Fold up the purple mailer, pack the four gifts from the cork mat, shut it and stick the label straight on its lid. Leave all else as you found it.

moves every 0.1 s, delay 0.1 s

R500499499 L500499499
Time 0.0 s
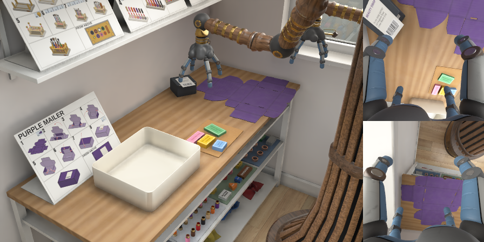C531 R671714771500600500408500462196t500390679i609500679m500609679r391500679e762650719 L525722732500600500592500538195t500610679i610500679m500390679r390500679e610659671

B500498505
B499494517
B498489534
R500499498 B497484548
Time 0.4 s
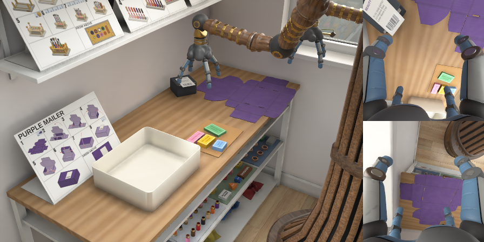C531 R665714771500600500410500457196t500390679i609500679m500609679r391500679e758650724 L520722724500600499590500543195t500610679i610500679m500390679r390500679e609659668

B497480559
B497477565
B497477567
B497479564
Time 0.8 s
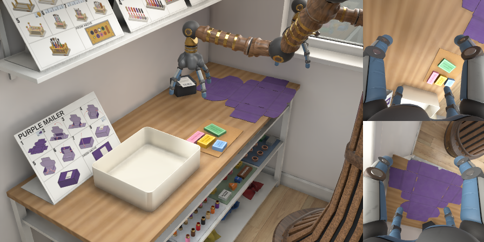C531 R642714768500600500420500440196t500390679i609500679m500609679r391500679e743650739 L509722695500600500580500560195t500610679i610500679m500390679r390500679e606659656

B498482556
B498485543
L500500498 B499490528
B500496512
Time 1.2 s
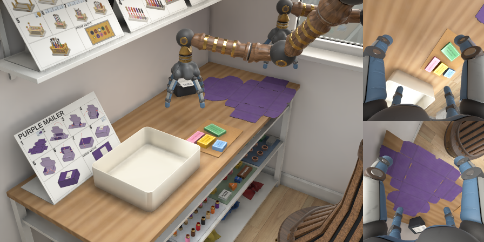C531 R627714763500600500428500430196t500390679i609500679m500609679r391500679e730650749 L505722673500600500572500570195t500610679i610500679m500390679r390500679e606659648

hold
hold
hold
hold
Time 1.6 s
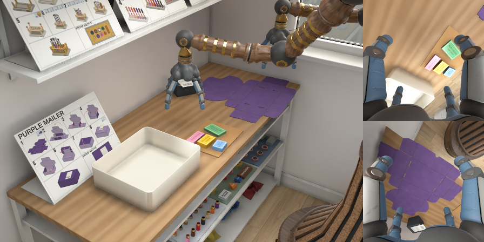C531 R626714763500600500429500430196t500390679i609500679m500609679r391500679e729650749 L504722672500600500571500570195t500610679i610500679m500390679r390500679e606659647

hold
hold
R500501499 L500502499
R500508499e497508501 L500508499e497507501
R500517498e497517501 L501516498e497516501
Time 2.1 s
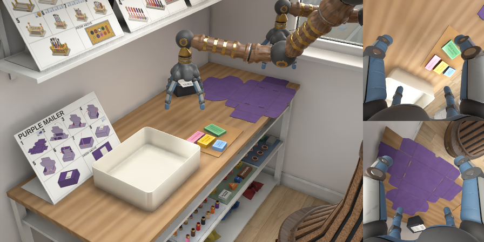C531 R626714763500600500429500430196t500390679i609500679m500609679r391500679e729651749 L504723672500600500571500570195t500610679i610500679m500390679r390500679e606660647

R500522498e497522500 L501523498e497520501
R500522499e497521500 L500523499e497519501
R501521499e497520501 L500521499e497519501
R501515499e497518502 L501515499e497518502
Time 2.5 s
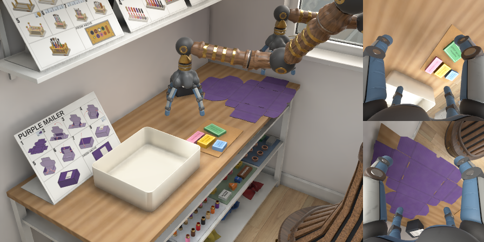C531 R626724763500600500429500430196t500390679i609500679m500609679r391500679e729661749 L504733672500600500571500570195t500610679i610500679m500390679r390500679e606670647

R500506499e497510502 L501507499e497510502
hold
hold
hold
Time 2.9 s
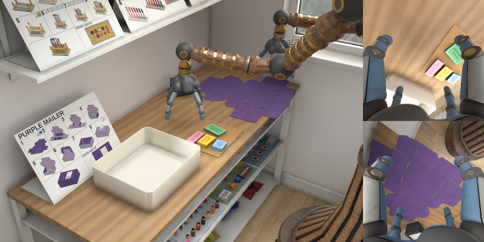C531 R626727763500600500429500430196t500390679i609500679m500609679r391500679e729664749 L504736672500600500571500570195t500610679i610500679m500390679r390500679e606672648

hold
R499502502500503500500t500502500i498500500m500498500r502500500 L505501504501505500500t500498500i498500500m500502500r502500500
R497504506500507500500t500504501i495500502m500495502r505500502 L510503510501511500500t500492500i492500500m500508500r508500500
R495507510499510500500t500515504i478500506m500478506r522500506 L515505516502516501500t500488500i488500500m500512500r512500500
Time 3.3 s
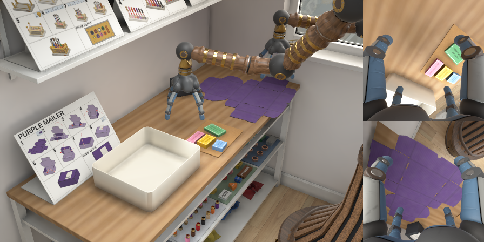C531 R626728764500600500426500432196t500392679i608500679m500608679r392500679e728664749 L506736674500600500575500566195t500608679i608500679m500392679r392500679e607673647

R494508513499512501500t500503500i497500500m500497500r503500500 L519506520502519501500t500496501i495500501m500505501r505500501
R493510516499514501500t500501499i501500498m500501498r499500498 L522507523503523501500t500487503i480500504m500520504r520500504
R492511518499516501500t500499497i505500496m500504496r495500496 L525508526503526501500t500501500i497500500m500503500r503500500
R491512519499518501500t500507499i495500498m500495498r505500498 L527509529503528502500t500496499i493500499m500507499r507500499
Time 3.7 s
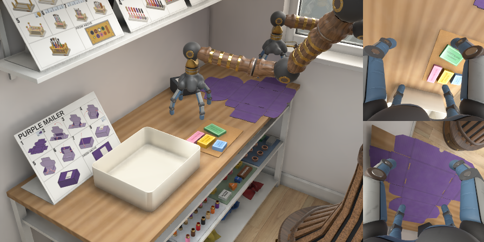C531 R622732771499600497415498448185t500397680i602500680m500602680r398500680e724665747 L514739683499600504592500539170t500596681i593500681m500407681r407500681e614678644

R490512520499519501500t500507501i490500502m500490502r510500502 L529510531503530502500t500496498i497500497m500503497r503500497
R490513521499519500500t500501500i500500499m500500499r500500499 L530510533504531502500t500491498i493500498m500507498r507500498
R489514522499520500500t500504499i498500499m500498499r502500499 L531510534504532503500t500490499i490500499m500510499r510500499
R489514523499521501500t500508499i494500498m500494498r506500498 L531510535504533504500t500490500i489500500m500511500r512500500e512504497
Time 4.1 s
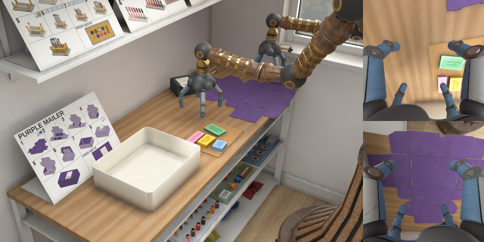C531 R618739780498600495403497475173t500403680i596500680m500596680r404500680e716665747 L527744698498600509600503494157t500590679i587500679m500413679r413500679e620682640

R489514523499521501500t500509499i490500499m500490499r510500499 L532511534504533504500t500492500i488500500m500512500r513500500
R490514523498521501500t500509500i490500500m500495500r505500500 L532511535503533504500t500493500i488500500m500512500r512500500
R490514523498521501500t500505501i489500501m500489501r511500501 L531511533503532505500t500494500i488500500m500512500r512500500
R490513523499520500500t500496500i497500500m500497500r503500500e475488505 L529509533504531505500t500493500i488500500m500512500r512500500
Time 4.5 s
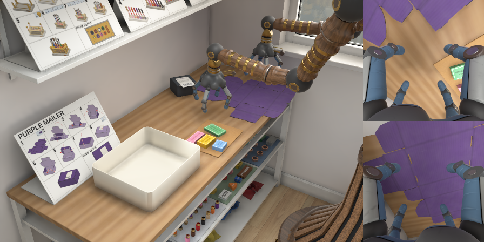C531 R613746791496600491400496507155t500414679i586500679m500588679r412500679e707663747 L541749714497599514584510446133t500580679i573500679m500427679r427500679e625684638

R491512522499519500500t500499500i495500500m500495500r507500500 L529509531503530505500t500492500i488500500m500512500r512500500
R492511521498519501500t500505500i496500500m500496500r504500500 L527509529503529506500t500491500i488500500m500512500r512500500
R494510519498517501500t500512500i495500500m500492500r507500500 L526508527503527506500t500489500i488500500m500512500r512500500
R495509516498515501500t500512500i495500500m500495500r505500500 L523507524503523505500t500488500i488500500m500512500r512500500
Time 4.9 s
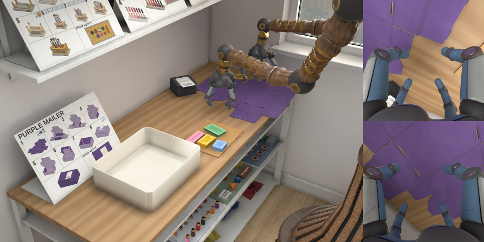C531 R609752801493599489407497536146t500416679i580500679m500581679r419500679e696658749 L553753728496598519550519415109t500570679i559500679m500441679r441500679e627685637

R496508514499514501500t500510500i495500500m500494500r507500500 L519506521502520504500t500488500i488500500m500512500r512500500
R498506512499512501500t500507500i495500500m500495500 L515504517502516504500t500488500i488500500m500512500r512500500
R500504509499509502500t500505500i495500500m500495500r505500500 L512502512502512503500t500488500i489500500m500511500r510500500
R501501504t500502500i495500500m500495500r505500500 L507501505501506502500t500488500i495500500m500505500r505500500
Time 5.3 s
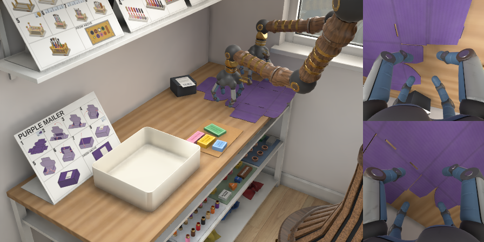C531 R608756808489599487416498554127t500428679i575500679m500574679r426500679e690654749 L561756738495597523523523405080t500555679i545500679m500455679r455500679e628685638

Rt500503500i492500500m500492500r508500500 Lt500488500i496500500m500504500r503500500
Rt500512499i481500498m500481498r519500498 L500499499t500496499i492500498m500508498r508500498
R500498498500500500500t500502500i497500500m500497500r503500500 Lt500488495i478500491m500522491r522500491
Rt500498500i504500500m500504500r496500500 Lt500497500i500500501m500500501r500500501
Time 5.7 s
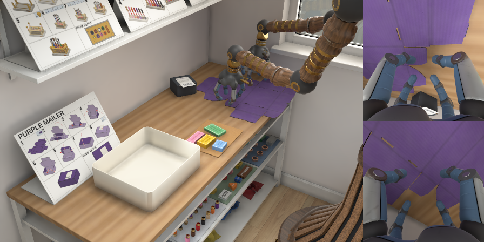C531 R608756808488598487417497555107t500436679i562500678m500562678r438500678e689654749 L562756739495597523519524405061t500543678i538500678m500462678r462500678e628685638

Lt500493499i494500498m500506498r506500498
Lt500505503i512500505m500488505r488500505
Lt500502502
R502498497t500499500 L500499498i508500502m500492502
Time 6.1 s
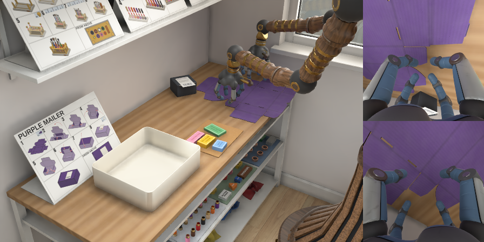C531 R607756809488598487417497555119t500431679i569500679m500569679r431500679e689654749 L562756739495597523519524405053t500539678i534500677m500466677r466500677e628685638

R502497496 L500498497
L500498497r499500500
hold
R501498497
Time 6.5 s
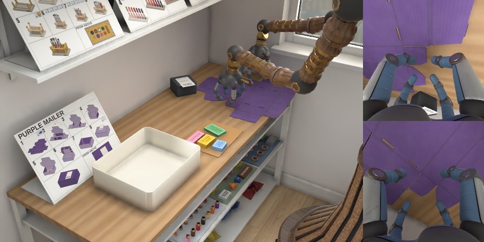C531 R608755808488598487417497556120t500430679i569500679m500569679r431500679e690655749 L562756739495597523520524405060t500540679i540500679m500460679r461500679e628685638

hold
hold
hold
Re489500494
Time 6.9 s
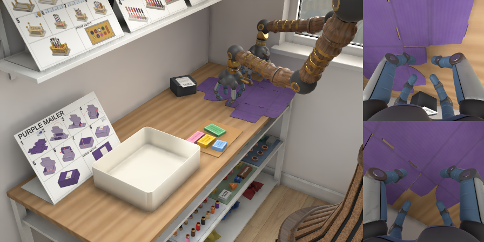C531 R608755808488598487417497555120t500430679i569500679m500569679r431500679e691655749 L562756739495597523520524405060t500540679i540500679m500460679r461500679e628685638

Re487503491
Re487503491
R500499498e488502493
Re488502493
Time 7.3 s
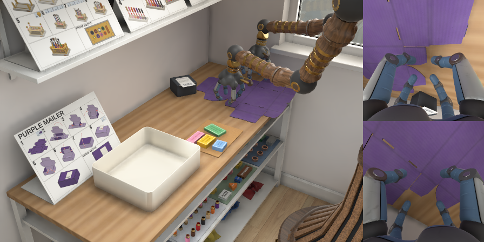C531 R608755808488598487417497555120t500430679i570500679m500569679r431500679e688658745 L562756739495597523520524405060t500540679i540500679m500460679r461500679e628685638

Re488501494
Re487499494
Re487499494
Re487499494
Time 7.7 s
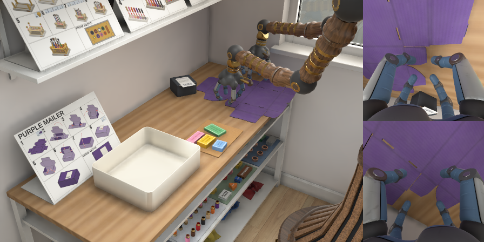C531 R608755808488598487417497555120t500430679i570500679m500569679r431500679e685661742 L562756739495597523520524405060t500540679i540500679m500460679r461500679e628685638

Re488498495
Re488497495
hold
hold
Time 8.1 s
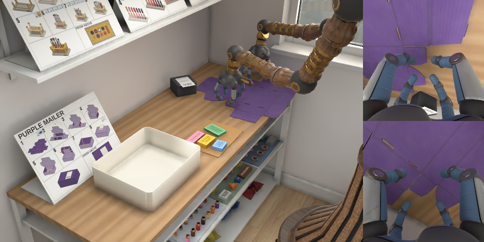C531 R608756808488598487417497555120t500430679i570500679m500569679r431500679e683662739 L562756739495597523520524405060t500540679i540500679m500460679r461500679e628685638

hold
R501507497 L501509498
R502516496 L501518498
R502518495 L502519498e499497504
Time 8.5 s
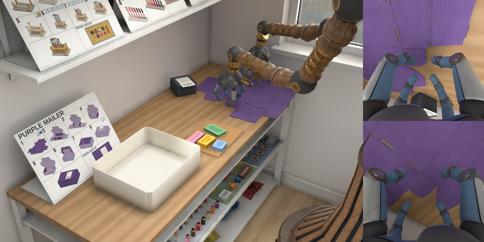C531 R608759807488598487417497555120t500430679i570500679m500569679r431500679e682661739 L563760738495597523519524405060t500540679i540500679m500460679r461500679e628685637

R501513495 L502513498e500498504
R501506489 L504506496e501500501
R501501484 L506502494
R503501484 L509501494
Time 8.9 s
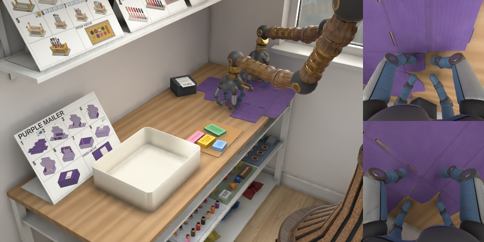C531 R608763804488599488417497555120t500430679i570500679m500569679r430501678e683664737 L564764738495597523519524405057t500537678i540500679m500460679r461500679e629685637

R505501487 L511501494
R507501489 L509501493t500503501
R509501488r500498501 L507501491t500504501
R511500483 L507501487t500505501
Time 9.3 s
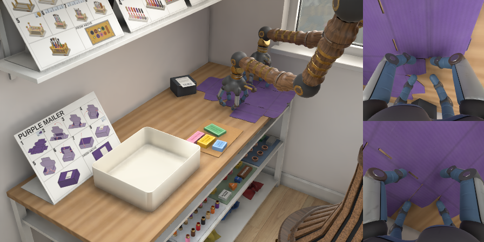C531 R610763800488599488417497555120t500430679i570500679m500569679r431502678e688670732 L567764735495597523519524405057t500537678i540500679m500460679r461500679e631688633

R512500478r500497501 L507501482
R513501473r500497501 L507500477t500506502
R512501470r500496501 L506501472
R511501466 L505501470t500505502
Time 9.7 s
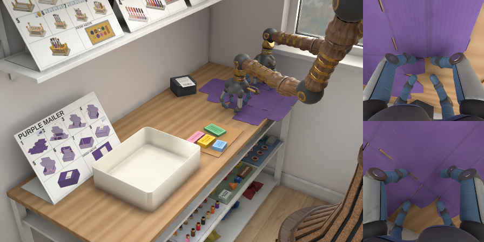C531 R615763790488599489417496555120t500430679i570500679m500569679r429501679e696680723 L570763727495597523519524405059t500539678i540500679m500460679r461500679e633692624

R510501465 L504501469
R509502466 L503502470
R506502468r502498500 L502502472
R505502472 L501502475
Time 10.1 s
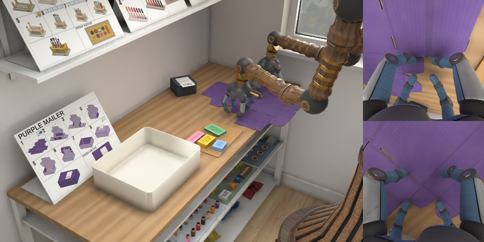C531 R619763777488599489417496555120t500430679i570500679m500569679r429499679e702688711 L572763715495597523519524405059t500539678i540500679m500460679r461500679e634696612

R504502478 L501502480
R502501486r502499500 L500502488t500505502
R501501493r502499500
L500501497t500506502
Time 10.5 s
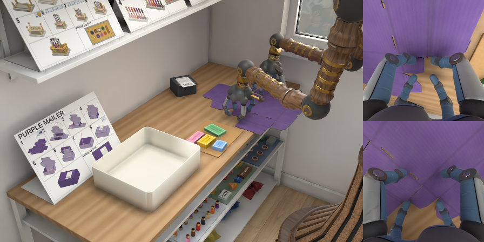C531 R620763772489599489417497555120t500430679i570500679m500569679r430499679e703690707 L572763710495597523519524405059t500539678i540500679m500460679r461500679e634697607

hold
R500500497t500503500i497500500m500497500r504500500 L500500497t500500501i498500500m500502500r503500500
R499493499t500505500i495500500m500495500r505501500 L498494498t500496500i496500500m500504500r505500500
R498486501t500505500 L499487499t500493500i493500500m500507500r508500500
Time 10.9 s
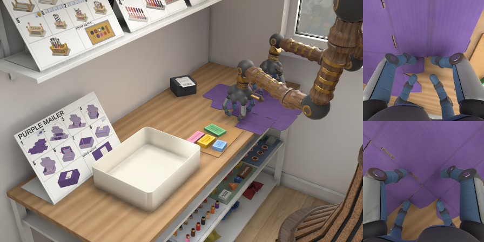C531 R620762772489599488417497555116t500433679i568500679m500568679r432499679e703690708 L571763710495597523520524405058t500539679i538500679m500462679r463500679e634697607

R499481505499500502500t500505500i495500500m500495500r505501500 L516485503499501498500i490500500m500510500r505500500
R501482508498500503500i495500500m500495500r505500500 L536489506497501497500t500493500i494500500m500506500r507500500
R503483511498500504500t500514497i480500496m500480496r520500496 L553494510496501497500t500490500i491500500m500509500r506500500
R504484512497500504500t500504500i496500500m500496500r504500500 L564498512495501496500t500495500i495500500m500505500r506500500
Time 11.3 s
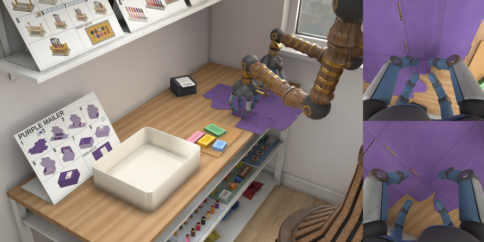C531 R620755775485598486417495555101t500439679i559500678m500559678r440500678e703689710 L585758713498598520519520404039t500529679i530500679m500470679r470500679e636698607

R505486512497501505500t500507499i492500499m500492499r509500499 L567502513494501495500t500495500i495500500m500505500r506500500
R505489512497501506500t500498501i505500502m500505502r495500502 L565506513494501495500t500497499i496500498m500504498r505500498
R505492511496500506500 L558509511495501495500t500490495i486500493m500514493r514500493e513497513
R504493510496500506500i502500501m500502501r498500501 L547512508497501496500t500501500i500500501m500500501r499500500
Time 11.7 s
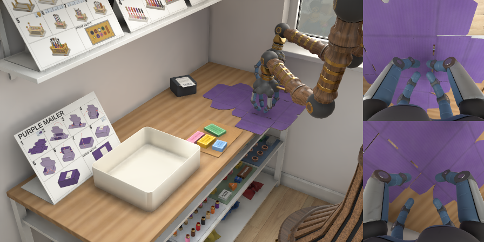C531 R621750781477595481418491556093t500443678i556500678m500556678r444500679e705688713 L613761718505599511519510402025t500522678i522500677m500478677r478500677e641697610

R504496509496501506500t500500501 L527515504498500497500t500503501i503500502m500497502r497500502
R504500506495500507500t500502500i498500500m500498500r502500500 L509515500500500500500
R502504503495500507500i496500499m500496499r505500499 L502510498504500505500
R501508501496501506500t500509498i487500497m500487497r513500497 L502508497507500509500
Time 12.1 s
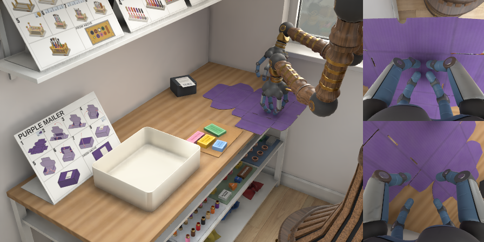C531 R622750784467591474419487557092t500444679i555500679m500555679r445500679e706687716 L620765719503599511519511402029t500523677i525500679m500475679r477500678e642697609

R500515496496501505500t500502500i497500500m500497500r504500500 L502508497509499511500t500502502r497500501
R498519492495500504500t500499501i502500501m500503501r497500501 L502508497509499511500t500503502
R495515488496500505500t500496501 L501507498506500507500t500504503r496501502
R493507486497500505500i504500501m500504501
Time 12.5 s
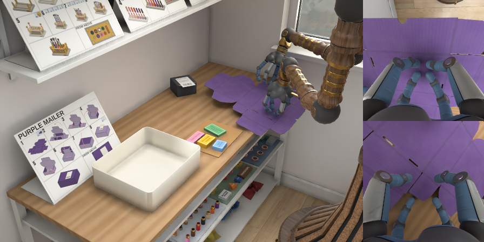C531 R621756781460586468420485559088t500446679i553500679m500553679r447500679e706687716 L621765719488597521517523404028t500523677i525500679m500475679r477499677e642699600

R491501484496500505500 Lt500505503r495501503
R490497483496500505500 Lt500505503r495501503
R492490487497499503500 Lr494501503
R493482492t500502500i498500500m500498500r502500500 Lt500506503r494501503
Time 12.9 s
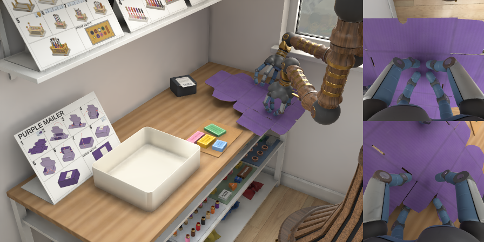C531 R617755774455582464421483559090t500445679i554500679m500554679r445500679e706688713 L621765719488597521517523404029t500523678i525500679m500475679r477500677e642699600

R495480492502500498500t500504499i493500498m500493498r507500498 Lt500506503r493501504
R495483489505501495500t500511498i484500496m500484496r517500496 L498507499501500498500t500506503
R492490487508501494500t500519494i472500490m500472490r529500490 L497507499499501495500r492500505
R489496487510501493500t500520493i472500489m500472489r531500488 L497507500496501491500
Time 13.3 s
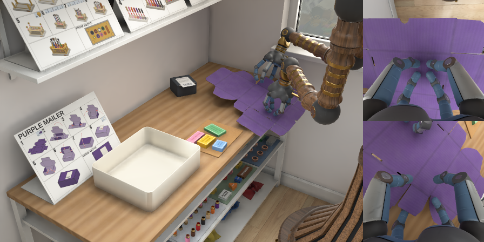C531 R615749771460587470421484559064t500456676i540500675m500540675r456499676e706690709 L621765719490597520517522404030t500525679i525500679m500475679r477501677e642699601

R485502483511501492500t500518492i474500488m500474488r530501486 L496507500494501489500r491499505
R481505481510501493500t500509496i488500495m500488495r517500492 L496508500493501489500
R480509477507502494500t500499501i502500502m499501502r503500500 L497508500493501489500r490499505
R480511474503502496500r504500500 L497508499494501489500r490498506
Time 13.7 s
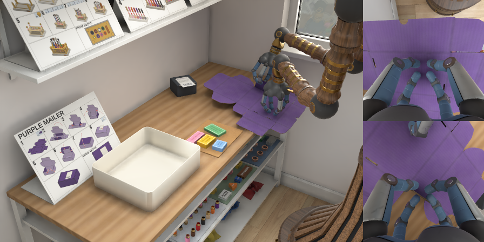C531 R609751765469594484421484559034t500469671i518500666m503523669r471501670e704692703 L620764720504599510519509402032t500526680i525500679m500475679r477502677e642697611

R483515476497500499500t500497501i508500505m497502501r505499499 L499508499497501492500r489497506
R488519482492498502500t500495501i509500504m497504500r505498498 L500508498r489497506
R493519488490498505500t500491503i512500505m496507501r501496500 Lt500502501r489494505
R498517492490498506500t500501502i502500503m496496499r508497500 Lt500502501r489494505
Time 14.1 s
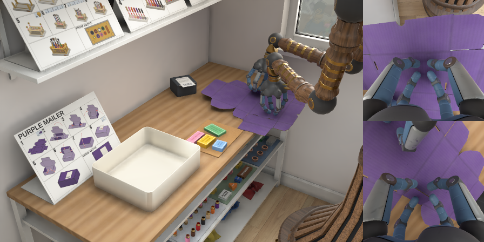C531 R603758757469592477419487558051t500463673i529500672m503534674r467502671e702691703 L620764719511599506519504402033t500527680i525500679m500475679r476503679e642695615

R500510497m497494499 L499509499501500500500r489493505
R500504499497501502500t500506500i495500500m499493500r505499501 Lt500501501r488493505
R500500499499501501500t500506499i494500498m500494499r506499499 Lr488492505
Rt500506499i493500498m500493498r508499498 Lr488491505
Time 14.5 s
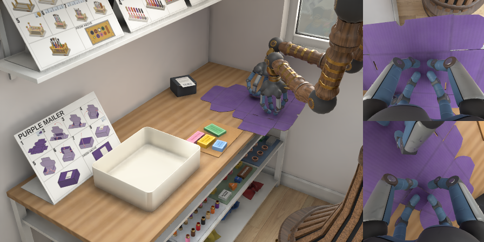C531 R603761756465589471420488559040t500468675i527500673m500527673r473500673e702691704 L620764719510599506519503402032t500527680i525500679m500475679r476503679e642695615

Rt500507499i492500498m500492498r508500498 Lt500501500r487491505
Rt500506499i492500498m500492498r508500498 L500500499500500500500t500501500r487491505
Rt500507499i492500498m500492498r508500498 Lr487490505
Rt500507498i492500497m500492497r508500497 Lt500499500r488493504
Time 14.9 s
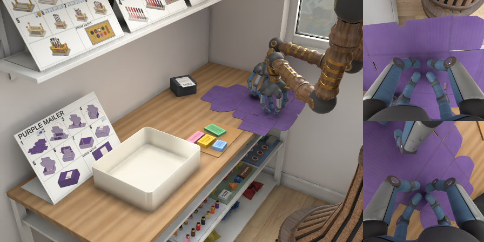C531 R603761757465589471420488559023t500475673i518500671m500518671r482500670e702691704 L620764719510599504520502402033t500527680i525500679m500475679r473498680e642695616

Rt500507498i492500497m500492497r508500497 L499502499t500498499
Rt500507497i492500497m500492497r507500497 Lr491496503
Rt500488507i519500510m500519510r481500510 Lr492498502
Rt500483509 Lr493499502
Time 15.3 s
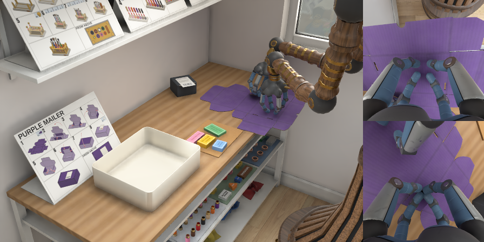C531 R603760757465589471420488559013t500481672i513500670m500514670r486500670e702691704 L620764720510599505519503402031t500525679i525500679m500475679r471496680e642695616

Rt500481508 L499504499r494500502
R499501500t500495502r488500505 L498508499502501499500r495501502
R499502500t500501499r492500503 L497511498503501498500r496501502
R499501500r492500503 Lr495501503
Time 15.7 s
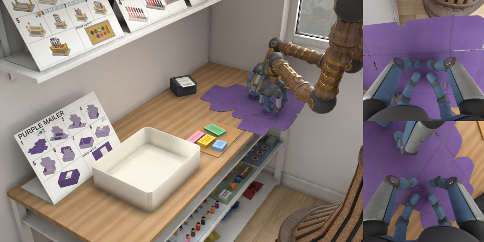C531 R603761757465589471420488559047t500466680i532500679m500532679r470499678e702691704 L619764720510599507519505402031t500525678i525500679m500475679r474498678e642695615

R500499500502500500500t500502499r492501503 L500509498r494501504
R501494500509501499500r492501503 Lt500501501r494502505
R507483503514498499500r493501503 L501509498
R521465511515490499500 Lt500499500i497500499m500503499r498502502
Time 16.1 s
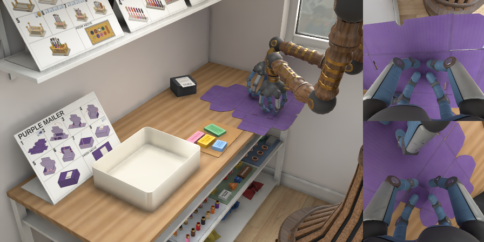C531 R604757758467592482419482556045t500467679i532500679m500532679r464500680e704693700 L619764720510599507519505402031t500525679i525500679m500475679r475498678e642695615

R535456518514484500500t500499500i501500500m500501500r497500500 Lt500496498i493500497m500507497r504502498
R543460516512481501500r502500498 Lt500495497i491500496m500509496r506502497
R544469511510482502500t500498500i503500500m500503500 Lt500496498i494500497m500506497
R539477507509485502500m500502500 Lt500498500i496500498m500504498r503501499
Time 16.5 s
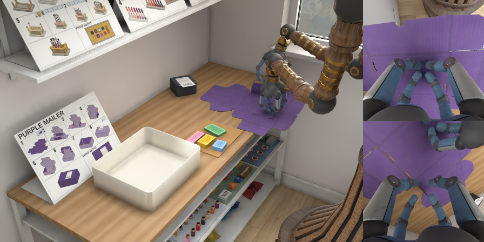C531 R621741765468594492409471530047t500466679i533500679m500533679r463500680e711696694 L620765720511599507519504402018t500520675i518500676m500482676r480499675e642696615

R530485503506488501500r502500499 Lt500498500i496500498m500504498r503501499
R515493501
R504498500 Lt500501501i499500499m500501499r500501500
R500501499500500500500 Lt500503502i503500501m500497501r497500501
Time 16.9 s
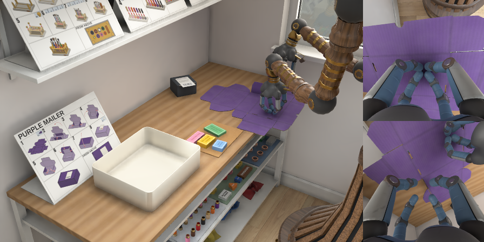C531 R629737766467594493407469518050t500465679i535500679m500534679r465500679e714697691 L620766719512599507519504402012t500517674i514500674m500486674r483500674e642696615

R500500499 Lt500504503i505500503m500495503r496500503
Lr495500503
Lt500503502i502500501m500498501r497500502
Lt500503502i501500500m500498500r496500502
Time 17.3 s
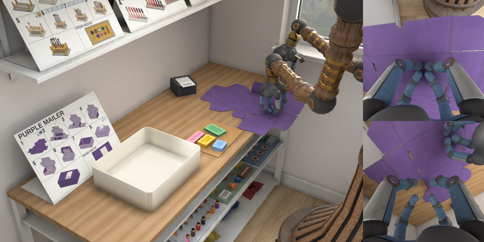C531 R629737766467594494407469518050t500465679i535500679m500534679r465500679e714697691 L620766720512599507519504402017t500518675i519500676m500482676r482501674e642695615

R499501500 Lt500504503i502500501m500497501r495499503
Li503500501r494499503
Li502500501
hold
Lt500505503i501500501m500498501
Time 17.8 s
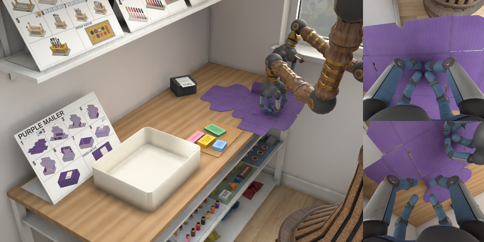C531 R629737766467594494407469518050t500465679i535500679m500534679r465500679e714697691 L620765720512599507519505402019t500519675i521500677m500480676r482500675e642695615

R501500498t500498500i501500500m500502500r499500500 L499505499i502500501m500497501r493500503
R511503489504498501500t500497500i502500500m500503500r498500500 L499497499m500497502
R524508477509495503500t500498500m500502500 L497488500t500505503
R531511469513494504500t500496500i504500500m500504500r496500500 L490484504500499501500i501500500m500498501
R533512467514493504500 L482486509499497503500t500502501i503500501m500498501r499499502
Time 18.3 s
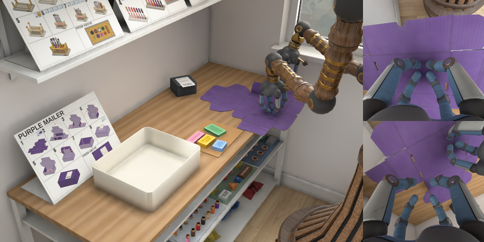C531 R635740761464593500407465511054t500463679i537500679m500537679r463500679e720700674 L619763721511599507519505402027t500523678i523500678m500477678r476501677e641695616

R531514469513494503500 L478491512498496504500
R520510481508496502500e517498460 L485495509
R507504493e511499490 Lt500501500
Re505500504
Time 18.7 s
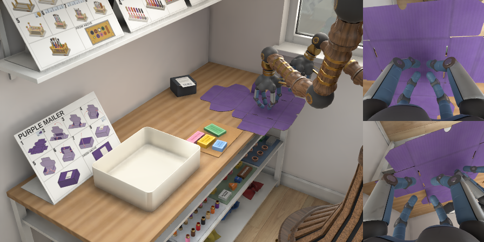C531 R646744751460591511408460498060t500460679i539500679m500539679r461500679e727700655 L612759725508600505523503403029t500525679i525500679m500475679r475500679e641693623

hold
R500499498501500500500e504501503 Li499500500
R509505488505498501500 L494500503499499501500
R522514476510495503500 L485501509498498502500
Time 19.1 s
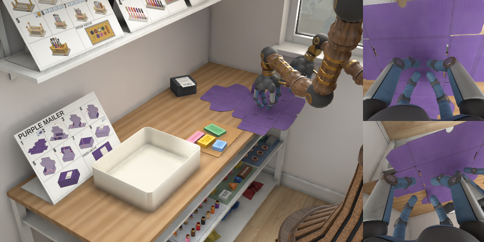C531 R646745751460591512409460497060t500460679i539500679m500540679r460500679e730700653 L611760725507600505523503403030t500525679i525500679m500475679r475500679e641692624

R530520468514494505500e543485444 L480501513498497503500
R530525467516494506500e556480448 L484506508499497503500
R529529469516493507500e553476453 L493511503
R525532472516493508500 L499516499
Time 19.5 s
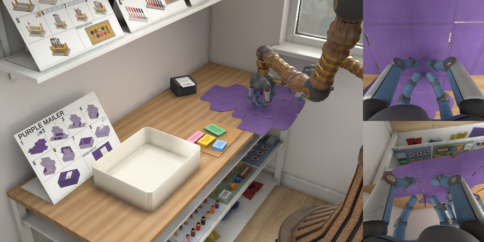C531 R658754738452584526413456480060t500460679i540500679m500540679r460500679e750692630 L604762729504600502526501404030t500525679i524500679m500475679r475500679e639689630

R515535477515493509500 L500518499
R506534484512494510500 L500517499
R495524496507496509500 L501516499t500500501r499500501
R485512505501497508500 Lt500500501i498500499m500502499r501500500
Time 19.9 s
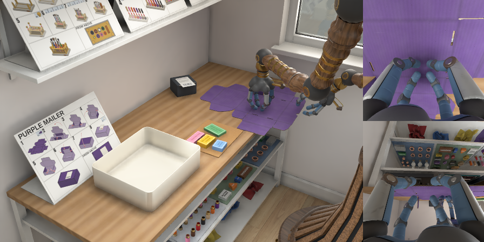C531 R663768730438570535422450462060t500460679i540500679m500540679r460500679e763686626 L604765730503600502527502404030t500525678i524500679m500476679r476500678e639688632

R479502511495498505500 L500516498t500497499i493500497m500507497r506500498
R479494512491498502500 Lt500493497i488500494m500512494r511500495
R486484509489498498500 Lt500492496i487500493m500513493r512500494
R491476506489498493500 Lt500492497i489500494m500511494r511500494
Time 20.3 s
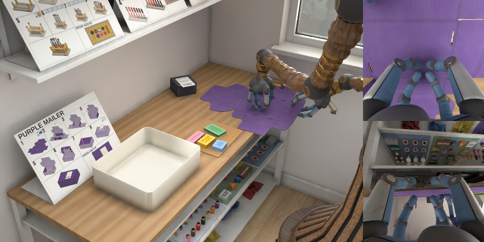C531 R655767734433569527427442464060t500460679i540500679m500540679r460500679e759691634 L605766729503600501526500404017t500521675i516500675m500483675r483500675e639689632

R490473506488497489500
R487473508486497487500e464516529 Lt500500502r503500499
R483477511483497485500i498504499e454518541 Lt500502503i498499500m500502500r501500500
R479481513482498484500i498506499 Lt500503503i499499500m500501500r500500501
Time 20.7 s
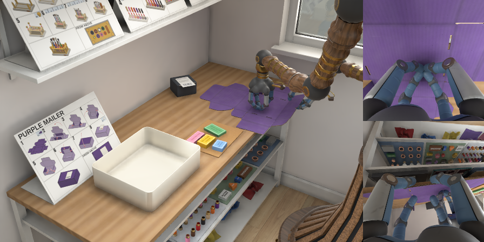C531 R651758737444582511419449472060t500460679i542496680m500540679r460500679e745697646 L605767730503600502526501404006t500514671i511501672m500488672r489500672e639689632

R475486515481500484500i497506498 Li501499501m500500501r499500501
R474490517482502484500i497507498 Lt500505504i503499501m500498502r497500502
R475495517484504486500i496508498 Lt500506505i505500503m500496503r496500503
R478500515487506489500i497509499 Lt500507505i506500503m500495503r494500503
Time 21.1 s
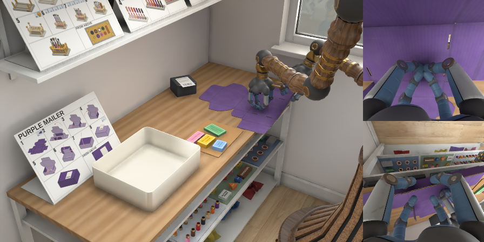C531 R642753744464593488408463485060t500460679i541496679m500540679r460500679e724700669 L604767730503600502526502404006t500514672i512500673m500488672r488500672e639689631

R483501510493506491500i497509499 Lm500494503
R490500507499504493500i498508500 Lt500508506i507500504m500493504r493500504
R505492504505503496500 Lt500509506i508500504m500492504r492500505
R522483502510502499500t500498500i500506499m500503500r497500500
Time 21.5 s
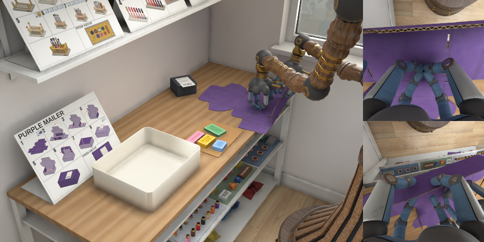C531 R637754748475595483404473494060t500460679i541501679m500540679r460500679e718700676 L604766730503600503526502404007t500514672i513500673m500487673r487500672e639689631

R540476501513498501500i499504499 Lt500510506i508500504m500492504r492500505
R550472502515494503500t500497500i500502499m500503500 Lm500491505r491500505
R547476504514492504500t500497500i503500500m500503500r497500500 Li509500505
R537483505512491504500i504496501 Lt500511506r490500505
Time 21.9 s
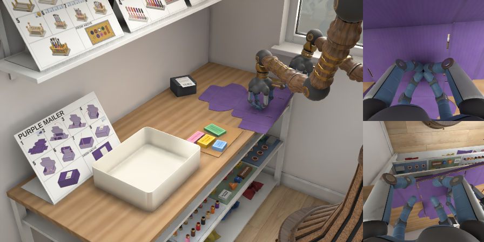C531 R655743749472596501405473484066t500457679i541506678m500542679r458500679e731700663 L604766730503600503526502404008t500514672i514500673m500486673r487500673e639689631

R521492504508494502500i503495501 Lm500491505
R507498501
Ri501498500
Lt500510506
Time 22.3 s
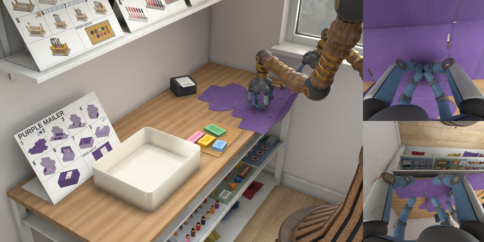C531 R662740751469595508408472474069t500456679i544501679m500544679r456500679e734700659 L604766730503600503526502404009t500514672i514501674m499486673r486500673e639689631

R503504500501500501500 L501511495t500509506i507499504m501492504r492499505
R520525507505497508500 L501514495m501493504
R537548515509495515500 L501516495
R537561524511495518500
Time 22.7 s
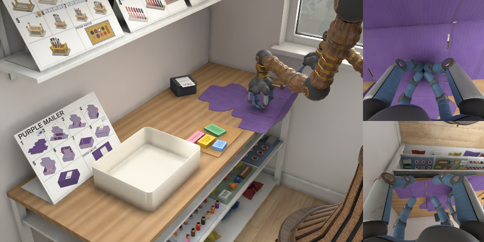C531 R668747754462592511411466470069t500456679i545500679m500544679r456500679e740699652 L604766730503600503526502404009t500514672i515500674m500485673r486500673e639689631

R525559529511497517500 Lm501492504
R500535528505500512500 Lt500510506i508500504
R477507523498502507500 Lr491500505
R464490517490501499500m499501500 Lt500511506
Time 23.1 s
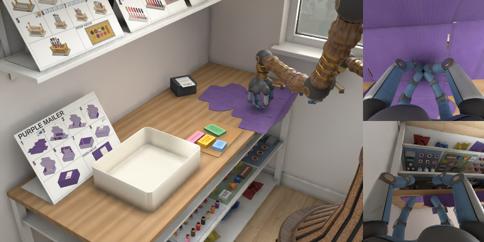C531 R673766765442580517421451463069t500456679i545500679m501544679r456500679e738699655 L604766730503600503526502404009t500514672i515500674m500485673r486500673e639689631

R463484509485500493500
R465482500488498488500 Lt500510506
R469483492494497486500i499500500 L501516495i507500504m500493504r493500505
R476489484506499495500m498503501 Lt500508505i505499503m500495503r495499504
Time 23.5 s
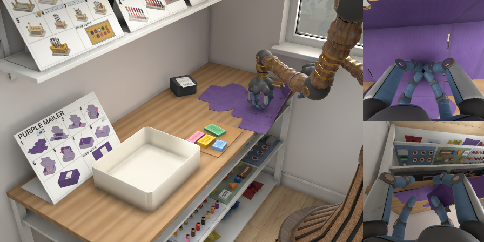C531 R658760767452587502416454470068t500456679i545500679m500543678r456500679e727700669 L604766730503600503526502404010t500514672i515501674m500485673r486501673e639689631

R482496478516502505500t500502500i498500500m500500501r502500500 Lt500507505i504499503m500496503r495499503
R487498470517503504500t500505500i495500500m501496500r505500500
R487496466512503498500t500507500i493500500m501493500r507500500
R488498468507502497500t500510500i501500500m501493500r511500500
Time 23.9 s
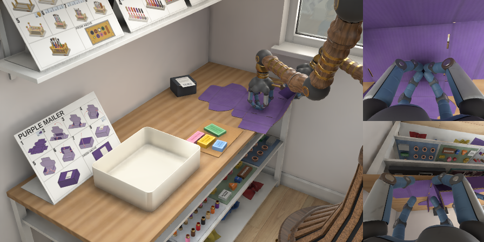C531 R651758758452586520415461465063t500459679i542499679m499541679r458500679e740699654 L604766730503600503526502404009t500514672i515500674m499485673r486500673e639689631

R491502473t500506500i502501500m501494500r506500500 Lt500508505i505500503r495500504
R495503478t500509500m501490500r509500500 Lm501495503
R497503483t500503500m501488500r507500500 Lr494500504
R498502487t500501499m501488500r511500500
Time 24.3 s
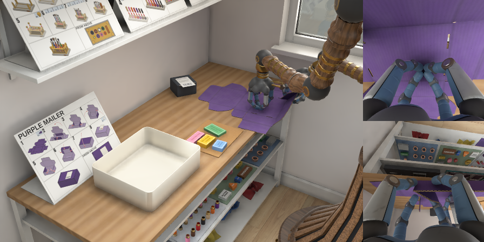C531 R648758747454586524414464464046t500466680i543500679m499532679r468500679e745698649 L604766730503600503526502404009t500514672i515501674m500485673r486500673e639689632

R499502491t500506497i493500497m501495497r506500497
R499501495t500517492i476500490m501482488r520500488
Rt500528486i462500481m501471478r531500478
R500498500t500528483i463500479m501468476r532500476
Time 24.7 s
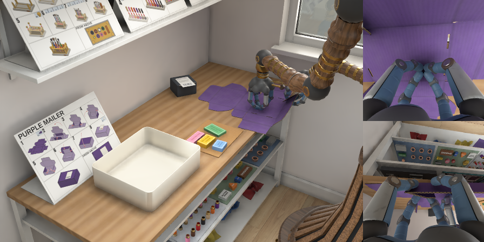C531 R648759744454586524414464464023t500475676i530500674m499517673r483500673e746697647 L604766730503600503526502404009t500514672i515501674m500485673r486500673e639689632

R502496501t500515491i482500490m501482488r516500489
R509487500t500503498i500502500m501495497r504499498
R516477501t500497501i509503504m501501501r497499502
R521468506500500499500t500495502i510503504m501502501r496499502 Lm500496503r495499504
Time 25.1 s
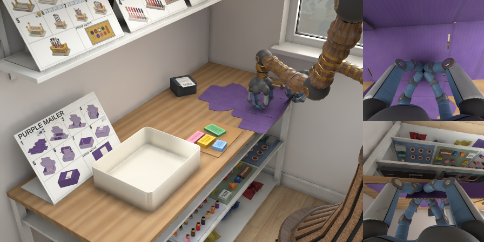C531 R649757744454586523414463464013t500481674i518498669m498514671r489501670e747697646 L604766730503600503526502404009t500514672i515501674m500485673r486501673e639689631

R520466510498499498500t500498501i507502503m501501501r498500501 Li504499503
R504471513494499493500t500499500i504500501m500501500r498500501 Lt500507505
R485476514490499488500t500496502i505500503m500509503r491500504e464512548
R474478513488498486500t500495504i510500507m501511507r488500508e453511558
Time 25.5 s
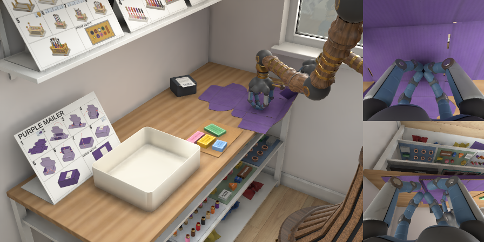C531 R654743748459590518412467466019t500477675i527500672m499515672r486500671e740699656 L604766730503600503526502404009t500514672i515501674m500485673r486500673e639689631

R470482511486498486500t500498504i504500506 Lt500508505i505499503m500495503r494500504
R470487510486499487500t500500502i496500504 Lt500509505i506499503m500494503r493499504
R480492507491499491500t500505498i493500498m500494498r506500498 Li506499504m500493504
R492496502t500501500i499500500m500500501r499500500
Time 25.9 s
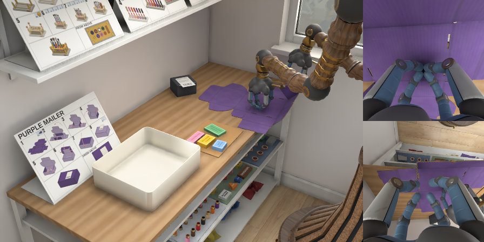C531 R643737753476597500408477469033t500474679i530500679m500526679r475500678e718700675 L604766730503600503526502404009t500515672i515501674m500486673r486501673e639689631

Ri497500500 Lt500507505i504499503m500496503r495499504
Rt500498501 Lt500505504i502499501m500498502r497499502
Rt500501500i500500501m500499500r500500501 L501516495500500499500i502499502
Rt500502500i496500500r502500501 L500510498503500495500t500506504
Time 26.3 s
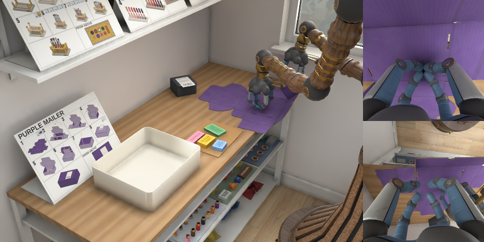C531 R643737753478598498407479469031t500475679i527500679m500525679r475500678e718700675 L604766730503600503526502404009t500514672i515501673m500486673r486501673e639689631

R498501499500500499500t500504498i494500497m500493497r505500498 L500504502506500490500m500497502r497499503
R492505495498504497500t500501500i498500500m500499500r501500500 L499501501509500486500i503499502
R484512491497509495500t500502499i497500498m500497498r504500498 L497500499511500484500t500506504m500497502r496499503
R479519488496511493500t500506498i491500496m500491496r510500496 L496500495511500484500i503500501m500497502r495499503
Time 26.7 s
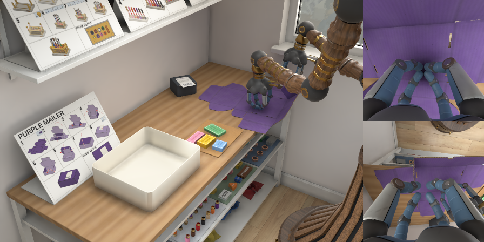C531 R640739752481598497406481473024t500477678i523500678m500521678r477500678e715700676 L604766731518598512527506404014t500517674i517500676m500483675r485501674e636690629

R475523486495511491500t500499500i501500500m500501500r499500500 L496500495510500487500t500506504i504500502m500496502r494499503
R475527487495509491500t500503499i496500498m500495498r504500498 L497501496506500492500r494499503
R478531488495505493500t500496502i505500503m500507503r494500503 Lt500505503i503500501m500497501r493499503e500498502
R486533493496498496500 Li503500501m500497501
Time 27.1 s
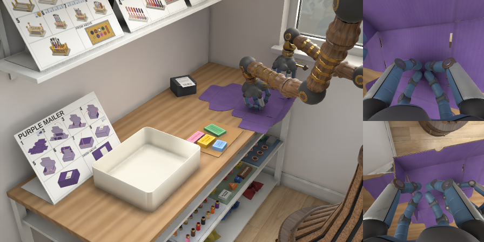C531 R629752746494599491401493489018t500480677i520500676m500518676r481500676e707698680 L603765731533592522528512405020t500519676i521500677m500479677r484500675e635691627

R493533498497491499500t500495502i505500503m500508503r493500503 Lt500505503
R500530496500487502500r496500501 L501502497
R504525492502486503500
R505515492503491503500t500499500m500501500 Lr494500503
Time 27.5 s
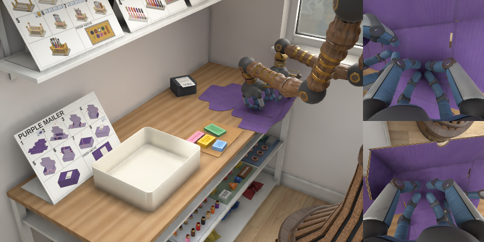C531 R627764745496599488403493475030t500475679i524500679m500525679r475500679e706698680 L603765731533592522529512405022t500519676i523500678m500478678r483500675e635691627

Lr494500503
R502507495t500497501r499499501 L500503497500501500500m500499501
R502507494498502500500t500496502r498499501 L501503497500502500500
R505507491498504500500 L502503495500503500500
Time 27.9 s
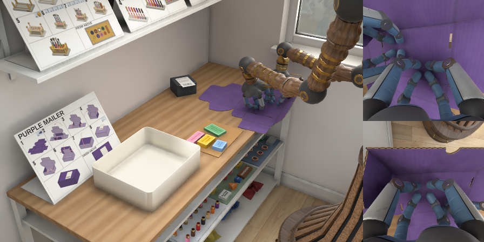C531 R628765744494599491405492470029t500477677i525500679m500525679r476501678e708698679 L603764731533592522527513405023t500520677i523500678m500477678r482499675e635691627

R507507487498505500500t500495503r498499502 L503504493500505500500i501500501
R508507485499505500500 L504503492500506500500
R508507486498505500500t500494503r498498502 L504503492500505500500
R507507488498504500500t500493503r498498502 L504504494500504500500
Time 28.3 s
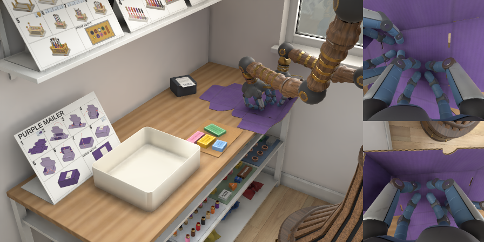C531 R630765740493599492403492477028t500478677i525500679m500525679r476501678e712699676 L605764729535592520520513403024t500520677i524500679m500476679r482499675e635691626

R506507491498503500500t500492504 L503504495
L502504496499502499500
Rt500492504r497497502
Rt500491504
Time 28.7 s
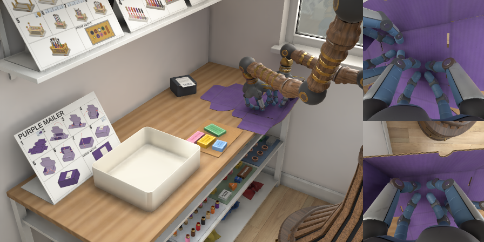C531 R631765739493599492402491480028t500477678i525500679m500525679r476501678e713700675 L605765728535592518517513402024t500520677i524500679m500476679r482498675e634691627

Rr497497503
Rt500490505r496498503 L501502497
R505508498498498500500 L500491497500499500500t500506502i501500500m500498500r493502503
R506509500498494500500t500489505 L497479496i502500500r493502503
R506509500r495498503 L491473494500495501500t500508501i508500500m500492500r490501502
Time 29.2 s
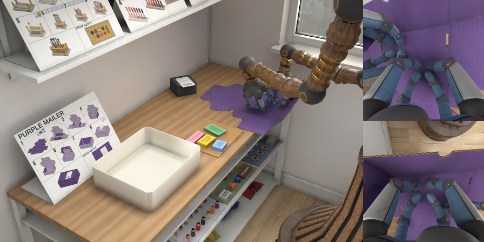C531 R631765739493599491403491477028t500478678i525500679m500525679r476500678e713700675 L605762727535592518518512402029t500524678i524500679m500476679r477500678e635691626

R505509500t500487505 L485475491499490501500t500502500i503500500m500497500r497500501
L481480488498485502500t500506500i507500500m500493500r493500500
R505509499499500499500t500486505r494497503 L477484485498481502500t500502500i502500500m500498500r498500500
Rt500486506r493497503 L475487484499478502500t500507500i507500500m500493500r492500500
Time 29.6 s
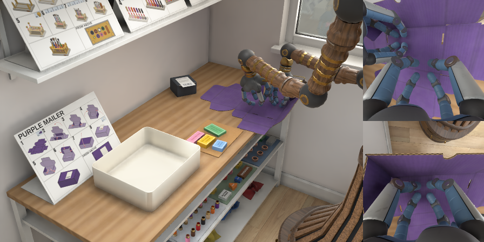C531 R631765739493599491404491474028t500477678i525500679m500525679r477501678e713700676 L597752723529593522535512407040t500530679i530500679m500470678r471500679e635694620

Rt500485506 L474490483499476502500t500502500i502500500m500498500r497500500
Rr492497504 L474494483501476501500t500507500i507500500m500493500r493500500
Rt500484506r492496504 L475497483502476500500t500510500i511500500m500489500r490500500
Rr491496504 L476500485503477499500t500515500i516500500m500484500r485500500
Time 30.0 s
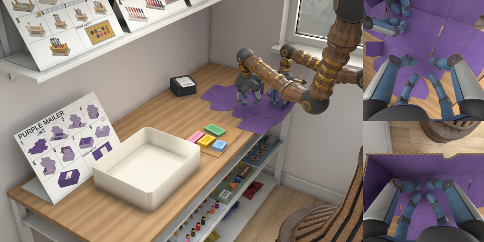C531 R631765739494599491404492474029t500477677i525500679m500525679r477501678e713699676 L585748716518593531565513425051t500536679i535500679m500465678r465500679e635697611

Rt500483507 L479503487505479498500t500517500i518500500m500482500r482500500
R506509499501501505500r490496504 L483507490506483497500
R507510498504501510500t500483507 L488511493507487497500
R508511498506501513500t500482507 L495516498508491497500r497500500
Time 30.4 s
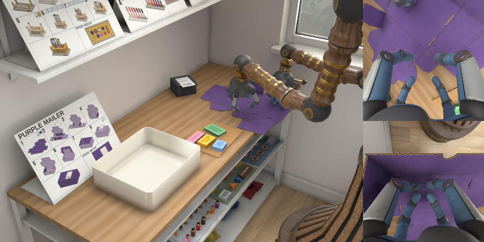C531 R631765739489599493404488474029t500477677i525500679m500525679r475499679e718700673 L576750712511590542584514448088t500554679i553500679m500446679r447500679e634699601

R507511498506501513500r492498503 L502520503509496496500
R506511499503501509500 L507516507510499496500
Rr494499503 L509508511510501498500
R503511500t500481508 L510503514509501499500
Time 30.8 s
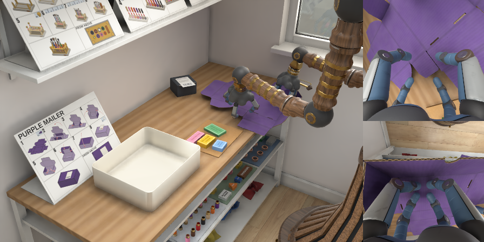C531 R632764739475597502407476473028t500478677i525500679m500525679r473499680e727701667 L577757714513583554588515456090t500555679i555500679m500445678r445500679e634700595

Rt500480508 L511498517507501499500
Rr495499502 L510490516r505500500
Rr495500502 L509482515499501500500t500498500i498500500m500502500r502502499
Rr496502502 L510480513495500502500t500497499i495500499m500504499r507503498
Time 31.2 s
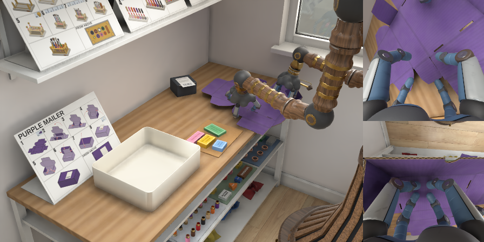C531 R633764739475597502406477474031t500475678i525500679m500525679r473496680e727701667 L580755719513580559588518456090t500555679i555500679m500445678r434497680e634699596

Rr496503501 L511482514492500503500t500494499i492500499m500508499r513503498
R500512498496499497500r497504501 L511490515490499504500e508496527
R499511499494499493500 L511496519490499505500i496500499m500504499
R499511499492499491500t500482508r501502500 L512503524490499505500r513504499
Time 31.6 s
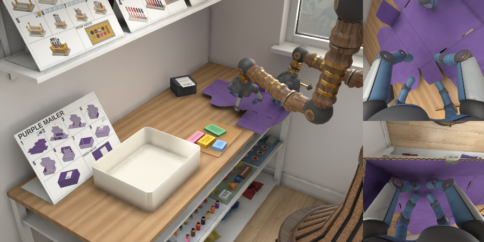C531 R632764739481598499405482474030t500476678i525500679m500525679r470500681e722701670 L583749724506588546587518455077t500549678i548500678m500452678r435495678e636698606

R499511499492499490500r504500499 L512506527489499505500t500496499i495500499m500504499r514505499
R499511499493499490500r504499498 L514510529491499502500i496500500
R501511499493500491500t500484507r504500498 L513510527494499500500t500496499i495500499m500505499r509501499
R503511498495500494500r503500499 L510514521500499496500t500495499i494500499m500506499r508500499
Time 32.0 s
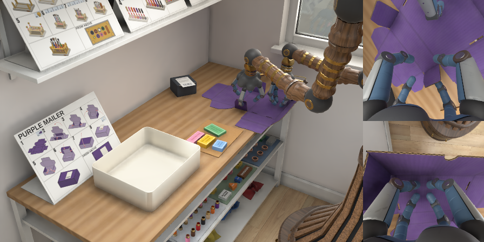C531 R631764740495599491404493474031t500475679i525500679m500525679r473500679e711699677 L587753734502594535587515454071t500546677i544500677m500455677r446500678e639693622

Rt500485506r502500500 L507517516505500493500t500495500i494500499m500507499r508500499
R504510497 L504517508507501492500t500498500i498500500m500502500r503500500
Rt500485506 L503514503508501493500t500498500i498500500m500502500r503500500
R504510497498500501500 L501509501506501496500t500497500i497500500m500503500r504500500
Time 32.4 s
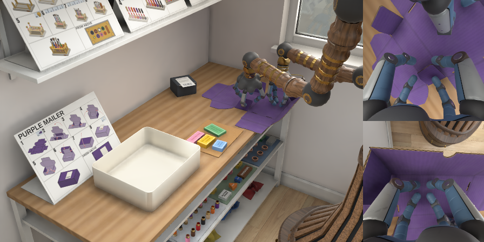C531 R631764740499599489404496474031t500475679i525500679m500525679r476500678e709699678 L590759741511591540588510454061t500541677i539500676m500461676r452500677e638692624

Rt500486505r500499501 L500504500504500499500t500496500i495500499m500505500r505500500
Rr499499501 L502498499499500506500t500495499i494500498m500506499r504500500
Rt500487505 L503490496494501514500t500495499i493500498m500507499r504500500
L499471485490508516500t500494498i493500498m500507498r506500499
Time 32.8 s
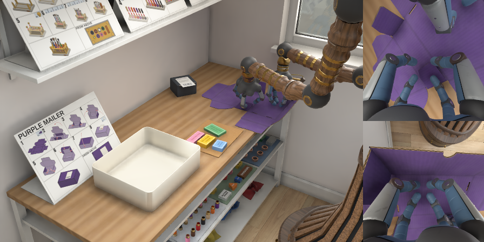C531 R631765740499599488404496474032t500474679i525500679m500525679r477500678e709699678 L590760740507591541587514454052t500537676i534500675m500465676r459500676e639693622

Rr498500502 L492456472487518513500t500494499i493500499m500507498r507500499
Rt500488505 L484459468485527510500t500494499i493500499m500507498r507500499e496494514
Rr497500502 L479471472484532508500t500494499i493500498m500507498r507500498
L479483480486532506500t500505504i507500505m500494505r495500504
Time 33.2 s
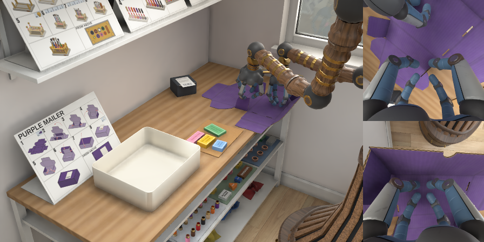C531 R631764740499599488404496474032t500474679i525500679m500525679r477500678e709699678 L585745729499597524566518427036t500530675i526500674m500474673r467500674e637692625

Rt500489504r496500502 L480491486488528504500t500504504i506500506m500494506r498500505
L487495492492517502500t500502503i505500505m500495505r502500504
Rt500490504 L496498496497506500500t500497501m500500502r502500502
Rr495500503 L500499499r505500500
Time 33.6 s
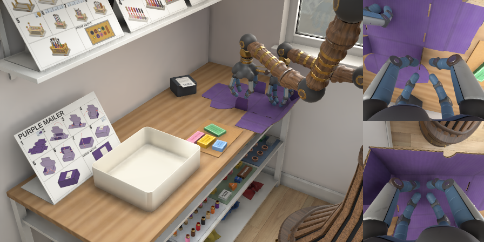C531 R631765740499599488404496474031t500474678i525500679m500525679r477500678e709699678 L579741723501599510537509407042t500531679i530500679m500469679r467500679e634690630

Lt500494498i490500496m500510496r509500496
Rr494500503 Lt500499500i499500500m500501500r503500500
Rt500491504 Lt500501500i501500500
Li505500502
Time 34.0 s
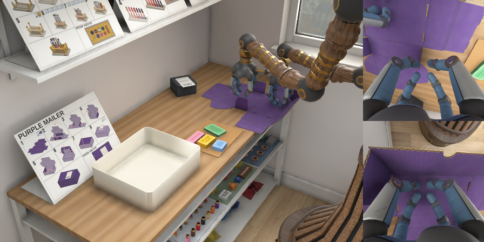C531 R631765740499599488404496474031t500475678i525500679m500525679r476500678e709699678 L579741723501599510537509407034t500528678i526500677m500474678r472500678e634689630

Rr493500504 L501500500
hold
Rt500491504
Rt500492504r492500504 L500500500
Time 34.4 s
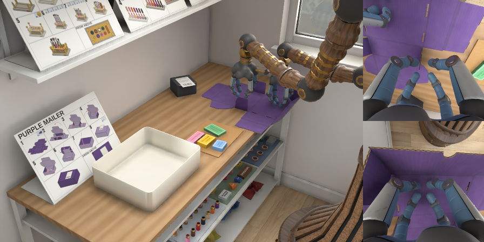C531 R631765740499599488404496474031t500475678i525500679m500525679r476500678e710699678 L579741724501599510537509407039t500530679i530500679m500471679r470500679e634689630

hold
R504508497r491500505 L499500503499503498500
R503507497r491500505 L497501508496507494500
R503506497t500492504 L496502512493510491500t500501500i501500500m500498500r499500500
Rr490500505 L496506514492511490500
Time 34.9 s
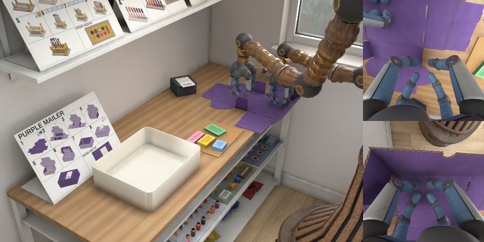C531 R631764740498599488404495474032t500474679i525500679m500525679r476500678e710699678 L578742727509600504529501404040t500530679i530500679m500471679r470500679e630685638

L499513511492509492500t500499500i499500500m500501500r501500500
Rt500493503 L502522505493504497500t500496498i494500497m500507497r507500497
Rr489501505 L504525499495501501500t500499500i499500500m500502500r502500500
L504521497t500495500i496500500m500504500r504500500
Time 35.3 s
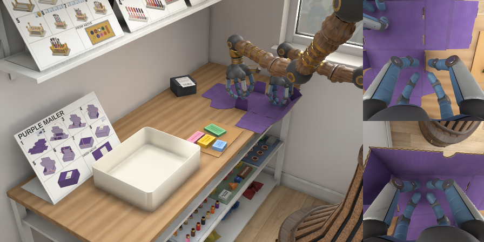C531 R631764740498599488404495474031t500475679i525500679m500525679r476500679e710699678 L578751729516598492520489403035t500528677i527500677m500474678r474500678e625678648

Rt500494503 L503514497500501501500t500491501i493500501m500507501r507500501
Rr488501505 L502506498500501500500t500490501i490500501m500511501r511500501
Lt500489500i489500500m500511500r511500500
Rt500494502 L500499500t500497498i494500497m500506497r506500497
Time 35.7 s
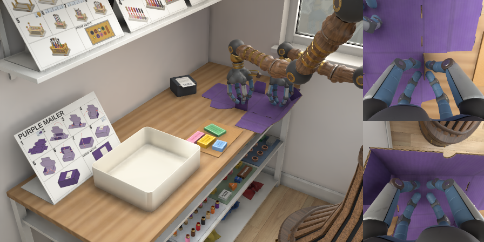C531 R631764740498599488404495474031t500475679i525500679m500525679r476500679e710699678 L579755729515598491520488403017t500518679i519500679m500482680r481500680e624678647

Lt500499500i498500499m500503499r503500499
Rr487500505 Lt500499500i498500499m500503499r503500499
R503506498t500495502 Lt500492497i490500496m500511495r511500495
Lt500486493i481500490m500519489r520500489
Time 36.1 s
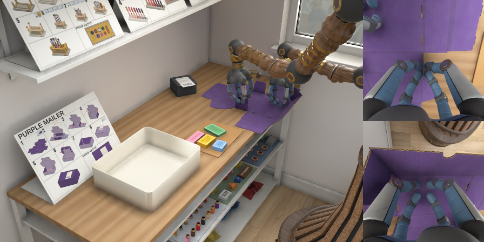C531 R631764739498599488404495474032t500474679i525500679m500525679r476500679e710699678 L579755729515598491520488403009t500515678i515500677m500486678r486500678e624678647

Rt500496502 Lt500486491i479500487m500522486r522500486
Rr487500505
Rr486500505 Lt500488493i483501489m499519488r519499488
hold
L502498498502500504500
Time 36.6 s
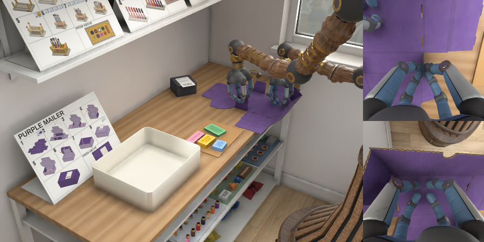C531 R631764739498599488404495474032t500474679i525500679m500525679r476500678e710699678 L579755729515598491520488403004t500512677i512500676m500488677r488501677e625678647

R502506497t500496501 L506496495507500511500r518498488
L510495492512500518500
R502506496t500497501r485500506 L513494489514500521500
R502506495 L515495488515500522500
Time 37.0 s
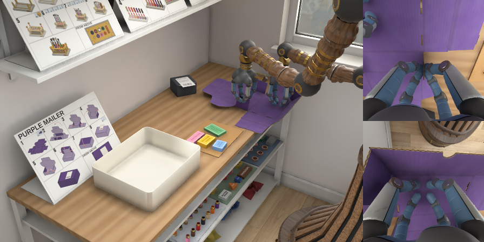C531 R631764739498599488404495474033t500473679i525500679m500525679r476500678e710699678 L582753727492599506520508402004t500512677i512499676m500488677r488501677e634690629

R502506495 L515497487516500523500
R501506495t500499501 L516500487516500523500
R500506494t500500501 L517502486517500522500t500490494i483503490m499520487r519497488
R500506494499501500500t500501500 L517505485518500521500
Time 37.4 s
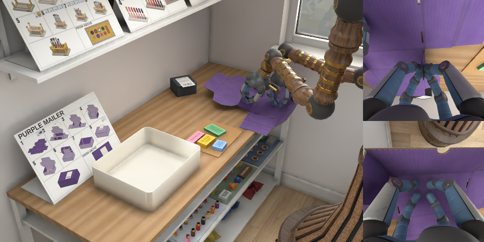C531 R632764738499599488404496474034t500472680i525500679m500525679r475498678e710699677 L587752722460587528513536408003t500511676i511498676m500488677r488501677e639699601

R499506494t500502500r485503506 L518508486516499514500
R499507494t500502500r486504506 L517511489512498504500
R500507494r487506506 L514515492506497495500t500491494i484505490m498520487r519496488
R500507495t500502499r489507505 L512519494502497487500t500490494i483503489m500520487r519500488
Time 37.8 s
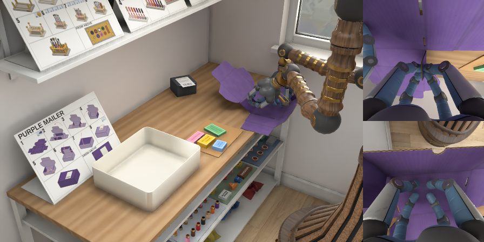C531 R631764737498599489403496475032t500474680i525500679m500525679r471495679e711699677 L593753718451577542512553416004t500510676i511497676m501487678r489500677e637700585

Rt500501499r490508505 L510522497499496482500
R500508496497500500500r491509505 L508523500498494480500
Rr492510505 L506524503499493480500
Rr493510504 L503526505501493483500
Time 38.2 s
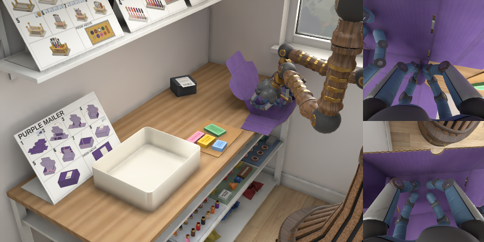C531 R631764736498599489403495476031t500475679i525500679m500525679r471495680e711699677 L598758718468587538533548419004t500510675i513495677m503486678r488502676e638700589

Rr494511504 L501528506501494487500
Rr494512504 L499527506500496490500
Rr495513503 L498523506499498493500
L498517504i482502489
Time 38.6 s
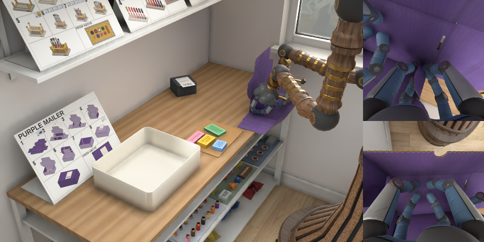C531 R631764736498599489403495475031t500475679i525500679m500525679r474502679e711699677 L598765720477590537545544422003t500510676i512496676m501488677r488503677e638700593

Rr492507504 L499517500i482504489
Rr492504504 L499516500
Rr492503504
Rr492503504
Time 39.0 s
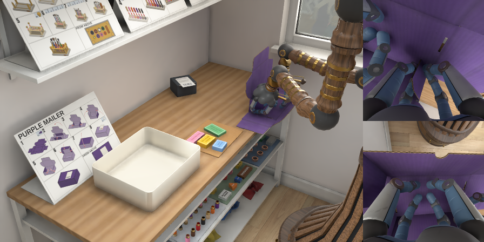C531 R631764736498599489403495475031t500475679i525500679m500525679r475507679e711699677 L599765720477590537545544422002t500509675i512496676m501487677r488503676e638700593

Rr492502504
R501499497502501500500t500495500i506500500m500505500r486501504 L499514499
R502485495510502502500t500493500i507500500m500506500r483500504 L499510498
R505472497516502504500t500495500i505500500m500504500r486499502 L499508497
R510465499516501505500t500495500i506500500m500506500r497493498 L499506496
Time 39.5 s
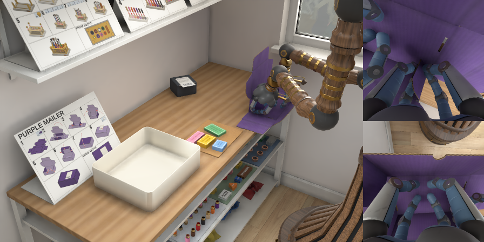C531 R631760735496600499403495477040t500470679i530500679m500529679r463508682e718700672 L599765720477590537545543422003t500509675i512496676m501487677r488503677e637700592

R515465501515500505500r504493497 L499505495
R519468504514498506500t500494500i506500500m500507500r502494497 L498505496
R523472506513496506500t500496500m500504500 L497505495
R526476508513495506500t500494500i506500500m500506500r496499499 L496505493m499520487
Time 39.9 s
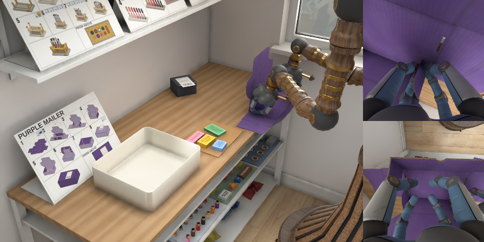C531 R638746738487597520404493474051t500465679i535500679m500535679r464500679e732701664 L598765719478590537545543421003t500510675i512496676m501487677r488502677e637700591

R528482511512494506500i504500500r497500500e540495484 L495505492
R530489516511492507500 L496505493
R531495520511491506500 L497508494
R532500524511491505500 L498515496
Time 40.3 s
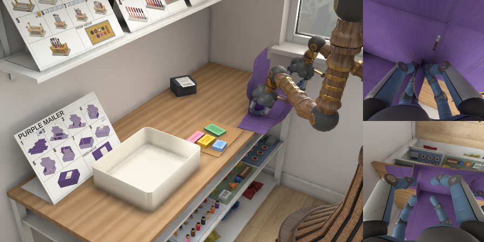C531 R650739744475590535408489462060t500460679i539500679m500540679r461500679e749698656 L597765717478590537545543421003t500509675i512497676m501487677r488502677e637700590

R530505524510491505500 L498518497499499499500
R527509523509492504500 L497518497
R522511521509493503500 L497518497498500497500t500493495
R517512518507494502500 L497517497497501496500
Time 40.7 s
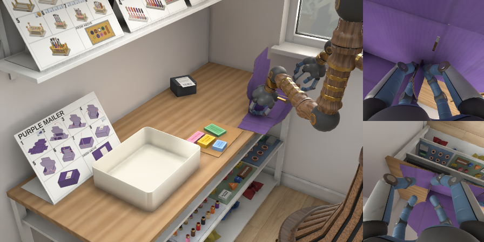C531 R662741755465583543415490449061t500460679i540500679m500540679r461500679e761694651 L597765717478590537546543422002t500508674i512496676m502486678r489500676e637700591

R511510512505496501500 L497517497497501496500
hold
hold
hold
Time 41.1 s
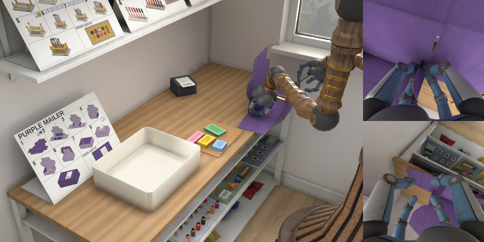C531 R666744759461580546418492444061t500460679i540500679m500540679r461500679e764693650 L597765717480591536546541421002t500508674i512496676m502486678r489500676e637700591

hold
hold
R499500501
R498501501
R497501501
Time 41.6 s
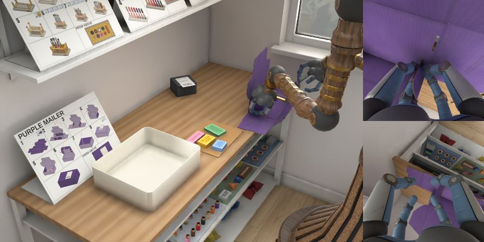C531 R666744759461580546417492444061t500460679i540500679m500540679r461500679e763693651 L597765717480591536546541421002t500508674i512496676m502486678r489500676e637700591

hold
hold
hold
R484504517499496497500
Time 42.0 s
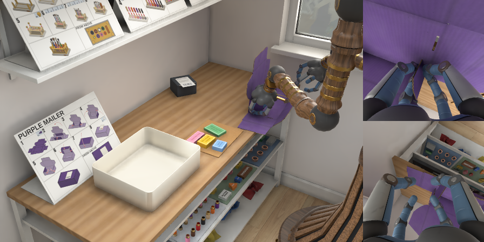C531 R665745759461580546417492444061t500460679i540500679m500540679r461500679e763693651 L597765717480591536546541421002t500508674i512496676m502486678r489500676e637700591

R469509533497493494500
R461512539496493492500
R462513538496493493500
R464513538497493493500
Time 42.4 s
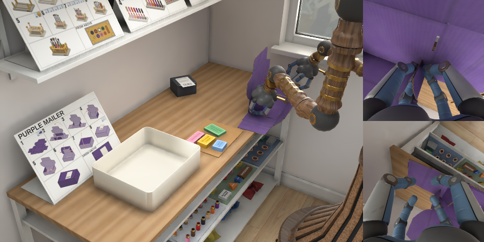C531 R651750774464585538423496436061t500460679i540500679m500540679r461500679e739700666 L597765717480591536546541421002t500508674i512496676m502486678r489500676e637700591

R465514537497494494500
R466516536497494494500
R474518526498496496500
R486519515
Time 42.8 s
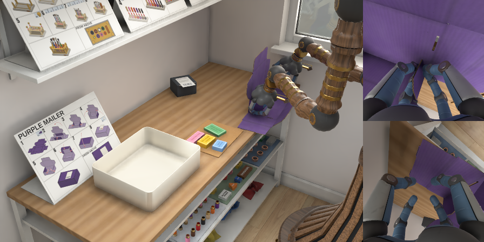C531 R637757789468590530429498429061t500460679i540500679m500540679r461500679e713699678 L597765717480591536546541421002t500508674i512496676m502486678r489500676e637700591

R496516505
R500511501501500499500
R503506498501501499500 L498517498498501497500
R505503497500502500500 L497517498498502497500
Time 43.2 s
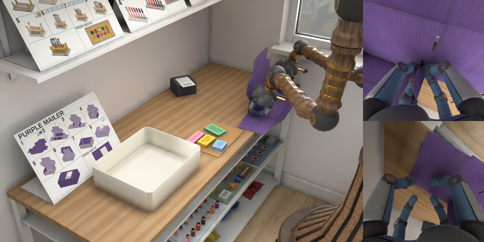C531 R637762790469590531429499430061t500460679i536500678m500540679r461500679e711699679 L597766717480591537545541421002t500508674i512496676m502486678r489500676e637700591

R509502494500504500500i503500501 L497517498497504497500
R513501492500505500500i505500502 L497517498497505497500
R514501491500506500500i506500502 L497517498498506498500r518500489
R514502491500506500500 L497517498498507498500
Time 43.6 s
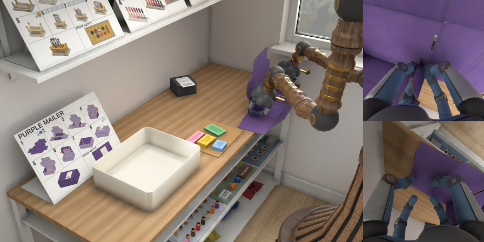C531 R641762787471590533424499435061t500460679i536500678m500540679r461500679e716700676 L597766717483591537541541419002t500508674i513495677m502486678r489501675e637700590

R511502493500505500500i507499502 L497517498497506498500
R508502495500503500500i508499503 L497517498498504498500
R504501497i509499503 L498520497
R503501498i509499503 L498522495498502498500
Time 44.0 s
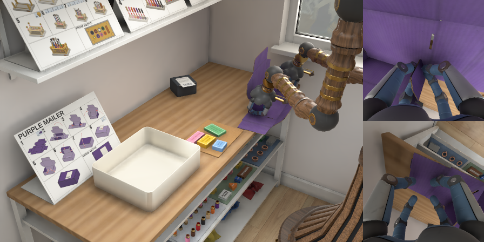C531 R644762785472590534421499438061t500460679i537500678m500540679r461500679e720700674 L597766717484591538537541417002t500508674i513495677m502486678r488501675e637700591

R503495498i509499503 L498522495497502496500
R505489497501500500500i509499503 L498522496495502494500
R516489491505499502500i504500501 L498522497495502494500
R529493484509498504500i497500499 L498522497495502494500
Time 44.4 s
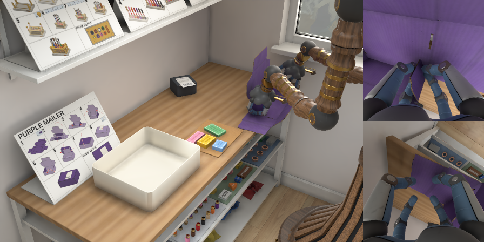C531 R648758783471588537422500438061t500460679i545499681m500540679r461500679e726700672 L597766717488592536537538415002t500507673i513494677m502486678r488500674e637700592

R538497479512497506500i495501498e559496462 L499522497495501494500
R540501478513497507500e559491455 L499522497r518500491
R541504476513497508500e559486455
R540504478513496508500 Lt500494497
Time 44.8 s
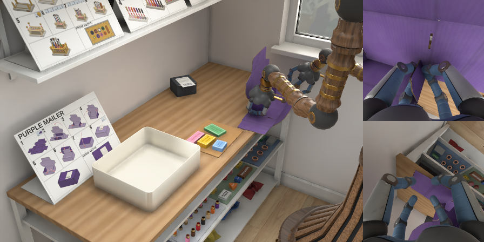C531 R664757774462577551424505435061t500460679i541500679m500540679r461500679e751697654 L597766717489593535538536415002t500507673i513494677m502486678r488500674e637700594

R535503483511497506500i499500500
R520502491506498503500
hold
Lm498522486
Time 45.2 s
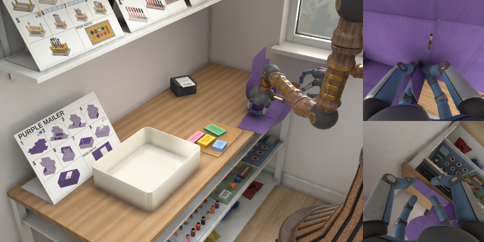C531 R674757770456569557426507433061t500460679i540500679m500540679r461500679e764692646 L597766717489593535538536415002t500507673i513494677m502486678r488500674e637700594

R498501501500500500500
hold
R496497500498501501500t500503500i497500500m500497500r502500500
R485486501493503502500t500504498i495500498m500495498r505500498
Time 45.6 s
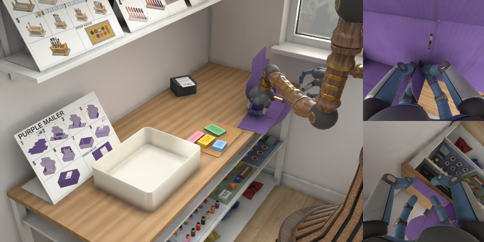C531 R673757770455570556426506433060t500460679i540500679m500540679r461500679e764692647 L597766717489593535538536415002t500507673i513494677m502486678r488500674e637700594

R472475501487506503500t500501500i499500500m500500501r501500500
R461467501482508504500t500503500i497500500m500497500r503500500
R455464500479509504500t500503500i495500499m500496499r504500499
R452467498478510503500t500500501i500500501m500499500r499500500
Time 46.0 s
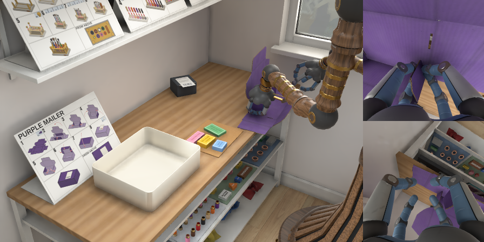C531 R659744769456579543419486443052t500464678i536500678m500536678r465500678e749697655 L597766717489593535538536415002t500507673i513494677m502486678r488500674e637700594

R452474495479510503500t500503500i496500500m500496500r503500500
R454487492481510503500i498500501r502500501
R458503489485508503500t500505500i496500500
R465519487490506503500t500501500i499500500m500499500r501500500
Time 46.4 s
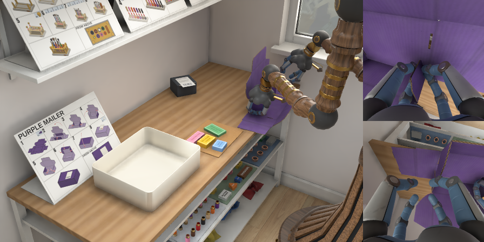C531 R640739765457586527413469462046t500467679i533500679m500533678r467500679e731700666 L597766717489593535538536415002t500507673i513494677m502486678r488500674e637700594

R471529488494504503500t500504499i493500498m500494498r506500498
R478532496t500503500i497500500m500498500r503500500
R483530503t500504500i496500500m500497500r504500500
R486527507500500500500t500503501i497500501m500498501r502500501
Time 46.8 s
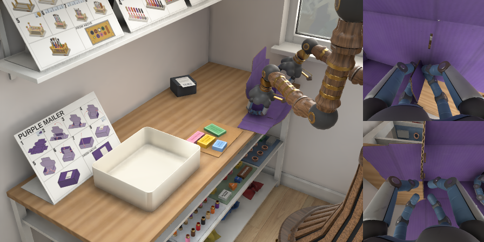C531 R629751763456587524413465467039t500471678i529500678m500530678r470500678e728701668 L597766717489593535538536415002t500507673i513494677m502486678r488500674e637700594

R489523507t500507501i493500501m500494501r507500501
R491518506t500505500i495500500m500489500r510500500
R494512504t500507500i492500500m500488500r512500500 L499521497
R497506501t500506500m500489500r508500500 L499517497
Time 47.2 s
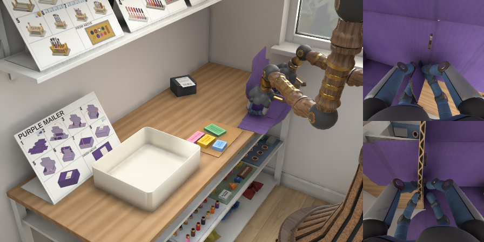C531 R625759765456587524413465467024t500478679i523500679m500521679r479500679e724700670 L597766717489593535538536415002t500507673i513494677m502486678r488500674e637700594

Rt500505500i494500500m500495500r506500500 L499512497
R500500500t500506500i494500500m500494500r506500500 L499507497
Rt500506500i494500500m500494500r506500500 L499504498
Rt500506500i494500500r506500500
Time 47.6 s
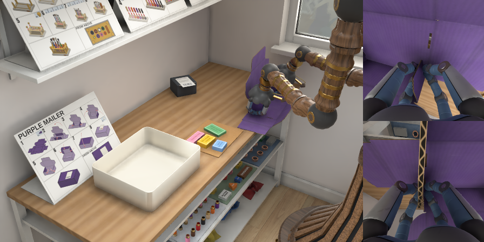C531 R625760765456587524413465467010t500485679i516500680m500514680r486500680e724701670 L597765716491594533538534414002t500508674i512496676m501487678r488501675e636700594

R502499498500501500500i493500499m500499499r501500499 Li482504488r519499489
R504500496500502500500t500503498i496500498m499494497r506500497 Lm499521487
R506500495500503500500t500509494i487499492m499484491r515500491 L499505497
R507500494500504500500t500514491i480499486m499476485r523500486
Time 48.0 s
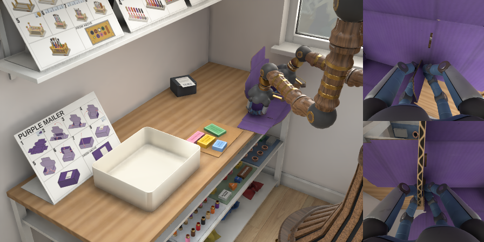C531 R627760764457587525412465469007t500487679i513501679m501513680r488500679e726701669 L597765716492594533538533414002t500508674i512496676m501487678r489501676e636700595

R507500493500505500500t500517490i476499484m499473483r525501484
R508500493500505500500
R508500493500505500500i478499485m499475484 L499506497
R505500495500504500500
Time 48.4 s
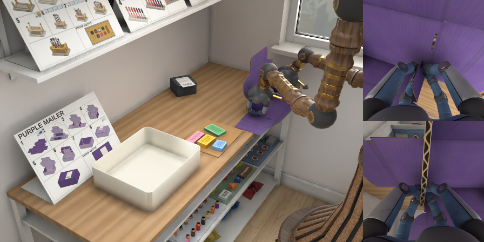C531 R630760762459587528410465476004t500488679i512501679m501512679r489500679e730700666 L597765716492594533538533414002t500508674i512496676m501487678r489501676e636700594

R503500497 L499507497
R502500498500501500500 L499511497
R501500499t500510494i485499491m499483490r515501491 L499516497
Rt500502499i496500498m500496498r504500498 L499521497
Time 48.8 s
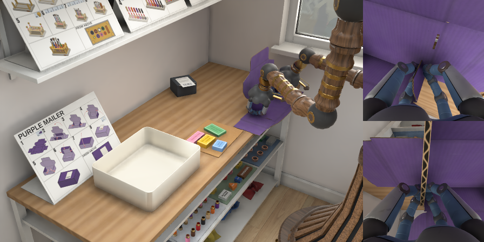C531 R631760761459587529409465478004t500488679i512501679m501512679r489500679e731700665 L597765716491594534537535414002t500508674i512496676m501486678r489501676e636700594

Rt500499500i501500500m500501500r499500500 L498524497
Rt500499500i501500500m500501500r499500500
Rt500498499i501500499m500502499r498500499 Lr518500490
Rt500498499i502500499m499502499r498500499
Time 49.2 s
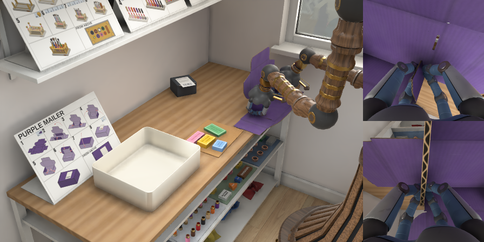C531 R631760761459587529409465478009t500486679i514501679m502514680r487499679e731700666 L597766716490593534538535414001t500507674i513495676m502486678r489500675e636700594

Rt500493499i506499499m499507499r492501499
Rt500487500i514499499m498514499r487501500
Rt500489501i511499501m499512500
Rt500494501m499508501
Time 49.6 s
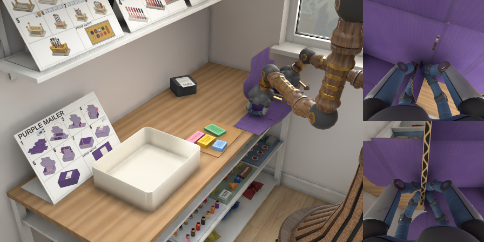C531 R631760761459587529409465478031t500475679i524500678m500525678r477500678e731700666 L597766716490593534538535414001t500507674i513495676m502486678r489500675e636700594

Rm500502501
hold
R501497499t500497500i504500500m500503500r496500500
R506486495t500496500m500504500r495500500
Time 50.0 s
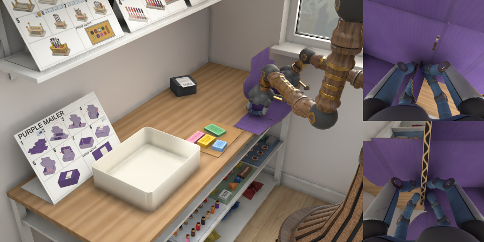C531 R631759761459587529409465478035t500473679i527500679m500527679r473500679e731700665 L597766716490593534538535414001t500507674i513495676m502486678r489500675e636700594

R512474492t500497500i503500500m500503500r497500500
R515465491t500493500i507500500m500507500r493500500
R518462494501499499500t500497500i503500500m500503500r497500500
R522462504503496498500t500493500i508500500m500507500r492500500
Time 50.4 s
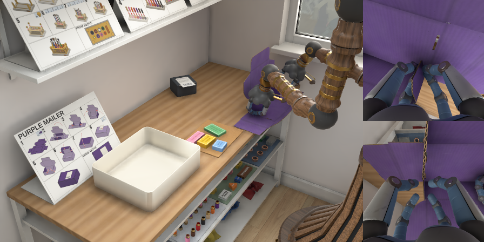C531 R638745757459586529409465477048t500466679i533500679m500533679r467500678e737700662 L597766716490593534538535414001t500507674i513495676m502486678r489500675e636700594

R527469513505494497500t500498500i503500500m500503500r497500501
R532483517509491496500t500495500i506500500m500506500r494500501
R535499517514488496500r496500500
R538516515518486495500t500497500
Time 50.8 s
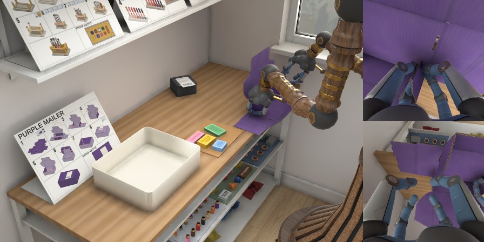C531 R652737763459584536412474461057t500462679i538500679m500538679r462500679e743699658 L597766716490593534538535414001t500507674i513495676m502486678r489500675e636700594

R538528512520486495500
R537535509521486495500
R534538507521487495500
R529536506518490495500
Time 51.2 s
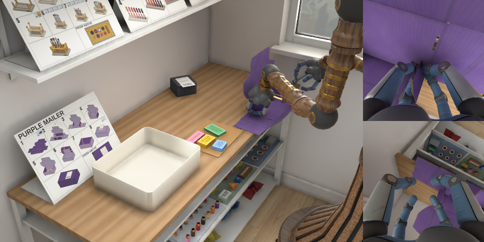C531 R669752768456573552423499437060t500460679i540500679m500540679r460500679e760694649 L597766716490593534538535414001t500507673i513495676m502486678r489500675e636700594

R521529504514493496500
R510516502
R503506501502499499500
hold
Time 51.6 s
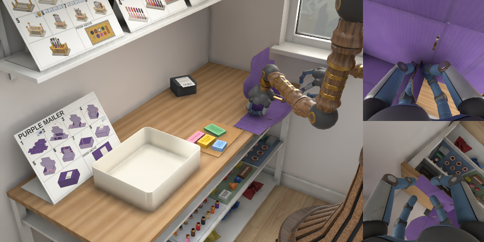C531 R674757769455569557426507433060t500460679i540500679m500540679r460500679e766691647 L597766716490593534538535414001t500507673i513495676m502486678r489500675e636700594

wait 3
R498501501
hold
R498501501
hold
hold
R503509502503498500500
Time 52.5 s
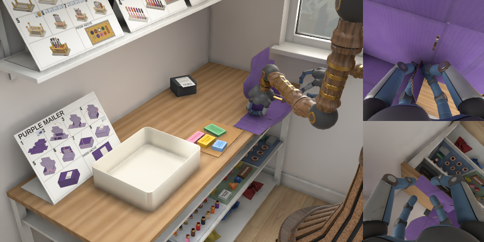C531 R674758769455569557426507433060t500460679i540500679m500540679r460500679e766692648 L597766716490593534538535414001t500507673i513495676m502486678r489500675e636700594

R508517504506496501500
R512522506507495501500
R512524507509494501500
R510524508510494501500
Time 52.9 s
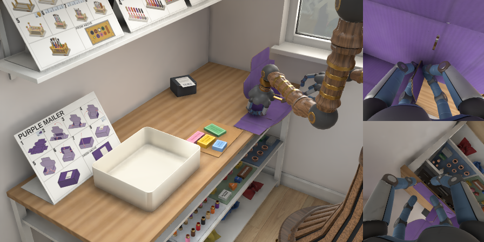C531 R678766772450562560431514429060t500460679i540500679m500540679r460500679e772690651 L597766716490593534538535414001t500507673i513495676m502486678r489500675e636700594

R506522509510494500500
R499516510510494499500
R492509510508495499500
R486500510505498500500
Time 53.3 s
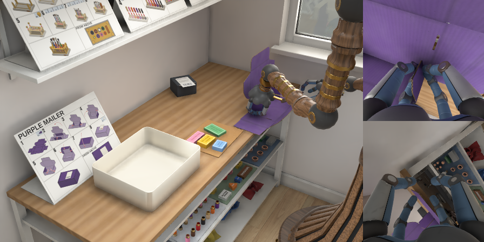C531 R678772776445553564437524426060t500460679i540500679m500540679r460500679e775689658 L597766716490593534538535414001t500507673i513495676m502486678r489500675e636700594

R484492510502500501500
R489481506501503503500
R496472501499505505500
R498467496493507510500
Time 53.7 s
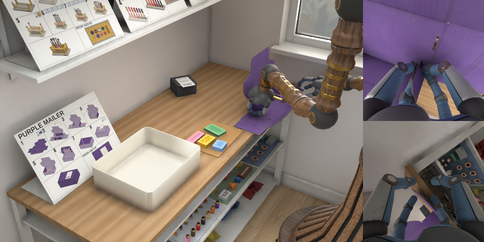C531 R674765779445550567434522428060t500460679i540500679m501540679r460500679e772690656 L597766716490593534538535414001t500507673i513495676m502486678r489500675e636700594

R496467492486508516500t500498500i502500500m498502500r498500500
R493471489479508520500t500496500i504500500m496504500r496500500
R492475486474507523500t500498500i502500500m494503500r499499500e522490507
R490482483470505524500t500493500i506500500m494509500r496499499e523489514
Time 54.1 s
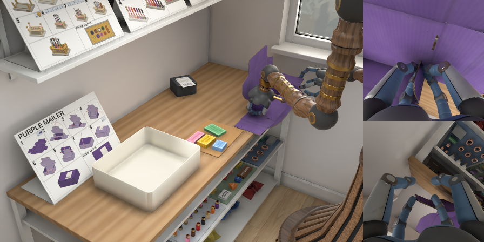C531 R672752773438552559425483436065t500458679i542500679m502542679r456500679e778687654 L597766716491593535538536415001t500507673i512494676m501486678r489499675e636700593

R490490482469504522500t500498500i502500500m495506500r499500500e521490517
R489496483471503517500t500493500i507500500m496512500r494500500
R491501485474502511500t500498500i502500500m497508500r499500500
R494503486480502506500t500493500i507500500m499513500r494500500 L498523497
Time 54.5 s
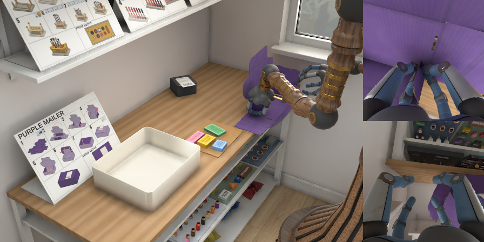C531 R669749765427555540432441458078t500452679i548500679m497549678r452500679e783684659 L597766716490593534538535414001t500507673i512494676m501486678r489499675e636700594

R496505486485503503500t500498500i502500500m500507500r498500500
R498506487490506501500t500493500i507500500m501511500r493500500
R499507486494509500500t500498500i503500500m501506500r497500500
R498506483496513500500t500493500i508500500m502511500r492500500e492501471
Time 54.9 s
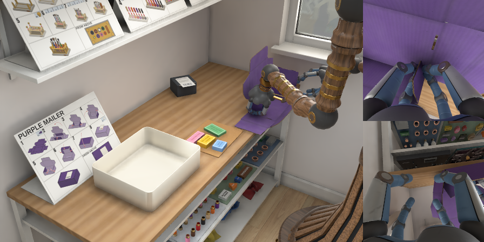C531 R669752759428559537431432475093t500446679i553500679m498559678r447500679e781685654 L597766716490594534538535414001t500507673i512495676m502486678r489499675e636700594

R497504481497516499500t500490500i511500500m502514500r489500500e488501465
R495502480497517499500t500485500i516500500m503520499r484500500e482501460 Lm498522486
R494499484497514499500t500498500i503500500m502507500r497500500e481502467
R492497492t500497500i504500500m502507500r496500500
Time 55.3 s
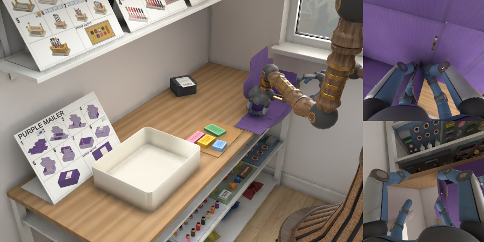C531 R668752751439562550427432495119t500434679i565500679m500572678r434500679e775685638 L597766716490594534538535414001t500507673i513495676m502486678r489499675e636700594

R491497498499501499500t500497500i504500500m501505500r497500500
R492499499498499500500t500489500i511500500m501512500r489500500
R493499499498498500500t500495500i505500500m501506500r496500500
R493498499i502500499m500502500r498500499
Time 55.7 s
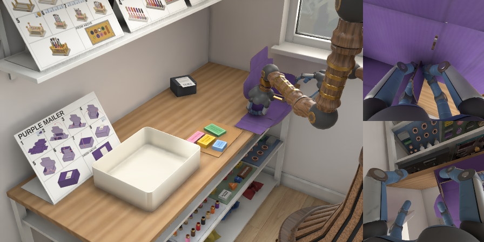C531 R666751750439562548427432496131t500428679i572500679m500578678r428500679e774686638 L597766716490594534538535414001t500507673i513495676m502486678r489499675e636700594

R493498499500499500500t500505499i496500499m500493500r505500499
R493498499500499500500i495501500m500488501r505500500
R493499499500499500500t500505499i495501500m500487500r505500500
R492499499500499500500t500505500i495502500m500489500r505500500
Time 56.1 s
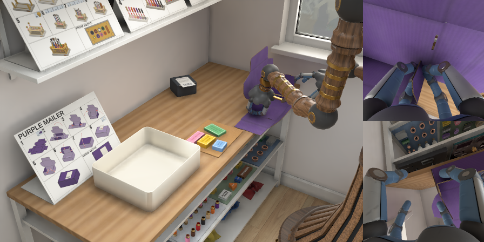C531 R663750749438562548428431495113t500434678i566498679m499566679r434500679e773686639 L597766716490594534538535414001t500507673i513495676m502486678r489499675e636700594

R492499499501499501500t500509500i491502500m501488500r509500500
R493499499501499501500t500504500i495502500m501495500r505500500
R494499498501500501500t500507500i491502500m501493500r508500500
R493499498501502501500i495502500
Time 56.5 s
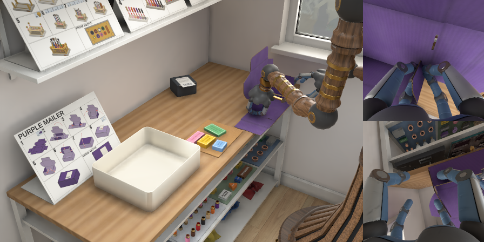C531 R661749748436560548429430493099t500440678i560498679m499558679r440500679e773687639 L597766716490594534538535414001t500507673i513495676m502486678r489499675e636700594

R493499498502504501500t500510500i491502500m501491500r510500500
R493499498502505501500t500503500i497502500m501499500r502500500
R493500498503506502500t500503499i493503499m501495499r506500499
R493500498504507502500t500506499i488503498m501490498r510500498
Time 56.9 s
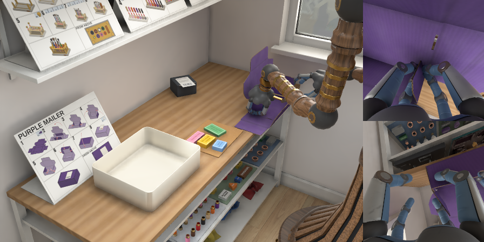C531 R659749747438557554430429496085t500447678i554497679m499552678r447500679e769687633 L597766716490594534538535414001t500507673i513495676m502486678r489499675e636700594

R492500498504506502500t500508498i486503497m501488497r513500497
R491500498504504502500t500507499m502490498
R493501499503502502500t500506499i490503497m502492498r508500498
Rt500505499i492503498m502494499r506500499
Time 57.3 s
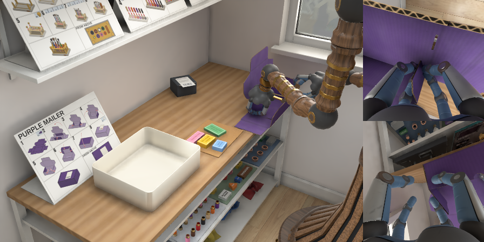C531 R657748746440552560432427496064t500457677i542497676m497540676r461500676e764687627 L597766716490594534538535414001t500507673i513495676m502486678r489499675e637700594

Rt500505499
Rt500504500i494503500m503495500r504500500
Rt500503500i494503500m503495500r503500500
Rt500503500i494503500m503495500r503500500
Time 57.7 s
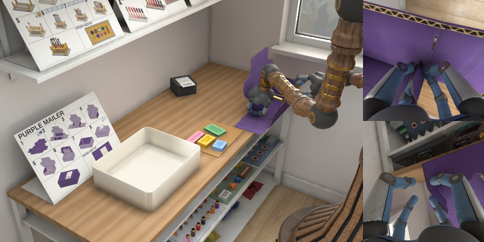C531 R657748746440552560432426496057t500461676i538497676m497537676r465500675e764687627 L597766716490594534538535414001t500507673i513495676m502486678r489499675e636700594

Rt500503500i494503499m503494499r504500500
Rt500503500i494503499m503494499
R497502502502499500500t500492502i510504503m503511503r489500503
R496504506505494501500t500491503i513504504m503515504e511501515
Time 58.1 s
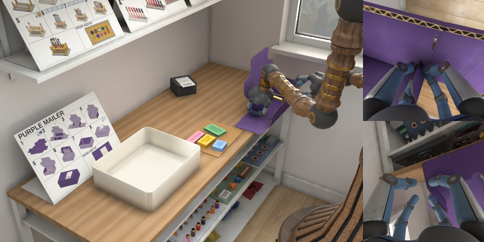C531 R657748747439551560433426493057t500460677i536498676m497536677r463500677e764687628 L597766716490594534538535414001t500507673i513494676m502486678r489499675e636700595

R494505509507490502500i516505504m504517504r489500503e520501528
R493504507506489501500t500498501i513504504m505513503e524500534
R493503503505488500500i511504503m505509502e525498535
R492503500504488500500m505507501e525497537
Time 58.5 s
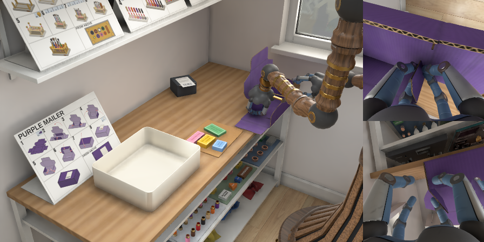C531 R655749749429545554436426478073t500455679i546500679m498547679r456500679e775686641 L597766716490594533538535414001t500507673i513494676m502486678r489499675e636700595

R491503500503489500500e523496538
R492502500502492500500m506505501e514497527
Ri504503502m507503501e504499511
Ri502503501m507502500
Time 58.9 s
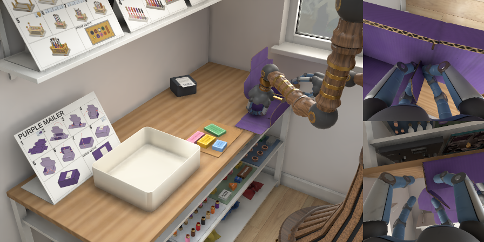C531 R654750749423544547439427469075t500455679i550500680m498549680r456500679e782685653 L597766716490594533538535414001t500507673i513494676m502486678r489499674e636700594

Ri501503501m507500500
Ri499503501
Ri498503501m507499500
Rm507498500
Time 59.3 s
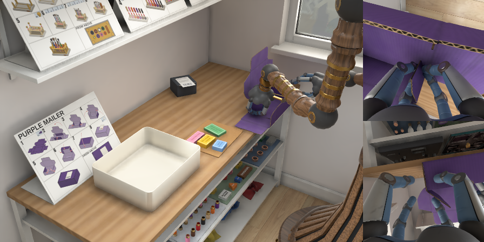C531 R654750749423544547439427469075t500455679i549500680m499549680r456500679e782685653 L597766716490594534538535414001t500507673i513494676m502486678r489499674e636700595

Ri497503500m507497499
Ri497503499m506496499
R496502501i496503499m506496499
R495503501501497499500i495503499m506495499
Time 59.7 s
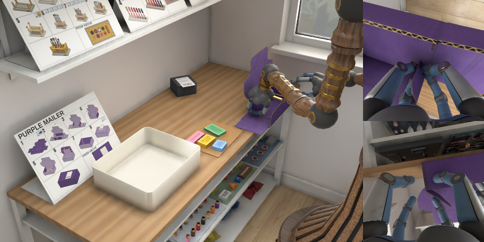C531 R654750749423544547439427469074t500455679i548499680m501548680r456500679e782685653 L597766716490594533538535414001t500507673i513494676m502486678r489499674e636700595

R494504501501492499500m505495499
R493505501501490499500i495504499m505495499e517491545
R492506502501489498500m505495499e513491545
R491506501500489496500i498503500
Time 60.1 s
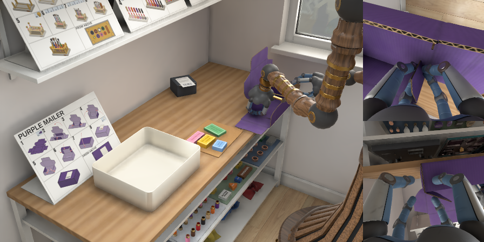C531 R652751748418545536443428460071t500455679i543501678m501546679r456500679e789681670 L597766716490594533538535414001t500507673i513494676m502486678r489499674e636700595

R491508499500490495500
R492510498500494495500i502501502m505497499
R493510496500499495500i503500502m504498499
R494510496501502495500i504499502m504499499
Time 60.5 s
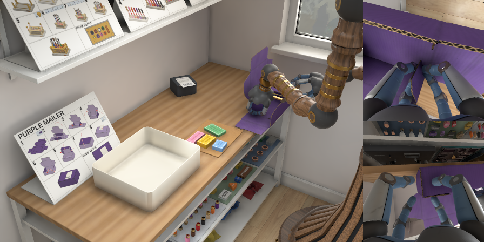C531 R650754747418551528442432455069t500455679i542502679m501543679r456500679e789680677 L597766716490594534538535414001t500507673i513494676m502486678r489499674e636700594

R494509496499505493500i503499501
R494507498495507489500i503498501e471520462
R494504500493508486500i502498500e470518474
R494504501492508485500m502499500e468516483
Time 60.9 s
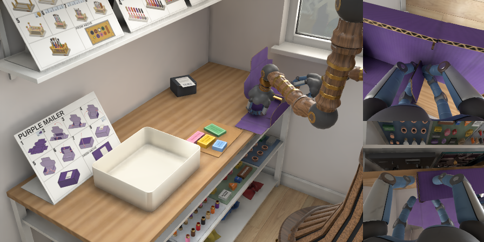C531 R649756746428563531430438464069t500455679i545500679m503544678r456500679e779687664 L597766716490594534538535414001t500507673i513494676m502486678r489499674e636700595

R494505502491508483500m500499500e464517490
R493506504491505478500i500500499
R491508506491501474500i499500500m498500501
R490508507490499473500i499500500m498500501
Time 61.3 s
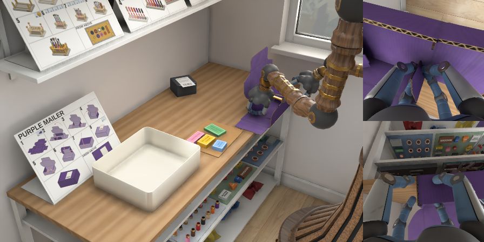C531 R647759746452584525413457476070t500455679i546500679m503544678r456500679e761695664 L597766716490594534538535414001t500507673i513494676m502486678r489499674e636700595

R491507506490499474500m497499501
R491507505490500474500
R492507504488501475500m497498500
R493506504487501476500i498502499
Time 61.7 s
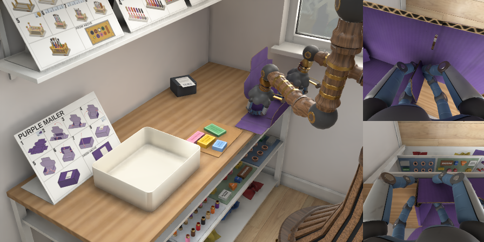C531 R645762748484598510403487479070t500455679i547498679m501545679r456500679e732700671 L597766716490594534538535414001t500507673i513494676m502486678r489499674e636700594

R494504503490500483500i497503499m498499499
R496501501495500491500m498499499
Ri496505499
R499500500500501499500
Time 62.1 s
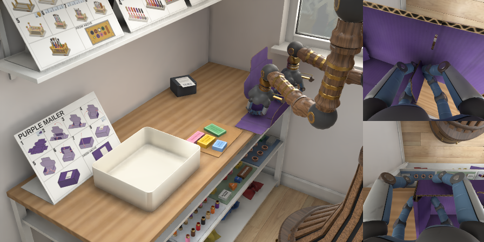C531 R644763748500600500402500479070t500455679i547498679m500544678r456500679e716700673 L597766716490594534538535414001t500507673i513494676m502486678r489499674e636700594

Rm499500500
R500500500t500505500i499503499m500501500r505500500
R503500500
R505500500t500510500i499502500m501500500r510500500
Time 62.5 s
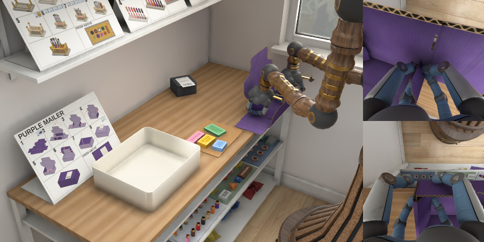C531 R645763748500600500402500479068t500459679i546499679m499546679r459500679e717700673 L597766716490594534538535414001t500507673i513494676m502486678r489500674e637700594

R507500500t500502498i493501498m501494498r504500498
R508501501t500508496i482500494m500481494r514500494
R507501501t500503497i487500496m500485496r507500496
R506501501t500502499i493500498m500487496r504500498
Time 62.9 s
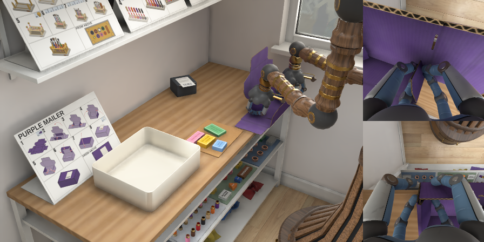C531 R648763748500600500402500480050t500467676i534500675m501536676r471500675e719700673 L597766716490594534538535414001t500507673i513494676m502486678r489499674e636700594

R504501502t500503500i494500499m500492498r503500499
Rt500504500i494500499m499492498r504500499
Rt500505499i493500498m499491497r506500498
R500500500t500506498i492500497m499489496r507500498
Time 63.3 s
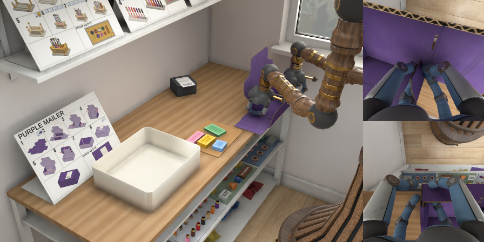C531 R649763748500600500402500480043t500470676i530500675m501532675r474500674e720700673 L597766716490594534538535414001t500507673i513494676m502486678r489499674e636700594

Rt500506498i491500497m499489496r507500498
Rt500506498i490501496m499489496r507500498
Rt500505499i490501497m499489497r507500498
Rt500505499i489501496m499489496r508500497
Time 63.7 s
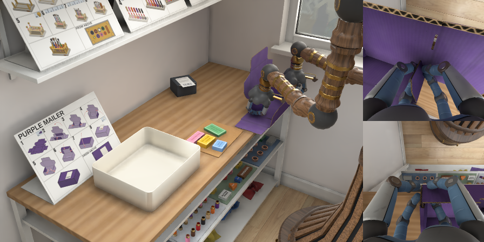C531 R649763748500600500402500480029t500477673i526499674m501525673r479499673e720700673 L597766716491594534538535414001t500507673i513494676m502486678r489499674e636700594

Rt500505499i487501495m499489496r509501496
Rt500504498i486501493m499488494r510501495
Rt500504498i485501493m499488494r511501494
Rt500504498m498487494r512501494
R499503501t500504498i484502492m498487493r513501493
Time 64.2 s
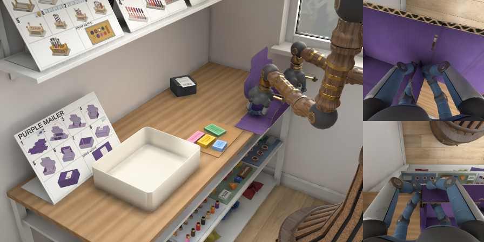C531 R649763748500600500402500480022t500481673i524498674m502522673r481499673e720700673 L597766716490594534538535414001t500507673i513494676m502486678r489499674e636700594

R499506501t500505498m497486493r513501493
R499508501t500505497i484503491m496486492r514502492
R499509501t500506497i483503491m496486492
R498503501t500505497r512503493
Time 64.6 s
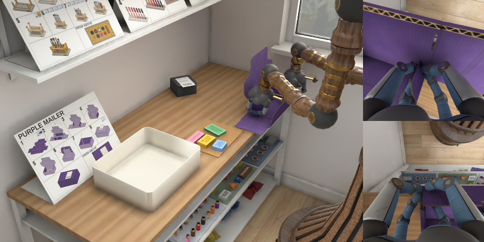C531 R650765748500600500402500480013t500484671i520498672m501516670r485497670e721700673 L597766716490594534538535414001t500507673i513494676m502486678r489499674e636700595

R498496500t500503498i491502495m499494497r508502496
Rt500500499i498501499m500499500r502501499
Rt500498500i502500500m501502500r499500500
R497499500i502500500m500503500r498500500
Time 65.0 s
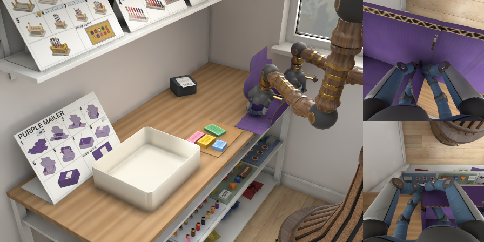C531 R650764748500600500402500480015t500483671i521497673m502517671r484497671e721700673 L597766716491594534539535415001t500507673i513494676m502486678r489499674e636700594

Rt500497501i502501500m500503500r497500500
Rt500497501i502501500m499503501r497501500
Rt500492503i507502502m500508503r490501503
Rt500488505i513503504m499512505r486502505
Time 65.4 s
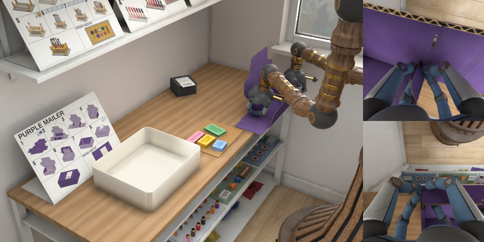C531 R649764748500600500402500480023t500479672i525497673m501521672r480497671e720700673 L597766716490594534538535414001t500507673i513494676m502486678r489499674e636700594

Rt500487505i516504505m499513506r486502506
Rt500490504i511502504m499511505r489502505
Rt500493502i504501502m499507503r493501503
Rm499504502
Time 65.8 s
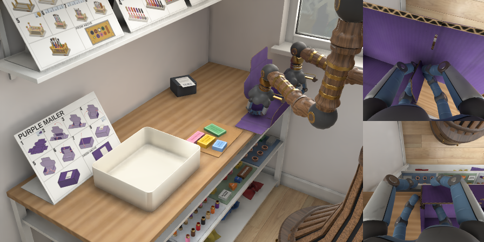C531 R649764748500600500402500480051t500465678i539500678m500535678r465500678e720700673 L597766716490594534538535414001t500507673i513494676m502486678r489499674e636700594

Rt500498501m500503501r497500501
Rt500499501
Rm500501500
hold
hold
R500500500
R501500500
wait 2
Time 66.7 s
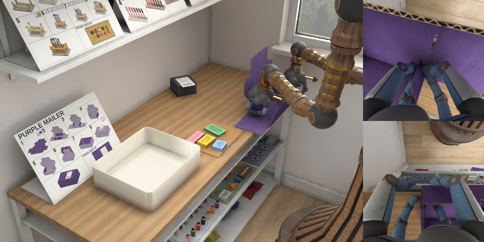C531 R650764748500600500402500480056t500462679i538500678m500537679r463500679e721700673 L597766716490594534538535414001t500507673i513494676m502486678r489499674e636700594

R499497500t500501500
R500483499
R500468499t500506497i492500497m500492497r508500497
R499459500t500502500i499500500m500498500r502500500
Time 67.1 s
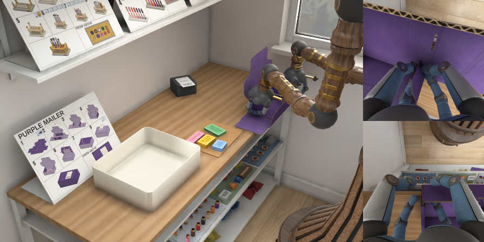C531 R650758748500600500402500480055t500463679i538500678m500537679r463500679e720700673 L597766716490594534538535414001t500507673i513494676m502486678r489499674e636700594

R497457503t500507501i494500501m500494501r506500501
R492468511503500497500t500509502i492500502m500492502r508500502
R486482520505500496500t500511501i502500501m500489501r511500501
R477493522504500497500t500513500i505500500m500487500r513500500
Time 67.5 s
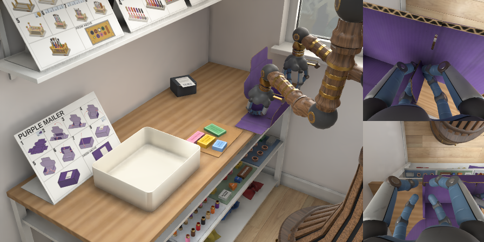C531 R648743751502600504402502480038t500472680i531500679m500530679r470500679e712699675 L597766716490594534538535414001t500507673i513494676m502486678r489499674e636700595

R472499519t500507499m500493499r507500499
R475503511t500507499m500493499r507500499
R482504506t500506500m500494500r506500500
R490503502t500505500m500495500
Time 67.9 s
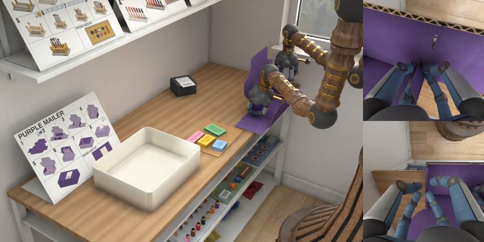C531 R638742758504600505402505480017t500483679i537500679m500520679r480500679e700697678 L597766716490594534538535414001t500507673i513494676m502486678r489500674e636700594

Rt500505500m500494500r506500500
R500500500t500506499m500494499r507500499
Rt500505500m500494500r506500500
Rt500505500m500494500r506500500
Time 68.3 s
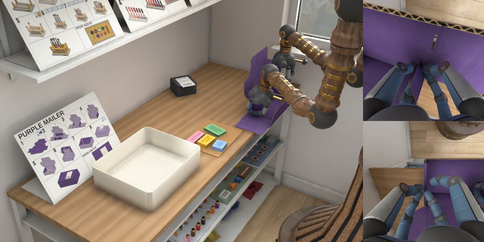C531 R636743758504600506402505480004t500489679i537500679m500513679r487500680e700697678 L597766716490594534538535414001t500507673i513494676m502486678r489499674e636700594

R499500500t500504500m500494500r507500499
Rt500504498i495500499m500495497r507500496
Rt500506497i492500498m499493496r510500495
Rt500503499i495500500m499496499r507499498
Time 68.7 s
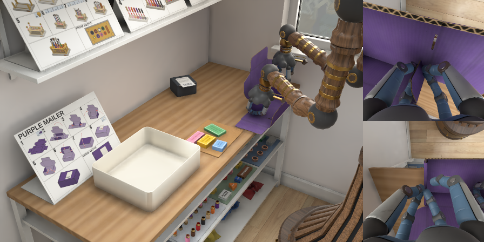C531 R636743758503600506402505480000t500491680i536500679m502510680r488501681e699697678 L597766716490594534538535414001t500507673i513494676m502486678r489499674e637700594

Rt500503499i496500500r506499498
Rt500502499i497500501
R500501500i496500500r506500497
R500504500i495500500
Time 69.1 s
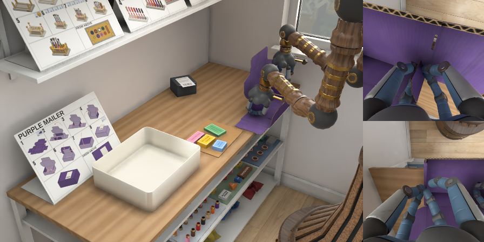C531 R636743758503600506402505480000t500491680i530500679m502509681r488501682e700697678 L597766716490594534538535414001t500507673i513494676m502486678r489499674e637700594

R499508499i495500500
R499510499i495500500
R500511500i495500500
R501514500i495500500r506500497
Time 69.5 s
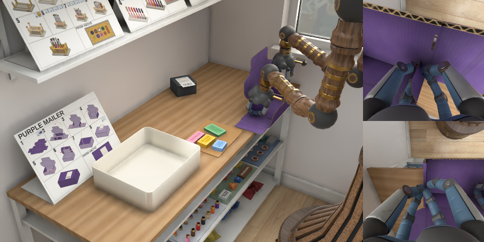C531 R636745758503600506402504480000t500490681i525500679m502506679r487500682e700697678 L597766716490594534538535414001t500507673i513494676m502486678r489499674e636700595

R502516500i495500500
Ri495500500r506501497
R505515501t500504498i494500500r506501497
R505514501499500498500i494500500
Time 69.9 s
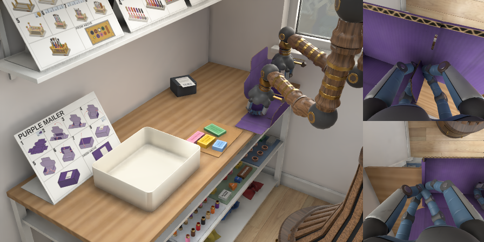C531 R635746758502600507402503480000t500489681i519500680m502503677r487500682e700697678 L597766716491594534538535414001t500507673i513494676m502486678r489499674e636700595

Ri493500500
R504513502t500500498i493500499m499508502r502500497 Lt500492495i477506485m498526482r522501487
R501506502t500493499i499500498m498516502r497500497 Lt500483488i465506473m498538470r533501476
R498498502t500501498i494500498m498511503r503500497e492498499 Lt500482487i464506472m498539468r535501474
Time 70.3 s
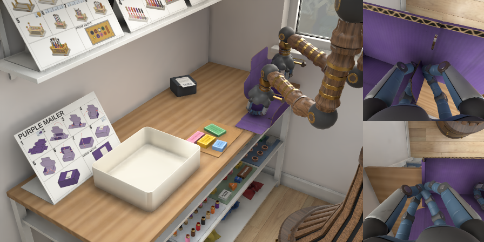C531 R635746758503600506402504480000t500487680i516500681m501506676r486500681e699697678 L597766716490594534538535414001t500506673i513494676m502486678r489499674e636700595

R496494502t500497499i500500498m498517503r498500498 Li464506471m498539468
R497494500m499510502r499500499 Lt500483487
R499499499t500492499i507500499m500508500r492500499
R499504498t500498500i502500500m501499500r497500500
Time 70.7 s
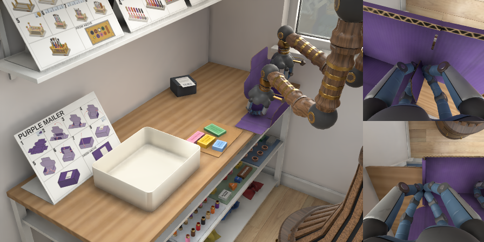C531 R634744758504600506402505480016t500485679i515500679m499520679r485500679e697696677 L597766716490594534538535415000t500506673i513495676m502486678r489500674e637700594

R498514497t500494500i507500500m501502500r493500500
R497522496t500497500i504500500m501500500r496500500
R497528496t500491500i509500500m500507500r491500500
R496533494t500496501i503500501m500502500r496502501
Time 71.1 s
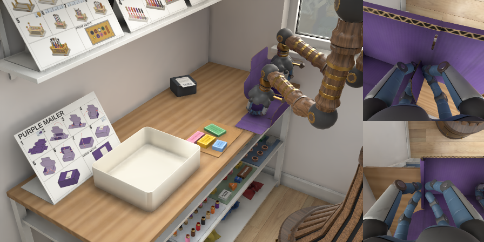C531 R634750757504600506402505480024t500478679i521500678m500521679r478498678e699697677 L597766716490594534538535414000t500506673i513495676m502486678r489499674e637700594

R495532493t500493499i507500500m500507500r492502500
R495528493t500497499i503500500m500503500 L499521496t500485488i466505474m498537471r533500476
R495523493t500493498i508500500m500508500r491503499 L499516496t500487491i470505478m498533475r529500480
R495517494t500489498i512500500m500512500r487504499 L499511496t500491494i478504485m498525483r522500487
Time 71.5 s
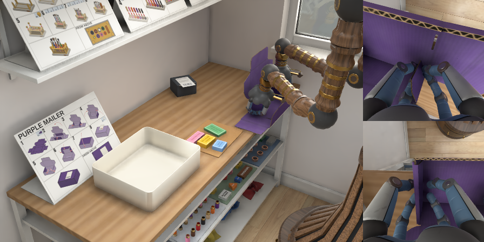C531 R633763756505600506402506480041t500467680i527500679m500527679r468498679e701697676 L597766716490594533538535414000t500506673i513494676m502486678r489499674e637700594

R496512495t500484497i516500500m500516500r482505498 L500506497499500501500t500497498i492502496m499509495r508500496
R498510496t500480497i523502501m500524501r478505498 L501499496499501505500t500501500i501500500m501500500r500501500
R499508497t500486499i526503503m500527503r481503498 L502483494492505505500m501499500r499500500
Rt500497502i527504505m500528505r495499501 L505464493486510503500t500504501i503501500m500497500r497500500
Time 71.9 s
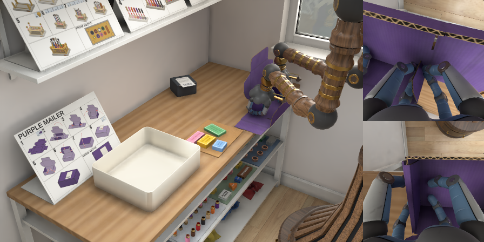C531 R631766755504600505402505480068t500448676i536498674m500535674r448502677e701698676 L597765715486594531535534413004t500508674i514495677m502485679r487499676e637700594

Rt500505503i525503505m500526505r504498502 L510450490487512501500t500512503i509503501m499492500r490500502
Ri522503505m500522505r508498502 L515449482491512501500t500509503i505504501m499496500r493501502
Ri519503505m500520505 L519459471495510503500t500513504i509504502m499492501r489501503
Rt500501500i518502505m500518505r503499500 L523474461499507505500t500506502i504502501m499496500r494501501
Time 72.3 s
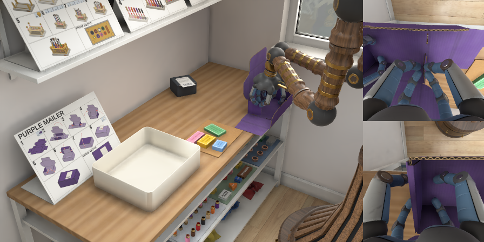C531 R631765755503600504402503479080t500450679i549500676m500549676r448501679e701697676 L602744709487597519519521404019t500518677i521498678m501479679r479500677e637700595

Ri517502505m500517505 L525490454502504506500t500510501i509501501m499491500r490500501e495503445
Ri516502506m500516505 L526503451504502508500t500503501i503501501m499497500r496500501
Rm501515505 L526514450506501509500t500508500i508501500m500493500r492500500e491495427
Rm501514505 L525522453507499509500t500511500i511501500m500490500r489500500
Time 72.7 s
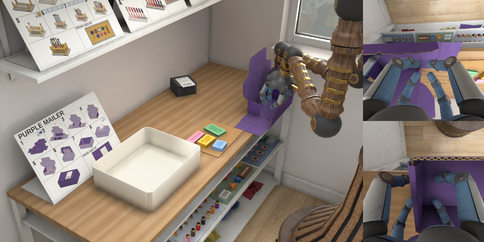C531 R631765755502600504402503480083t500450679i552501678m499553678r450500679e701697677 L613741689477594524510527404035t500527679i528500679m500472679r471500679e634700567

Ri513501505 L521531460507498508500t500516500i516500500m500485500r484500500
Ri510501504m502509504 L517536468507499507500t500513500i514500500m500486500
Ri508501504m502507503 L509537479506499505500r493500500
Ri507501503m502505503 L500534490505498502500i504500500
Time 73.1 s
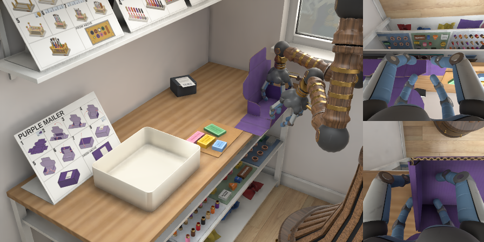C531 R630764754502600503402502479088t500450679i556500680m499557680r450500679e700697677 L621754673466588534509539408065t500543679i543500679m500458679r456500679e631695546

Ri505501503m502504502 L488523505505499497500
Ri504501502m501502502 L478511516504500492500
Ri503501502m501501501 L474502523502501487500
Ri502501502m502500501 L475497526500502484500e499508524
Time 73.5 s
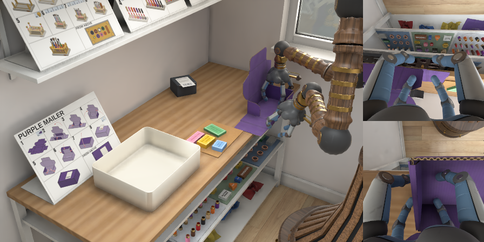C531 R630764754501600503402502479087t500450679i556500680m500556681r450500679e700697677 L615763677471588539513544411069t500544679i545500679m501456678r456500678e632695547

Ri501502502m502499501 L482493530494502482500
Ri500502501m502498500 L491491532488503483500m499498501
Ri499502501m502497500 L499491531484502487500e505511573
Ri498503501m503496500 L506492527481501491500
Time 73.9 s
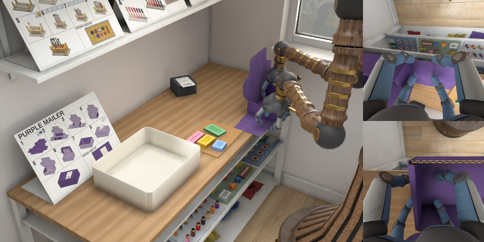C531 R630764754501600503402502479086t500450679i555499680m499556680r450500679e700697677 L609761689494595529519530406068t500545679i545500679m500457679r455500678e633700570

Ri497503501m503495500 L513492527481501495500t500496500i496500500m500504500r504500500
R505513500i496503501m503494500 L518493529484500500500m500505500
Ri495503500m503493499 L522494528488500502500t500491500i495500500m501509500r509500500
Ri494503500m503492499 L522496523t500490500i502499500m501505500r510500500
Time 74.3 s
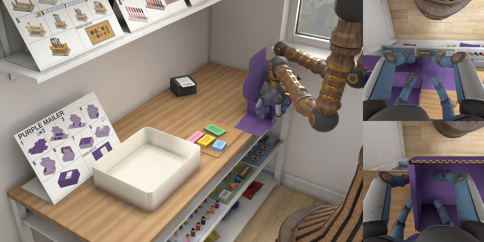C531 R630764754501600502402502479086t500450679i555499680m499555680r450500679e700697677 L614758700500600505520505402061t500541679i542501679m499460679r459500678e639699598

Ri493504500m503491499 L519498517t500489500m501508500r511500500
Ri492503500m503492499 L516499511t500490500m501510500r511500500
Ri492503500m503492499 L513499508t500493495i483500494m501514494r511500494
Ri491503500 L509500506t500481489i462500484m501531483r528500484
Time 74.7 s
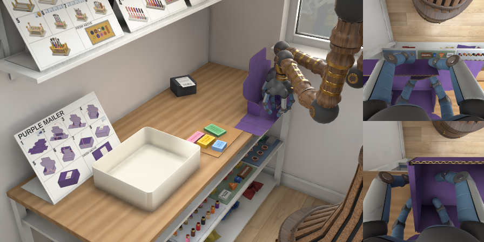C531 R630765754502600502402502479080t500450679i554500679m500550679r450500679e700697677 L622758706499600502520502402039t500528679i544500679m499470679r471500679e641698603

Ri491503500 L506500504t500473483i451500474m501540473r538500474
Ri490502500m501497500 Lt500478487i465500480m501531479r530500480
Rm501498501 L501499501500500500500t500483490i480498489m504521486r519501488
Ri490502500m500500501 L501497500i485494491r520502487
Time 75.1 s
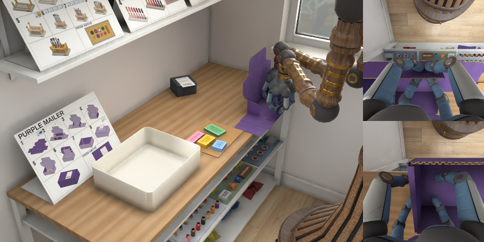C531 R630765754503600502402503479076t500450679i553501679m501546678r450500679e700697677 L624758707499600502520502402012t500518672i514504668m497487670r487499669e641698604

Ri489502500 L499491498t500491495i492496495m503512493r512501493
Rm500502501 L497480495t500499499i499500499m500502499r501501499
Ri488501500 L495470491t500501500i500501499m500501499r500501499
Rm499503502 L491464485t500502500i501501499m500501498r499501499
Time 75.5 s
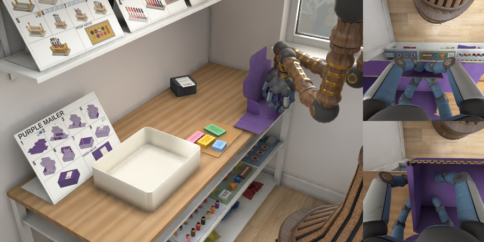C531 R630765754503600502402503479076t500450679i548502678m502546678r450500679e700697677 L623753706499600502520502402013t500518673i515504669m496485672r487498670e641699603

Rm499504502 L492470485t500502500i502500500m500500499r499500499
Ri495499501 L495486491t500509502i511499504m500489503r490500503
Rm499505503 Lt500514504i517497507m501482505r482500506
Ri497499502m500506503 Lt500514505i517497508m502481506r481500508
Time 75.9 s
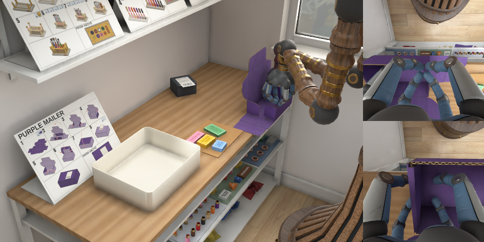C531 R630765754503600503402503479077t500450679i546502678m500546678r450500679e700697677 L620743701499600503520503402023t500524674i520504670m497481672r482499671e640699601

Ri498498502m500507503 Lt500510504i513497506m502486505r485501506
Rm499508503 Lt500506502i508498504m502492503r491501504
Ri499498502 Li505499502m501495502
Ri500497502m499509503 Lr497500501
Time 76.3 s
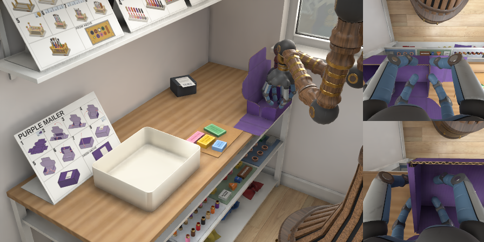C531 R630765754502600502402503479077t500450679i546502678m501546678r450500679e700697677 L620743701499600502520502402053t500537678i536500678m499464678r464500678e640699601

Rm499510503 L500500499t500502501i503500501r497500501
Ri501496502m498511503 L496503490503500504500t500503500i503500500m500497500r496500500
Ri502496502 L489507476507499509500t500502500i502500500m500498500r498500500
Rm498512503 L485511467510499513500t500504500i504500500m500495500r496500500
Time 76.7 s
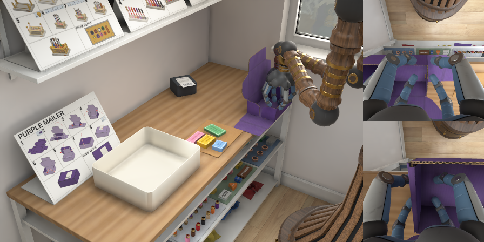C531 R630765754502600502402503479077t500450679i547502679m501546678r450500679e700697677 L618745697492600507520508402059t500540679i539500679m500461679r461500679e638700593

Ri502495502m497513504 L483514463511499516500
Ri503495502 L481518462512499517500e488496427
Ri504494502m497514504 L480523462513500519500e498491425
Ri505494502m497515504 L480527461513501521500e508487427
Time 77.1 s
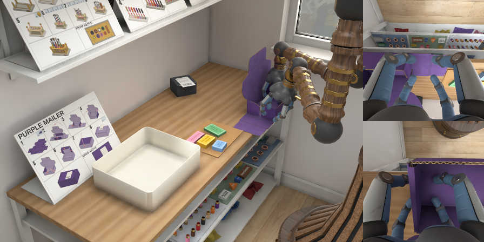C531 R630765754502600503402503479077t500450679i547502678m501546678r450500679e700697677 L608752681468592523516530406066t500542679i542500679m500457679r458500679e634699562

Rm496516504 L480530462513501522500e506483434
Ri505494502 L479532465513501522500
Ri506493502m495517504 L479530472511501520500
Rm495517504 L479526480509501517500
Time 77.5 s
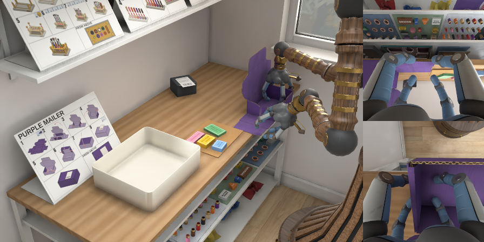C531 R630765754502600503402503480078t500450679i547501678m501547678r450500679e700697677 L598764667442572539503549413066t500543679i542500679m500457679r458500679e635692538

Ri507493503m495517504 L481518491507501512500
Rm495517504 L482511499505500507500
Ri508493503 L484500506503499503500
L487491509
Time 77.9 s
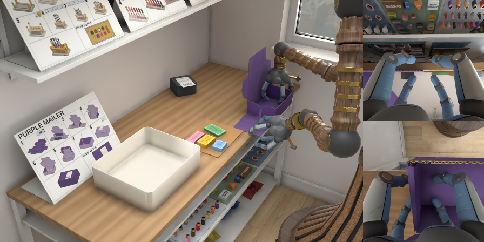C531 R630765754501600504402502480081t500450679i548500678m500551679r450500679e701697677 L590769665434561544496556417066t500543679i542500679m500457679r458500679e635691536

L491480506500500501500
Ri508494503 L494471501
Ri509494503 L499462501500502501500e495496491
Rm496511503 L503457506500502502500e494497493
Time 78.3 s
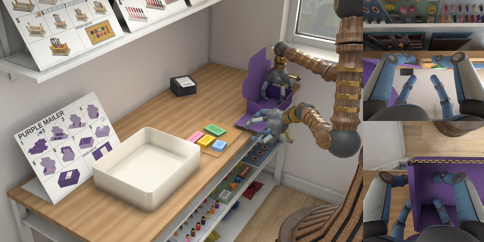C531 R630765754501600504402502480085t500450679i548499678m499554679r450500679e701697677 L587757667434560545495556417066t500543679i543501679m500457679r458500679e634690534

Rm497509503 L506455513500502502500i500499500e496500500
Rm497507503 L509454520501503502500
Ri509495503m498505503 L513458527501503501500i499498500
Ri510495503m499504503 L517464533500502500500
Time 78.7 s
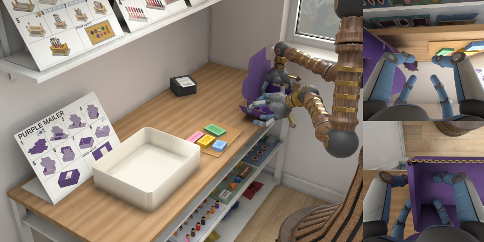C531 R630764754501600504402501480086t500450679i549499679m498556679r450500679e701697677 L591738674435559548490556418066t500543679i544501679m500457679r458500679e634691537

Ri510496503m499502503 L520472538499500498500i498498499
Rm499501503 L522479540498499496500i498498499
Rm499500502 L521487540497496493500
Ri510497503m499500502 L520495538495494491500i499498500
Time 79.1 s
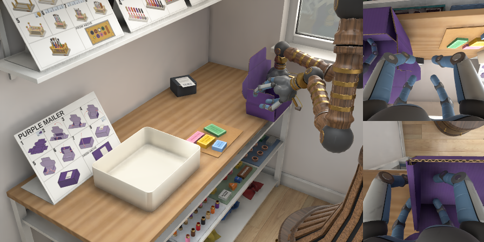C531 R629764754500600504402501480085t500450679i549498679m499555680r450500679e701697676 L600728693439565544497554416066t500543679i542500678m500457679r458500679e637698556

Ri510498503m500499502 L514503533492496488500
Rm500498501 L508508528491498485500
Rm500497501 L503515523491500480500i501498501
Ri510499503m500496501 L500520519491501476500i503498501
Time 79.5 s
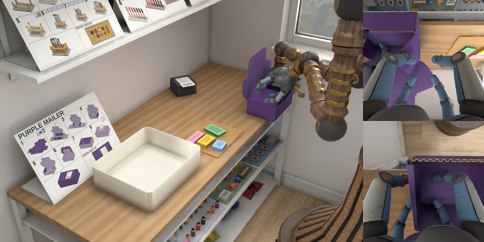C531 R629764754500600504402501480085t500450679i549498679m499555680r450500679e701697676 L604733703453581534509543410066t500543679i540500678m500457679r458500679e639701578

Ri510499502m500495500 L497523515492501474500
Rm500494500 L495525512493502473500i504498501
Ri510500502m501493500 L494524508493503474500i504499501
Rm501492500 L494522505493503476500i505499501
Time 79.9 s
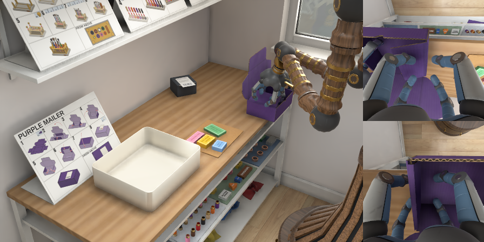C531 R629764754500600504402501480085t500450679i550498679m499555680r450500679e701697676 L604743708489596524519526405066t500543679i541499678m500457679r458500679e637700593

Ri510501503m501491499 L496519504495503480500
Rm501490499 L497517503496502485500i505500502
Ri510502503m501489499 L500515501495501494500
Rm501490499 L502513500494500501500i503501502
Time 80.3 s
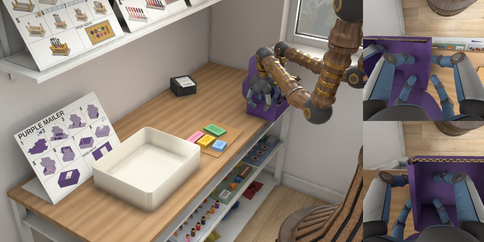C531 R630765754501600504402501480081t500450679i550499678m500551679r450500679e701697677 L603750709511598517520514403066t500543679i545499680m500457678r458500679e634698602

Rm501492499 L504515501493500505500i499501500
L504518502491500507500i498501499
Ri510500504 L502519503491500507500i497501499m500501501
Rm500497500 L501519502492500505500
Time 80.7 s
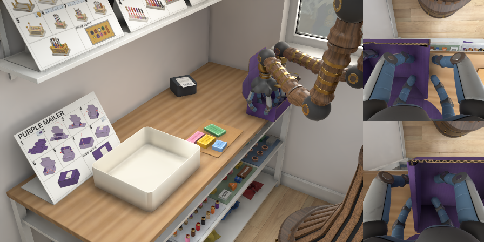C531 R630765754502600503402503480076t500450679i549501678m500545678r450500679e700697677 L604757710503600505519505402067t500543679i544499679m500456679r458500679e634697608

Rm500499501 L501517501495500503500
Ri511499504m500501501 L501515500i498501499m499502500
Rm500502501 L501508500
Ri511499505m500503502
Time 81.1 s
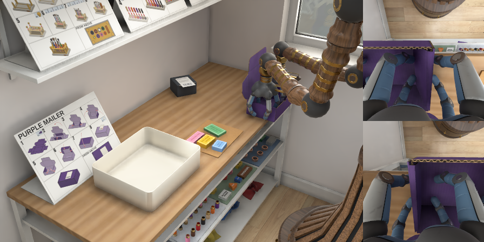C531 R630765754502600503402503480075t500450679i549501678m500544678r450500679e700697677 L604763710501600501519501402066t500543679i543500679m500457679r458500679e634697610

Rm500505502 L500500499i499501500
Ri512498505m500506502 Lm499501499
Rm500506502 Lt500497500i500501500m499502499r503500500
Rm500507502 Lt500495500m500502499r505500500
Ri513497505m500508502 L499499498t500493500i501500500m500501500r508500500
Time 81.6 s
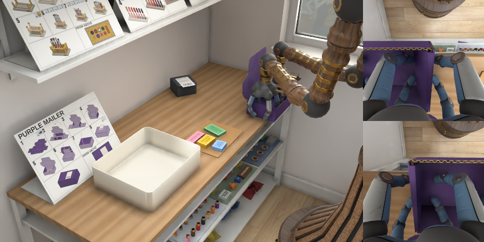C531 R630765754503600503402503480075t500450679i549502678m500545678r450500679e700697677 L604764710501600501519501402064t500541679i543500679m500457679r459500679e634697610

Ri513496505m500509502 L498499497t500496500i500501500r507500500
Rm500510502 L498500496t500497498i492500497m499509497r506500497
Rm500510503 L498500496m499509497
Ri514495505m500510503 L497500496t500496498i489500497m499511497r505500497
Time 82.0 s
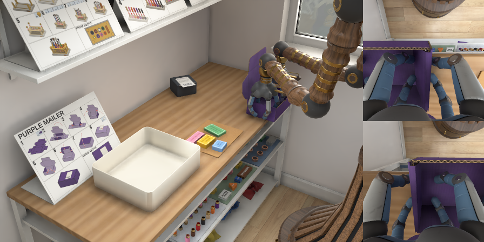C531 R630765754503600503402503480077t500450679i549502679m500547678r450500679e700697677 L603763709501600501519501402056t500535678i541499678m501460678r467500678e634697609

Ri514495504m500510502 L498500496t500496499i492501499m499509498r504500499
Ri514494504m500511503 L498500496t500495499i491501498m499509497r505500499
Li491501497m499510496r504500498
Ri515494504 Lt500497499i490501496m499510496r505500498
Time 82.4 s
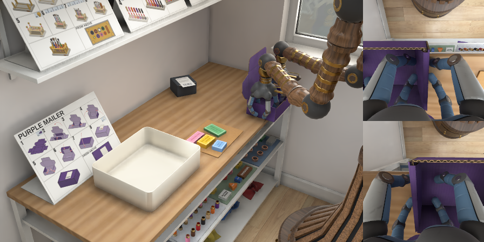C531 R630765755503600503402503480079t500450679i549502679m500549678r450500679e700697677 L603763708501600501519501402047t500531676i536499678m502464678r472500676e634697608

Ri514493504m499510503 Lt500497499i489501496m498511496r505500498
Lt500497499i489502496m498512496
Ri514493504 Lt500497498i488502495m498512495r505500498
Ri515493504 Lt500497499i488502495m498513495r506499498
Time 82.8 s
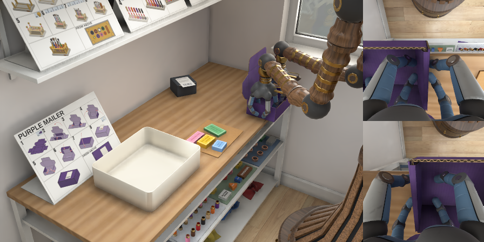C531 R630765755502600503402502480080t500450679i549501679m501550679r450500679e700697677 L603763709501600502519501402040t500527675i533498677m502467677r475501674e634697608

Lt500497499i487502495m498513494r507499497
Rm498509502 L499504496t500497499i486502495m497514494r507499497
L499507496t500496498i486503494m497515493r508499496
L499509496i485503493m497515493r509499495
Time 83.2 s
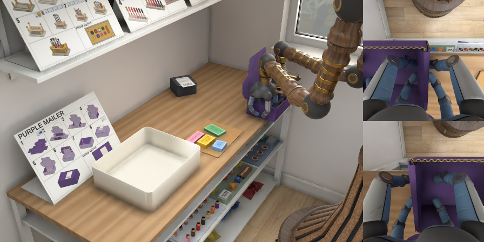C531 R630765755502600503402502480082t500450679i550501679m501552679r450500679e700697677 L603763709501600502519502402037t500526675i531497676m503469676r476501674e634697608

Ri515493504 L499511496t500495498i485503493m497515493r510499495
Rm497506502 L499506496t500495498i485504493m496516493r510498495
L499500496t500495498i486504494m496514494
Rm497505502 L499499497t500501500i492504497m496508497r503498499
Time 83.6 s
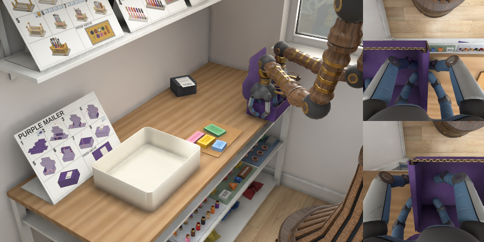C531 R630765754502600503402502480083t500450679i550500679m501552679r450500679e700697677 L603764708501600502519501402029t500523674i526497674m503475674r479501672e634697608

Ri515493503 Lt500509503i504503502m497496502r492499504
Rm497504502 Lt500514505i512503505m497488505r484499506
Rm498503502 L500499498t500512504i513503505m497486505r483499506
Lt500507503i512503505m497487505r489499504
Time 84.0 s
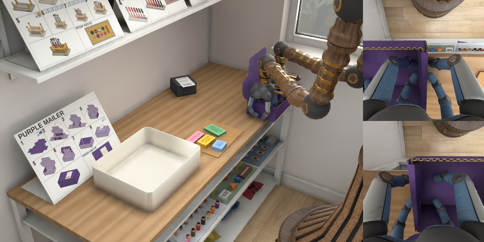C531 R630765754501600503402502480083t500450679i550499679m500552679r450500679e700697677 L602764708501600501520501402049t500535678i534500678m501466677r467500677e634697608

Ri515494504m498502502 Li505501502m499494502
Li501500500m500499500r499500500
Ri515495504m498502502 Li498499499m500502499
Rm498501502
Lm500501500
Ri515496504 L500499500t500496500i497500500m500503500r502500500
Rm498500502 L500495500t500495500i495500500m500505500r504500500
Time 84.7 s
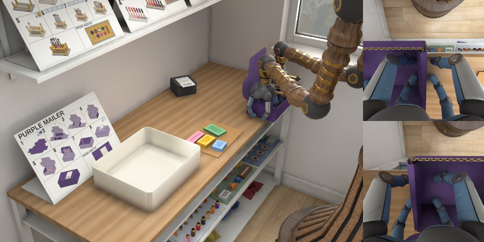C531 R630765754501600503402502480082t500450679i550499679m500552679r450500679e700697677 L602764708501600501519501402056t500538679i538500679m500462679r462500679e634697608

L501491501t500494500i495500500m500505500r507500500
L501492500t500494500i495500500m500505500r505500500
Ri515497504m498499501 L500494499t500495500i495500500m500505500r505500500
Li495500500m500505500r505500500
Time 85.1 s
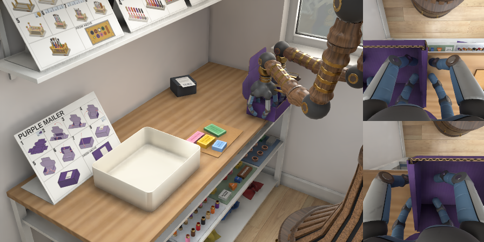C531 R630764755501600503402502480082t500450679i550499679m500552680r450500679e701697677 L603761708501600501519501402043t500530679i532500679m500467679r468500679e634697608

Lt500497498i495500498m500504498r504500498
Rm498498501 Lt500491496i488500495m500512495r512500495
Ri515498504 Lt500483491i476500486m500524487r523500487
Lt500476486i464501477m500535478r533500479
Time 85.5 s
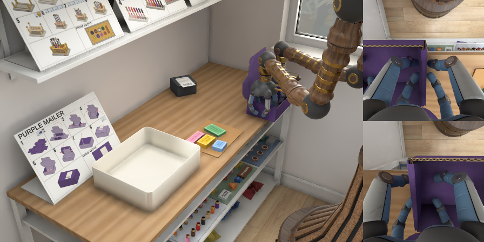C531 R630764755501600503402502480082t500450679i550499679m500552680r450500679e700697677 L603760708501600501519501402030t500523676i526499677m500474677r476500676e634697608

Ri514498503m497497500 Lt500477485i465502475m499535475r531499478
Lt500482488i476504484m496524484r523497484
Ri514499503 L500501500t500483489i480505488m496520487r521495486
Rm497496500 L500505500t500482488i479505486m496522486r522495485
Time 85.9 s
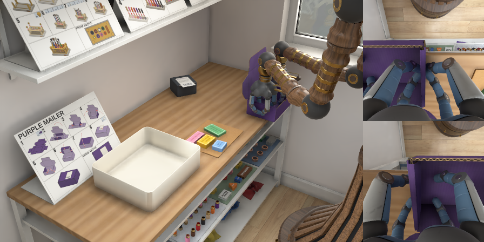C531 R629765754501600503402502479082t500450679i550499679m500552679r450500679e700697677 L602761707501600501519501402010t500516673i514497671m503486671r487504670e634697608

L500508499i479506486
Rm498495500 L499512499t500481488m495521486r522494485
Ri515499504 L499515498t500482489i476503483m497524483r523496484
L499517498
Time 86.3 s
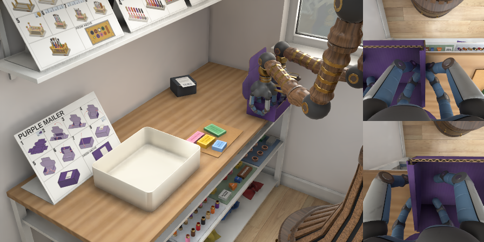C531 R630765754501600504402502480082t500450679i549499678m499552679r450500679e700697677 L602761707501600501519501402009t500515673i514497671m503486671r488505670e634697608

Ri515500504m499494500 L500518498
L500519498
hold
Ri516499504m500497500
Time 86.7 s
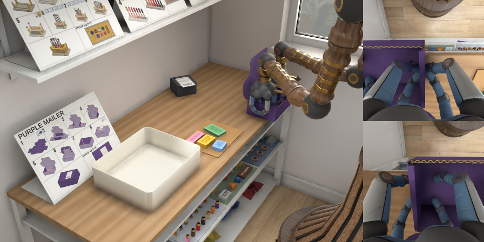C531 R630765754502600504402502480078t500450679i549500678m499548679r450500679e700697677 L602763708501600502519501402008t500515672i514496671m504487670r489506669e634697608

hold
Rm500499500
Ri516498504m501500500 L500514498
L501507498
Rm501501501 L501500499t500488492i481503488m497518488r516496489
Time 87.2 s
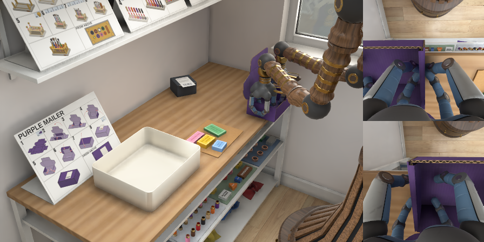C531 R630765754502600503402503480078t500450679i549501678m499548678r450500679e700697677 L602763707501600501519501402008t500515672i514496671m504487670r489505669e634697608

Ri517498505m501501501 L501499499t500496497i493501496m499507496r506499496
Lt500500499i500500499m500500499r500500499
Rm501502501 Lt500501500i501500500m500499500r499500500
Lt500501500i501500500m500499500r498500500
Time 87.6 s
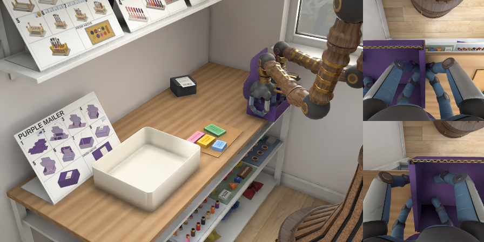C531 R630765755502600503402503479078t500450679i550501678m499548678r450500679e700697677 L602762707501600501519501402012t500516673i515496672m504485671r488506670e634697608

Rm501503501 Lt500502500i501500500m500499500r498500500
L501500500t500507501i507501501m499494501r492499502
Ri516497504m501503501 Lt500515503i512502504m498487504r485497505
Lt500516505i515503506m497484506r483496507
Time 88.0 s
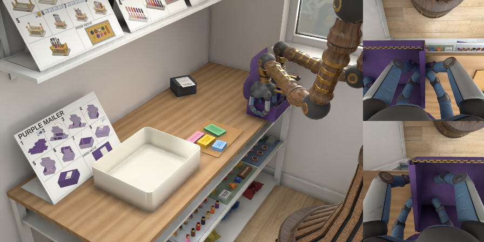C531 R630765755502600503402503480078t500450679i550501679m500548678r450500679e700697677 L602762707501600501519501402025t500524674i522497673m503479673r481505672e634697608

Ri516496505m502504502 Lt500511504i513503505m497487505r486496506
L500497500t500504502i507502503m498493503
L500486500i504501502m499497502r495498502
Rm502505502 L501473500t500498500i500501501m499500501r500499501
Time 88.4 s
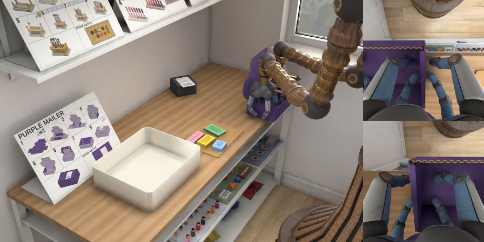C531 R630765755502600503402503480078t500450679i550501679m500548679r450500679e700697677 L602761707501600501519501402048t500535678i533500678m501467678r468501678e634697608

L501463500t500496501i497500501m499503501r503499501
Rm502506502 L500459499499500501500t500494500i493500500m500506500r506500500e502498510
Ri516495504 L498468495496500502500t500491500m500506500r504500500
L496482493494500503500i493500500m500507500r507500500
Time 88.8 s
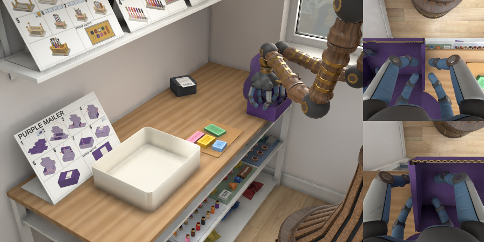C531 R630765755502600503402503480078t500450679i550501679m500548679r450500679e700697677 L602745707500600501519501402040t500530679i530500679m500470679r470500679e635697611

Rm502507502 L497493496495500503500t500491500i490500500m500510500r510500500
L500499500t500498499i495500498m500505498r505500498
L503503502t500488494i481500490m500518490r518500490
Ri516494504m502508502 L503504503t500497500i496500500m500503500r503500500
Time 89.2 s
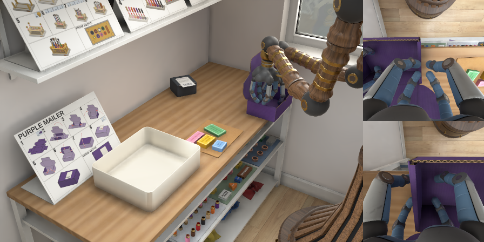C531 R630765755502600503402503480079t500450679i550501679m500548679r450500679e700697677 L601743706497600495519496402020t500520677i519500676m500481676r481500676e634696613

Lt500499502i500500503r499500503
Lt500502504i504500505m500495505r495500505
Rm502509502 Lt500498502i498500502m500501502r501500502
Lt500495500i495500500m500504500r504500500
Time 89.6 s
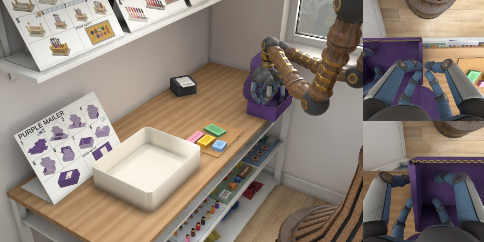C531 R630765755502600503402503480079t500450679i550501679m500548679r450500679e700697677 L602743706497600495519496402018t500519679i518500679m500481678r481500679e634696613

Ri516493504 Lt500494500i494500500m500505500r505500500
Rm502509502 Lt500494500i494500500m500505500r505500500
Rm502509502 Lt500495500i494500500m500505500r505500500
Lt500494499i494500499m500505500r505500500
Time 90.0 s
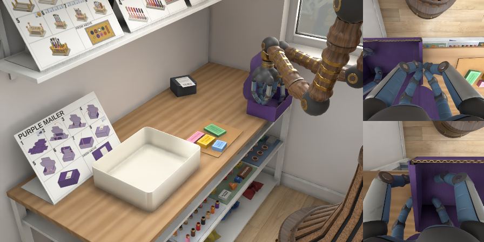C531 R630765755502600503402503480080t500450679i550501679m501549679r450500679e700697677 L602743706497600495519496402007t500512680i512500680m500486679r486500679e635696613

L501501500t500494499i494500499m500506500r506500500
Ri516492504 L501504500m500507499r507500499
Rm501508502 L501507500t500495497i492501496m500507497r506500497
Rm500508502 L500509500t500492496i489501495m500509495r509500495
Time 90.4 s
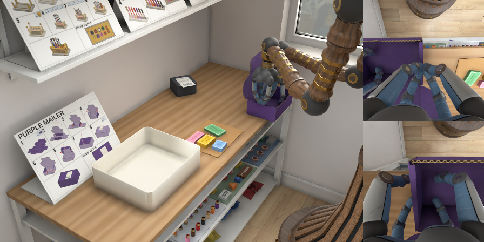C531 R630765755502600503402502480081t500450679i550501679m501550679r450500679e700697677 L602744706497600495519496402003t500511681i511499681m500488681r488500681e635696613

L500512499
L499515499i491499496
Ri516492504m499506502 L498517498t500493496i492499496r508500496
L498517498i493498496
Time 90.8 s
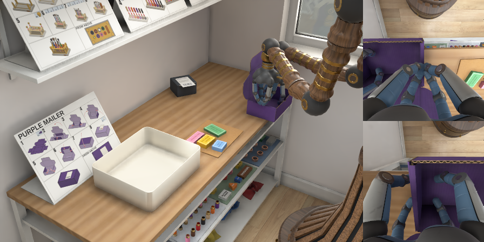C531 R630765754502600503402502480082t500450679i550501679m501551679r450500679e700697677 L603745707497600496519496402002t500511681i509501680m499489680r488501680e634696613

Ri516491504
L498517497t500493496i494497497r508500496
Rm499505502 Lt500493496i494496497m502506497
L498514496t500494496i495496497m502505497
L496501492500499501500t500497497i499495498m502502498r504499497
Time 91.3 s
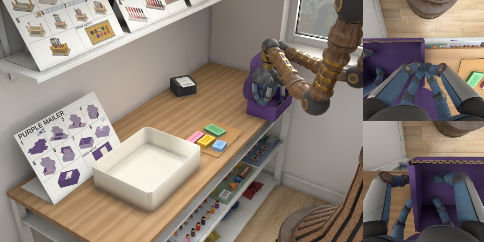C531 R630765754502600503402502480081t500450679i549500679m501551679r450500679e700697677 L602745707497600496519496402002t500512681i510501679m499490679r488502681e634696613

L492486487502498502500t500500498i502495499m502500499r502500498
Ri516491504m498505502 L485472476510494503500t500508499i509497499m501494499r494500499
L480465465519489504500t500511499i511498499m501491499r491500499
Ri516492504 L469471464522484503500t500506499i507498500m501495499r495500499
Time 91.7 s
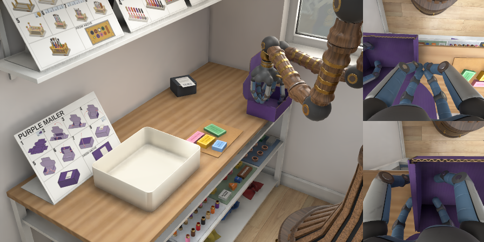C531 R630765755502600503402502480080t500450679i550500679m501550679r450500679e700697677 L596736698493599510528512405013t500518679i517497678m500485679r485501679e635699598

L457480472522479499500t500504500i505500501m500495500r495500500
Rm497505502 L450495492517478494500t500505500i505501500m500494500r494500500
L451510516509480489500t500507500i506502500m500493500r493500500
L473516527503486489500i506502500m500493501r493500500
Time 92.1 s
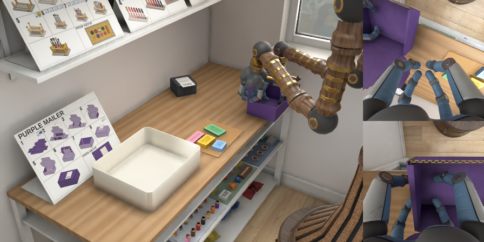C531 R630765754502600503402502480080t500450679i549499679m500550679r450500679e700697677 L576733695495595531557529423027t500525678i524498679m501478678r478501679e634700591

Ri517493504 L505512525501493493500t500508500i510501500m500489500r490499500
L526506515501497497500t500512500i513501500m500486500r486499500
L532501504502497498500t500512500i513501500m500486500r486499500
L533500497504497499500
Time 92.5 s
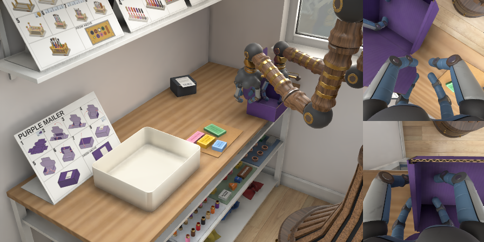C531 R630765754502600503402502480080t500450679i550499679m501550679r450500679e700697677 L583736702499594533565525429053t500537678i536499679m500464679r465500678e634700593

L535501495505498499500i504501500m500495500r495500500
Ri517494504 L536501499506499500500m501498500
Rm497506501 L535502507508501501500m503501499
L530502515509502502500m505502499
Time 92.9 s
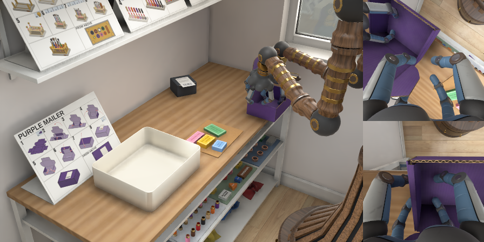C531 R630765754502600503402502480080t500450679i549499679m500550679r450500679e700697677 L597736702498591541567532433063t500540678i540500679m496458679r460500678e637701581

L523502520509502502500m506502499
Ri518494504m496506501 L516503521508502503500m507502500
L510503520507503505500m507500500
R505506500 L512501507505505507500m503500500
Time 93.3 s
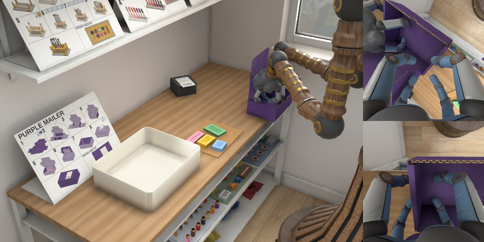C531 R630765754502600503402502480081t500450679i549500679m500550679r450500679e700697677 L605737711495586551563543435060t500540678i540500679m500461678r460500678e638701578

R505496500t500501500i515494504 L517497489502506510500t500493498i489500497m501509497r510500497
R505482499501500500500t500505500i499499501m499496501r505500500 L522497484498508511500t500485494i478500491m499520492r521500491e499498479
R503467498498500503500i489503498m502493499 L524498491493510511500t500476489i466500483m500532484r534500483
R508457503496504507500t500506500i480504497m503487499r505500500 L521503503488512509500t500481491m500526486r527500486
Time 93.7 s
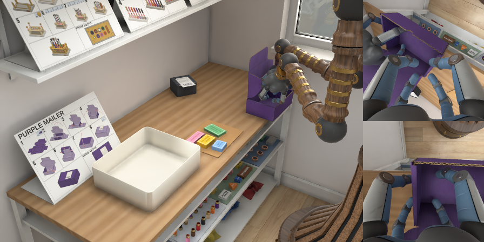C531 R631757754501600502402501480077t500454679i553498681m498550680r453500679e701697677 L613737707488586550548549427028t500526673i520500671m500478671r479500671e638700572

R516454511497510513500t500506500i490502498m502493499r505500500 L515509514484513505500t500483492i478500487m500523487r523500487
R524457521496518517500i492501499m501494500r505500500 L508514522482513501500t500516510i520500514m500480514r479500514
R528463529494526519500t500501500i498501499m500499500r501500500 L501517527481513497500t500513511i518499515m500484514r482499515
R525472535492530517500t500506498i490500497m500491498r508500498e500500506 L495521527481512495500t500506509i511499512m500491511r489499512
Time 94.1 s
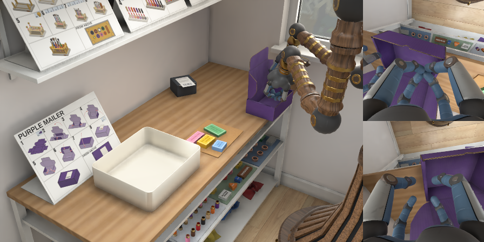C531 R639739762478597499403478506064t500460679i542500679m500543679r458500679e708698678 L617743715494595529530530409030t500527676i521501675m500477675r478501675e638700594

R518481538490531514500t500501500i498500500m500497500r502500500e485496510 L490524525483511493500t500493503i502499504m500498504r498499504
R501489534490526509500t500505498i494500498m500494498r506500498 L489526519488508493500t500495500i496499500m500504500r504500500
R485497530492518502500t500498501i503500501m500502501r499500501 L492527512492505495500t500494500i495500500m500505500r505500500
R473503524495508496500 L496529505496502498500i495500500m500505500r505500500
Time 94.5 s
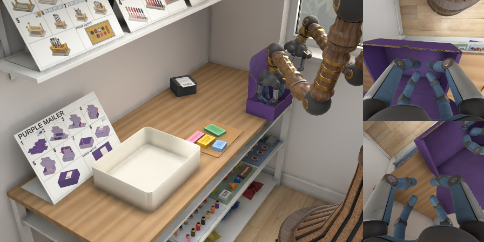C531 R640734778464593496416469544055t500463678i537500677m500537678r462500678e696695684 L613755723505599509520508402024t500521679i521500679m500478679r478500679e635695616

R468505518497499493500 L500529501t500498500i498500500m500503500r503500500
R475504506499493494500 L501527498t500492496i489500495m500511495r510500495
R486502489501490496500 L501523498t500499500i499500500m500502500r502500500
R499501478501491498500 L501515498500500500500r500500501
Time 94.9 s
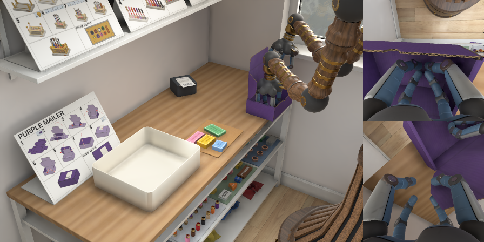C531 R630736781472595491411477539060t500461679i540500678m500540679r461500679e685690691 L613765724505600508519507402007t500513675i514500677m500486677r486500676e635695617

R509500475500494501500 L501512498t500505503i502500501m500498501r496500502
R515501475498497504500 Lt500501501i496500498m500504498r502500499
R517502473497499506500 Lt500498499i491500495m500509495r506500497
R514502470497499507500m501499500 Lt500499500i492500496m500508496
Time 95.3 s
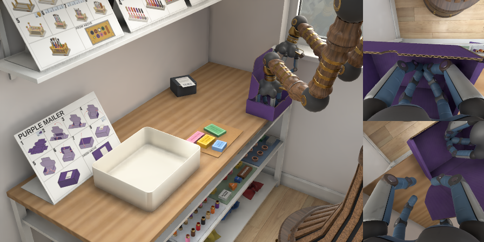C531 R635736769468594488410474535062t500461679i540500678m498542680r461500679e695695684 L613766724505600507519506402005t500511675i513500676m500487676r488499675e635694618

R508502467496498508500m503497499
R499503468496496510500m505495499 L500510499
R491503471497495511500m506495499
R486502478498494510500m507495498
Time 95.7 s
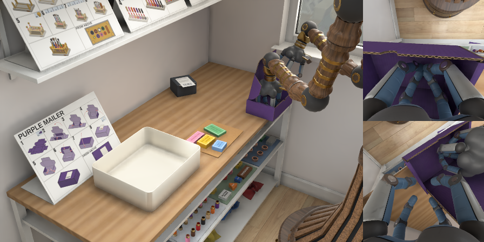C531 R636737757456588484413463533060t500461679i540500678m491540679r461500679e711699677 L613766724505600507519506402003t500511674i512500676m500488676r488500675e635694618

R483502483500492509500t500501500m512496499
R493500489503492508500t500502500i499500500m508498500r502500500 Lt500500501
R512496493506493506500t500506498i493500498m503494499r508500498
R525491496509493504500t500511496i485500495m500488496r515500495 L502504500502500505500t500501501i497500498m500503498r502500499
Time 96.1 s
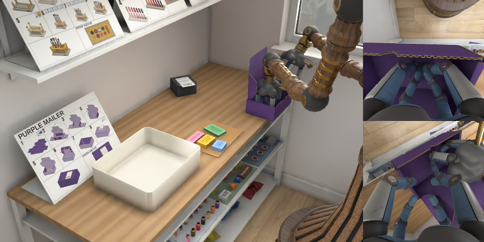C531 R634737752449584482415453523052t500463679i538500678m500535678r463500679e719700675 L613766724505600507519506402003t500511674i512500676m500488675r489500675e635694618

R529489497511494502500t500515494i479500492m500481492r521500491 L504495503503499513500t500505503i502500501m500498501r497500502
R527488499511495500500t500507498i490500497m500491497r510500496 L504491510506499518500t500509504i508500503m500493503r492500504
R524486500511495498500t500493504i508500505m500510505r491500505e526499497 L504490516509499521500t500508504i508500503m500492503r492500504
R521486501510496496500r486500507e519498500 L501494518511499521500t500506502
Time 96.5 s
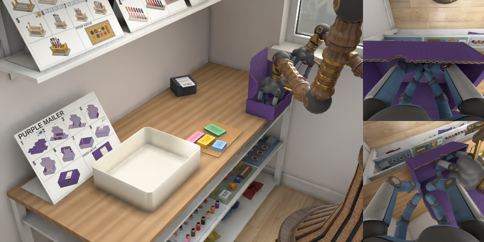C531 R646732752450586492414450507031t500473676i525500674m500523674r477500674e734700672 L614763729482597514518518403015t500518678i517500678m500483678r483500678e638696615

R517487501510497495500t500493503i510500505m500511505r489500505 L497498521512500520500m500496501r497500501
R514489502508498495500m500505501 L487500523509500514500t500501500
R511492502506498495500i501500500 L474500523505500506500i501500500
R506495502504499496500m500501500r499500500 L468499521
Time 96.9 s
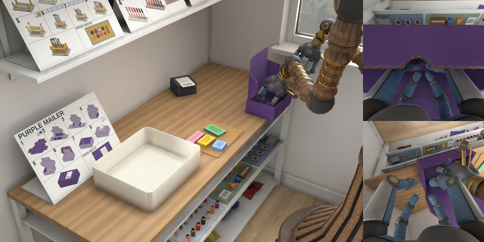C531 R653727753456590501410456498049t500466679i534500679m500534679r466500679e739700672 L607763739463589525513532406022t500521679i520500679m500480679r480500679e639695617

L470499518
L472498517
L472498517
L470499518
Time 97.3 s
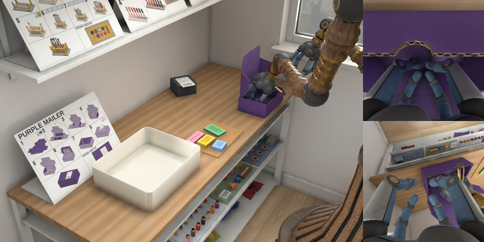C531 R653727754458591502409458497050t500466679i534500679m500535679r465500679e739700672 L593763749463589526513532406022t500521679i521500679m500479679r480500679e636691626

L470499519
R500499499 L472499517
L477499514
L483498510
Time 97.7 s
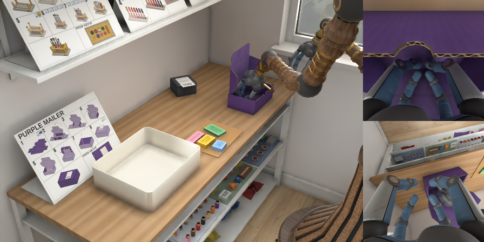C531 R653727754458591502409458497050t500466679i534500679m500535679r465500679e739700672 L581763756463589526513532406022t500521679i521500679m500479679r480500679e631686636

L488498506
L500491498
L516481488e511508488
L523470482500500498500
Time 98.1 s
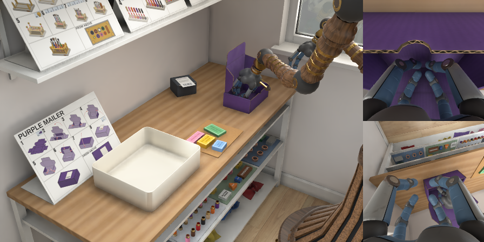C531 R653727754458591502409458497050t500466679i534500679m500535679r465500679e739700672 L582759755463589526513533406022t500521679i521500679m500479679r480500679e632686635

L518462480499501495500
L511460482498501493500
L506464484498500492500
L502475490499500494500
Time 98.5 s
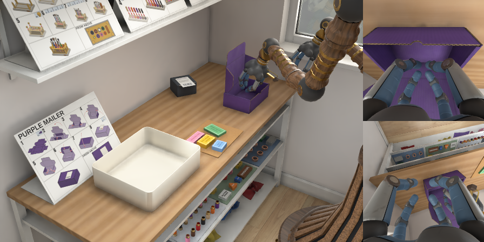C531 R653727754458591502409458497050t500466679i534500679m500535679r465500679e739700672 L588743748471592525515530406022t500521679i521500679m500479679r480500679e633689629

L501489495
hold
hold
hold
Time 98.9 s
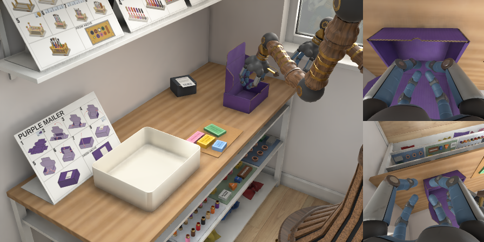C531 R653727754458591502409458497050t500466679i534500679m500535679r465500679e739700672 L589740747474593525515529406022t500521679i521500679m500479679r480500679e633690629

hold
R500499498
R500498497 L499499498
hold
L500499498
hold
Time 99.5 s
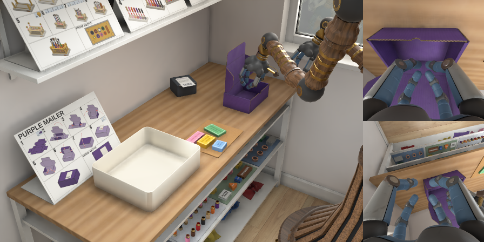C531 R653726754458591502409458497050t500466679i534500679m500535679r465500679e739700672 L589740747474593525515529406022t500521679i521500679m500479679r480500679e633690629

hold
L501498491t500503500i503500500m500497500r497500500
L503497483501500501500
L503497476502500502500t500508500i508500500m500492500r491500500
L501497472t500502500i503500500m500497500r497500500
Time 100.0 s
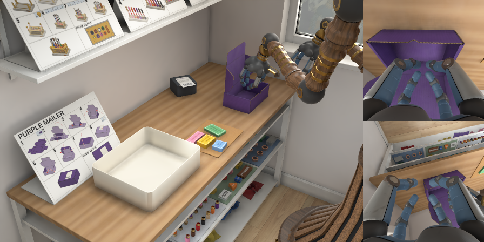C531 R653727754458591502409458497050t500466679i534500679m500535679r465500679e739700672 L589740742473593526515530406027t500523679i523500679m500477679r478500679e634692623

L497498468501501502500t500506500i507500500m500493500r493500500
L494498466t500502500i503500500m500497500r497500500
L489499464501502501500t500508500i508500500m500492500r492500500
L484500463501503500500t500502500i503500500m500497500r497500500
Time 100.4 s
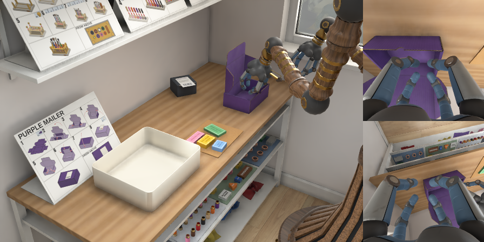C531 R653726754458591502409458497050t500466679i534500679m500535679r465500679e739700672 L588739729471592528513532406038t500529679i529500678m500471678r471500679e635697609

L480501462500503500500t500507500i507500500m500493500r493500500
L478501463499503499500t500502500i503500500m500497500r497500500
L474503463498504498500t500508500i508500500m500492500r492500500
L472504464497504497500t500511500i511500500m500489500r488500500
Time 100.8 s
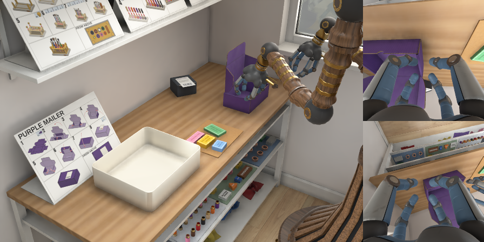C531 R653726754458591502409458497050t500466679i534500679m500535679r465500679e739700672 L577740711474592529507532405052t500536679i536500678m500464678r465500679e635699597

L470505464495504497500t500516500i516500500m500484500r484500500
L469505465494503496500t500501500i502500500m500498500r498500500
L469506465493503495500t500501500i503500500m500497500r498500500
L469507467492503494500t500504500i505500500m500495500r495500500
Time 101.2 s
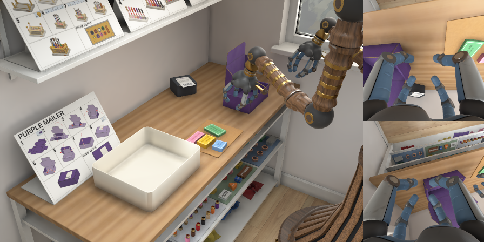C531 R653726754458591502409458497050t500466679i534500679m500535679r465500679e739700672 L566742697480595524504525403072t500546679i546500679m500454679r454500679e633699595

L469507469492503494500t500513500i513500500m500487500r487500500
L470507471492503494500t500513500i513500500m500487500r487500500
L472507472492502494500
L473506475492502494500
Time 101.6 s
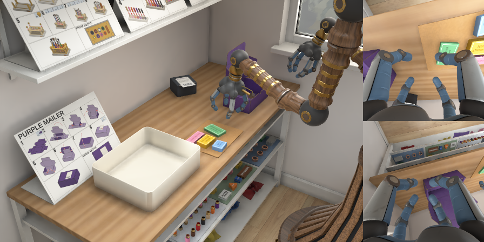C531 R653726754458591502409458497050t500466679i534500679m500535679r465500679e739700672 L553746684490599513501513401094t500557679i557500679m500443679r444500679e628698600

L476506478493502495500
L479506480494502495500
L483505484495501496500
L488503488496501498500
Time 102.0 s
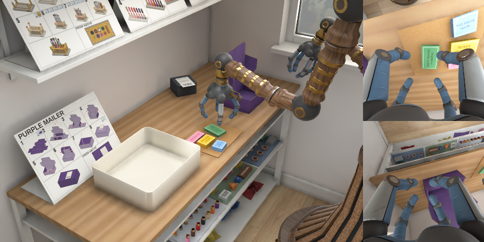C531 R653726754458591502409458497050t500466679i534500679m500535679r465500679e739700672 L543749674499600504498504400098t500559679i559500679m500441679r441500679e622696606

L493501493
L498500498499500500500
hold
hold
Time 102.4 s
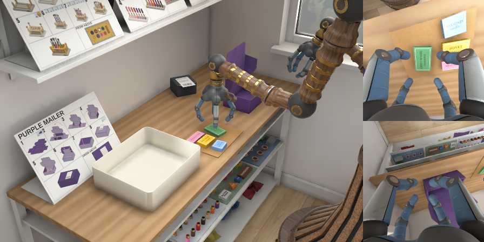C531 R653726754458591502409458497050t500466679i534500679m500535679r465500679e739700672 L540749672501600501498501400098t500559679i559500679m500441679r441500679e620696608

L501499499
hold
L501507499t500501500i501500500m500499500r499500500
L501521499
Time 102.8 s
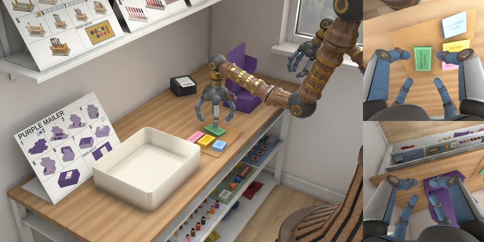C531 R653726754458591502409458497050t500466679i534500679m500535679r465500679e739700672 L540751672501600501498501400099t500559679i559500679m500441679r441500679e621696607

L501530498
L501530498
L501522499
L501513499
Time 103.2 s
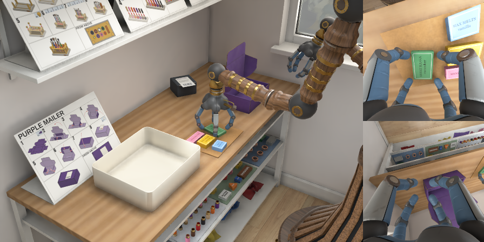C531 R653726754458591502409458497050t500466679i534500679m500535679r465500679e739700672 L540763672501600500498500400100t500560679i560500679m500440679r440500679e621696606

L501506499
hold
hold
hold
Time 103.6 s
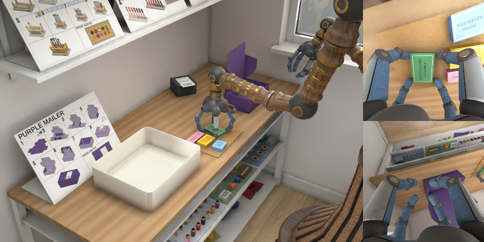C531 R653726754458591502409458497050t500466679i534500679m500535679r465500679e739699672 L540764672500600500498500400100t500560679i560500679m500440679r441500678e621696606

Lt500494500i495500500m500505500r505500500
Lt500489500i489500500m500511500r511500500
Lt500497500i497500500m500503500r503500500
Lt500497499i495500499m500505499r506500499
Lt500495498i493500498m499507498r509500498
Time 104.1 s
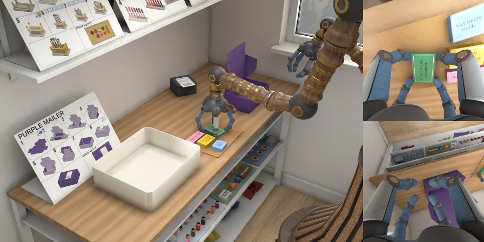C531 R653726754458591502409458497050t500466679i534500679m500535679r465500679e739700672 L540764672500600500498500400090t500555679i555500679m500446679r445500679e621696606

Lt500494498i492500498m499508498r509500498
L501499499t500491498i489501498m499510498r513499498
L501497499
L500492499i490502498m499510498r511498498
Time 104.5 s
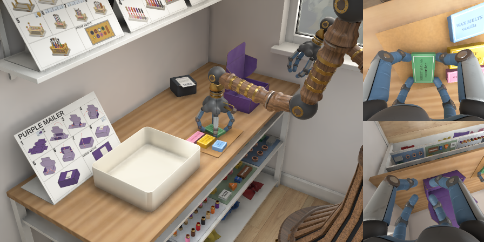C531 R653726754458591502409458497050t500466679i534500679m500535679r465500679e739700672 L540764672500600501498501400085t500552678i552499678m501448678r448501678e621696606

L500484499i490503498r509498498e500499506
L501478499
L501475500r509497498
L500480499
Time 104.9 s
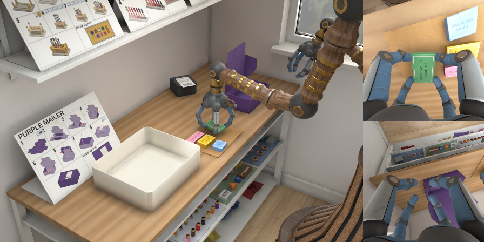C531 R653726754458591502409458497050t500466679i534500679m500535679r465500679e739700672 L540756672500600501498501400084t500552678i552499678m501448678r449501678e622696607

L500490499
hold
hold
Li490504498m497510498r509496498
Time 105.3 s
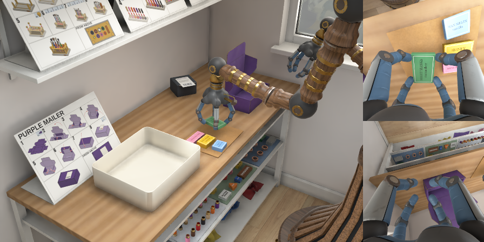C531 R653726754458591502409458497050t500466679i534500679m500535679r465500679e739700672 L540753672501600501498501400084t500552678i552499678m501448678r449501678e621696607

hold
L503498502
L508496506502499502500
L514494510504499503500
L519493514506499504500
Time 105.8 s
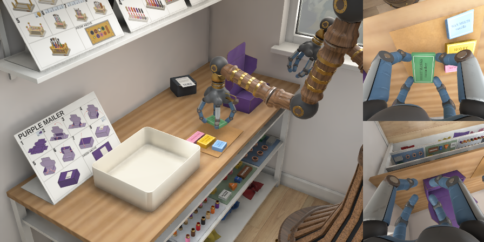C531 R653726754458591502409458497050t500466679i534500679m500535679r465500679e739700672 L543752675498600503499503400084t500552678i552499678m501448678r449501678e623697605

L522492518507498504500i490505497m496510497r509495497
L526492520508498505500
L528491523509498505500
L530490526509498506500
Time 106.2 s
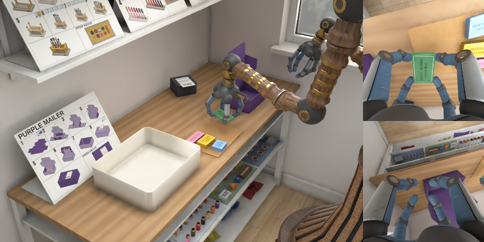C531 R653726754458591502409458497050t500466679i534500679m500535679r465500679e739700672 L554748684490598515501515401084t500552678i552500678m501448678r449501678e629699598

L531490528510498506500
L532490529510498505500
L532489530509498504500
L533490532509498504500
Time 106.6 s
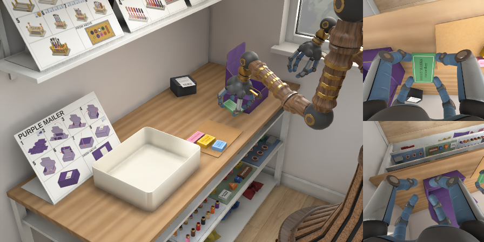C531 R653726754458591502409458497050t500466679i534500679m500535679r465500679e739700672 L567744698482595527503528404084t500552678i552500678m501448678r449501678e634700592

L533490534508498503500
L532491535505497501500
L529491536503497500500
L528492538502497499500
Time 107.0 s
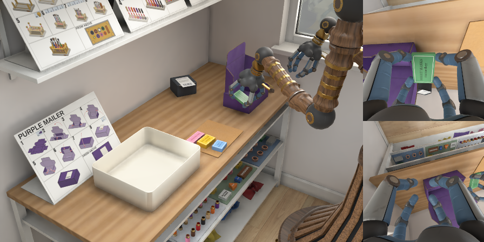C531 R653726754458591502409458497050t500466679i534500679m500535679r465500679e739700672 L581740714478592534506536407084t500552678i552500678m501448678r449501678e635700596

L526493538500497497500i490506497m495509498r509494498
L523495538498497496500
L519496539496498496500
L516497539494498496500e499485551
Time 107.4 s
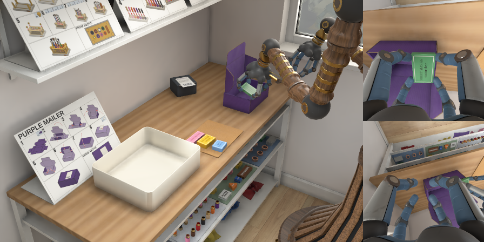C531 R653726754458591502409458497050t500466679i534500679m500535679r465500679e739700672 L591739731481593530512532406084t500552678i552500678m501448678r448500678e634696613

L512498538493498495500
L509499537492498494500
L505499534491499494500
L504500532491499494500
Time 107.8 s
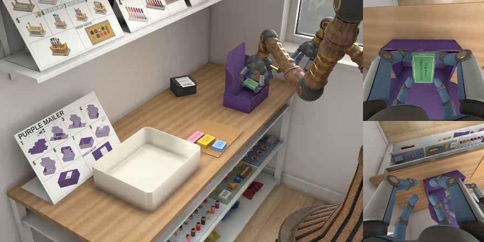C531 R653726754458591503409458497050t500466679i534500679m500535679r465500679e739700672 L596739748488598517517519403084t500552678i552500678m501448678r448500678e632686636

L502500528492499495500
L501499524493500496500i490506497m494510497
L500499515496501498500
L500498505499500499500
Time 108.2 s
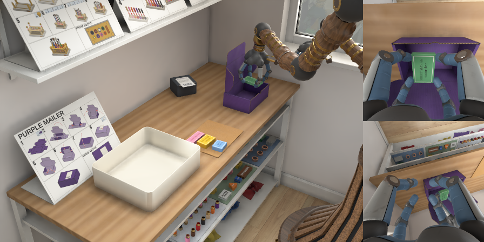C531 R653727754458591502409458497050t500466679i534500679m500535679r465500679e739700672 L597740759493600505518506402084t500552678i552500678m501448678r448500678e629674653

L501499499
hold
hold
L497514500499500499500
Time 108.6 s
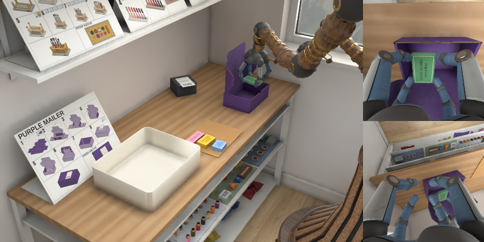C531 R653726754458591502409458497050t500466679i534500679m500535679r465500679e739700672 L597740759494600506518507402084t500552678i552500678m501448678r448500678e629674653

L495531502498500497500
L494538503497500495500
L494537502497500495500
L496534500499500497500
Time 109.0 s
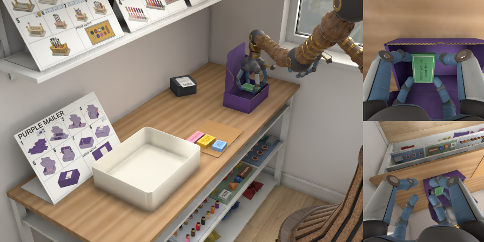C531 R653727754458591502409458497050t500466679i534500679m500535679r465500679e739700672 L595755760500600501519501402084t500552678i552500678m501448678r448500678e624667660

R501499498 L498529499
L499519498
L500509499t500495499i493504498m496507498r507496498
L500504498t500498500i497502500m498502500r502498500
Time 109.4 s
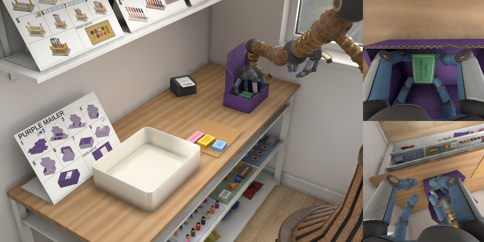C531 R653726754458591502409458497050t500466679i534500679m500535679r465500679e739700672 L594765760500600501519501402085t500553678i552500678m501448678r448500678e622663664

L500501498500500500500t500501500i501500500m500499500r499500500
L500499498t500501500i501500500m500499500r498500500
Lt500502500i502501500m499498500r498500500
Lt500503500i502501500m499498500r497499500
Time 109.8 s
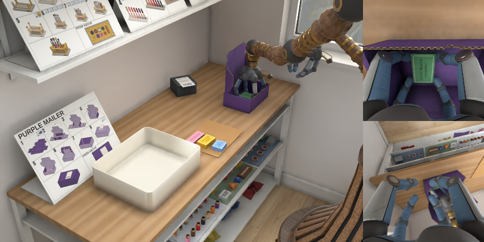C531 R653727754458591502409458497050t500466679i534500679m500535679r465500679e739700672 L594765760500600501519501402089t500554678i554499678m502446678r447501678e622662664

Lt500505500i504501500m499496500r495499500
Lt500505500i504501500m499496500r494499500
Li504501500
Lt500501500i501500500m500499500r496499501
L500497498t500499500
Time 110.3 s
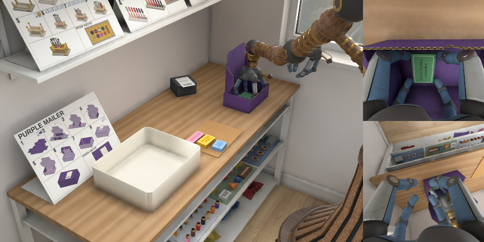C531 R653727754458591502409458497050t500466679i534500679m500535679r465500679e739700672 L594765760500600501519500402097t500559678i558500678m501442678r442500678e622662664

L500490498
L501480498
L503471497501500502500i501500500m499499500r500501500
L505464495503500504500t500501500
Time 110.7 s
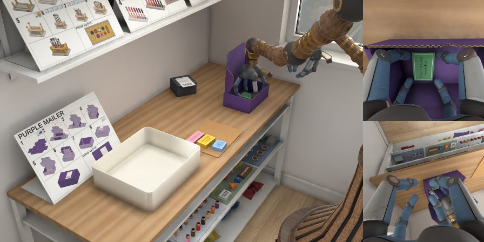C531 R653727754458591502409458497050t500466679i534500679m500535679r465500679e739700672 L594759760500600501519501402097t500558679i558500678m501442678r440500679e624667660

L506463491505499505500
L505466486506499505500m500499500
L504469483507498505500t500499500i499500500m500501500r502499500
L500469479508498505500t500496500i496500500m500504500r505499500
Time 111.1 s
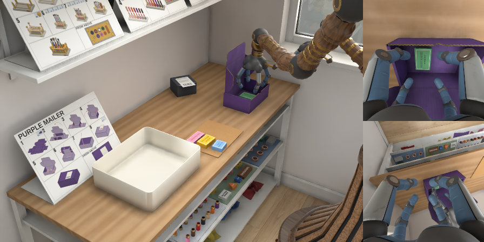C531 R653726754458591502409458497050t500466679i534500679m500535679r465500679e739700672 L596744756493599509519511402098t500559678i559500678m500441678r440501679e630679647

L497469474508499505500t500494500i494500500m500506500r507500500
L493471469508500505500t500490500i489500500m500510500r511500500
L489475466507501505500t500498500i497500500m500503500r504500499
L485480464506501505500m500500501r501500500
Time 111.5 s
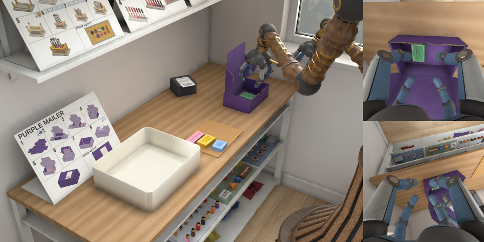C531 R653727754458591502409458497050t500466679i534500679m500535679r465500679e739700672 L594731745485596522519525405083t500551679i551500678m500449678r449500679e632689630

L482484462505501505500t500497500i497500500m500503500r504500500
L479487460504501505500t500489500i491500500m500509500r510500500
L476490459503501505500i489500500m500512500r512500500
L474494458502501504500t500489500i489500500m500512500r512500500
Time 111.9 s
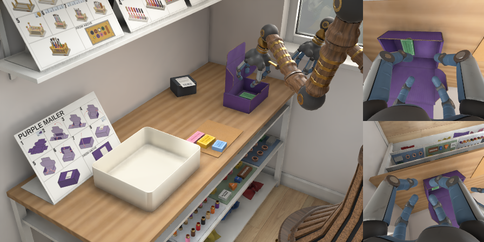C531 R653727754458591502409458497050t500466679i534500679m500535679r465500679e739700672 L586724729479593530515533407073t500546679i546500679m500453679r455500679e632696614

L473497456502500504500t500489500i489500500m500512500r512500500
L472500455501500503500t500489500i489500500m500512500r511500500
L470502455499500502500t500494500i490500500m500505500r505500500
L468505454497500501500t500496500i495500500m500505500r505500500
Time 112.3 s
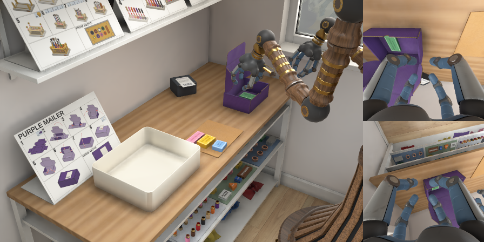C531 R653726754458591502409458497050t500466679i534500679m500535679r465500679e739700672 L573723710474591532513536408046t500532679i534500679m500467679r468500679e633699599

L468507454495500500500t500499500i499500500r502500500
L468509454494500499500t500496499i496500498m500507498r507500498
L467510454493500499500t500501500i500501500m500501500r501500500
L466512453492499498500t500497499i495500498m500504498r505500498
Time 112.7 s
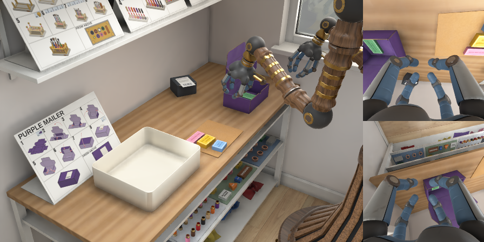C531 R653726754458591502409458497050t500466679i534500679m500535679r465500679e739700672 L559727690475593526512529405038t500529678i529500678m500472678r473500678e632700593

L467513453491499497500t500500501i501500501m500499501r498500501
L467514454491500496500t500499500i499500500m500502500r501500500
L467515454491500496500t500497499i495500498m500506498r505500498
L468516455491499496500t500500501i500500501m500499500r498500500
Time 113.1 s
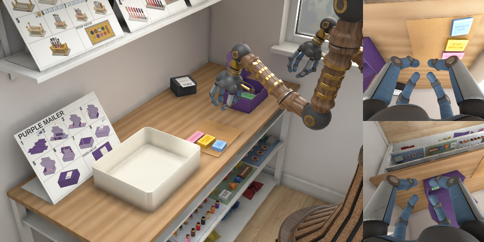C531 R653726754458591502409458497050t500466679i534500679m500535679r465500679e739700672 L545733670480597514514517402036t500529679i528500678m500473678r473500678e629700593

L469516457491499496500t500500501i501500501r497500501
L470515459492500496500
L471515460493500496500m500498501
L473515462493499497500e489496512
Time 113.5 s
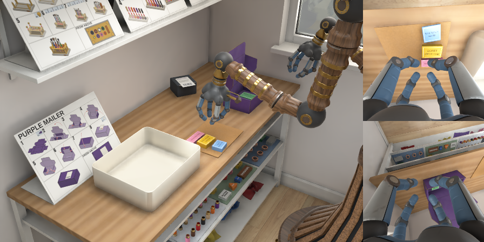C531 R653726754458591502409458497050t500466679i534500679m500535679r465500679e739700672 L531740651487599502514504401037t500528679i528500679m500472678r472500679e624699596

L475515464494499497500
L479513469495500498500
L481511471496500498500
L484509478497500499500
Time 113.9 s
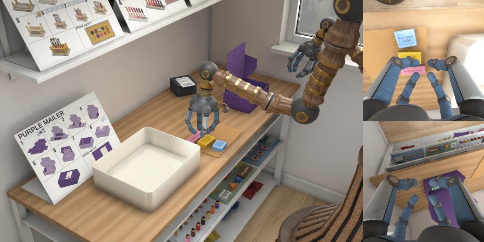C531 R653726753458591502409458497050t500466679i534500679m500535679r465500679e739700672 L520747636492600494515495401037t500528679i528500679m500471679r471500679e619697600

L488507482497500500500
L494504490498500500500
L499501496
L500499499
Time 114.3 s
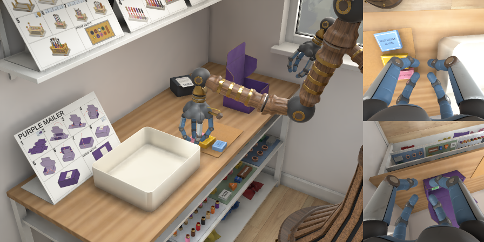C531 R653726753458591502409458497050t500466679i534500679m500535679r465500679e739700672 L516750630494599491515492401037t500528679i528500679m500471679r471500679e617697601

hold
L501499500
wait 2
L502499501
hold
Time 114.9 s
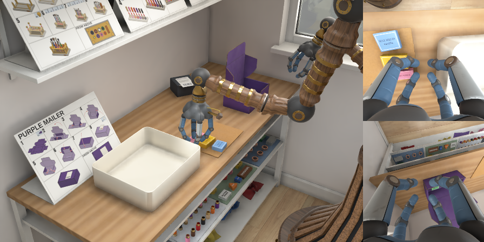C531 R653726753458591502409458497050t500466679i534500679m500535679r465500679e739700672 L516750630493599491515492401037t500528679i528500679m500471679r471500679e617697601

hold
hold
L501510500
L501521500
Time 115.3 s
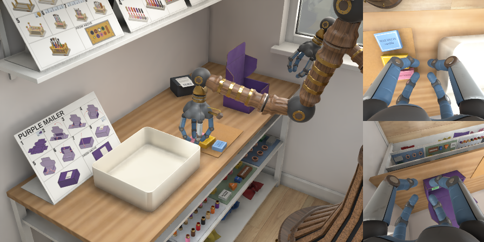C531 R653726753458591502409458497050t500466679i534500679m500535679r465500679e739700672 L516750630493599491515492401037t500528679i528500679m500471679r471500679e618697601

L502526500
L502523501
L503516503
L505509505
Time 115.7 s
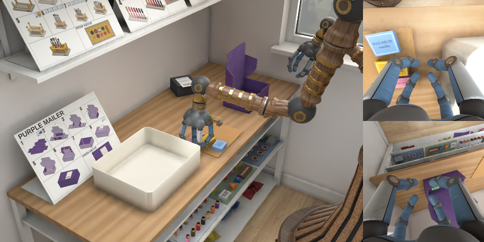C531 R653726753458591502409458497050t500466679i534500679m500535679r465500679e739700672 L517761631494599491515492401037t500528679i528500679m500471679r471500679e618697600

L507503508
L510500512
L514500517500501500500
L517500520
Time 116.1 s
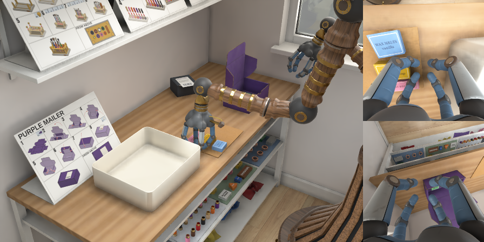C531 R653726753458591502409458497050t500466679i534500679m500535679r465500679e739700672 L520762635493599491515492401037t500528679i528501678m500472679r471500679e620697599

L519499524i502499501
L520499526m500499501
L520500526
L519500524i501499500
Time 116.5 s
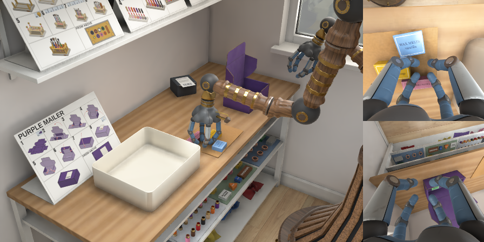C531 R653726753458591502409458497050t500466679i534500679m500535679r465500679e739700672 L528762646493599491514492401037t500528679i528501679m500472679r471500679e623698599

L516500521m501499500
L511498514
L505493506
L501486501t500502500i503499500m501497500r498500500
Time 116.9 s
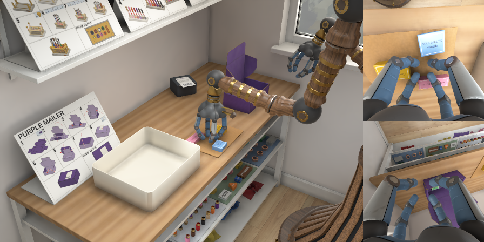C531 R653726754458591502409458497050t500466679i534500679m500535679r465500679e739700672 L534762654493599490514491401038t500528679i529500679m500471679r471500679e624698600

L503479502t500508500i508500500m500492500r492500500
L507476507501500500500t500502500i502500500m500498500r498500500
L511480513502500499500t500506500i505501500m500495500r494500500
L514487518503500497500t500502500i502500500m500498500r498500500
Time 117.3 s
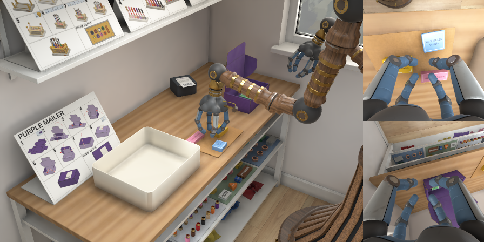C531 R653726753458591502409458497050t500466679i534500679m500535679r465500679e739700672 L536753656493599492514493401047t500533679i533500679m500466679r467500679e624698601

L515494520504500496500t500508500i508500500m500493500r492500500
L515499521505500496500t500501500i502500500m500498500r498500500
L514501518505500496500t500506500i506500500m500494500r494500500
L512502514504500497500t500509500i509500500m500490500r490500500
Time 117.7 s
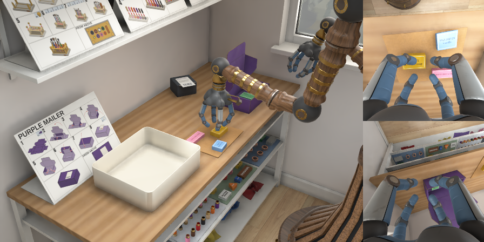C531 R653727754458591502409458497050t500466679i534500679m500535679r465500679e739700672 L543751666498600498514498401056t500538679i538500679m500462679r462500679e624697603

L507501508t500515500i515500500m500485500r485500500
L503500502t500517500i518500500m500482500r482500500
Lt500513499i514500500m500486500r486500500
hold
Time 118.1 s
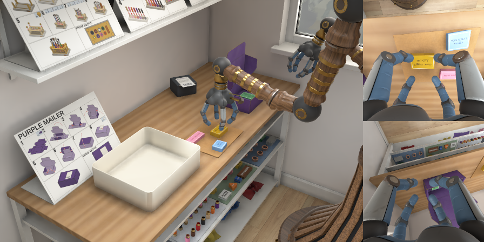C531 R653726754458591502409458497050t500466679i534500679m500535679r465500679e739700672 L545752669500600500514500401089t500555679i554500679m500446679r446500679e624697603

hold
hold
L500500499
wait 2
L500499499
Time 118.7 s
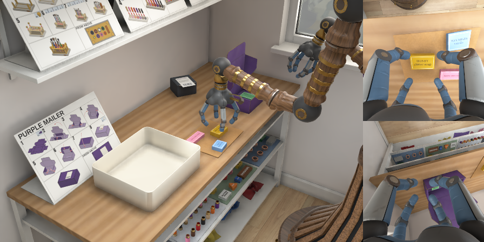C531 R653726754458591502409458497050t500466679i534500679m500535679r465500679e739700672 L545752669500600500514500401100t500560678i559500679m500440679r440500679e624697603

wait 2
L501509500501499500500m500501500r501500500
L502519500501498500500
L502525500t500499501
L500524500t500498501i497500500m500503500r503500500
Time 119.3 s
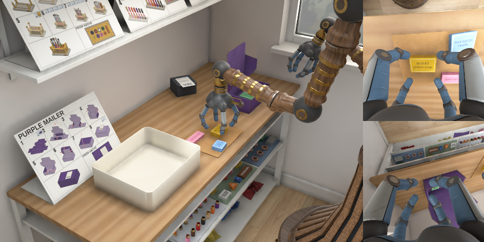C531 R653726754458591502409458497050t500466679i534500679m500535679r465500679e739700672 L545759669501600501516501401099t500560679i559500679m500441679r441500679e625698602

L500518499t500495500i495500500m500505500r505500500
L500509499t500495500
L501503499t500496499i496500499m500504499r504500499
Lt500494498i492500498m500509497r509500498
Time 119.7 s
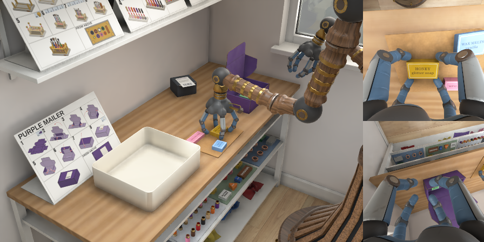C531 R653726754458591502409458497050t500466679i534500679m500535679r465500679e739700672 L545764669500600501516501401090t500555679i555500679m500445679r444500679e625698601

Lt500491498i488500497m500513497r514500497
hold
Lt500493499i492500499m500508499r508500499
Lt500493499i492499499m501507499r506501499
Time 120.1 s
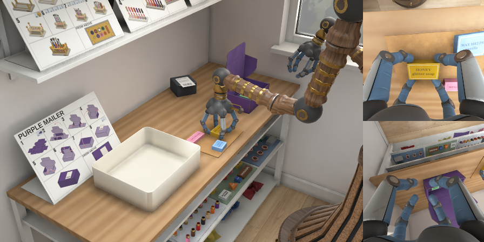C531 R653726754458591502409458497050t500466679i534500679m500535679r465500679e739700672 L545764669500600500516500401077t500550678i548501677m499454677r454499677e625698602

L500498500
L500495499i493498498
L500488499
L501481499500500500500
L501476499i494497498m503507498r506502498
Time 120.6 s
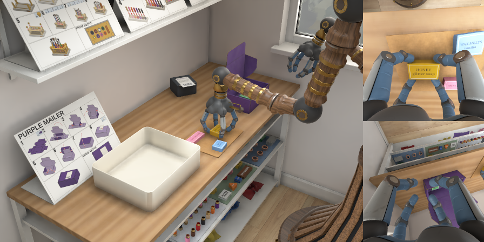C531 R653726754458591502409458497050t500466679i534500679m500535679r465500679e739700672 L545761669501600501516501401075t500549678i547501677m499454678r454499677e625698602

L500475499
L500484499
hold
L500499499
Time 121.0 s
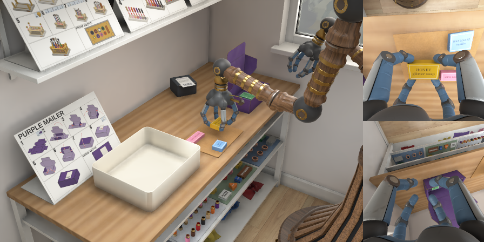C531 R653726754458591502409458497050t500466679i534500679m500535679r465500679e739700672 L545753669500600501516501401075t500548678i547501677m499454678r454499677e624698602

Li493496498r506503498
L501499500500499500500
L506497504501496501500
L512495510503493502500
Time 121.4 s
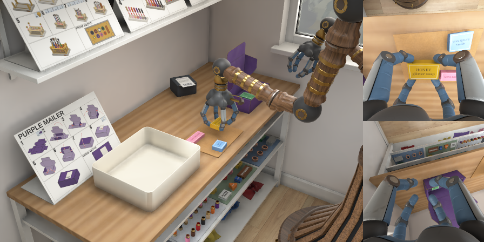C531 R653726754458591502409458497050t500466679i534500679m500535679r465500679e739700672 L545753669500600501517501401075t500548678i547501677m499454678r454499677e625698602

L518494515505489503500
L523493518506486504500
L526492522508484504500
L528491525509483503500i493495498m504508497r506504498
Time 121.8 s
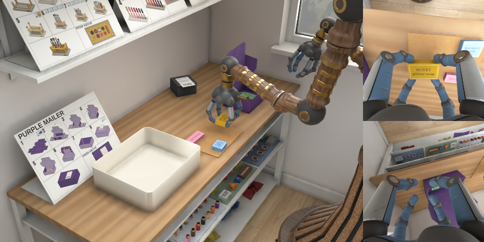C531 R653726754458591502409458497050t500466679i534500679m500535679r465500679e739700672 L554751677494600508534509407075t500548678i547501677m499454678r454499677e630699596

L530491527510481503500
L533491529511480503500
L533491531511479502500
L533491533512479501500
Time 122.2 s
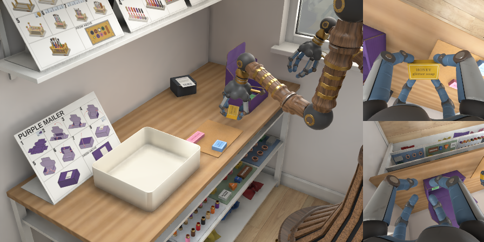C531 R653726754458591502409458497050t500466679i534500679m500535679r465500679e739700672 L568746692484597521562526426075t500549678i547500677m499454677r454499677e634700591

L532491535511478500500
L531492535510478499500
L529492536509479497500m505507498r506504498
L527493535507479496500
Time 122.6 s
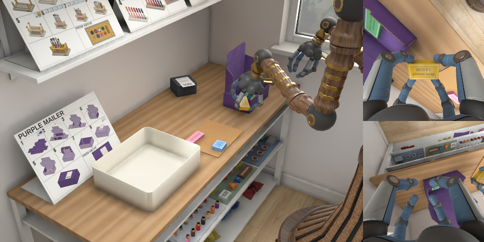C531 R653726754458591502409458497050t500466679i534500679m500535679r465500679e739700672 L580743706477593528580534451075t500549678i547500677m499454677r454499677e635700593

L523493536505479495500
L520493536503480494500e501494538
L514494535500481492500
L510495534498482491500i493494498
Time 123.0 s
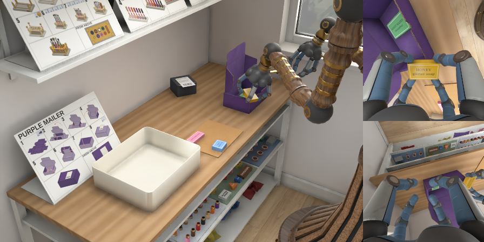C531 R653727754458591502409458497050t500466679i534500679m500535679r465500679e739700672 L590741722476594526594529481075t500549678i547500677m499454677r454499677e635697609

L502495531497483492500
L498495529496485492500
L494496525495486492500
L490497521494487492500
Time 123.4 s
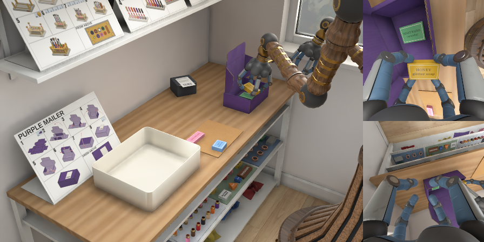C531 R653727754458591502409458497050t500466679i534500679m500535679r465500679e739700672 L591740736483597515599516504075t500548678i547500677m499454677r454499677e633689630

L487497515495489493500
L487497510497492494500
L493498503498496496500i493494498m506507498r506505499
L498498499
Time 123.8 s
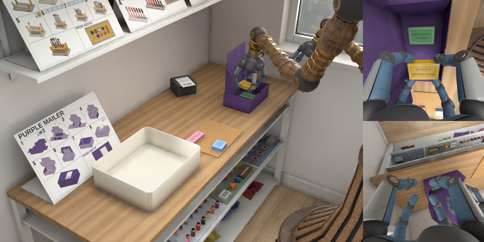C531 R653727754458591502409458497050t500466679i534500679m500535679r465500679e739700672 L586740742492600505598507518075t500548678i547500677m499454677r454499677e630682642

hold
hold
L498515501500500499500
L495531503499500497500
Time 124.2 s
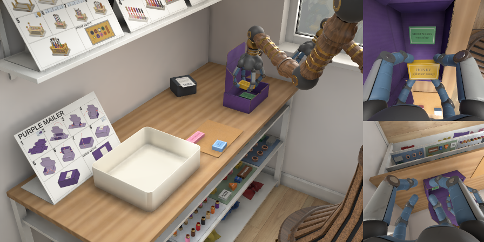C531 R653726754458591502409458497050t500466679i534500679m500535679r465500679e739700672 L586740742492600505598507518075t500548678i547500677m499454677r454499678e629682643

L494538502497500495500
L494538502497500495500
L496535501
L498529500500500499500
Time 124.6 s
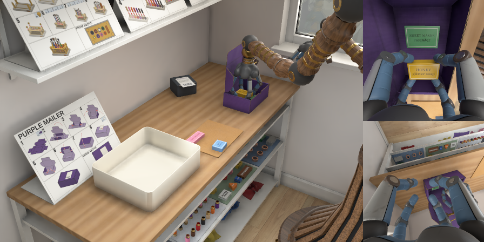C531 R653727754458591502409458497050t500466679i534500679m500535679r465500679e739700672 L583757744499600500598501518075t500548678i547500677m499454677r454499678e625678648

L499519499
L500510498t500496499i495496498m504506498r504504498
L500504498t500499500i498498500m502502500r501501500
Lt500501500i501500500m500499500r499500500
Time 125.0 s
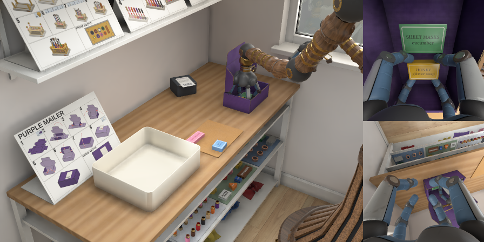C531 R653726754458591502409458497050t500466679i534500679m500535679r465500679e739700672 L583765744499600500598501518075t500549678i547500677m499453677r454499678e624677649

L500499499t500502500i501500500r499500500
Lt500502500i502499500m500498500r498501500
Lt500503500i503499500m501497500r497501500
Lt500505500i506499500m501494500r493501500
Lt500506501i507499501m501493501r492501501
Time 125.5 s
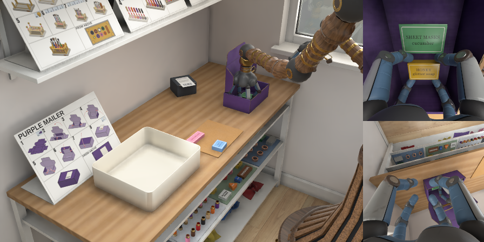C531 R653727754458591502409458497050t500466679i534500679m500535679r465500679e739700672 L583765744499600500598501518083t500552678i551500678m499450678r450500678e624677649

Lt500505501i506500501
Lt500504501i503500501r495500501
L500498498t500503500r496500501
L500490498t500503500r496500501
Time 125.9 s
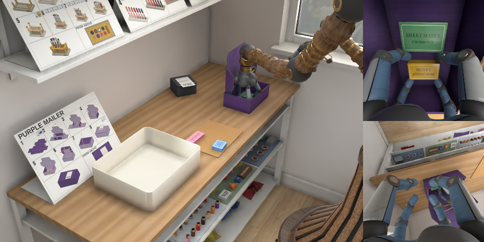C531 R653727754458591502409458497050t500466679i534500679m500535679r465500679e739700672 L583765744499600500598501518093t500557679i556500679m499445679r444500679e624677649

L500480498t500499500r499500500
L503468497502500503500r501500500
L508459495503500505500
L515455496503502509500t500499500
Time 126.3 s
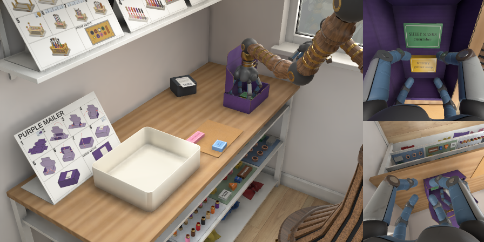C531 R653727754458591502409458497050t500466679i534500679m500535679r465500679e739700672 L585752743495600503598504518092t500557679i556500679m499445679r443500679e628681644

L519457496503503511500t500497500i498500500m501502500r503500500
L517463492503504511500i496500499m501504499r504500499
L510469485504504509500t500494498i491500498m500509498r509500498
L503475477505504506500t500496500i496500500m500503500r504500500
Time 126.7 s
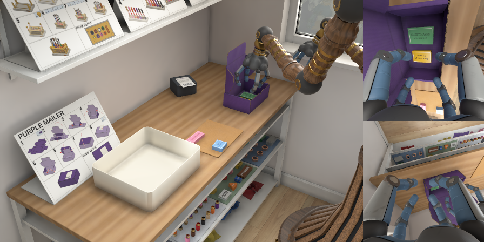C531 R653727754458591502409458497050t500466679i534500679m500535679r465500679e739700672 L591735740480598510597518514085t500553679i552500678m500448678r447500678e634687635

L497481471505503504500t500497500i498500500m500502500r503500500
L493486467506504503500t500500501i501500501m500499501r499500501
L490489463505504502500r501500500
L486493459504505502500t500497499i495500499m500505499r505500499
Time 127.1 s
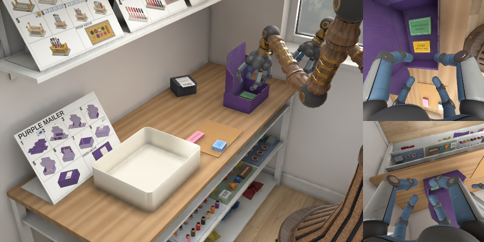C531 R653726754458591502409458497050t500466679i534500679m500535679r465500679e739700672 L588728727477595520597522510081t500551679i551500678m500450678r450500678e635694618

L483497457503506502500t500498500i499500500m500501500r501500500
L481500455502506501500i498500500m500502500r502500500
L479502453501506500500t500496499i495500499m500505499r505500499
L477505452499507500500t500499500i500500501m500500501r501500500
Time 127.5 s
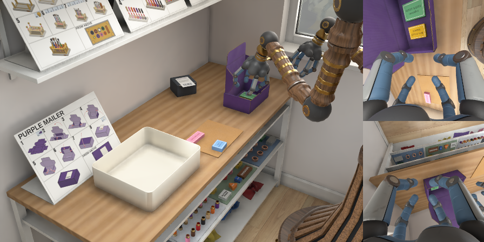C531 R653726754458591502409458497050t500466679i534500679m500535679r465500679e739700672 L580728708477594526597523501076t500548678i548500678m500453678r453500678e634699600

L477507452497508500500t500497499i495500499m500504499r505500499
L476509451496508499500t500502501i502500501m500497501r497500501
L475511451495508499500t500501501
L475512451493508498500i503500501
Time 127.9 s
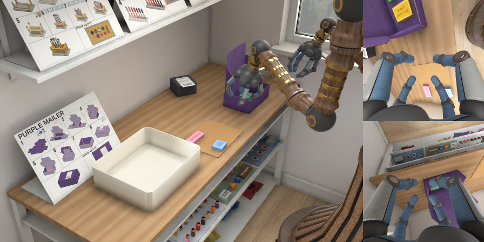C531 R653726754458591502409458497050t500466679i534500679m500535679r465500679e739700672 L569732687481595523597522488075t500548679i546500678m500453678r454500678e635700587

L475513452493508498500
L475514454492508497500
L475514455492509497500
L476514457493509497500
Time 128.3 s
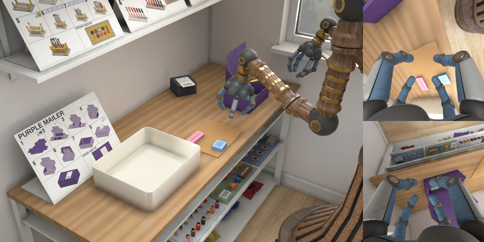C531 R653726754458591502409458497050t500466679i534500679m500535679r465500679e739700672 L558738666488598515595516473076t500548679i548500679m500452678r452500679e635701583

L478515458493508496500
L479515461493507496500
L480514464494507496500
L482512468495507497500
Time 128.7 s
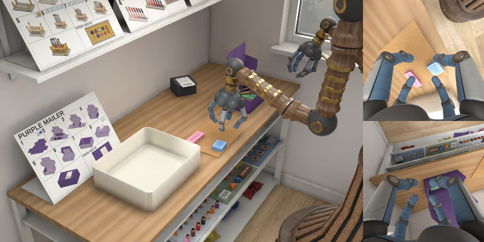C531 R653726753458591502409458497050t500466679i534500679m500535679r465500679e739700672 L549745649496600507591507460076t500548679i548500679m500452678r452500679e633701584

L485511472495506497500
L488509478496504498500
L491506484497503499500
L496503491
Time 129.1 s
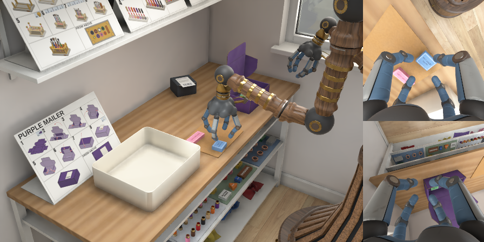C531 R653726753458591502409458497050t500466679i534500679m500535679r465500679e739700672 L543749639500600502588501453076t500548679i548500679m500452678r452500679e631700586

L499500496499500500500
hold
hold
L501514499
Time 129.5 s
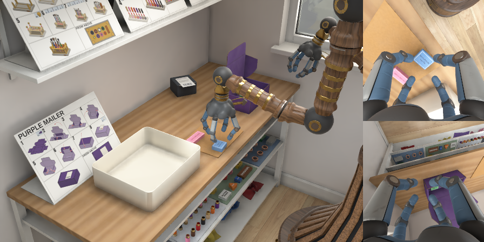C531 R653726753458591502409458497050t500466679i534500679m500535679r465500679e739700672 L543749638500600501588501453076t500548679i548500679m500452678r452500679e631700586

L502528499
L502531499
L501526499t500497500i497500500m500502500r502500500
L500518499t500495500i495500500m500504500r504500500
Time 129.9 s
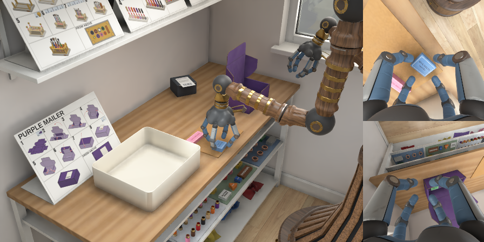C531 R653726753458591502409458497050t500466679i534500679m500535679r465500679e739700672 L543762638500600501588500453076t500547679i548500679m500452678r452500679e632700584

L500510499
Lt500499500i498500500m500501500r501500500
Lt500496498i494500498m500506498r506500498
L501501500t500494498i491500497m500508498r509500498
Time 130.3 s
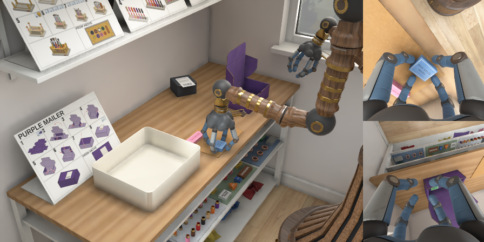C531 R653726753458591502409458497050t500466679i534500679m500535679r465500679e739700672 L543764638500600501588501453068t500543679i543500679m500456678r455500678e632700584

Lt500492498i489500497m500511497r511500497
Lr509500498
L501499499t500495499i492500498m500507498r508500498
Lt500496499i492500498r509500498
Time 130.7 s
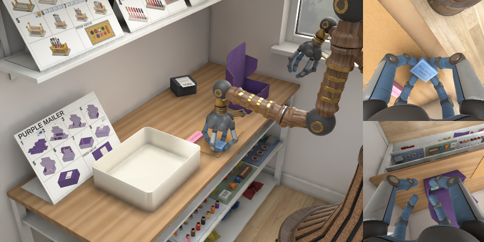C531 R653726754458591502409458497050t500466679i534500679m500535679r465500679e739700672 L543765638500600501588501453050t500535677i537500677m500466675r462500677e632701584

hold
hold
L500498499i492501497
L500495499
L500488500
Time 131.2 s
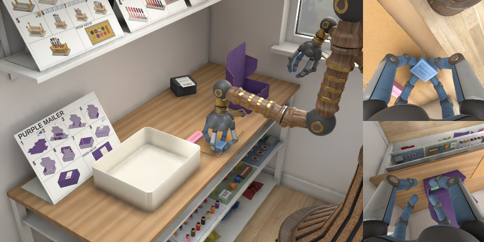C531 R653726754458591502409458497050t500466679i534500679m500535679r465500679e739700672 L543764638500600501588501453048t500534677i537500677m500467675r462500677e632701583

L501481500
L501476499
L501476499
L501485499
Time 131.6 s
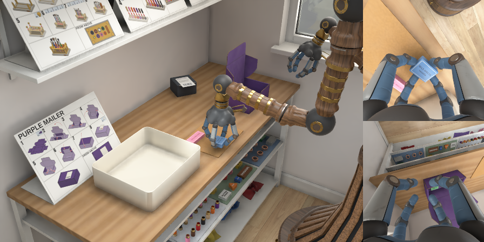C531 R653726753458591502409458497050t500466679i534500679m500535679r465500679e739700672 L543756638499600501588501453048t500534677i537500677m500467675r462500677e632700584

L500495500i492500497
L500499500
hold
L501499500
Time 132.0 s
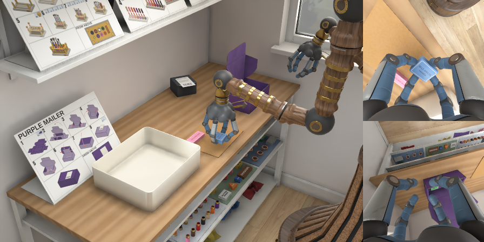C531 R653726754458591502409458497050t500466679i534500679m500535679r465500679e739700672 L543753638500600501588501453047t500534677i537499677m500467675r462500677e632700585

L504497506501502501500
L508496514502504501500r509501497
L511495520502505502500
L514494525503506503500
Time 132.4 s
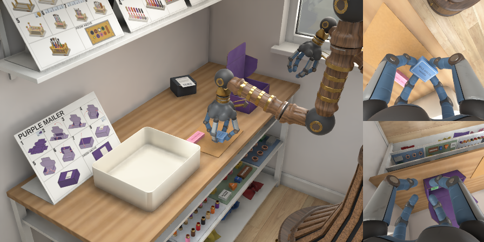C531 R653726753458591502409458497050t500466679i534500679m500535679r465500679e739700672 L545752642499600503586502450047t500534677i537499677m500467675r462500677e632700584

L517493531504507504500
L519492535505509504500
L520492538506510505500
L521492540507510505500
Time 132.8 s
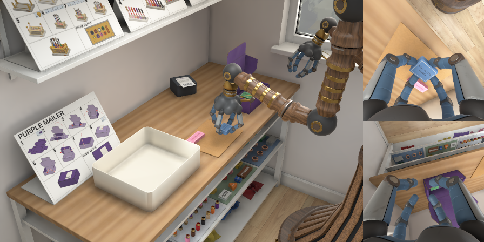C531 R653726754458591502409458497050t500466679i534500679m500535679r465500679e739700672 L552749657493599509579511440047t500534677i537499677m500467675r462500677e634701583

L522491543507510506500
L523491545507510507500t500498500
L524491547507510507500
L525491548507511506500
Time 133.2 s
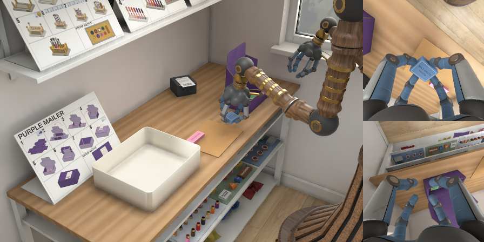C531 R653726754458591502409458497050t500466679i534500679m500535679r465500679e739700672 L562746677486597520568524431048t500535677i537499677m500467675r462500677e635701584

L525491549506511506500t500498499
L524492549506511506500
L524492549505511506500m500501500
L524493549503511505500
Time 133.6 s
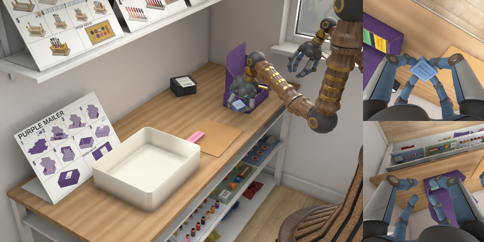C531 R653726754458591502409458497050t500466679i534500679m500535679r465500679e739700672 L572742699481593530553536423047t500534677i537499677m500467675r462500677e635700590

L523493549501510504500
L523494549500510503500e500494538
L522495548497509502500i491501497
L523495550495509501500
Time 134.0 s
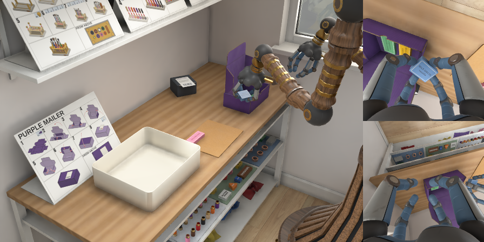C531 R653727754458591502409458497050t500466679i534500679m500535679r465500679e739700672 L582740720481592533539538416048t500534677i537499677m500467675r462500677e634698606

L519495548493509500500
L516497543491508498500
L515498540490507497500
L513498537490507497500
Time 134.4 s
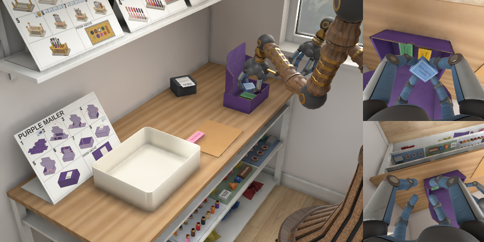C531 R653727754458591502409458497050t500466679i534500679m500535679r465500679e739700672 L592740744487597522527525407048t500534677i537500677m500467675r462500677e633689630

L511497532490506497500r509500496
L510498528491505497500
L508499523493504497500
L506498517494503498500r509501497
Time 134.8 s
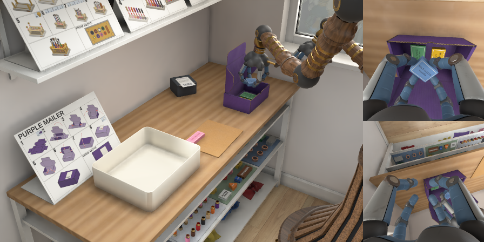C531 R653727754458591502409458497050t500466679i534500679m500535679r465500679e739700672 L596740755491599510520511403048t500534677i537500677m500467675r462500677e630677650

L503498508497502499500
hold
hold
hold
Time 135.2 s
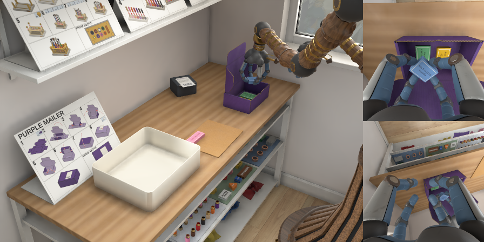C531 R653727754458591502409458497050t500466679i534500679m500535679r465500679e739700672 L597740759493600505518506402048t500534677i537500677m500467675r462500677e630674654

hold
hold
L498515499499500498500
L496530499498500496500
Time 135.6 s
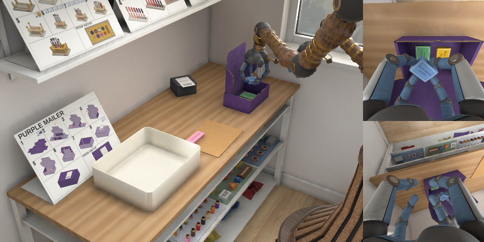C531 R653727754458591502409458497050t500466679i534500679m500535679r465500679e739700672 L597740759493600506518507402048t500534677i537500677m500467675r462500677e629673655

L495535500497500495500
L495531501497501495500
L495526501
L497522499500500499500
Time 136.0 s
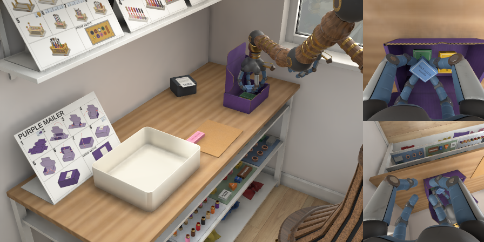C531 R653727754458591502409458497050t500466679i534500679m500535679r465500679e739700672 L595755759500600500518500402048t500534677i537500677m500467675r462500677e624666661

L500515499
L500508498t500499500i493500498r507501498
L500503498i498500499m500501500r502500499
Lt500501500i501500500m500499500r499500500
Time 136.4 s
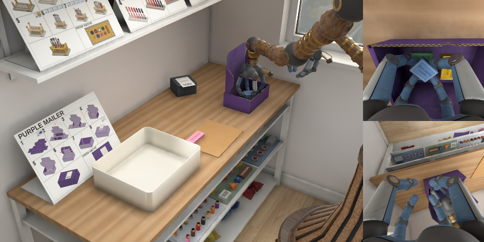C531 R653726754458591502409458497050t500466679i534500679m500535679r465500679e739700672 L594762760501600500518500402048t500535677i537500678m500467675r462500677e623665662

Lt500501500i501500500m500498500r499500500
Lt500502500i502500500m500497500r498500500
Lt500503500i502500500m500497500r497500500
Lt500506500i505500500m500495501r495500500
Lt500507501i505500501m500493502r493500501
Lt500508502i505500501m500493503r492500502
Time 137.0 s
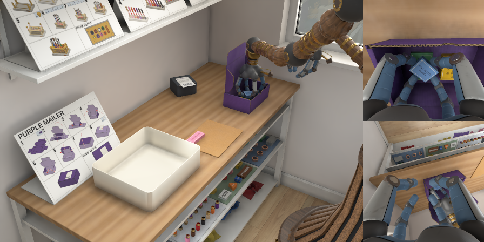C531 R653727754458591502409458497050t500466679i534500679m500535679r465500679e739700672 L594762760501600501518500402057t500540677i541500678m500463676r458500677e623665662

Lt500505501i504500501m500494502r492500502
L500497498i504501501m500496501r499500500
L500490498i504501501m500496501r502500500
L501481498i502500501m500498501r504500500
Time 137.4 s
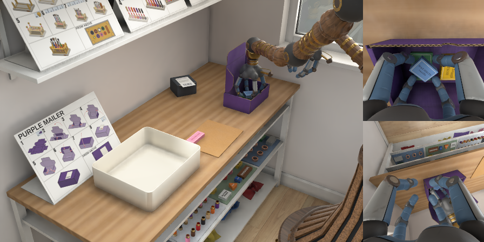C531 R653727754458591502409458497050t500466679i534500679m500535679r465500679e739700672 L594761760501600501518500402070t500546679i545500679m500456678r451500679e624665661

L504474496502500502500i500499500
L506470494503500505500i499500500
L508466490505499506500
L507462487507498507500t500501500i501500500m500498500r498500500e517524474
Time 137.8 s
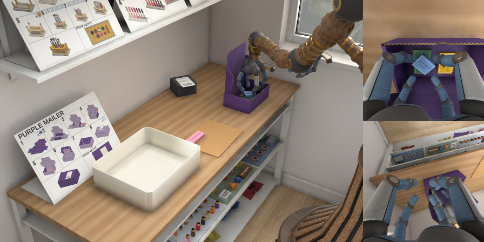C531 R653727754458591502409458497050t500466679i534500679m500535679r465500679e739700672 L596749758496600504518505402072t500546679i546500679m500455679r455500679e629674653

L503461483508497507500e515522473
L499461481508496506500t500502500i502500500e510520473
L493463477508494505500t500503500i503500500m500497500r497500500
L490465473508493504500t500502500i502500500m500498500r498500500
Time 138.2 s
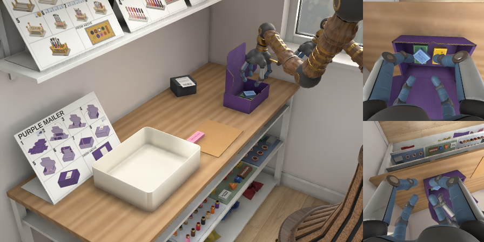C531 R653727754458591502409458497050t500466679i534500679m500535679r465500679e739700672 L596732752486598517522519404075t500547679i547500679m500453679r453500679e634684639

L486468471509491503500t500503500i504500500m500496500r496500500
L483472469509490502500
L479476467508489501500
L476480465508487500500
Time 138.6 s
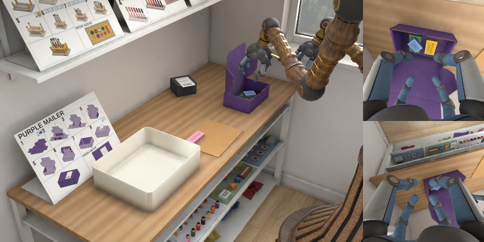C531 R653726754458591502409458497050t500466679i534500679m500535679r465500679e739700672 L589719739479594528534533412082t500551679i551500679m500449679r449500679e634691626

L473486463508486499500
L470490462507485498500
L467495460506484496500
L466500459505484495500
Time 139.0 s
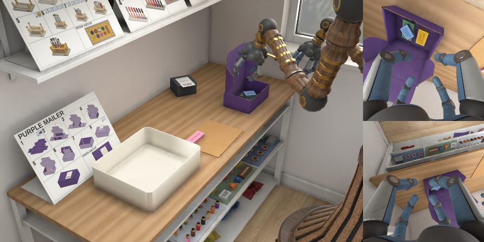C531 R653726754458591502409458497050t500466679i534500679m500535679r465500679e739700672 L577713724475591533552542426083t500551679i551500679m500449679r449500679e633696614

L465506458504483494500
L464509458502482493500
L462513458500482492500
L461517458499482491500
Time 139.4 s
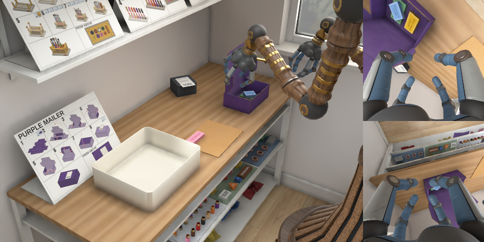C531 R653726754458591502409458497050t500466679i534500679m500535679r465500679e739700672 L562716706476592531574538444083t500551679i552500679m500449679r449500679e631698606

L462519458498482490500
L462521458496481490500
L463523458495481491500
L464524459495482491500
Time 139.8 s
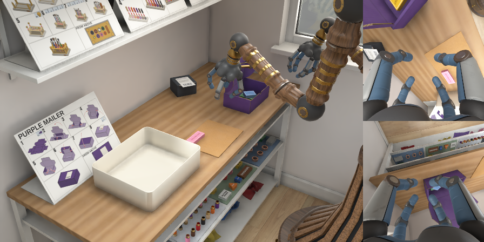C531 R653726754458591502409458497050t500466679i534500679m500535679r465500679e739700672 L543727685484597520593522470083t500551679i552500679m500449679r449500679e626697606

L465525460495483492500e489495512
L466525461494483493500
L470525464494484493500
L471523466494485494500
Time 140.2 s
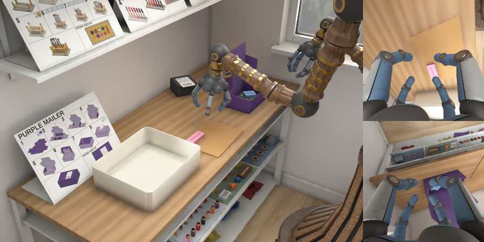C531 R653726754458591502409458497050t500466679i534500679m500535679r465500679e739700672 L530737670491599511599510490083t500551679i552500679m500449679r449500679e621695611

L474522470495486495500
L478520473496488496500
L483516478496490498500
L487512483497492499500
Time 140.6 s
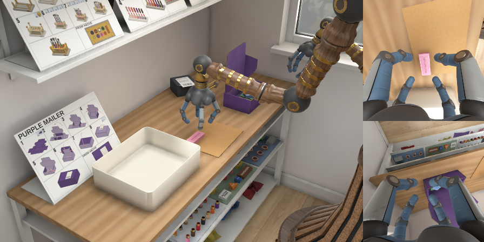C531 R653726754458591502409458497050t500466679i534500679m500535679r465500679e739700672 L519747657498600503600501510083t500551679i552500679m500449679r449500679e614692615

L492506490499495499500
hold
L500499499
L501499499
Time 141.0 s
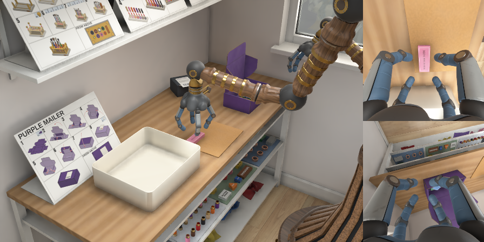C531 R653726753458591502409458497050t500466679i534500679m500535679r465500679e739700672 L516750654500600501599500516083t500551679i552500679m500449679r449500679e613692616

L501500499i499500500m500501500r501500500
L501511500
L502525500500499500500
L502530500
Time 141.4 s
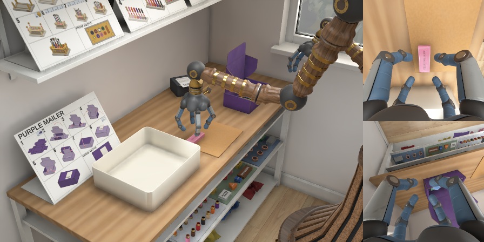C531 R653726753458591502409458497050t500466679i534500679m500535679r465500679e739700672 L516753654500600501599500516082t500551679i551500679m500449679r449500679e613692615

L502527500t500499500i498500500m500502500r502500500
L501519499500500501500t500496500i495500500m500505500r505500500
L501511499i495500500
L501504500t500496500
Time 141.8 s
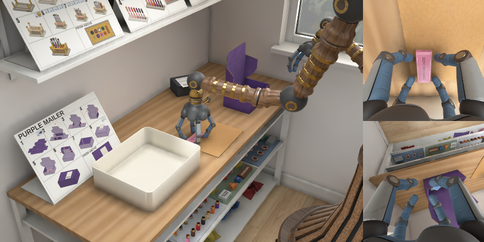C531 R653726754458591502409458497050t500466679i534500679m500535679r465500679e739700672 L516764654499600500599500517077t500549679i548500679m500452679r452500679e613692614

Li495500499m500505499r505500499
Lt500495498i491500497m500509497r510500497
Lt500492498i487500496m500513496r515500496
Li489500497
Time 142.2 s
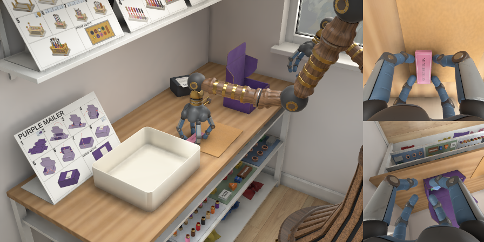C531 R653726753458591502409458497050t500466679i534500679m500535679r465500679e739700672 L517764654499600500599501517066t500544678i541500677m500459677r458500677e613692614

Lt500494499m499508498r509500498
hold
Li495501498
L500498499r507498498
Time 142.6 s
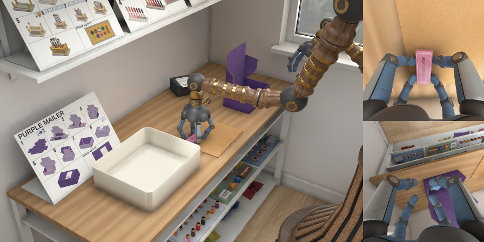C531 R653726754458591502409458497050t500466679i534500679m500535679r465500679e739700672 L517764654499600500599500517058t500541677i537499677m502463677r462501677e613692614

L500496499i494502498
L501489499r507497498
L501482499m497505498
L501477500
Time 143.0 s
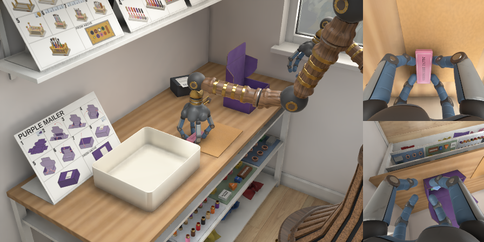C531 R653726754458591502409458497050t500466679i534500679m500535679r465500679e739700672 L517761654499600501599501517058t500541677i537499677m502463677r462501677e614693614

L500475500r507497497
L500482499
L500493499i495503498r507496497
hold
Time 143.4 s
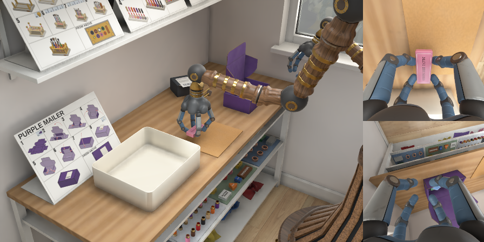C531 R653726754458591502409458497050t500466679i534500679m500535679r465500679e739700672 L516753654499600501599501517058t500541677i537499677m502463677r462501677e613692614

hold
L507496504501503501500
L515492510502507502500
L522489515503510503500m496506498
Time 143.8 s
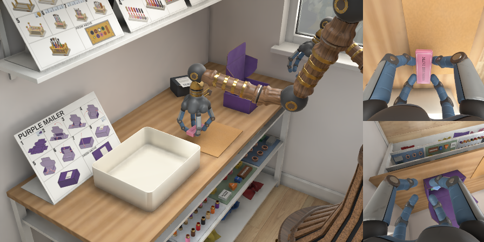C531 R653726754458591502409458497050t500466679i534500679m500535679r465500679e739700672 L518752656498600502599502513058t500541677i537499677m502463677r462501677e616693613

L526487519503513504500
L530485524504515505500
L533484527505517505500r507496498
L537484529505518506500
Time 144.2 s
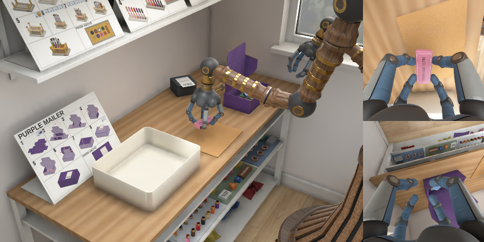C531 R653726753458591502409458497050t500466679i534500679m500535679r465500679e739700672 L530746665492599508599509493058t500541677i537499677m502463677r462501677e624697605

L539485531506519508500
L541485532506520509500r507495497
L543486534505520509500
L544487536504521509500
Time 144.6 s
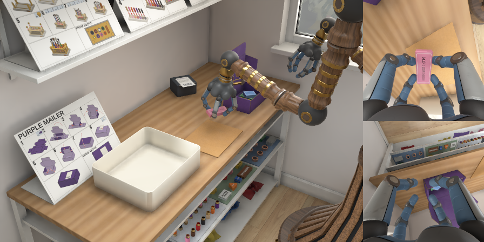C531 R653726754458591502409458497050t500466679i534500679m500535679r465500679e739700672 L547740680483597519591522466058t500541677i537499677m502463677r462500677e631699595

L543488537503521509500m495506498
L542490538502521509500
L541492539500521509500
L539494539499520509500
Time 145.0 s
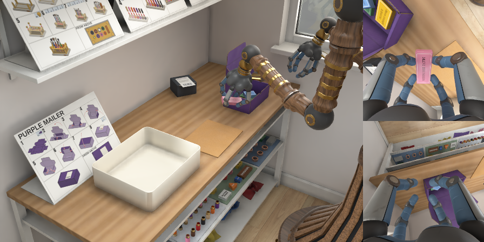C531 R653726754458591502409458497050t500466679i534500679m500535679r465500679e739700672 L565735697477593528572536440058t500540677i537499677m501463677r462500677e634700593

L537495540498519507500i495504499
L533498540495518505500
L529500540493517504500
L525502539491516503500e503491543
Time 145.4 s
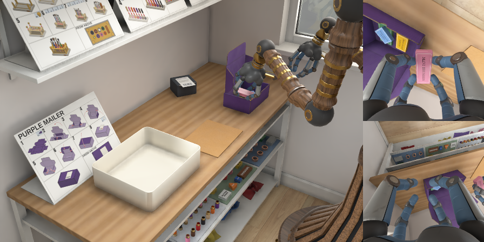C531 R653726754458591502409458497050t500466679i534500679m500535679r465500679e739700672 L581734715476593529548538421058t500540677i537500677m502463677r462500677e635698604

L520503538490515501500e503488548
L515504535489513498500
L507505532489512496500
L500506528490510495500
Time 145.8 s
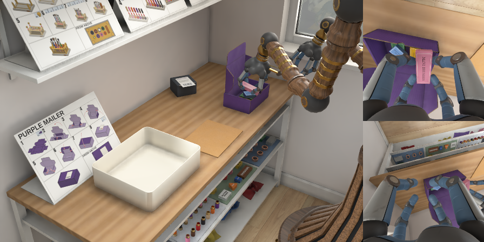C531 R653727754458591502409458497050t500466679i534500679m500535679r465500679e739700672 L589736732481596518529524407058t500540677i537500677m502463677r462500677e635692625

L495506522491509494500
L492504515493507493500
L490502510495504494500
L494501504497502496500
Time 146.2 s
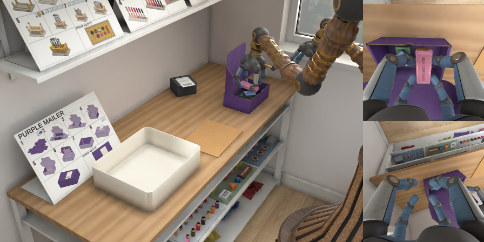C531 R653727754458591502409458497050t500466679i534500679m500535679r465500679e739700672 L587739741492599507519509402058t500540677i537500677m502463677r462500677e630683640

L498499500
hold
L500498499501500501500
L500502499i494503498m494506498r507494498
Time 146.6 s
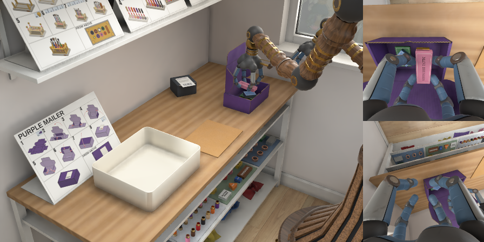C531 R653726754458591502409458497050t500466679i534500679m500535679r465500679e739700672 L586739741494600505518506402058t500540677i537500677m502463677r462500677e629683641

L498516501499500499500
L495529502498500497500
L494532503497500495500
L494528502497500495500
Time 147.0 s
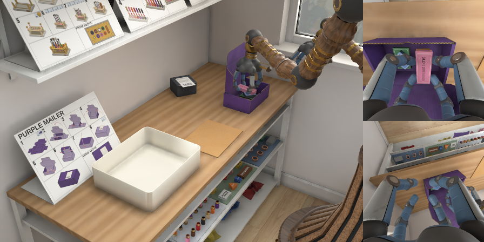C531 R653727754458591502409458497050t500466679i534500679m500535679r465500679e739700672 L585748742496600503518503402058t500540677i537499677m501463677r461500677e627680645

L496522501499500497500
L498517499
L500512499
L500508499t500498499i496503498m496505498r506496498
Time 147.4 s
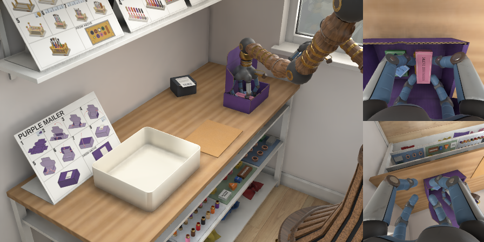C531 R653727754458591502409458497050t500466679i534500679m500535679r465500679e739700672 L583758743501600501518500402058t500540677i537499677m501463677r461500677e624678647

L500503499t500499499i499501499m498502499r502498499
L500500498500500500500t500501500i501500500m500499500r499500500
Lt500501500i501500500
Lt500502500i502501500m499498500r498499500
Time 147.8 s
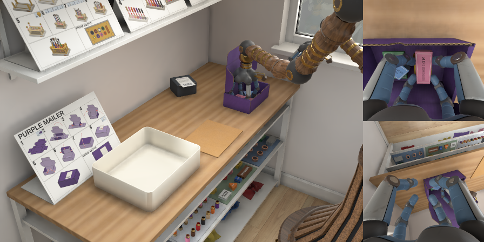C531 R653727754458591502409458497050t500466679i534500679m500535679r465500679e739700672 L583760743500600501518501402060t500541677i538498677m502461677r460501677e624678647

Lt500503500i503501500m499497500r497499500
Lt500506500i507501500m499493500r493499500
L500499499t500506501i508501501m499491501r492499501
Lt500504501m499493501r494500501
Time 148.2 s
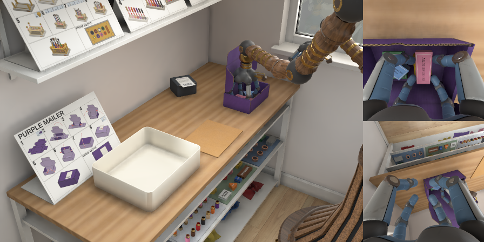C531 R653726754458591502409458497050t500466679i534500679m500535679r465500679e739700672 L583760743500600501518501402072t500547678i544499677m501456677r455500678e624678647

Li504501501m499496501
L500498499
L500490499i502500501
L501481498
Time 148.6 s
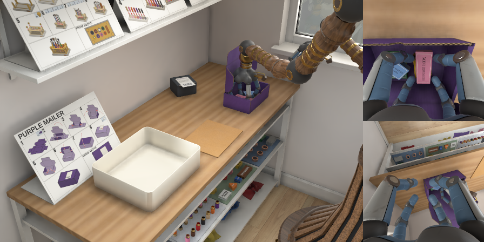C531 R653727754458591502409458497050t500466679i534500679m500535679r465500679e739700672 L583758743500600501518501402077t500549678i548500678m500452678r452500678e624678647

L504478496502500502500
L507476495503500505500
L512470495504501509500
L516462497505502512500t500499500i499500500
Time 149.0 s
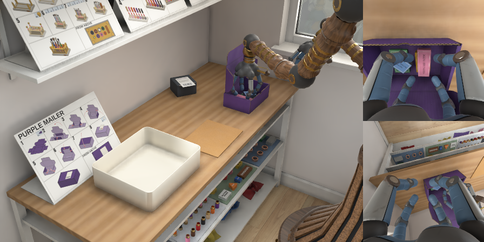C531 R653727754458591502409458497050t500466679i534500679m500535679r465500679e739700672 L586747742493600505517506402077t500549678i548500679m500452678r452500678e629683641

L516459497506501513500t500498500i496500499m500504499r504500499
L514459498507500513500t500499500i498500500m500501500r501500500e516510485
L511462498508500513500t500499500i497500500m500502500r502500500
L509464498508500513500t500496499i493500498m500506499r506500499
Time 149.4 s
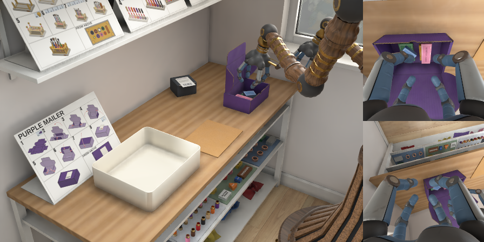C531 R653727754458591502409458497050t500466679i534500679m500535679r465500679e739700672 L592729742474595516513520403074t500547678i546500678m500453678r454500678e635688633

L507467498508499512500t500501500i499500500m500500501r500500501
L506471498508499511500t500497500i496500499m500504499r504500499
L504477498507499509500t500500501i503500501m500499501r499500501
L503483498506499507500t500499500i499500500m500502499r502500499
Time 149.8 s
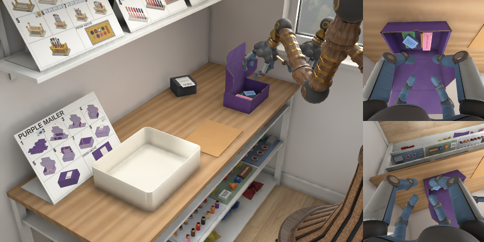C531 R653726754458591502409458497050t500466679i534500679m500535679r465500679e739700672 L594717742459587526510533406068t500545678i542500678m500457678r457500678e638691627

L501490499504500504500t500496499i494500499m500507499r507500499
Lt500500501i502500501m500499501r499500501
Li503500501
Lt500502501
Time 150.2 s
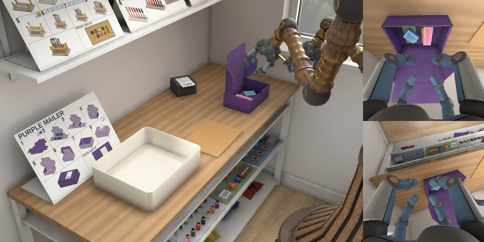C531 R653727754458591502409458497050t500466679i534500679m500535679r465500679e739700672 L594714742456585529509537407067t500544679i543500678m500458679r458500679e638692625

L499497499500500501500
L495490503502500503500m500499500r499500500
L490481508504500505500
L485473513505500507500
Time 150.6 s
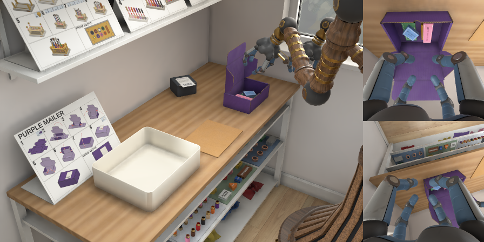C531 R653726754458591502409458497050t500466679i534500679m500535679r465500679e739700672 L591710744453582532507540408069t500545679i544500679m500456679r456500679e638691626

L481468516506500509500
L478465519508500511500
L476463520509500511500
L475463520509500512500
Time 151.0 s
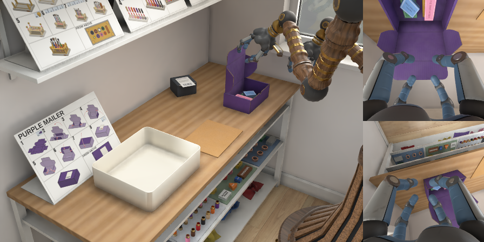C531 R653727754458591502409458497050t500466679i534500679m500535679r465500679e739700672 L582695753441571540501549413070t500545679i545500679m500455679r455500679e637689632

L476464520509500512500
L477469518508501511500
L479474517508501510500
L483484514507500509500
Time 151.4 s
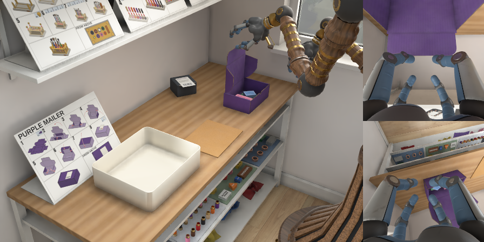C531 R653727754458591502409458497050t500466679i534500679m500535679r465500679e739700672 L571681763431555547492559419070t500545679i545500679m500455679r455500679e634686636

L487493510505500507500
L494507505503501504500
L499516500502501502500
L504516495502500503500
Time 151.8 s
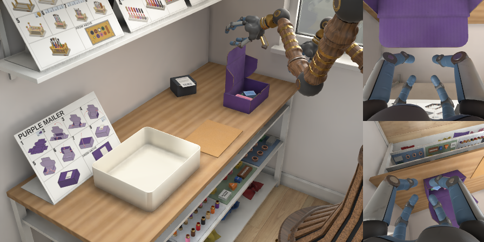C531 R653727754458591502409458497050t500466679i534500679m500535679r465500679e739700672 L568683766428548550487562422070t500545679i545500679m500455679r455500679e634687635

L509510491503500504500
L520506484505500506500
L530508478506500509500
L536512474507500511500i504504501
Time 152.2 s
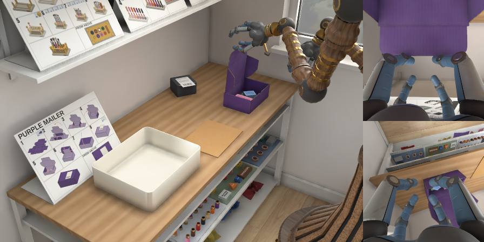C531 R653726754458591502409458497050t500466679i534500679m500535679r465500679e739700672 L576685761424538553482566427069t500544679i541497678m500455679r455500679e637692625

L536518474508500512500
L532527477506500510500t500503501i506506502
L526534482503499505500t500506501i509507502m500498500r498500500
L515540489497499496500t500509502i511508503m500497500r497500500
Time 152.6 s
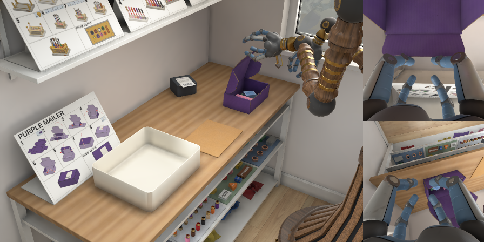C531 R654726753458591502409458497050t500466679i534500679m500535679r465500679e739700672 L590693751421524556473569433068t500543678i541497678m500455679r455500679e640697610

L504537495492499488500i511508502m500498500r498500500
L498533499487499482500t500506501i515506502m500495500r495500500
L494529502484500477500t500502500i512504501m500498500r498500500
L488527506481500473500t500506500i514502501m500495500r495500500
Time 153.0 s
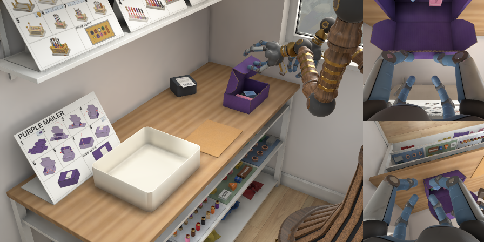C531 R653727754458591502409458497050t500466679i534500679m500535679r465500679e739700672 L590709751429551549490561421079t500550679i551503679m500451679r451500679e639696614

L483526510480500471500t500498500i501499501m500502500r502500500e492481549
L483522511483500475500t500492498i490497498m500509498r509500498
L487518509488501480500t500483495i474496493m500521493r521500493
L489516506491501485500t500478491i465498486m501532487r534500486
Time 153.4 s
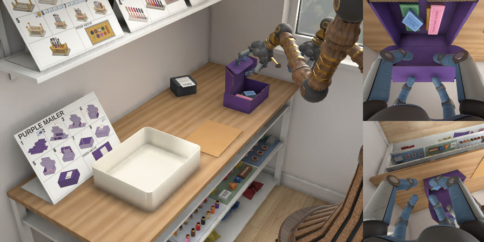C531 R653727754458591502409458497050t500466679i534500679m500535679r465500679e739700672 L585720755453582532508540409065t500543677i545501678m500458677r457499677e636688632

L490511504493500488500t500478490i467499485m500531485r533501485
L492508503494500491500t500481492i474500487m500526488r526501488
L492507503495500493500t500488496i485500494m500514495r514500495
L494506503496500494500t500492499i492500499m500508500r507500500
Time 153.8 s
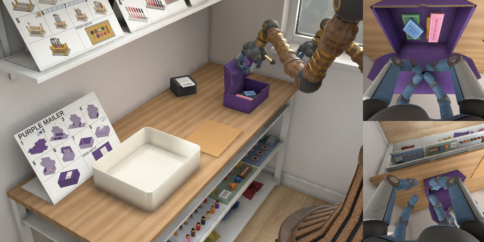C531 R653726754458591502409458497050t500466679i534500679m500535679r465500679e739700672 L582725757465591524512530405009t500518667i512501663m500490663r490502663e632683641

L494504502497500494500t500495500i494499500m500506500r506498500
L495503501498500496500t500494500i491499498m500508498r508498498
L497501500499500498500t500493499i490499496m500509496r510498496
L500500498500500500500t500498501i496499500m500503500r503499500
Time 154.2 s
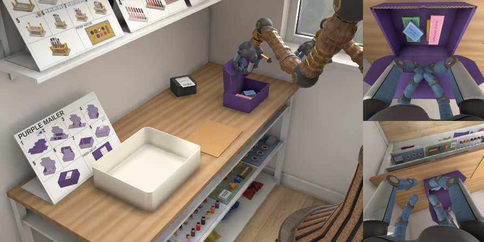C531 R653727754458591502409458497050t500466679i534500679m500535679r465500679e739700672 L580727758471593521514526404004t500515669i510502667m500491666r491502666e630681645

L502497497502500502500t500500502i500499501m500500502r500499502
L505496496503500504500t500505503i506499503m500494504r494499504
L506495495504500506500t500511506i514499507m500485508r485499508
L506493494505500507500t500521507i525499510m500473510r473499510
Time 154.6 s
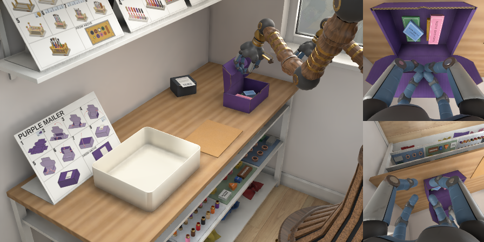C531 R653726754458591502409458497050t500466679i534500679m500535679r465500679e739700672 L582725757466591525513530406014t500519673i516501671m501486670r486501670e632683641

L508491493505500508500t500513505i517500508m500480509r479500509
L511487492507500511500t500512502i515500504m500478506r477500506
L513483490510500514500t500503501i505500501r486499504
L516477487512500517500t500508501i508499501m499485502r483498502
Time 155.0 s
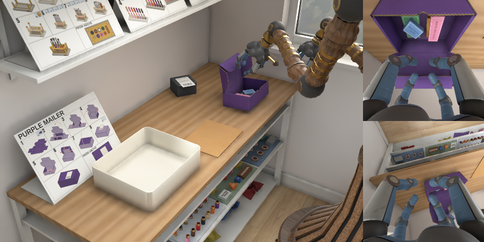C531 R653727754458591502409458497050t500466679i534500679m500535679r465500679e739700672 L586719754452581534507542409056t500536678i536501679m501460680r461501679e636689630

L518471486512500518500t500511500i511499500m499490499r481498500
L512467487509500514500t500513500i513499500m499493499r480499499
L505469489505500508500m500497499r484500499
L500480493t500504500r492500499
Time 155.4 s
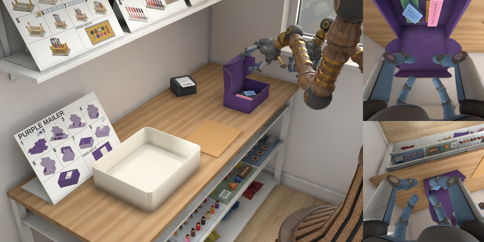C531 R653726754458591502409458497050t500466679i534500679m500535679r465500679e739700672 L590706749438565544497554416079t500549679i548500679m500451679r441499679e639694620

Lr505501500
Lr510501500
Lr510501500
hold
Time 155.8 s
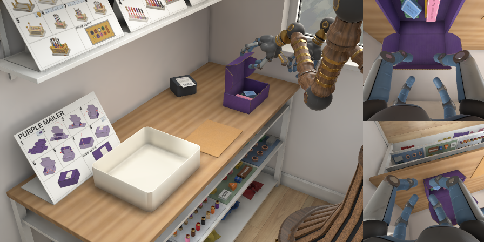C531 R653727754458591502409458497050t500466679i534500679m500535679r465500679e739700672 L590704749438565544497554416079t500550679i550500679m500450679r447500679e639694620

Lr503500500
L500499498
L500499498
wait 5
R500500498
R501500497
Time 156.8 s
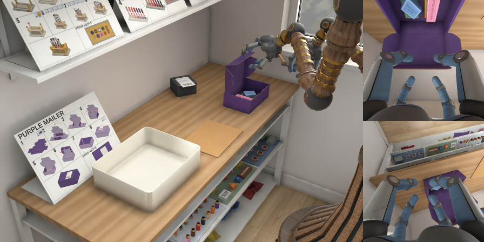C531 R653727754458591502409458497050t500466679i534500679m500535679r465500679e739700672 L590704748438565544497554416079t500550679i550500679m500450679r450500679e639694619

R501500497
R501500498e495501497
R501501497e494501497
R502501497500500499500e496501498
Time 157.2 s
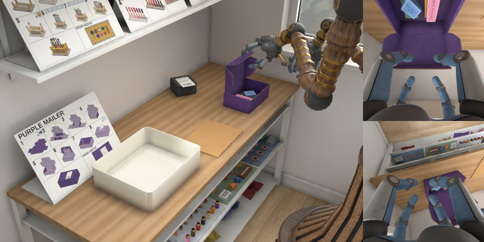C531 R654727753458591502409458497050t500466679i535500679m500535679r465500679e739700671 L590704748438565544497554416079t500550679i550500679m500450679r450500679e639694619

R502501497e496500498
R502501497e496500497
R502502496499500500500e496500497 L500499498
R502502496e496501497
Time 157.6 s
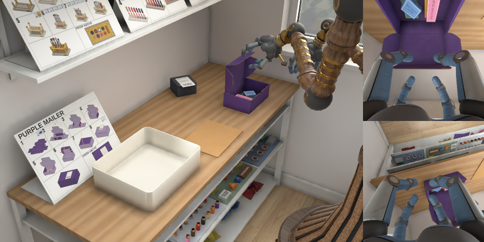C531 R655728752459591502409459497050t500466679i535500679m500535679r465500679e739700669 L590704748438565544497554416079t500550679i550500679m500450679r450500679e639694619

R501501496e496501497
R502501496500500499500e496501497
R502502496e496500497
R502502496e496500496
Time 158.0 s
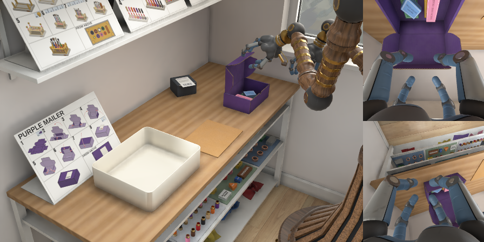C531 R656729751459591501409459498050t500466679i535500679m500535679r465500679e738700668 L590704748438565544497554416079t500550679i550500679m500450679r450500679e639694619

R502502496499500500500e495500496
R502502496e495501497
R501502496499500499500e495501497
R501501495e494500496
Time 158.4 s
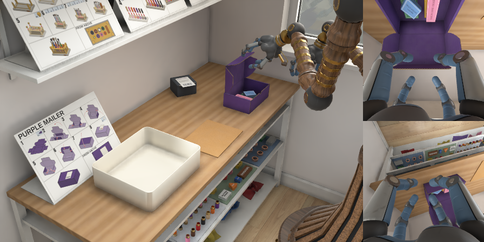C531 R656731750460591500409460498050t500466679i535500679m500535679r465500679e737700666 L590704748438565544497554416079t500550679i550500679m500450679r450500679e639694619

R501501496e494500496
R501501496e495501496
R501501496e495501496
R501501496499500500500e494500497
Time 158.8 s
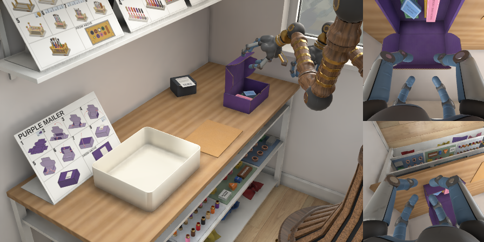C531 R657731748460592500408460498050t500466679i535500679m500535679r465500679e735700663 L590704748438565544497554416079t500550679i550500679m500450679r450500679e639694619

R500501496e493500497
Re493500497
R500500497
R500500496e494501497
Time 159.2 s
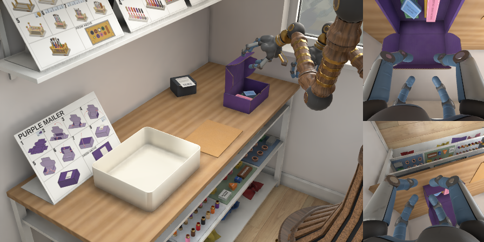C531 R657732748460592499408460499050t500466679i535500679m500535679r465500679e733700662 L590704748438565544497554416079t500550679i550500679m500450679r450500679e639694619

Re492501496
R499499498
Re492500499
R499499498
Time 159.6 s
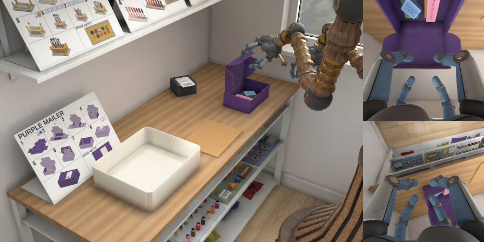C531 R656732747460592499408460499050t500466679i535500679m500535679r465500679e730700660 L590704748438565544497554416079t500550679i550500679m500450679r450500679e639694619

R499498499e492500499
R498498498500500501500e491500499
R499498499e492500499
R498498499e493500500
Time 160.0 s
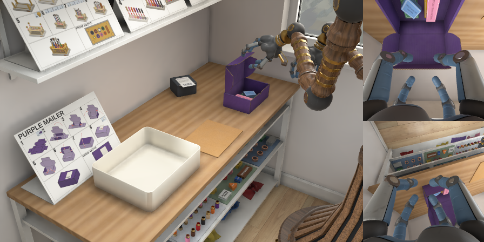C531 R656732747459591499409459499050t500466679i535500679m500535679r465500679e727701659 L590704748438565544497554416079t500550679i550500679m500450679r450500679e639694619

R499497500e493500501
R499498500e493500501
R498497500e493500501
R498497501e493500501
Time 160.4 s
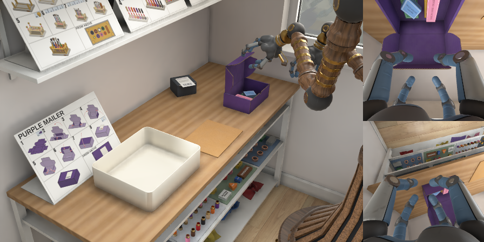C531 R655731748459591499409459499050t500466679i535500679m500535679r465500679e724700658 L590704748438565544497554416079t500550679i550500679m500450679r450500679e639694619

R499497501501500501500e494500501
R499497501e495500501
R499497501e494500502
R499497502e494499503
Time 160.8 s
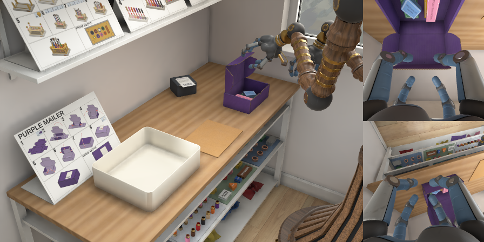C531 R654730749458591500409458499050t500466679i535500679m500535679r465500679e722700658 L590704748438565544497554416079t500550679i550500679m500450679r450500679e639694619

R499496502501500500500e495500503
R499496502e495500502
R499497502e495500502
R499497502501500500500e496500502
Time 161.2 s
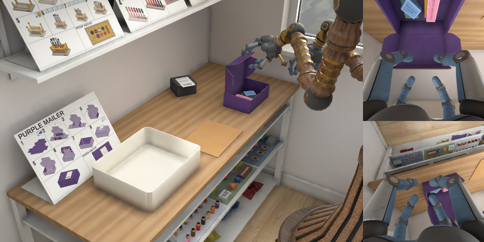C531 R654729750458591500409458498050t500466679i535500679m500535679r465500679e720700659 L590704748438565544497554416079t500550679i550500679m500450679r450500679e639694619

R499497501e496500502
R500496501e496500502
R500496502501500500500e497500503
R500497502e498500503
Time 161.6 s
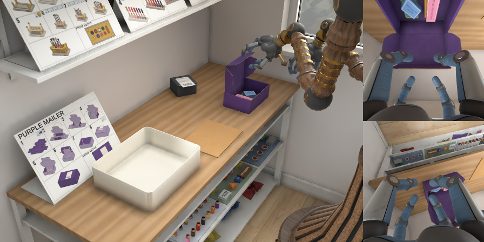C531 R654728751458591501409458498050t500466679i535500679m500535679r465500679e718700659 L590704748438565544497554416079t500550679i550500679m500450679r450500679e639694619

R500497501e497500502
R499497501501500501500
hold
R500498500
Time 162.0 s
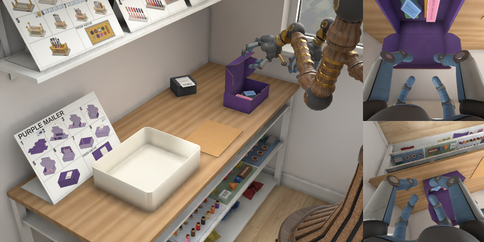C531 R653727753458591502409458497050t500466679i535500679m500535679r465500679e717700659 L590704748438565544497554416079t500550679i550500679m500450679r450500679e639694619

R500498501e498500504
R500498501e497500503
R500498500e498500502
R500498499
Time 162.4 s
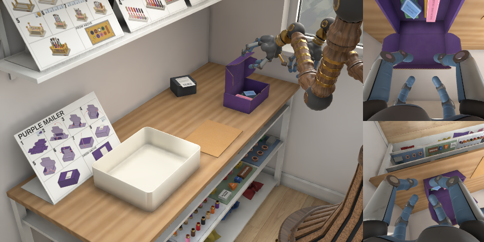C531 R653726753458591502409458497050t500466679i535500679m500535679r465500679e716700660 L590704748438565544497554416079t500550679i550500679m500450679r450500679e639694619

hold
hold
R500499499
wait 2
R499498500501499500500t500499500i501500500 L499499498i499500500m500501500r501500500
R495497505502498500500t500498500i502500500m500502500r498500500 L494499494498502497500t500498499i497500499m500504499r503500499
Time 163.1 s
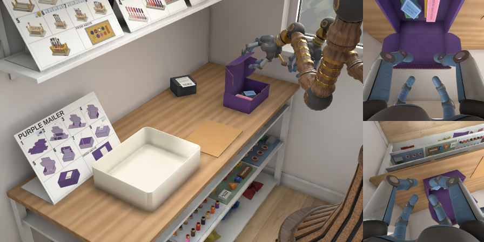C531 R653726754458591502409458497050t500466679i535500679m500535679r465500679e716700660 L590704748438565544497554416079t500550679i550500679m500450679r450500679e639694619

R489495512502496501500t500497500i503500500m500503500r497500500 L488499489496505495500t500493498i489500497m500511497r511500497
R482493518502494502500t500497500i503500500 L481499484495508492500t500496500i496500500m500503500r504500500
R478492523503493502500t500497500i503500500m500503500r497500500 L477499482494510490500t500493498i490500497m500511497r511500497
R474491528504492502500t500497500i503500500m500503500r497500500 L473500480493511489500t500501501i502500501m500499501r498500501
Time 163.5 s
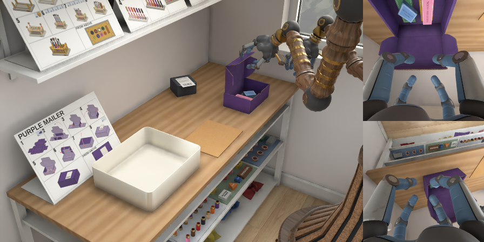C531 R648724760456590502411457489056t500463679i537500679m500537679r463500679e721700674 L584705743448573544494549413068t500545678i543500678m500457678r456500678e635694617

R471490531504491502500m500502500 L469500478494511489500t500498500i497500500m500504500r503500500
R468490533504490503500 L467501477495512489500t500490497i486500495m500514495r514500495
R466490533504490503500e510484563 L466502478496512488500t500500501i501500501m500500501r500500501
R464491533503489502500 L466504479496511488500i505500502m500494502r495500502
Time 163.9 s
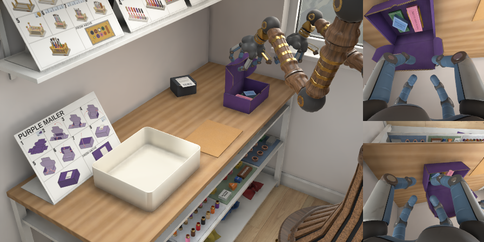C531 R634721774454589500414456475060t500460679i540500679m500540679r460500679e726695700 L572706735469584545486543411052t500538676i535500675m500466676r465500675e629694618

R463492534503489501500 L465505481496510489500r490500504
R461494532502489501500 L466507485497509490500t500502501
R460495529501489500500 L467510488498509490500
R460497526500488499500 L470513491498508491500
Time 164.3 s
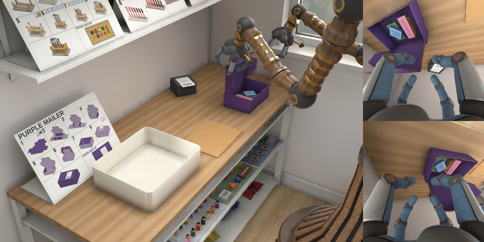C531 R618719789455589494420456460060t500460679i540500679m500540679r460500679e721683726 L558709728490589544479541411067t500544679i543500679m500457679r457500679e620691622

R460499522498489498500 L474515494498507492500e482489518
R463501517497490496500 L480517499498505493500
R465503512497490496500 L485517503499504495500
R469503505498492497500 L491516506499503496500
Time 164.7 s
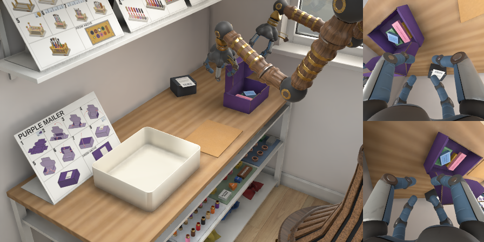C531 R601719798461591483425459448060t500460679i540500679m500540679r460500679e706666744 L548717727505591541475541412067t500543679i544500679m500457679r457500679e613687628

R475503498498494497500 L497514509499502497500t500497500i498500500m500503500r503500500
R483503489 L505508512t500497499i496500499m500505499r505500499
R490503484500499500500 L512504514500501500500t500489496i484500494m500517494r516500494
R495503483 L515502511t500499500i499500500m500501500r501500500
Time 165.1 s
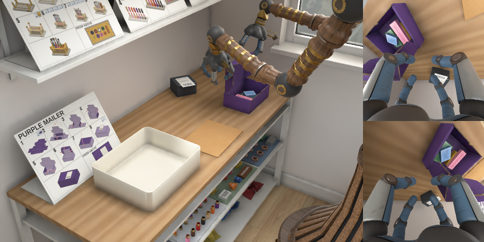C531 R591722796466591477428460444060t500460679i540500679m500540679r460500679e698661746 L547722732510591540474541413061t500541678i541500678m500460679r460500678e612685632

R497502486 L513501508t500493498i491500497m500510497r510500497
R498502487 L510501507t500504502i507500504m500493503r494500503
R497501488 L508501506i506500503
R498500492 L505500503i508499504
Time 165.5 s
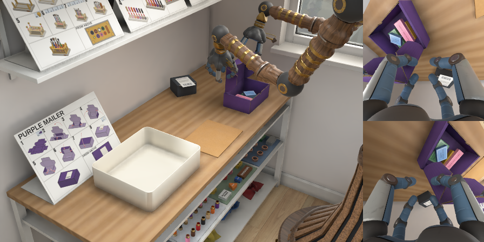C531 R590723791466591477428459444060t500460679i540499679m500540679r460500679e698664744 L553723736510591540473541413052t500537678i536501677m500465677r466500677e614685633

Li506499502
Ri501502500
Li505498501r499500500
Ri501503501 L502500498
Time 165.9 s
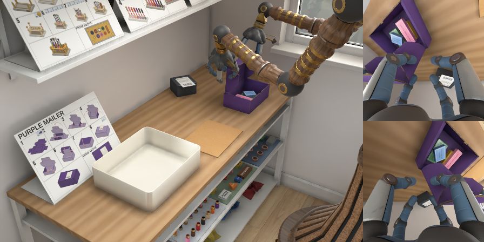C531 R590723790466591477428459443060t500460679i539498678m500540679r460500679e698665744 L553723737510591540473541413059t500540679i540501679m500461679r461500679e614685633

R505500494 L506500495i504497501
R510501490 L511501492501499501500
R513503488501500502500i502504501e514510493 L514503490
R515505488501501503500 L516505489502499502500
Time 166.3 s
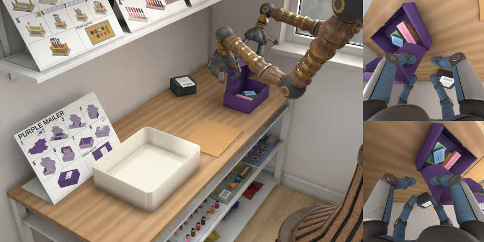C531 R593724787465591478429459443060t500460679i538500679m500540679r460500679e703668741 L557724735509591541473541413060t500540679i541500679m500461679r460500679e617688629

R518509487501501503500 L517509487503499503500i502497501
R519514486502501503500 L518514486503499503500
R519518488503501504500i503501500 L517519485503499504500i501498500
R518521490503501504500 L515522485503499504500i500499500
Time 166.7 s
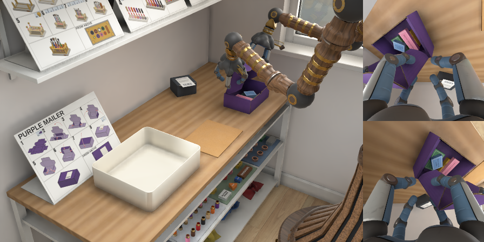C531 R601729782460590482430457443061t500460679i540502679m499540679r460500679e712678732 L565730729503589545472544414060t500540679i542499680m499460679r460500679e623693617

R516521491503501504500 L512522486503499504500
R512519493503501503500m502499500 L509519489502499504500i499500500m502501500
R507512496i501500500 L505511494
R501504498501500500500m503498500 L501504497500500501500i498500499m503503499
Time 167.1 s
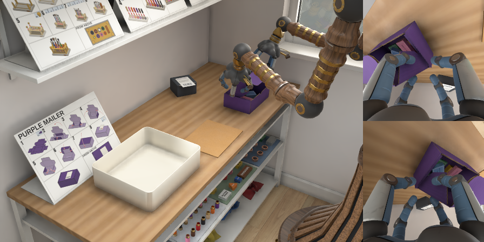C531 R606737780455588485431456442062t500460679i541501679m499541679r460500679e717684723 L568737725498588547471545415061t500540679i541499680m499459679r460500679e628697607

Ri499500500
Rm502497499 L500500499
Rm502497499 Lm502503499
R501498499
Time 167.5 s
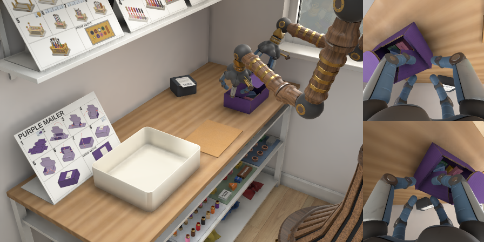C531 R606737780455588485431456442061t500460679i541500679m500541679r460500679e717684723 L568737725498588547471545415061t500540679i540500679m500459679r460500679e628697607

R504490504i499500500 Li499500500m502503499
R507480509500500499500t500498500i501500500m502499499r498500500
R511468502498502493500t500497500i503500500m500503500r497500500 Lm502504499
R513459488497505486500t500498500i502500500m499503500r498500500
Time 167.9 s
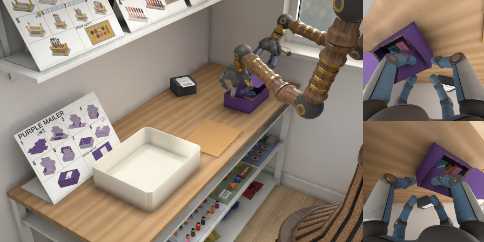C531 R609730782459590485429458444062t500458679i541500679m502539678r459500679e717682727 L568737725498588547471545415061t500540679i539500679m500459679r460500679e628697607

R506461472497509481500t500495500i505500500m498507501r495500500e488488517
R497470460498513478500t500498500i502500500m499503500r498500500e478488514
R486483452501517478500t500494500i507500500m499508500r493500500e469491507 Li500499500
R478494448504519479500t500499500i502500500m500502500r498500500
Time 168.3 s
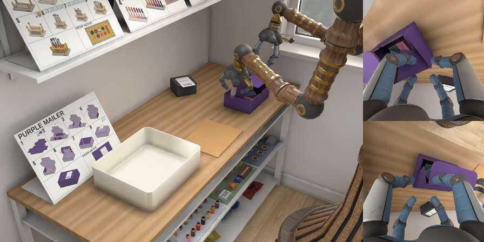C531 R609717768484598489410481460071t500454679i545500679m500545679r455500679e710679731 L568737725498588547471545415061t500540679i539500679m500460679r460500679e628697607

R476503451505518482500t500494500i507500500m500507500r493500500 Lm502504499
R477506459505515486500t500494500i506500500m500506500r494500500
R486505474504509492500 Lm502505499
R495501489
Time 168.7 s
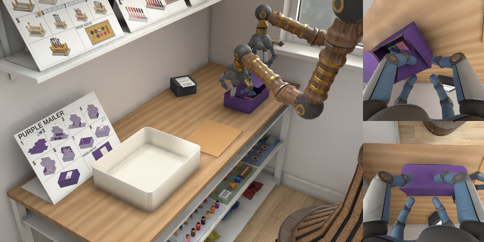C531 R601719751504600498402503481085t500448679i552500679m500552679r448500679e696677728 L568737725498588547471545415060t500540679i539500679m500460679r460500679e628697607

R501499498
Li501499500
hold
hold
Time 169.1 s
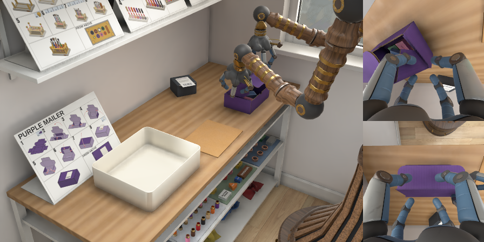C531 R601719751503600498402503481087t500447679i553500679m500553679r447500679e696677728 L568737725498588547471545415059t500540679i539500679m500461679r460500679e628697607

R501511499t500501500i498500500m500498500r502500500
R502521498501500501500t500507499i490500498m500491498r510500498
R504520497505500508500t500505500i495500500m500495500r505500500
R505514497510500515500t500505500i495500500m500496500r505500500 L500499498m502503499
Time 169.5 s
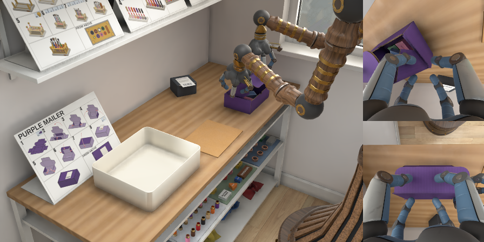C531 R601726751499600501402499481077t500452678i548500678m500548678r453500678e700681724 L568737725498588547471545415059t500540679i540500679m500462679r460500679e628697607

R507511495511500517500t500501500i499500500m500500501r499500500 L498495496
R507511494511500516500t500505499i492500498m500493498r507500498 L495491494m500499500
R506512495511500514500i493500498e528524452 L493489492m499497500
R505512495510500514500 L492489492i500501500m498497501
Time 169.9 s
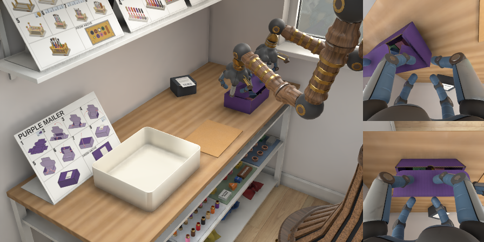C531 R603731750475596516405479479069t500456678i545500678m500545678r455501678e714693704 L566734723498588547471545415058t500540679i540499679m501462678r460500679e628697607

R503510496509500513500 L494488491
R502508497508500511500 L496485489
R502507498507501510500 L497484488
R502508497507501509500 L496485488
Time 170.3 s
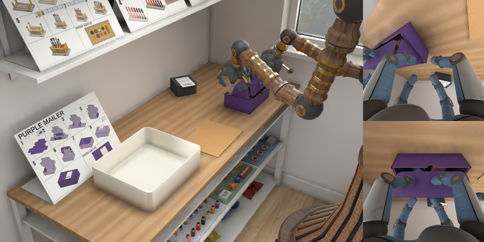C531 R603734749459587526410465476065t500457678i542499677m500541677r458501677e718700677 L564728719497588547471545415060t500540679i540500679m500460679r460500679e627697606

R503509497507501509500 L494484488501500500500
R504511497506500508500e492498446 L489487492504501502500i499500500m500501500
R505512496505500506500e496496460 L483493499506501504500t500493498i490500497m500511496r510500497
R505509496502501501500e497498484 L481498505506501504500t500498500i498500500m500503500r502500500
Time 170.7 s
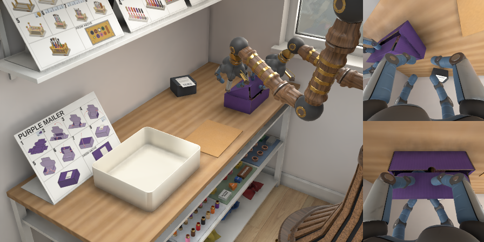C531 R604738748449579533415456472065t500457678i541499677m499541676r458501677e714699654 L559723716495585552469548418057t500539678i538500678m500462679r462500678e627697605

R504505497497501494500e500502518 L484501508505501503500t500496500i496500500m500504500r504500500
R503502499493500489500e506504548 L487503508505500503500t500498502i498500502m500501502r501500502
R503501499492500487500 L489503508505500503500t500499500i499500500m500501500r501500500
R504501498491500487500 L490502507505500503500t500489495i483500493m500518493r517500493
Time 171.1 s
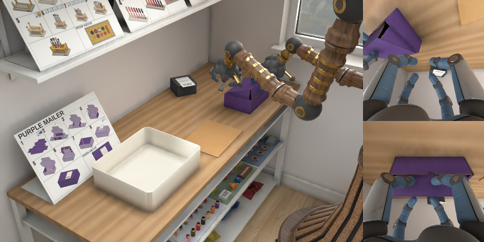C531 R605739747460587527409466476065t500457678i541500677m499542677r459501677e716700668 L552725720493581558466553422048t500535679i534500679m500466679r466500679e625697605

R505502498491500487500t500498501i504500502m501504502r496499502e506493572 L487504508505501504500t500497500i497500500m500503500r503500500
R505503498490500486500m501504503r495498503e495488568 L480508513507501505500t500496499i495500498m500505498r505500498
R503504497489500484500t500497501i505500502m501505503r494498503e487484567 L474511518510501506500t500505503i507500504m500493504r493500504
R502506499488499484500m502504502r495498502 L469514522512501507500t500501501i503500502m500497502r497500502
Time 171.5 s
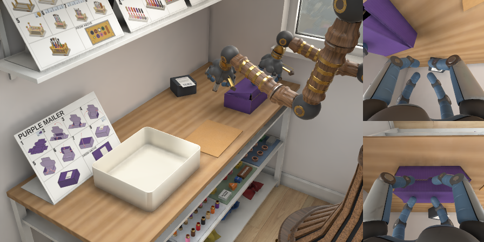C531 R608741746479597515404482480071t500455679i544500679m499546679r454500679e716696696 L544728726489574566461558428038t500530678i528500677m500473677r472500677e624697607

R502509499488499484500t500499500 L465517527514501509500t500491497i488500495m500512495r512500495
R502510499489500485500t500499500i502500500m502503501r498499500 L463519529514501510500t500498501i499500501m500500501r501500501
R501510499491500487500i501500500 L463520529514501510500t500495498i492500497m500508497r508500497
R501508498493500491500t500498500i502500500m501502500r500500499 L466519527513500509500t500504502i507500503m500493503r493500503e483489524
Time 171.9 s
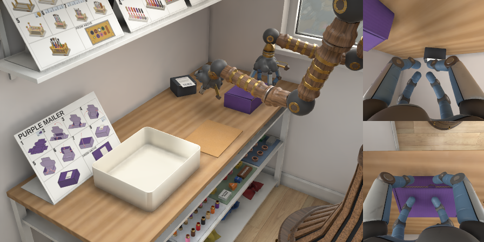C531 R609746746501600500402501481076t500454679i547500679m500549680r452499680e707689713 L527736740482558580451565442032t500527678i525500677m500476677r475500677e618694613

R501506498496500495500r500501499 L470518525512500509500r495500502
R502502498498499497500m501502500 L476515523511500508500
R503492498 L479513518508499506500
R505482499r501501500 L487508511505499504500
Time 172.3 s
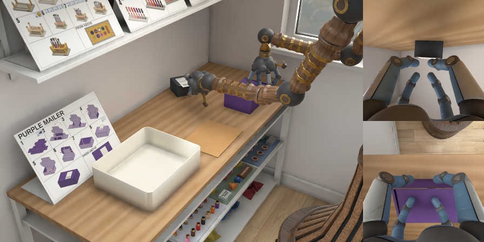C531 R609745745505600496402504481078t500452679i548500679m500550679r451500679e704687716 L515743750477542588444568452038t500529679i529500678m500471678r471500679e610689623

R508475501m500499500r501500500
R511475501 L501498499
R512478501
R509486500
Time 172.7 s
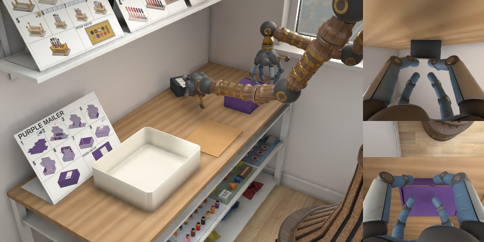C531 R613735746505600496402504480078t500452679i548500679m500549679r452500679e706687716 L514743751476540588443568453039t500529679i530500678m500471678r470500679e609688623

Rm500499500
R500499500
hold
hold
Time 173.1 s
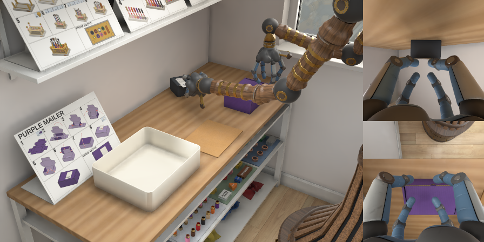C531 R614733746506600496402505480077t500452679i548500679m500548679r452500679e706687717 L514744751476541588443568453039t500529679i530500678m500471678r470500679e609688624

hold
R502499499
L501498500
hold
L501499500
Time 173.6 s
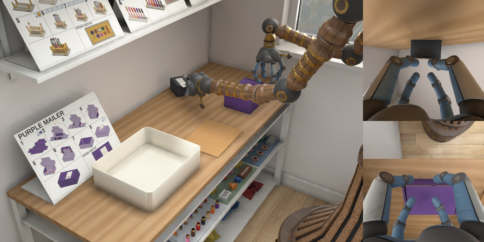C531 R614733746506600496402505480077t500452679i548500679m500548679r452500679e707687716 L514743751476540588443568453039t500529679i530500678m500471678r470500679e609688624

hold
hold
L500509502
L498519506501499501500
L496517511
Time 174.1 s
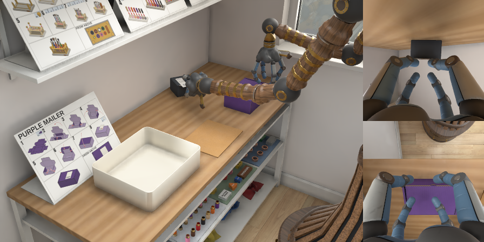C531 R614733746506600496402505480077t500452679i548500679m500548679r452500679e707687716 L514746752476540588443568454039t500529679i530500678m500471678r470500679e606686626

L495510513499500500500t500499500i499500500r501500500
L493503515499500499500t500497499i497500499m500504499r504500498
L493500516t500498500i499500500m500501500r502500500
L495498513t500496500i496500500m500504500r504500500
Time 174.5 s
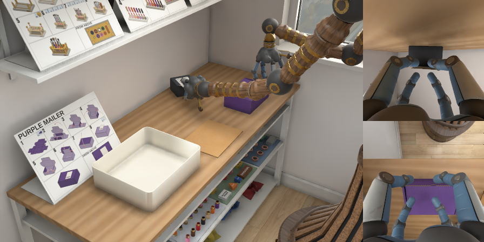C531 R614733746506600496402505480077t500452679i548500679m500548679r452500679e707687716 L511751759475540588443568454036t500528678i528500678m500472678r472500678e599679634

L497498508t500494501i494500501m500506501r505500501
L499498503t500491501i489500501m500510501r510500501
R501499499 L500497500t500498499i497500498m500504498r504500498
L501497498t500498500i498500500m500502500r502500500
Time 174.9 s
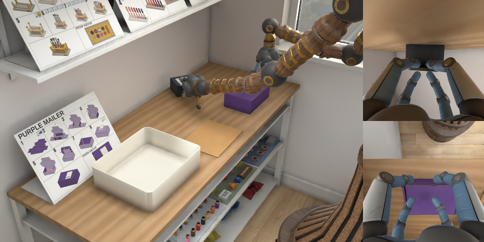C531 R614733746506600496402505480077t500452679i548500679m500548679r452500679e707687716 L510751763475540588443568453022t500520679i522500680m500479679r478500680e596676637

L501496498t500495500i496500500m500505500r505500500
Lt500496500i497500501m500503501r503500501
Lt500495500i495500500m500505500r505500500
Lt500495500i494500500m500506500r506500500
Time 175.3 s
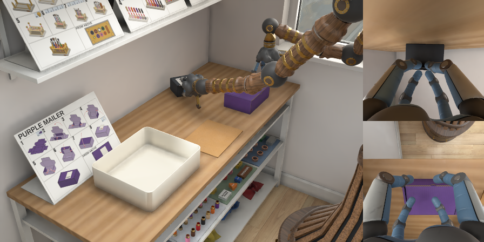C531 R614733746506600496402505480077t500452679i548500679m500548679r452500679e707687716 L510750762475540588443568453014t500517679i518500679m500483679r482500679e597676636

hold
Lt500495500i494500500m500506500r506500500
Lt500499499i494500499m500507499r501500499
Lt500500499i495500499m500502499
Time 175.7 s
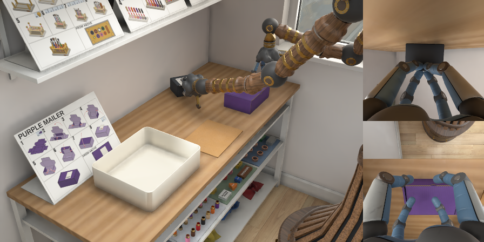C531 R614733746506600496402505480077t500452679i548500679m500548679r452500679e707687716 L509750762475540588443568453006t500513680i514500680m500487680r486500681e597677636

Lt500494496i492500495m500509494r510500494
Lt500488494i486499490m501515490r516500491
Lt500487493i484499489m501517489r519500490
Lt500488494i484499490m501519489r519501490
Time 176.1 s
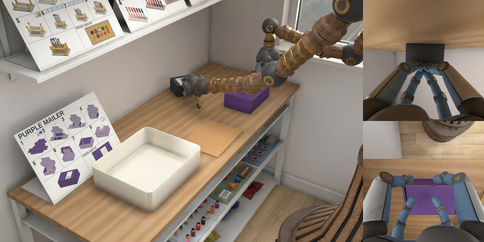C531 R614733746506600496402505480077t500452679i548500679m500548679r452500679e707687716 L509750763475540588443568453003t500511678i511500679m499488679r488499679e597676636

Lt500489493i483500489r519501489
L502499498500500500500
L502496497
L502492496501500501500
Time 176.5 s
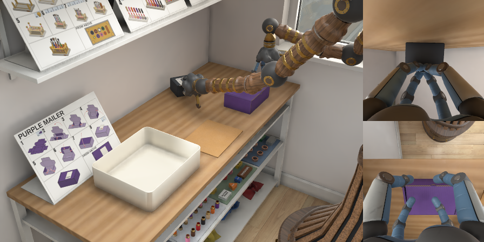C531 R614733746506600496402505480077t500452679i548500679m500548679r452500679e707687716 L509749763475540588443568454001t500510678i511500678m500489679r489500679e597677636

L503483494502500501500
L504474492504500502500
L505467492505500502500t500490495i485500491m500516490r516500490
L505465491505500502500t500489494i483500490m500517489r518500489
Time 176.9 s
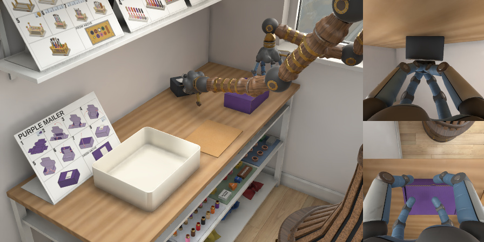C531 R614733746506600496402505480077t500452679i548500679m500548679r452500679e707687716 L510741761474536590442568456001t500510678i511500678m500489679r489500679e604683630

L504472493505500502500
L502487496
hold
L500499499t500491495i486501492m500515492r516501491
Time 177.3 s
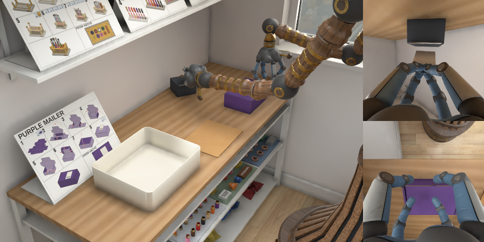C531 R614733746506600496402505480077t500452679i548500679m500548679r452500679e707687716 L511732759473531591441569459001t500510678i511499678m500489679r489499679e607685627

Lt500493496i488501493m499512493r513500492
R497497502501500501500i499500500m500498500 L506498497
R489495508502500503500t500507498i489500497m500488497r510500497 L516499493499498499500
R481492514504500505500t500502500i497500500m500497500r502500500e492490515 L528500489498495499500r513501493
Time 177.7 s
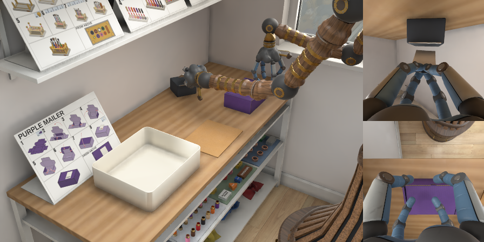C531 R613733747505600497402504480076t500452679i548500679m500547679r452500679e706686718 L513732758473531591441570459001t500510678i511500678m500489679r489499679e610687625

R475489519505500507500t500504500i495500500m500495500r504500500 L537499487498494499500
R472488522505500508500t500502501i498500501m500497501r502500501 L542499486498493499500t500491495i486500492m500514492r515501492
R470487523505500508500t500504501i496500501r503500501 L545499486498492499500t500490494i484500490m500516490r516501490
R469487522505500508500t500504500i496500500m500496500r504500500 L545499487498492499500t500489493i483500489m499517489r518501488
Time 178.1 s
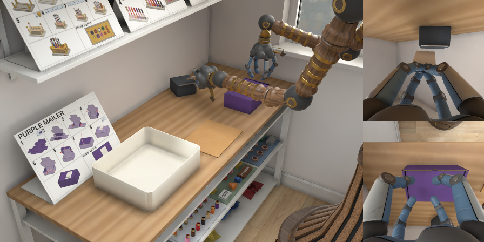C531 R601729757495600503402496480064t500457679i541500679m500540679r458500678e701681725 L529733752465536587447569450001t500510678i511500678m500489679r489499679e625695612

R472489520504500507500t500505500i497500500r504500500 L542499488498493500500
R476490518503500505500t500506498i492500497m500492497r508500497 L540500490499494500500m499517490
R477491516503500504500t500502500i499500500m500499500r502500500 L539500491499493500500r518500489
R479492514502500504500t500504498i492500497m500493497r506500498 L538500492499493500500
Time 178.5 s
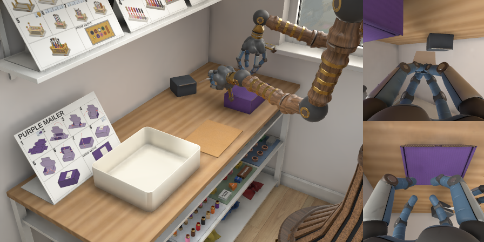C531 R589724766488599508403490480052t500463678i535500678m500535678r464500677e694675730 L546733747456538582453567443001t500510678i511499678m500489679r489499678e634699600

R482492513502500504500t500509497i486500495m500487495r513500496 L537500493500493500500
R483492513502500503500t500499501i502500501m500503501r499500501 L536500494500494500500
R484493512502500503500 L539500496500493501500
R485493510 L542501497501492501500
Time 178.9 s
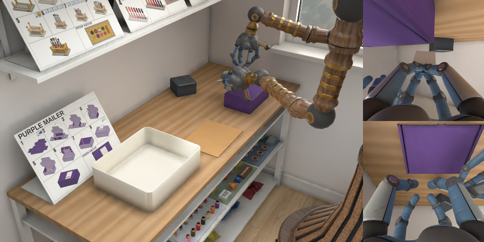C531 R580721772484598511403486480043t500467677i530500676m500530676r469500676e689671733 L562733744449539576459567438001t500510678i511499678m500489679r489499678e636700592

R488494508502500502500e491489508 L544500499502491501500
R492496505 L547501501502490501500
L551500505502489502500
L548498507502490502500
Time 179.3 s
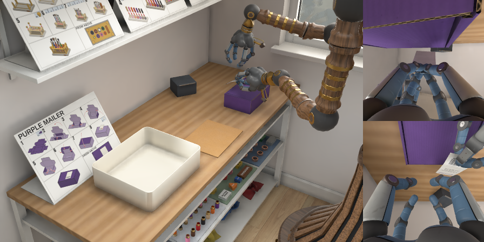C531 R576720776482598513403485479055t500463679i537500679m500537679r463500678e687668735 L582733744438536570466568435001t500510678i511499678m500489679r489499678e639700592

L543498508502491502500
L535498508503493502500
L526499507502494502500
L514499503t500493496i488501493m499511494r513500493
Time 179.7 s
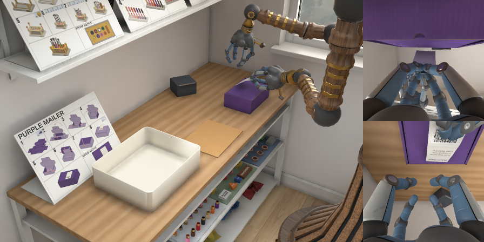C531 R576720776481597513403484479055t500463679i537500679m500537679r463500678e687668735 L599732747429531563471569434001t500510678i511499678m500489679r489499678e643699600

R500499498 L504499500
Lr513501493
hold
hold
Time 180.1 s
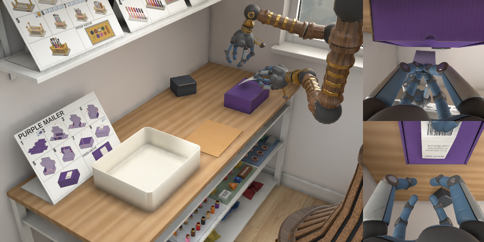C531 R576720776481597513403484479055t500463679i537500679m500537679r463500678e687668735 L601732748427531562472569433002t500510678i511500678m500489679r489499679e643699601

hold
L500500499
L499501499
hold
hold
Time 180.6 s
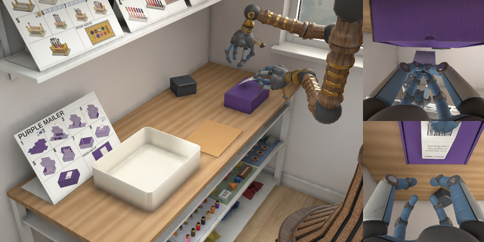C531 R576720776481597513403484479055t500463679i537500679m500537679r463500678e687668735 L601733748427531562472569433002t500510678i511500678m500489679r489499679e643699601

hold
L500506499499500498500
R500500497 L500513499498500496500
R501507492 L499516498497500495500
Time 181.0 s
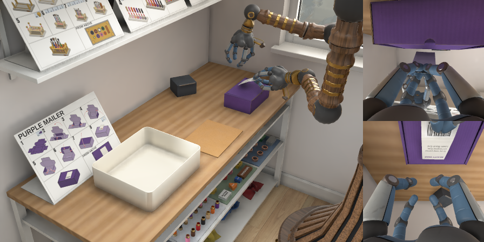C531 R576720775481597513403484479055t500463679i537500679m500537679r463500678e687668735 L601736748428534561474569432002t500510678i511500678m500489679r489499679e644699602

R501515486 L500517498497501495500
R501520482 L500514499498501496500
R502522479 L500510498498500497500
R502522480 L500505498
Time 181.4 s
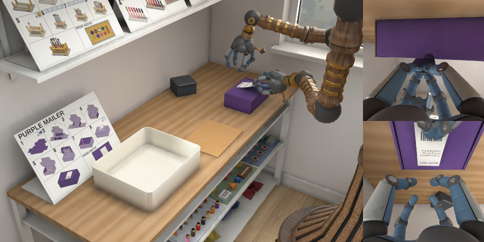C531 R576728769482597513403484479055t500463679i537500679m500537679r463500678e689673730 L600743748431540560478568430002t500510678i511500678m500489679r489499679e643699603

R501517484
R501509490
hold
hold
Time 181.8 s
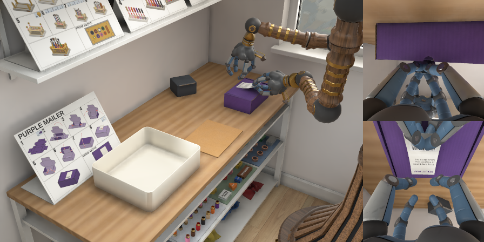C531 R577733765481597513403484479055t500463679i537500679m500537679r463500678e690675727 L600743748431541560478567429002t500510678i511500678m500489679r489499679e643699603

hold
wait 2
L500498499
hold
hold
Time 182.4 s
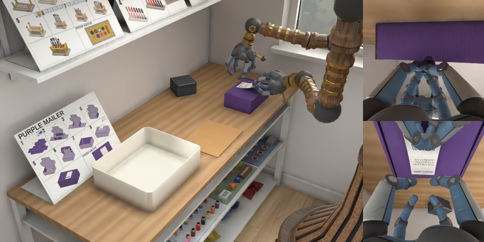C531 R577733765481597513403484479055t500463679i537500679m500537679r463500678e690675727 L600743748431541560478567429002t500510678i511500678m500489679r489499679e643699603

hold
R504513496 Lt500492495i487500492m499510494
R507525494
R506524494
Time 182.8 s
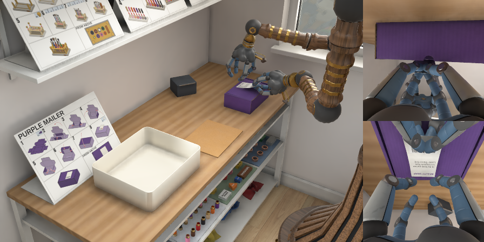C531 R578739764481597512403484479055t500463679i537500679m500537679r463500678e691677725 L600743748431541560478567429002t500510678i511499678m500489679r489499679e643699603

R503517497
R501513498 L499499499
R500509499
R499507499 L499499500
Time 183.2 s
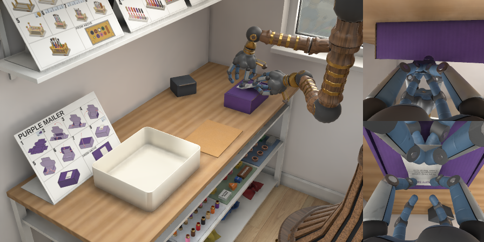C531 R579744763482597513403485479054t500464678i536501678m500537679r463500678e692678724 L600743748431541560478567429002t500510678i511499678m500488679r489499679e643698603

R499507499 Lt500494497i490500495m499508496r510500494
R499507499i501499501 L499499500t500498499i497500498m500503499r503500498
Rt500498501 L498498501t500501500i501500500m500499500r499500500
Ri502499501 L497497501i502500500m500499500r499500500
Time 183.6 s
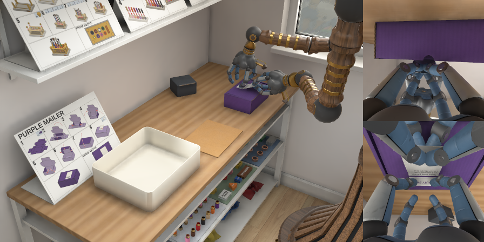C531 R579744763482598513403485479053t500464678i536501678m500537679r463500678e691678724 L600742748431541560478567429003t500511678i511500678m500488680r488499679e643698603

Rt500497502 L497497501t500502500i502500500m500498500r498500500
R500507498i502498501 Lt500503500i503500500m500498499r498500499
Ri503498502 Lt500507500i506500500m500494499r494500499
Rt500496502 Lt500514501i511500501m500490500r490500500
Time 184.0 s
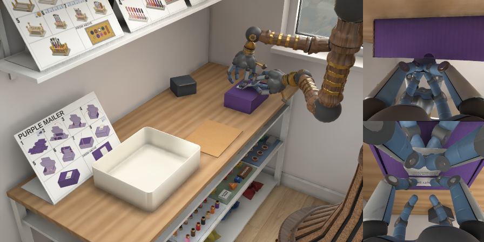C531 R579744763483598513403485479053t500465678i536501678m500537679r463500678e691678724 L599742749431541560478567429007t500512677i513500677m500485679r485499678e643698604

Ri503497502 Lt500516501m500491500r491501500
Rt500495502 Lt500517503i512498503
Rt500495503i504497502 Lt500515504i513495504
Lt500514505i514494505
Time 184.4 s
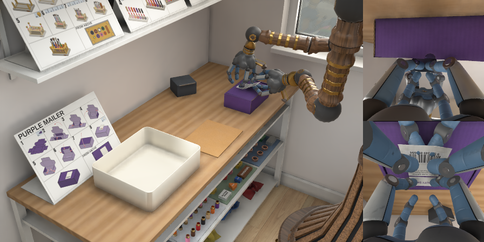C531 R579744763483598512403485480054t500464678i536501678m500537679r463500678e691678724 L600742749431541560478568430025t500521675i516506675m500477679r477500678e643698604

Rt500495503i505496502 L499499496t500505503i503493502m500505498r505500498
Rt500494503 L501498496t500498500i494494498m500512495r511500495
Ri505496502 L503498495499500500500t500492497i487494494m500517491r517500491
L507496493498500500500i485496492
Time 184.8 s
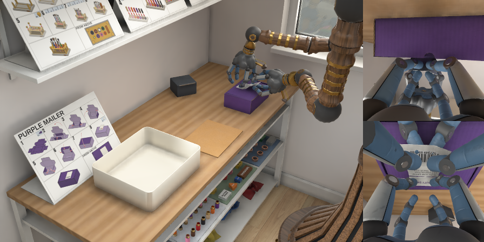C531 R579744763483598513403486480054t500464678i536500678m500537679r463500678e691678724 L600741749431541560478567429015t500521676i518501677m500486674r486500674e643698603

Rt500494503i506497502 L511495492t500503503i506499502m500490504r490500505
Rt500494503 L515496491t500507505i507500502
Ri506499503 L519496488t500508505i507499501
L522497485501501500500
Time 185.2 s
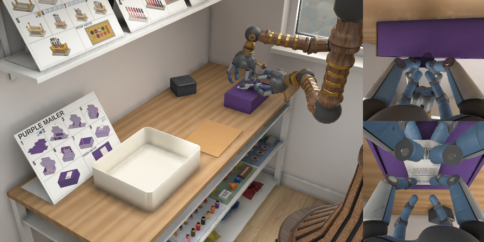C531 R579744763483598513403486480055t500463679i538497679m500537679r463500678e691678724 L603740745431541559479566428026t500524679i528501682m500478678r478500678e643699601

R499508499 L521497481502501500500t500501500i498498497m500498501
R496508502500500502500i505502502 L517494477t500499499i497499498
R493507503 L511491475501500500500t500498499i498500499
R498507500i505503502 L506487473
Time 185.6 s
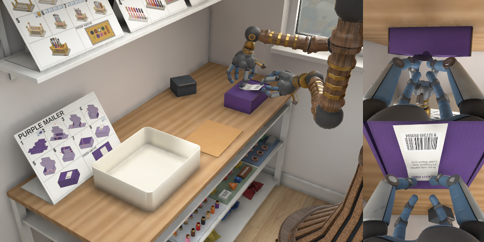C531 R578744764483598512403486480056t500462679i538497679m500537679r463500678e689676725 L611738736431540560478568430028t500524679i525499679m500476679r476500679e642700592

R506507495i504504502 L504485473
R516508489i504504502 L503483473
R523507483t500494502e525518486 L502482474e488500479
R526507480 L502484477
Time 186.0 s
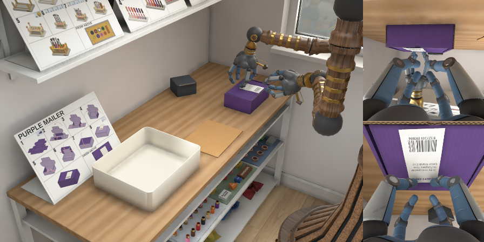C531 R583744761482598513403485479052t500465679i536503679m500537679r463500678e695681722 L612731725431541560478568430028t500524679i525499679m500476679r476500679e637701581

R525506481 L501486481
R523506483t500491502i506497502 L499491487
R522506484t500490503i506496502 L500495494
R520506486t500490503i507496502
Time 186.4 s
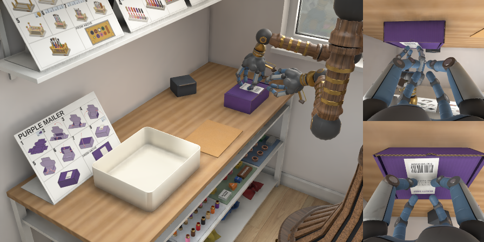C531 R592745754481597513403484479054t500463678i536503679m500537679r463500678e704688714 L612727719431540560478568430028t500524679i525499679m500476679r476500679e635700576

R517505488i507496502
R511505491 L500500499
R507503495t500492503i506496502
R504493499498499501500
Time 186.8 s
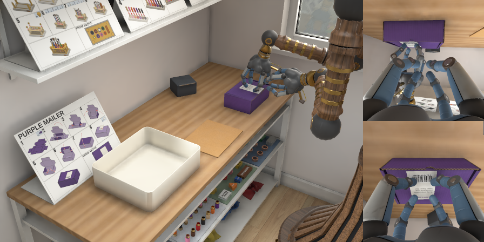C531 R597744751481597513403484479056t500462679i538501679m500537679r463500678e708690709 L612727719431540560478568430028t500524679i525499679m500476679r476500679e635700576

R505481502497498501500
R510472508499500502500t500501499i499500499
R516469512500502503500t500506498i496502498
R521470514501505504500t500507498i495502498
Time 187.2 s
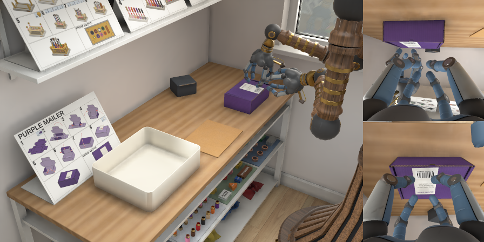C531 R601734754478597511404481480060t500458680i541499680m500537679r463500678e710691709 L612727719431540560478568430028t500524679i525499679m500476679r476500679e635700576

R525472516501507504500e515504494
R526475516502508504500e514504493
R525478516502508504500
R521482514502507504500
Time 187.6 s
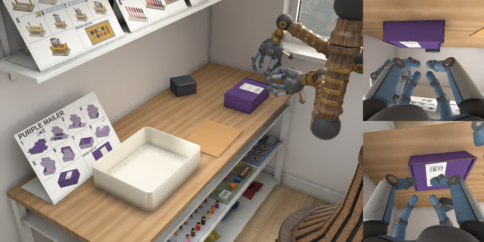C531 R612723762473595516404474490055t500463679i538500679m500537679r463500678e717693705 L612727719431540560478568430028t500524679i525499679m500476679r476500679e635700576

R517486510502506503500
R510492505501504501500
hold
hold
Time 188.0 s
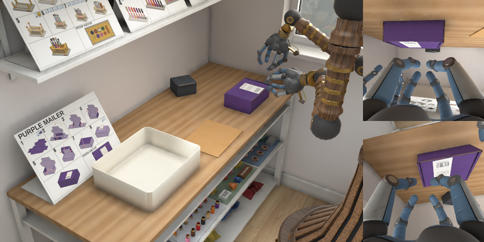C531 R616719765471594519404472495055t500463679i538500679m500537679r463500678e718694702 L612727719431540560478568430028t500524679i525499679m500476679r476500679e635700576

hold
hold
hold
R500499498
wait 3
R495502495500499499500 L498497492500500498500t500503500i502501500m500497500r497500500
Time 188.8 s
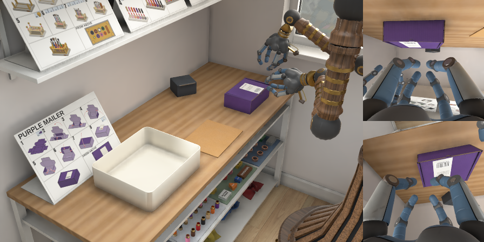C531 R616720765471594519404472495055t500463679i538500679m500537679r463500678e718694702 L612727719431540560478568430028t500524679i525499679m500476679r476500679e635700576

R490504490500497498500 L495495485500501496500
R486507486500496497500 L492494478501501495500t500506500i505500500m500494500r494500500
R484509484500495496500 L491492474501501494500t500503500i503500500m500497500r497500500
R483511483500495496500 L490491472501501493500t500506500i507500500m500493500r493500500
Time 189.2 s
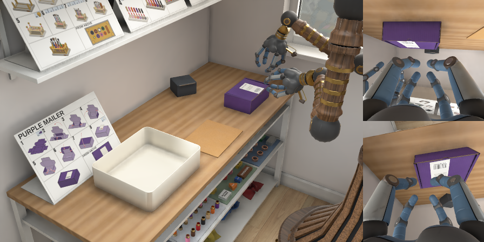C531 R612722761474595517403475491055t500463679i538500679m500537679r463500678e715693705 L610725712434544561482569430036t500528679i527500679m500473678r472500679e630699567

R482513482499495496500 L490491472502501493500t500502500i503500500m500497500r497500500
R483516482499495496500 L490492472502501494500t500507500i508500500m500492500r493500500e484492470
R484517484499495497500 L491492473501501494500t500503500i503500500m500497500r497500500e484492471
R486520486499495497500 L492493476501501494500t500508500i508500500m500492500r492500500
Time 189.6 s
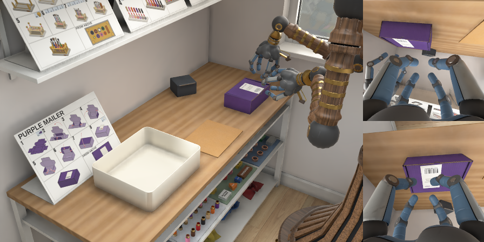C531 R604729754479597514403482484055t500463679i538500679m500537679r463500678e711691708 L606721700440549563488572432047t500534679i533500678m500467678r467500679e624696553

R490522489499496498500 L493494481501501495500
R495524493 L496496488501501497500
R500526497 L499498493
R502522499e503502497 L500499497500500500500
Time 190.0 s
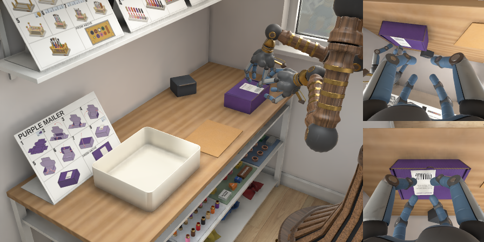C531 R600740750481597512403484480055t500463679i538500679m500537679r463500678e710692707 L603720693445552565491574433060t500540679i539500679m500461678r461500679e621693546

R502515499
R501509500
R500506499500500500500
R497506501
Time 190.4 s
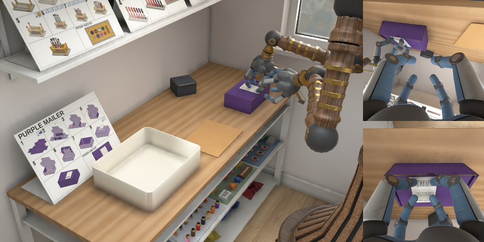C531 R601745750482597512403484480054t500464678i537500679m500537679r463500678e710692707 L603719693445552565491574433060t500540679i540500679m500460679r460500679e621693546

R493506503t500498501
R487505507
R481504512t500497501
R478504514i501501501
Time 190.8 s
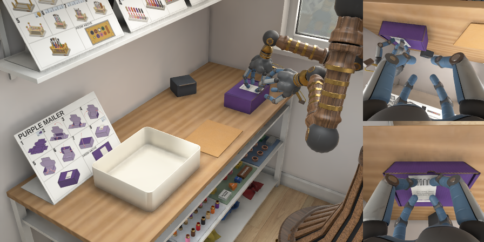C531 R597745752483598512403486480053t500465678i536499678m500537679r463500678e706689713 L603719693445552565491574433060t500540679i540500679m500460679r460500679e621694546

R478504515t500496502i502501502
R480504513
R483502511i502501501m500499500
R489492507t500501500i496501499m500494498r505500498
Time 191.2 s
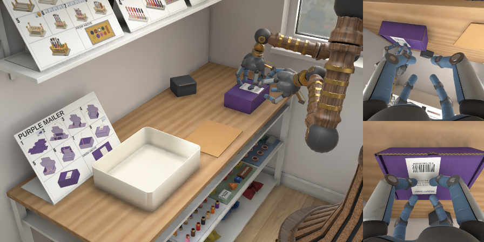C531 R588745758483598512403486480054t500463678i536499678m500537679r463500678e699683720 L603720693445552565491574433060t500540679i540500679m500460679r460500679e621694546

R497481504t500506498i491501497m500490497r509500497
R509471506501501504500t500501500i501500501m500501501r499500501
R521469509501503504500 L502498498500500500500
R531470512500504505500i506500502r494500502
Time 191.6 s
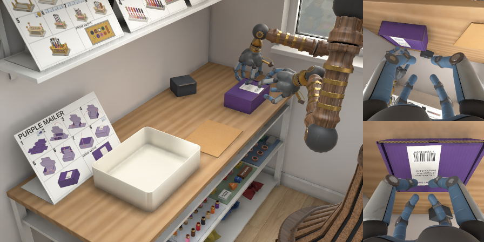C531 R589736761480597513403483481047t500466678i533500678m500532678r467500678e702684720 L603720693445553565492574433060t500540679i540500679m500460679r460500679e621693546

R536472514499504506500e527510491
R540475516499505506500t500499500e528510489
R541477517500505505500
R540479516499505505500
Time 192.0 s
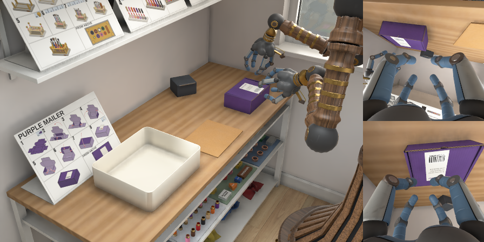C531 R604724768472595514404474488054t500463679i537500679m500536679r463500679e714689713 L603719693445553565492574433060t500540679i540500679m500460679r460500679e621693546

R538481515499505505500
R533485513499504504500
R526489509499503503500
R514494505
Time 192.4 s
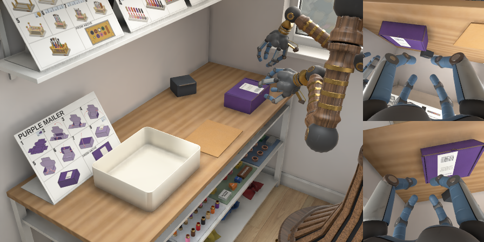C531 R619717774466593515406466494054t500463679i537500679m500536679r463500679e721693706 L603719693445553565492574433060t500540679i540500679m500460679r460500679e621693546

R505498501
hold
hold
hold
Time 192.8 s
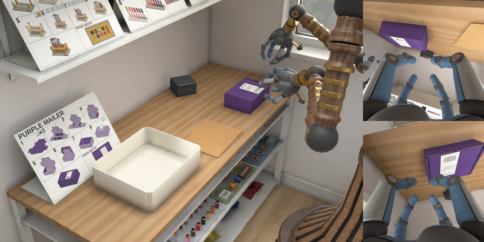C531 R621716775466593515406466495054t500463679i537500679m500536679r463500679e721693706 L603719693445553565492574433060t500540679i540500679m500460679r460500679e621693546

hold
L501500499
hold
L501500499
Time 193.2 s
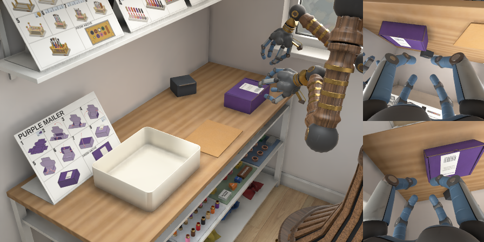C531 R622716775466593515406466495054t500463679i537500679m500536679r463500679e721693706 L603720693445553565492574433060t500540679i540500679m500460679r460500679e621693546

hold
hold
hold
hold
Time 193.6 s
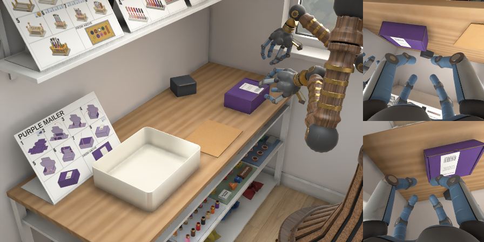C531 R621716775466593515406466495054t500463679i537500679m500536679r463500679e721693706 L603720693445553565492574433060t500540679i540500679m500460679r460500679e621693546

done
